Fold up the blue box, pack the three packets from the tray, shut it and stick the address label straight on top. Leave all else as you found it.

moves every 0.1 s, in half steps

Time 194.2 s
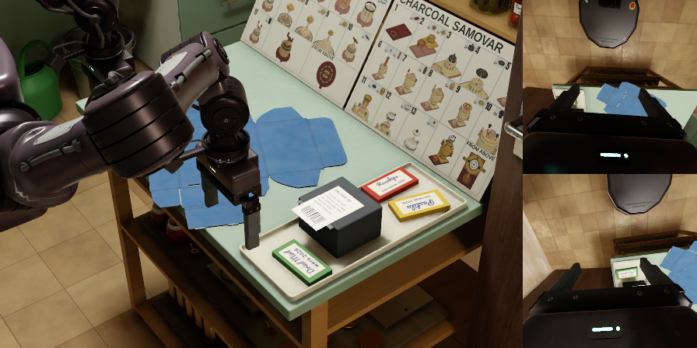C538 R478717500500600500445500583110e461623431 L427707556500600500445500583110e368601595

R498498501 L496500502
B500503499
B500509495
R494498502 L496498502 B501518489
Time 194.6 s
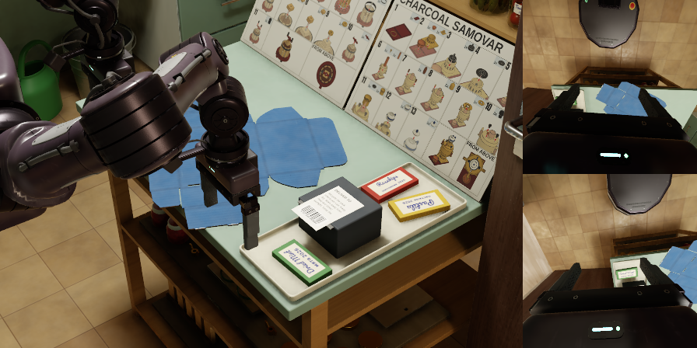C538 R478717501500600500446500584110e460623432 L426707557500600500446500584110e368601597

B501528484
B501537479
B502545475
B503551471
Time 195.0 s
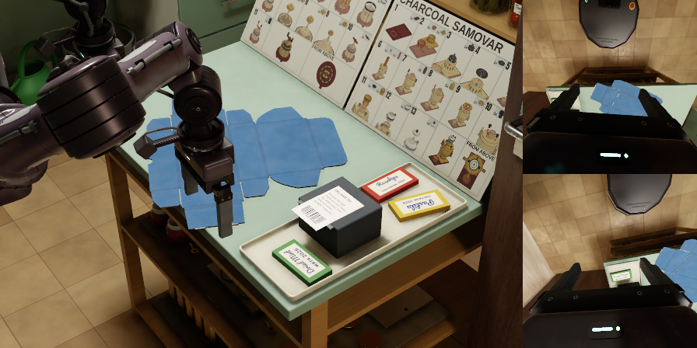C538 R467717509500600500451500587110e448622440 L420707568500600500451500587110e365601610

B503557468
B503561466
B503564464
B504566462
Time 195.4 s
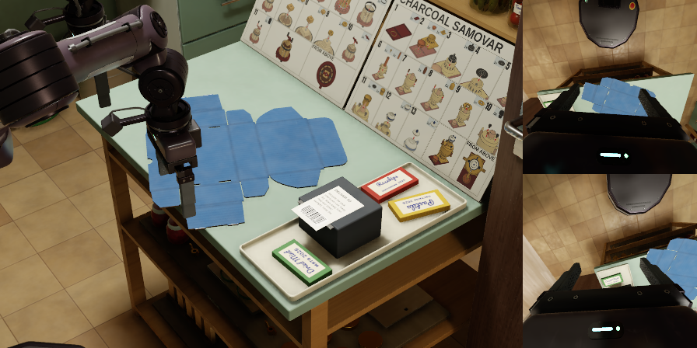C538 R454717522500600500461500592110e427622455 L413707586500600500461500592110e363601633

B504567462
B504567462
B504565463
B503562464
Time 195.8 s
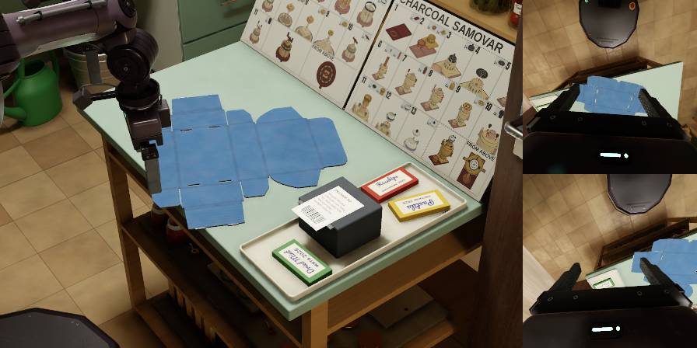C538 R441717538500600500472500596110e407623474 L408707606500600500472500596110e364601658

B503557467
B503552470
B502546474
B501539478
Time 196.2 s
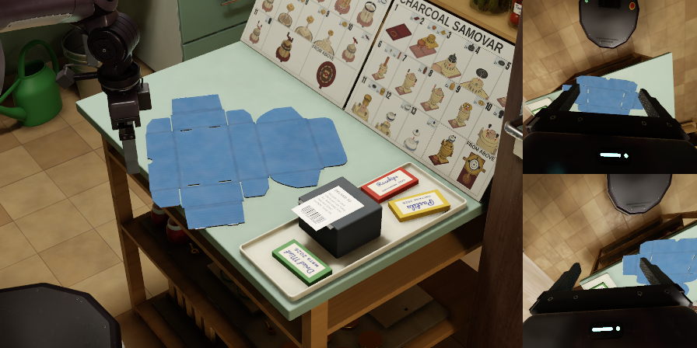C538 R432717551500600500481500598110e392623491 L405707622500600500481500598110e366601678

B501531483
B501522487
B500513493
hold
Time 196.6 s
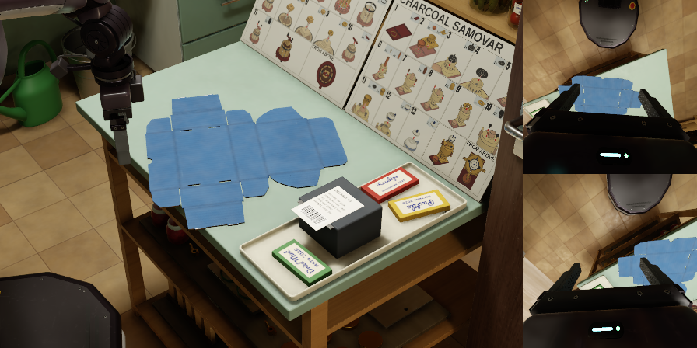C538 R429717556500600500484500599110e385623499 L405707628500600500484500599110e368601687

hold
L514510507500456500460e534524518 B500500500
L528522521500412500460e550536526
L535526531500398500460
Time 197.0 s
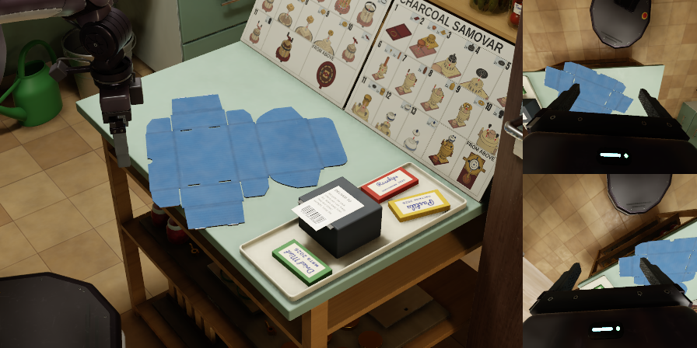C538 R429717555500600500484500599110e385623499 L409710630499600500444500583109e373605690

L536526533500398500500
L533524527499398498460
L532524525502398499460
L534524525502398499460e528526510
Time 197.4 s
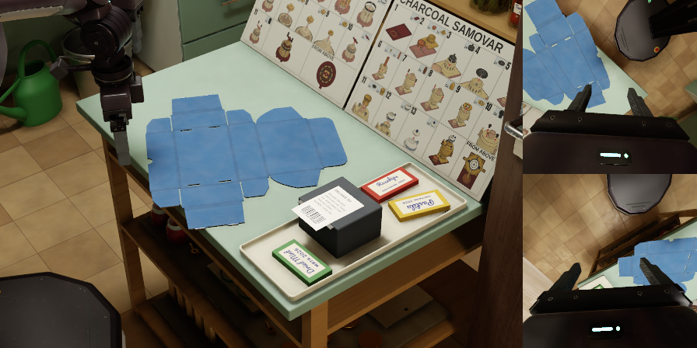C538 R429717555500600500484500599110e385623499 L417716636499600500402499520059e381611694

L535526526500398500460e524526511
L535526526499398498460
L533526527499398498462
L533524527500398500500
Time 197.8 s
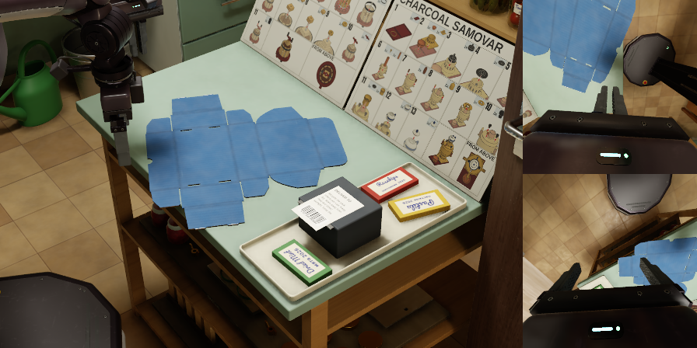C538 R429717555500600500484500599110e385623499 L425722642499600499416499445002e386618698

L533524527502396499500
L535524526502396499500e523532508
L534524525500398500500e519530509
L535526526499398498500e519534509
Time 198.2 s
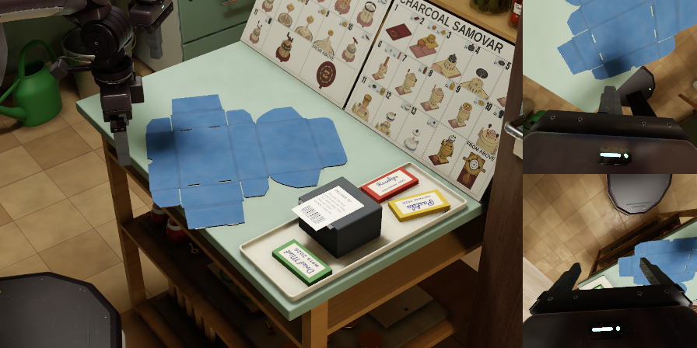C538 R429717555500600500484500599110e385623499 L434727647499600500479499402000e390625701

L533526527499398498500
L533524527500396500500
L535524526500396500500
L535526526502398499500e519534503
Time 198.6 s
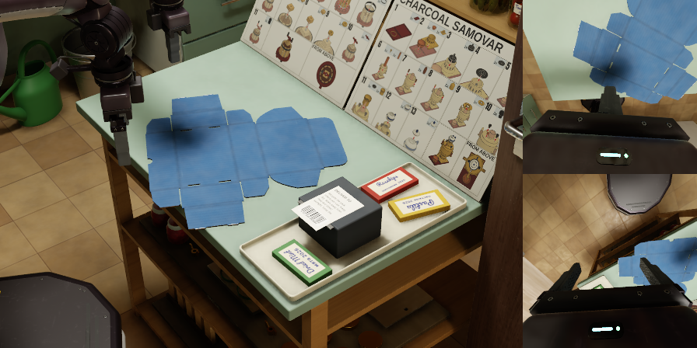C538 R429717555500600500484500599110e385623499 L442733653500600499555499416000e394634704

L532526525502398499500e518534501
L532524525502398499500e516536502
L535524526500398500500e516538502
L535524526499396498500e515536500
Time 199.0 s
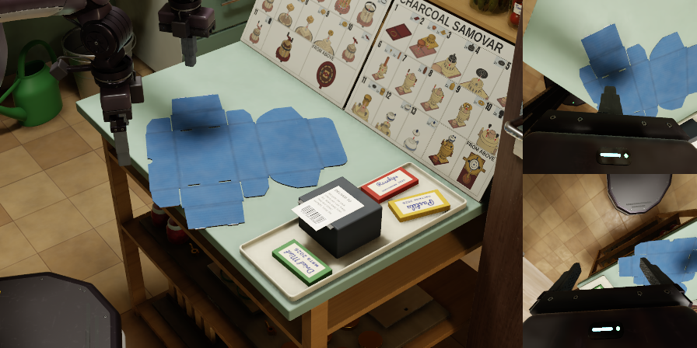C538 R429717555500600500484500599110e385623499 L450739659500600500598500479000e397641705

L535526526499396498500e516532496
L534524525500398500500e516528491
L534524525500398500500e516532491
L532524525500398500500e515538494
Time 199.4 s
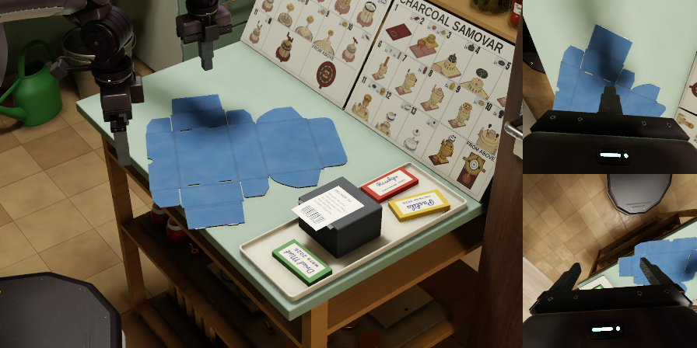C538 R429717555500600500484500599110e385623499 L458745664500600500584500555000e400648704

L533526527502398499500e516540491
L535524526502398499500e515540489
L535524526500398500500e515536485
L534524525499396498500
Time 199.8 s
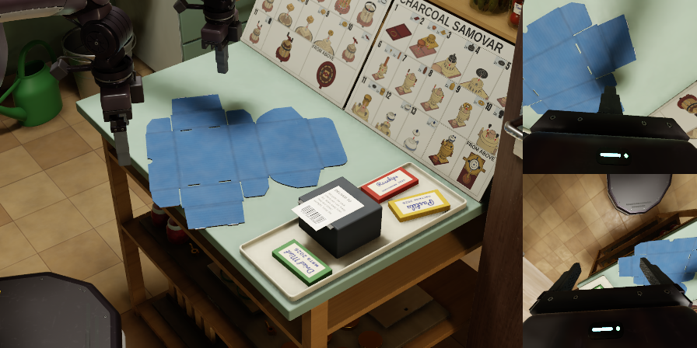C538 R429717555500600500484500599110e385623499 L466751670500600500521500598000e403656702

L530524524501404497500
L518514516500440500500
hold
hold
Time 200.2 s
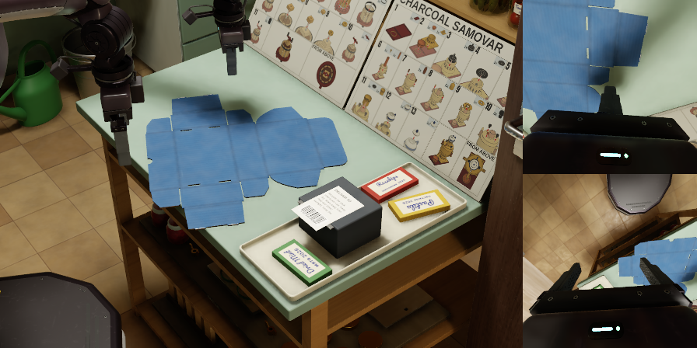C538 R429717555500600500484500599110e385623499 L470753673499600500485500599000e405661701

hold
hold
hold
L496500502
L494498502
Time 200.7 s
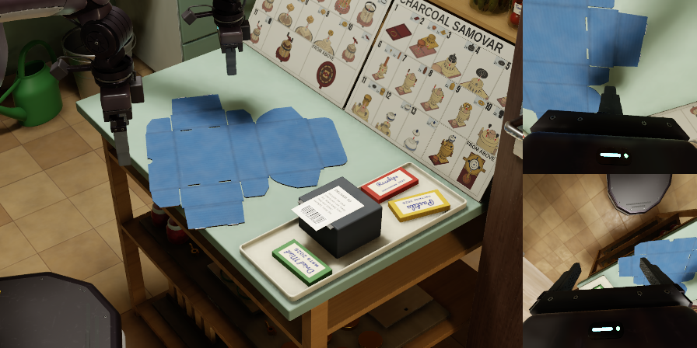C538 R429717555500600500484500599110e385623499 L469753673500600500485500599000e405661701

hold
hold
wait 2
R500498500
R503496497502504499500
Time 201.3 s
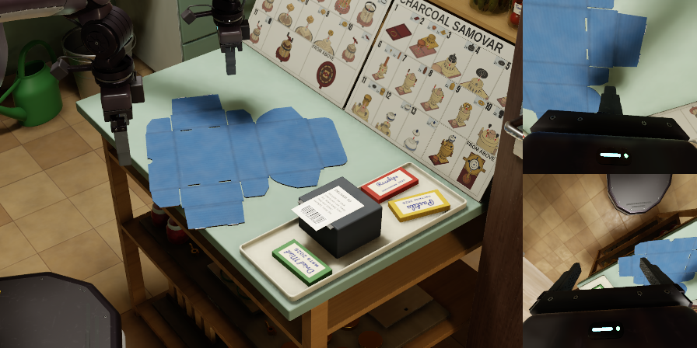C538 R430717555500600500484500599110e385623499 L469753673500600500485500599000e404661701

R505496491504508498500
R509494485506510498500e489506489
R514494481507512497500e486508487
R517494480509516496500e484514483
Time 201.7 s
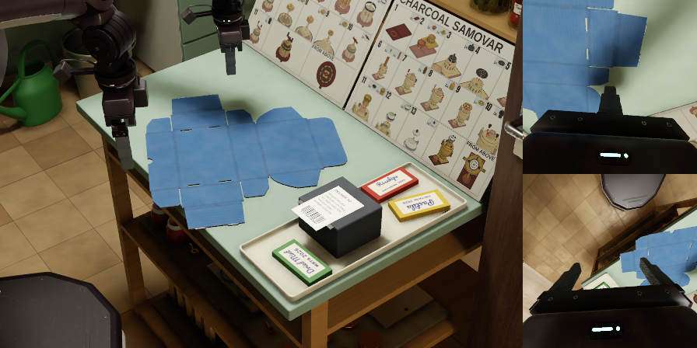C538 R433716552502600505493495600110e382625496 L469753673500600500485500599000e404661701

R520494476512520497500e480522478
R521494472514522498500e476528475
R522496469516522497500e476532473
R522500469518522497500e477538473
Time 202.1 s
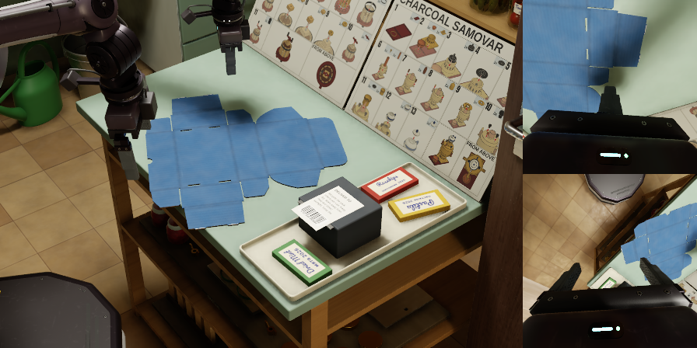C538 R438715545505598517509483598110e376632490 L469753673500600500485500599000e404661701

R522506471521524498500e479546472
R521512474522524501500e481554471
R519520479525522502500e485560476
R519526488525520502500e491564478
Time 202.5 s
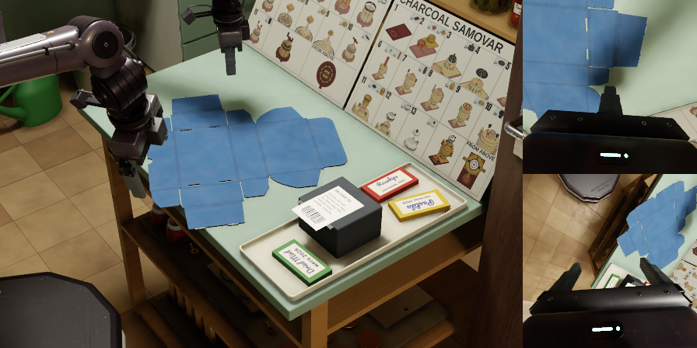C538 R443719540508594533526465590110e371644483 L469753673500600500485500599000e404661701

R519530498526518504500e501570482
R517538510527516506500e510578487
R516544522527512506500e517586495
R516548537527506506500
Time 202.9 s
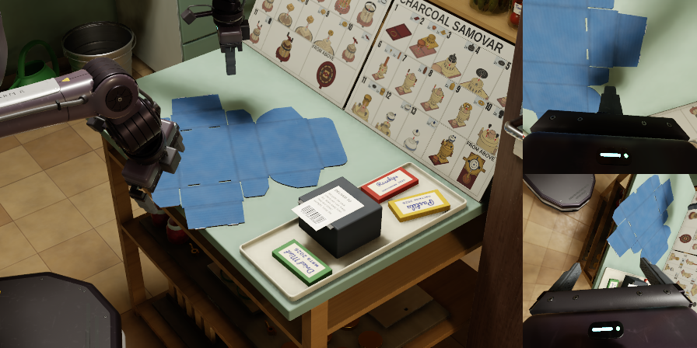C538 R448728543508585551537450578110e372660480 L469753673500600500485500599000e404661701

R516550554525502509500e540586507
R515550565522498510500e555586516
R516546578517492510500e561572526
R513544588515488509500e571562535
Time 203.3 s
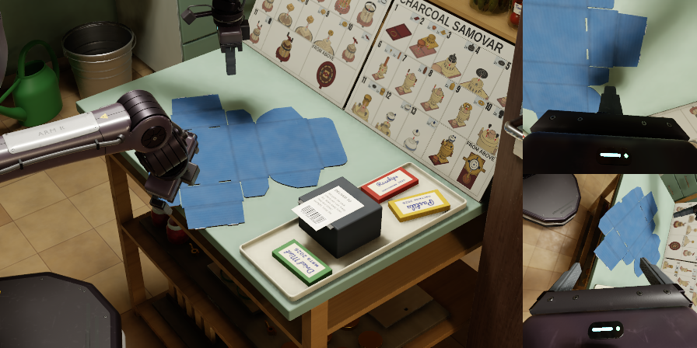C538 R452739558500577564539441571110e382676483 L469753673500600500485500599000e404661701

R511540593509484507500e576548541
R507538593505480507500e582538550
R508532590500478504500e584520555
R506530585494478502500e582506559
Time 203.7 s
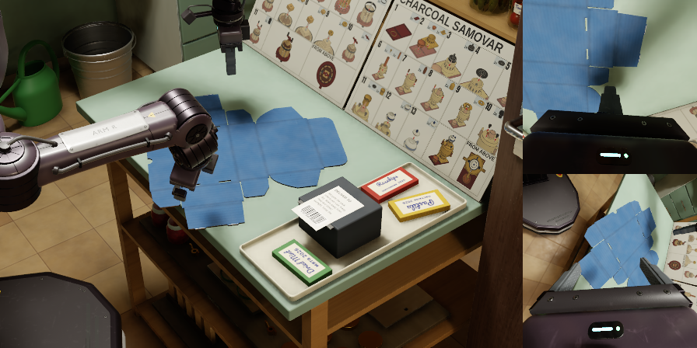C538 R455748578486574565530441575110e399684494 L469753673500600500485500599000e404661701

R505526574489478500500e579494562
R507522562484476498500e574484566
R512518549480476493500e573470569
R517514536479478492500e564464568
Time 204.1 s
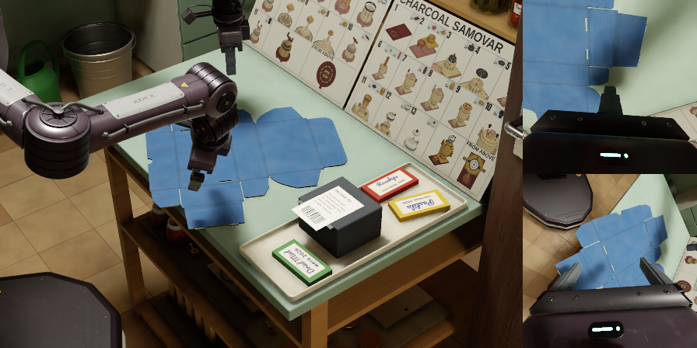C538 R457753591477582552514450586110e414680507 L469753673500600500485500599000e404661701

R523510523476480489500e554456566
R528504510473482488500e550452568
R535498500472484486500e539450566
R540492492473486483500e532448560
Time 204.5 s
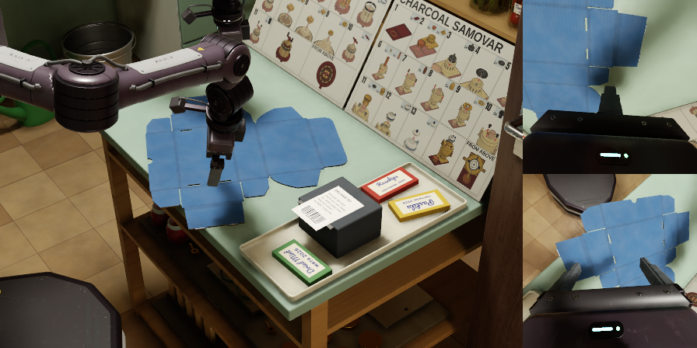C538 R465754593480593531498468595110e425670521 L469753673500600500485500599000e404661701

R543486484473488483500e526450556
R543480479476490484500e520450552
R543478478478492483500e514454548
R543474478479494485500e510458544
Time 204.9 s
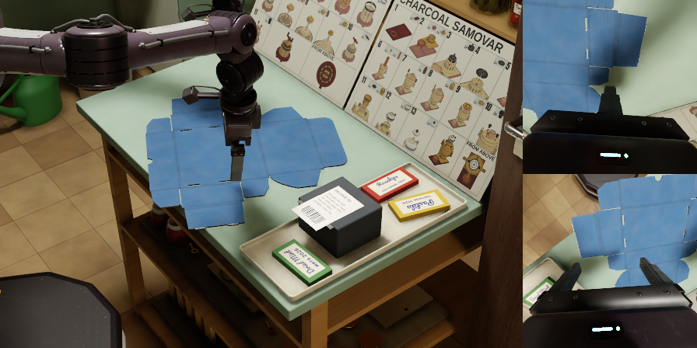C538 R475750588490599513488486598110e428659530 L469753673500600500485500599000e404661701

R536474478481496486500e507464543
R533474481484498487500e504470535
R526478485487498490500e504480529
R517482488491498493500e503488523
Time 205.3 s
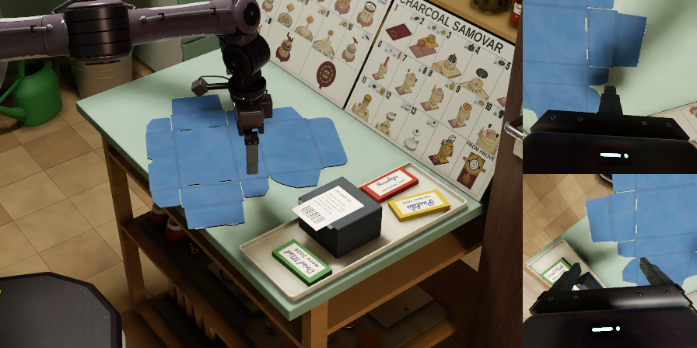C538 R482744584498600502485498599110e429652537 L469753673500600500485500599000e404661701

R509488492493498494500e503494516
R502494495e503500512
Re501500508
hold
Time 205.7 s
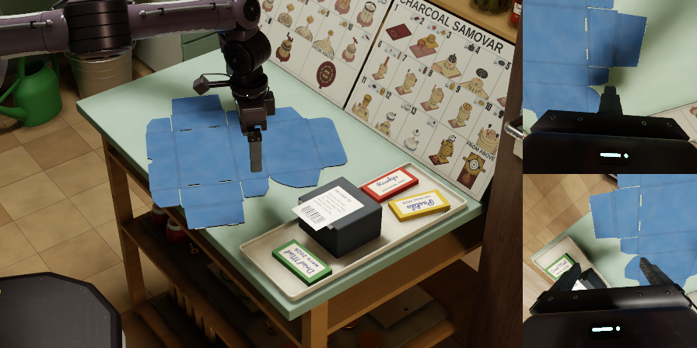C538 R483744583500600500485500599110e429650538 L469753673500600500485500599000e404661701

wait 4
R496498500
hold
hold
R496500500500500500460
R496516502500500500460
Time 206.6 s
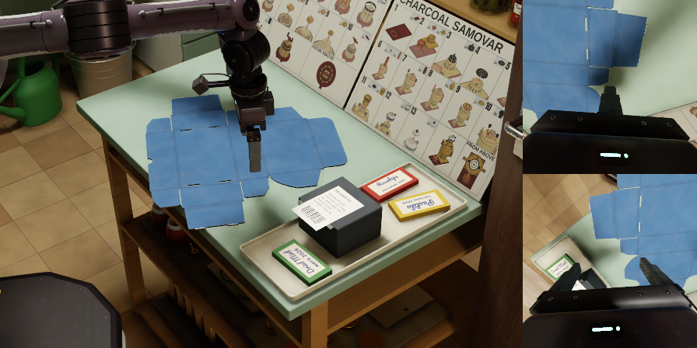C538 R483744584500600500485500599110e429650538 L469753673500600500485500599000e404661701

R497534503500500500460
R498542505
R496542506502500499460
R496542506502500499460
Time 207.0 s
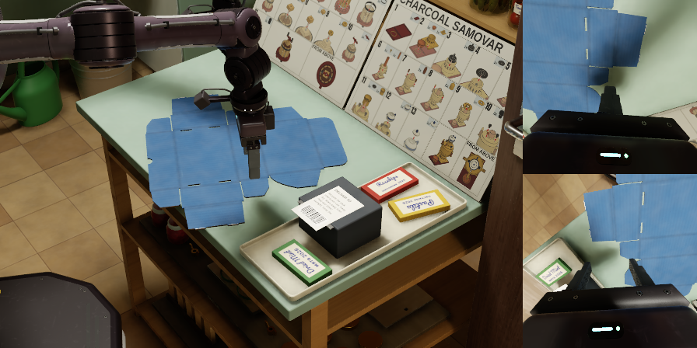C538 R483753585500600500485500599070e430655539 L469753673500600500485500599000e404661701

R497540503500500500460
R495540504500500500460
R496542506499500498460
R498542505499500498460
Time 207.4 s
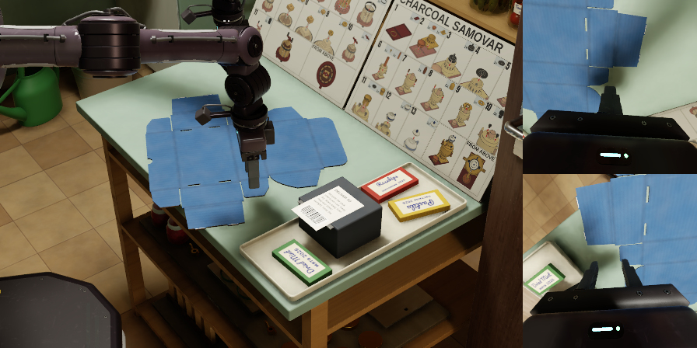C538 R483763586500600500485500599036e431661541 L469753673500600500485500599000e404661701

R498540505502500499460e504524520 L496506502
R498540505502500499470e503522523 L497544508
R496540506 L495586515502498499500
R497542508 L497606512
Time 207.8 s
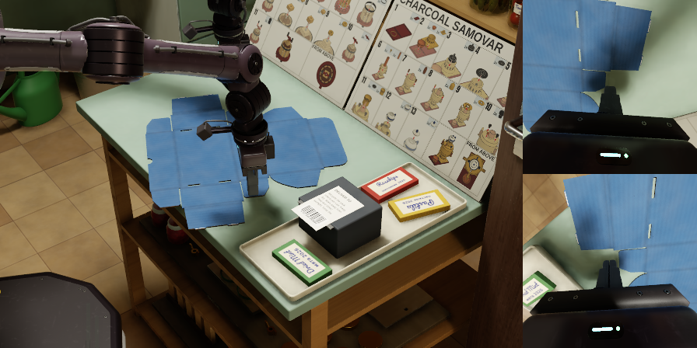C538 R483772587500600500485500599000e432665544 L469766675500600501484499599000e405666701

R497540508 L498600505499498498500e511554474
R498530505 L496566502
R497518503 L497530497
R494508507 L497508493
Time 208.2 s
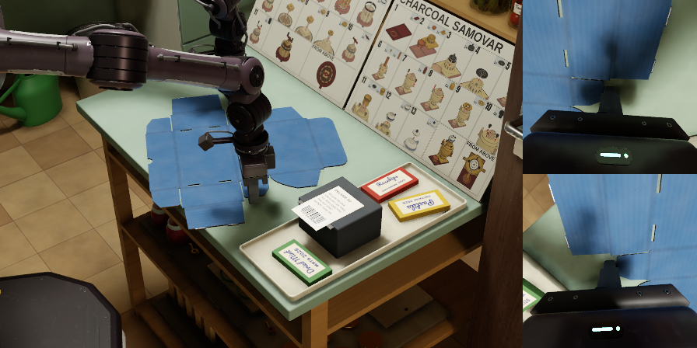C538 R483778589500600500485500599000e432670547 L469778675500600500484500599000e406674698

R495500509 L499500487
R496500510 L499500487
R498498505 L498498490
R498490505 L498490490
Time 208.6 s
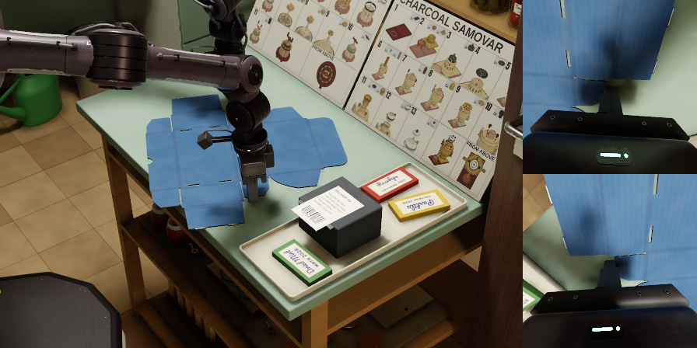C538 R482778590500600500485500599000e432670548 L469778674500600501483499599000e406675697

R497480508 L500480489
R496470510 L499470487
R496470510 L497470488
R497494497 L494496502
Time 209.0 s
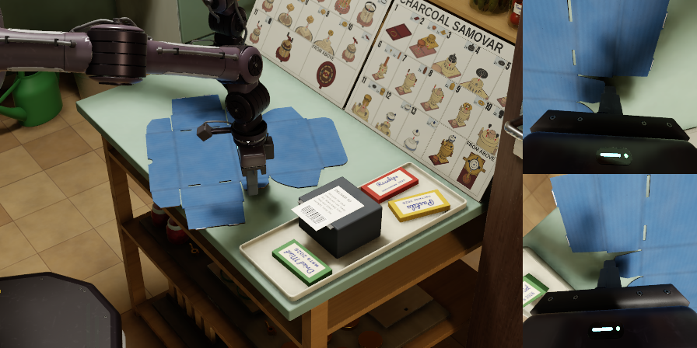C538 R482774590501600500485500599000e432668547 L469774673500600501484499599000e406672698

R499520483 L494522518
R500526489 L497524508
R498512510 L502508488
R494486518507500501500 L501486482493500499500
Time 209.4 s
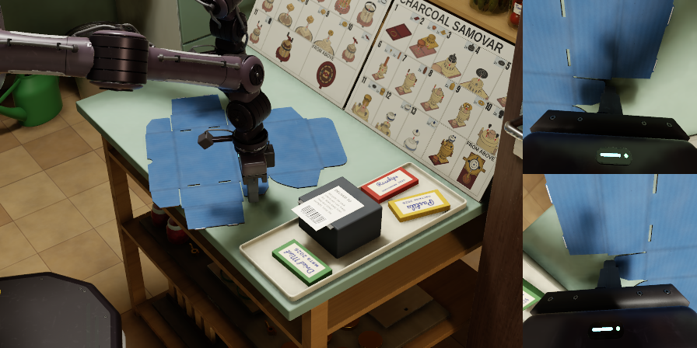C538 R483778590500600500485500599000e432670548 L469778674500600500484500599000e406675697

R496468510514500503500 L497470488486500497500
R496472510513498501500 L497472488
hold
L499496494497500499500
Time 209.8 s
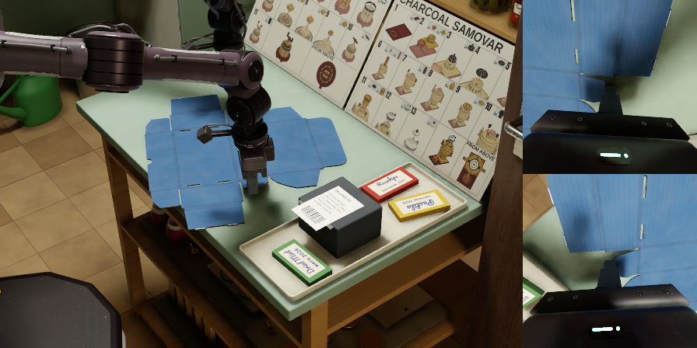C538 R482774591499600507484493598000e432668543 L469774673501600495483506598000e405673701

hold
hold
hold
R494486511512500502500 L498486486487502499500
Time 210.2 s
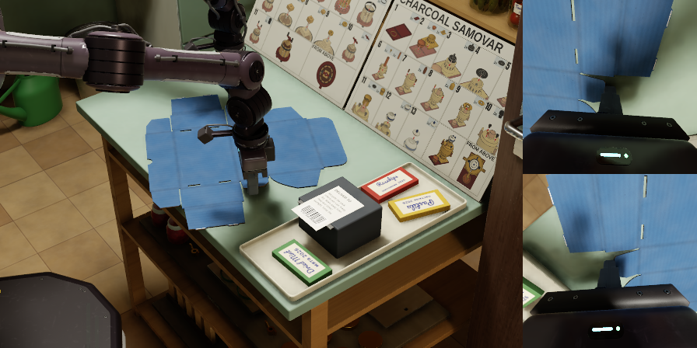C538 R483774591499600508484492598000e432669543 L469774673502600493483507598000e404673701

R492472523523500503500 L500472474477502497500
R490466539526500504500e497494482 L502466460474502496500e493492514
R489472550521500504500e500498500 L503470446479502496500
R487486556e507502521 L506486443
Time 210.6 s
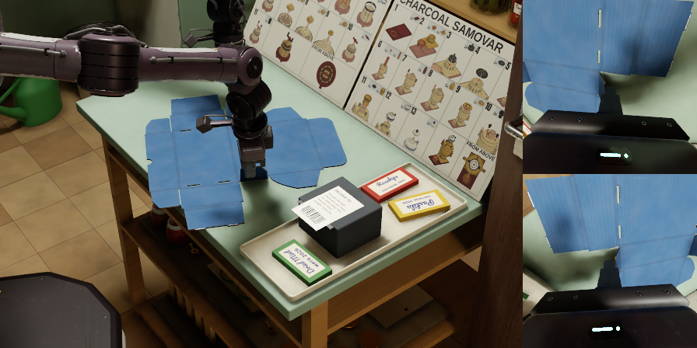C538 R481768599496597523485477596000e431667539 L470768665504597478484523596000e402671705

R490496552500500500500 L507498445500500500500
R491508550493500499500 L506508447507500501500
R491518545488500497500 L503518455512500502500
R491528536481500497500 L500528465519500503500
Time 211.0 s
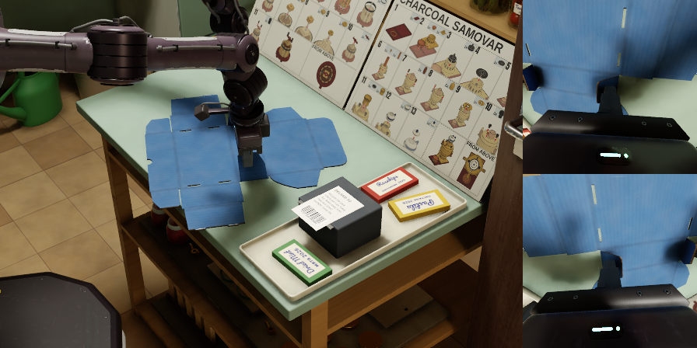C538 R479770610497599516484483597000e432668548 L472771654503599484484516597000e407673697

R493534525477500497500 L502534473523500503500
R494532518481500495500 L501532482520500502500
R495522509488500497500 L499522492512500502500
R497492499500500500500 L496492502500500500500
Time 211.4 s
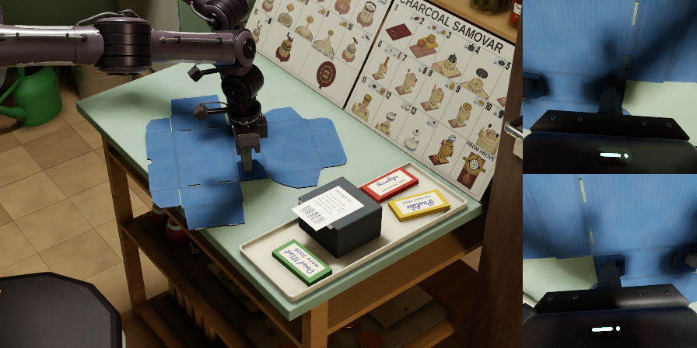C538 R479776613499600504484495599000e432672562 L473776651501600496484504599000e411676684

R500466489510500502500 L495464509490500498500
R502454475516502502500 L494454522486500497500
R500458465516500502500 L490458533484500498500
R503466455e499478451 L490466543e484480544
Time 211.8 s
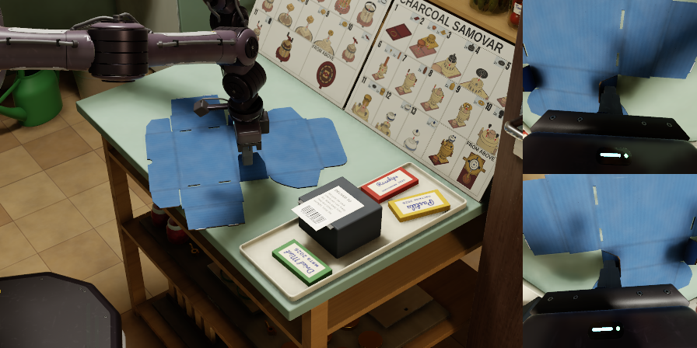C538 R480767607498599515484485598000e432668550 L472768656503599486484515598000e407672695

R502476449500500500500e497476468 L488474549500500500500
R492474434487500499500e497476473 L471476560513500501500
R473474422479500496500e493470468 L452476566521500504500
R448488433483500496500 L432486549517500504500
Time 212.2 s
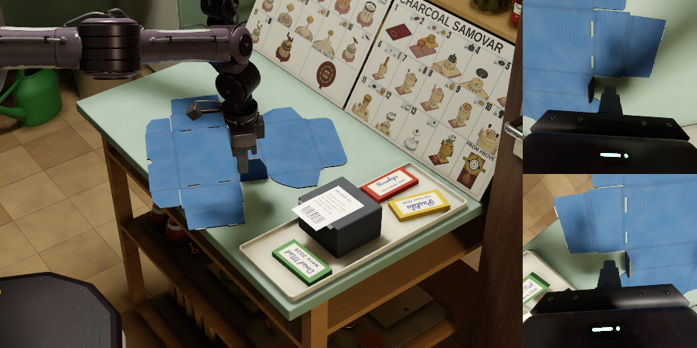C538 R477763593500600505484495599000e431661541 L465763669501600496484505599000e403667704

R426502453491500499500 L414502523509500501500
R415512464 L408514509504500500500e467500549
R416518471497500499500 L409518502503500501500e469502539
R414522471497500499500 L410520499503500501500e469506535
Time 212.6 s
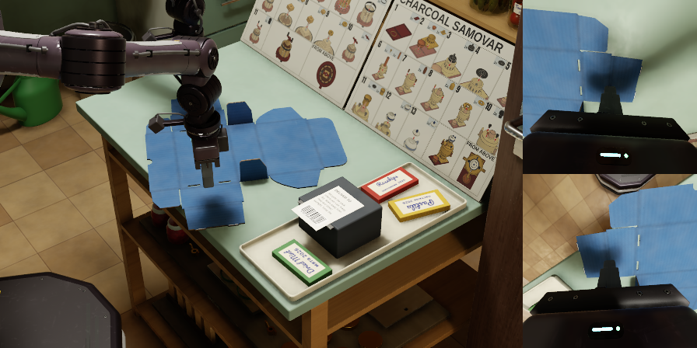C538 R459766585501600502484499599000e428659528 L445766671501600499484501599000e395666715

R415524473496500502500 L410524499503500501500e468512533
R417528479e486536462 L413528496e477516527
R424530485e487542464 L423530493
R452520490e494524481 L452520494
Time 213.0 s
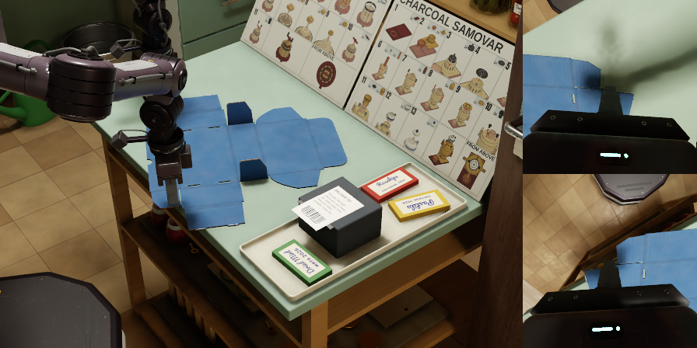C538 R442772581500600500484500599000e424665519 L428772670501600500484500599000e388668722

Re499508498
hold
R500498500
hold
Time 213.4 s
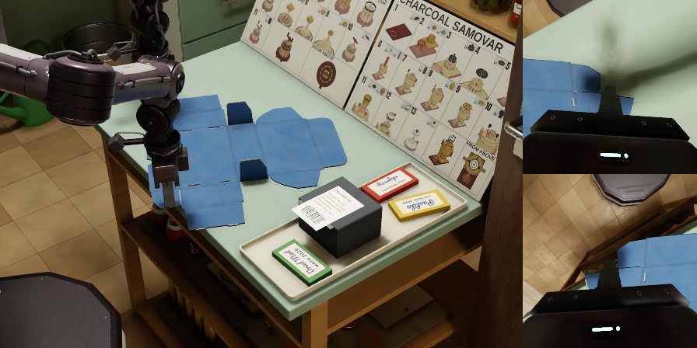C538 R441772581500600500484500599000e424666518 L427773670500600500484500599000e387669722

hold
L497498499
L497498499
hold
hold
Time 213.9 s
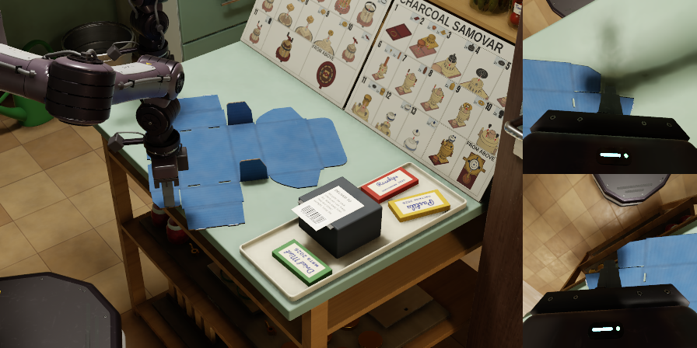C538 R441772580500600500484500599000e424666518 L427772670500600500484500599000e387669722

R499518503 L497516493500498500500
R498534505499500498500 L497530488501498502500
R497532503 L498530490
R497520503 L499520494
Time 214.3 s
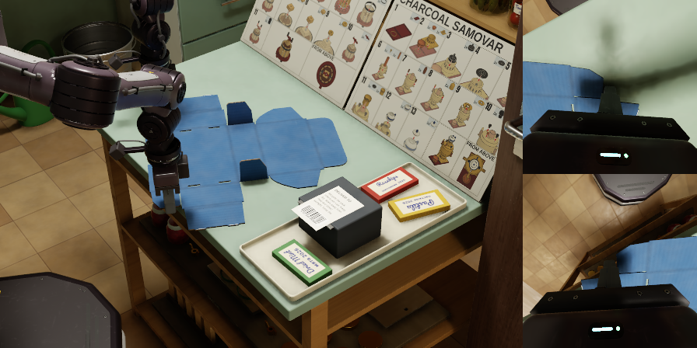C538 R441778581500600500484500599000e424669520 L427778668499600500483500599000e390672720

R496508506 L499510492
R496500510 L500502489
R498498510 L500500489
R499498507 L500498489
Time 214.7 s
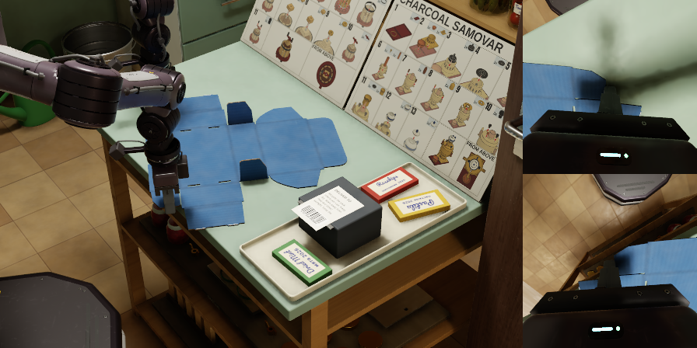C538 R441779583501600499484501599000e425670522 L427778667499600501483499599000e391673719

R499488507e504492509 L500490489
R497478508e502488506 L500480489
R496472510e501486502 L501472487e502492499
R496474510 L499472487
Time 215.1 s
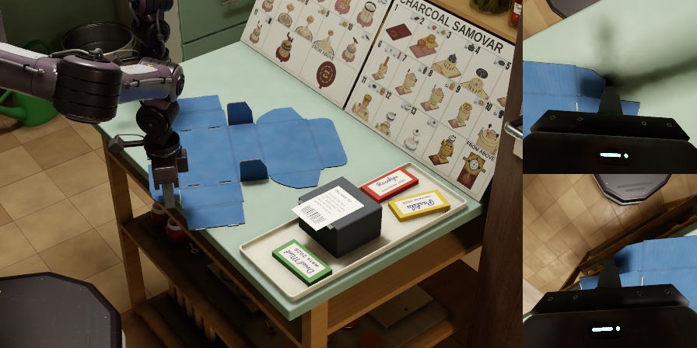C538 R441775583501600499484501599000e425668522 L427775666499600502483498599000e391671719

R498496496 L497496503
R501520482 L497522519
R501524491 L497524508
R498510510503500501500 L499510487497500499500
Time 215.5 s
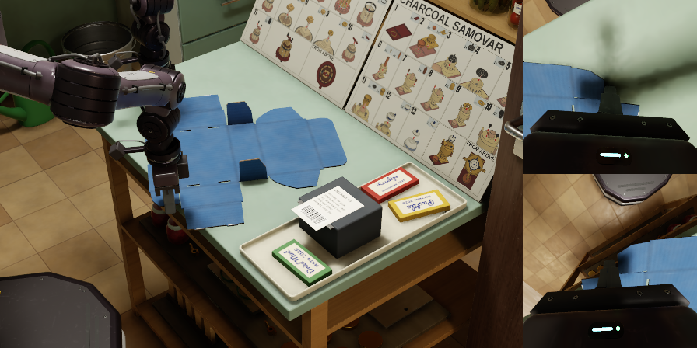C538 R441778582500600500484500599000e425669521 L427778667499600500483500599000e389672720

R496488517509500501500 L501486482492500497500
R495470513516500502500 L501468487485500495500
R493460520523500503500 L502460480476500495500
R494464527526498504500 L502464473474500496500
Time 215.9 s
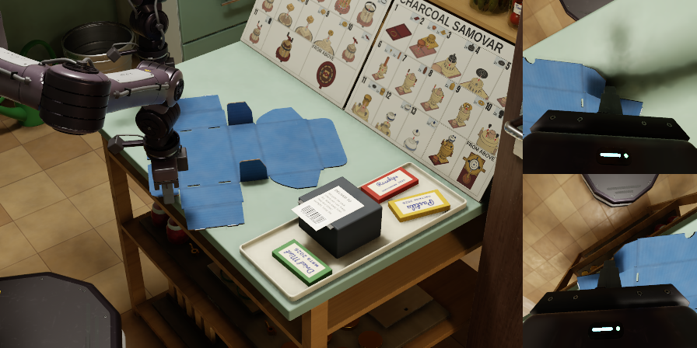C538 R441772584498599512484488598000e422668515 L428772665502599488483512598000e385671724

R493468540526498504500 L505468461474500496500
R491472551520500502500e498498496 L507474449480500498500
R489486557e514498522 L506486443e522500484
R490496554500500500500e527502543 L507496445500500500500e538498471
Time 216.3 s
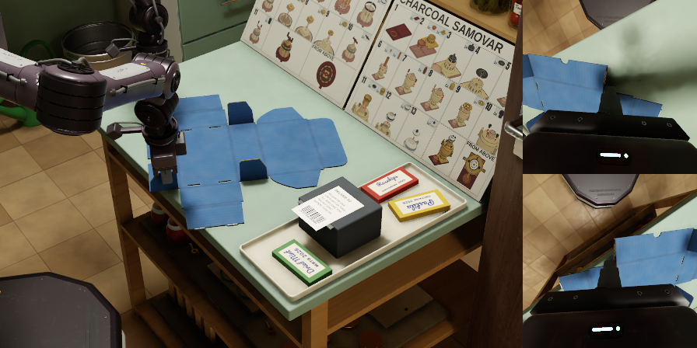C538 R439768595497597522484477596000e421667514 L429767654503597478484522596000e384671725

R489508550493500499500e531506558 L507508449506500499500e549506457
R489518546488500498500e534512570 L505520455512500502500e555510446
R493528535481500497500e534510579 L504528464519500503500
R495534524477500497500e529512583 L502532475523500503500
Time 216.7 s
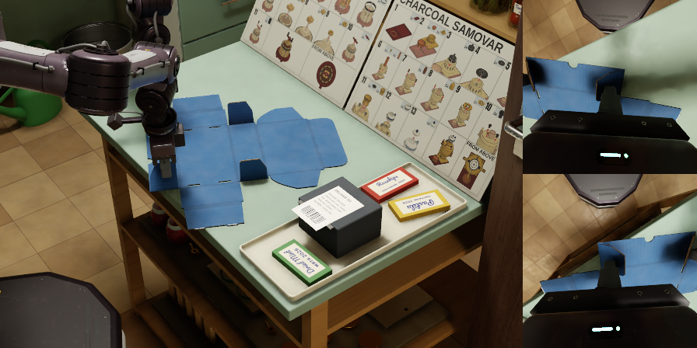C538 R438773604498599511484489598000e428669529 L431773645502599489483511598000e396673714

R496530517481500497500e518522568 L502530484520500502500
R496520510490500498500e508524538 L500520489512500502500
R496496500500500500500e498516494 L497496499500500500500
R498468490509500501500e490500461 L496468510490500498500
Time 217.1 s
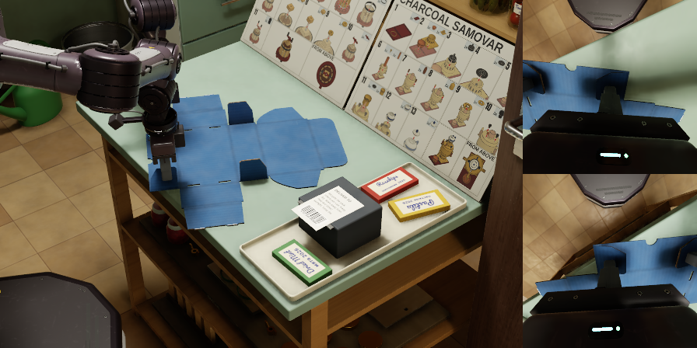C538 R437774605499600506484494598000e430673537 L431774644501600494483506598000e401674706

R502456475516500502500 L494454522485500495500
R505458465516500502500 L492458532483500496500
R506468458 L492468543
R504476457501500497526 L493474544500504500540
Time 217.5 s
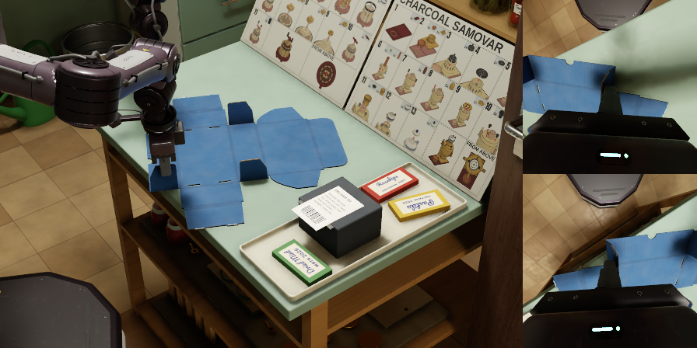C538 R439766598498599515484485598000e425669522 L430766652503599486484514598000e391670718

R495474474498502479500 L500468520504524500540
R488468492497502462500 L508462494506544498540
R484478503498502460500 L511472485506548498540
R484494504500504463500e507498510 L509488485504542498540e521482474
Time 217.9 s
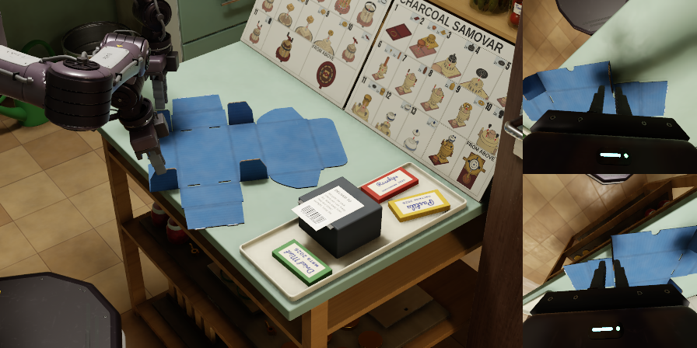C538 R436762596523596513483491598022e423667517 L431760651500599489513511598026e393666717

R487500505500504465500 L508496488504540498540e523482477
R487500505500502465500e504538514 L508498488503540497535
R484500504499500466500e488596498 L508498488503538497500
R484498504500502470500e468632492 L508496488504534498500
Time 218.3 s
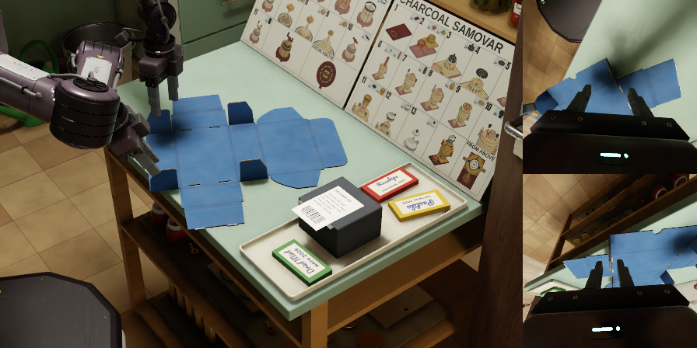C538 R434762597547587513482495598026e423677519 L434760649499600491542508590068e397663713

R488496503501502471500e451634493 L508494488504532498500
R491500499498502470500e448622496 L504496490502530499500
R490498502500502470500e451590501 L505496491501530497500
R487496505499502472500e442582496 L507498491503534497500
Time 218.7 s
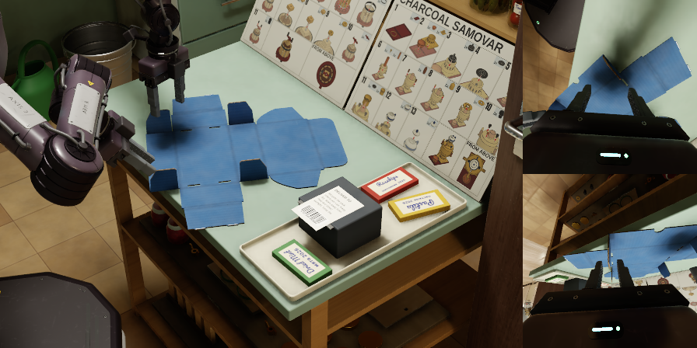C538 R432762597565575513483498598026e413702518 L435759646498600493562506578068e399661709

R490494502498502481500e453558496 L513496484505554496500
L520492474507574495500
L522490471507584495500
L521492474507584495500e524476449
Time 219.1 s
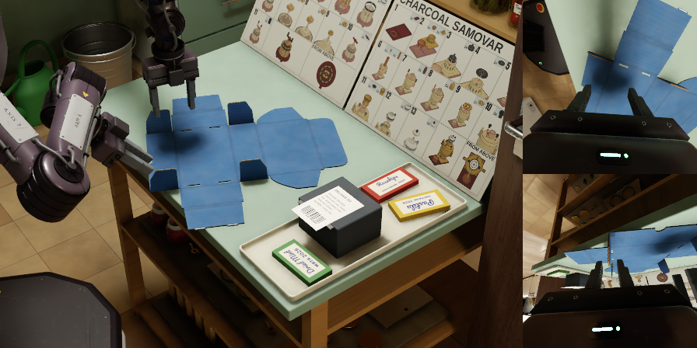C538 R431761597569572511484500599026e406710517 L440758641499600498594501533068e404657700

Re501500502 L514494483505556496500e515480463
hold
R494498502 L496498502500502500500
hold
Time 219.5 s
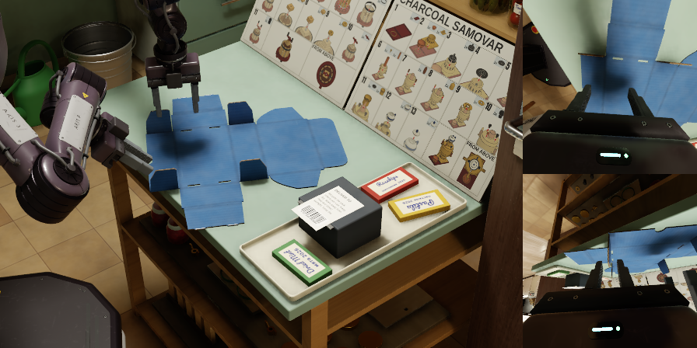C538 R431761597569572512484500599026e406711517 L441757640500600500599500517068e406655696

L498500501
hold
hold
R499496503
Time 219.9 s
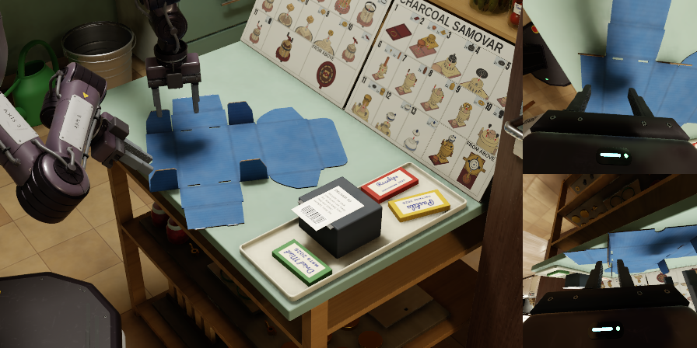C538 R431761597569572512484500599026e406711517 L441758640500600500599500517068e406655696

hold
hold
R508510508e550456520
R519522509500502500500e587410535
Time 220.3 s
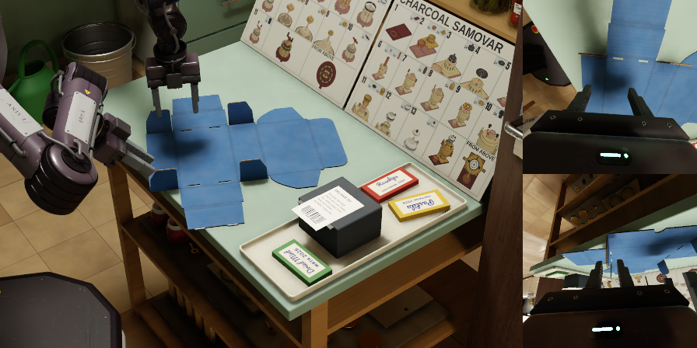C538 R432763599569571512484500599026e410707519 L441757639500600500599500517068e406655696

R527526506e584396538
R526528504e562402534
R523526503499500503474e541424526
R512512502e519458514
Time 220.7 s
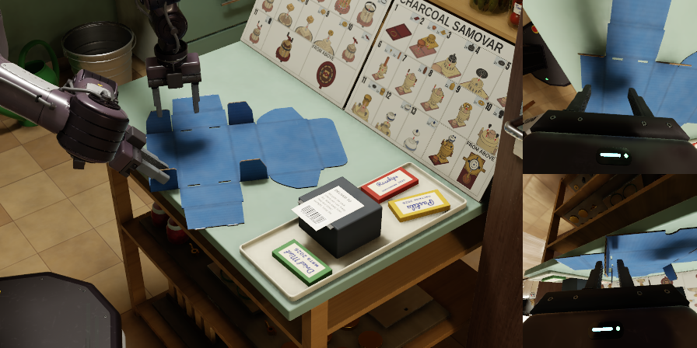C538 R439769599569572510485500599026e423688526 L442757640500600500599500517068e406655696

R501502502e507484506
R498498501500500500500e503494503
Re503498503
R498498501
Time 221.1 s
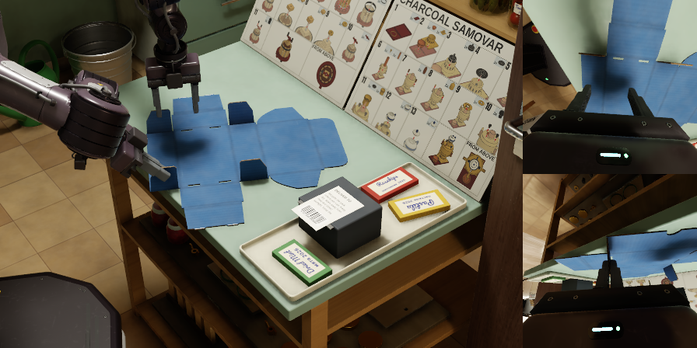C538 R439769599568572511485500599003e424687527 L441758640500600500599500517068e406655696

R498498501500500504500
R503496503498500520500e484516477
R510496502494500537500
R515496500490500554500
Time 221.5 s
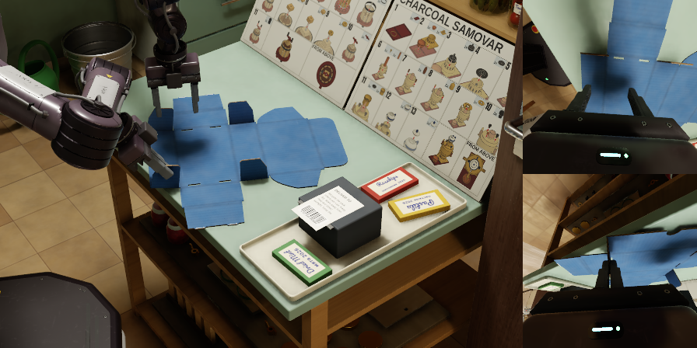C538 R440768600553584509484500599003e422689523 L441757640500600500599500517068e406655696

R520496500489500566500e514476513
R522500501489500570500e526458530
R521502504489502570500e535448557
R520506502489502570500e537446576
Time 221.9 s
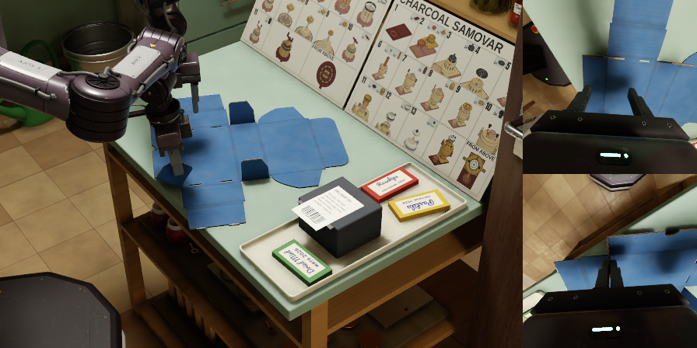C538 R445768600504600501484500599003e427681529 L441758640500600500599500517068e406655696

R520510502488500568500e534456601
R518512501490500559500e525474611
R513514501492500547500e515488617
R509512501496500526500e505496583
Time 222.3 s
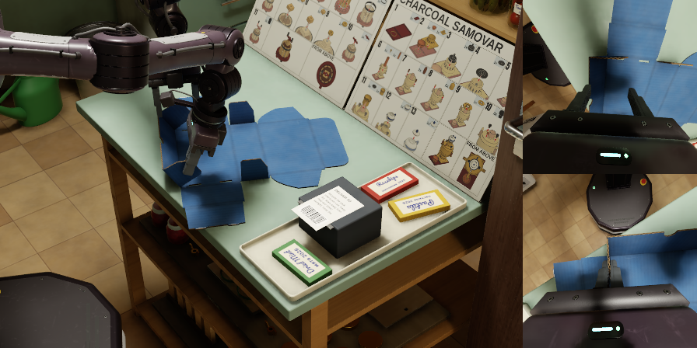C538 R449768601461592494484500599002e432673552 L442758640500600500599500517068e406655696

R504510500e500504535
hold
hold
L483510501500502500500
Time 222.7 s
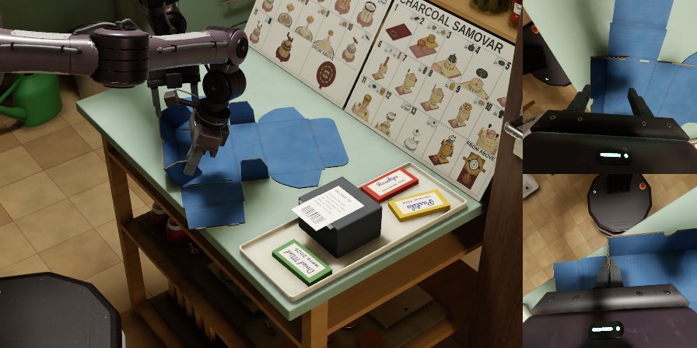C538 R449768601461592494485500599002e432673555 L441758640500600500599500517068e406655696

R502508499499500498500 L468520503500504500500
L477534503
L494544502
L503552501
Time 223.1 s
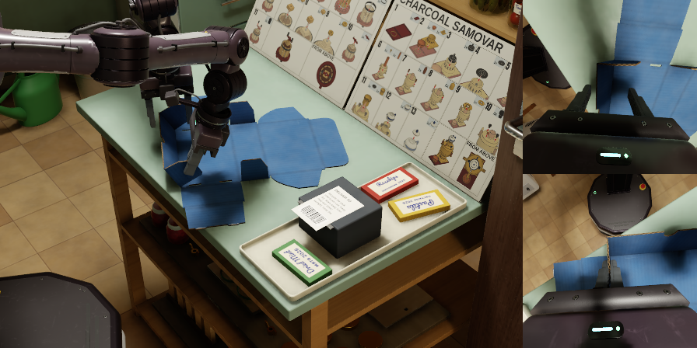C538 R449768601460591494485500599002e432673556 L437766640500600500599500515068e406659697

L504554500
L504550498
L502542499e507524486
R498504501 L500532500e505514487
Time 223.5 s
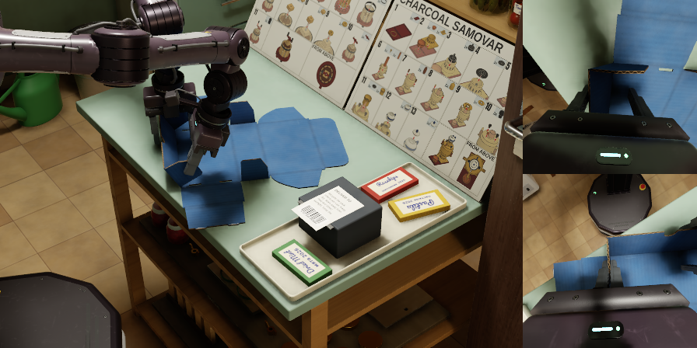C538 R449768601460591494485500599002e432673556 L438777640500600500599500515068e408665694

R498500501500500496524e499494498 L500524500500500500460
R497498499e503494501 L498512501500500500460
Re502498506 L498510501500500500460
L498510501499502503460
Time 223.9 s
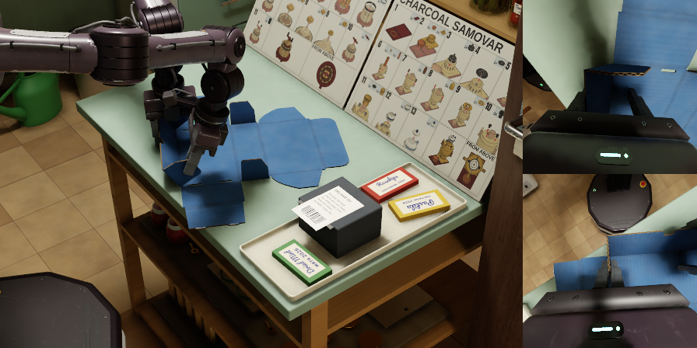C538 R449768601462592494485500599012e432672555 L438778640501600500599499515068e408666693

L496510502499502503460
R500500500 L496510502499500503460
L494510502500500504460
L490510502500500504466
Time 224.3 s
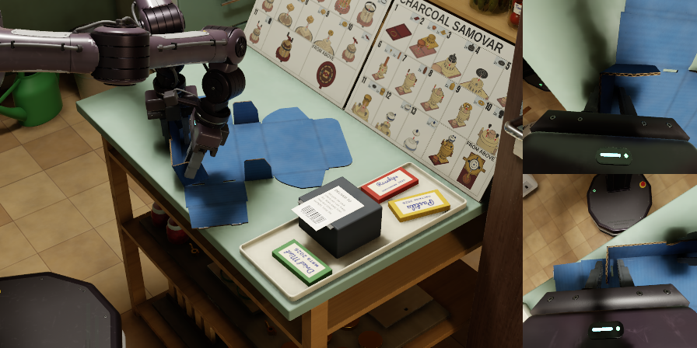C538 R449768601462592494485500599026e432672555 L440778640502600500599498515026e408666693

hold
L489510500
hold
hold
R503500501501500497500
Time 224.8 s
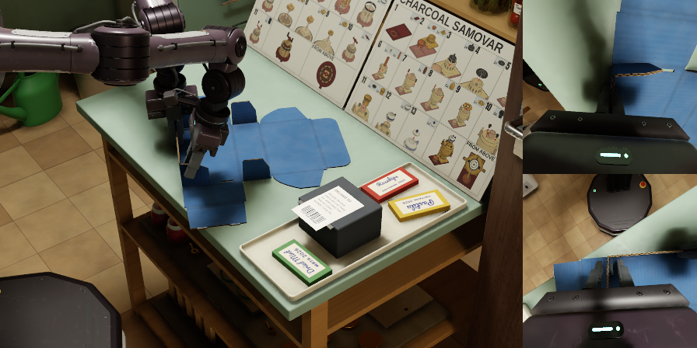C538 R449768601462592494485500599026e432672555 L440778640502600500599498515003e408666694

R534508503503500481500e503488501
R566516507505500465500e500480496
R582516509505500456500e500490489
R585516510506500458500e501508491
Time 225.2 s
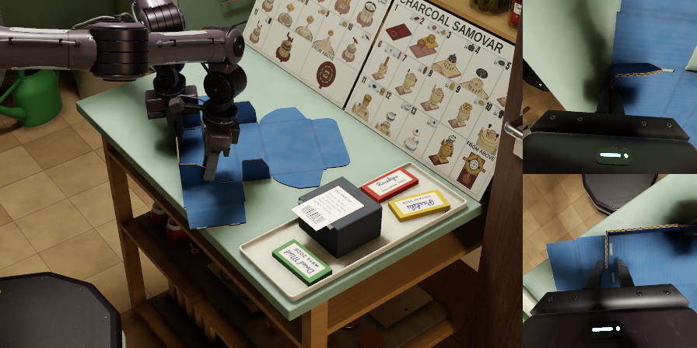C538 R462771603482598497485501599026e432669553 L439778640502600500599498515003e408666693

R581510511505500472500e503512518
R576504511
R575500512
R567500510
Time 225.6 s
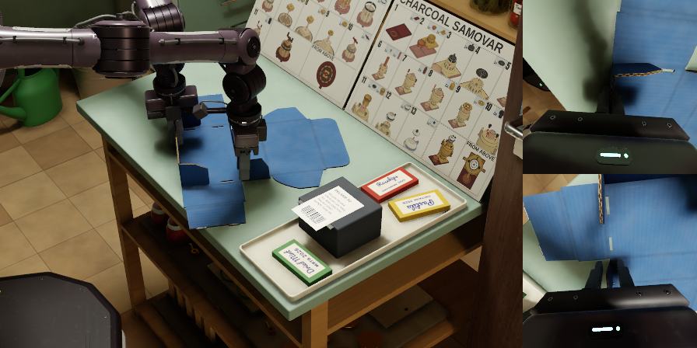C538 R479773605494600499485500599026e432672562 L439778640502600500599498515003e408666693

R541496509
R512496503
hold
hold
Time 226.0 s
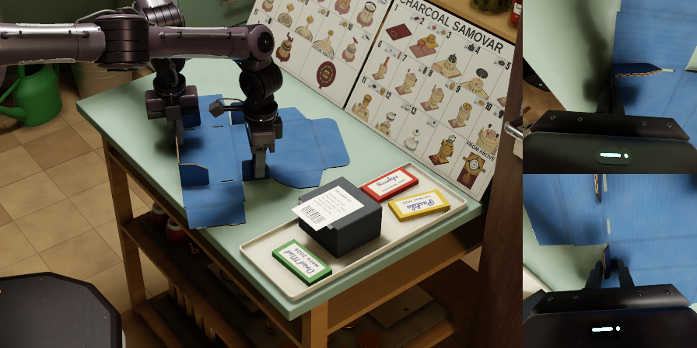C538 R485773607494600499485500599026e430675570 L439778640502600500599498515003e408666693

hold
hold
R495500498
R494500496
hold
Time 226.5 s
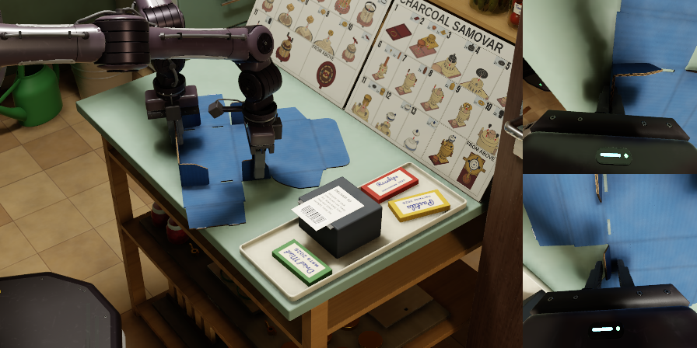C538 R485773606495600499485500599026e430675569 L439778640502600500599498515003e408666693

hold
hold
R501498497
R506500498500502500496
hold
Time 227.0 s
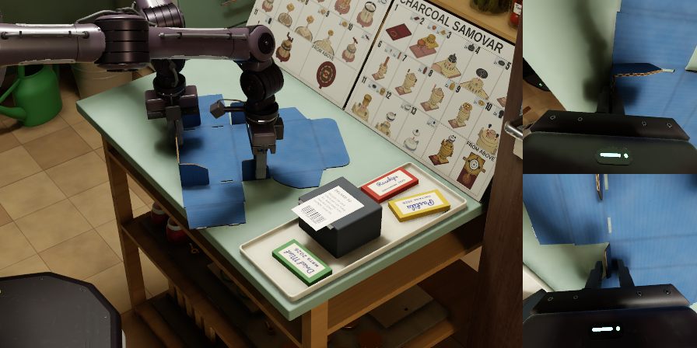C538 R486773606494600499485500599026e430675570 L439778640502600500599498515003e408666693

R497500499500500500496
hold
R495498498500500500496
hold
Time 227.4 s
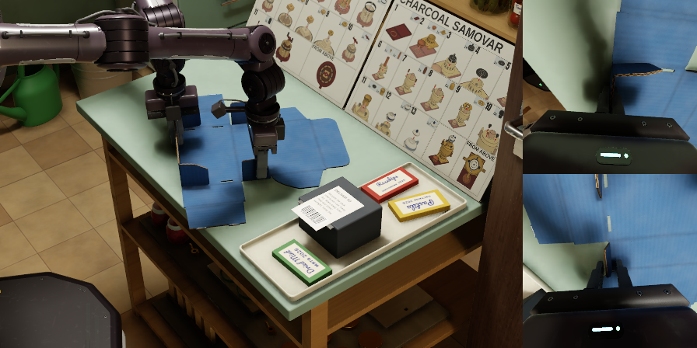C538 R486773606494600499486500599022e430676571 L439778640502600500599498515003e408666693

R497498497499500498496
hold
R495498498500500500496
R496498500500500500496
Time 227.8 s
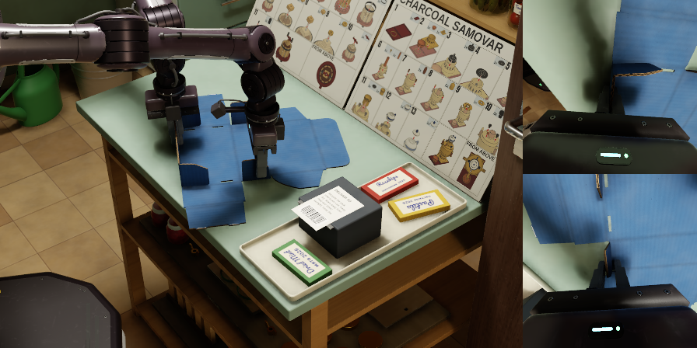C538 R486773606495600499485500599014e430675571 L439778640502600500599498515003e408666693

R496498500500500500496
R495498498500500500496
R497498497500500500497
R497498497500500500497
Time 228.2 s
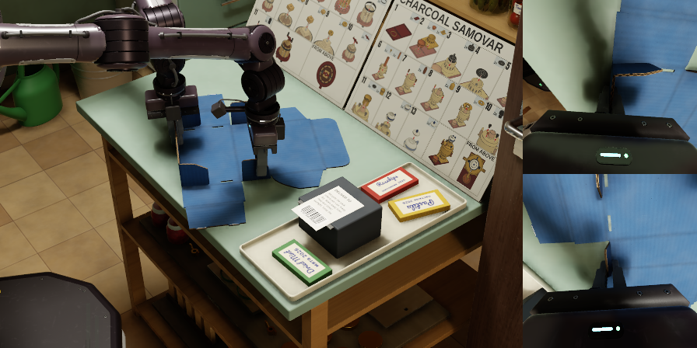C538 R486773606495600499485500599005e430675571 L439778640502600500599498515003e408666693

hold
R495500498500500500497
hold
hold
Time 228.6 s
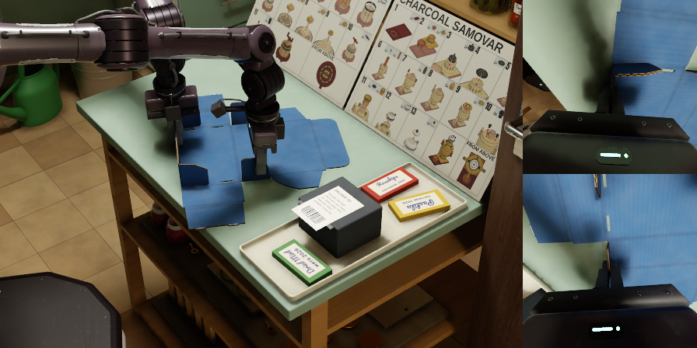C538 R486773607495600499485500599003e430676571 L439778640502600500599498515003e408666693

R495500493499500498500
R493498494501500487500
R491494495502500473505
R487490495505500461500e510494389
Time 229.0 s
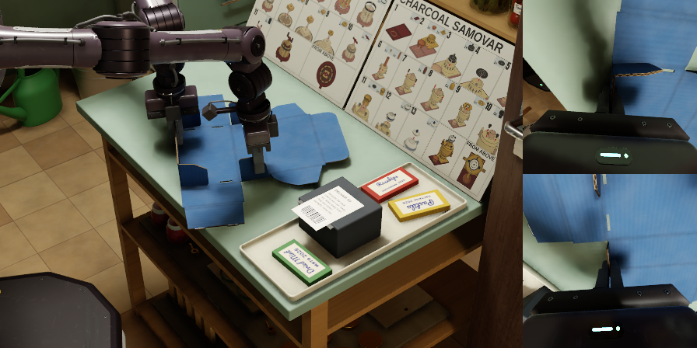C538 R485772606508600500486501599003e432672560 L439778640502600500599498514003e408666693

R485488495507500456500e498512388
R483486496509500449500e490516404
R481486497509498444500e485508424
R478486499508498442505e486504441
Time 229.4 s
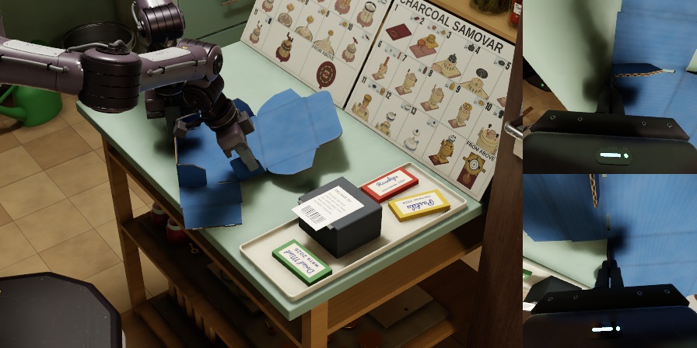C538 R483769605546588506486500599003e430674538 L439778640501600500599499514003e408666694

R476490499509498444500e486508458
R472494501509498449500e491510469
R470500502505498456500e493520479
R467506499503498472500e492522486
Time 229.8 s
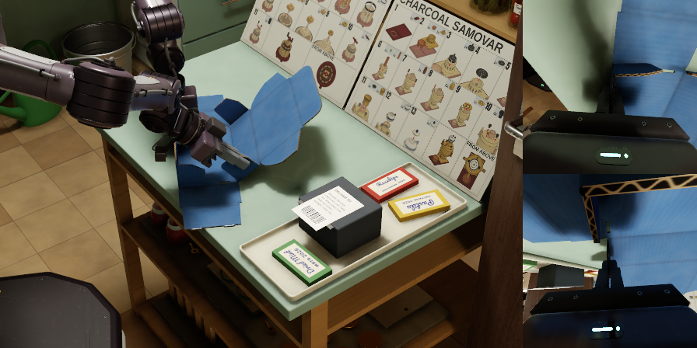C538 R479766605576565510487500599003e428676531 L439778640501600500599499514003e408666694

R464514498
R460522498
R458528498497496508500
R458532498497496512500
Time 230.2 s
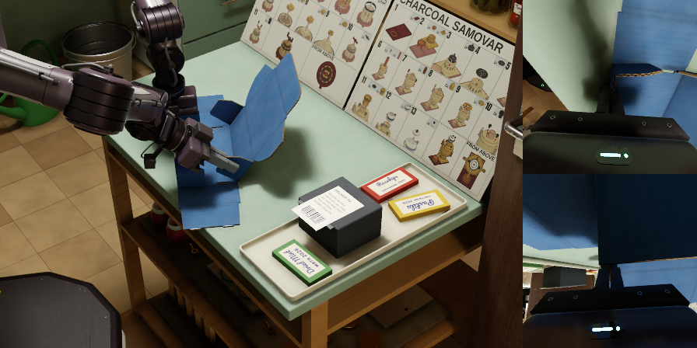C538 R473769604577563510487500599003e427678529 L439778640501600500599499514003e408666694

R462534499
R471532499499498507500
R478530500
R486524502
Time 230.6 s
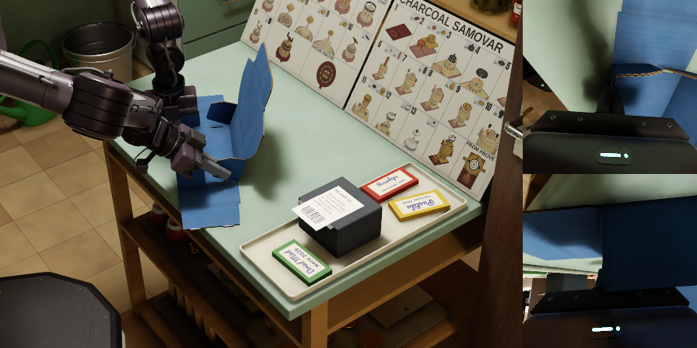C538 R469772603576565510487500599003e427680529 L439778640501600500599499514003e408666693

hold
hold
R494514501
hold
R494512501499498503523
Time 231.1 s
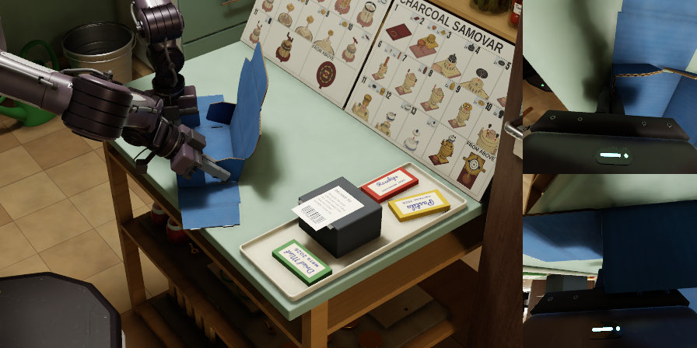C538 R469773603574566510487500599003e427681529 L439778640501600500599499514003e408666693

R494506501
R494498501499498503500e503492501
R491494499499500513500e496502491
R489492500498504525500e491520489
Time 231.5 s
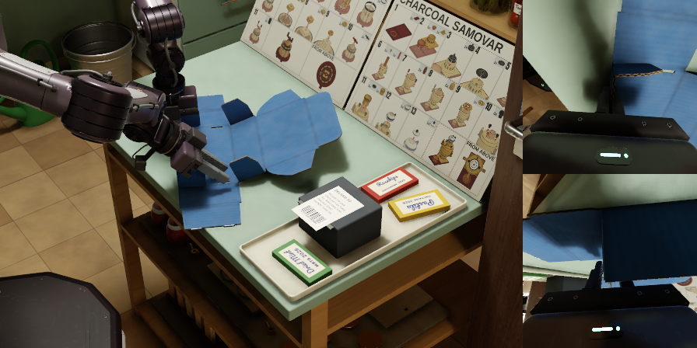C538 R468772603569571510487500599026e426681528 L439778640501600500599499514003e408666693

R493492499495504535500e494520496
R504492498494502537500e502506510
R508492499494502537500e509496520
R509492501495502539500e512492528
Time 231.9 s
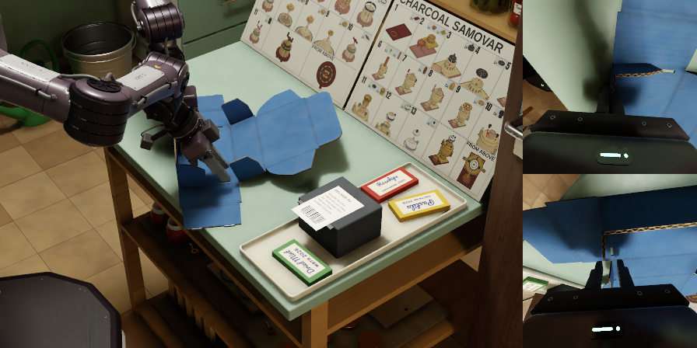C538 R469771603547588505489500599026e426683529 L439778640501600500599499514003e408666693

R510492502497500538500e513490529
R509494501497500538500e513490536
R509494501495500539500
R510494502494500537500
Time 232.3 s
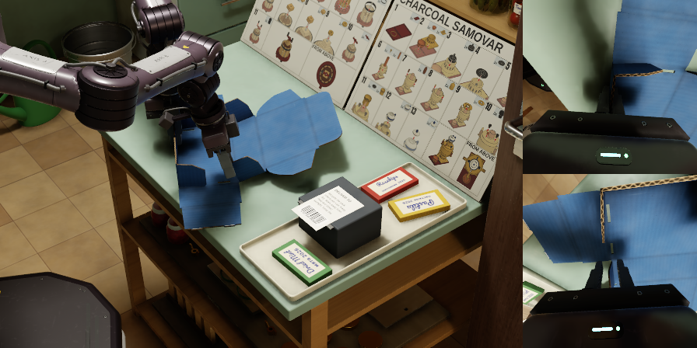C538 R471769603519598502489500599026e429680536 L439778640501600500599499514003e408666693

R510496502496500536500
R510498502497500538500e512490575
R507500501496500536500e513484592
R507500501494500533500
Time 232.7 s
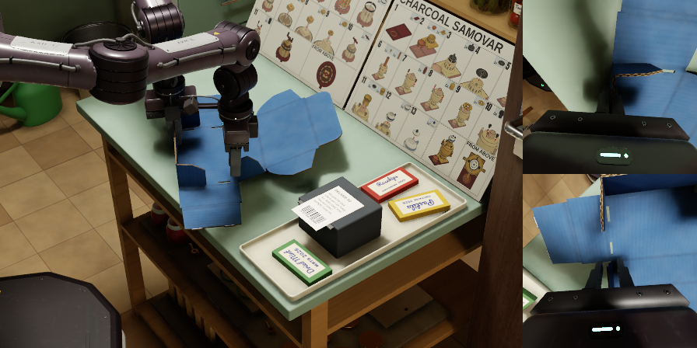C538 R473769604491600499488500599026e431678551 L439778640501600500599499514003e408666694

R506496499498500520500e499492579
R502496499501500508500
hold
hold
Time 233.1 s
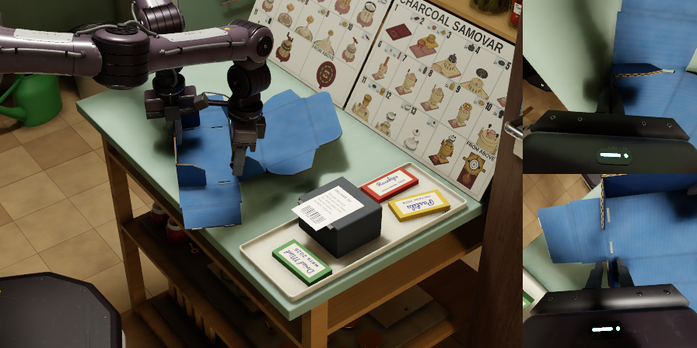C538 R474769604484599499488499599026e431677561 L439778640501600500599499514003e408665693

hold
hold
R500500500
R500500500
hold
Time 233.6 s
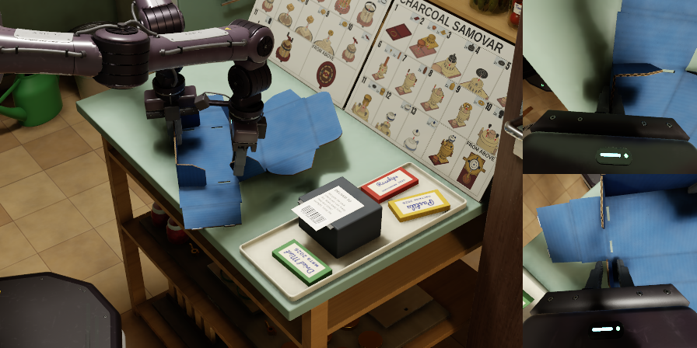C538 R474769604484599499488500599026e431677561 L439778640501600500599499514003e408665693

hold
R504504500498500505500
R507512497496500510500e484512590
R513508499498500510500e469520611
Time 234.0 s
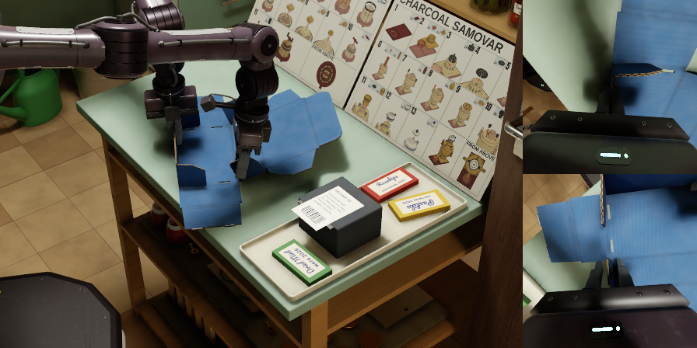C538 R476772603479598497488501599026e430678570 L439778640501600500599499514003e408666693

R517492504501498502500e468522589
R509486507e481512543
hold
R493500494500500500496
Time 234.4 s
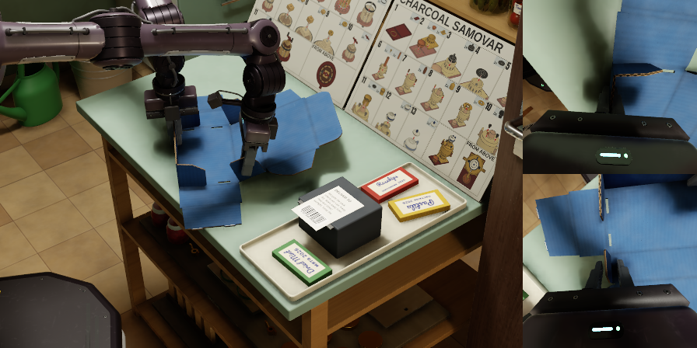C538 R478770605479598497487500599026e425681582 L439778640501600500599499514003e408666693

hold
hold
hold
R493498499500500500496
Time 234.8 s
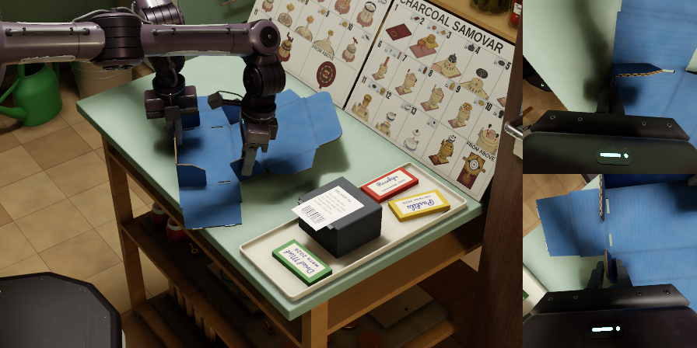C538 R478770604479598497487500599018e426681582 L439778640501600500599499514003e408666693

hold
R495498498500500500496
R494498496
R492498497500500500496
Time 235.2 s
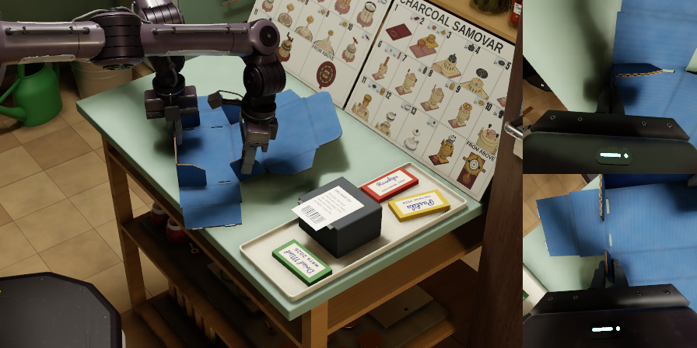C538 R478770604479598497487500599010e425680582 L439778640501600500599499514003e408666693

hold
R493500499500500500497
hold
R494498496500502500497
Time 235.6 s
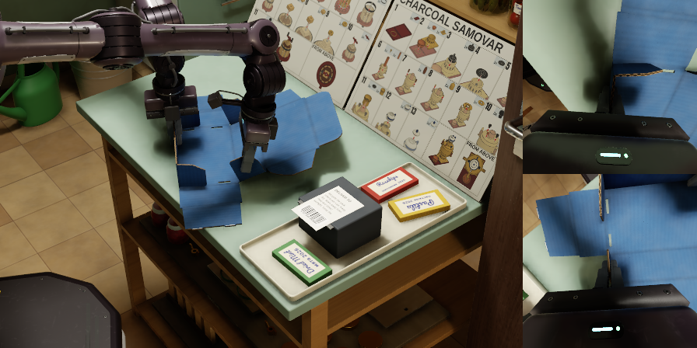C538 R478770605479598497487500599003e425680582 L439778640501600500599499514003e408666693

hold
hold
R488502492500500500506e508498483
R482498493e516492461
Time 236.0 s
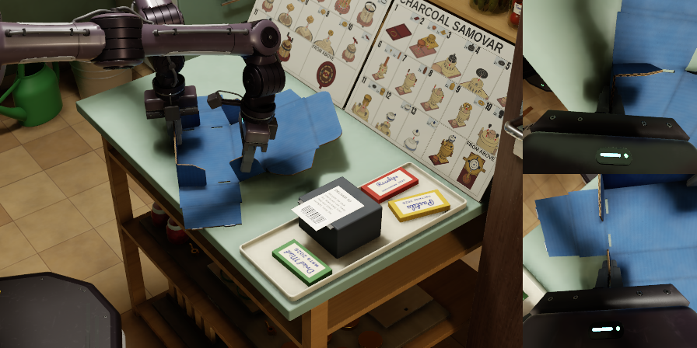C538 R478770605479598498487500599002e426680580 L439778640501600500599499514003e408666693

R477496492
R475494493
R479494496
R483496496498498501500
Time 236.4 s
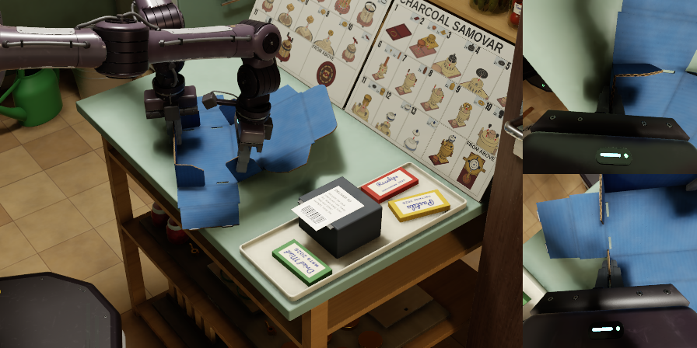C538 R476769604480598498488500599003e430678570 L439778640501600500599499513003e408666694

hold
hold
R490500496501500493490
R490500498501502482500
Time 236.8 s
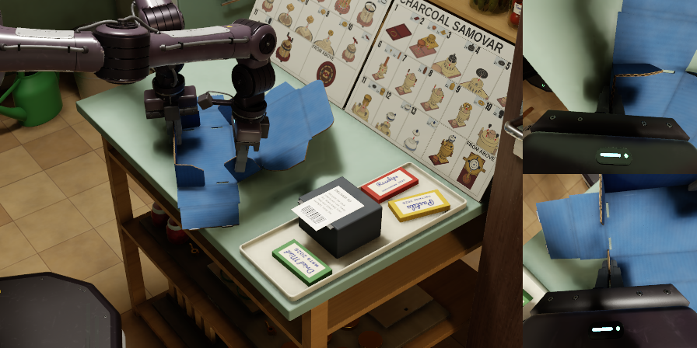C538 R475769604485599498488500599003e431677564 L439778640501600500599499513003e408666693

R488500497503502472500e507490408
R485502495503502466500e502490412
R485502495504500464500
R486502497505500465500
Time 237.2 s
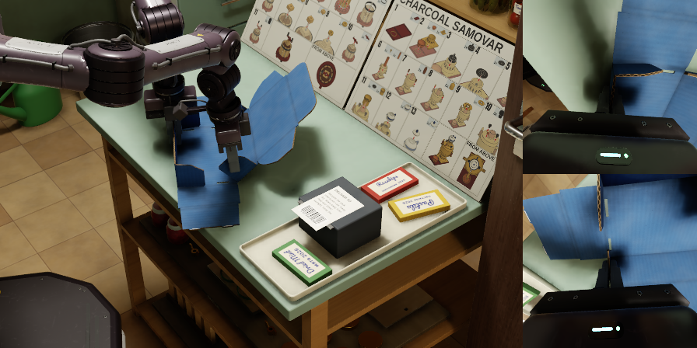C538 R473769604512599501489500599002e431675544 L439778640501600500599499513003e408666694

R486504497503500466500
R486504497502500464500
R486506497504500464500
R486506497505500465500
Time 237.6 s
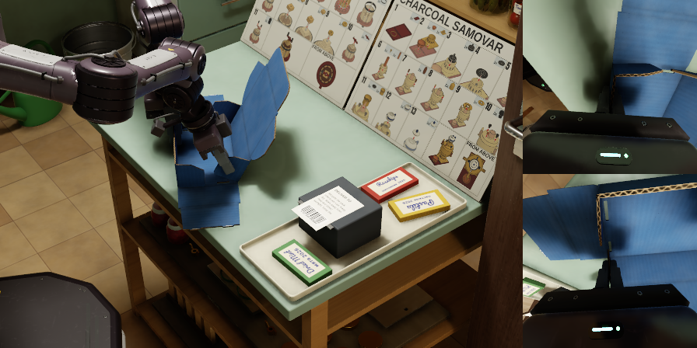C538 R470770604540592505489500599002e429676534 L439778640501600500599499513003e408666694

R486508497503500466500
R486508497504500464500
R488510498504500464500
R488510498505500465500e486530482
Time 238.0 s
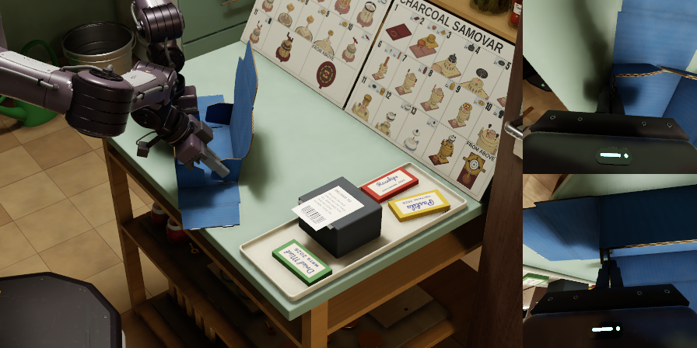C538 R468771603564577507489500599002e427679530 L439778640501600500599499513003e408666694

R488510498504500464500
R488510498503500466500
R493512499502500480500e504500516
R495516498e498510505
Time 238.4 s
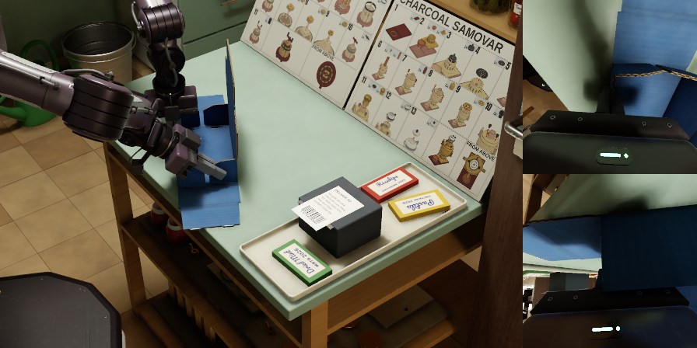C538 R467772603577563509489500599003e427681529 L439778640500600499599500513003e408666693

R495518498
hold
hold
L496510502502496499521
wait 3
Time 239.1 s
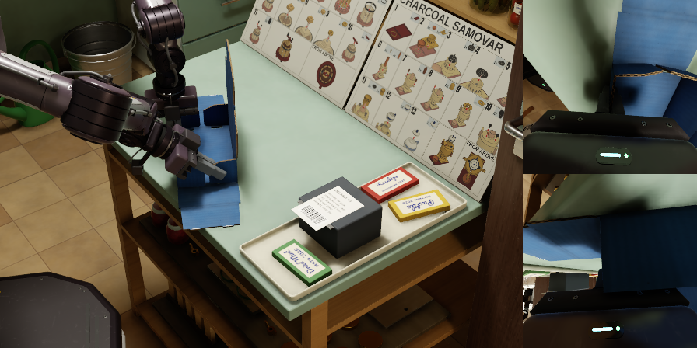C538 R467772603577563509489500599002e426682529 L439778640500600499599500514003e408666693

hold
hold
R494518501 L506510504500498500500
hold
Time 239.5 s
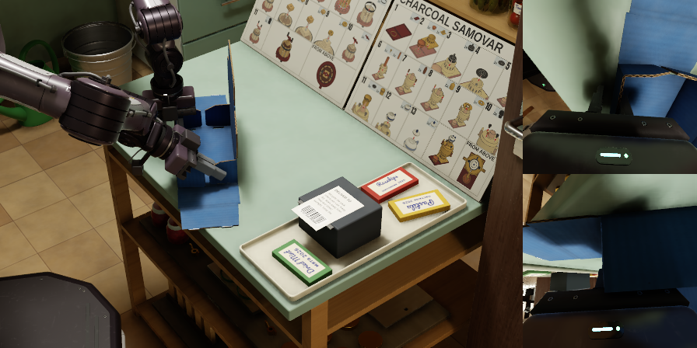C538 R467772603577563508489500599002e426682528 L437778640500600500599500514022e408666693

L504492505
L502450506
L497414508
L495402513500498500500
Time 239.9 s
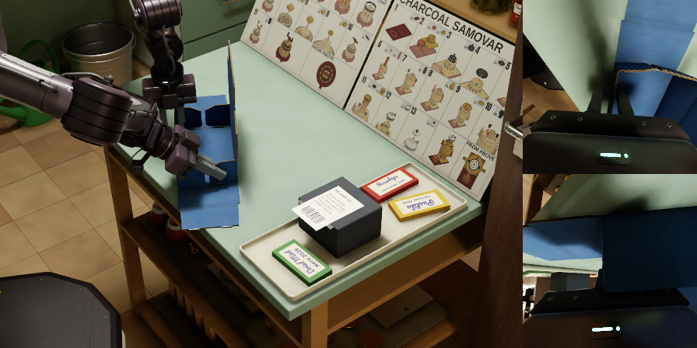C538 R467772603577563508489500599002e426682528 L438768641500600500599500515024e407661697

L497420523500486500500
L500456537500462500500e479476533
L503484549500446500500
L506496554501442502500
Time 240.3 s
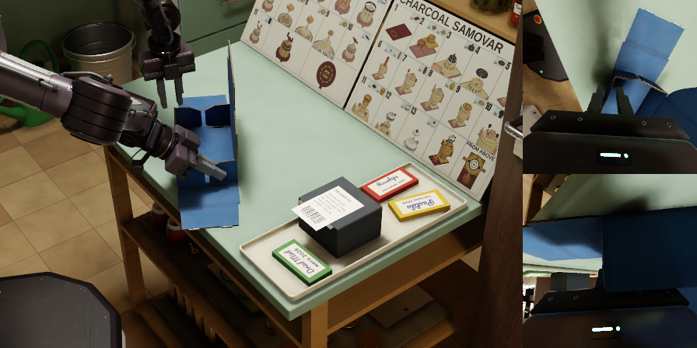C538 R467772603577563508489500599002e426682528 L438757648501600500592499539024e402655704

L505498557501442502500
L505498557500440500500
L506500556500440500500
L506502556500442500500e476504530
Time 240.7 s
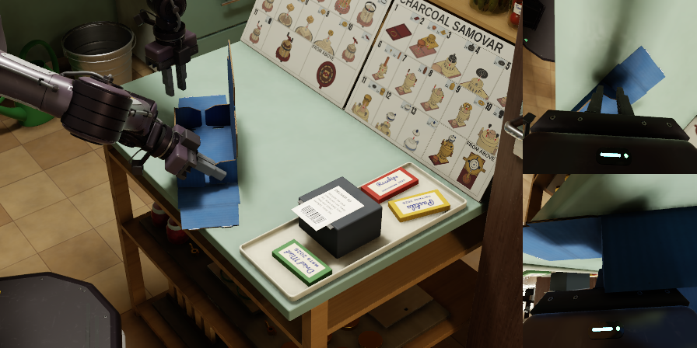C538 R467772603577563508489500599002e426682528 L439756661500600500566500575024e396657713

L509506557500442500476
L511512561500442500500
L517522566500444500500
L523538575500446500500
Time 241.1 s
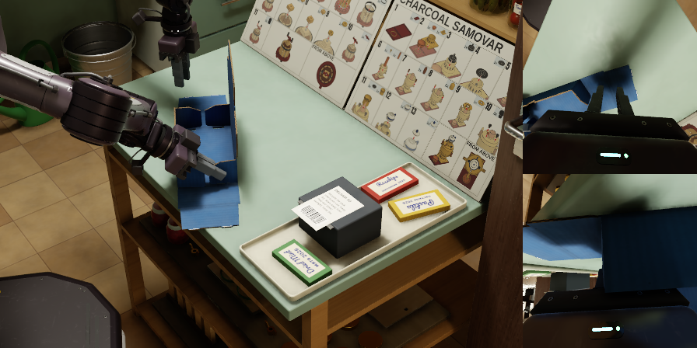C538 R467772603577563508489500599002e426682528 L442759675500600500527500596017e391660719

L527548578502448499500
L528554577502450499500
L524544562500460500500
L511522532500480500500e506508498
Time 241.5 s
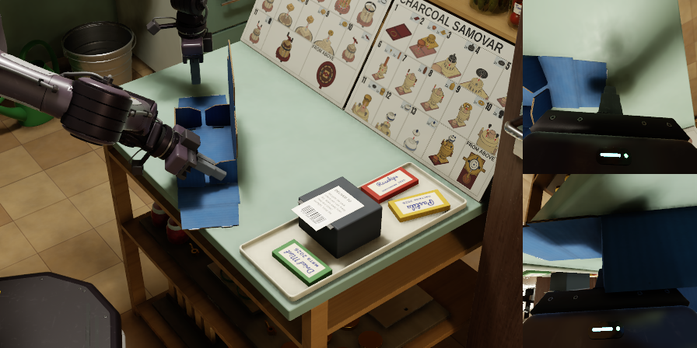C538 R467772603577563508489500599002e426682528 L447770691500600500491500600000e389667721

hold
hold
hold
R494518501499500498500
hold
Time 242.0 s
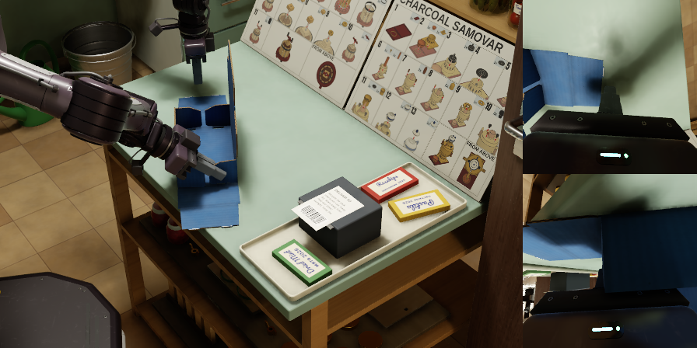C538 R467772603577563508489500599002e426682528 L448771692500600500489500599000e389666721

L501502497
hold
hold
hold
L506524498
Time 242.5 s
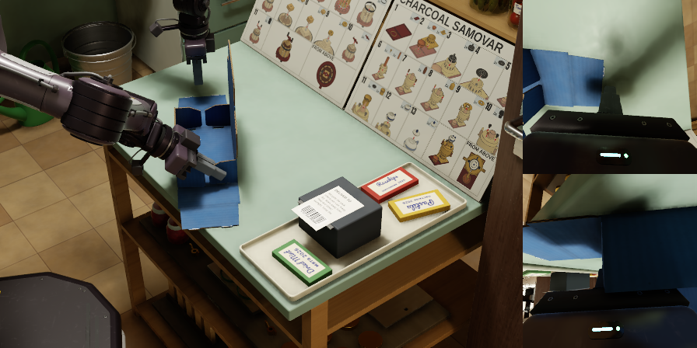C538 R467772603577563508489500599002e426682528 L448771692500600500489500599000e389667720

L510544498500502500500
L506540498
L502522495
L500510489
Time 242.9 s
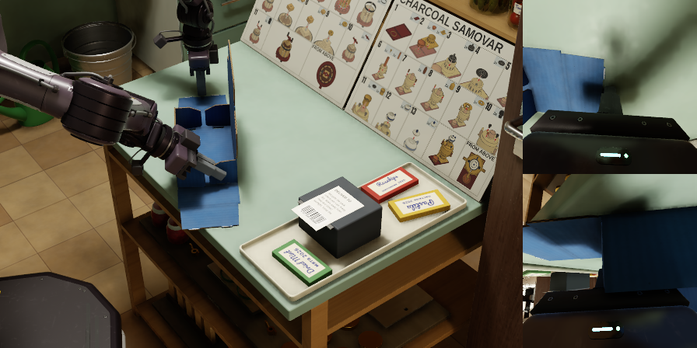C538 R467772603577563508489500599002e426682528 L449778691500600500490500599000e392671718

L500504485
L500504480
L501500482
L500484485
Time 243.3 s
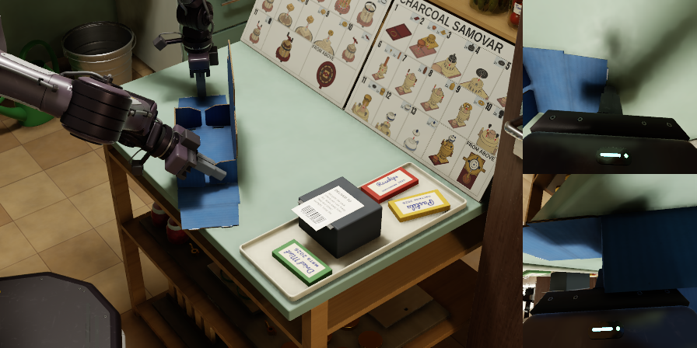C538 R467772603577563508489500599002e426682528 L450778690500600501489499599000e393671717

L500466485
L500450480488502498500
L501446476481502497500
L503444471475500498500e479478522
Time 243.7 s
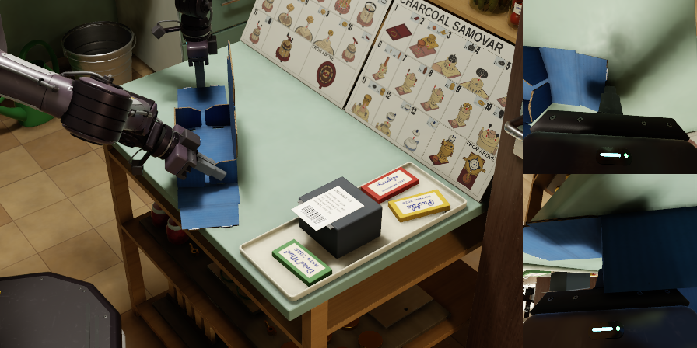C538 R467772603577563508489500599002e426682528 L450770688501600495490505599000e390668720

L503444466473500498500
L504446457482500499500
L503448451496500500500
L504450444509500501500
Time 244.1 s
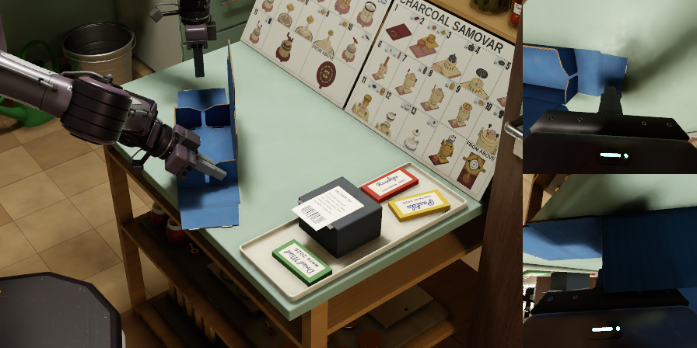C538 R467772603577563508489500599002e426682528 L450758679502599484490516598000e388663722

L507456445522500500540
L513464444525500487540
L519476446521498474540
L522488454514498466540e512492486
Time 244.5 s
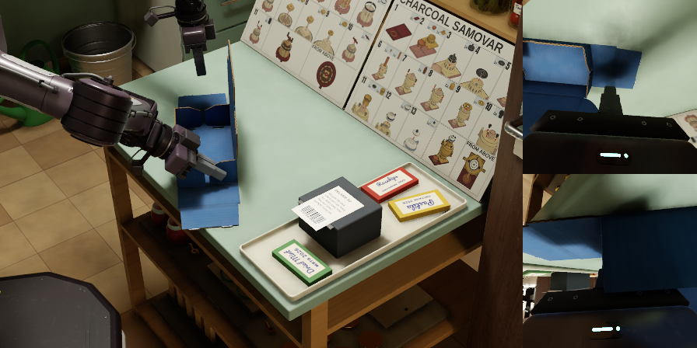C538 R467772603577563508490500599002e426682528 L453750668511599500490501599000e394659715

L522498465505500465540e503498497
L516502480501500478537
hold
hold
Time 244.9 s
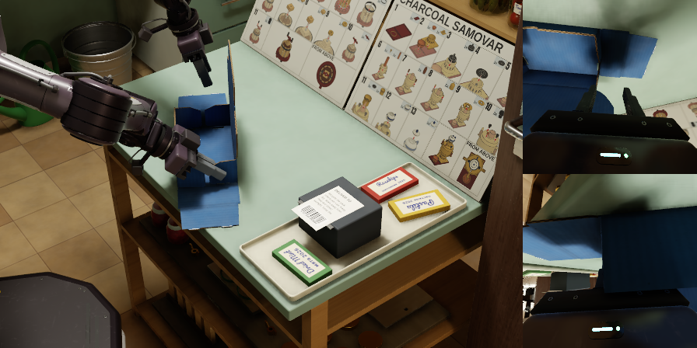C538 R467772603577563508490500599002e426682528 L457750663527596503489500599050e394659715

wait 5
L498500501
hold
hold
L500500500
hold
L499504507500502500460
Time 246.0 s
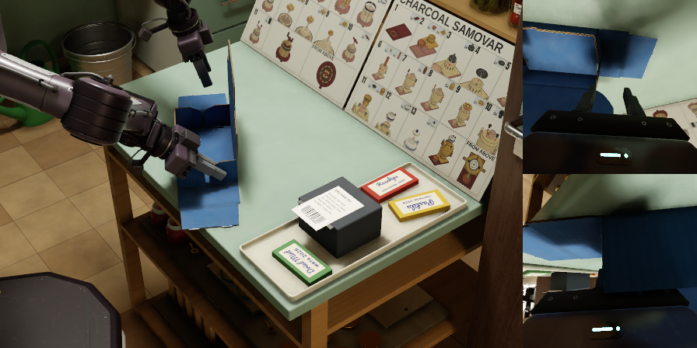C538 R467772603577563508490500599002e426682528 L457750663527596503489500599050e394659715

L490528537499502509460
L482552571498500520460
L478562587498498525500
L477560588497500523464e491518508
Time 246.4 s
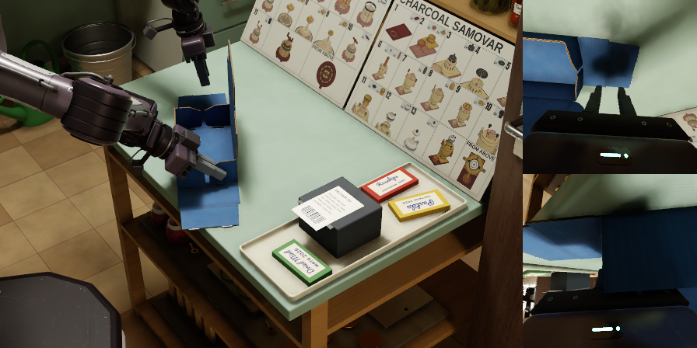C538 R467772603577563508490500599002e426682528 L454760676515599502490500599022e391663719

Re506500515 L476560586497500523500
L482554580499500522500
L488534549
L494512516500500504500
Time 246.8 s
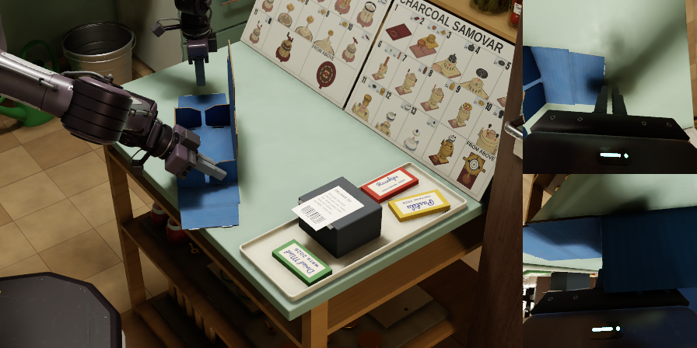C538 R467772603577563508490500599002e426682528 L449771692501600500490500600001e390666720

hold
hold
hold
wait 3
L501498497
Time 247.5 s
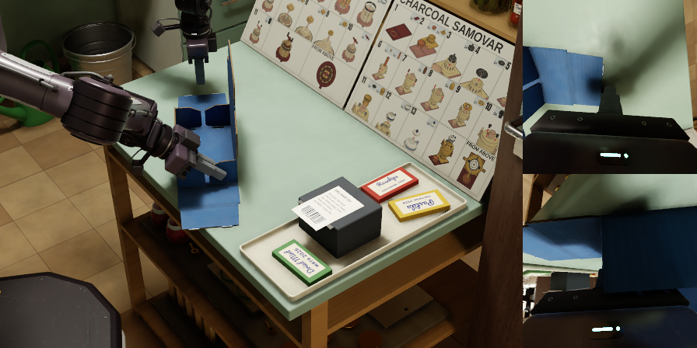C538 R467772603577563508490500599002e426682529 L449771692500600500490500599000e390666720

hold
L499500498
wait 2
L497522499
L497544497
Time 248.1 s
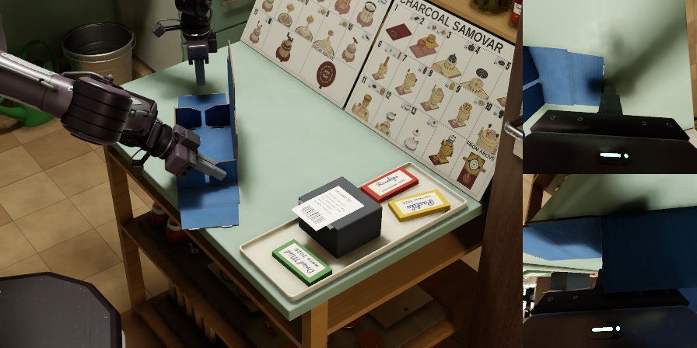C538 R467772603577563508490500599002e426682529 L449773692500600500490500599000e391667719

L498540496503500501500
L500524496
L502510488
L500504485
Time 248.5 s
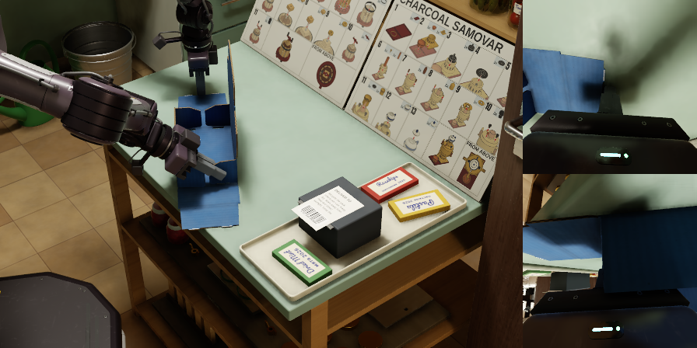C538 R467772603577563508490500599002e426682529 L449778691500600501490499599000e392670717

L501504482
L499500483
L500484485
L500464485496502500500
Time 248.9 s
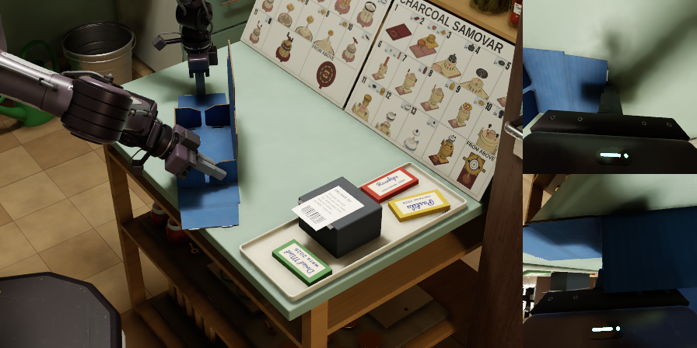C538 R467772603577563508489500599002e426682528 L449777690500600502489498599000e393670717

L501452482488502498500
L500448480482500499500
L502446475478500499500
L502444469475500498500
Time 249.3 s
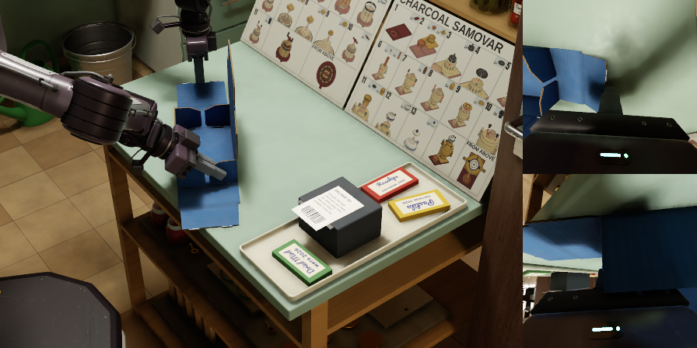C538 R467772603577563508490500599002e426682529 L450767686501600491490509599000e389666721

L503444462484500498500
L503446455
L506452447509502501500e527472476
L507458445522500500540
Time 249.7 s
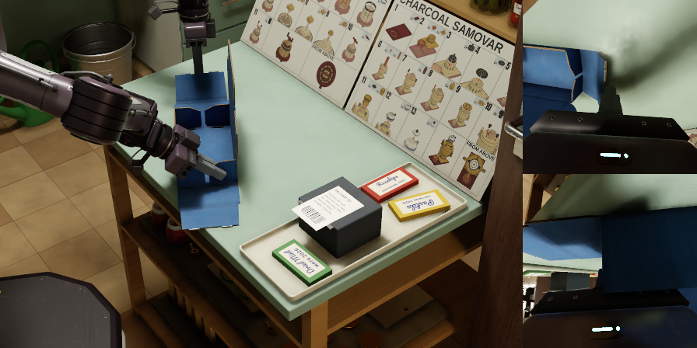C538 R467772603577563508490500599002e426682528 L450755677501599486490514599000e389662721

L513466443525498487540
L520476444521498474540
L525490452514500466540
L526500463507500465540
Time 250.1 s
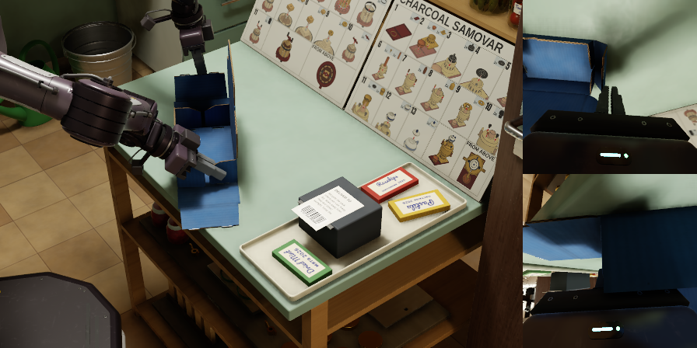C538 R467772603577563508490500599002e426683528 L454750665518598502490500599011e394658715

L514502481503500477539
L504500494
hold
hold
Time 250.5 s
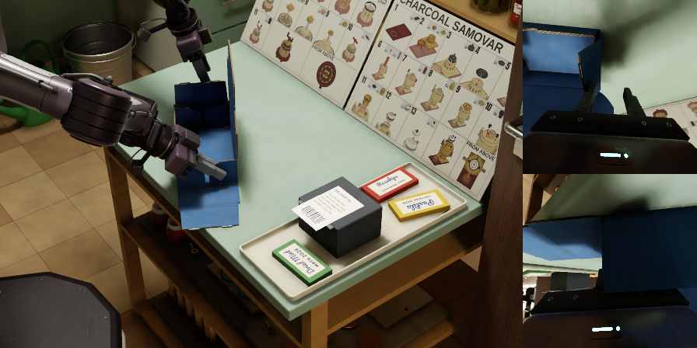C538 R467772603577563508490500599002e426683528 L456750663528596503490499599050e394659715

hold
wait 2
L500502500
L501502502
hold
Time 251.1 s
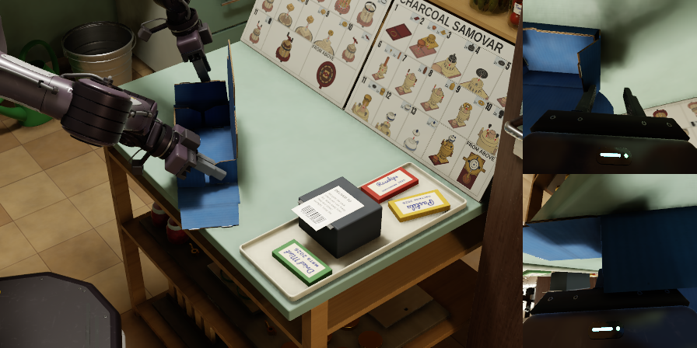C538 R467772603577563508490500599002e426683528 L457750663527596503490500599050e394659715

hold
hold
L504506494502500484500e497500503
L507510486502500469500
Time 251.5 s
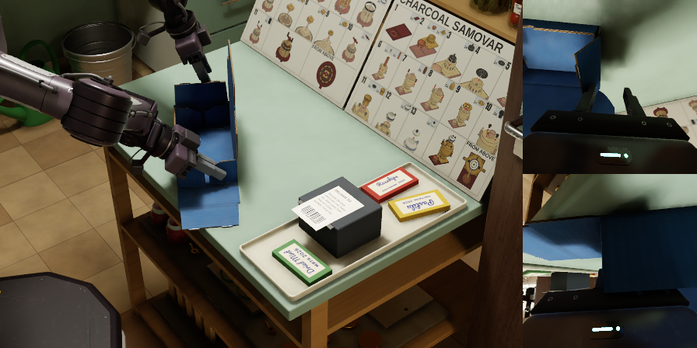C538 R467772603577563508490500599002e426683528 L457751662535594504490500600050e394659716

L508510477502500464500
L508512468504500464500
L506516463504500464500
L505522465503500466500
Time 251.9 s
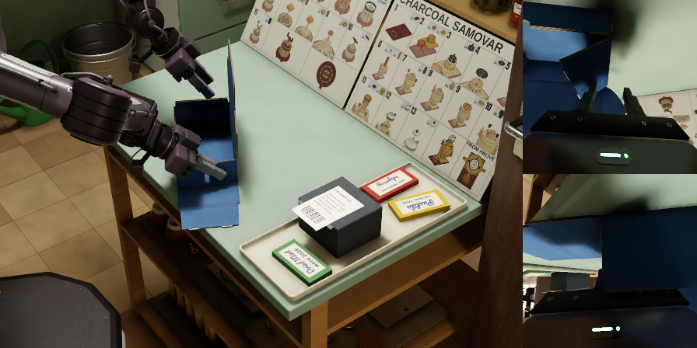C538 R467772603578563508490500599002e426682528 L459754656559580507490499599050e394663716

L501528471502500480500
L500534478e511536489
L499538487e504534494
L500540496
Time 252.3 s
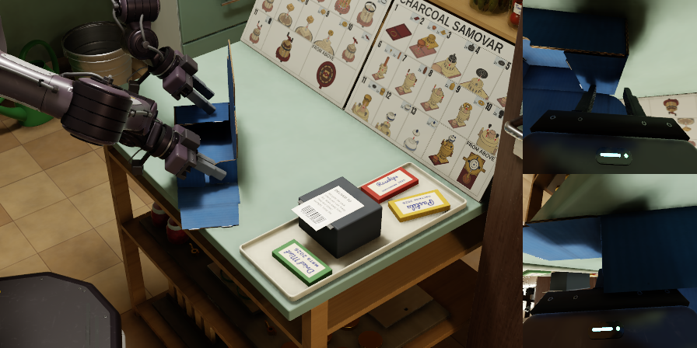C538 R467772603578563508490500599002e426682529 L459762653564576507489499599050e396671714

L498538505
L497536512
L497542514
L498546512
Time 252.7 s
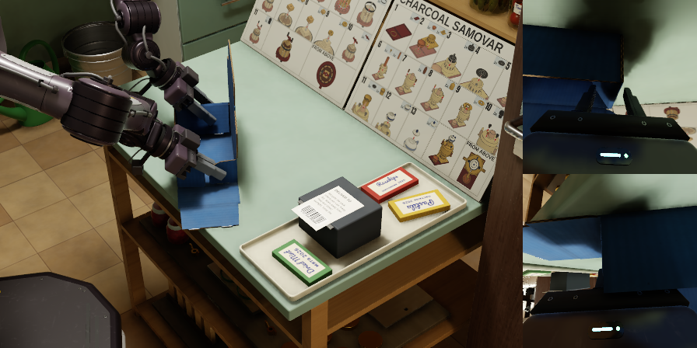C538 R467772603578563508490500599002e426682529 L459770654564576507489500599051e395674714

L499532507
L499512503500500500500
hold
L501500502500500500460
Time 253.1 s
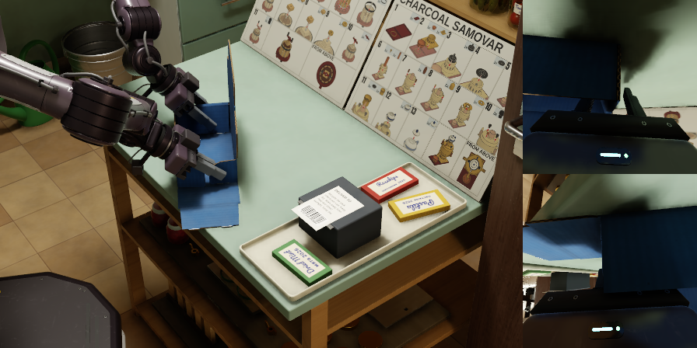C538 R467772603578563508490500599002e426682528 L459773655564576507490500599051e395676713

L501500502500500500460
L501500502500500500460
L501500502501500502460
L501500506503498501467
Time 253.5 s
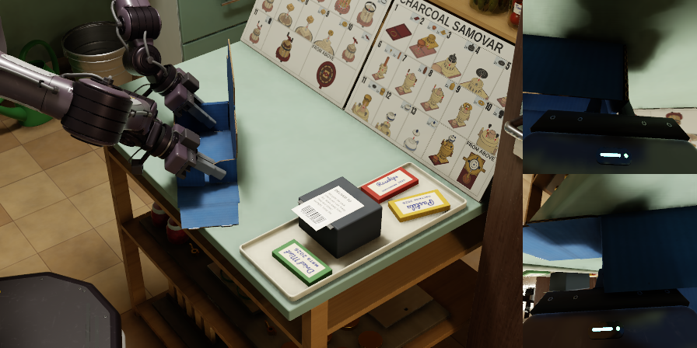C538 R467772603577563508489500599002e426683529 L459772654564577505490501599024e395676713

hold
hold
L501500506
Le507496495
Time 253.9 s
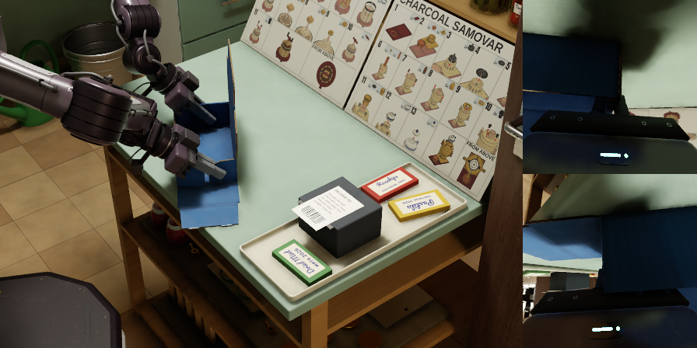C538 R467772603577563508489500599002e426682529 L459772655564577506489501599009e395675714

L500498500
L501498497
hold
hold
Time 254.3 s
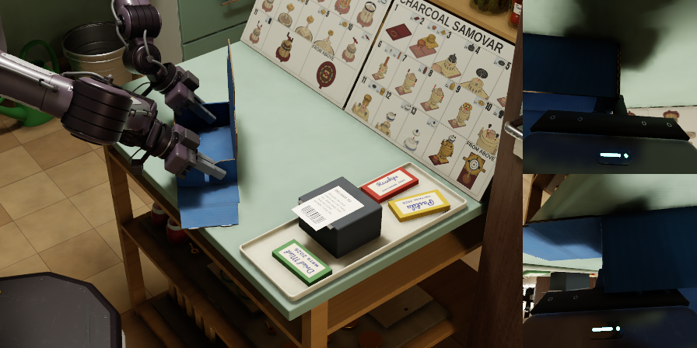C538 R467772603578563508489500599002e426682529 L459772655564577507489500599009e395675713

R494518496499498498506 L501500497506500499506
L502504499512500502500
L500510500513500501500
L500516500513500501500e509524481
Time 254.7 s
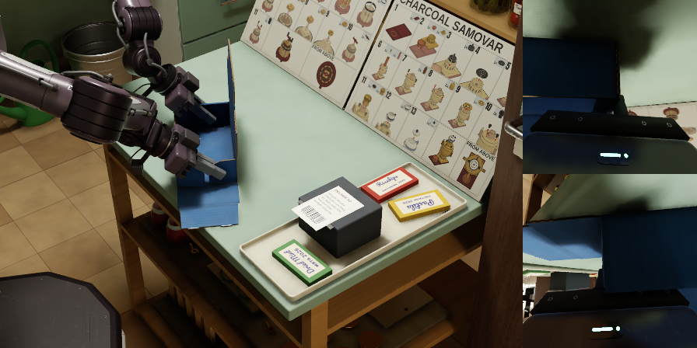C538 R467772603578563508489500599002e426682529 L459772656564576511490494599011e397676712

L500522500509498501506e504528490
R495518498 L500530500504498500506e502528488
L499534498505500502506e503526488
L499532498e507520486
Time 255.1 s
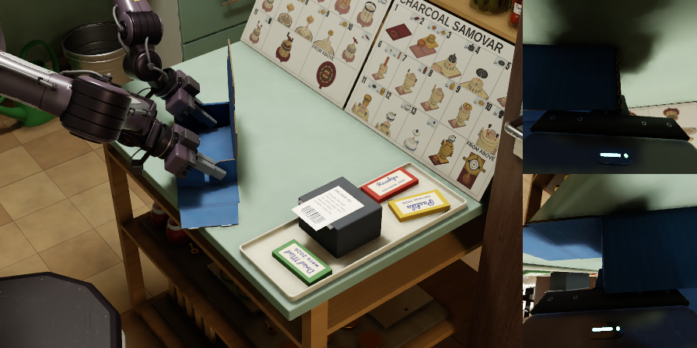C538 R467772603578562508489500599003e426682529 L459775656563576512490492599013e396679712

R495518498500500500500 L499532498
R495516498500500500523 L499534498502498499506
R496508500 L499532498504498498500
R496502502
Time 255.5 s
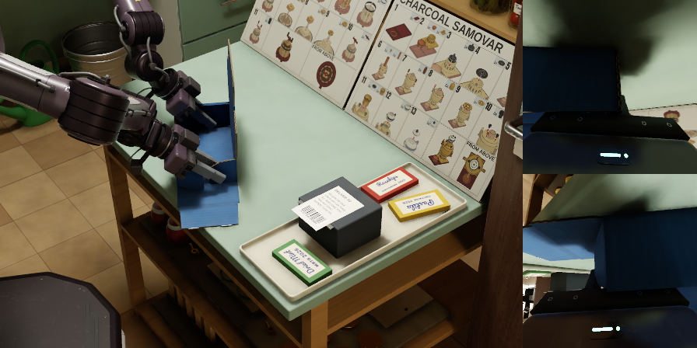C538 R467772603577563508489500599026e426682528 L458775656561578512490493599013e396680711

R499498503 L501530497
hold
hold
hold
hold
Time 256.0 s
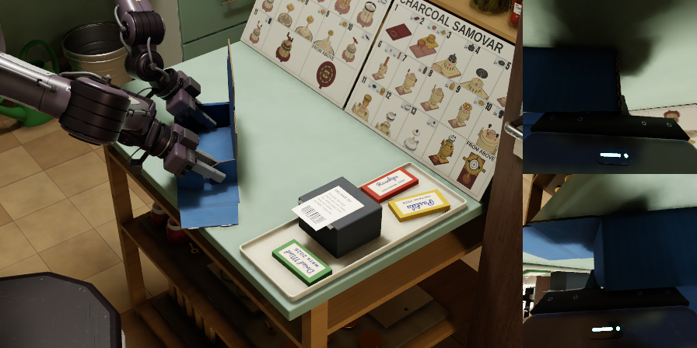C538 R467772603578562508489500599026e426682529 L458776656561578512490492599013e396680711

R485464495 L501530497504500494490
R474432489502500504500e475506447
R476444473500500520500e463524438
R484474457496500536500e461534449
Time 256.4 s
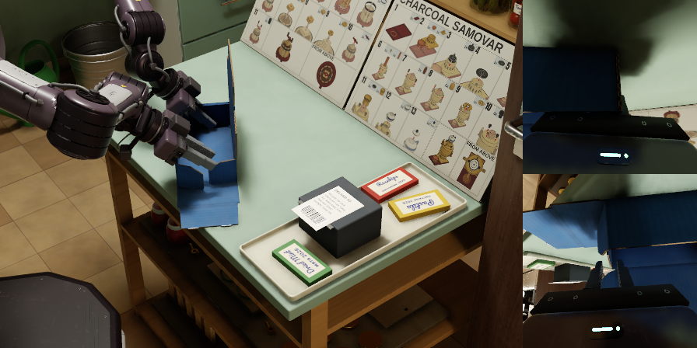C538 R462762601574567509489499599026e421685519 L458776656561578512490493599012e396680711

R491492443494500546500e474514463
R491500439493502551474 L502528499506500493500
R492506436493502551500
R493510433493502551500
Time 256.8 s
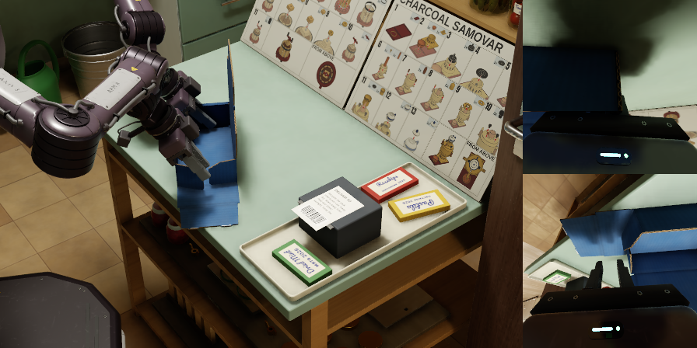C538 R460761588545589505489500599026e417685512 L458776656561578512490493599012e396680712

R500522424494502548500
R508536416496502547500
R513544412496500547500e503478497 L501522497501500497500
R512540421496500541500e519466514 L498516496498500501500
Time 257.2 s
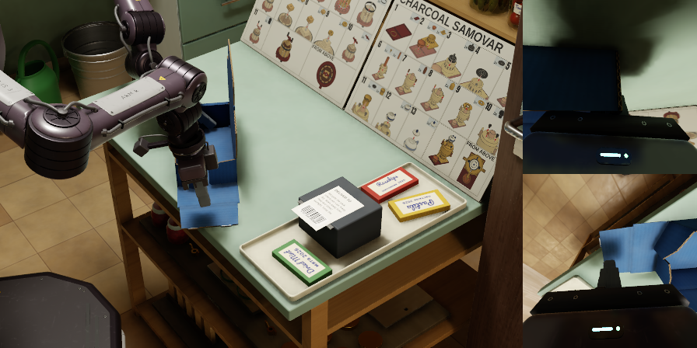C538 R461768570511599501490500599000e416682510 L458776655561579511489495599011e396680712

R510522452498500525500e514476512 L498512496494500502500
L497508499494500501500
L496506500496500500500
hold
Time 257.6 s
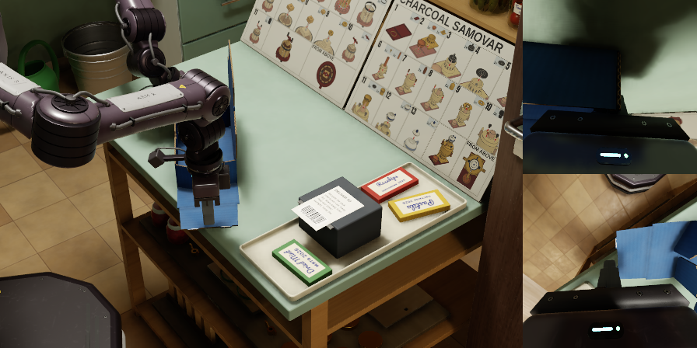C538 R462771564499600500490500599000e418679511 L459776655560580507490500599009e394679714

L496506500500500500500
hold
hold
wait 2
R504526500499502498500
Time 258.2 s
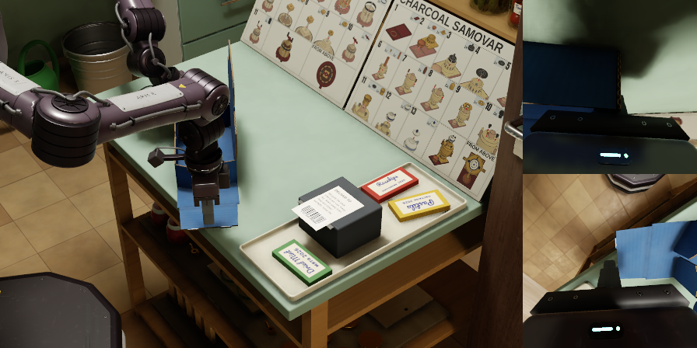C538 R462771564500600500490500599000e418678511 L459776655560580506490500599009e394679714

R511550500
R507544501
R502524504500500500500
R498508505 L496506502
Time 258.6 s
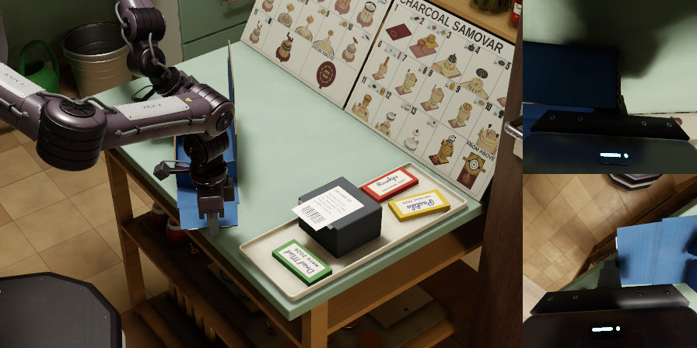C538 R464778565500600500491500600000e419682513 L458776655560580506490500599009e394679714

R497506508
R497506514
R495506519
R495506524
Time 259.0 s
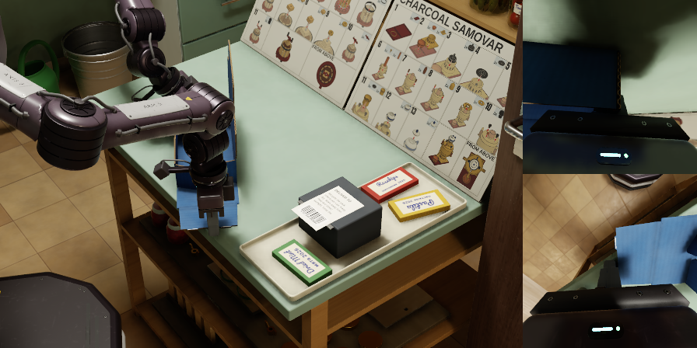C538 R464778565500600499491501600000e419682514 L458776655560580507490499599009e394679714

R496502521
R496486517
R495466515
R497450519511500500500
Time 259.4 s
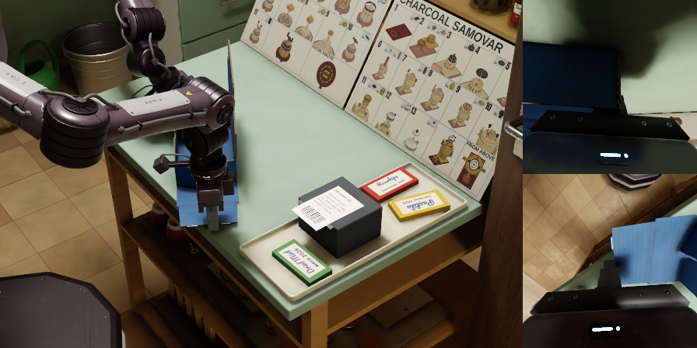C538 R464775567500600499491501600000e420681515 L458776655560580507490499599009e394679714

R497446523518500501500
R496444526525500502500
R494444533527500502500e488482477
R494444542518500501500e503476497
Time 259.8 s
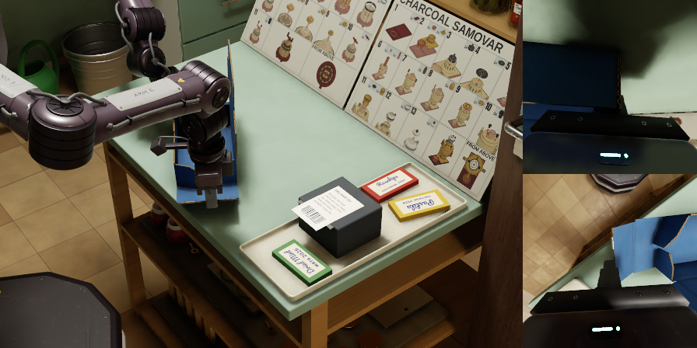C538 R463764572499599514491486599000e416678509 L458776655559580507489499599009e394679714

R494446548e518466516
R495450554491500499500e537454545
R493456555479500496540e546446567
R492464558478500483540e538446564
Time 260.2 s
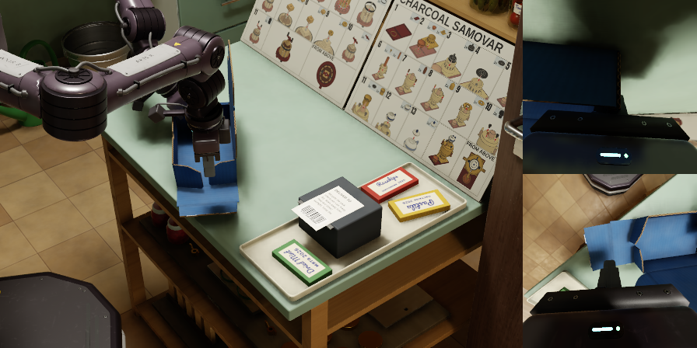C538 R462753583500600509491491599000e423668517 L458776655559580506490500599009e394679714

R492476553483502470540e525462548
R502488547491502465540e513484531
R512498538500500465540e508498518 Le503504497
R509500520501500478537
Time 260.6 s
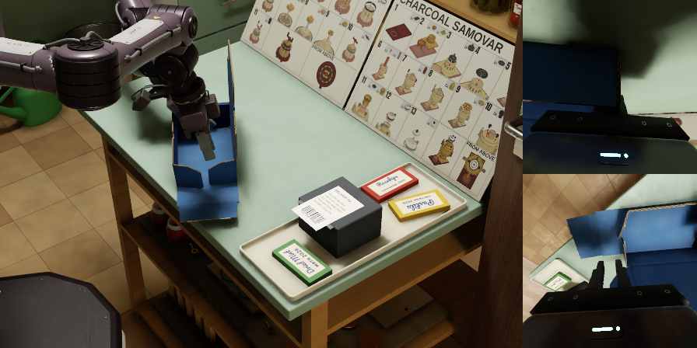C538 R463751593524597502491501600027e426663524 L458776655559580506490500599009e394679714

hold
R497502499
hold
hold
hold
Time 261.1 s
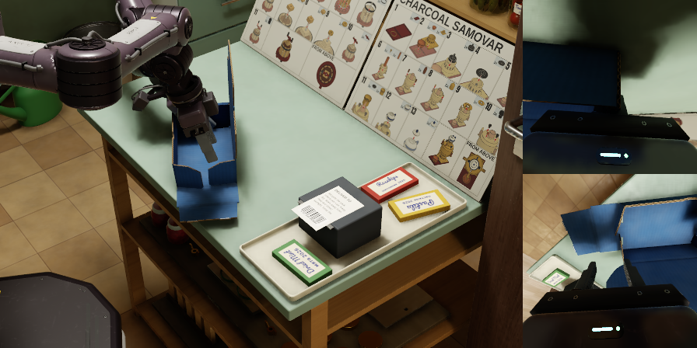C538 R463750594528596502491500600050e426663525 L458776655559580506490500599009e395679714

R499526461500500511460
R500550424498500520460
R499560407498500525460
R500558409499500524500
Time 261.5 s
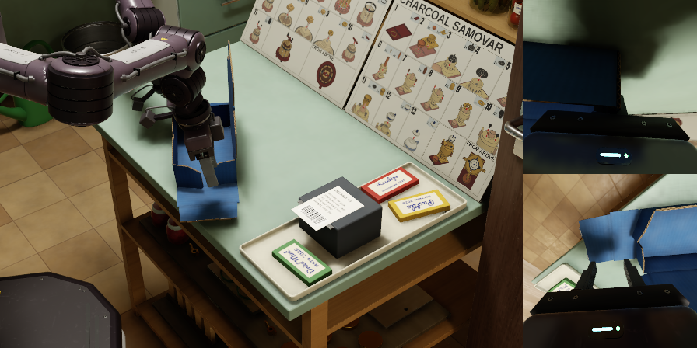C538 R464759581515599501491500600050e423667518 L458776655559580506490500599009e395679714

R499558411499500522500e485516476
R498554418499500522462
R498530449497500514500
R499508483
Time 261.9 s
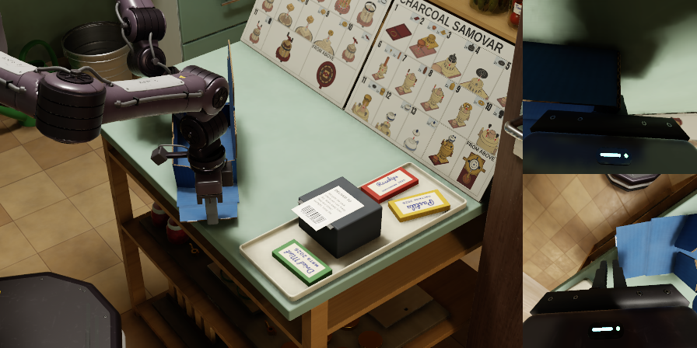C538 R464770565500600500491500600010e420670513 L458776655559580506490500599009e395679714

hold
R499498503
hold
hold
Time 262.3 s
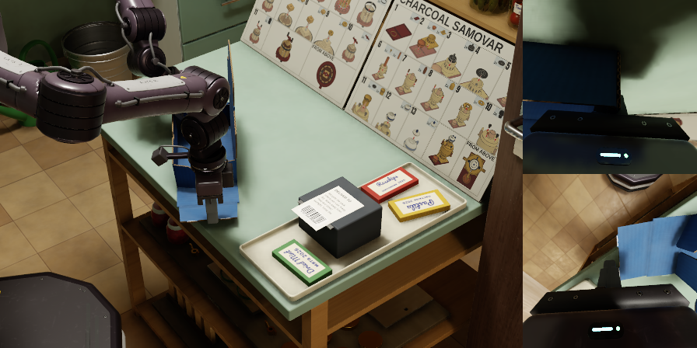C538 R464770564500600499491501600000e421670514 L458776655559580506490500599009e395679714

R498526501
R499552503502498499500
R499546503
R499524503
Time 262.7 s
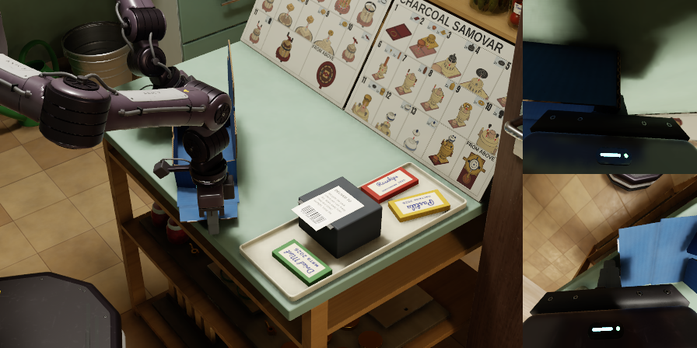C538 R464778565500600500490500600000e421674515 L458776655559581506490500599009e395679714

R497508503
R497506508
R495506515
R495506519
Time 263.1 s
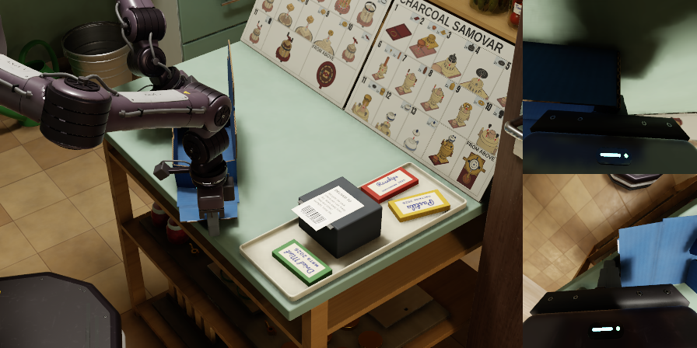C538 R464778565501600499490501600000e422674516 L458776655559581506490500599009e395679714

R494504522
R496500521503500501500
R496484517
R497466512
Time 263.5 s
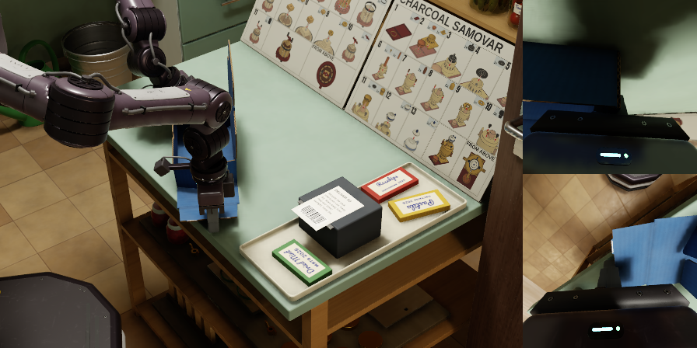C538 R464777567500600500490500600000e422674517 L458776655559581506490500599009e395679714

R497450512509500501500e494476485
R495446515518500501500e490476476
R496444521522500501500
R497444528524500501500
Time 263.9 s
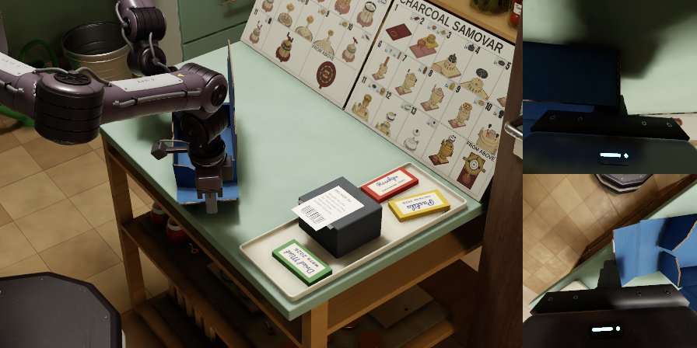C538 R463767571499599510490489599000e419670512 L458776655559581506490500599009e394679714

R496446536516500502500
R495446544
R494450553489500500500
R493458555479500496540e542464567
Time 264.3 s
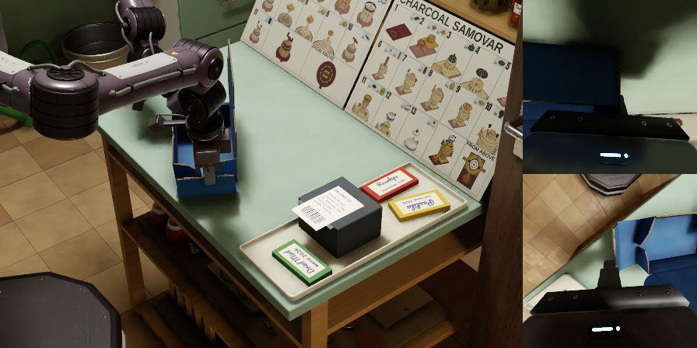C538 R462756579498599514490486599000e421666513 L458776655559580506490500599009e394679714

R495464559478502483540e536466563
R495476554483502470540e525476553
R500492546491500465540e514492533
R512496538500500463540
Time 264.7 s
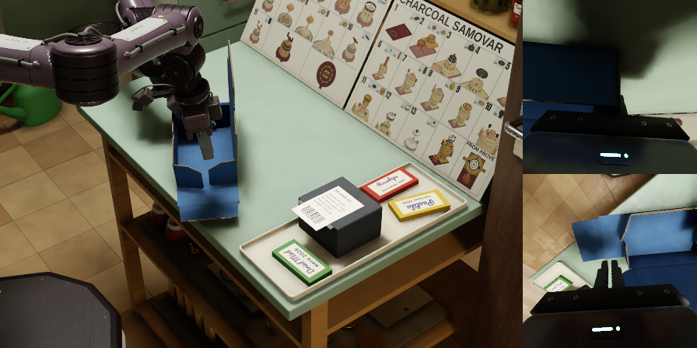C538 R462750591517598502490500600013e426661524 L458776655559581506490500599009e395679714

R509500520501500478537
R501500506501500493500
R498500501
hold
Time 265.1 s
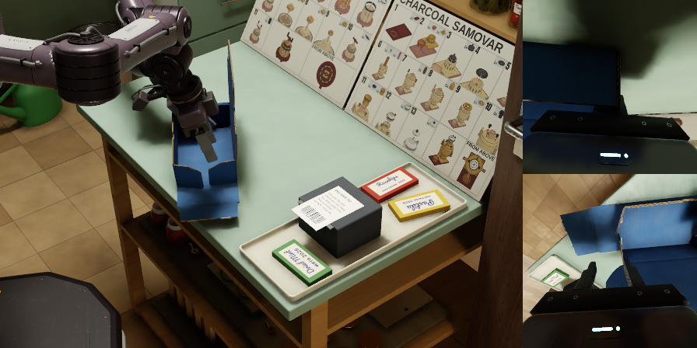C538 R463750594527596503490500600050e426661525 L458776655559581506490500599009e395679714

hold
hold
R480524484498500520460
R463550470495500539460
R463566470497500538460
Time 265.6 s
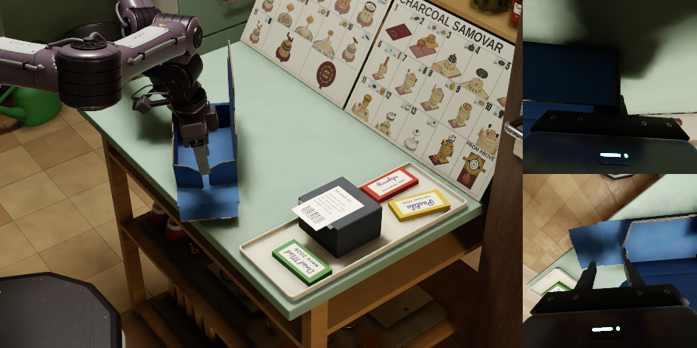C538 R459758590509600501490500600050e427664525 L458776655559581506490500599009e395679714

R471572484498500527500
R478568514499500513460
R482556540500500504467
R491530545e513518547
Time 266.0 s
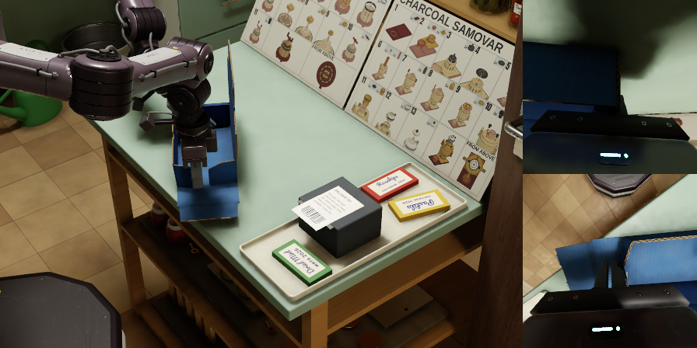C538 R454771594499600500490500600000e429672531 L458776655559581506490500599009e394679714

R497508538499500498500e511504541
R496500532e510500533
R494500531
R493496534
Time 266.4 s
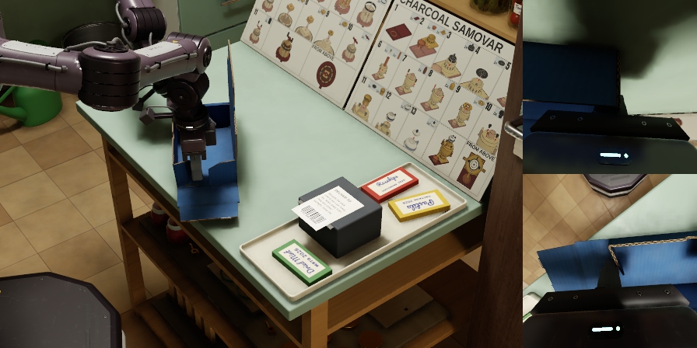C538 R454772602500600500490500600000e430673538 L458776655559581506490500599009e394680714

R489496535
R481500532
R475500528
R470500517
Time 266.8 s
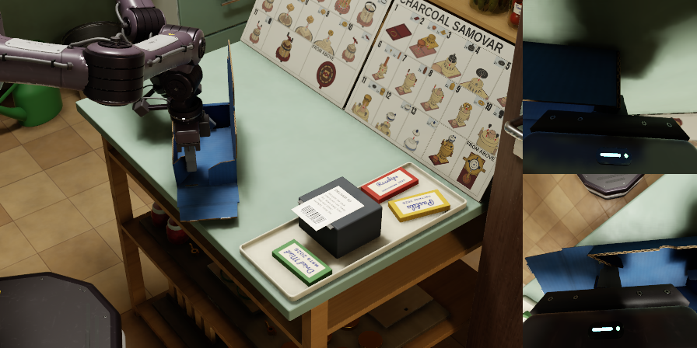C538 R450772608500600500490500600000e431674543 L458776655559581506490500599009e394680714

R472498510
R477498503
R483498501
hold
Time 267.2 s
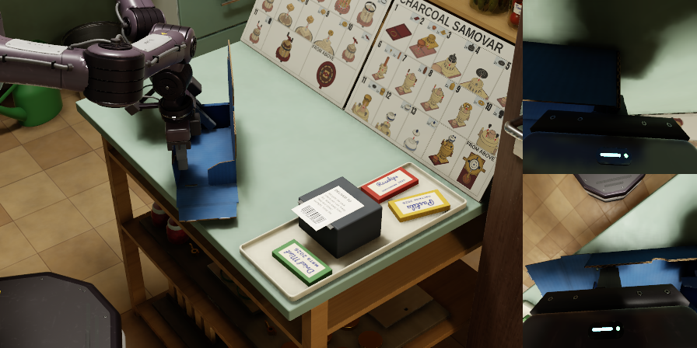C538 R446772609501600500490500600000e431674543 L458776655559581506490500600009e394679714

R497500499
R514500496
R532498489
R538498473
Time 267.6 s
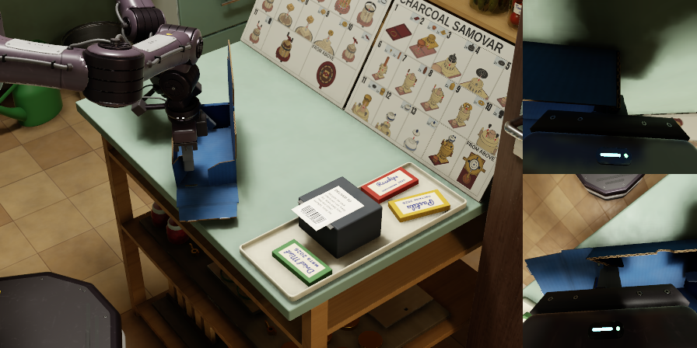C538 R450771608500600500490500600000e431674543 L458776655559581506490500599009e394680714

R533500460e497492482
R522500454e495488474
R511500450
R515490428
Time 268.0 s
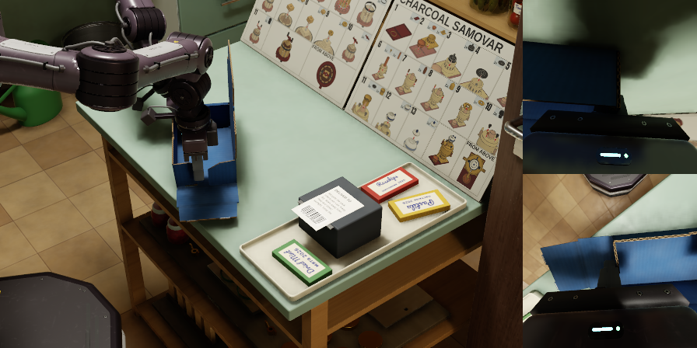C538 R455771597500600500490500600000e430672536 L458776655559581506490500599009e395679714

R524478407
R529476399
R528486397e473480437
R527494395
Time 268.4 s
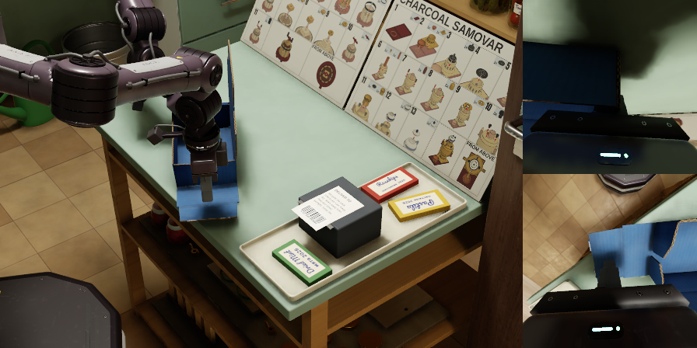C538 R462767575500600500490500600000e425668521 L458776655559581506490500599009e394679714

R524496403
R514500440
hold
R500498500
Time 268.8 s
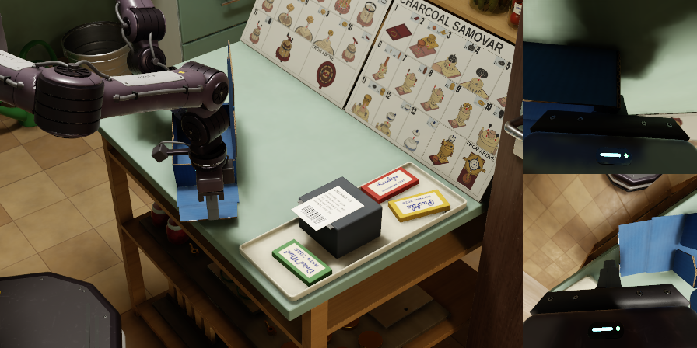C538 R465767564500600500490500600000e420667513 L458776655559581506490500599009e394679714

hold
hold
hold
R493524503
R487548505
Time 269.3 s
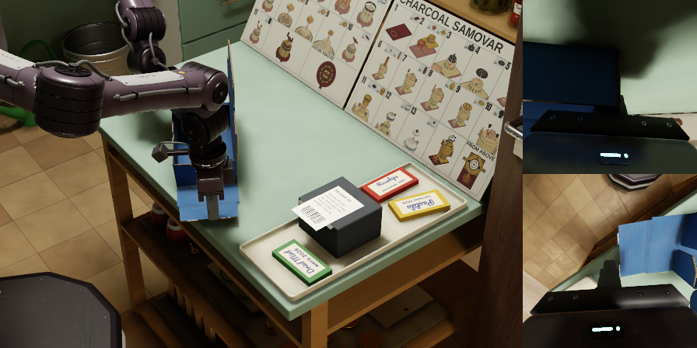C538 R464769564501600500490500600000e421668513 L458776655559581506490500599009e395679714

R488548507
R496530510500500500500
R497514512
R496502517
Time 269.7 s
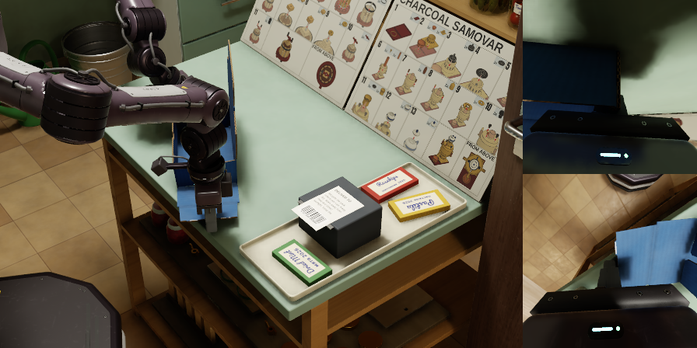C538 R463777566500600500490500600000e422672516 L458776655559581506490500599009e395679714

R498488516504500500500
R497476514509500501500
R496466517512500502500e493482488
R497458519513500501500
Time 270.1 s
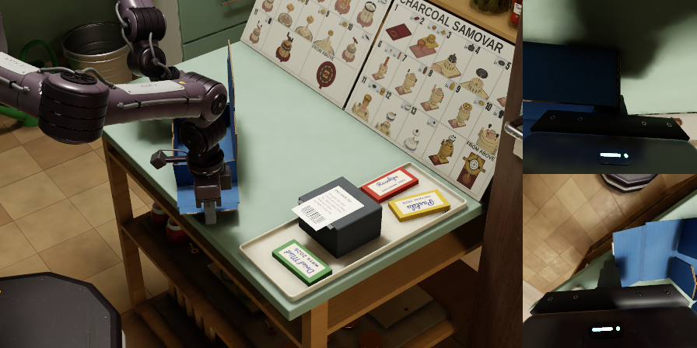C538 R463773569499600505491495599000e421670514 L458776655559581506490500599009e395679714

R498452525513500501500
R496450532513500501500
R495450539
R495454544
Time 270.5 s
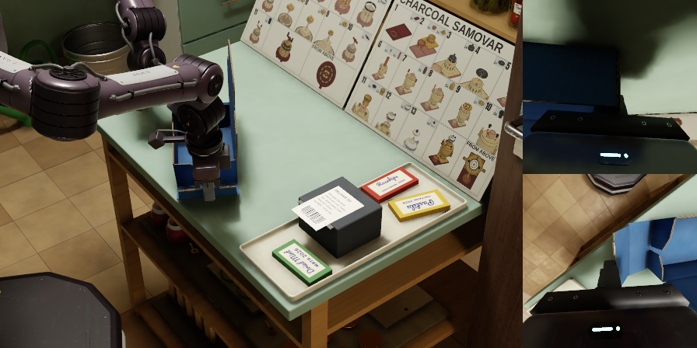C538 R462762575499599513491486599000e420667512 L458776655559581507489500599009e395679714

R493456551494500501500
R494458553486500497540
R497458554482502484540
R500462552485502469540e521474543
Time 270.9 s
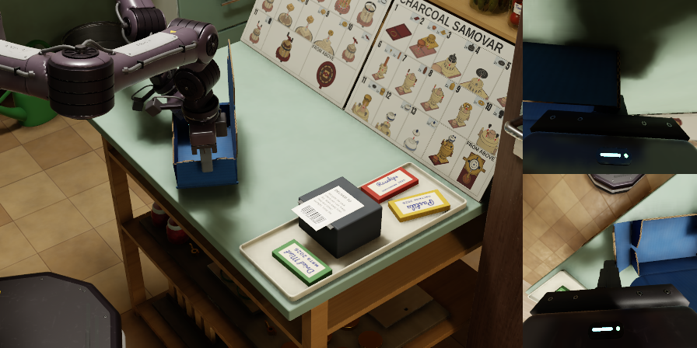C538 R461753586504600505491495599000e425663521 L458776655559581506489500599009e394679714

R507476547493500464540e513484531
R514492538500500465540e507498517
R510502519501500478534e505504511
hold
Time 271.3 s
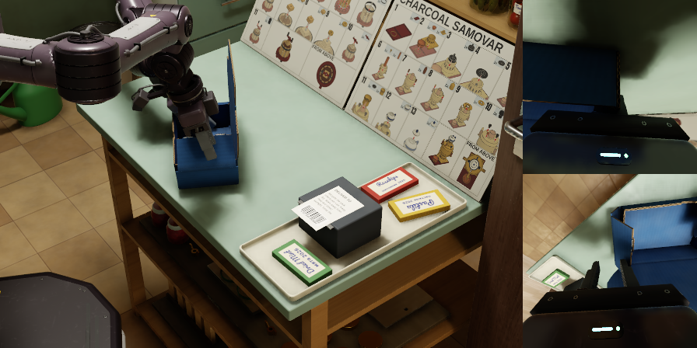C538 R463750594527596502490500600045e426661525 L458776655559581507489500599009e395679714

hold
hold
hold
R498500501
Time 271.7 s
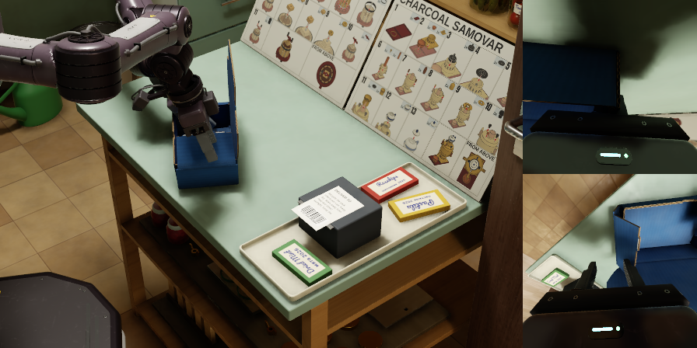C538 R463750594527596502490500600049e426661525 L458776655559581507489500599009e395679714

hold
hold
R504504505502500484500
R507508512502498469500
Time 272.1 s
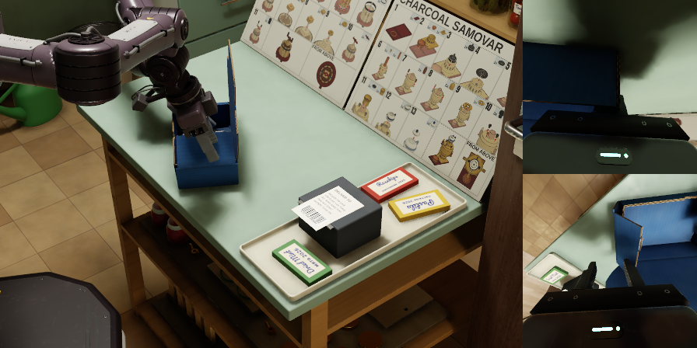C538 R464751595535594503490500600050e426661525 L458776655559581507489500599009e395679714

R504510524502498464500
R501512534504500464500
R500518535504500464500
R496524532503500466500e509548527
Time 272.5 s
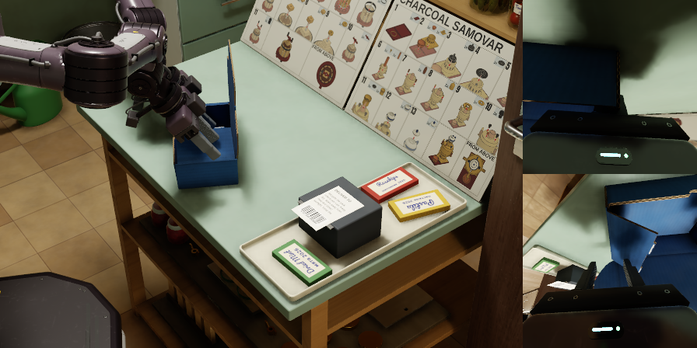C538 R465754602559581506490500599049e428665528 L458776655559581506489500599009e395679714

R496530526501500478500e504558520
R496534521e500554511
R497536512e496546500
R497538503e491544489
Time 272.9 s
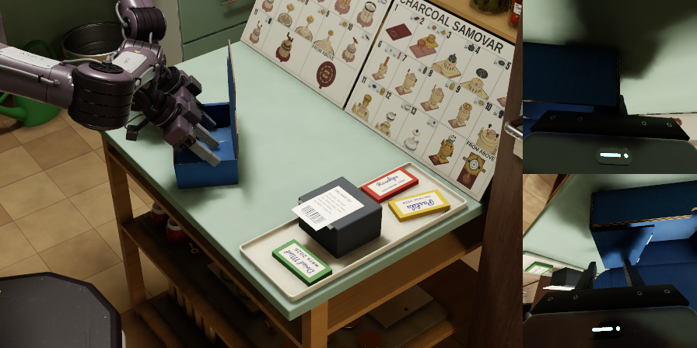C538 R464762605564576506490500599049e428677531 L458776655559581506489500599009e395679714

R497538493e487540479
R498534486e486528478
R500540485e491518484
R502546488e496514495
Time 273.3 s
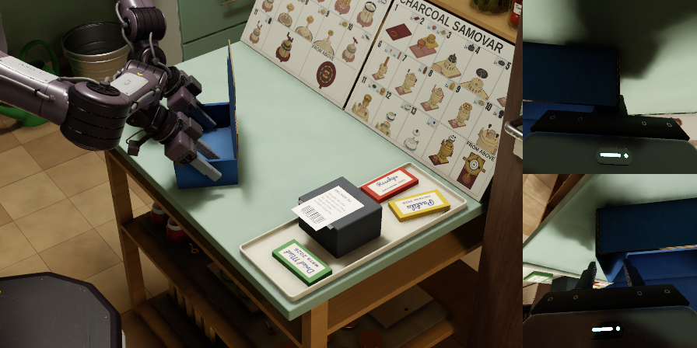C538 R464770603564576507490500599050e425683527 L458776655559581506489500599009e395679714

R499532494e501506502
hold
R499500498
R499498498500500500460
R499498498500500500460
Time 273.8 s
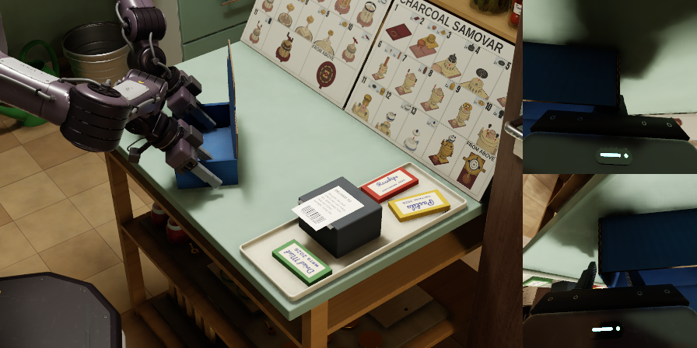C538 R464773603564577507490500599050e425684527 L458776655559581506490500599009e395679714

R499498498500500500460
hold
R500498496500500500462
R501500493
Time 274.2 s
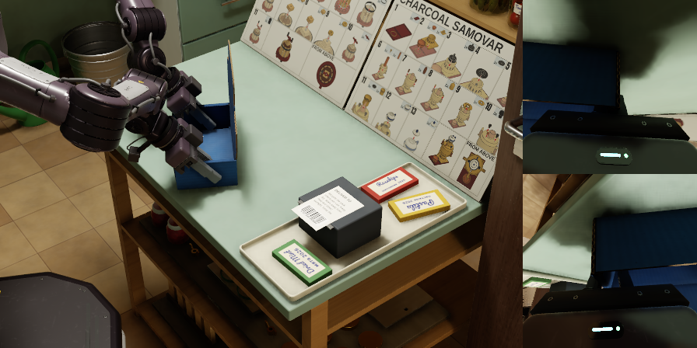C538 R464772604564577508489498599023e425684527 L458776654559581506490501599009e395679714

hold
R500500496
hold
R499498498
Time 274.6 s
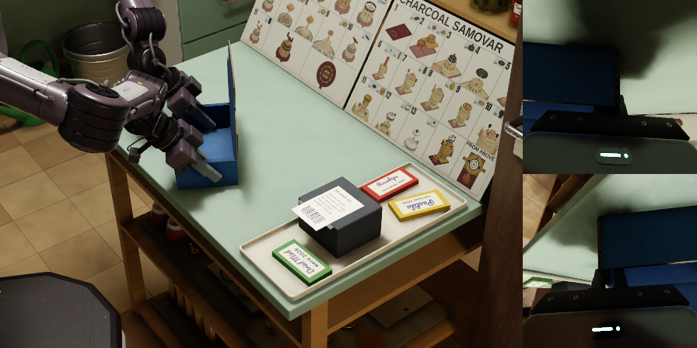C538 R465772602564577508489499599009e425683526 L458776654559581506489500599009e395679713

R497498503
hold
hold
R499500503493500499506
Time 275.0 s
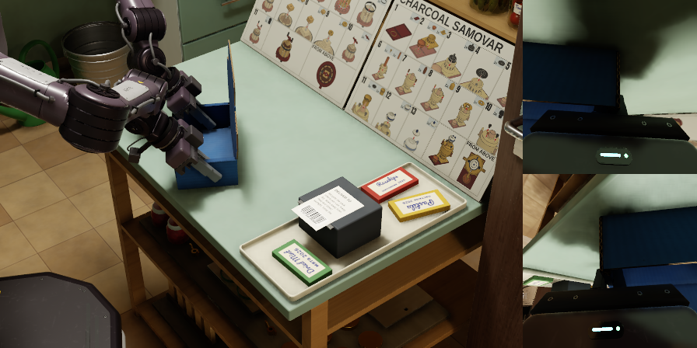C538 R465772602564577507490500599009e425684526 L458776654559581506489500599009e395679714

R498502501488500498500e501522517
R497508499487500499500
R499516498487502499500e500530520
R499522498489502500506
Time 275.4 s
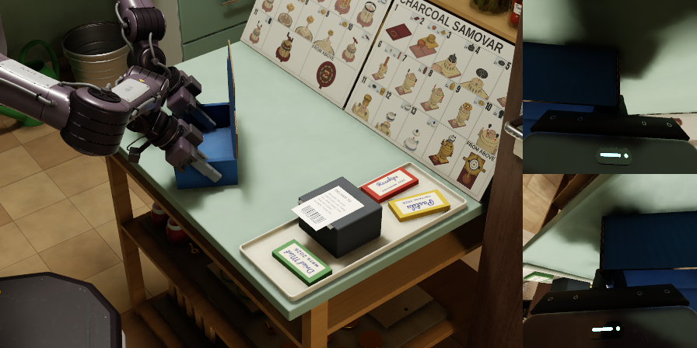C538 R464772602565576502489506599011e425688529 L458776655559581506490500599009e395679714

R500530500494502501506
R499534498496500500506
R499530498496500502506
R499532498
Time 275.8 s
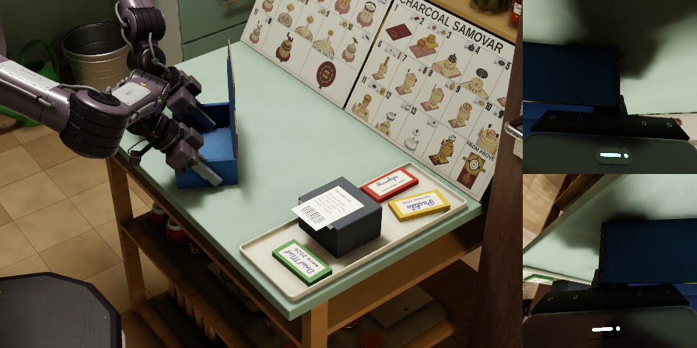C538 R464775602564577501489507599013e424689529 L458776655559581506489500599009e395679713

R500530500
R500530500
hold
hold
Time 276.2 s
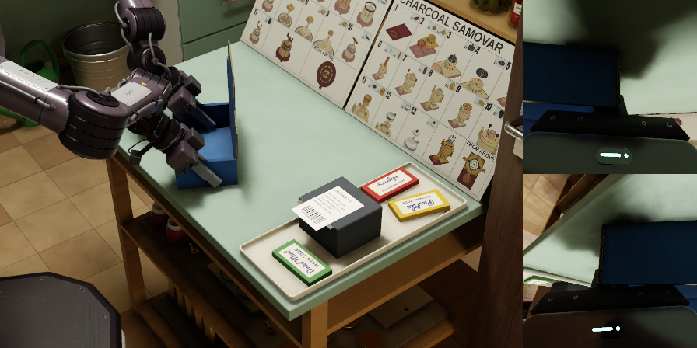C538 R464775602562578501489507599013e424689530 L458776655559581506489500599009e395679713

R502528499
R500520500502502495504 L502504499499500494504
R498506501513502495500 L504500500502500488500
R497494503515502494500 L504494500503500486500
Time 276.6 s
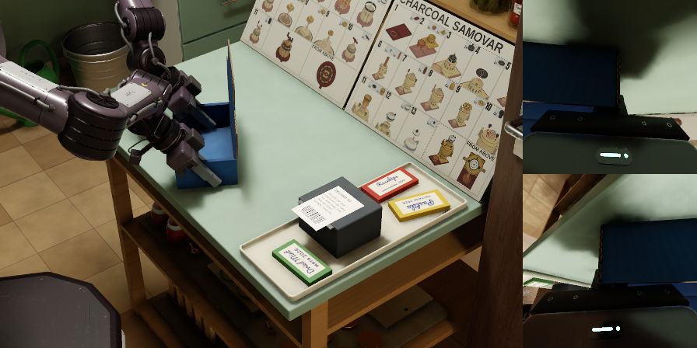C538 R464775602562578504490503599012e424689528 L458776655560580506489500599009e395679714

R498486501507500495504 L504486500
R487486499502494495504 L486486497501496493500
R465488495501488497500e497478484 L447490492499488498500
R458494494502488499500e499476483 L439494489499488498500
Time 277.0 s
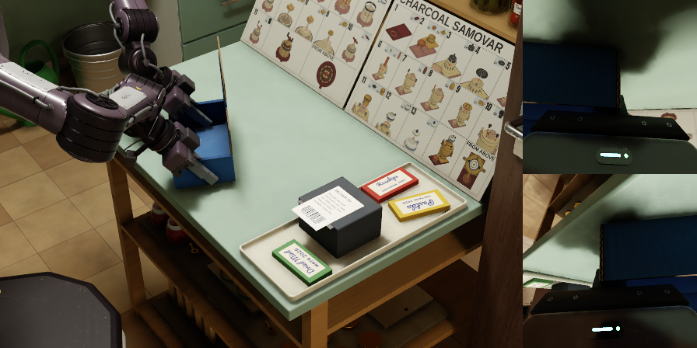C538 R461774602563577508487500599009e423686524 L454774654563577509486500599009e393680715

R476496495500494500504e501488491 L466496493
R493500499500498500500e500498500 L492500497500498500500
hold
hold
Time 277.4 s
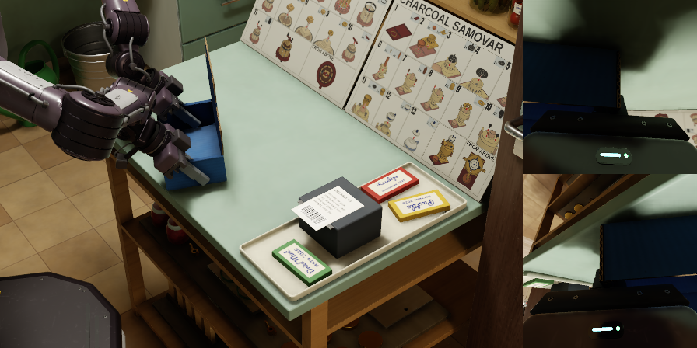C538 R458773601563577510484500599009e423685522 L450774653563577511483500599009e393682715

B501498502
B504491507
B509481515
B514471524
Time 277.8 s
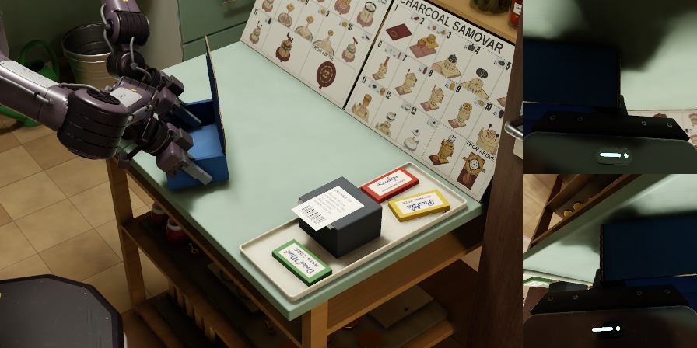C538 R460773601563576511482500598009e427685521 L451773653563576512481500598009e393682713

B518463531
B522456537
B525450542
B527446546
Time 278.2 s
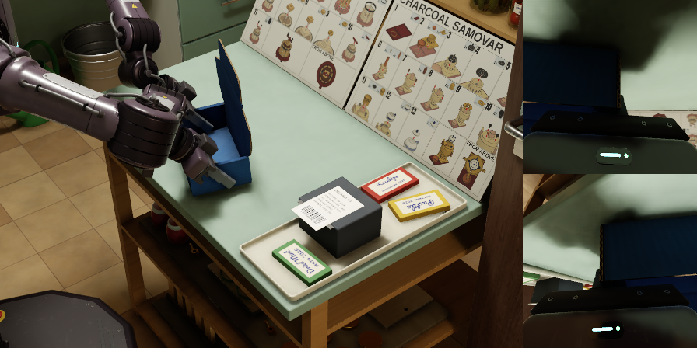C538 R473773598561577519471500596009e449684515 L458774649561577519471500596009e393682702

B529443549
B530442550
B530442550
B529444548
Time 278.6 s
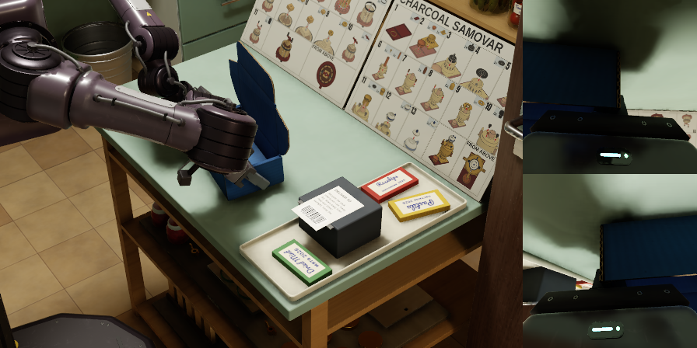C538 R491773597558577528457500590009e479685512 L468774645558577528456500590009e395682688

B527447545
B524452541
B521458536
L496498502 B517466529
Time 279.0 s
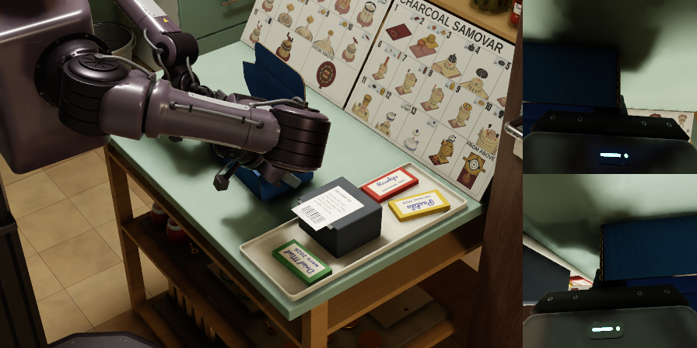C538 R505773598554577535446500584009e504685512 L477774643553577536445499584009e399682676

B512474522
B508484514
B503493506
hold
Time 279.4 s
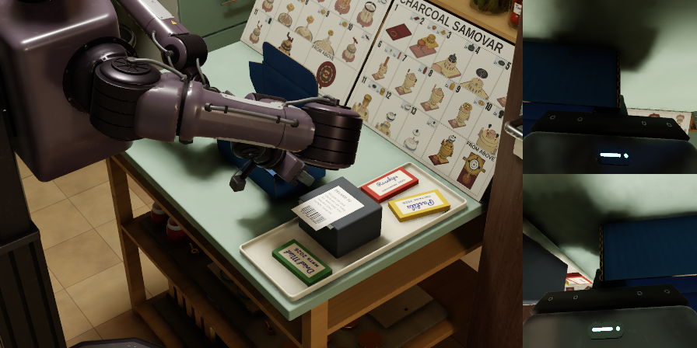C538 R511773600552577538442500581009e514685514 L480773642552577538441500581009e401682673

hold
hold
hold
hold
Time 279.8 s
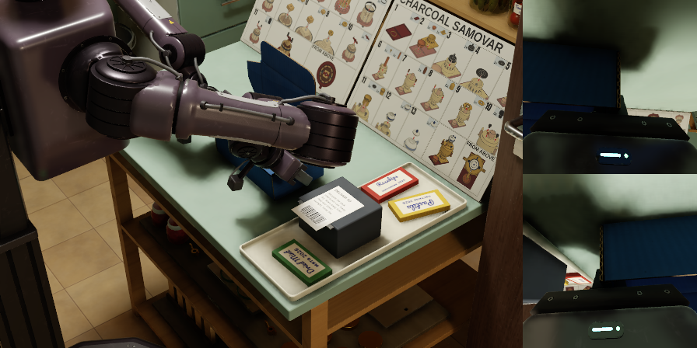C538 R510773600552577537442500581009e513685513 L479773643552577538441500581009e401682672

hold
hold
hold
R500502500500500500490 L500502500500500500490
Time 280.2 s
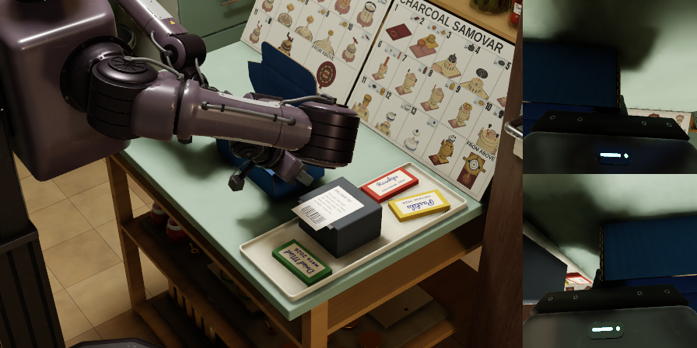C538 R510773600552577537442500581009e514685513 L480773642552577538441500581009e401682672

R500506500500500500521 L500506500500502500521
hold
L499500498
hold
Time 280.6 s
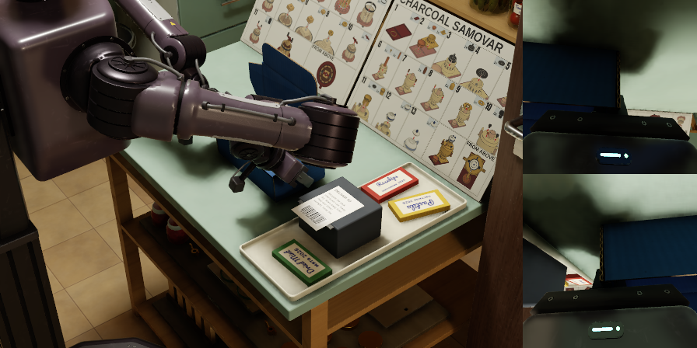C538 R510774600552577537442500581013e514685514 L480774643552577537442500581011e401682672

hold
R500500500
R497494499498500501500 L497494497498500501500
R487466490492500512500 L485464491491500510500
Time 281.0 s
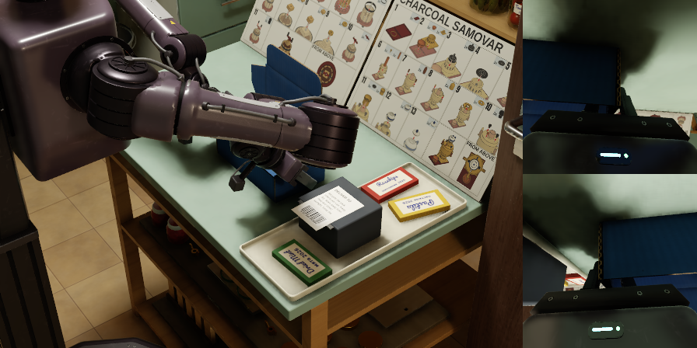C538 R510773600551578536442500581030e513685514 L479773642551578536442500582030e401682672

R476436480485498521500e503490492 L473434483485500521500e492486506
R480426467479488522500 L465426489487512530500
R492434460474474520500 L465432495490528533500
R506454454471452514500 L468450503496550532500
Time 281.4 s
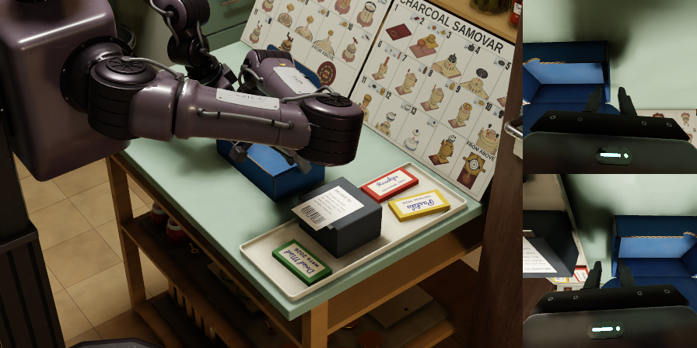C538 R507759593533590528430503572030e515680509 L473759640538590522456497590030e397676675

R521474448471430508500 L473470509503570532500
R528484443472420505500 L475480513504582529500
R530486442472418505500 L473482514505584528500e481468506
R530488442472418505500 L472482516505584528500e496466502
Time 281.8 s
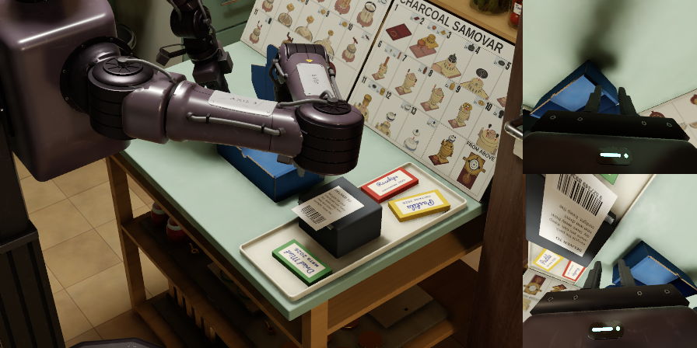C538 R513756580513597522402510518030e514673495 L467754643525597506517490598030e390669677

R532488443472418505500 L470482517505584528500e510472498
R534488447471418504500 L470482517505584528500e519470494
R535488455473418503535e510466524 L471482519505584528494e532448489
R540490466478446505500e508452534 L470482521505584522500e524448490
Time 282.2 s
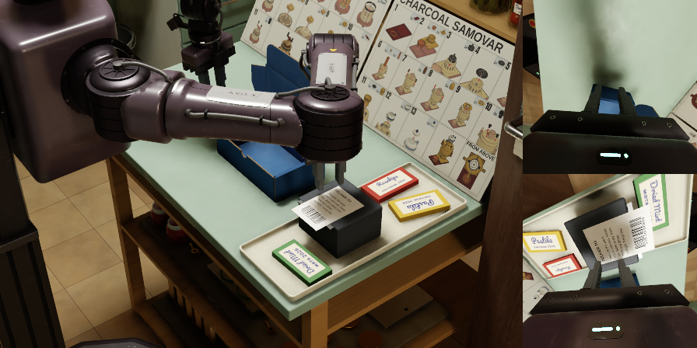C538 R521753570501600506409504458030e514667494 L461750647505600500573497568030e393660676

R547490478484486504500e507458536 L473482523504584514500e511446491
R549496492490530502500e506468539 L473486523503586507500e499454492
R555498507496566500500e505470542 L477484523501588502500e488468497
R560498518499582498500e504484546 L474486522500588500500e478480500
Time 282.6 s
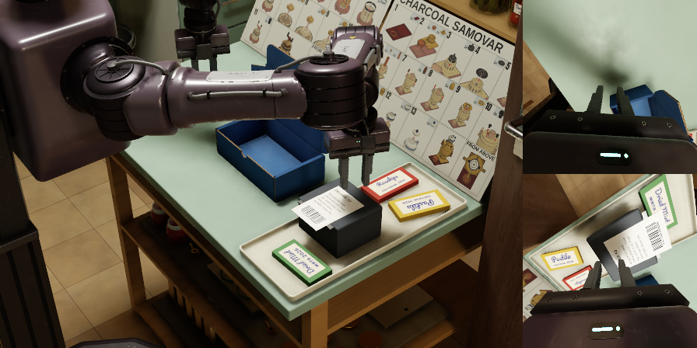C538 R533753569500600500401500487034e515658501 L456747652500600500600500509024e392650675

R563500525499586498500e506502550 L474486522500590500500
R563502530500586500500e506516554 L477486523500590500500
R563502530500588500500e504514559 L477486523500588500500e476498504
R562502528500586500500e501508565 L474488522500588500500e474502505
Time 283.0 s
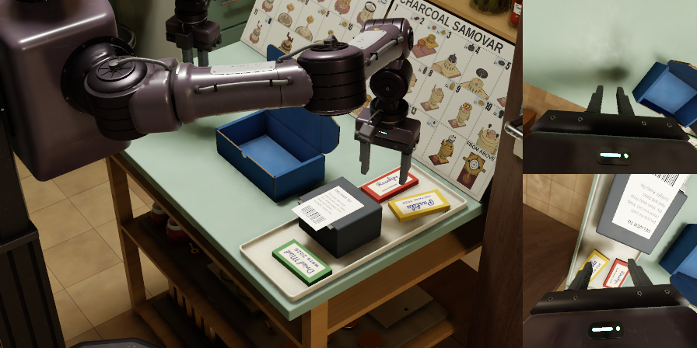C538 R548753576499600500414499551065e516660512 L451744657500600499583500445024e385648676

R562500528501586497500e497512569 L476488521500588500500e477490501
R563502530501586497500e495520574 L482490514502562499500
R562502528499584498500e489532587 L493494505502526499500
R543500519500560500500e489528570
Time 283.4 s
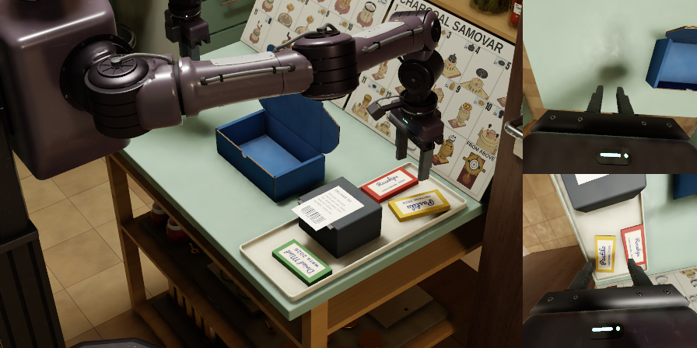C538 R561754583500600500460500592065e514663528 L448743660500600500558500418024e381646676

R516500506500524500500e494512533
R502496499501504497500e498500510 Le504502500
hold
hold
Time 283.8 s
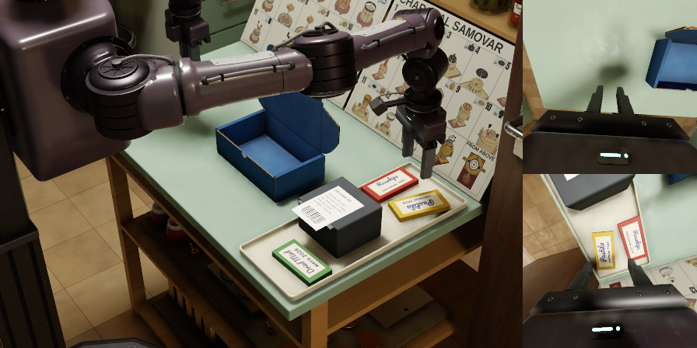C538 R562754583500600500465500594065e514664530 L448743660500600500558500419024e381646676

R498502496500500500500
hold
hold
L497496497
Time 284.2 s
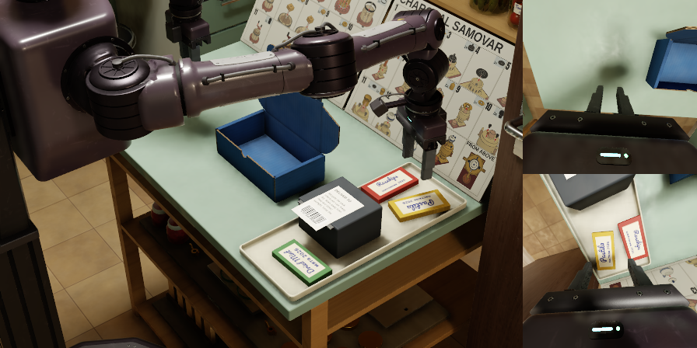C538 R563754583500600500465500594065e514664530 L448743660500600500558500419024e381646676

L497496497
hold
hold
R505500487
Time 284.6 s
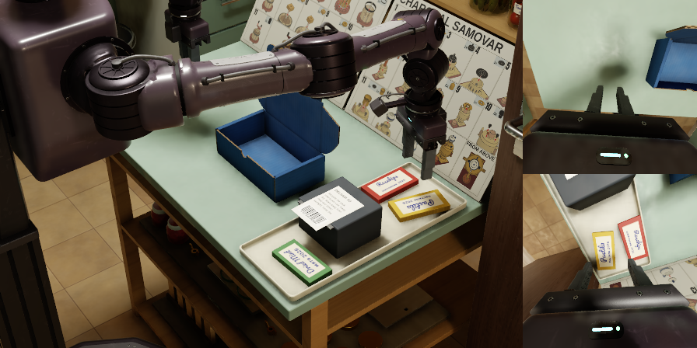C538 R563754583500600500465500594065e514664530 L448743660500600500558500419024e381646676

R512504477
R509532481
R501562491
R497576497
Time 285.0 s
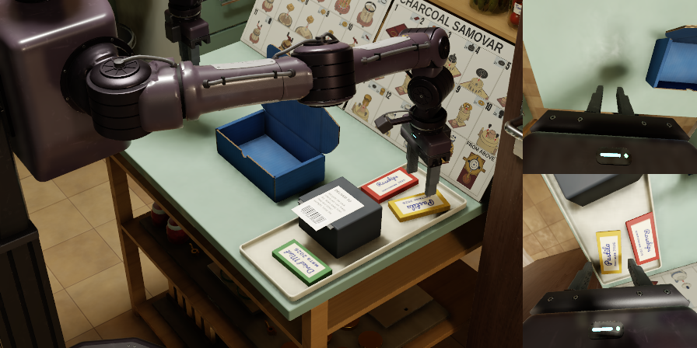C538 R565763580500600500465500594065e513669531 L448743660500600500558500419024e381646676

R497574499500502500500
R497564497
R495548498500500500496
R495524498
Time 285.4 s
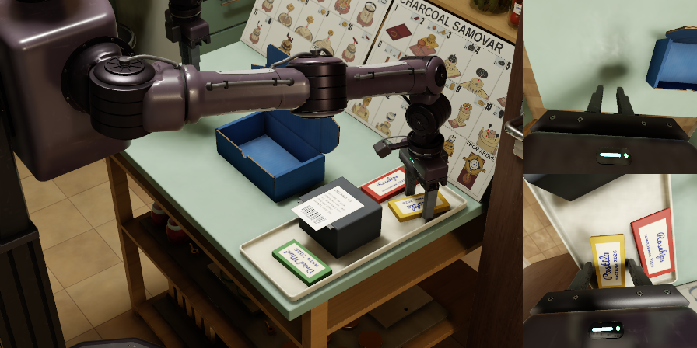C538 R565776580499600500466500594065e511678536 L448743660500600500558500419024e381646676

hold
hold
R497498497500500500496
R497498497
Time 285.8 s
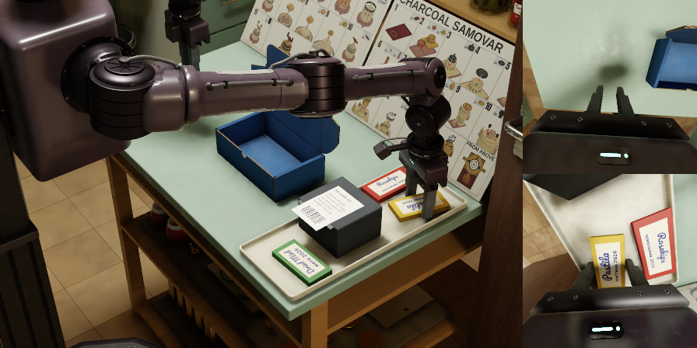C538 R565777580500600500466500594058e511679537 L448743660500600500558500419024e381646676

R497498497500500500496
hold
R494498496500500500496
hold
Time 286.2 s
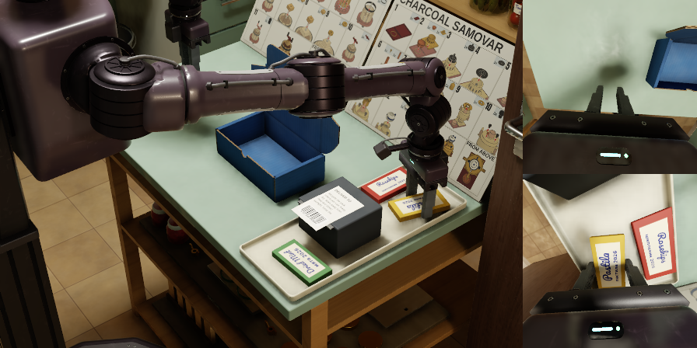C538 R565777580499600500466500594054e510679537 L448743660500600500558500419024e381646676

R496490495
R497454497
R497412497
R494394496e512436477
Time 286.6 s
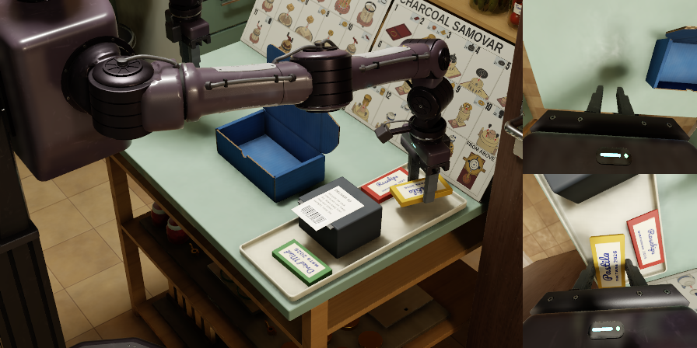C538 R565764580500600500466500594055e513673533 L448743660500600500558500419024e381646676

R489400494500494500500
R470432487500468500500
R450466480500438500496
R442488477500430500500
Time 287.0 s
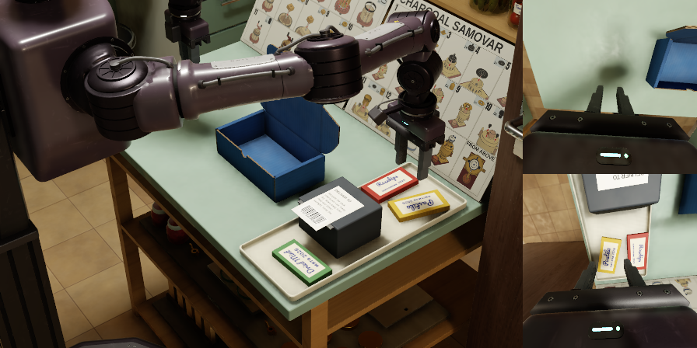C538 R558752578501600500438500579051e515661522 L448743660500600500558500419024e381646676

R463496485500456500500
hold
hold
R518516507500526500517
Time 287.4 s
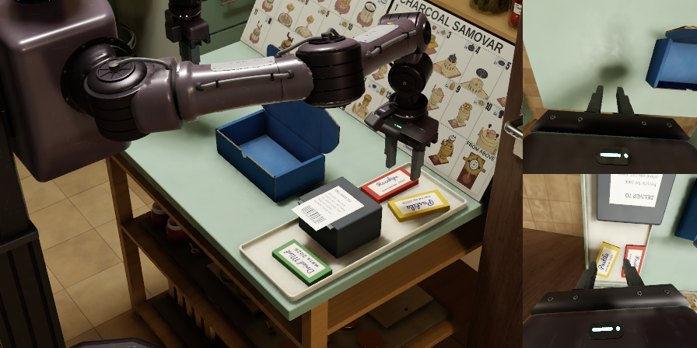C538 R556752577500600500431500572048e515660517 L448743660500600500558500419024e381646676

R537532515500550500500
R541542515500556500500
R534548514500548500500
R518566507500528500500
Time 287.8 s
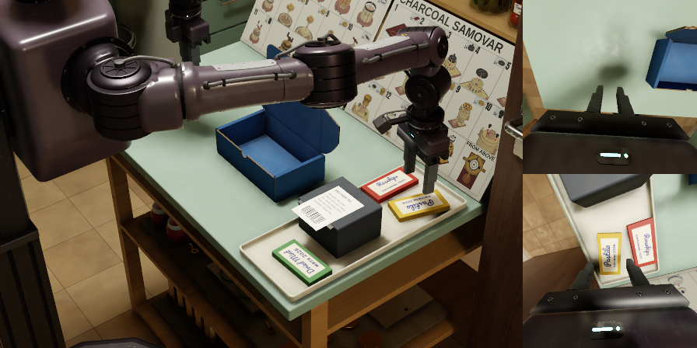C538 R564762580500600500462500593065e514668529 L448743660500600500558500419024e381646676

R504578500
R498570496
R497550497502500499496
R497526497
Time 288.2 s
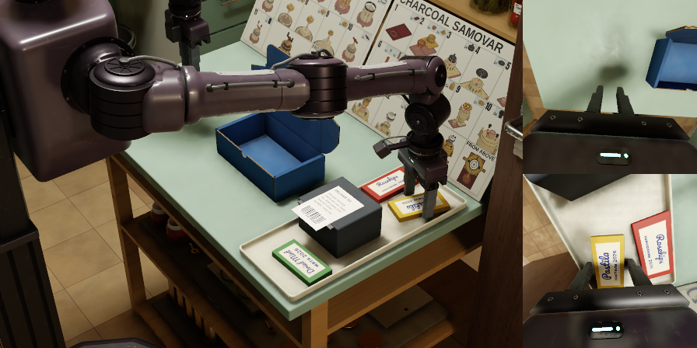C538 R565776580499600500464500593065e511678536 L448743660500600500558500419024e381646676

R497506497
hold
R497496497499500498496
hold
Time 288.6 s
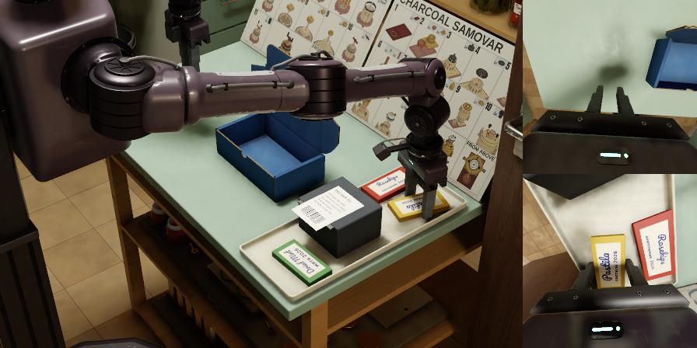C538 R565777581500600500464500593057e511679536 L448743660500600500558500419024e381646676

R497498497500500500496
hold
R494498496500500500496
hold
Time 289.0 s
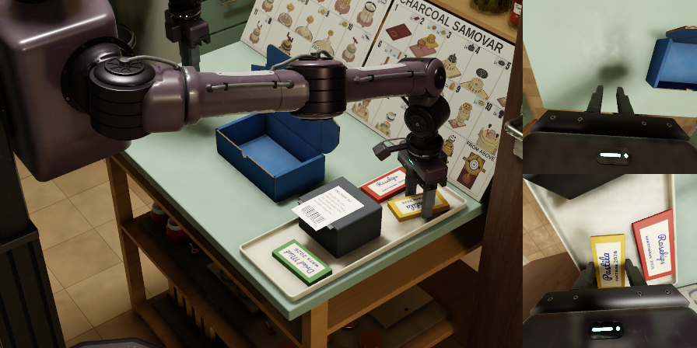C538 R565777580500600500464500593054e511679536 L448743660500600500558500419024e381646676

hold
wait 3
R496498495
R493496494
hold
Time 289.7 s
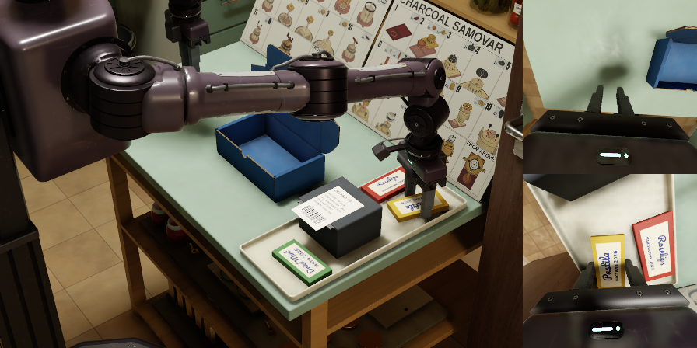C538 R564776580500600500464500593054e511679535 L448743660500600500558500419024e381646676

hold
hold
R497486497
R497470497
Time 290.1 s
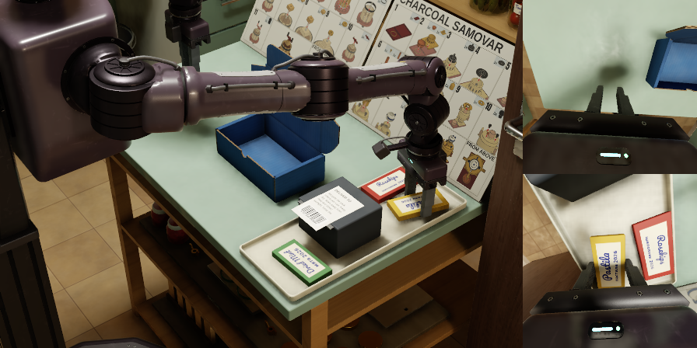C538 R565775580500600500464500593054e512678534 L448743660500600500558500419024e381646676

R497438497
R495412498e509448485
R491400495500498500500e509440481
R483408492500490500500e505442481
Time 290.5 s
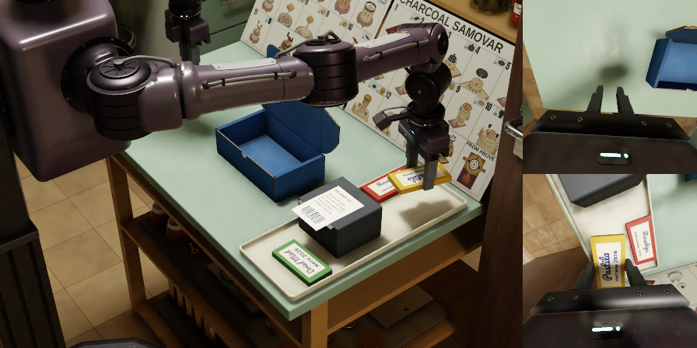C538 R564756580501600500462500593054e514667528 L448743660500600500558500419024e381646676

R466442486499460503500e504450468 Le507504501
R446478480499430503500e504464453
R434500472498418501500e503478445
R434496474500416500500e500478450
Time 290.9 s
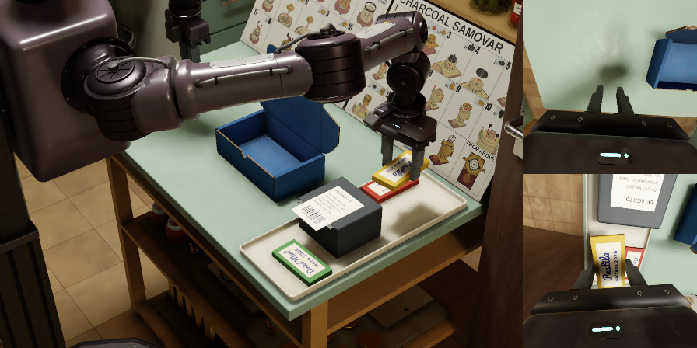C538 R552751575500600500421501562054e515658517 L448743660500600500558500419024e381647676

R432502472500414500500e498482455
R430502473501416502500e497488458
R431500475501416502500
R433500476500416500500
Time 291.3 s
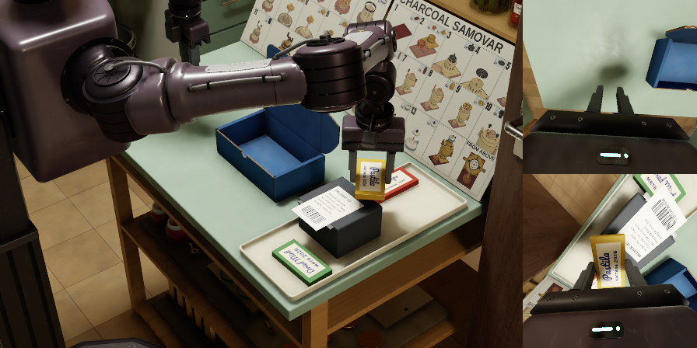C538 R538752570500600500400500502054e514654506 L448743660500600500558500419024e381647676

R435502480500414500500
R434500489500416500500
R432500505500432500500
R431502523498450501500e502488530
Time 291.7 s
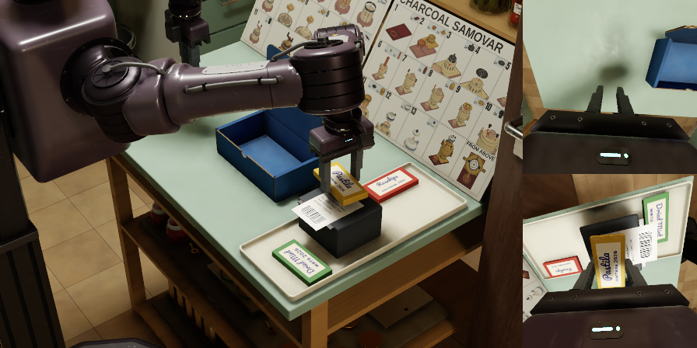C538 R523752569500600500415500448054e514653501 L448743660500600500558500419024e381647676

R434504550498472501500e505494559
R437504570e505500574
R439504580e502504582
R442504583e496506588
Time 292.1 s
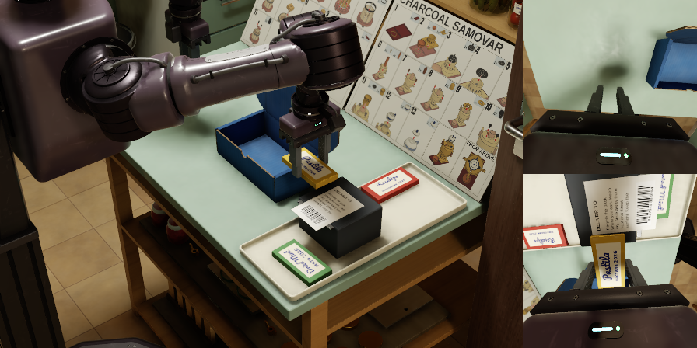C538 R510754585500600499419500441054e514652516 L448743660500600500558500419024e381647676

R442504583e491508591
R443504585e486510589
R444504583e477504590
R444504583e471506591
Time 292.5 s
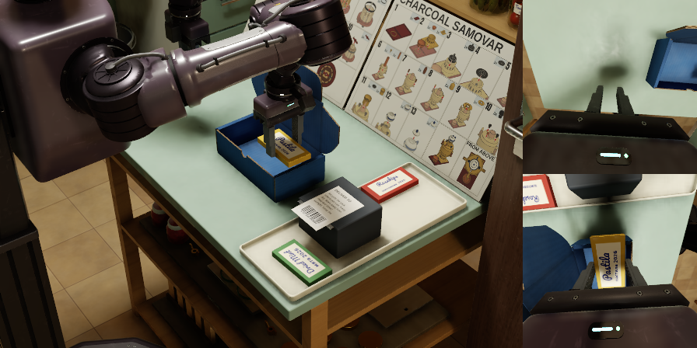C538 R497755603500600499419500441054e511653536 L448743660500600500558500419024e381647676

R444504583e467510586
R448504577e464514578
R468500546
hold
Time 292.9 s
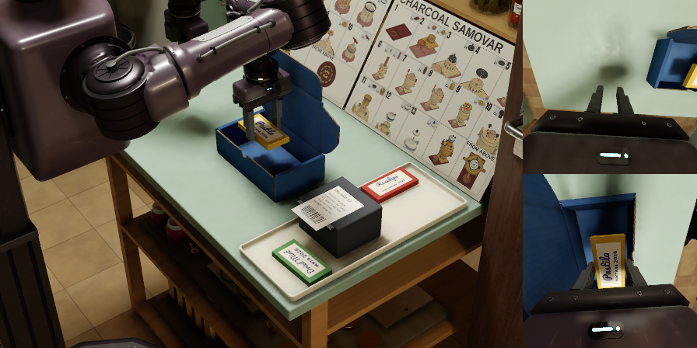C538 R488756617500600499419500441054e504655551 L448743660500600500558500419024e381647676

R500498496
hold
hold
hold
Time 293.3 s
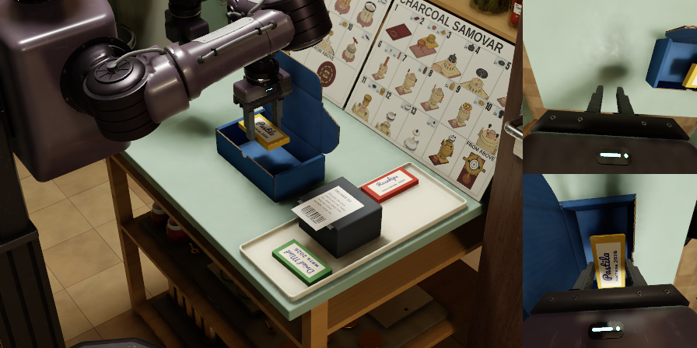C538 R488756617500600500419500441054e504655551 L448743660500600500558500419024e381647676

R500500500
R502500499
R503498497
hold
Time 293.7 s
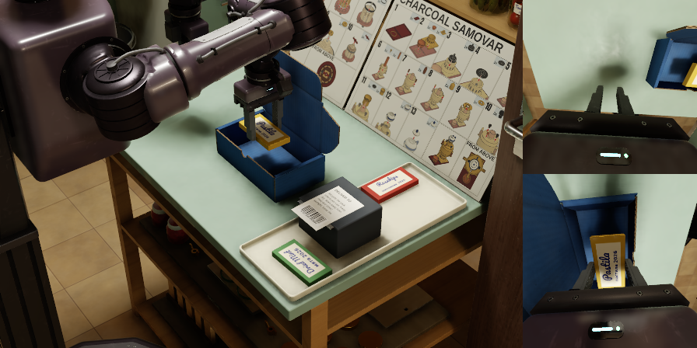C538 R489756617500600500419500441054e504655551 L448743660500600500558500419024e381647676

hold
hold
R499534498
R497568499
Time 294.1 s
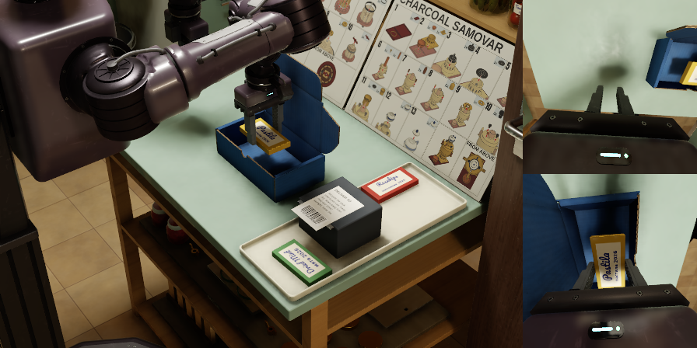C538 R489761617500600499419499441054e504657552 L448743660500600500558500419024e381647676

R499580498
R502574499
R498556496
R498534496502498499510e494516511
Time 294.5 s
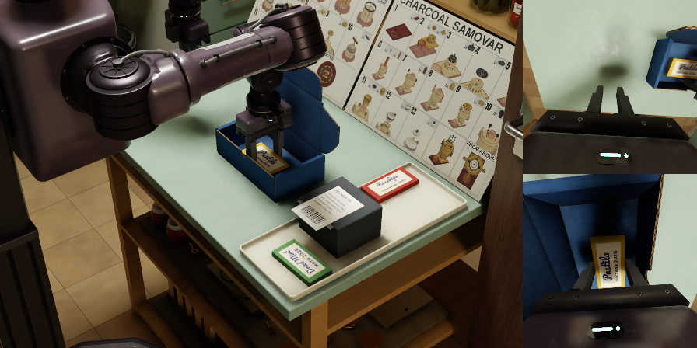C538 R489775617500600499419500441054e503667555 L448743660500600500558500419024e381647676

R498514496502500499507e495506504
R499502498e498502505
R499498498500500500500e498502505
hold
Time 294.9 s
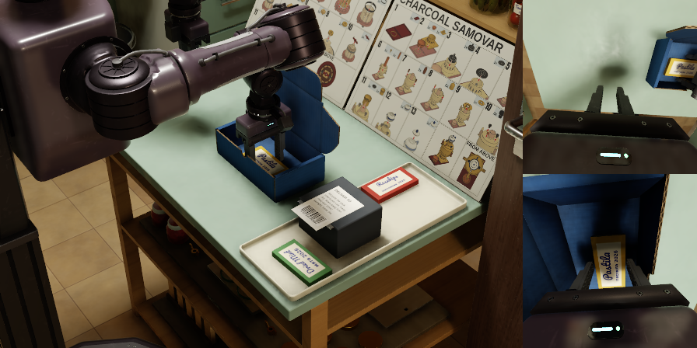C538 R489777617500600500419500441061e502667555 L448743660500600500558500419024e381647676

hold
R499492498
R499454498
R502416495
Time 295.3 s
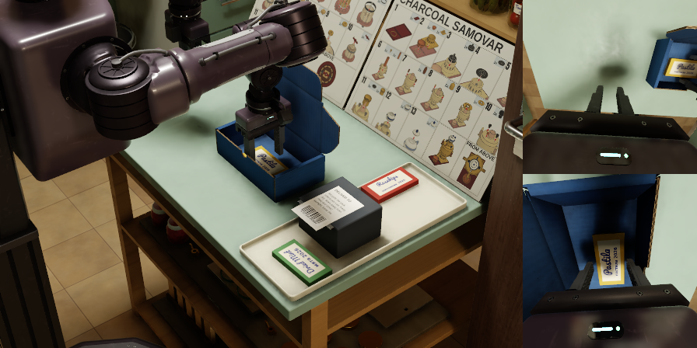C538 R489770617500600500419500441061e503665555 L448743660500600500558500419024e381647676

R508406483
R517420469
R533450445e523464447
R548478423e529474429
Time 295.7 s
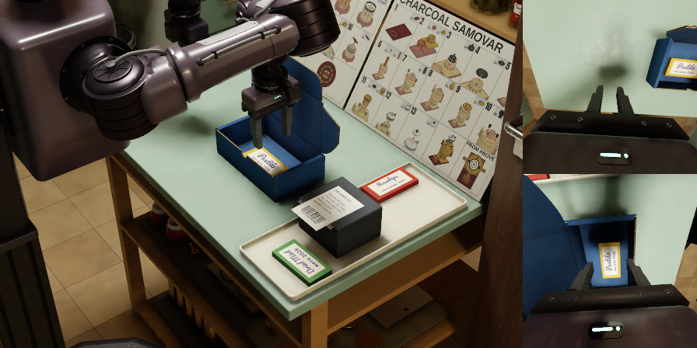C538 R494756609500600500419500441061e507655545 L448743660500600500558500419024e381647676

R556492413e529486420
R556492411e525488416
R554492412e519488416
R555492414
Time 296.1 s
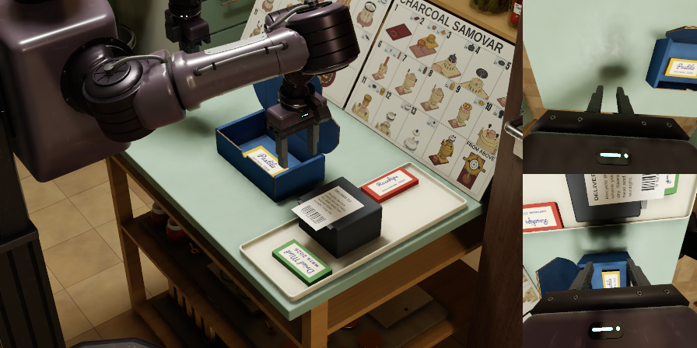C538 R507754590500600500419500441061e513651526 L448743660500600500558500419024e381647676

R555492414
R556492413
R562492421
R568494436500506500504e496496450
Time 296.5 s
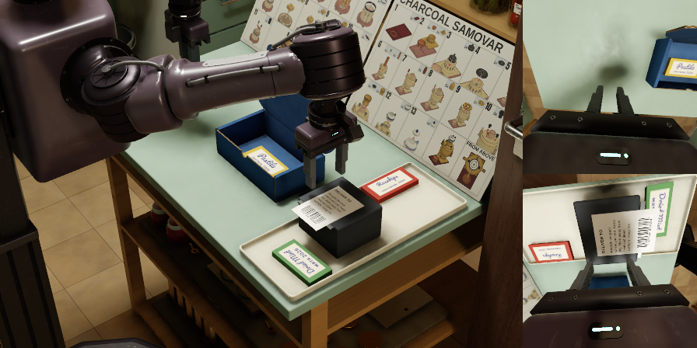C538 R520753572500600500419500441061e514651507 L448743660500600500558500419024e381647676

R561496463500536500500e498500479
R547498493500568500500
R542498512499584498500
R542500521497586499500
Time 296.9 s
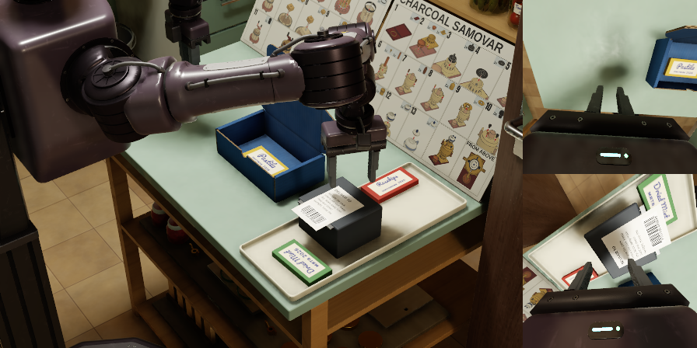C538 R532753571500600500401500488065e514652505 L448743660500600500558500419024e381647676

R543500530500586500500
R545500533500586500500e505516548
R545500533500586500500e503514553
R543502534499584498500
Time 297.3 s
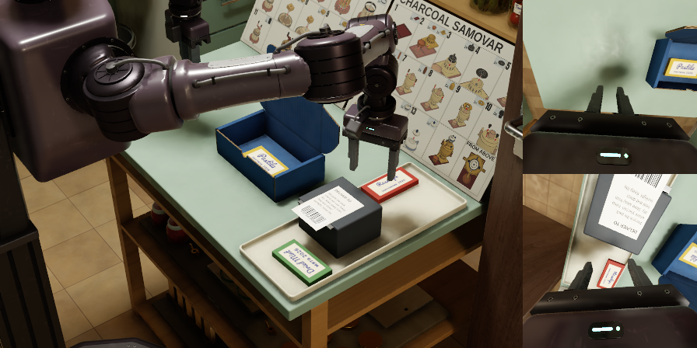C538 R542753579500600500414500551065e515656514 L448743660500600500558500419024e381647676

R543510536500574500500
R548518541502562499500
R550536546501536497500
R547548550499512498500
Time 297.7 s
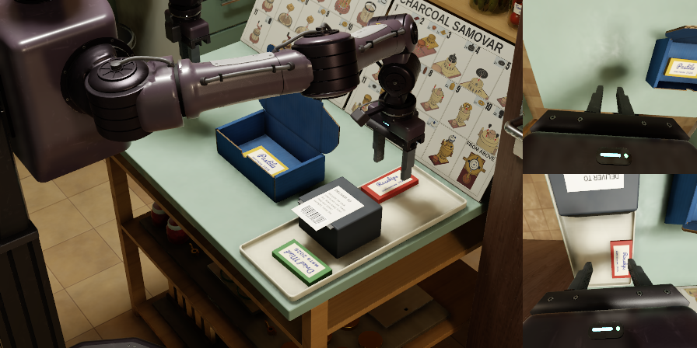C538 R553759588500600500439500580065e514663528 L448743660500600500558500419024e381647676

R529534533
R509510511
R501498497
hold
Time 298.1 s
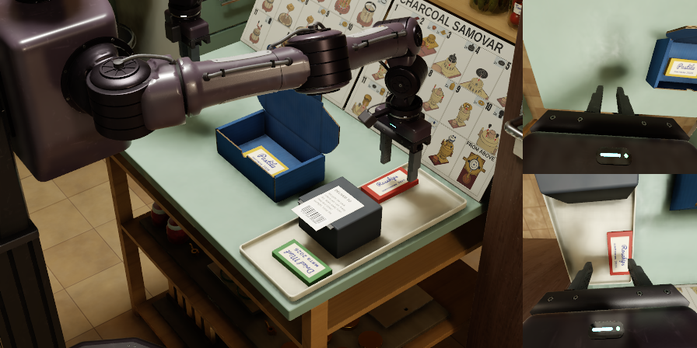C538 R555762592500600499439500579065e512667537 L448743660500600500558500419024e381647676

hold
R501532497502502499500
R503562497502504499500
R502558495
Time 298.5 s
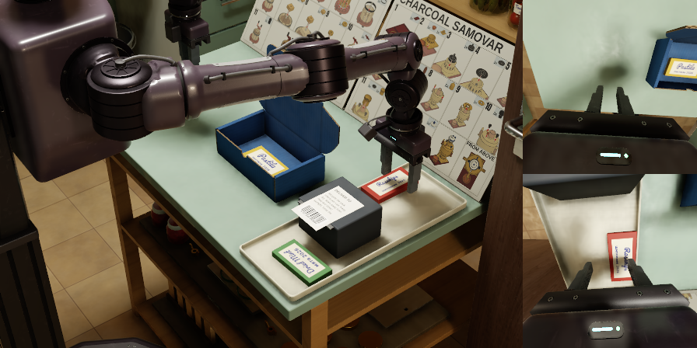C538 R556771591500600500441500580065e511672538 L448743660500600500558500419024e381647676

R500532496
R498514494502500499500
R499502492
R505498487
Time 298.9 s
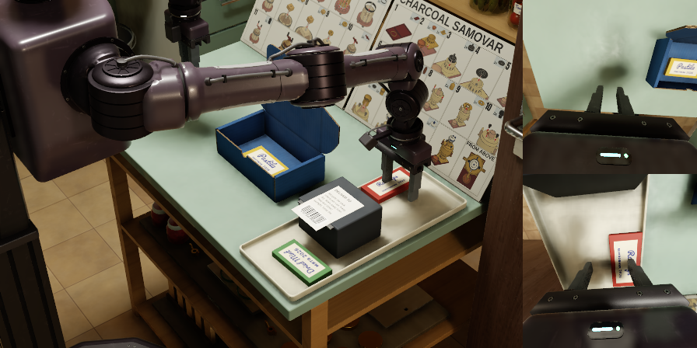C538 R557774591500600501441500580065e511675538 L448743660500600500558500419024e381647676

R509498481
R512498477
R513496479
R505488487e500492504
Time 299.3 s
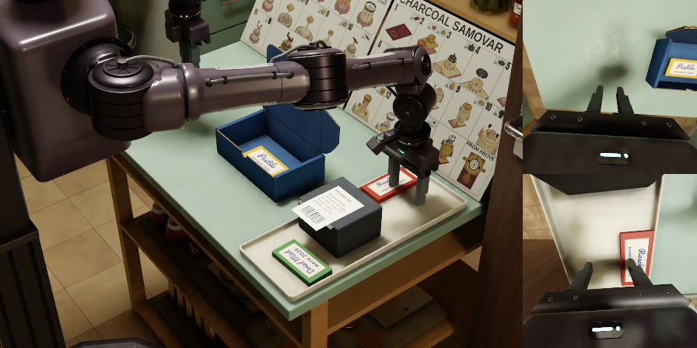C538 R560774587500600501441500581065e511675537 L448743660500600500558500419024e381647676

R498478494
R481472517
R471474534
R477484527
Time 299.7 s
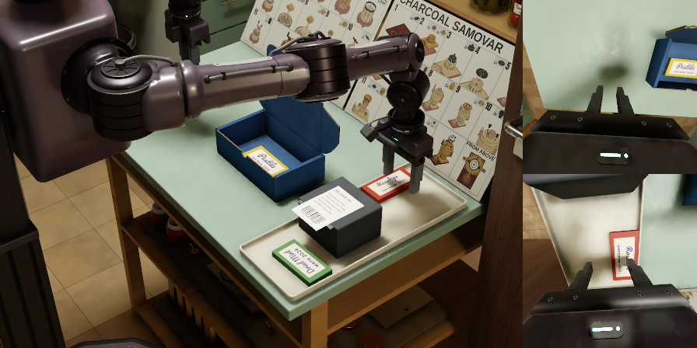C538 R556769592500600501441499580065e512671537 L448743660500600500558500419024e381647676

R490494507
hold
hold
hold
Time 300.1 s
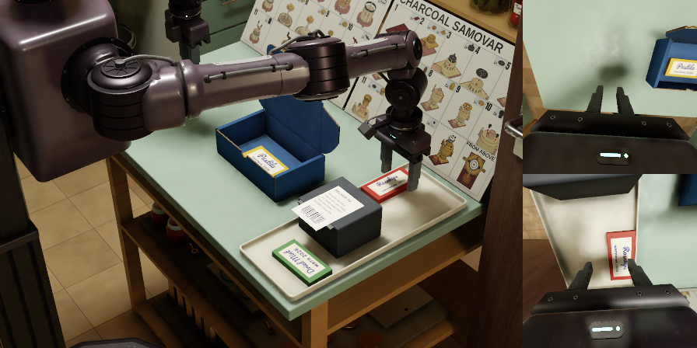C538 R556769592500600501441500581065e511671537 L448743660500600500558500419024e381647676

hold
hold
R495498498
hold
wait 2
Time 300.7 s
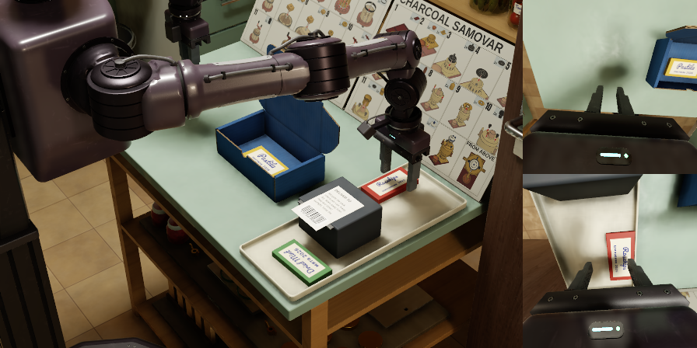C538 R556768592500600501441500581065e511670537 L448743660500600500558500419024e381647676

R497508499
R496520500
R494526501498500501500
R496522500
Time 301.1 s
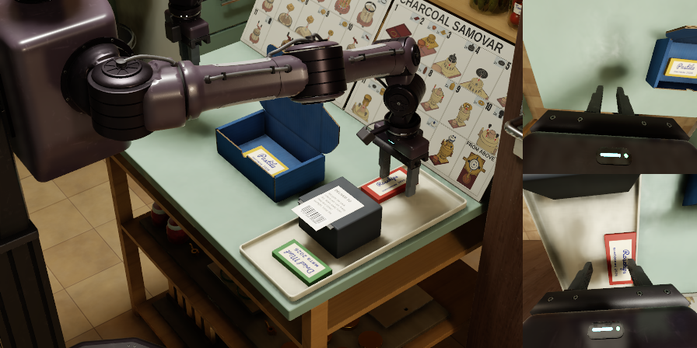C538 R555773593500600500441500581065e510673539 L448743660500600500558500419024e381647676

R496512500
hold
hold
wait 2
R498502496
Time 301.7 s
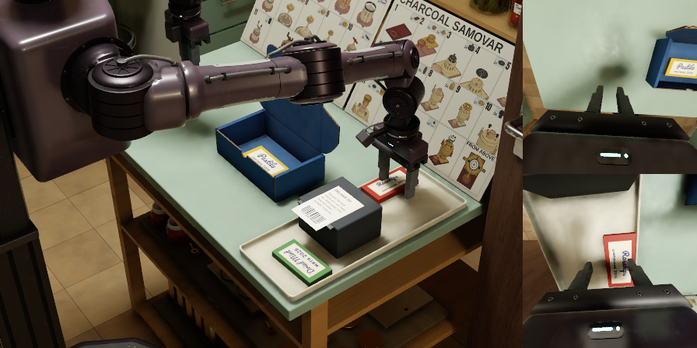C538 R555774593500600500441500581065e510674540 L448743660500600500558500419024e381647676

R498504496
hold
hold
hold
R502502490
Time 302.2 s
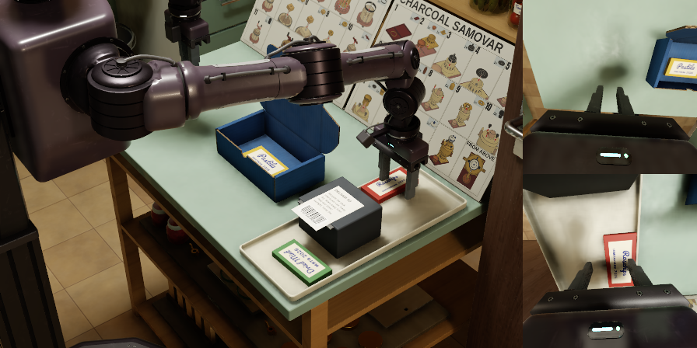C538 R555774593500600500441500580065e510675540 L448743660500600500558500419024e381647676

R507502482
R510502478
R510502478
R507502482
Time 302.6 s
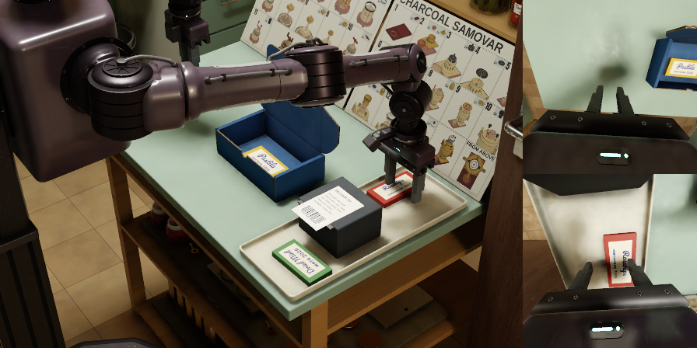C538 R558774589500600500441500581065e511675539 L448743660500600500558500419024e381647676

R503500486
R501492491
R497482497
R484478513
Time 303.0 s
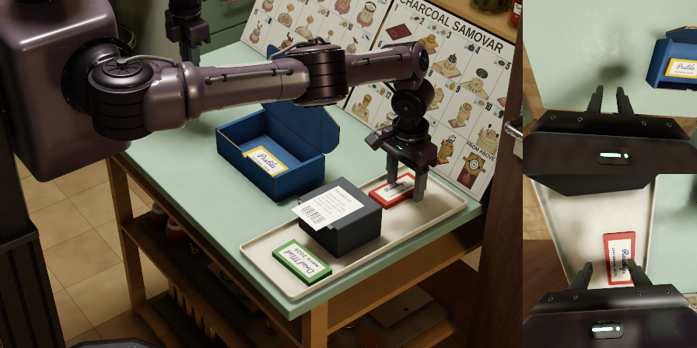C538 R559772589500600500441500581065e511674538 L448743660500600500558500419024e381647676

R475484524
R480490519
hold
R497498499
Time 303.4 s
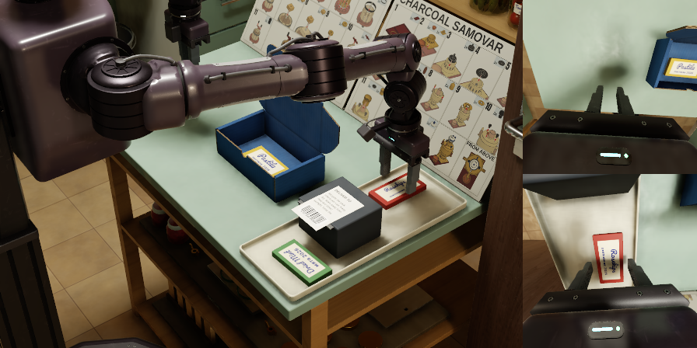C538 R556770592500600500441500581065e511672539 L448743660500600500558500419024e381647676

hold
R497502497
R497512497
R497522497
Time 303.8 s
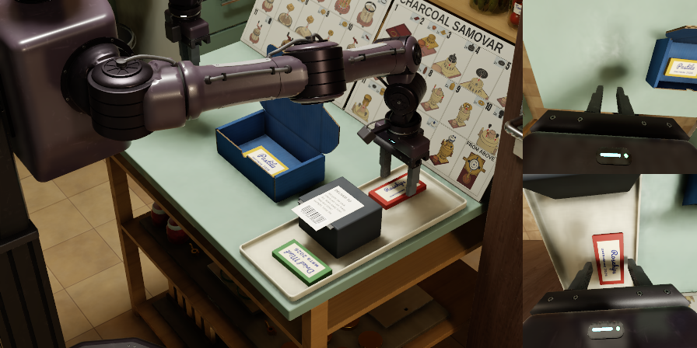C538 R556773592500600500441500581065e510673540 L448743660500600500558500419024e381647676

R497528497
R498526496502502499496
R498514496
hold
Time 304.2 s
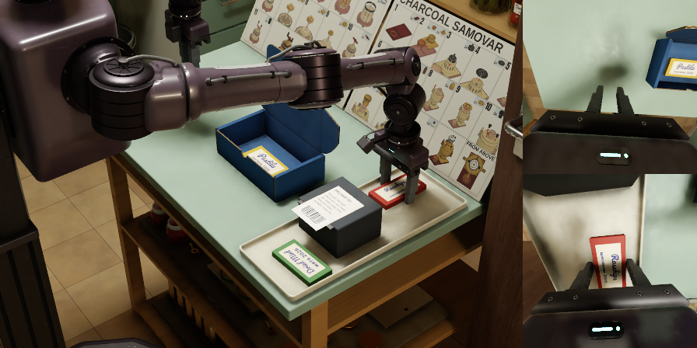C538 R556777592500600500441500581061e510677541 L448743660500600500558500419024e381647676

R497498499500500500496
hold
R497498497500500500496
hold
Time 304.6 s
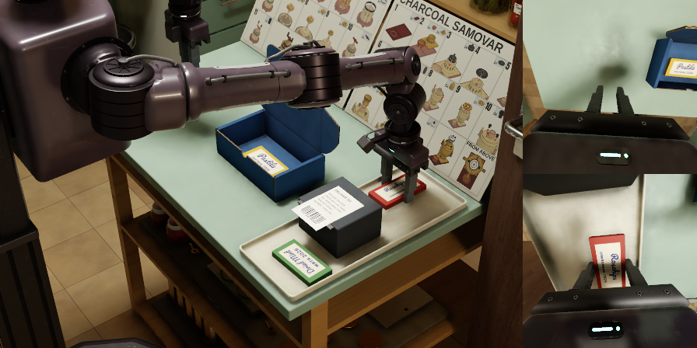C538 R556777592500600500442500581055e509677541 L448743660500600500558500419024e381647676

R497498497500500500496
R497498497
hold
R496496495
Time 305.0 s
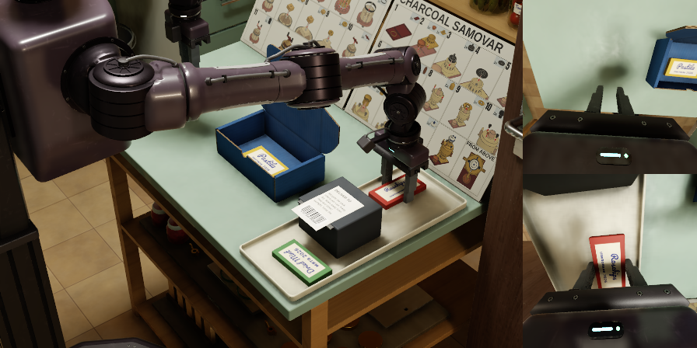C538 R556777592500600500441500581054e509677541 L448743660500600500558500419024e381647676

R497486497
R498470496e500480500
R501438491e509458490
R503410486
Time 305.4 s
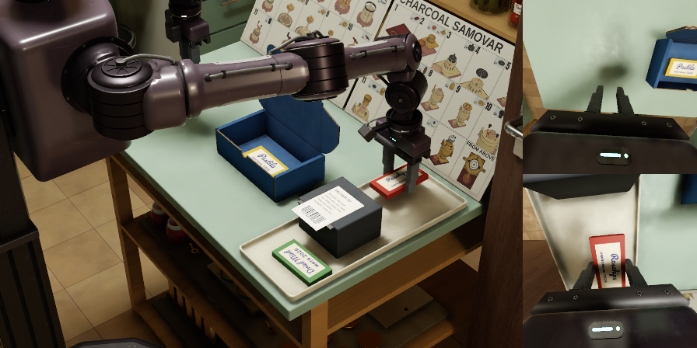C538 R556768592500600500441500581054e511671539 L448743660500600500558500419024e381647676

R501398482500498500500
R493408479500490500500
R471442469500462500500
R449478457498430501500
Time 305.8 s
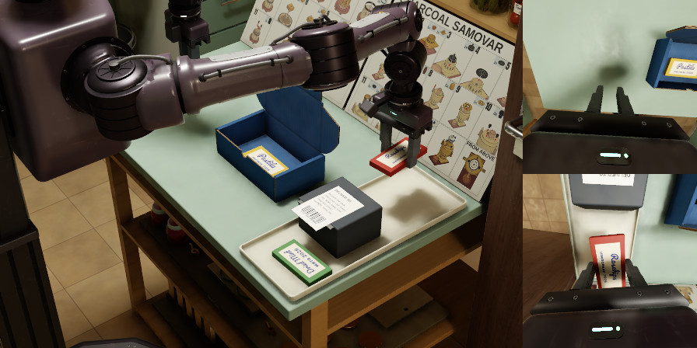C538 R553752586501600500426500567054e514660528 L448743660500600500558500419024e381647676

R436496451499416503500e506470437
R433500450501414502500e502470443
R431500451500414500500
R432500453500414500500
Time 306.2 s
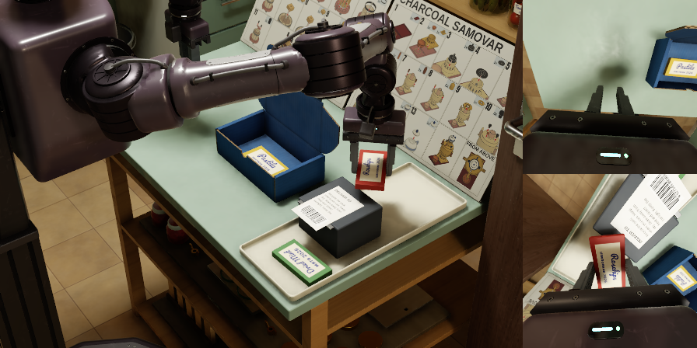C538 R538752576500600500400500508054e515653513 L448743660500600500558500419024e381647676

R433502455498414501500
R434502463498414501500e494482466
R433502481500424500500e495482487
R430502504501438502500
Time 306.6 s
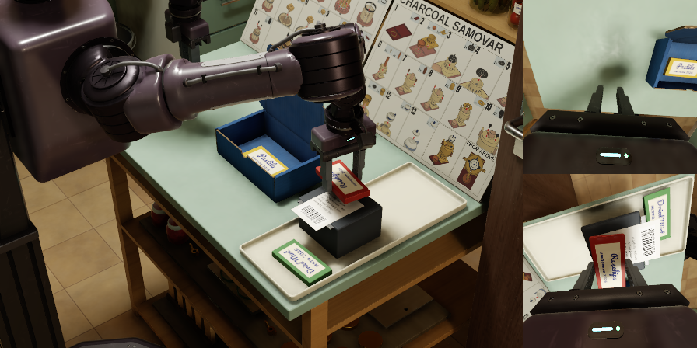C538 R524753570500600500413500450054e513649504 L448743660500600500558500419024e381647676

R431502538501464502500
R434504565
R439504580
R440504584e495504591
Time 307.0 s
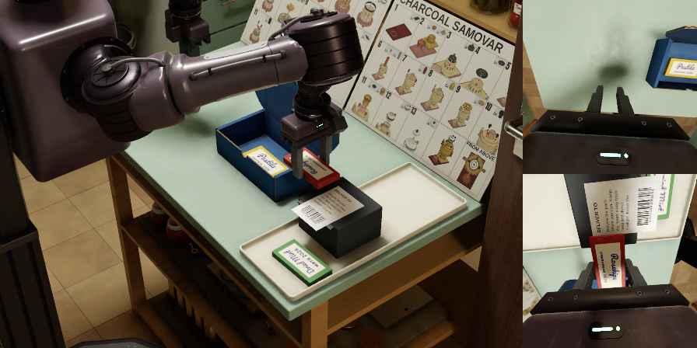C538 R510754584499600500419499441054e514650516 L448743660500600500558500419024e381647676

R441504586500500500500
R442504583
R442504583
R442504583
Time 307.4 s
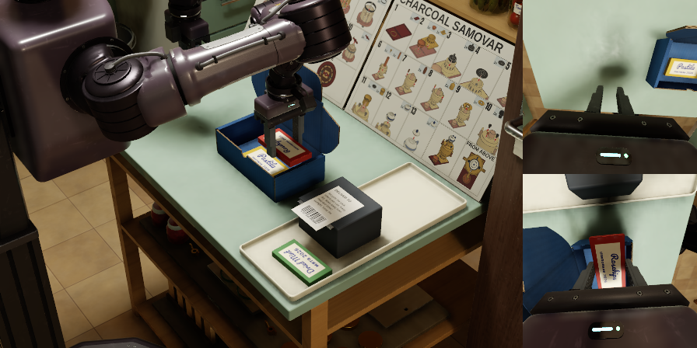C538 R497755603499600499419499441054e510652536 L448743660500600500558500419024e381647676

R443504585e466512588
R447502579e460510584
R468500546
R488500512
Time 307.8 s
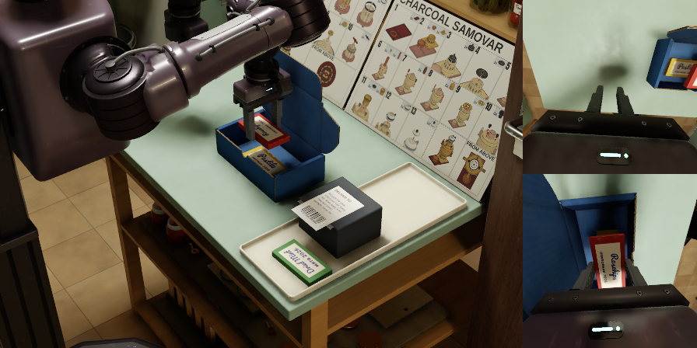C538 R488756617500600499419499441054e503654551 L448743660500600500558500419024e381647676

R500498496
hold
hold
hold
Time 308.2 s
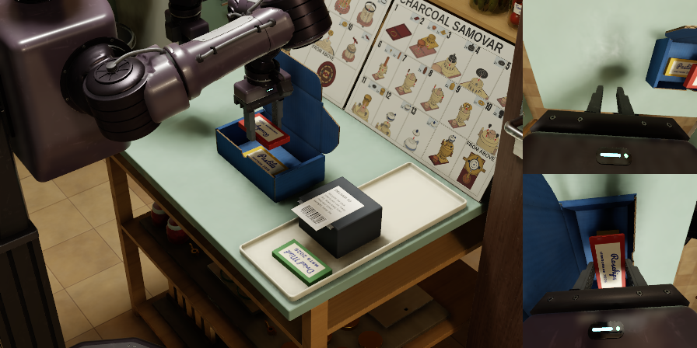C538 R488756617499600500419499441054e504654551 L448743660500600500558500419024e381647676

hold
R501498497
hold
hold
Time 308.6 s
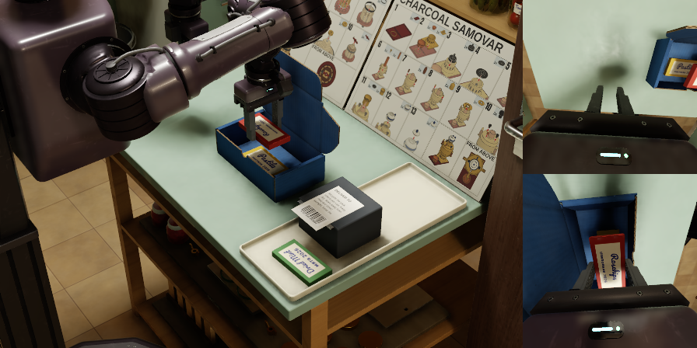C538 R489756617499600500419499441054e504654551 L448743660500600500558500419024e381647676

hold
hold
R499526498
R499556498
R499568498
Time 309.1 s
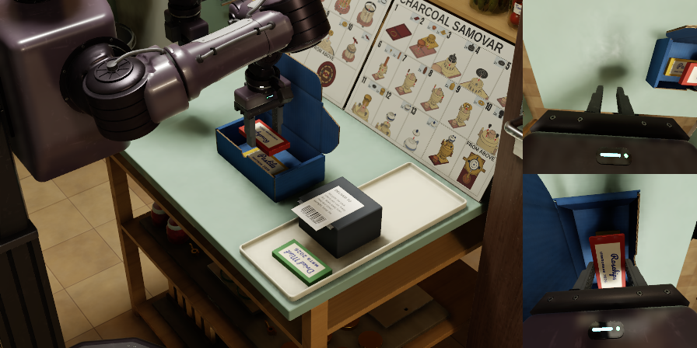C538 R488762617499600500419499441054e503658552 L448743660500600500558500419024e381647676

R501562497
R498546496
R498530496502500499510
R499512498502500499507
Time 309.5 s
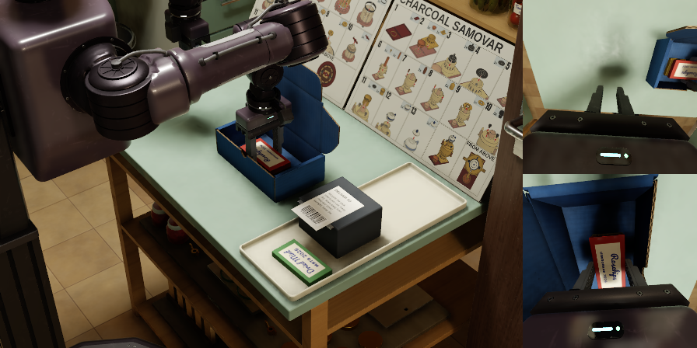C538 R489773617499600500419500441054e503665554 L448743660500600500558500419024e381647676

hold
hold
R499492498
R501456497e499470498
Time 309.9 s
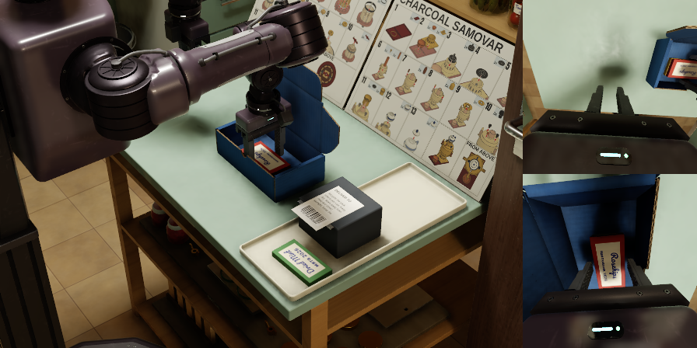C538 R489773617500600500419500441061e503665554 L448743660500600500558500419024e381647676

R501420493
R510418472
R520440444
R529464425
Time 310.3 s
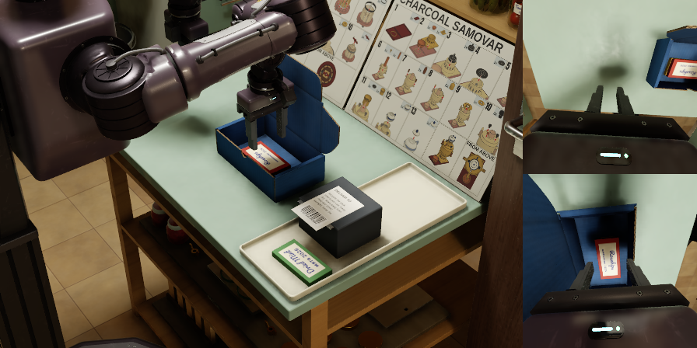C538 R491757611500600500419500441061e507654546 L448743660500600500558500419024e381647676

R535484409
R537492404e525484416
R537492404e518482414
R535490405
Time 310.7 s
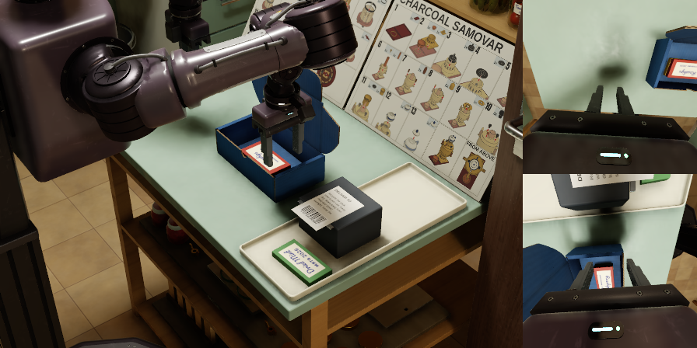C538 R499755591500600501419500441061e513650527 L448743660500600500558500419024e381647676

R535492403498500501503
R529496401
R525498400499498498500
R519498401500496500500
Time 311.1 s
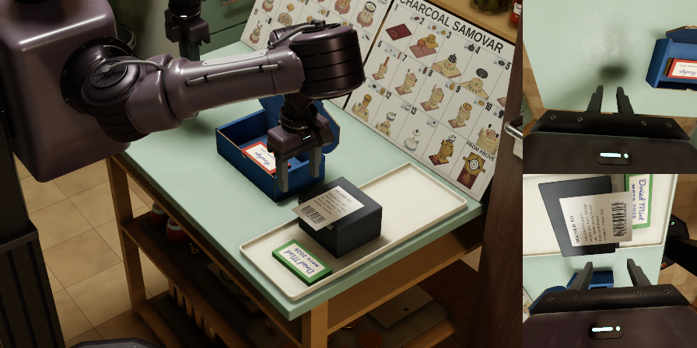C538 R506754570500600500420500441064e513650504 L448743660500600500558500419024e381647676

R515500398500496500500e482520392
R514500396e474526392
R514500396497496499500
R514500401
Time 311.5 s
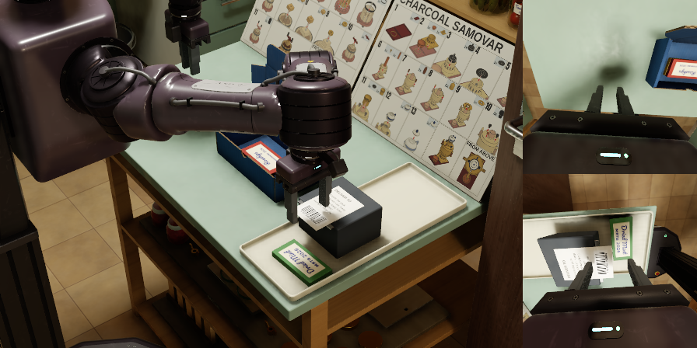C538 R510754547500600500421500438064e508655480 L448743660500600500558500419024e381647676

R511502408500496500500e450540408
R505502441e465532443
R501500478e489512485
hold
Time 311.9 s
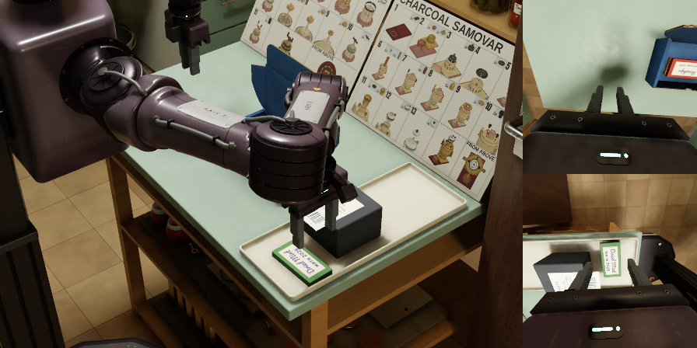C538 R512754534500600501423500437064e500661466 L448743659500600500558500419024e381647676

hold
hold
hold
R496532500500502500500
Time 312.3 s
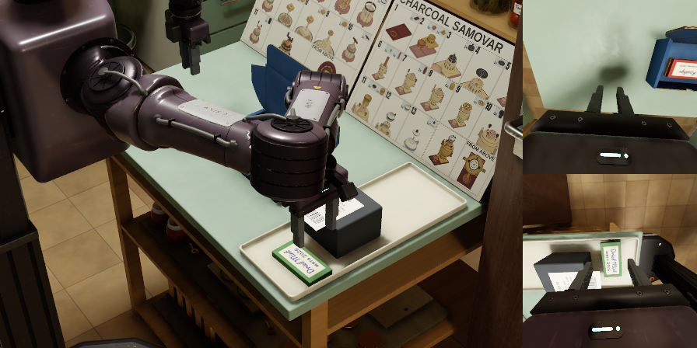C538 R512754535500600500422500437064e500661466 L448743660500600500558500419024e381647676

R496566502e518518523
R497578503e522530526
R495574504499502498500e519528524
R494562502
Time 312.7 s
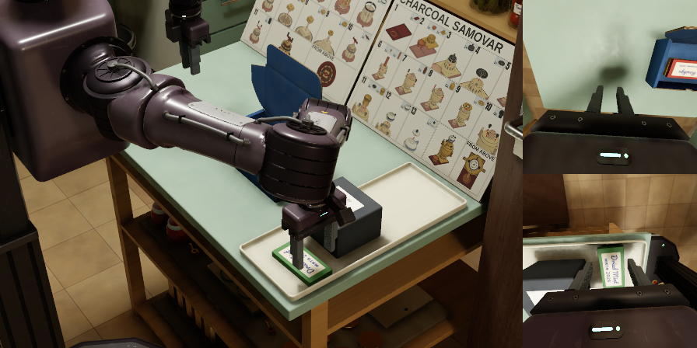C538 R511770535500600499422499438064e504666471 L449743660500600500558500419024e381647676

R498548501
R498524501
R497506499
hold
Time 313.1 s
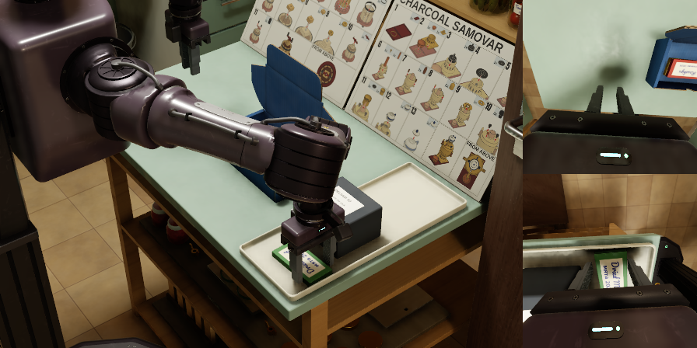C538 R511777536500600499421500438064e505668473 L448743660500600500558500419024e381647676

R497498499500500500496
hold
hold
hold
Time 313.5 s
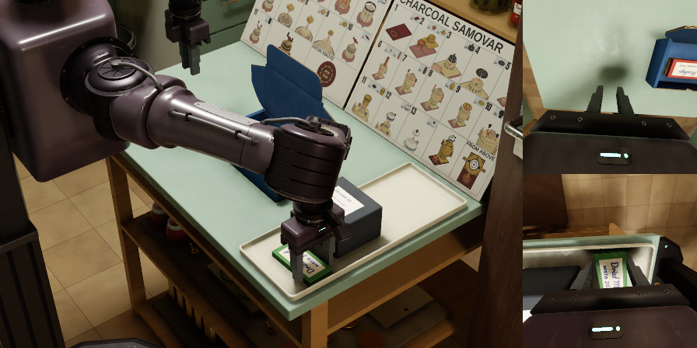C538 R511777536500600499421500438060e505668473 L448743660500600500558500419024e381647676

R500498500502500499496
hold
R497498499500500500496
hold
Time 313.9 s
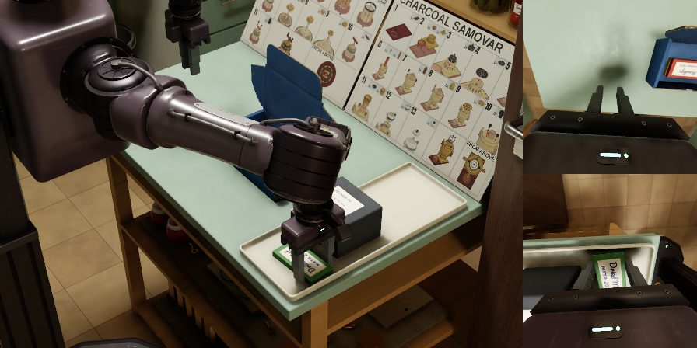C538 R511777536500600500421500438055e505668473 L448743660500600500558500419024e381647676

R497498499
R495488498
R490472496500500500496
R479442492
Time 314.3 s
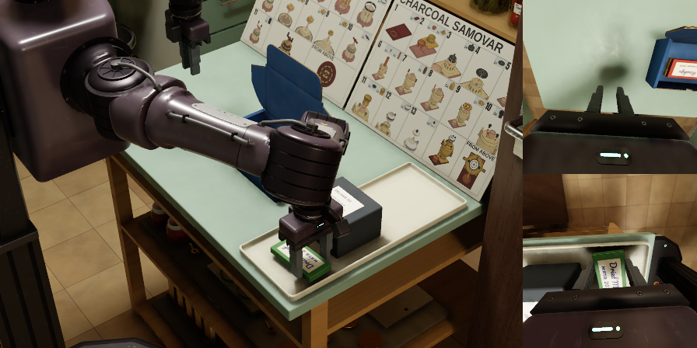C538 R510772535500600500421500438054e504667471 L448743660500600500558500419024e381647676

R471418488
R475406498
R482408519
R485436552
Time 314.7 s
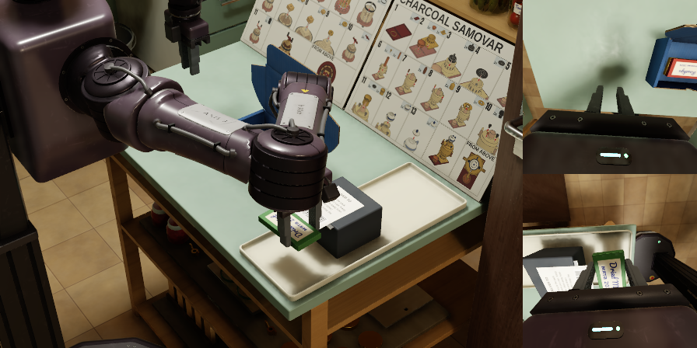C538 R505753537500600500421501438054e500664466 L448743659500600500558500419024e381647676

R485472582498502501500
R482492597498504501500
R480498602500504500500e550472611
R479500600502504499500e537464617
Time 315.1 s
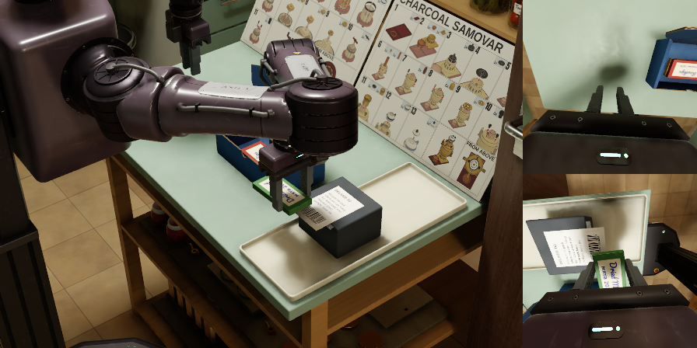C538 R502752558500600499420499440054e511659487 L448743660500600500558500419024e381647676

R480498596
R481500597
R481504597
R483504598
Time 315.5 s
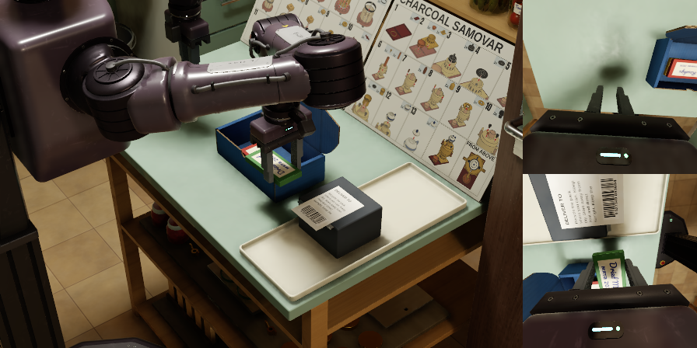C538 R497752580500600499419500441054e515657511 L448743660500600500558500419024e381647676

R483504598e493496601
R482504597502502499500e483486603
R484504596e475486600
R484504596
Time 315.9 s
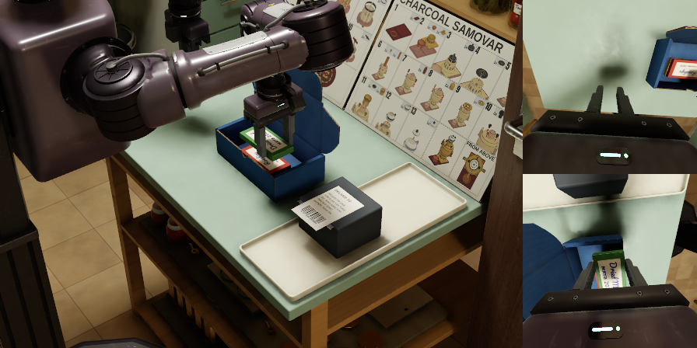C538 R494754602500600499419500442054e512655534 L448743660500600500558500419024e381647676

R486504589
R490500554
hold
hold
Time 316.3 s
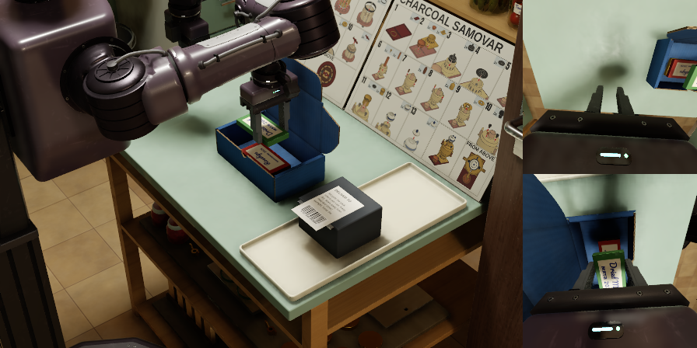C538 R492754612500600500419500442054e507656545 L448743660500600500558500419024e381647676

R500498496
hold
R499504498
R501524497
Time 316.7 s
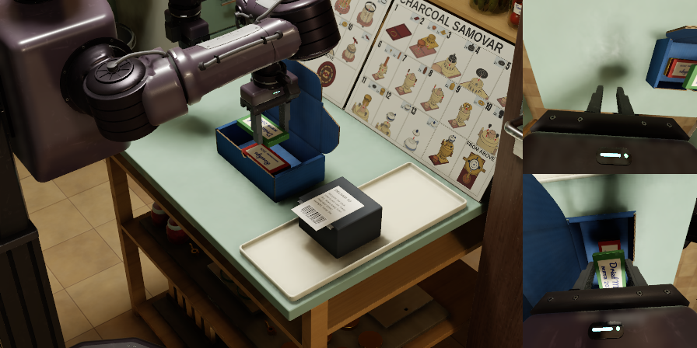C538 R492755612501600500419500442054e507656545 L448743660500600500558500419024e381647676

R501544497
R501554497
R501554497
R499544498
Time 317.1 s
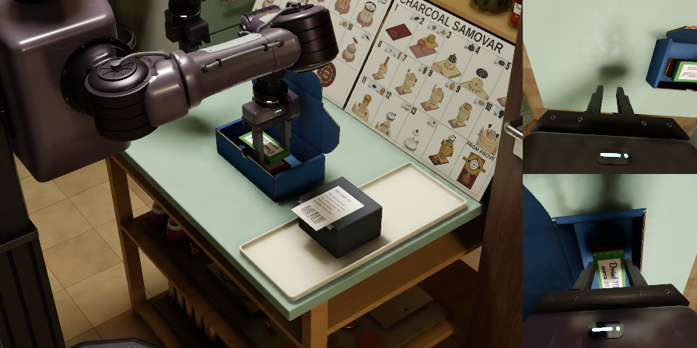C538 R493767612500600500419500442054e507663547 L448743660500600500558500419024e381647676

R499530498500500500510
R498514496500500500507e497502508
Re498496505
hold
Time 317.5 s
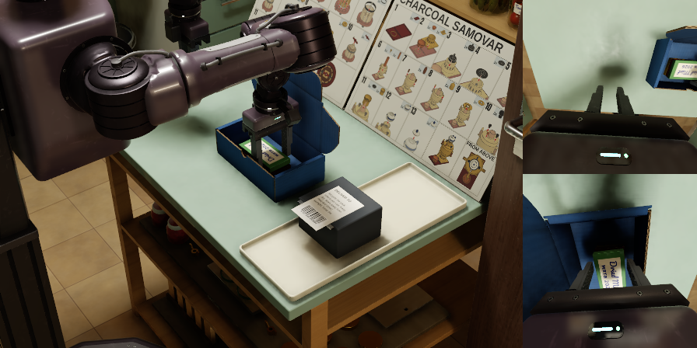C538 R492770612500600500419500442061e506664549 L448743660500600500558500419024e381647676

R500492496 L498498496500504500500
R501454497 L498498496500528500500
R504416490500496500496 L499498498500552500500
R516422461501484502500 L498498496500564500500e507490495
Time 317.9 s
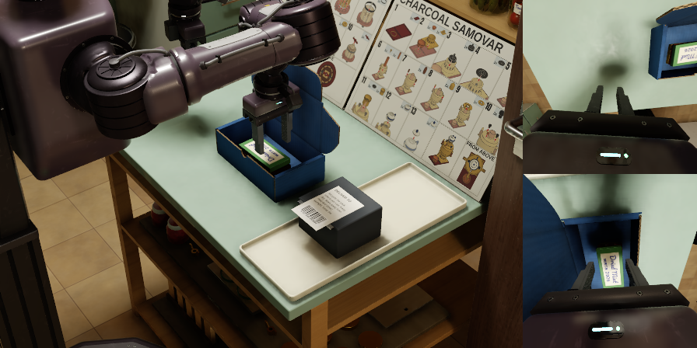C538 R493758611500600500421500439057e507659546 L448743660500600500535500406024e381646676

R532448428501470502496 L498498496500566500500
R542464410500464500500e522464419 L500498496502566499500
R545470407500460500496e516462415 L500498496500564500500
R545470411500458500500e510468415 L497498499500564500500
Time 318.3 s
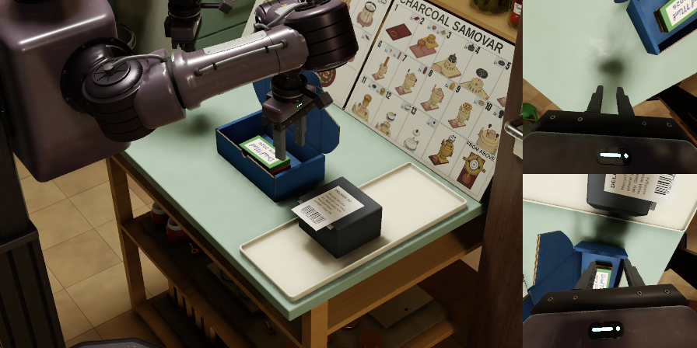C538 R503750592500600500441500419049e512651527 L448743660500600500485500401024e382644675

R544468420498454501496e504472422 L497498499500566500500
R537470439498436501500e499474442 L497498497500566500500e503504501
R530476453500420500496e495474457 L497500499500564500500
R527476460500412500500 L498500501500564500500
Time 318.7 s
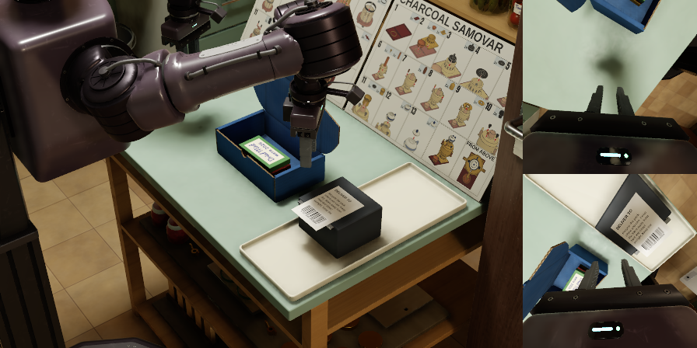C538 R511744579500600500488500401041e512645513 L448743660500600500440500420024e381644675

R528474464499410498496 L506496498499562498500
R528474469499412498500 L532488497493546494500
R528476475500412500496e495492478 L562480498487526490500
R528478484500410500500e496496486 L586472498484510487500
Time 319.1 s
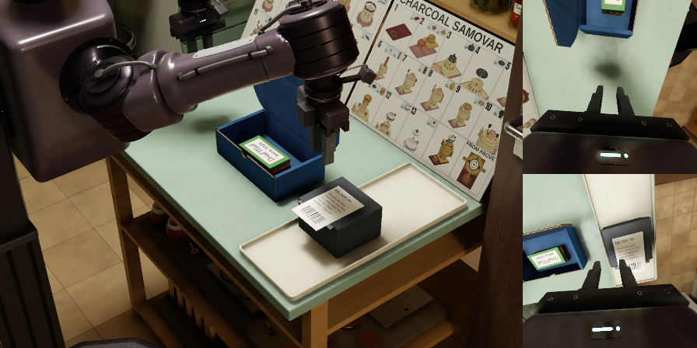C538 R517739573500600500553500415033e511641505 L457740660505600493419500441024e384643674

R525480494500410500496e497490497 L598468500481502486500
R523482508506412499500e499500494 L600468499480500484500
R519484520513414499496e502508488 L593468499483500486500
R518486532517414499500e504512494 L556480498488500492500
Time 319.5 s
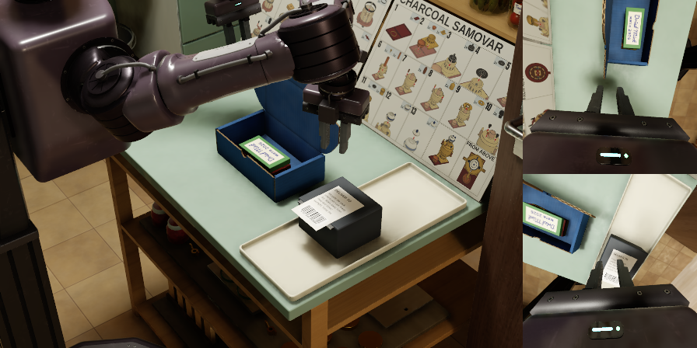C538 R523736576499600506594503466025e510640503 L478734660514597480419500441024e394643672

R517488545519412498500e507516506 L518492497496500495500
R512492554519414498500 L499498498
R509492561520414500500
R511492563520412500500
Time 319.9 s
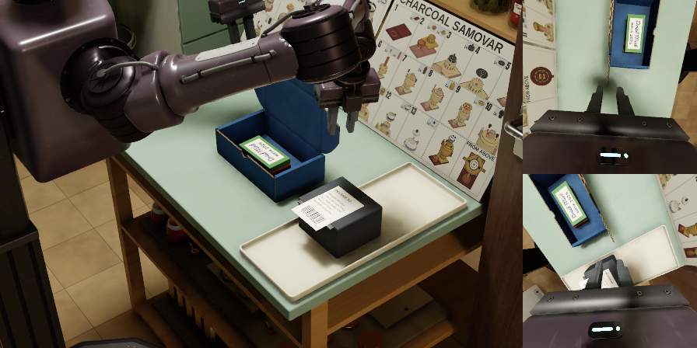C538 R526734589490598518595504531025e511642506 L479733660516597479419500441024e395643672

R511494556519418498500
R505496533513450499500 L497500499
R499498509
hold
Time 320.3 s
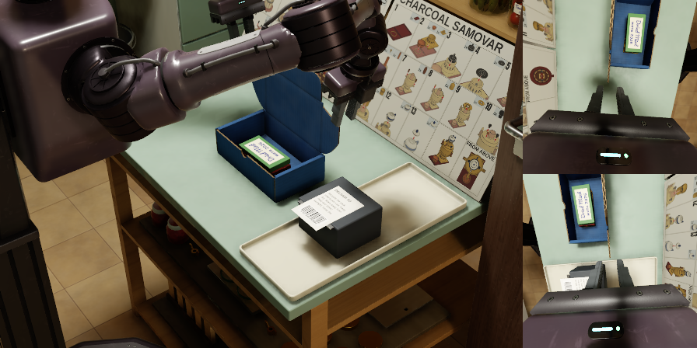C538 R527734595485597521581500559025e511642512 L479733660516597479419500441024e395644672

hold
hold
hold
R494522502500500500500 L504524494
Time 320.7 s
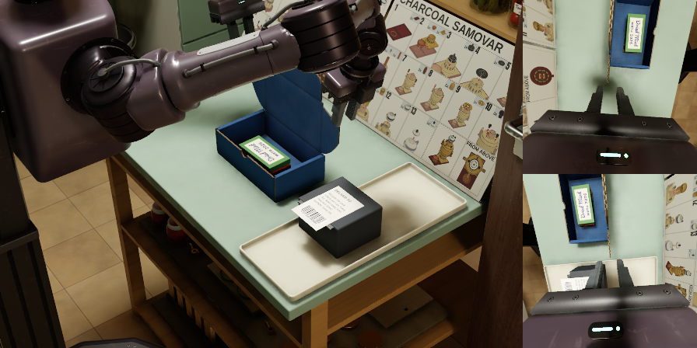C538 R527734595485597521581500558025e511642512 L479734660516597479419500441024e395644672

R490546507 L508548488501498502500
R489556509 L509556485
R491550508500500500493 L508550488500500500493
R493530505 L501530493
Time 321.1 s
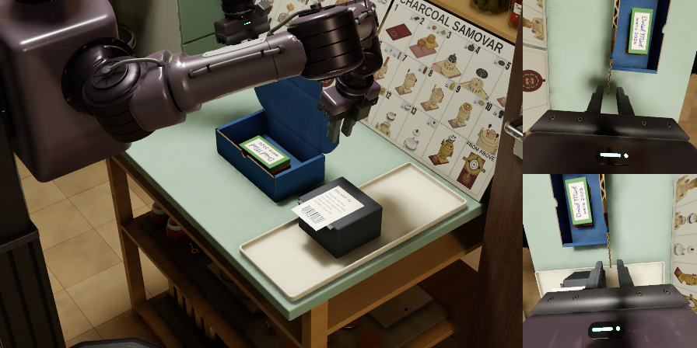C538 R525745597484597521581501559025e513647515 L481746657514597479419499441024e400649672

R496508500 L498508496
hold
R497498497500500500493
L499498498500500500493
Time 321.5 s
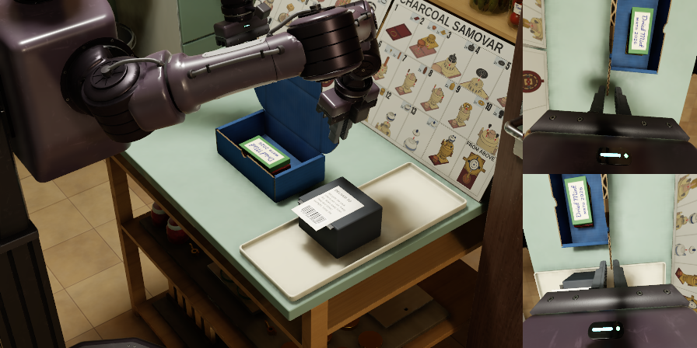C538 R525746597484597521581500559011e513648516 L481746657515597479419500441011e400649672

R499500498500500500496
L497500499500500500497
R497498499500500500497
L497498497500500500497
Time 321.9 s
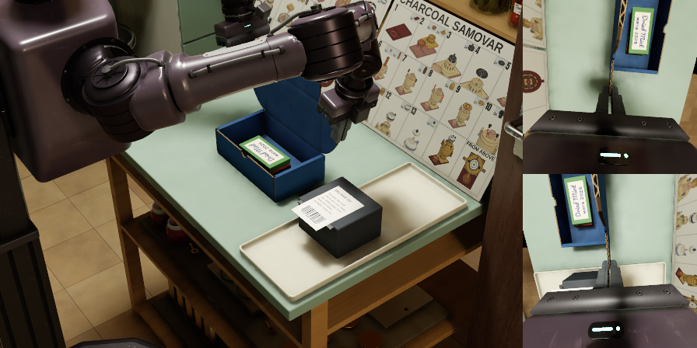C538 R525746597484597521581501559003e513648516 L481746657515597479419500441003e400649672

hold
hold
R497498499500502500500 L497498497500496500500
R491498495500518500504 L492498492500480500500
R483498490500538500500e501502478 L486498487500464500504
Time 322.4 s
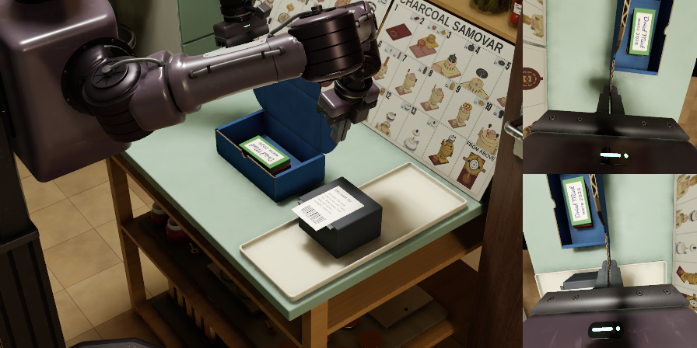C538 R525746596486597521584501554002e513648514 L481746657516597480423499436002e399650673

R476496489502548499500 L483498481499452498500
R474498489500552500500 L482498479499446498500
R473498494500554500500 L486498478500446500500
R475500498500556500500 L490498476500446500500
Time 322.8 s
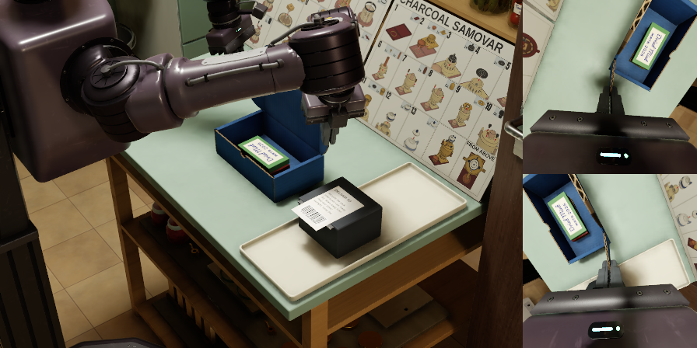C538 R520746594496597525598500518003e514649508 L477746653523597488453500411002e393652675

R474500500500556500500 L492500475500446500500
R472498501500554500500 L493500473499446498500
R471498504502554499500 L495500472499446498500e517500495
R472500505504554498500 L496500471501446497500e524500494
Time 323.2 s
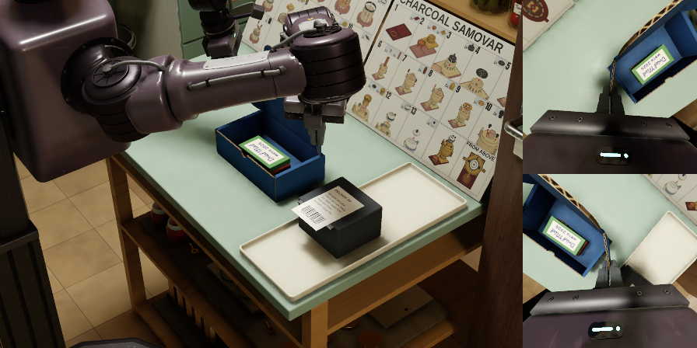C538 R514746594507597525597500476003e514651508 L476746647526596498493500400003e393653675

R473500509503554497500 L498500470502446495500e529502492
R474502511503554497500 L501502471502446495500e535508491
R473502514506554498500 L503502472500446496500e546504485
R475502513506554498500 L506502473500446496500e548504484
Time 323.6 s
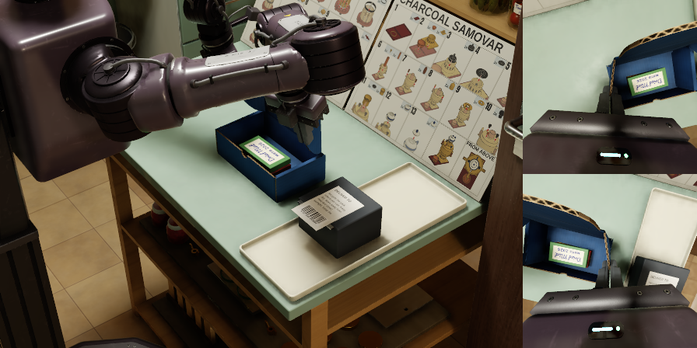C538 R509746597519596523579499439003e514652515 L476746642527596511535501406003e400654673

R478502514507550495500 L507502475501450493500e549508481
R479504513508544494500 L505504476504456490500e546508480
R482510503513528486500 L497512482509472481500e528512488
R482516494520512474500 L489516485517488473500e517512493
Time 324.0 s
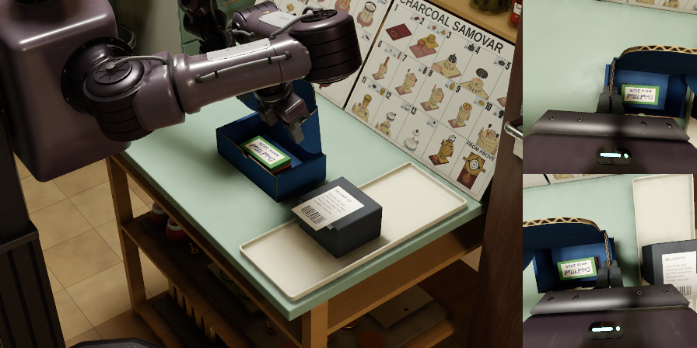C538 R505748599532592522556500417003e514653524 L477748637531592524562499422003e408656670

R484518487520500470500 L484520487521500472500
R486520487520494470500e500516515 L483522490522508471500
R490522487519490468500e499518518 L485524495525510472500
R493522488516488467500 L486524497526512474500
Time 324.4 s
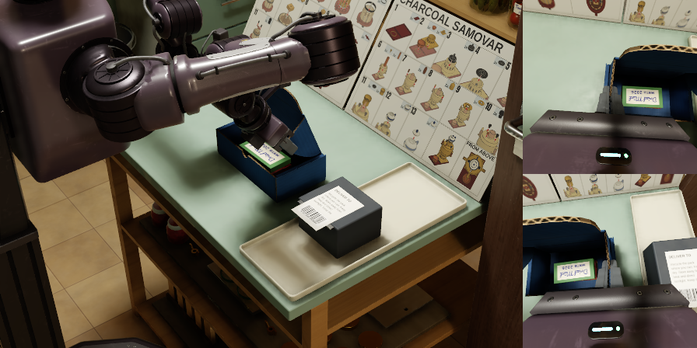C538 R502752596551578537559500419003e514657527 L474752636551578537559499419003e412659669

R493522490515490470500 L487524499525510476500
R494518492512492473500 L488520497522508480500
R496510495508496483500 L492512497512504488500
hold
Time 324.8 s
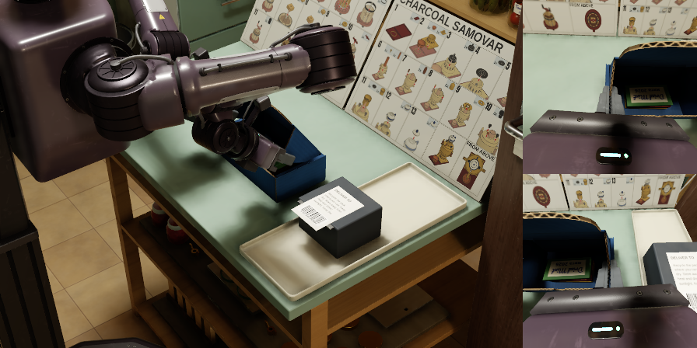C538 R502756595561563547563496423003e513664532 L472756635564563544554503416003e416667667

hold
L497500499
hold
R497498499499500498490 L497500499500500500513
hold
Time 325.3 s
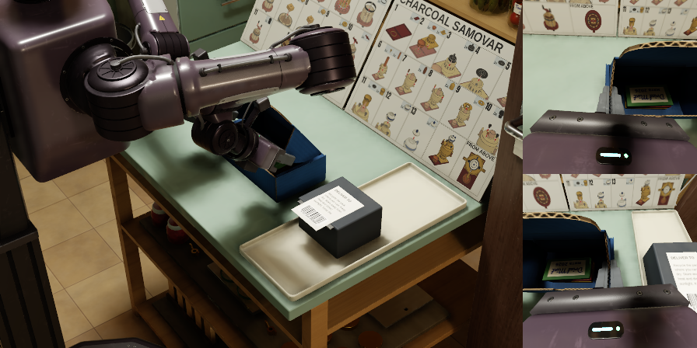C538 R502756595562563547563496423003e513665532 L472756635564563544554503416003e416667667

R497498499500500500500
hold
hold
hold
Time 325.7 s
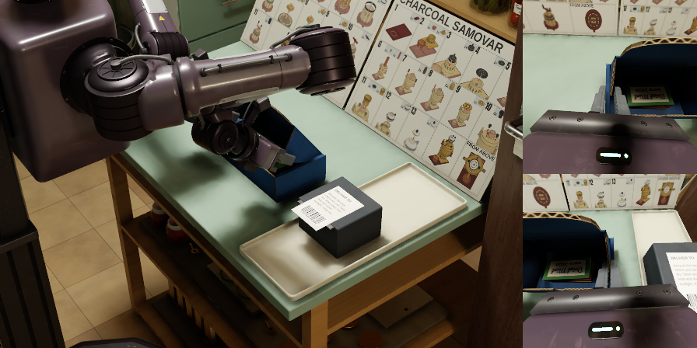C538 R502756595561563547563496423002e513664532 L472757636564563544554503416016e416666667

L495492493499500503500
L478468479492500512500
L460442473481496521500e479462511
L456440499467478519500e461416516
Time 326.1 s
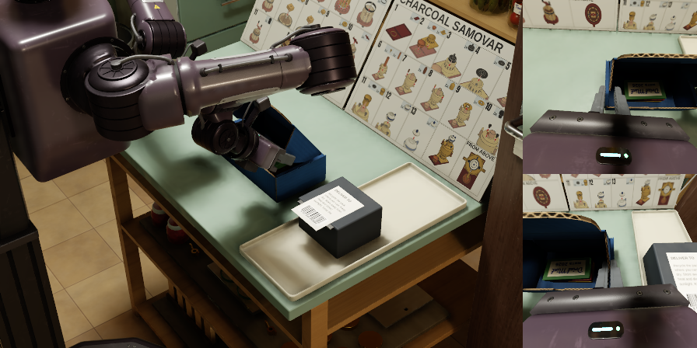C538 R502756595561563547563496423002e513664532 L468750632558571539555502416016e413664668

L461450525458458514540e430416525
L469458535453448511540e407450533
L479456533451444508540e411472527
L493450525458440505540e450456506
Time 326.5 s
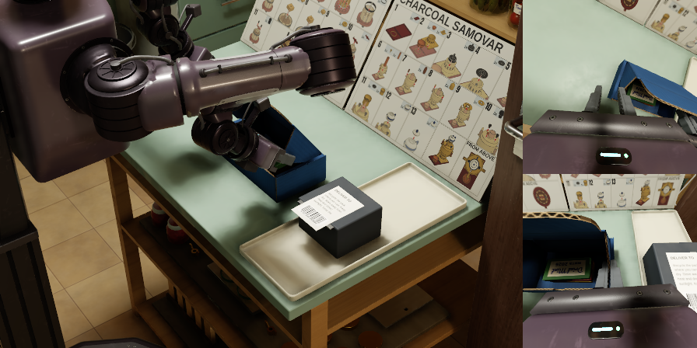C538 R502756595561563547563496423002e513665532 L461740639539587529581483444036e396651674

L509444516466436501528e486436487
L519442509468434503500e499446483
L524442505468436503500e500450480
L526446500470436500500e506450478
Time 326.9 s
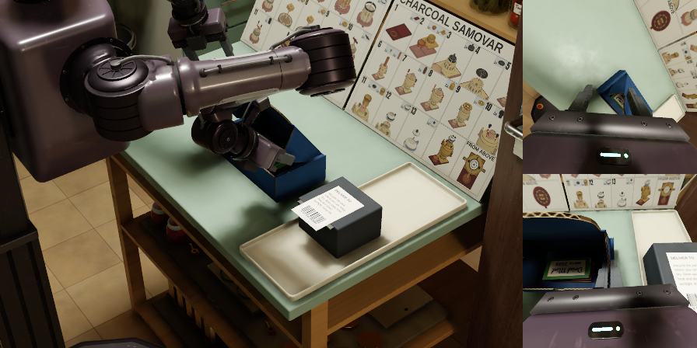C538 R502756595561563547563496423002e513665532 L465728642525594521597475495064e393638671

L531454491470436500500e517464478
L550470470477442501500e553480471
L571486448484448503500e586480452
L582496432486454502500e598482439
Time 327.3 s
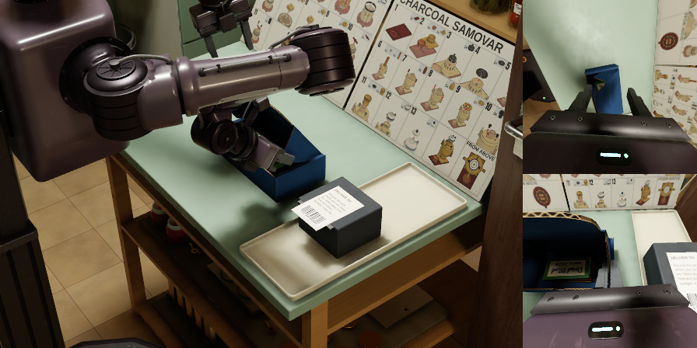C538 R502756595562563547563496423002e513665532 L476721636517598513589479541064e404632663

L576506433487458501500e589500445
L541524454494476501500
L505538481497492499500
L484536494
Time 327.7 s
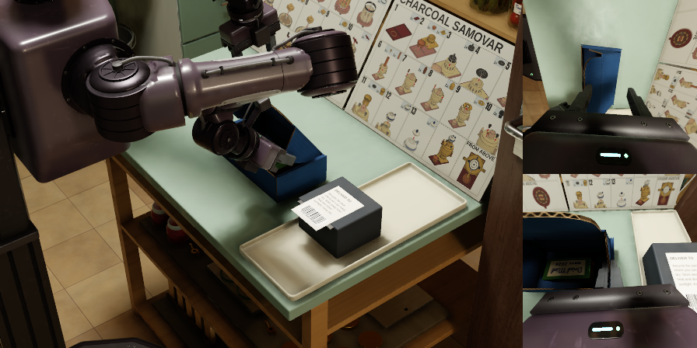C538 R502756594562563547563496423002e513665532 L486726626514599510579483559064e417633656

L480528493
L478526490
L479532487
L480538489
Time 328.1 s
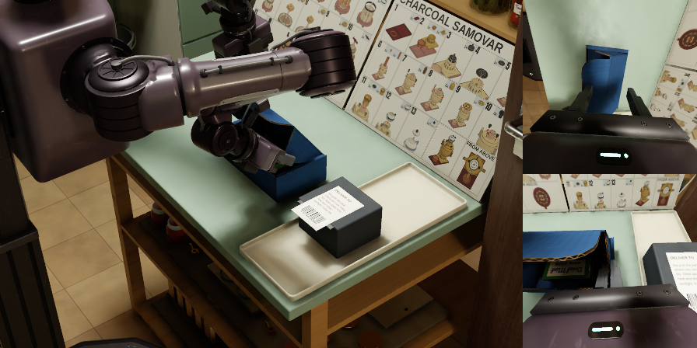C538 R502757594562563547563496423002e513665532 L483732624514598510578483560064e417636658

L483538490
L483538492
L486540493
L495538498498502505500
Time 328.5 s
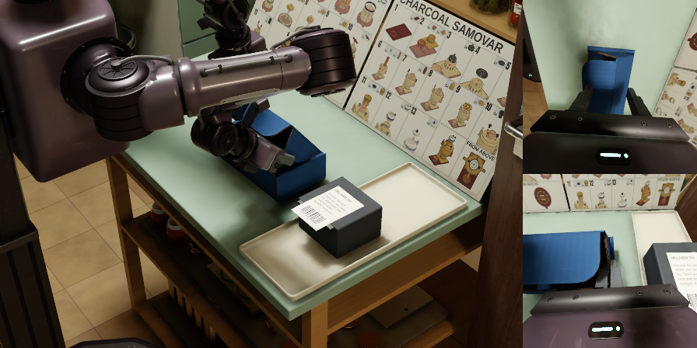C538 R502757594562563548564496423003e513665532 L481739623514598510578482560064e419640658

L502534504495502509493
L506528508495502509500
L507524510498502505482
L508518509500500500500
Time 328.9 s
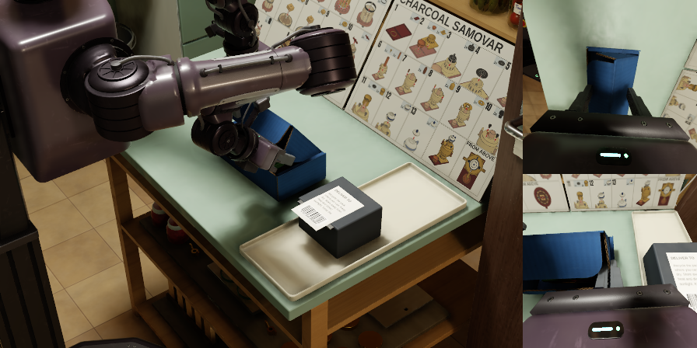C538 R502756595562563547563496423002e513665532 L482745623508599506580490560057e422644658

L512514512505500496479
L510512513510500487500
R496496500 L507514510514500481490
L507512512517500478500
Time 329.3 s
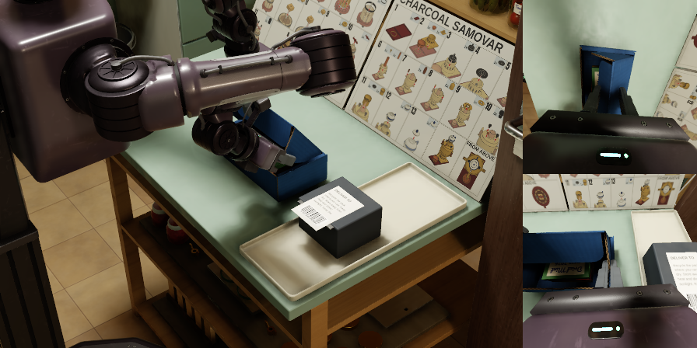C538 R502757595562563547563496422002e513665532 L485746625517598512578479559030e422645658

L507512512518500477490
L509510511517500478500
R496496500502500499514 L506510508514502481496
R496496500 L502506506509500490500
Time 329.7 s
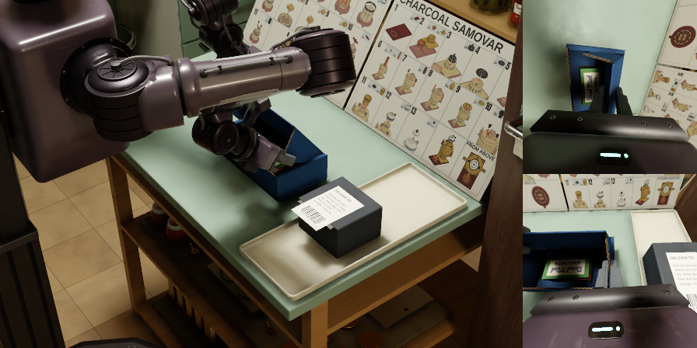C538 R502757595562563547563496422002e513665532 L487748627533591524573459555020e423645657

hold
R496496500500498500500
L497502503
hold
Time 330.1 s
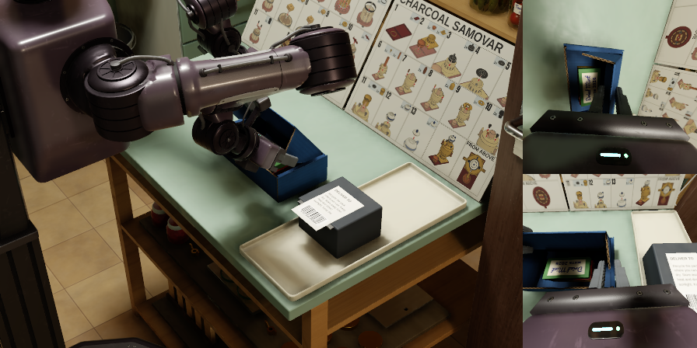C538 R502756594561563547563496423016e513664532 L488748627534591525572458555019e423645657

hold
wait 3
R494498502
hold
hold
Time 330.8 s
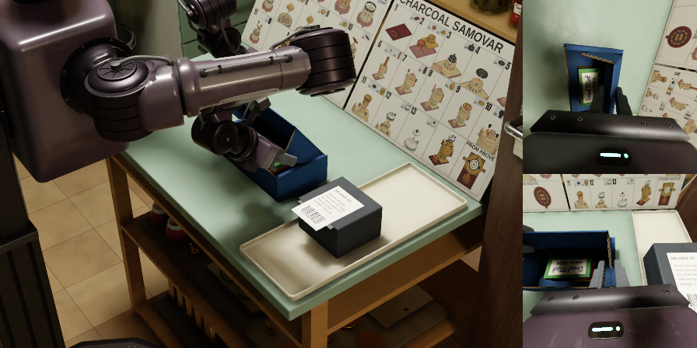C538 R502756595561563547563496423016e513665532 L488748627534591525572458555019e423645657

hold
R476470484492500512500e506488482 L496508500505502496500
R462442466483500522514e504462464 L493514494508502492523
R495444441484500520500e512444415 L487518490503500497500
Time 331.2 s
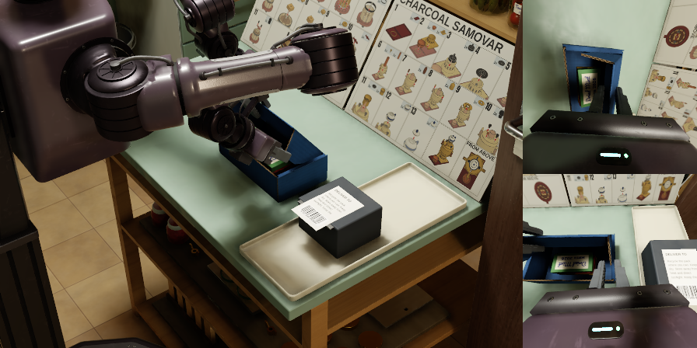C538 R498750591556571543564497423016e514661529 L487749627537589527571454553020e424646656

R533468425488502514525 L484522487497500503500
R543486427496500517500e491470315 L479520485492502512500
R536494437503498523500e467494301 L479512485489500515500
R523498451511496530500e444522307 L482510488490500513500
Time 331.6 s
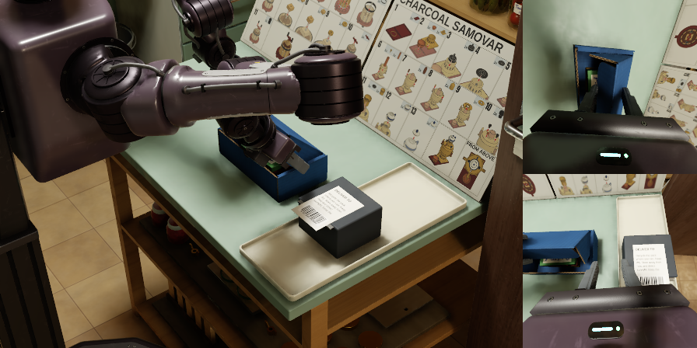C538 R506746576545579540564503423041e512654492 L484752624531592523574461555044e424647657

R513504460516494537500 L483512492493502509500
R509506466519494540500 L487512495494502507500
R512510462521494545500 L488514497
R514512457524494551500 L488516497497500503503
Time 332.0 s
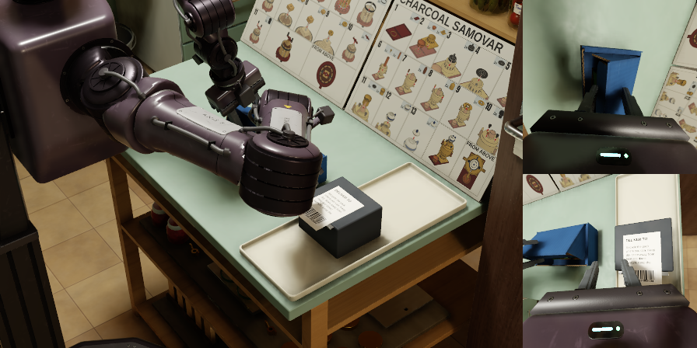C538 R509748568518583553562532428041e495665460 L482754622527594520575466556044e424649658

R515512453525494553500 L487520495
R513510453523494553500 L485522495496500506512
R513508453523494555500 L484520494491500515500
R515506453525494554500 L484516494484500520507
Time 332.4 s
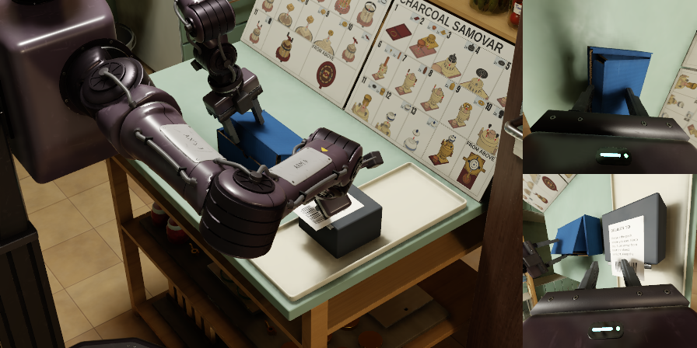C538 R513750557483572567544567440041e486670452 L480758621523596517577472558057e425651658

R515504453525492554500 L484516494483502522500e501510502
R515502453523492553500e540494533 L485516495484502524503e508508499
R515502453523494553500e547506539 L487514495484500524500
R514504451525494554500 L490512498483500522500
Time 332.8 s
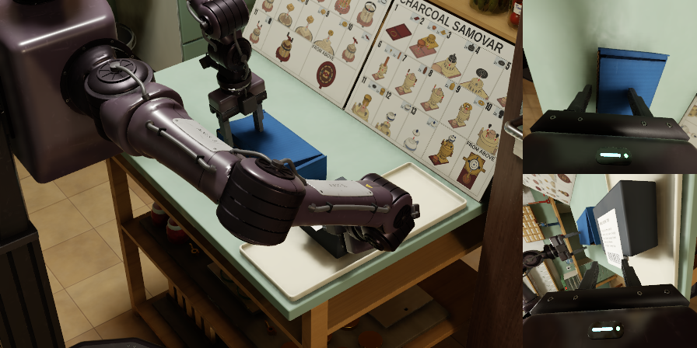C538 R517752546455546577514588455041e492670457 L478761619506600505580492560067e425653658

R514500457522494547500 L491514499488500514500
R514498461520494542500 L494514501
R508498468517496534500 L494504501
R500498480508498518500 L494476501
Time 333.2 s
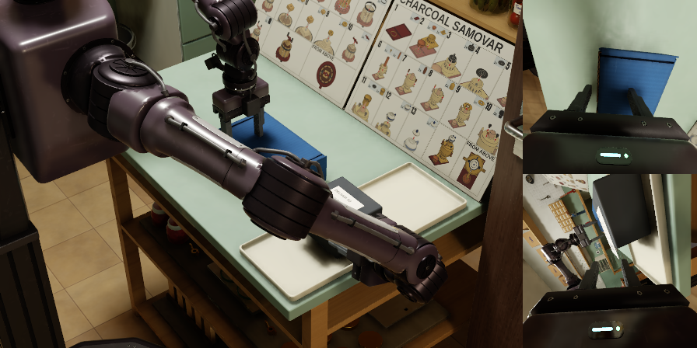C538 R521752538442518579486594469041e499676465 L478762619501600500580499560066e426655658

R498496494 L489452511501502502460
R496496502500500500500 L478446540500502500460
L466454569500500500460
R496496502 L463460581e441470534
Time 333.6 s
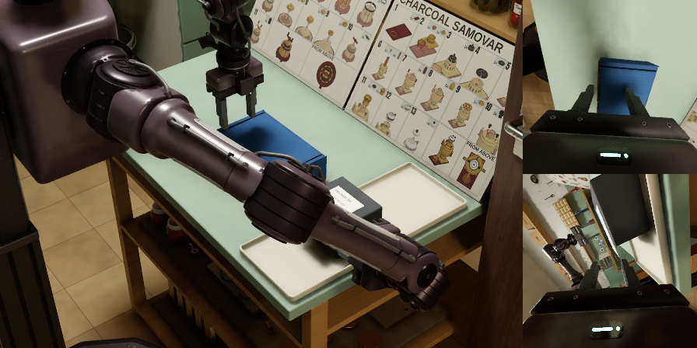C538 R521752537441515579484594470041e499677466 L474752627500600500580499560051e417649663

L462460579498500501460e437472531
L463458577500500500463e437474527
L467464566
L481480536
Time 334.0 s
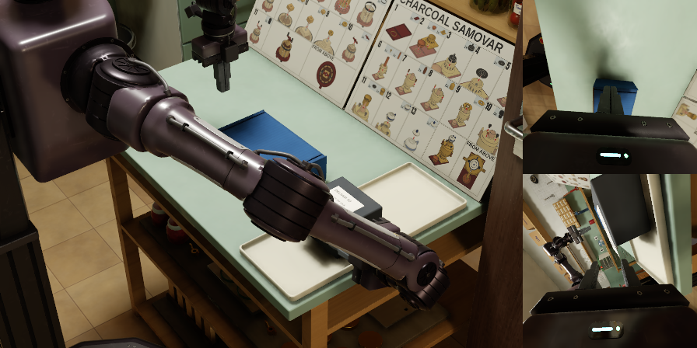C538 R521752537441516579484594470041e499677466 L466744643501600500580499560000e403643669

L492494512
hold
hold
hold
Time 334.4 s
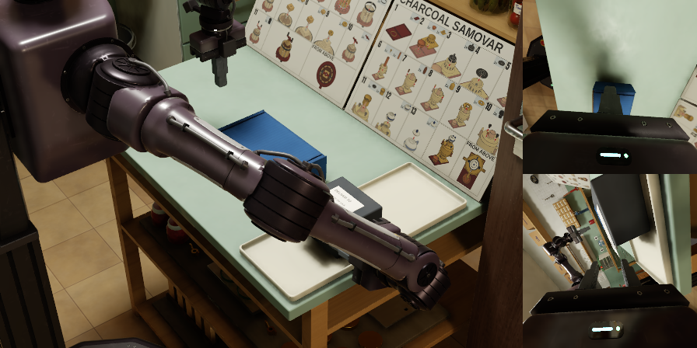C538 R521752537441516579484594470041e499677466 L466743645500600500580500560000e402643669

hold
L494500501
hold
hold
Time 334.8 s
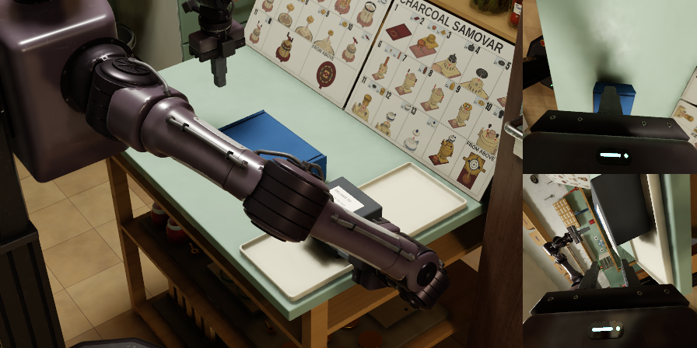C538 R521752537441516579484594470041e499677466 L465743645500600500580500560000e402643670

R483516520
R469532539
R465524545
R468506542
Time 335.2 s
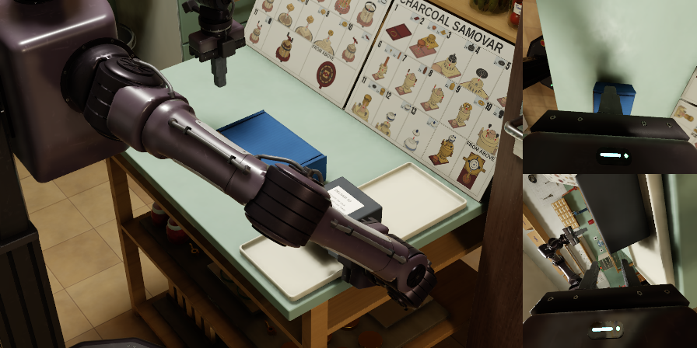C538 R516757544441515579484594470041e499680467 L465743645500600500580500560000e402643670

R467498540
R470498537499500498460
R481498521
hold
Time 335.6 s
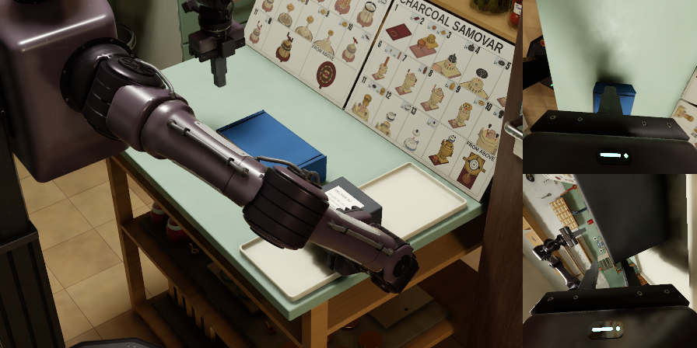C538 R510757551441516579484594469041e499680466 L465743645500600500580500560000e402643670

hold
hold
R498498501
hold
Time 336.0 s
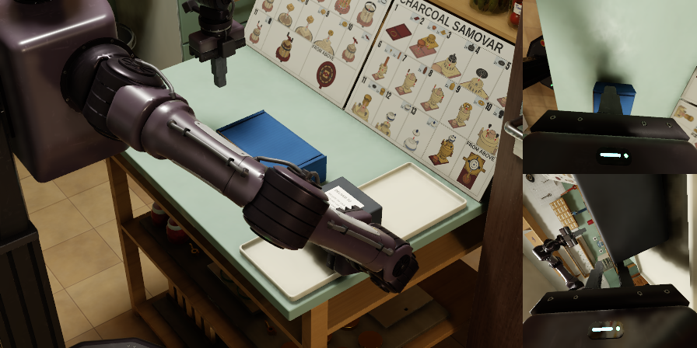C538 R511757551441516579484594469019e499680466 L465743645500600500580500560000e402643670

hold
hold
R497500499500500500500
R497498499
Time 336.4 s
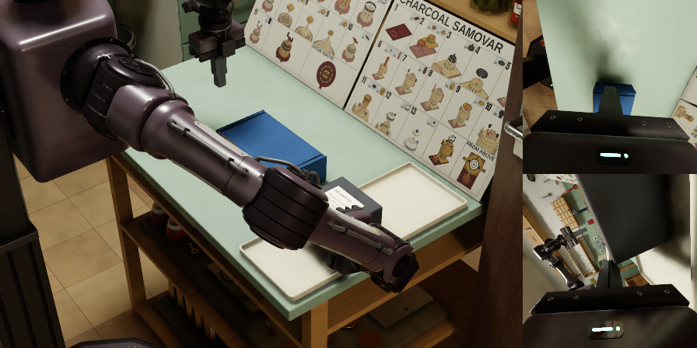C538 R511757551441515579484594470001e499681466 L465743645500600500580500560000e402643670

R498484501
R502468504
R502460506
R502454506
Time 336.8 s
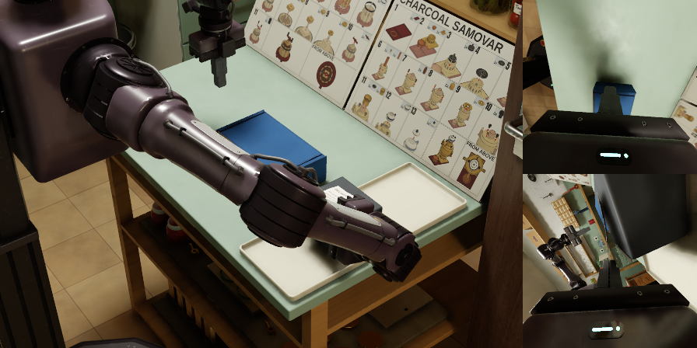C538 R511750552441516579484594469000e498678464 L465743645500600500580500560000e402643670

R502438514500504500500
R497428529500512500500
R484450555502526499500
R471480575504542498500
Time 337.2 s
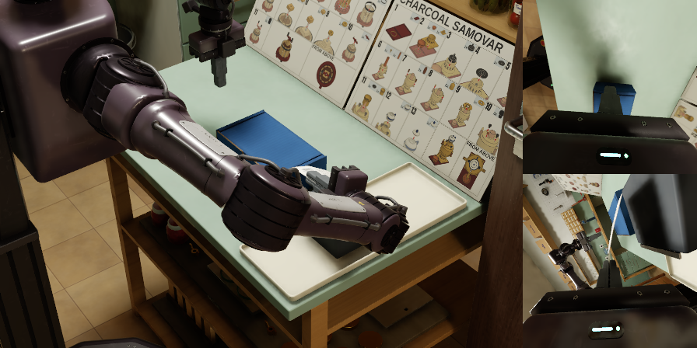C538 R510739561453516587481594472000e492674458 L465743645500600500580500560000e402643670

R465494587504552500500
R467496590504556500500
R466498588504556498500
R465498587502554499500e522530526
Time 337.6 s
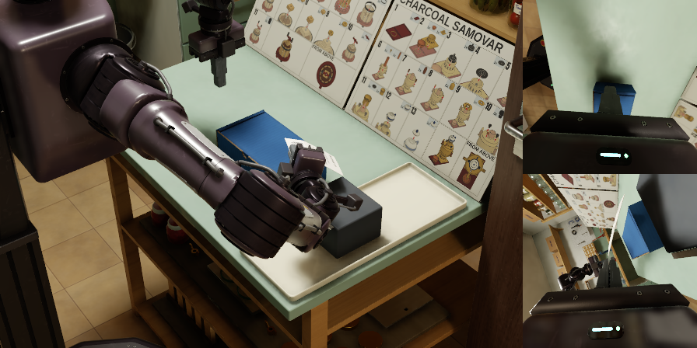C538 R503738580491513599472595485000e490675456 L465743645500600500580500560000e402643670

R466500584503554501500
R466500584504554498500 L501500497
R463504581502554499500 L516504482
R465502580502552499500 L533506464
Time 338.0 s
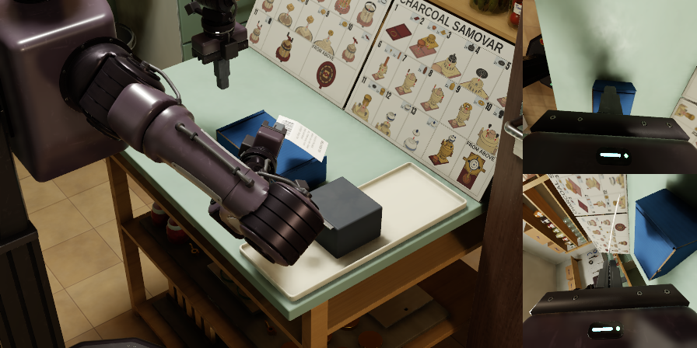C538 R496738598530511595469595499000e497690469 L468744642500600500580500560000e404643669

R463502577502550499500 L542506456
R463502572502550499500e451660625 L540506457
R463502570502548499500e402662622 L537506458
R463502566502548499500e364646621 L536504461
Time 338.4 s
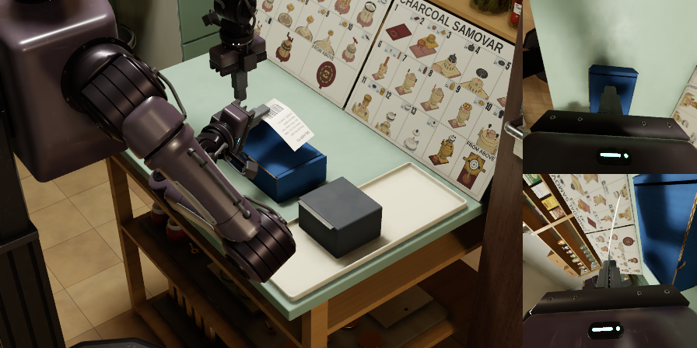C538 R489738614561509578471595512000e488722494 L477746633500600500580500560000e415645663

R465510561502546499500e347612615 L537506460
R470528552500540500500e350574601 L542506456498500501500
R478530535500528500500e387540572 L535506464
R489516515500514500500e445514534 L516502482
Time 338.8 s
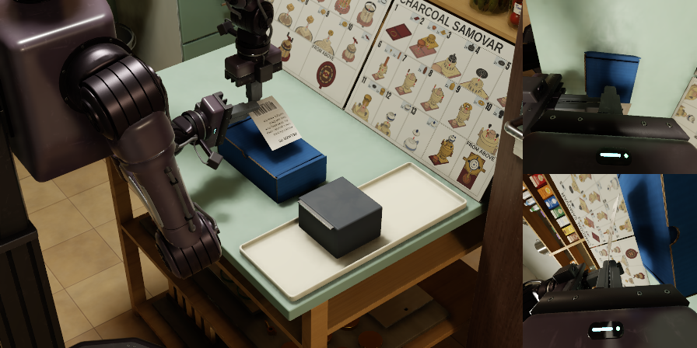C538 R485743622581508558476595520000e458740514 L484748627498600501580501560000e424647657

R486504513
hold
hold
L493490503
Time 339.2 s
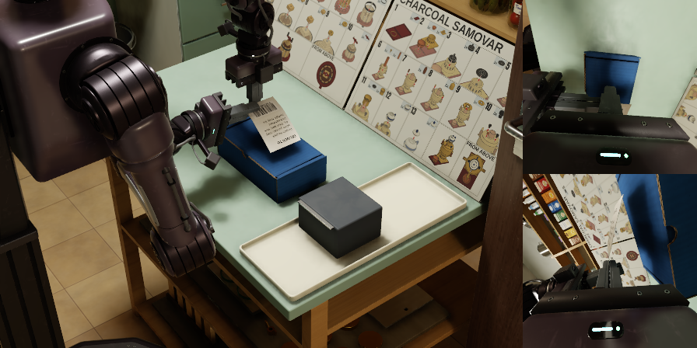C538 R485743622582508557476595521000e456740515 L484748627498600501580501560000e425647656

L480482519
L477448527e459468522
L478422525e460454513
L488442512
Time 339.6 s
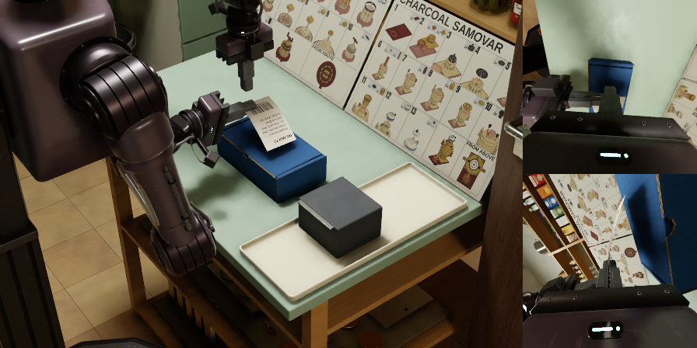C538 R483743624580509560475595519000e456740516 L480736632500600500580500560000e417641660

L494480502500500500500
L500498500
hold
hold
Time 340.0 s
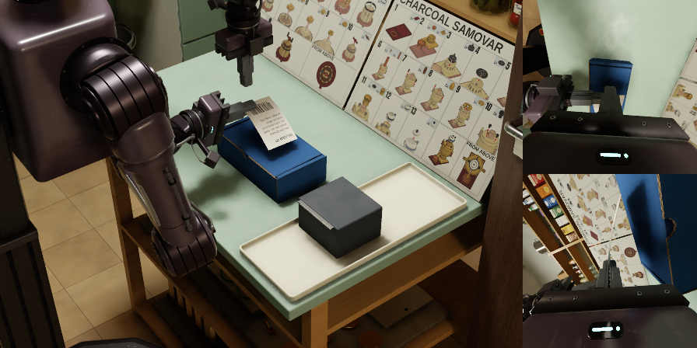C538 R484743624580509560475595519000e456740515 L480736633500600499580500560000e416640661

hold
L498498496
hold
hold
hold
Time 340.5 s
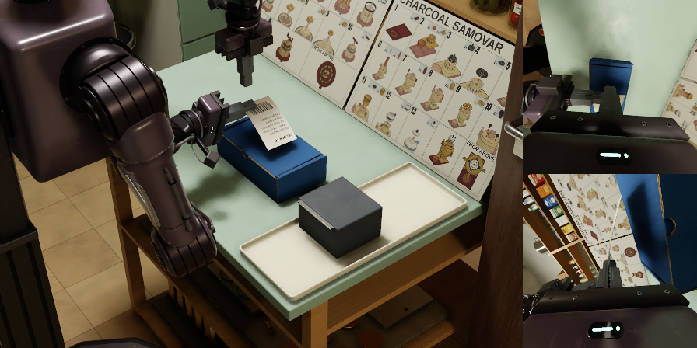C538 R483743624580509560475595519000e456740515 L480736632500600500580500560000e416640661

L525496461
R498502496 L552494423502498499500
R506516489500504500500e484504494 L563506408
R510530483500508500500e467506490 L560524411
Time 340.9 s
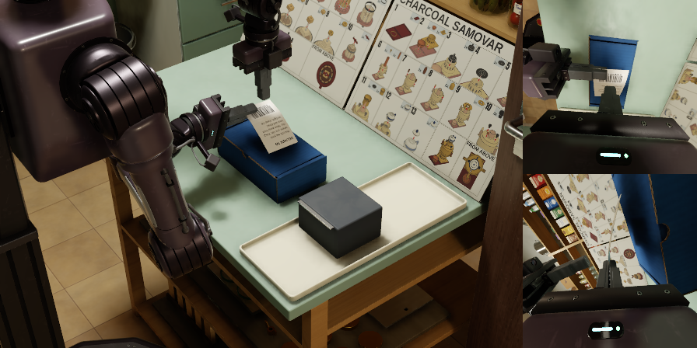C538 R484746623581509558475595520000e455741515 L491737617500600500580500561000e427642652

R503534492e462506492 L549550427
R496530502e463504494 L538568447
R492528508e461504499 L521572472
R489526511e463502505 L505562491
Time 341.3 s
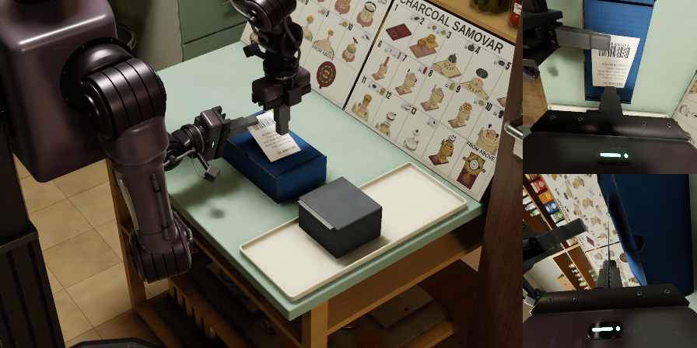C538 R484753623582509557476595520000e446742513 L498751608500600500580500561000e438651641

R489528511e473502509 L496548502
R491528508e488500512 L495536504
R495518504 L495532504
L496534502
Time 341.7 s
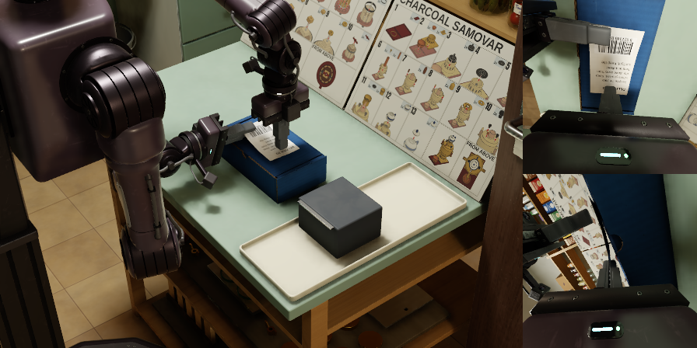C538 R483758625582509557476595520000e442742515 L497760608500600500580500561000e439656641

R499500498 L496530502
R499498498500500500512 L496524502
L498514501
hold
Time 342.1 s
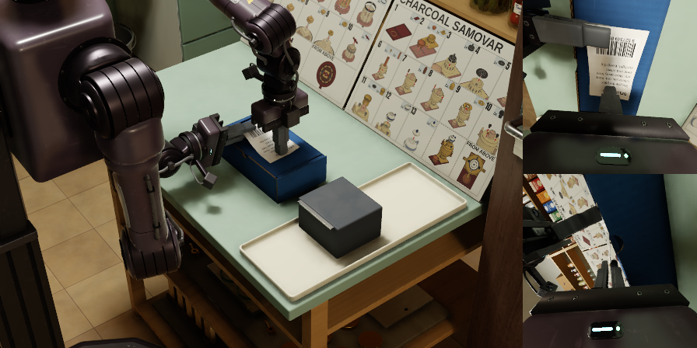C538 R483757624582509557476595520012e443742514 L497762609501600500580499561000e440658641

R498496501
R498492501
R499492498
R499494498
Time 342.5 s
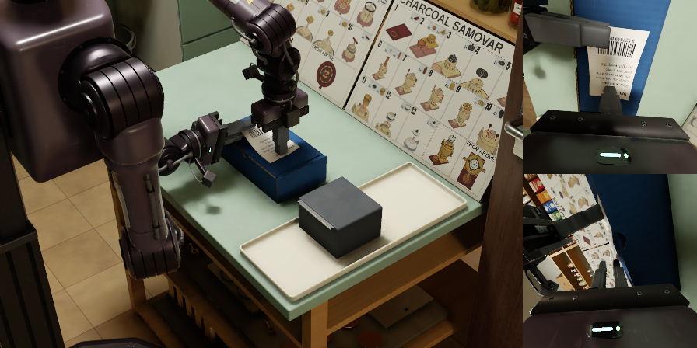C538 R482756624582509557476595520012e443742514 L497762609500600500580499561000e440659641

R497496499
R493498494e482502494
R474496480e464502481 L498514501
R451492467e449498467 L496510502
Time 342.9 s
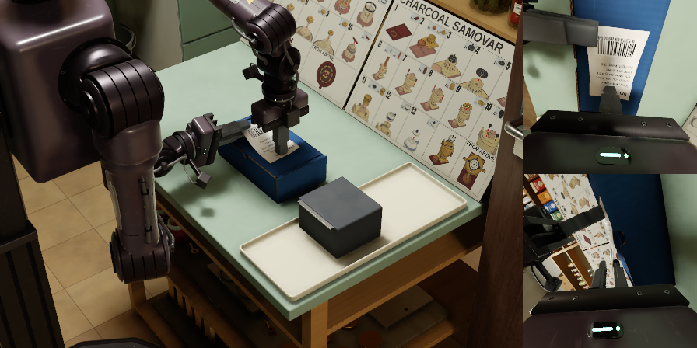C538 R478756622582509557476595520012e439742512 L497762609500600500580500561000e440659641

R436480458e431492455 L492494508
R438472450e435488449 L486478517
R468476440e465488439 L474478531e479476528
R503486429e488484427 L466492538
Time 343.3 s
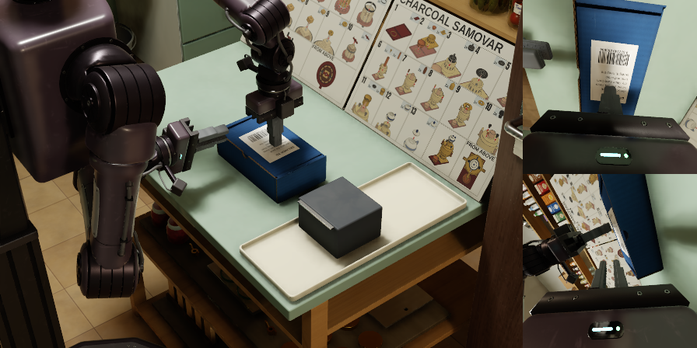C538 R469751610582509557475595520012e427740500 L493760614500600500580500561000e437656645

R527490425e507484425 L475512528
R536488426502502499538e525484431 L488524514
R540484431 L497522503
R542480434 L499510503
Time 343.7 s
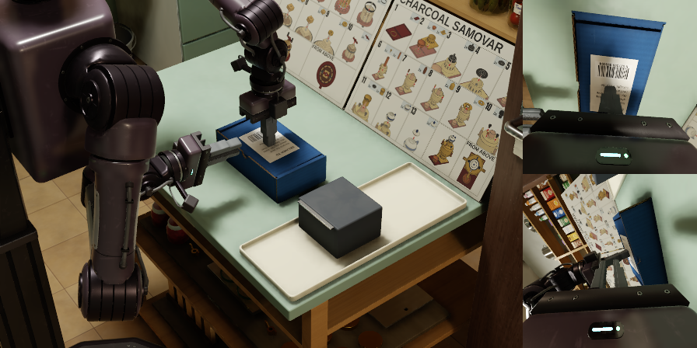C538 R477748594582509557476595521012e431736484 L491762616500600500580500560000e435656648

R542472441500500500500 L493494509
R539464444 L486478519
R538456447 L476478530
R532454452 L468494537
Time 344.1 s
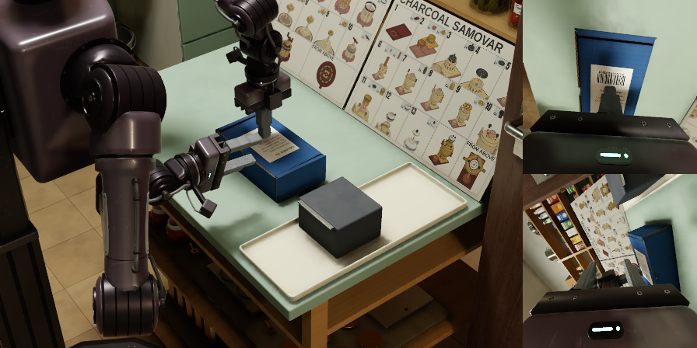C538 R487740582582509557475595520050e439730471 L488760621500600500580500561000e431654652

R518472471 L473512529
R504490490 L487524514
L495522504
L496506502500500500540
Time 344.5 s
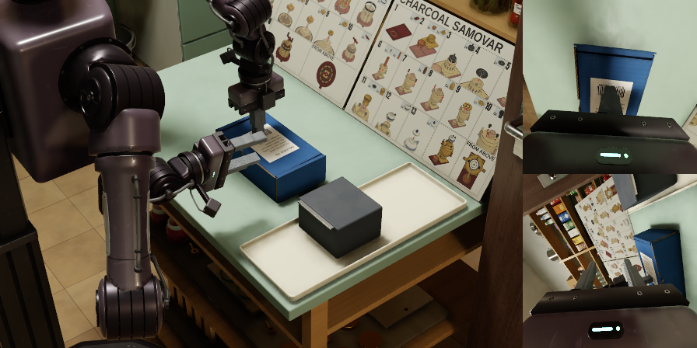C538 R488738579582509557475595520050e442727467 L485762624501600500580499561000e429655655

L492476506500500500540
L481440512501500502540e477458512
L461424521500500500540e456448525
L442432531500500500540e441456536
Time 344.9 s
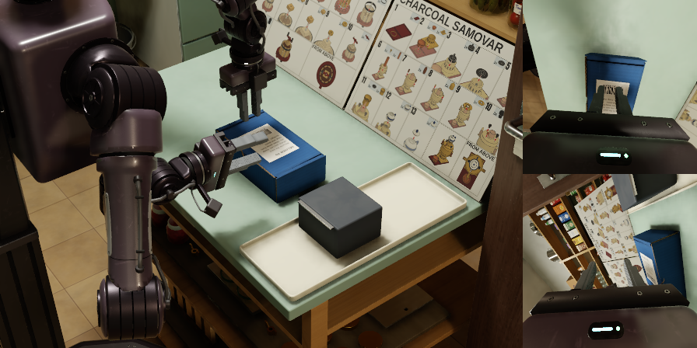C538 R488738580582509557475595521050e442727468 L479751628500600501580499561027e423648658

L433440537498500501530e430462541
L432444540
L435446541
L439448537
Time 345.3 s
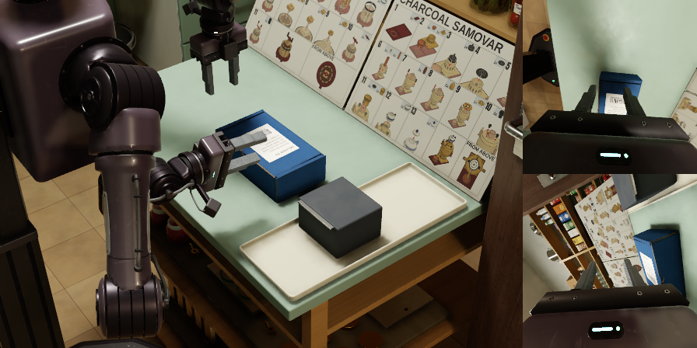C538 R488738580582509557476595520050e442727468 L465738637500600500580500561050e406641667

L463468520
L487488505
hold
hold
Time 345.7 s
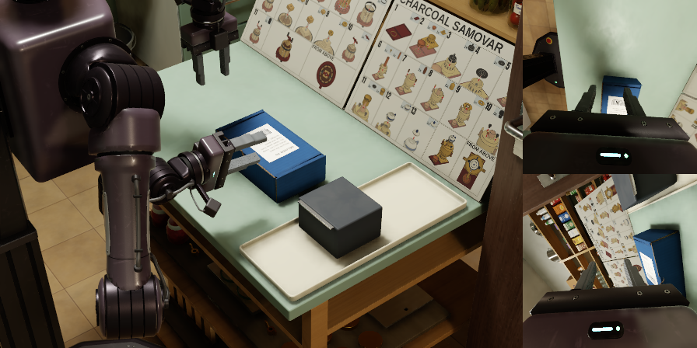C538 R488738580582509557476595520050e442727468 L462736639500600500580500560050e400639669

hold
hold
R499500498
R500502496
hold
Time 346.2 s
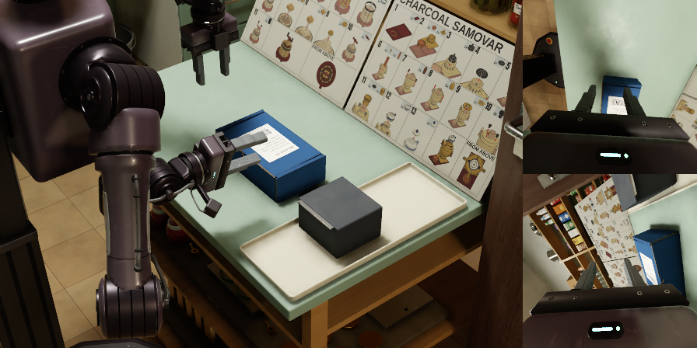C538 R488738579582509557476595521050e442727467 L462736639500600500580500560050e400639669

hold
hold
hold
hold
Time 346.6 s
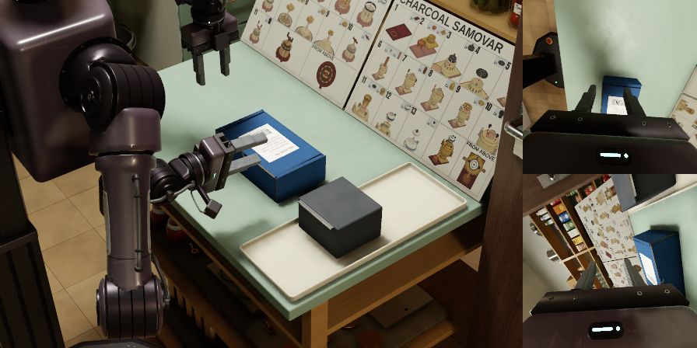C538 R488738579582509557476595521050e442727467 L462736639500600500580500560050e400639669

hold
hold
hold
hold
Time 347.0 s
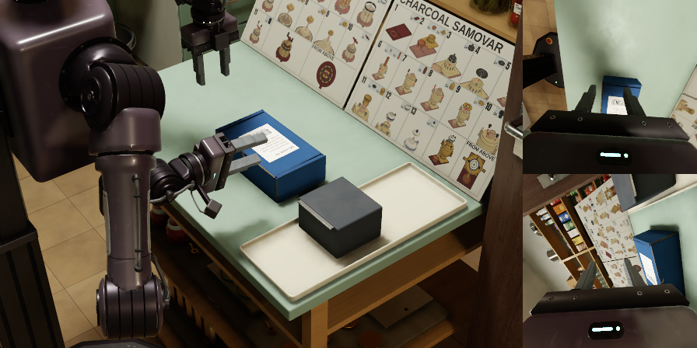C538 R488738579582509557476595520050e442727467 L462736639500600500580500560050e400639669

done
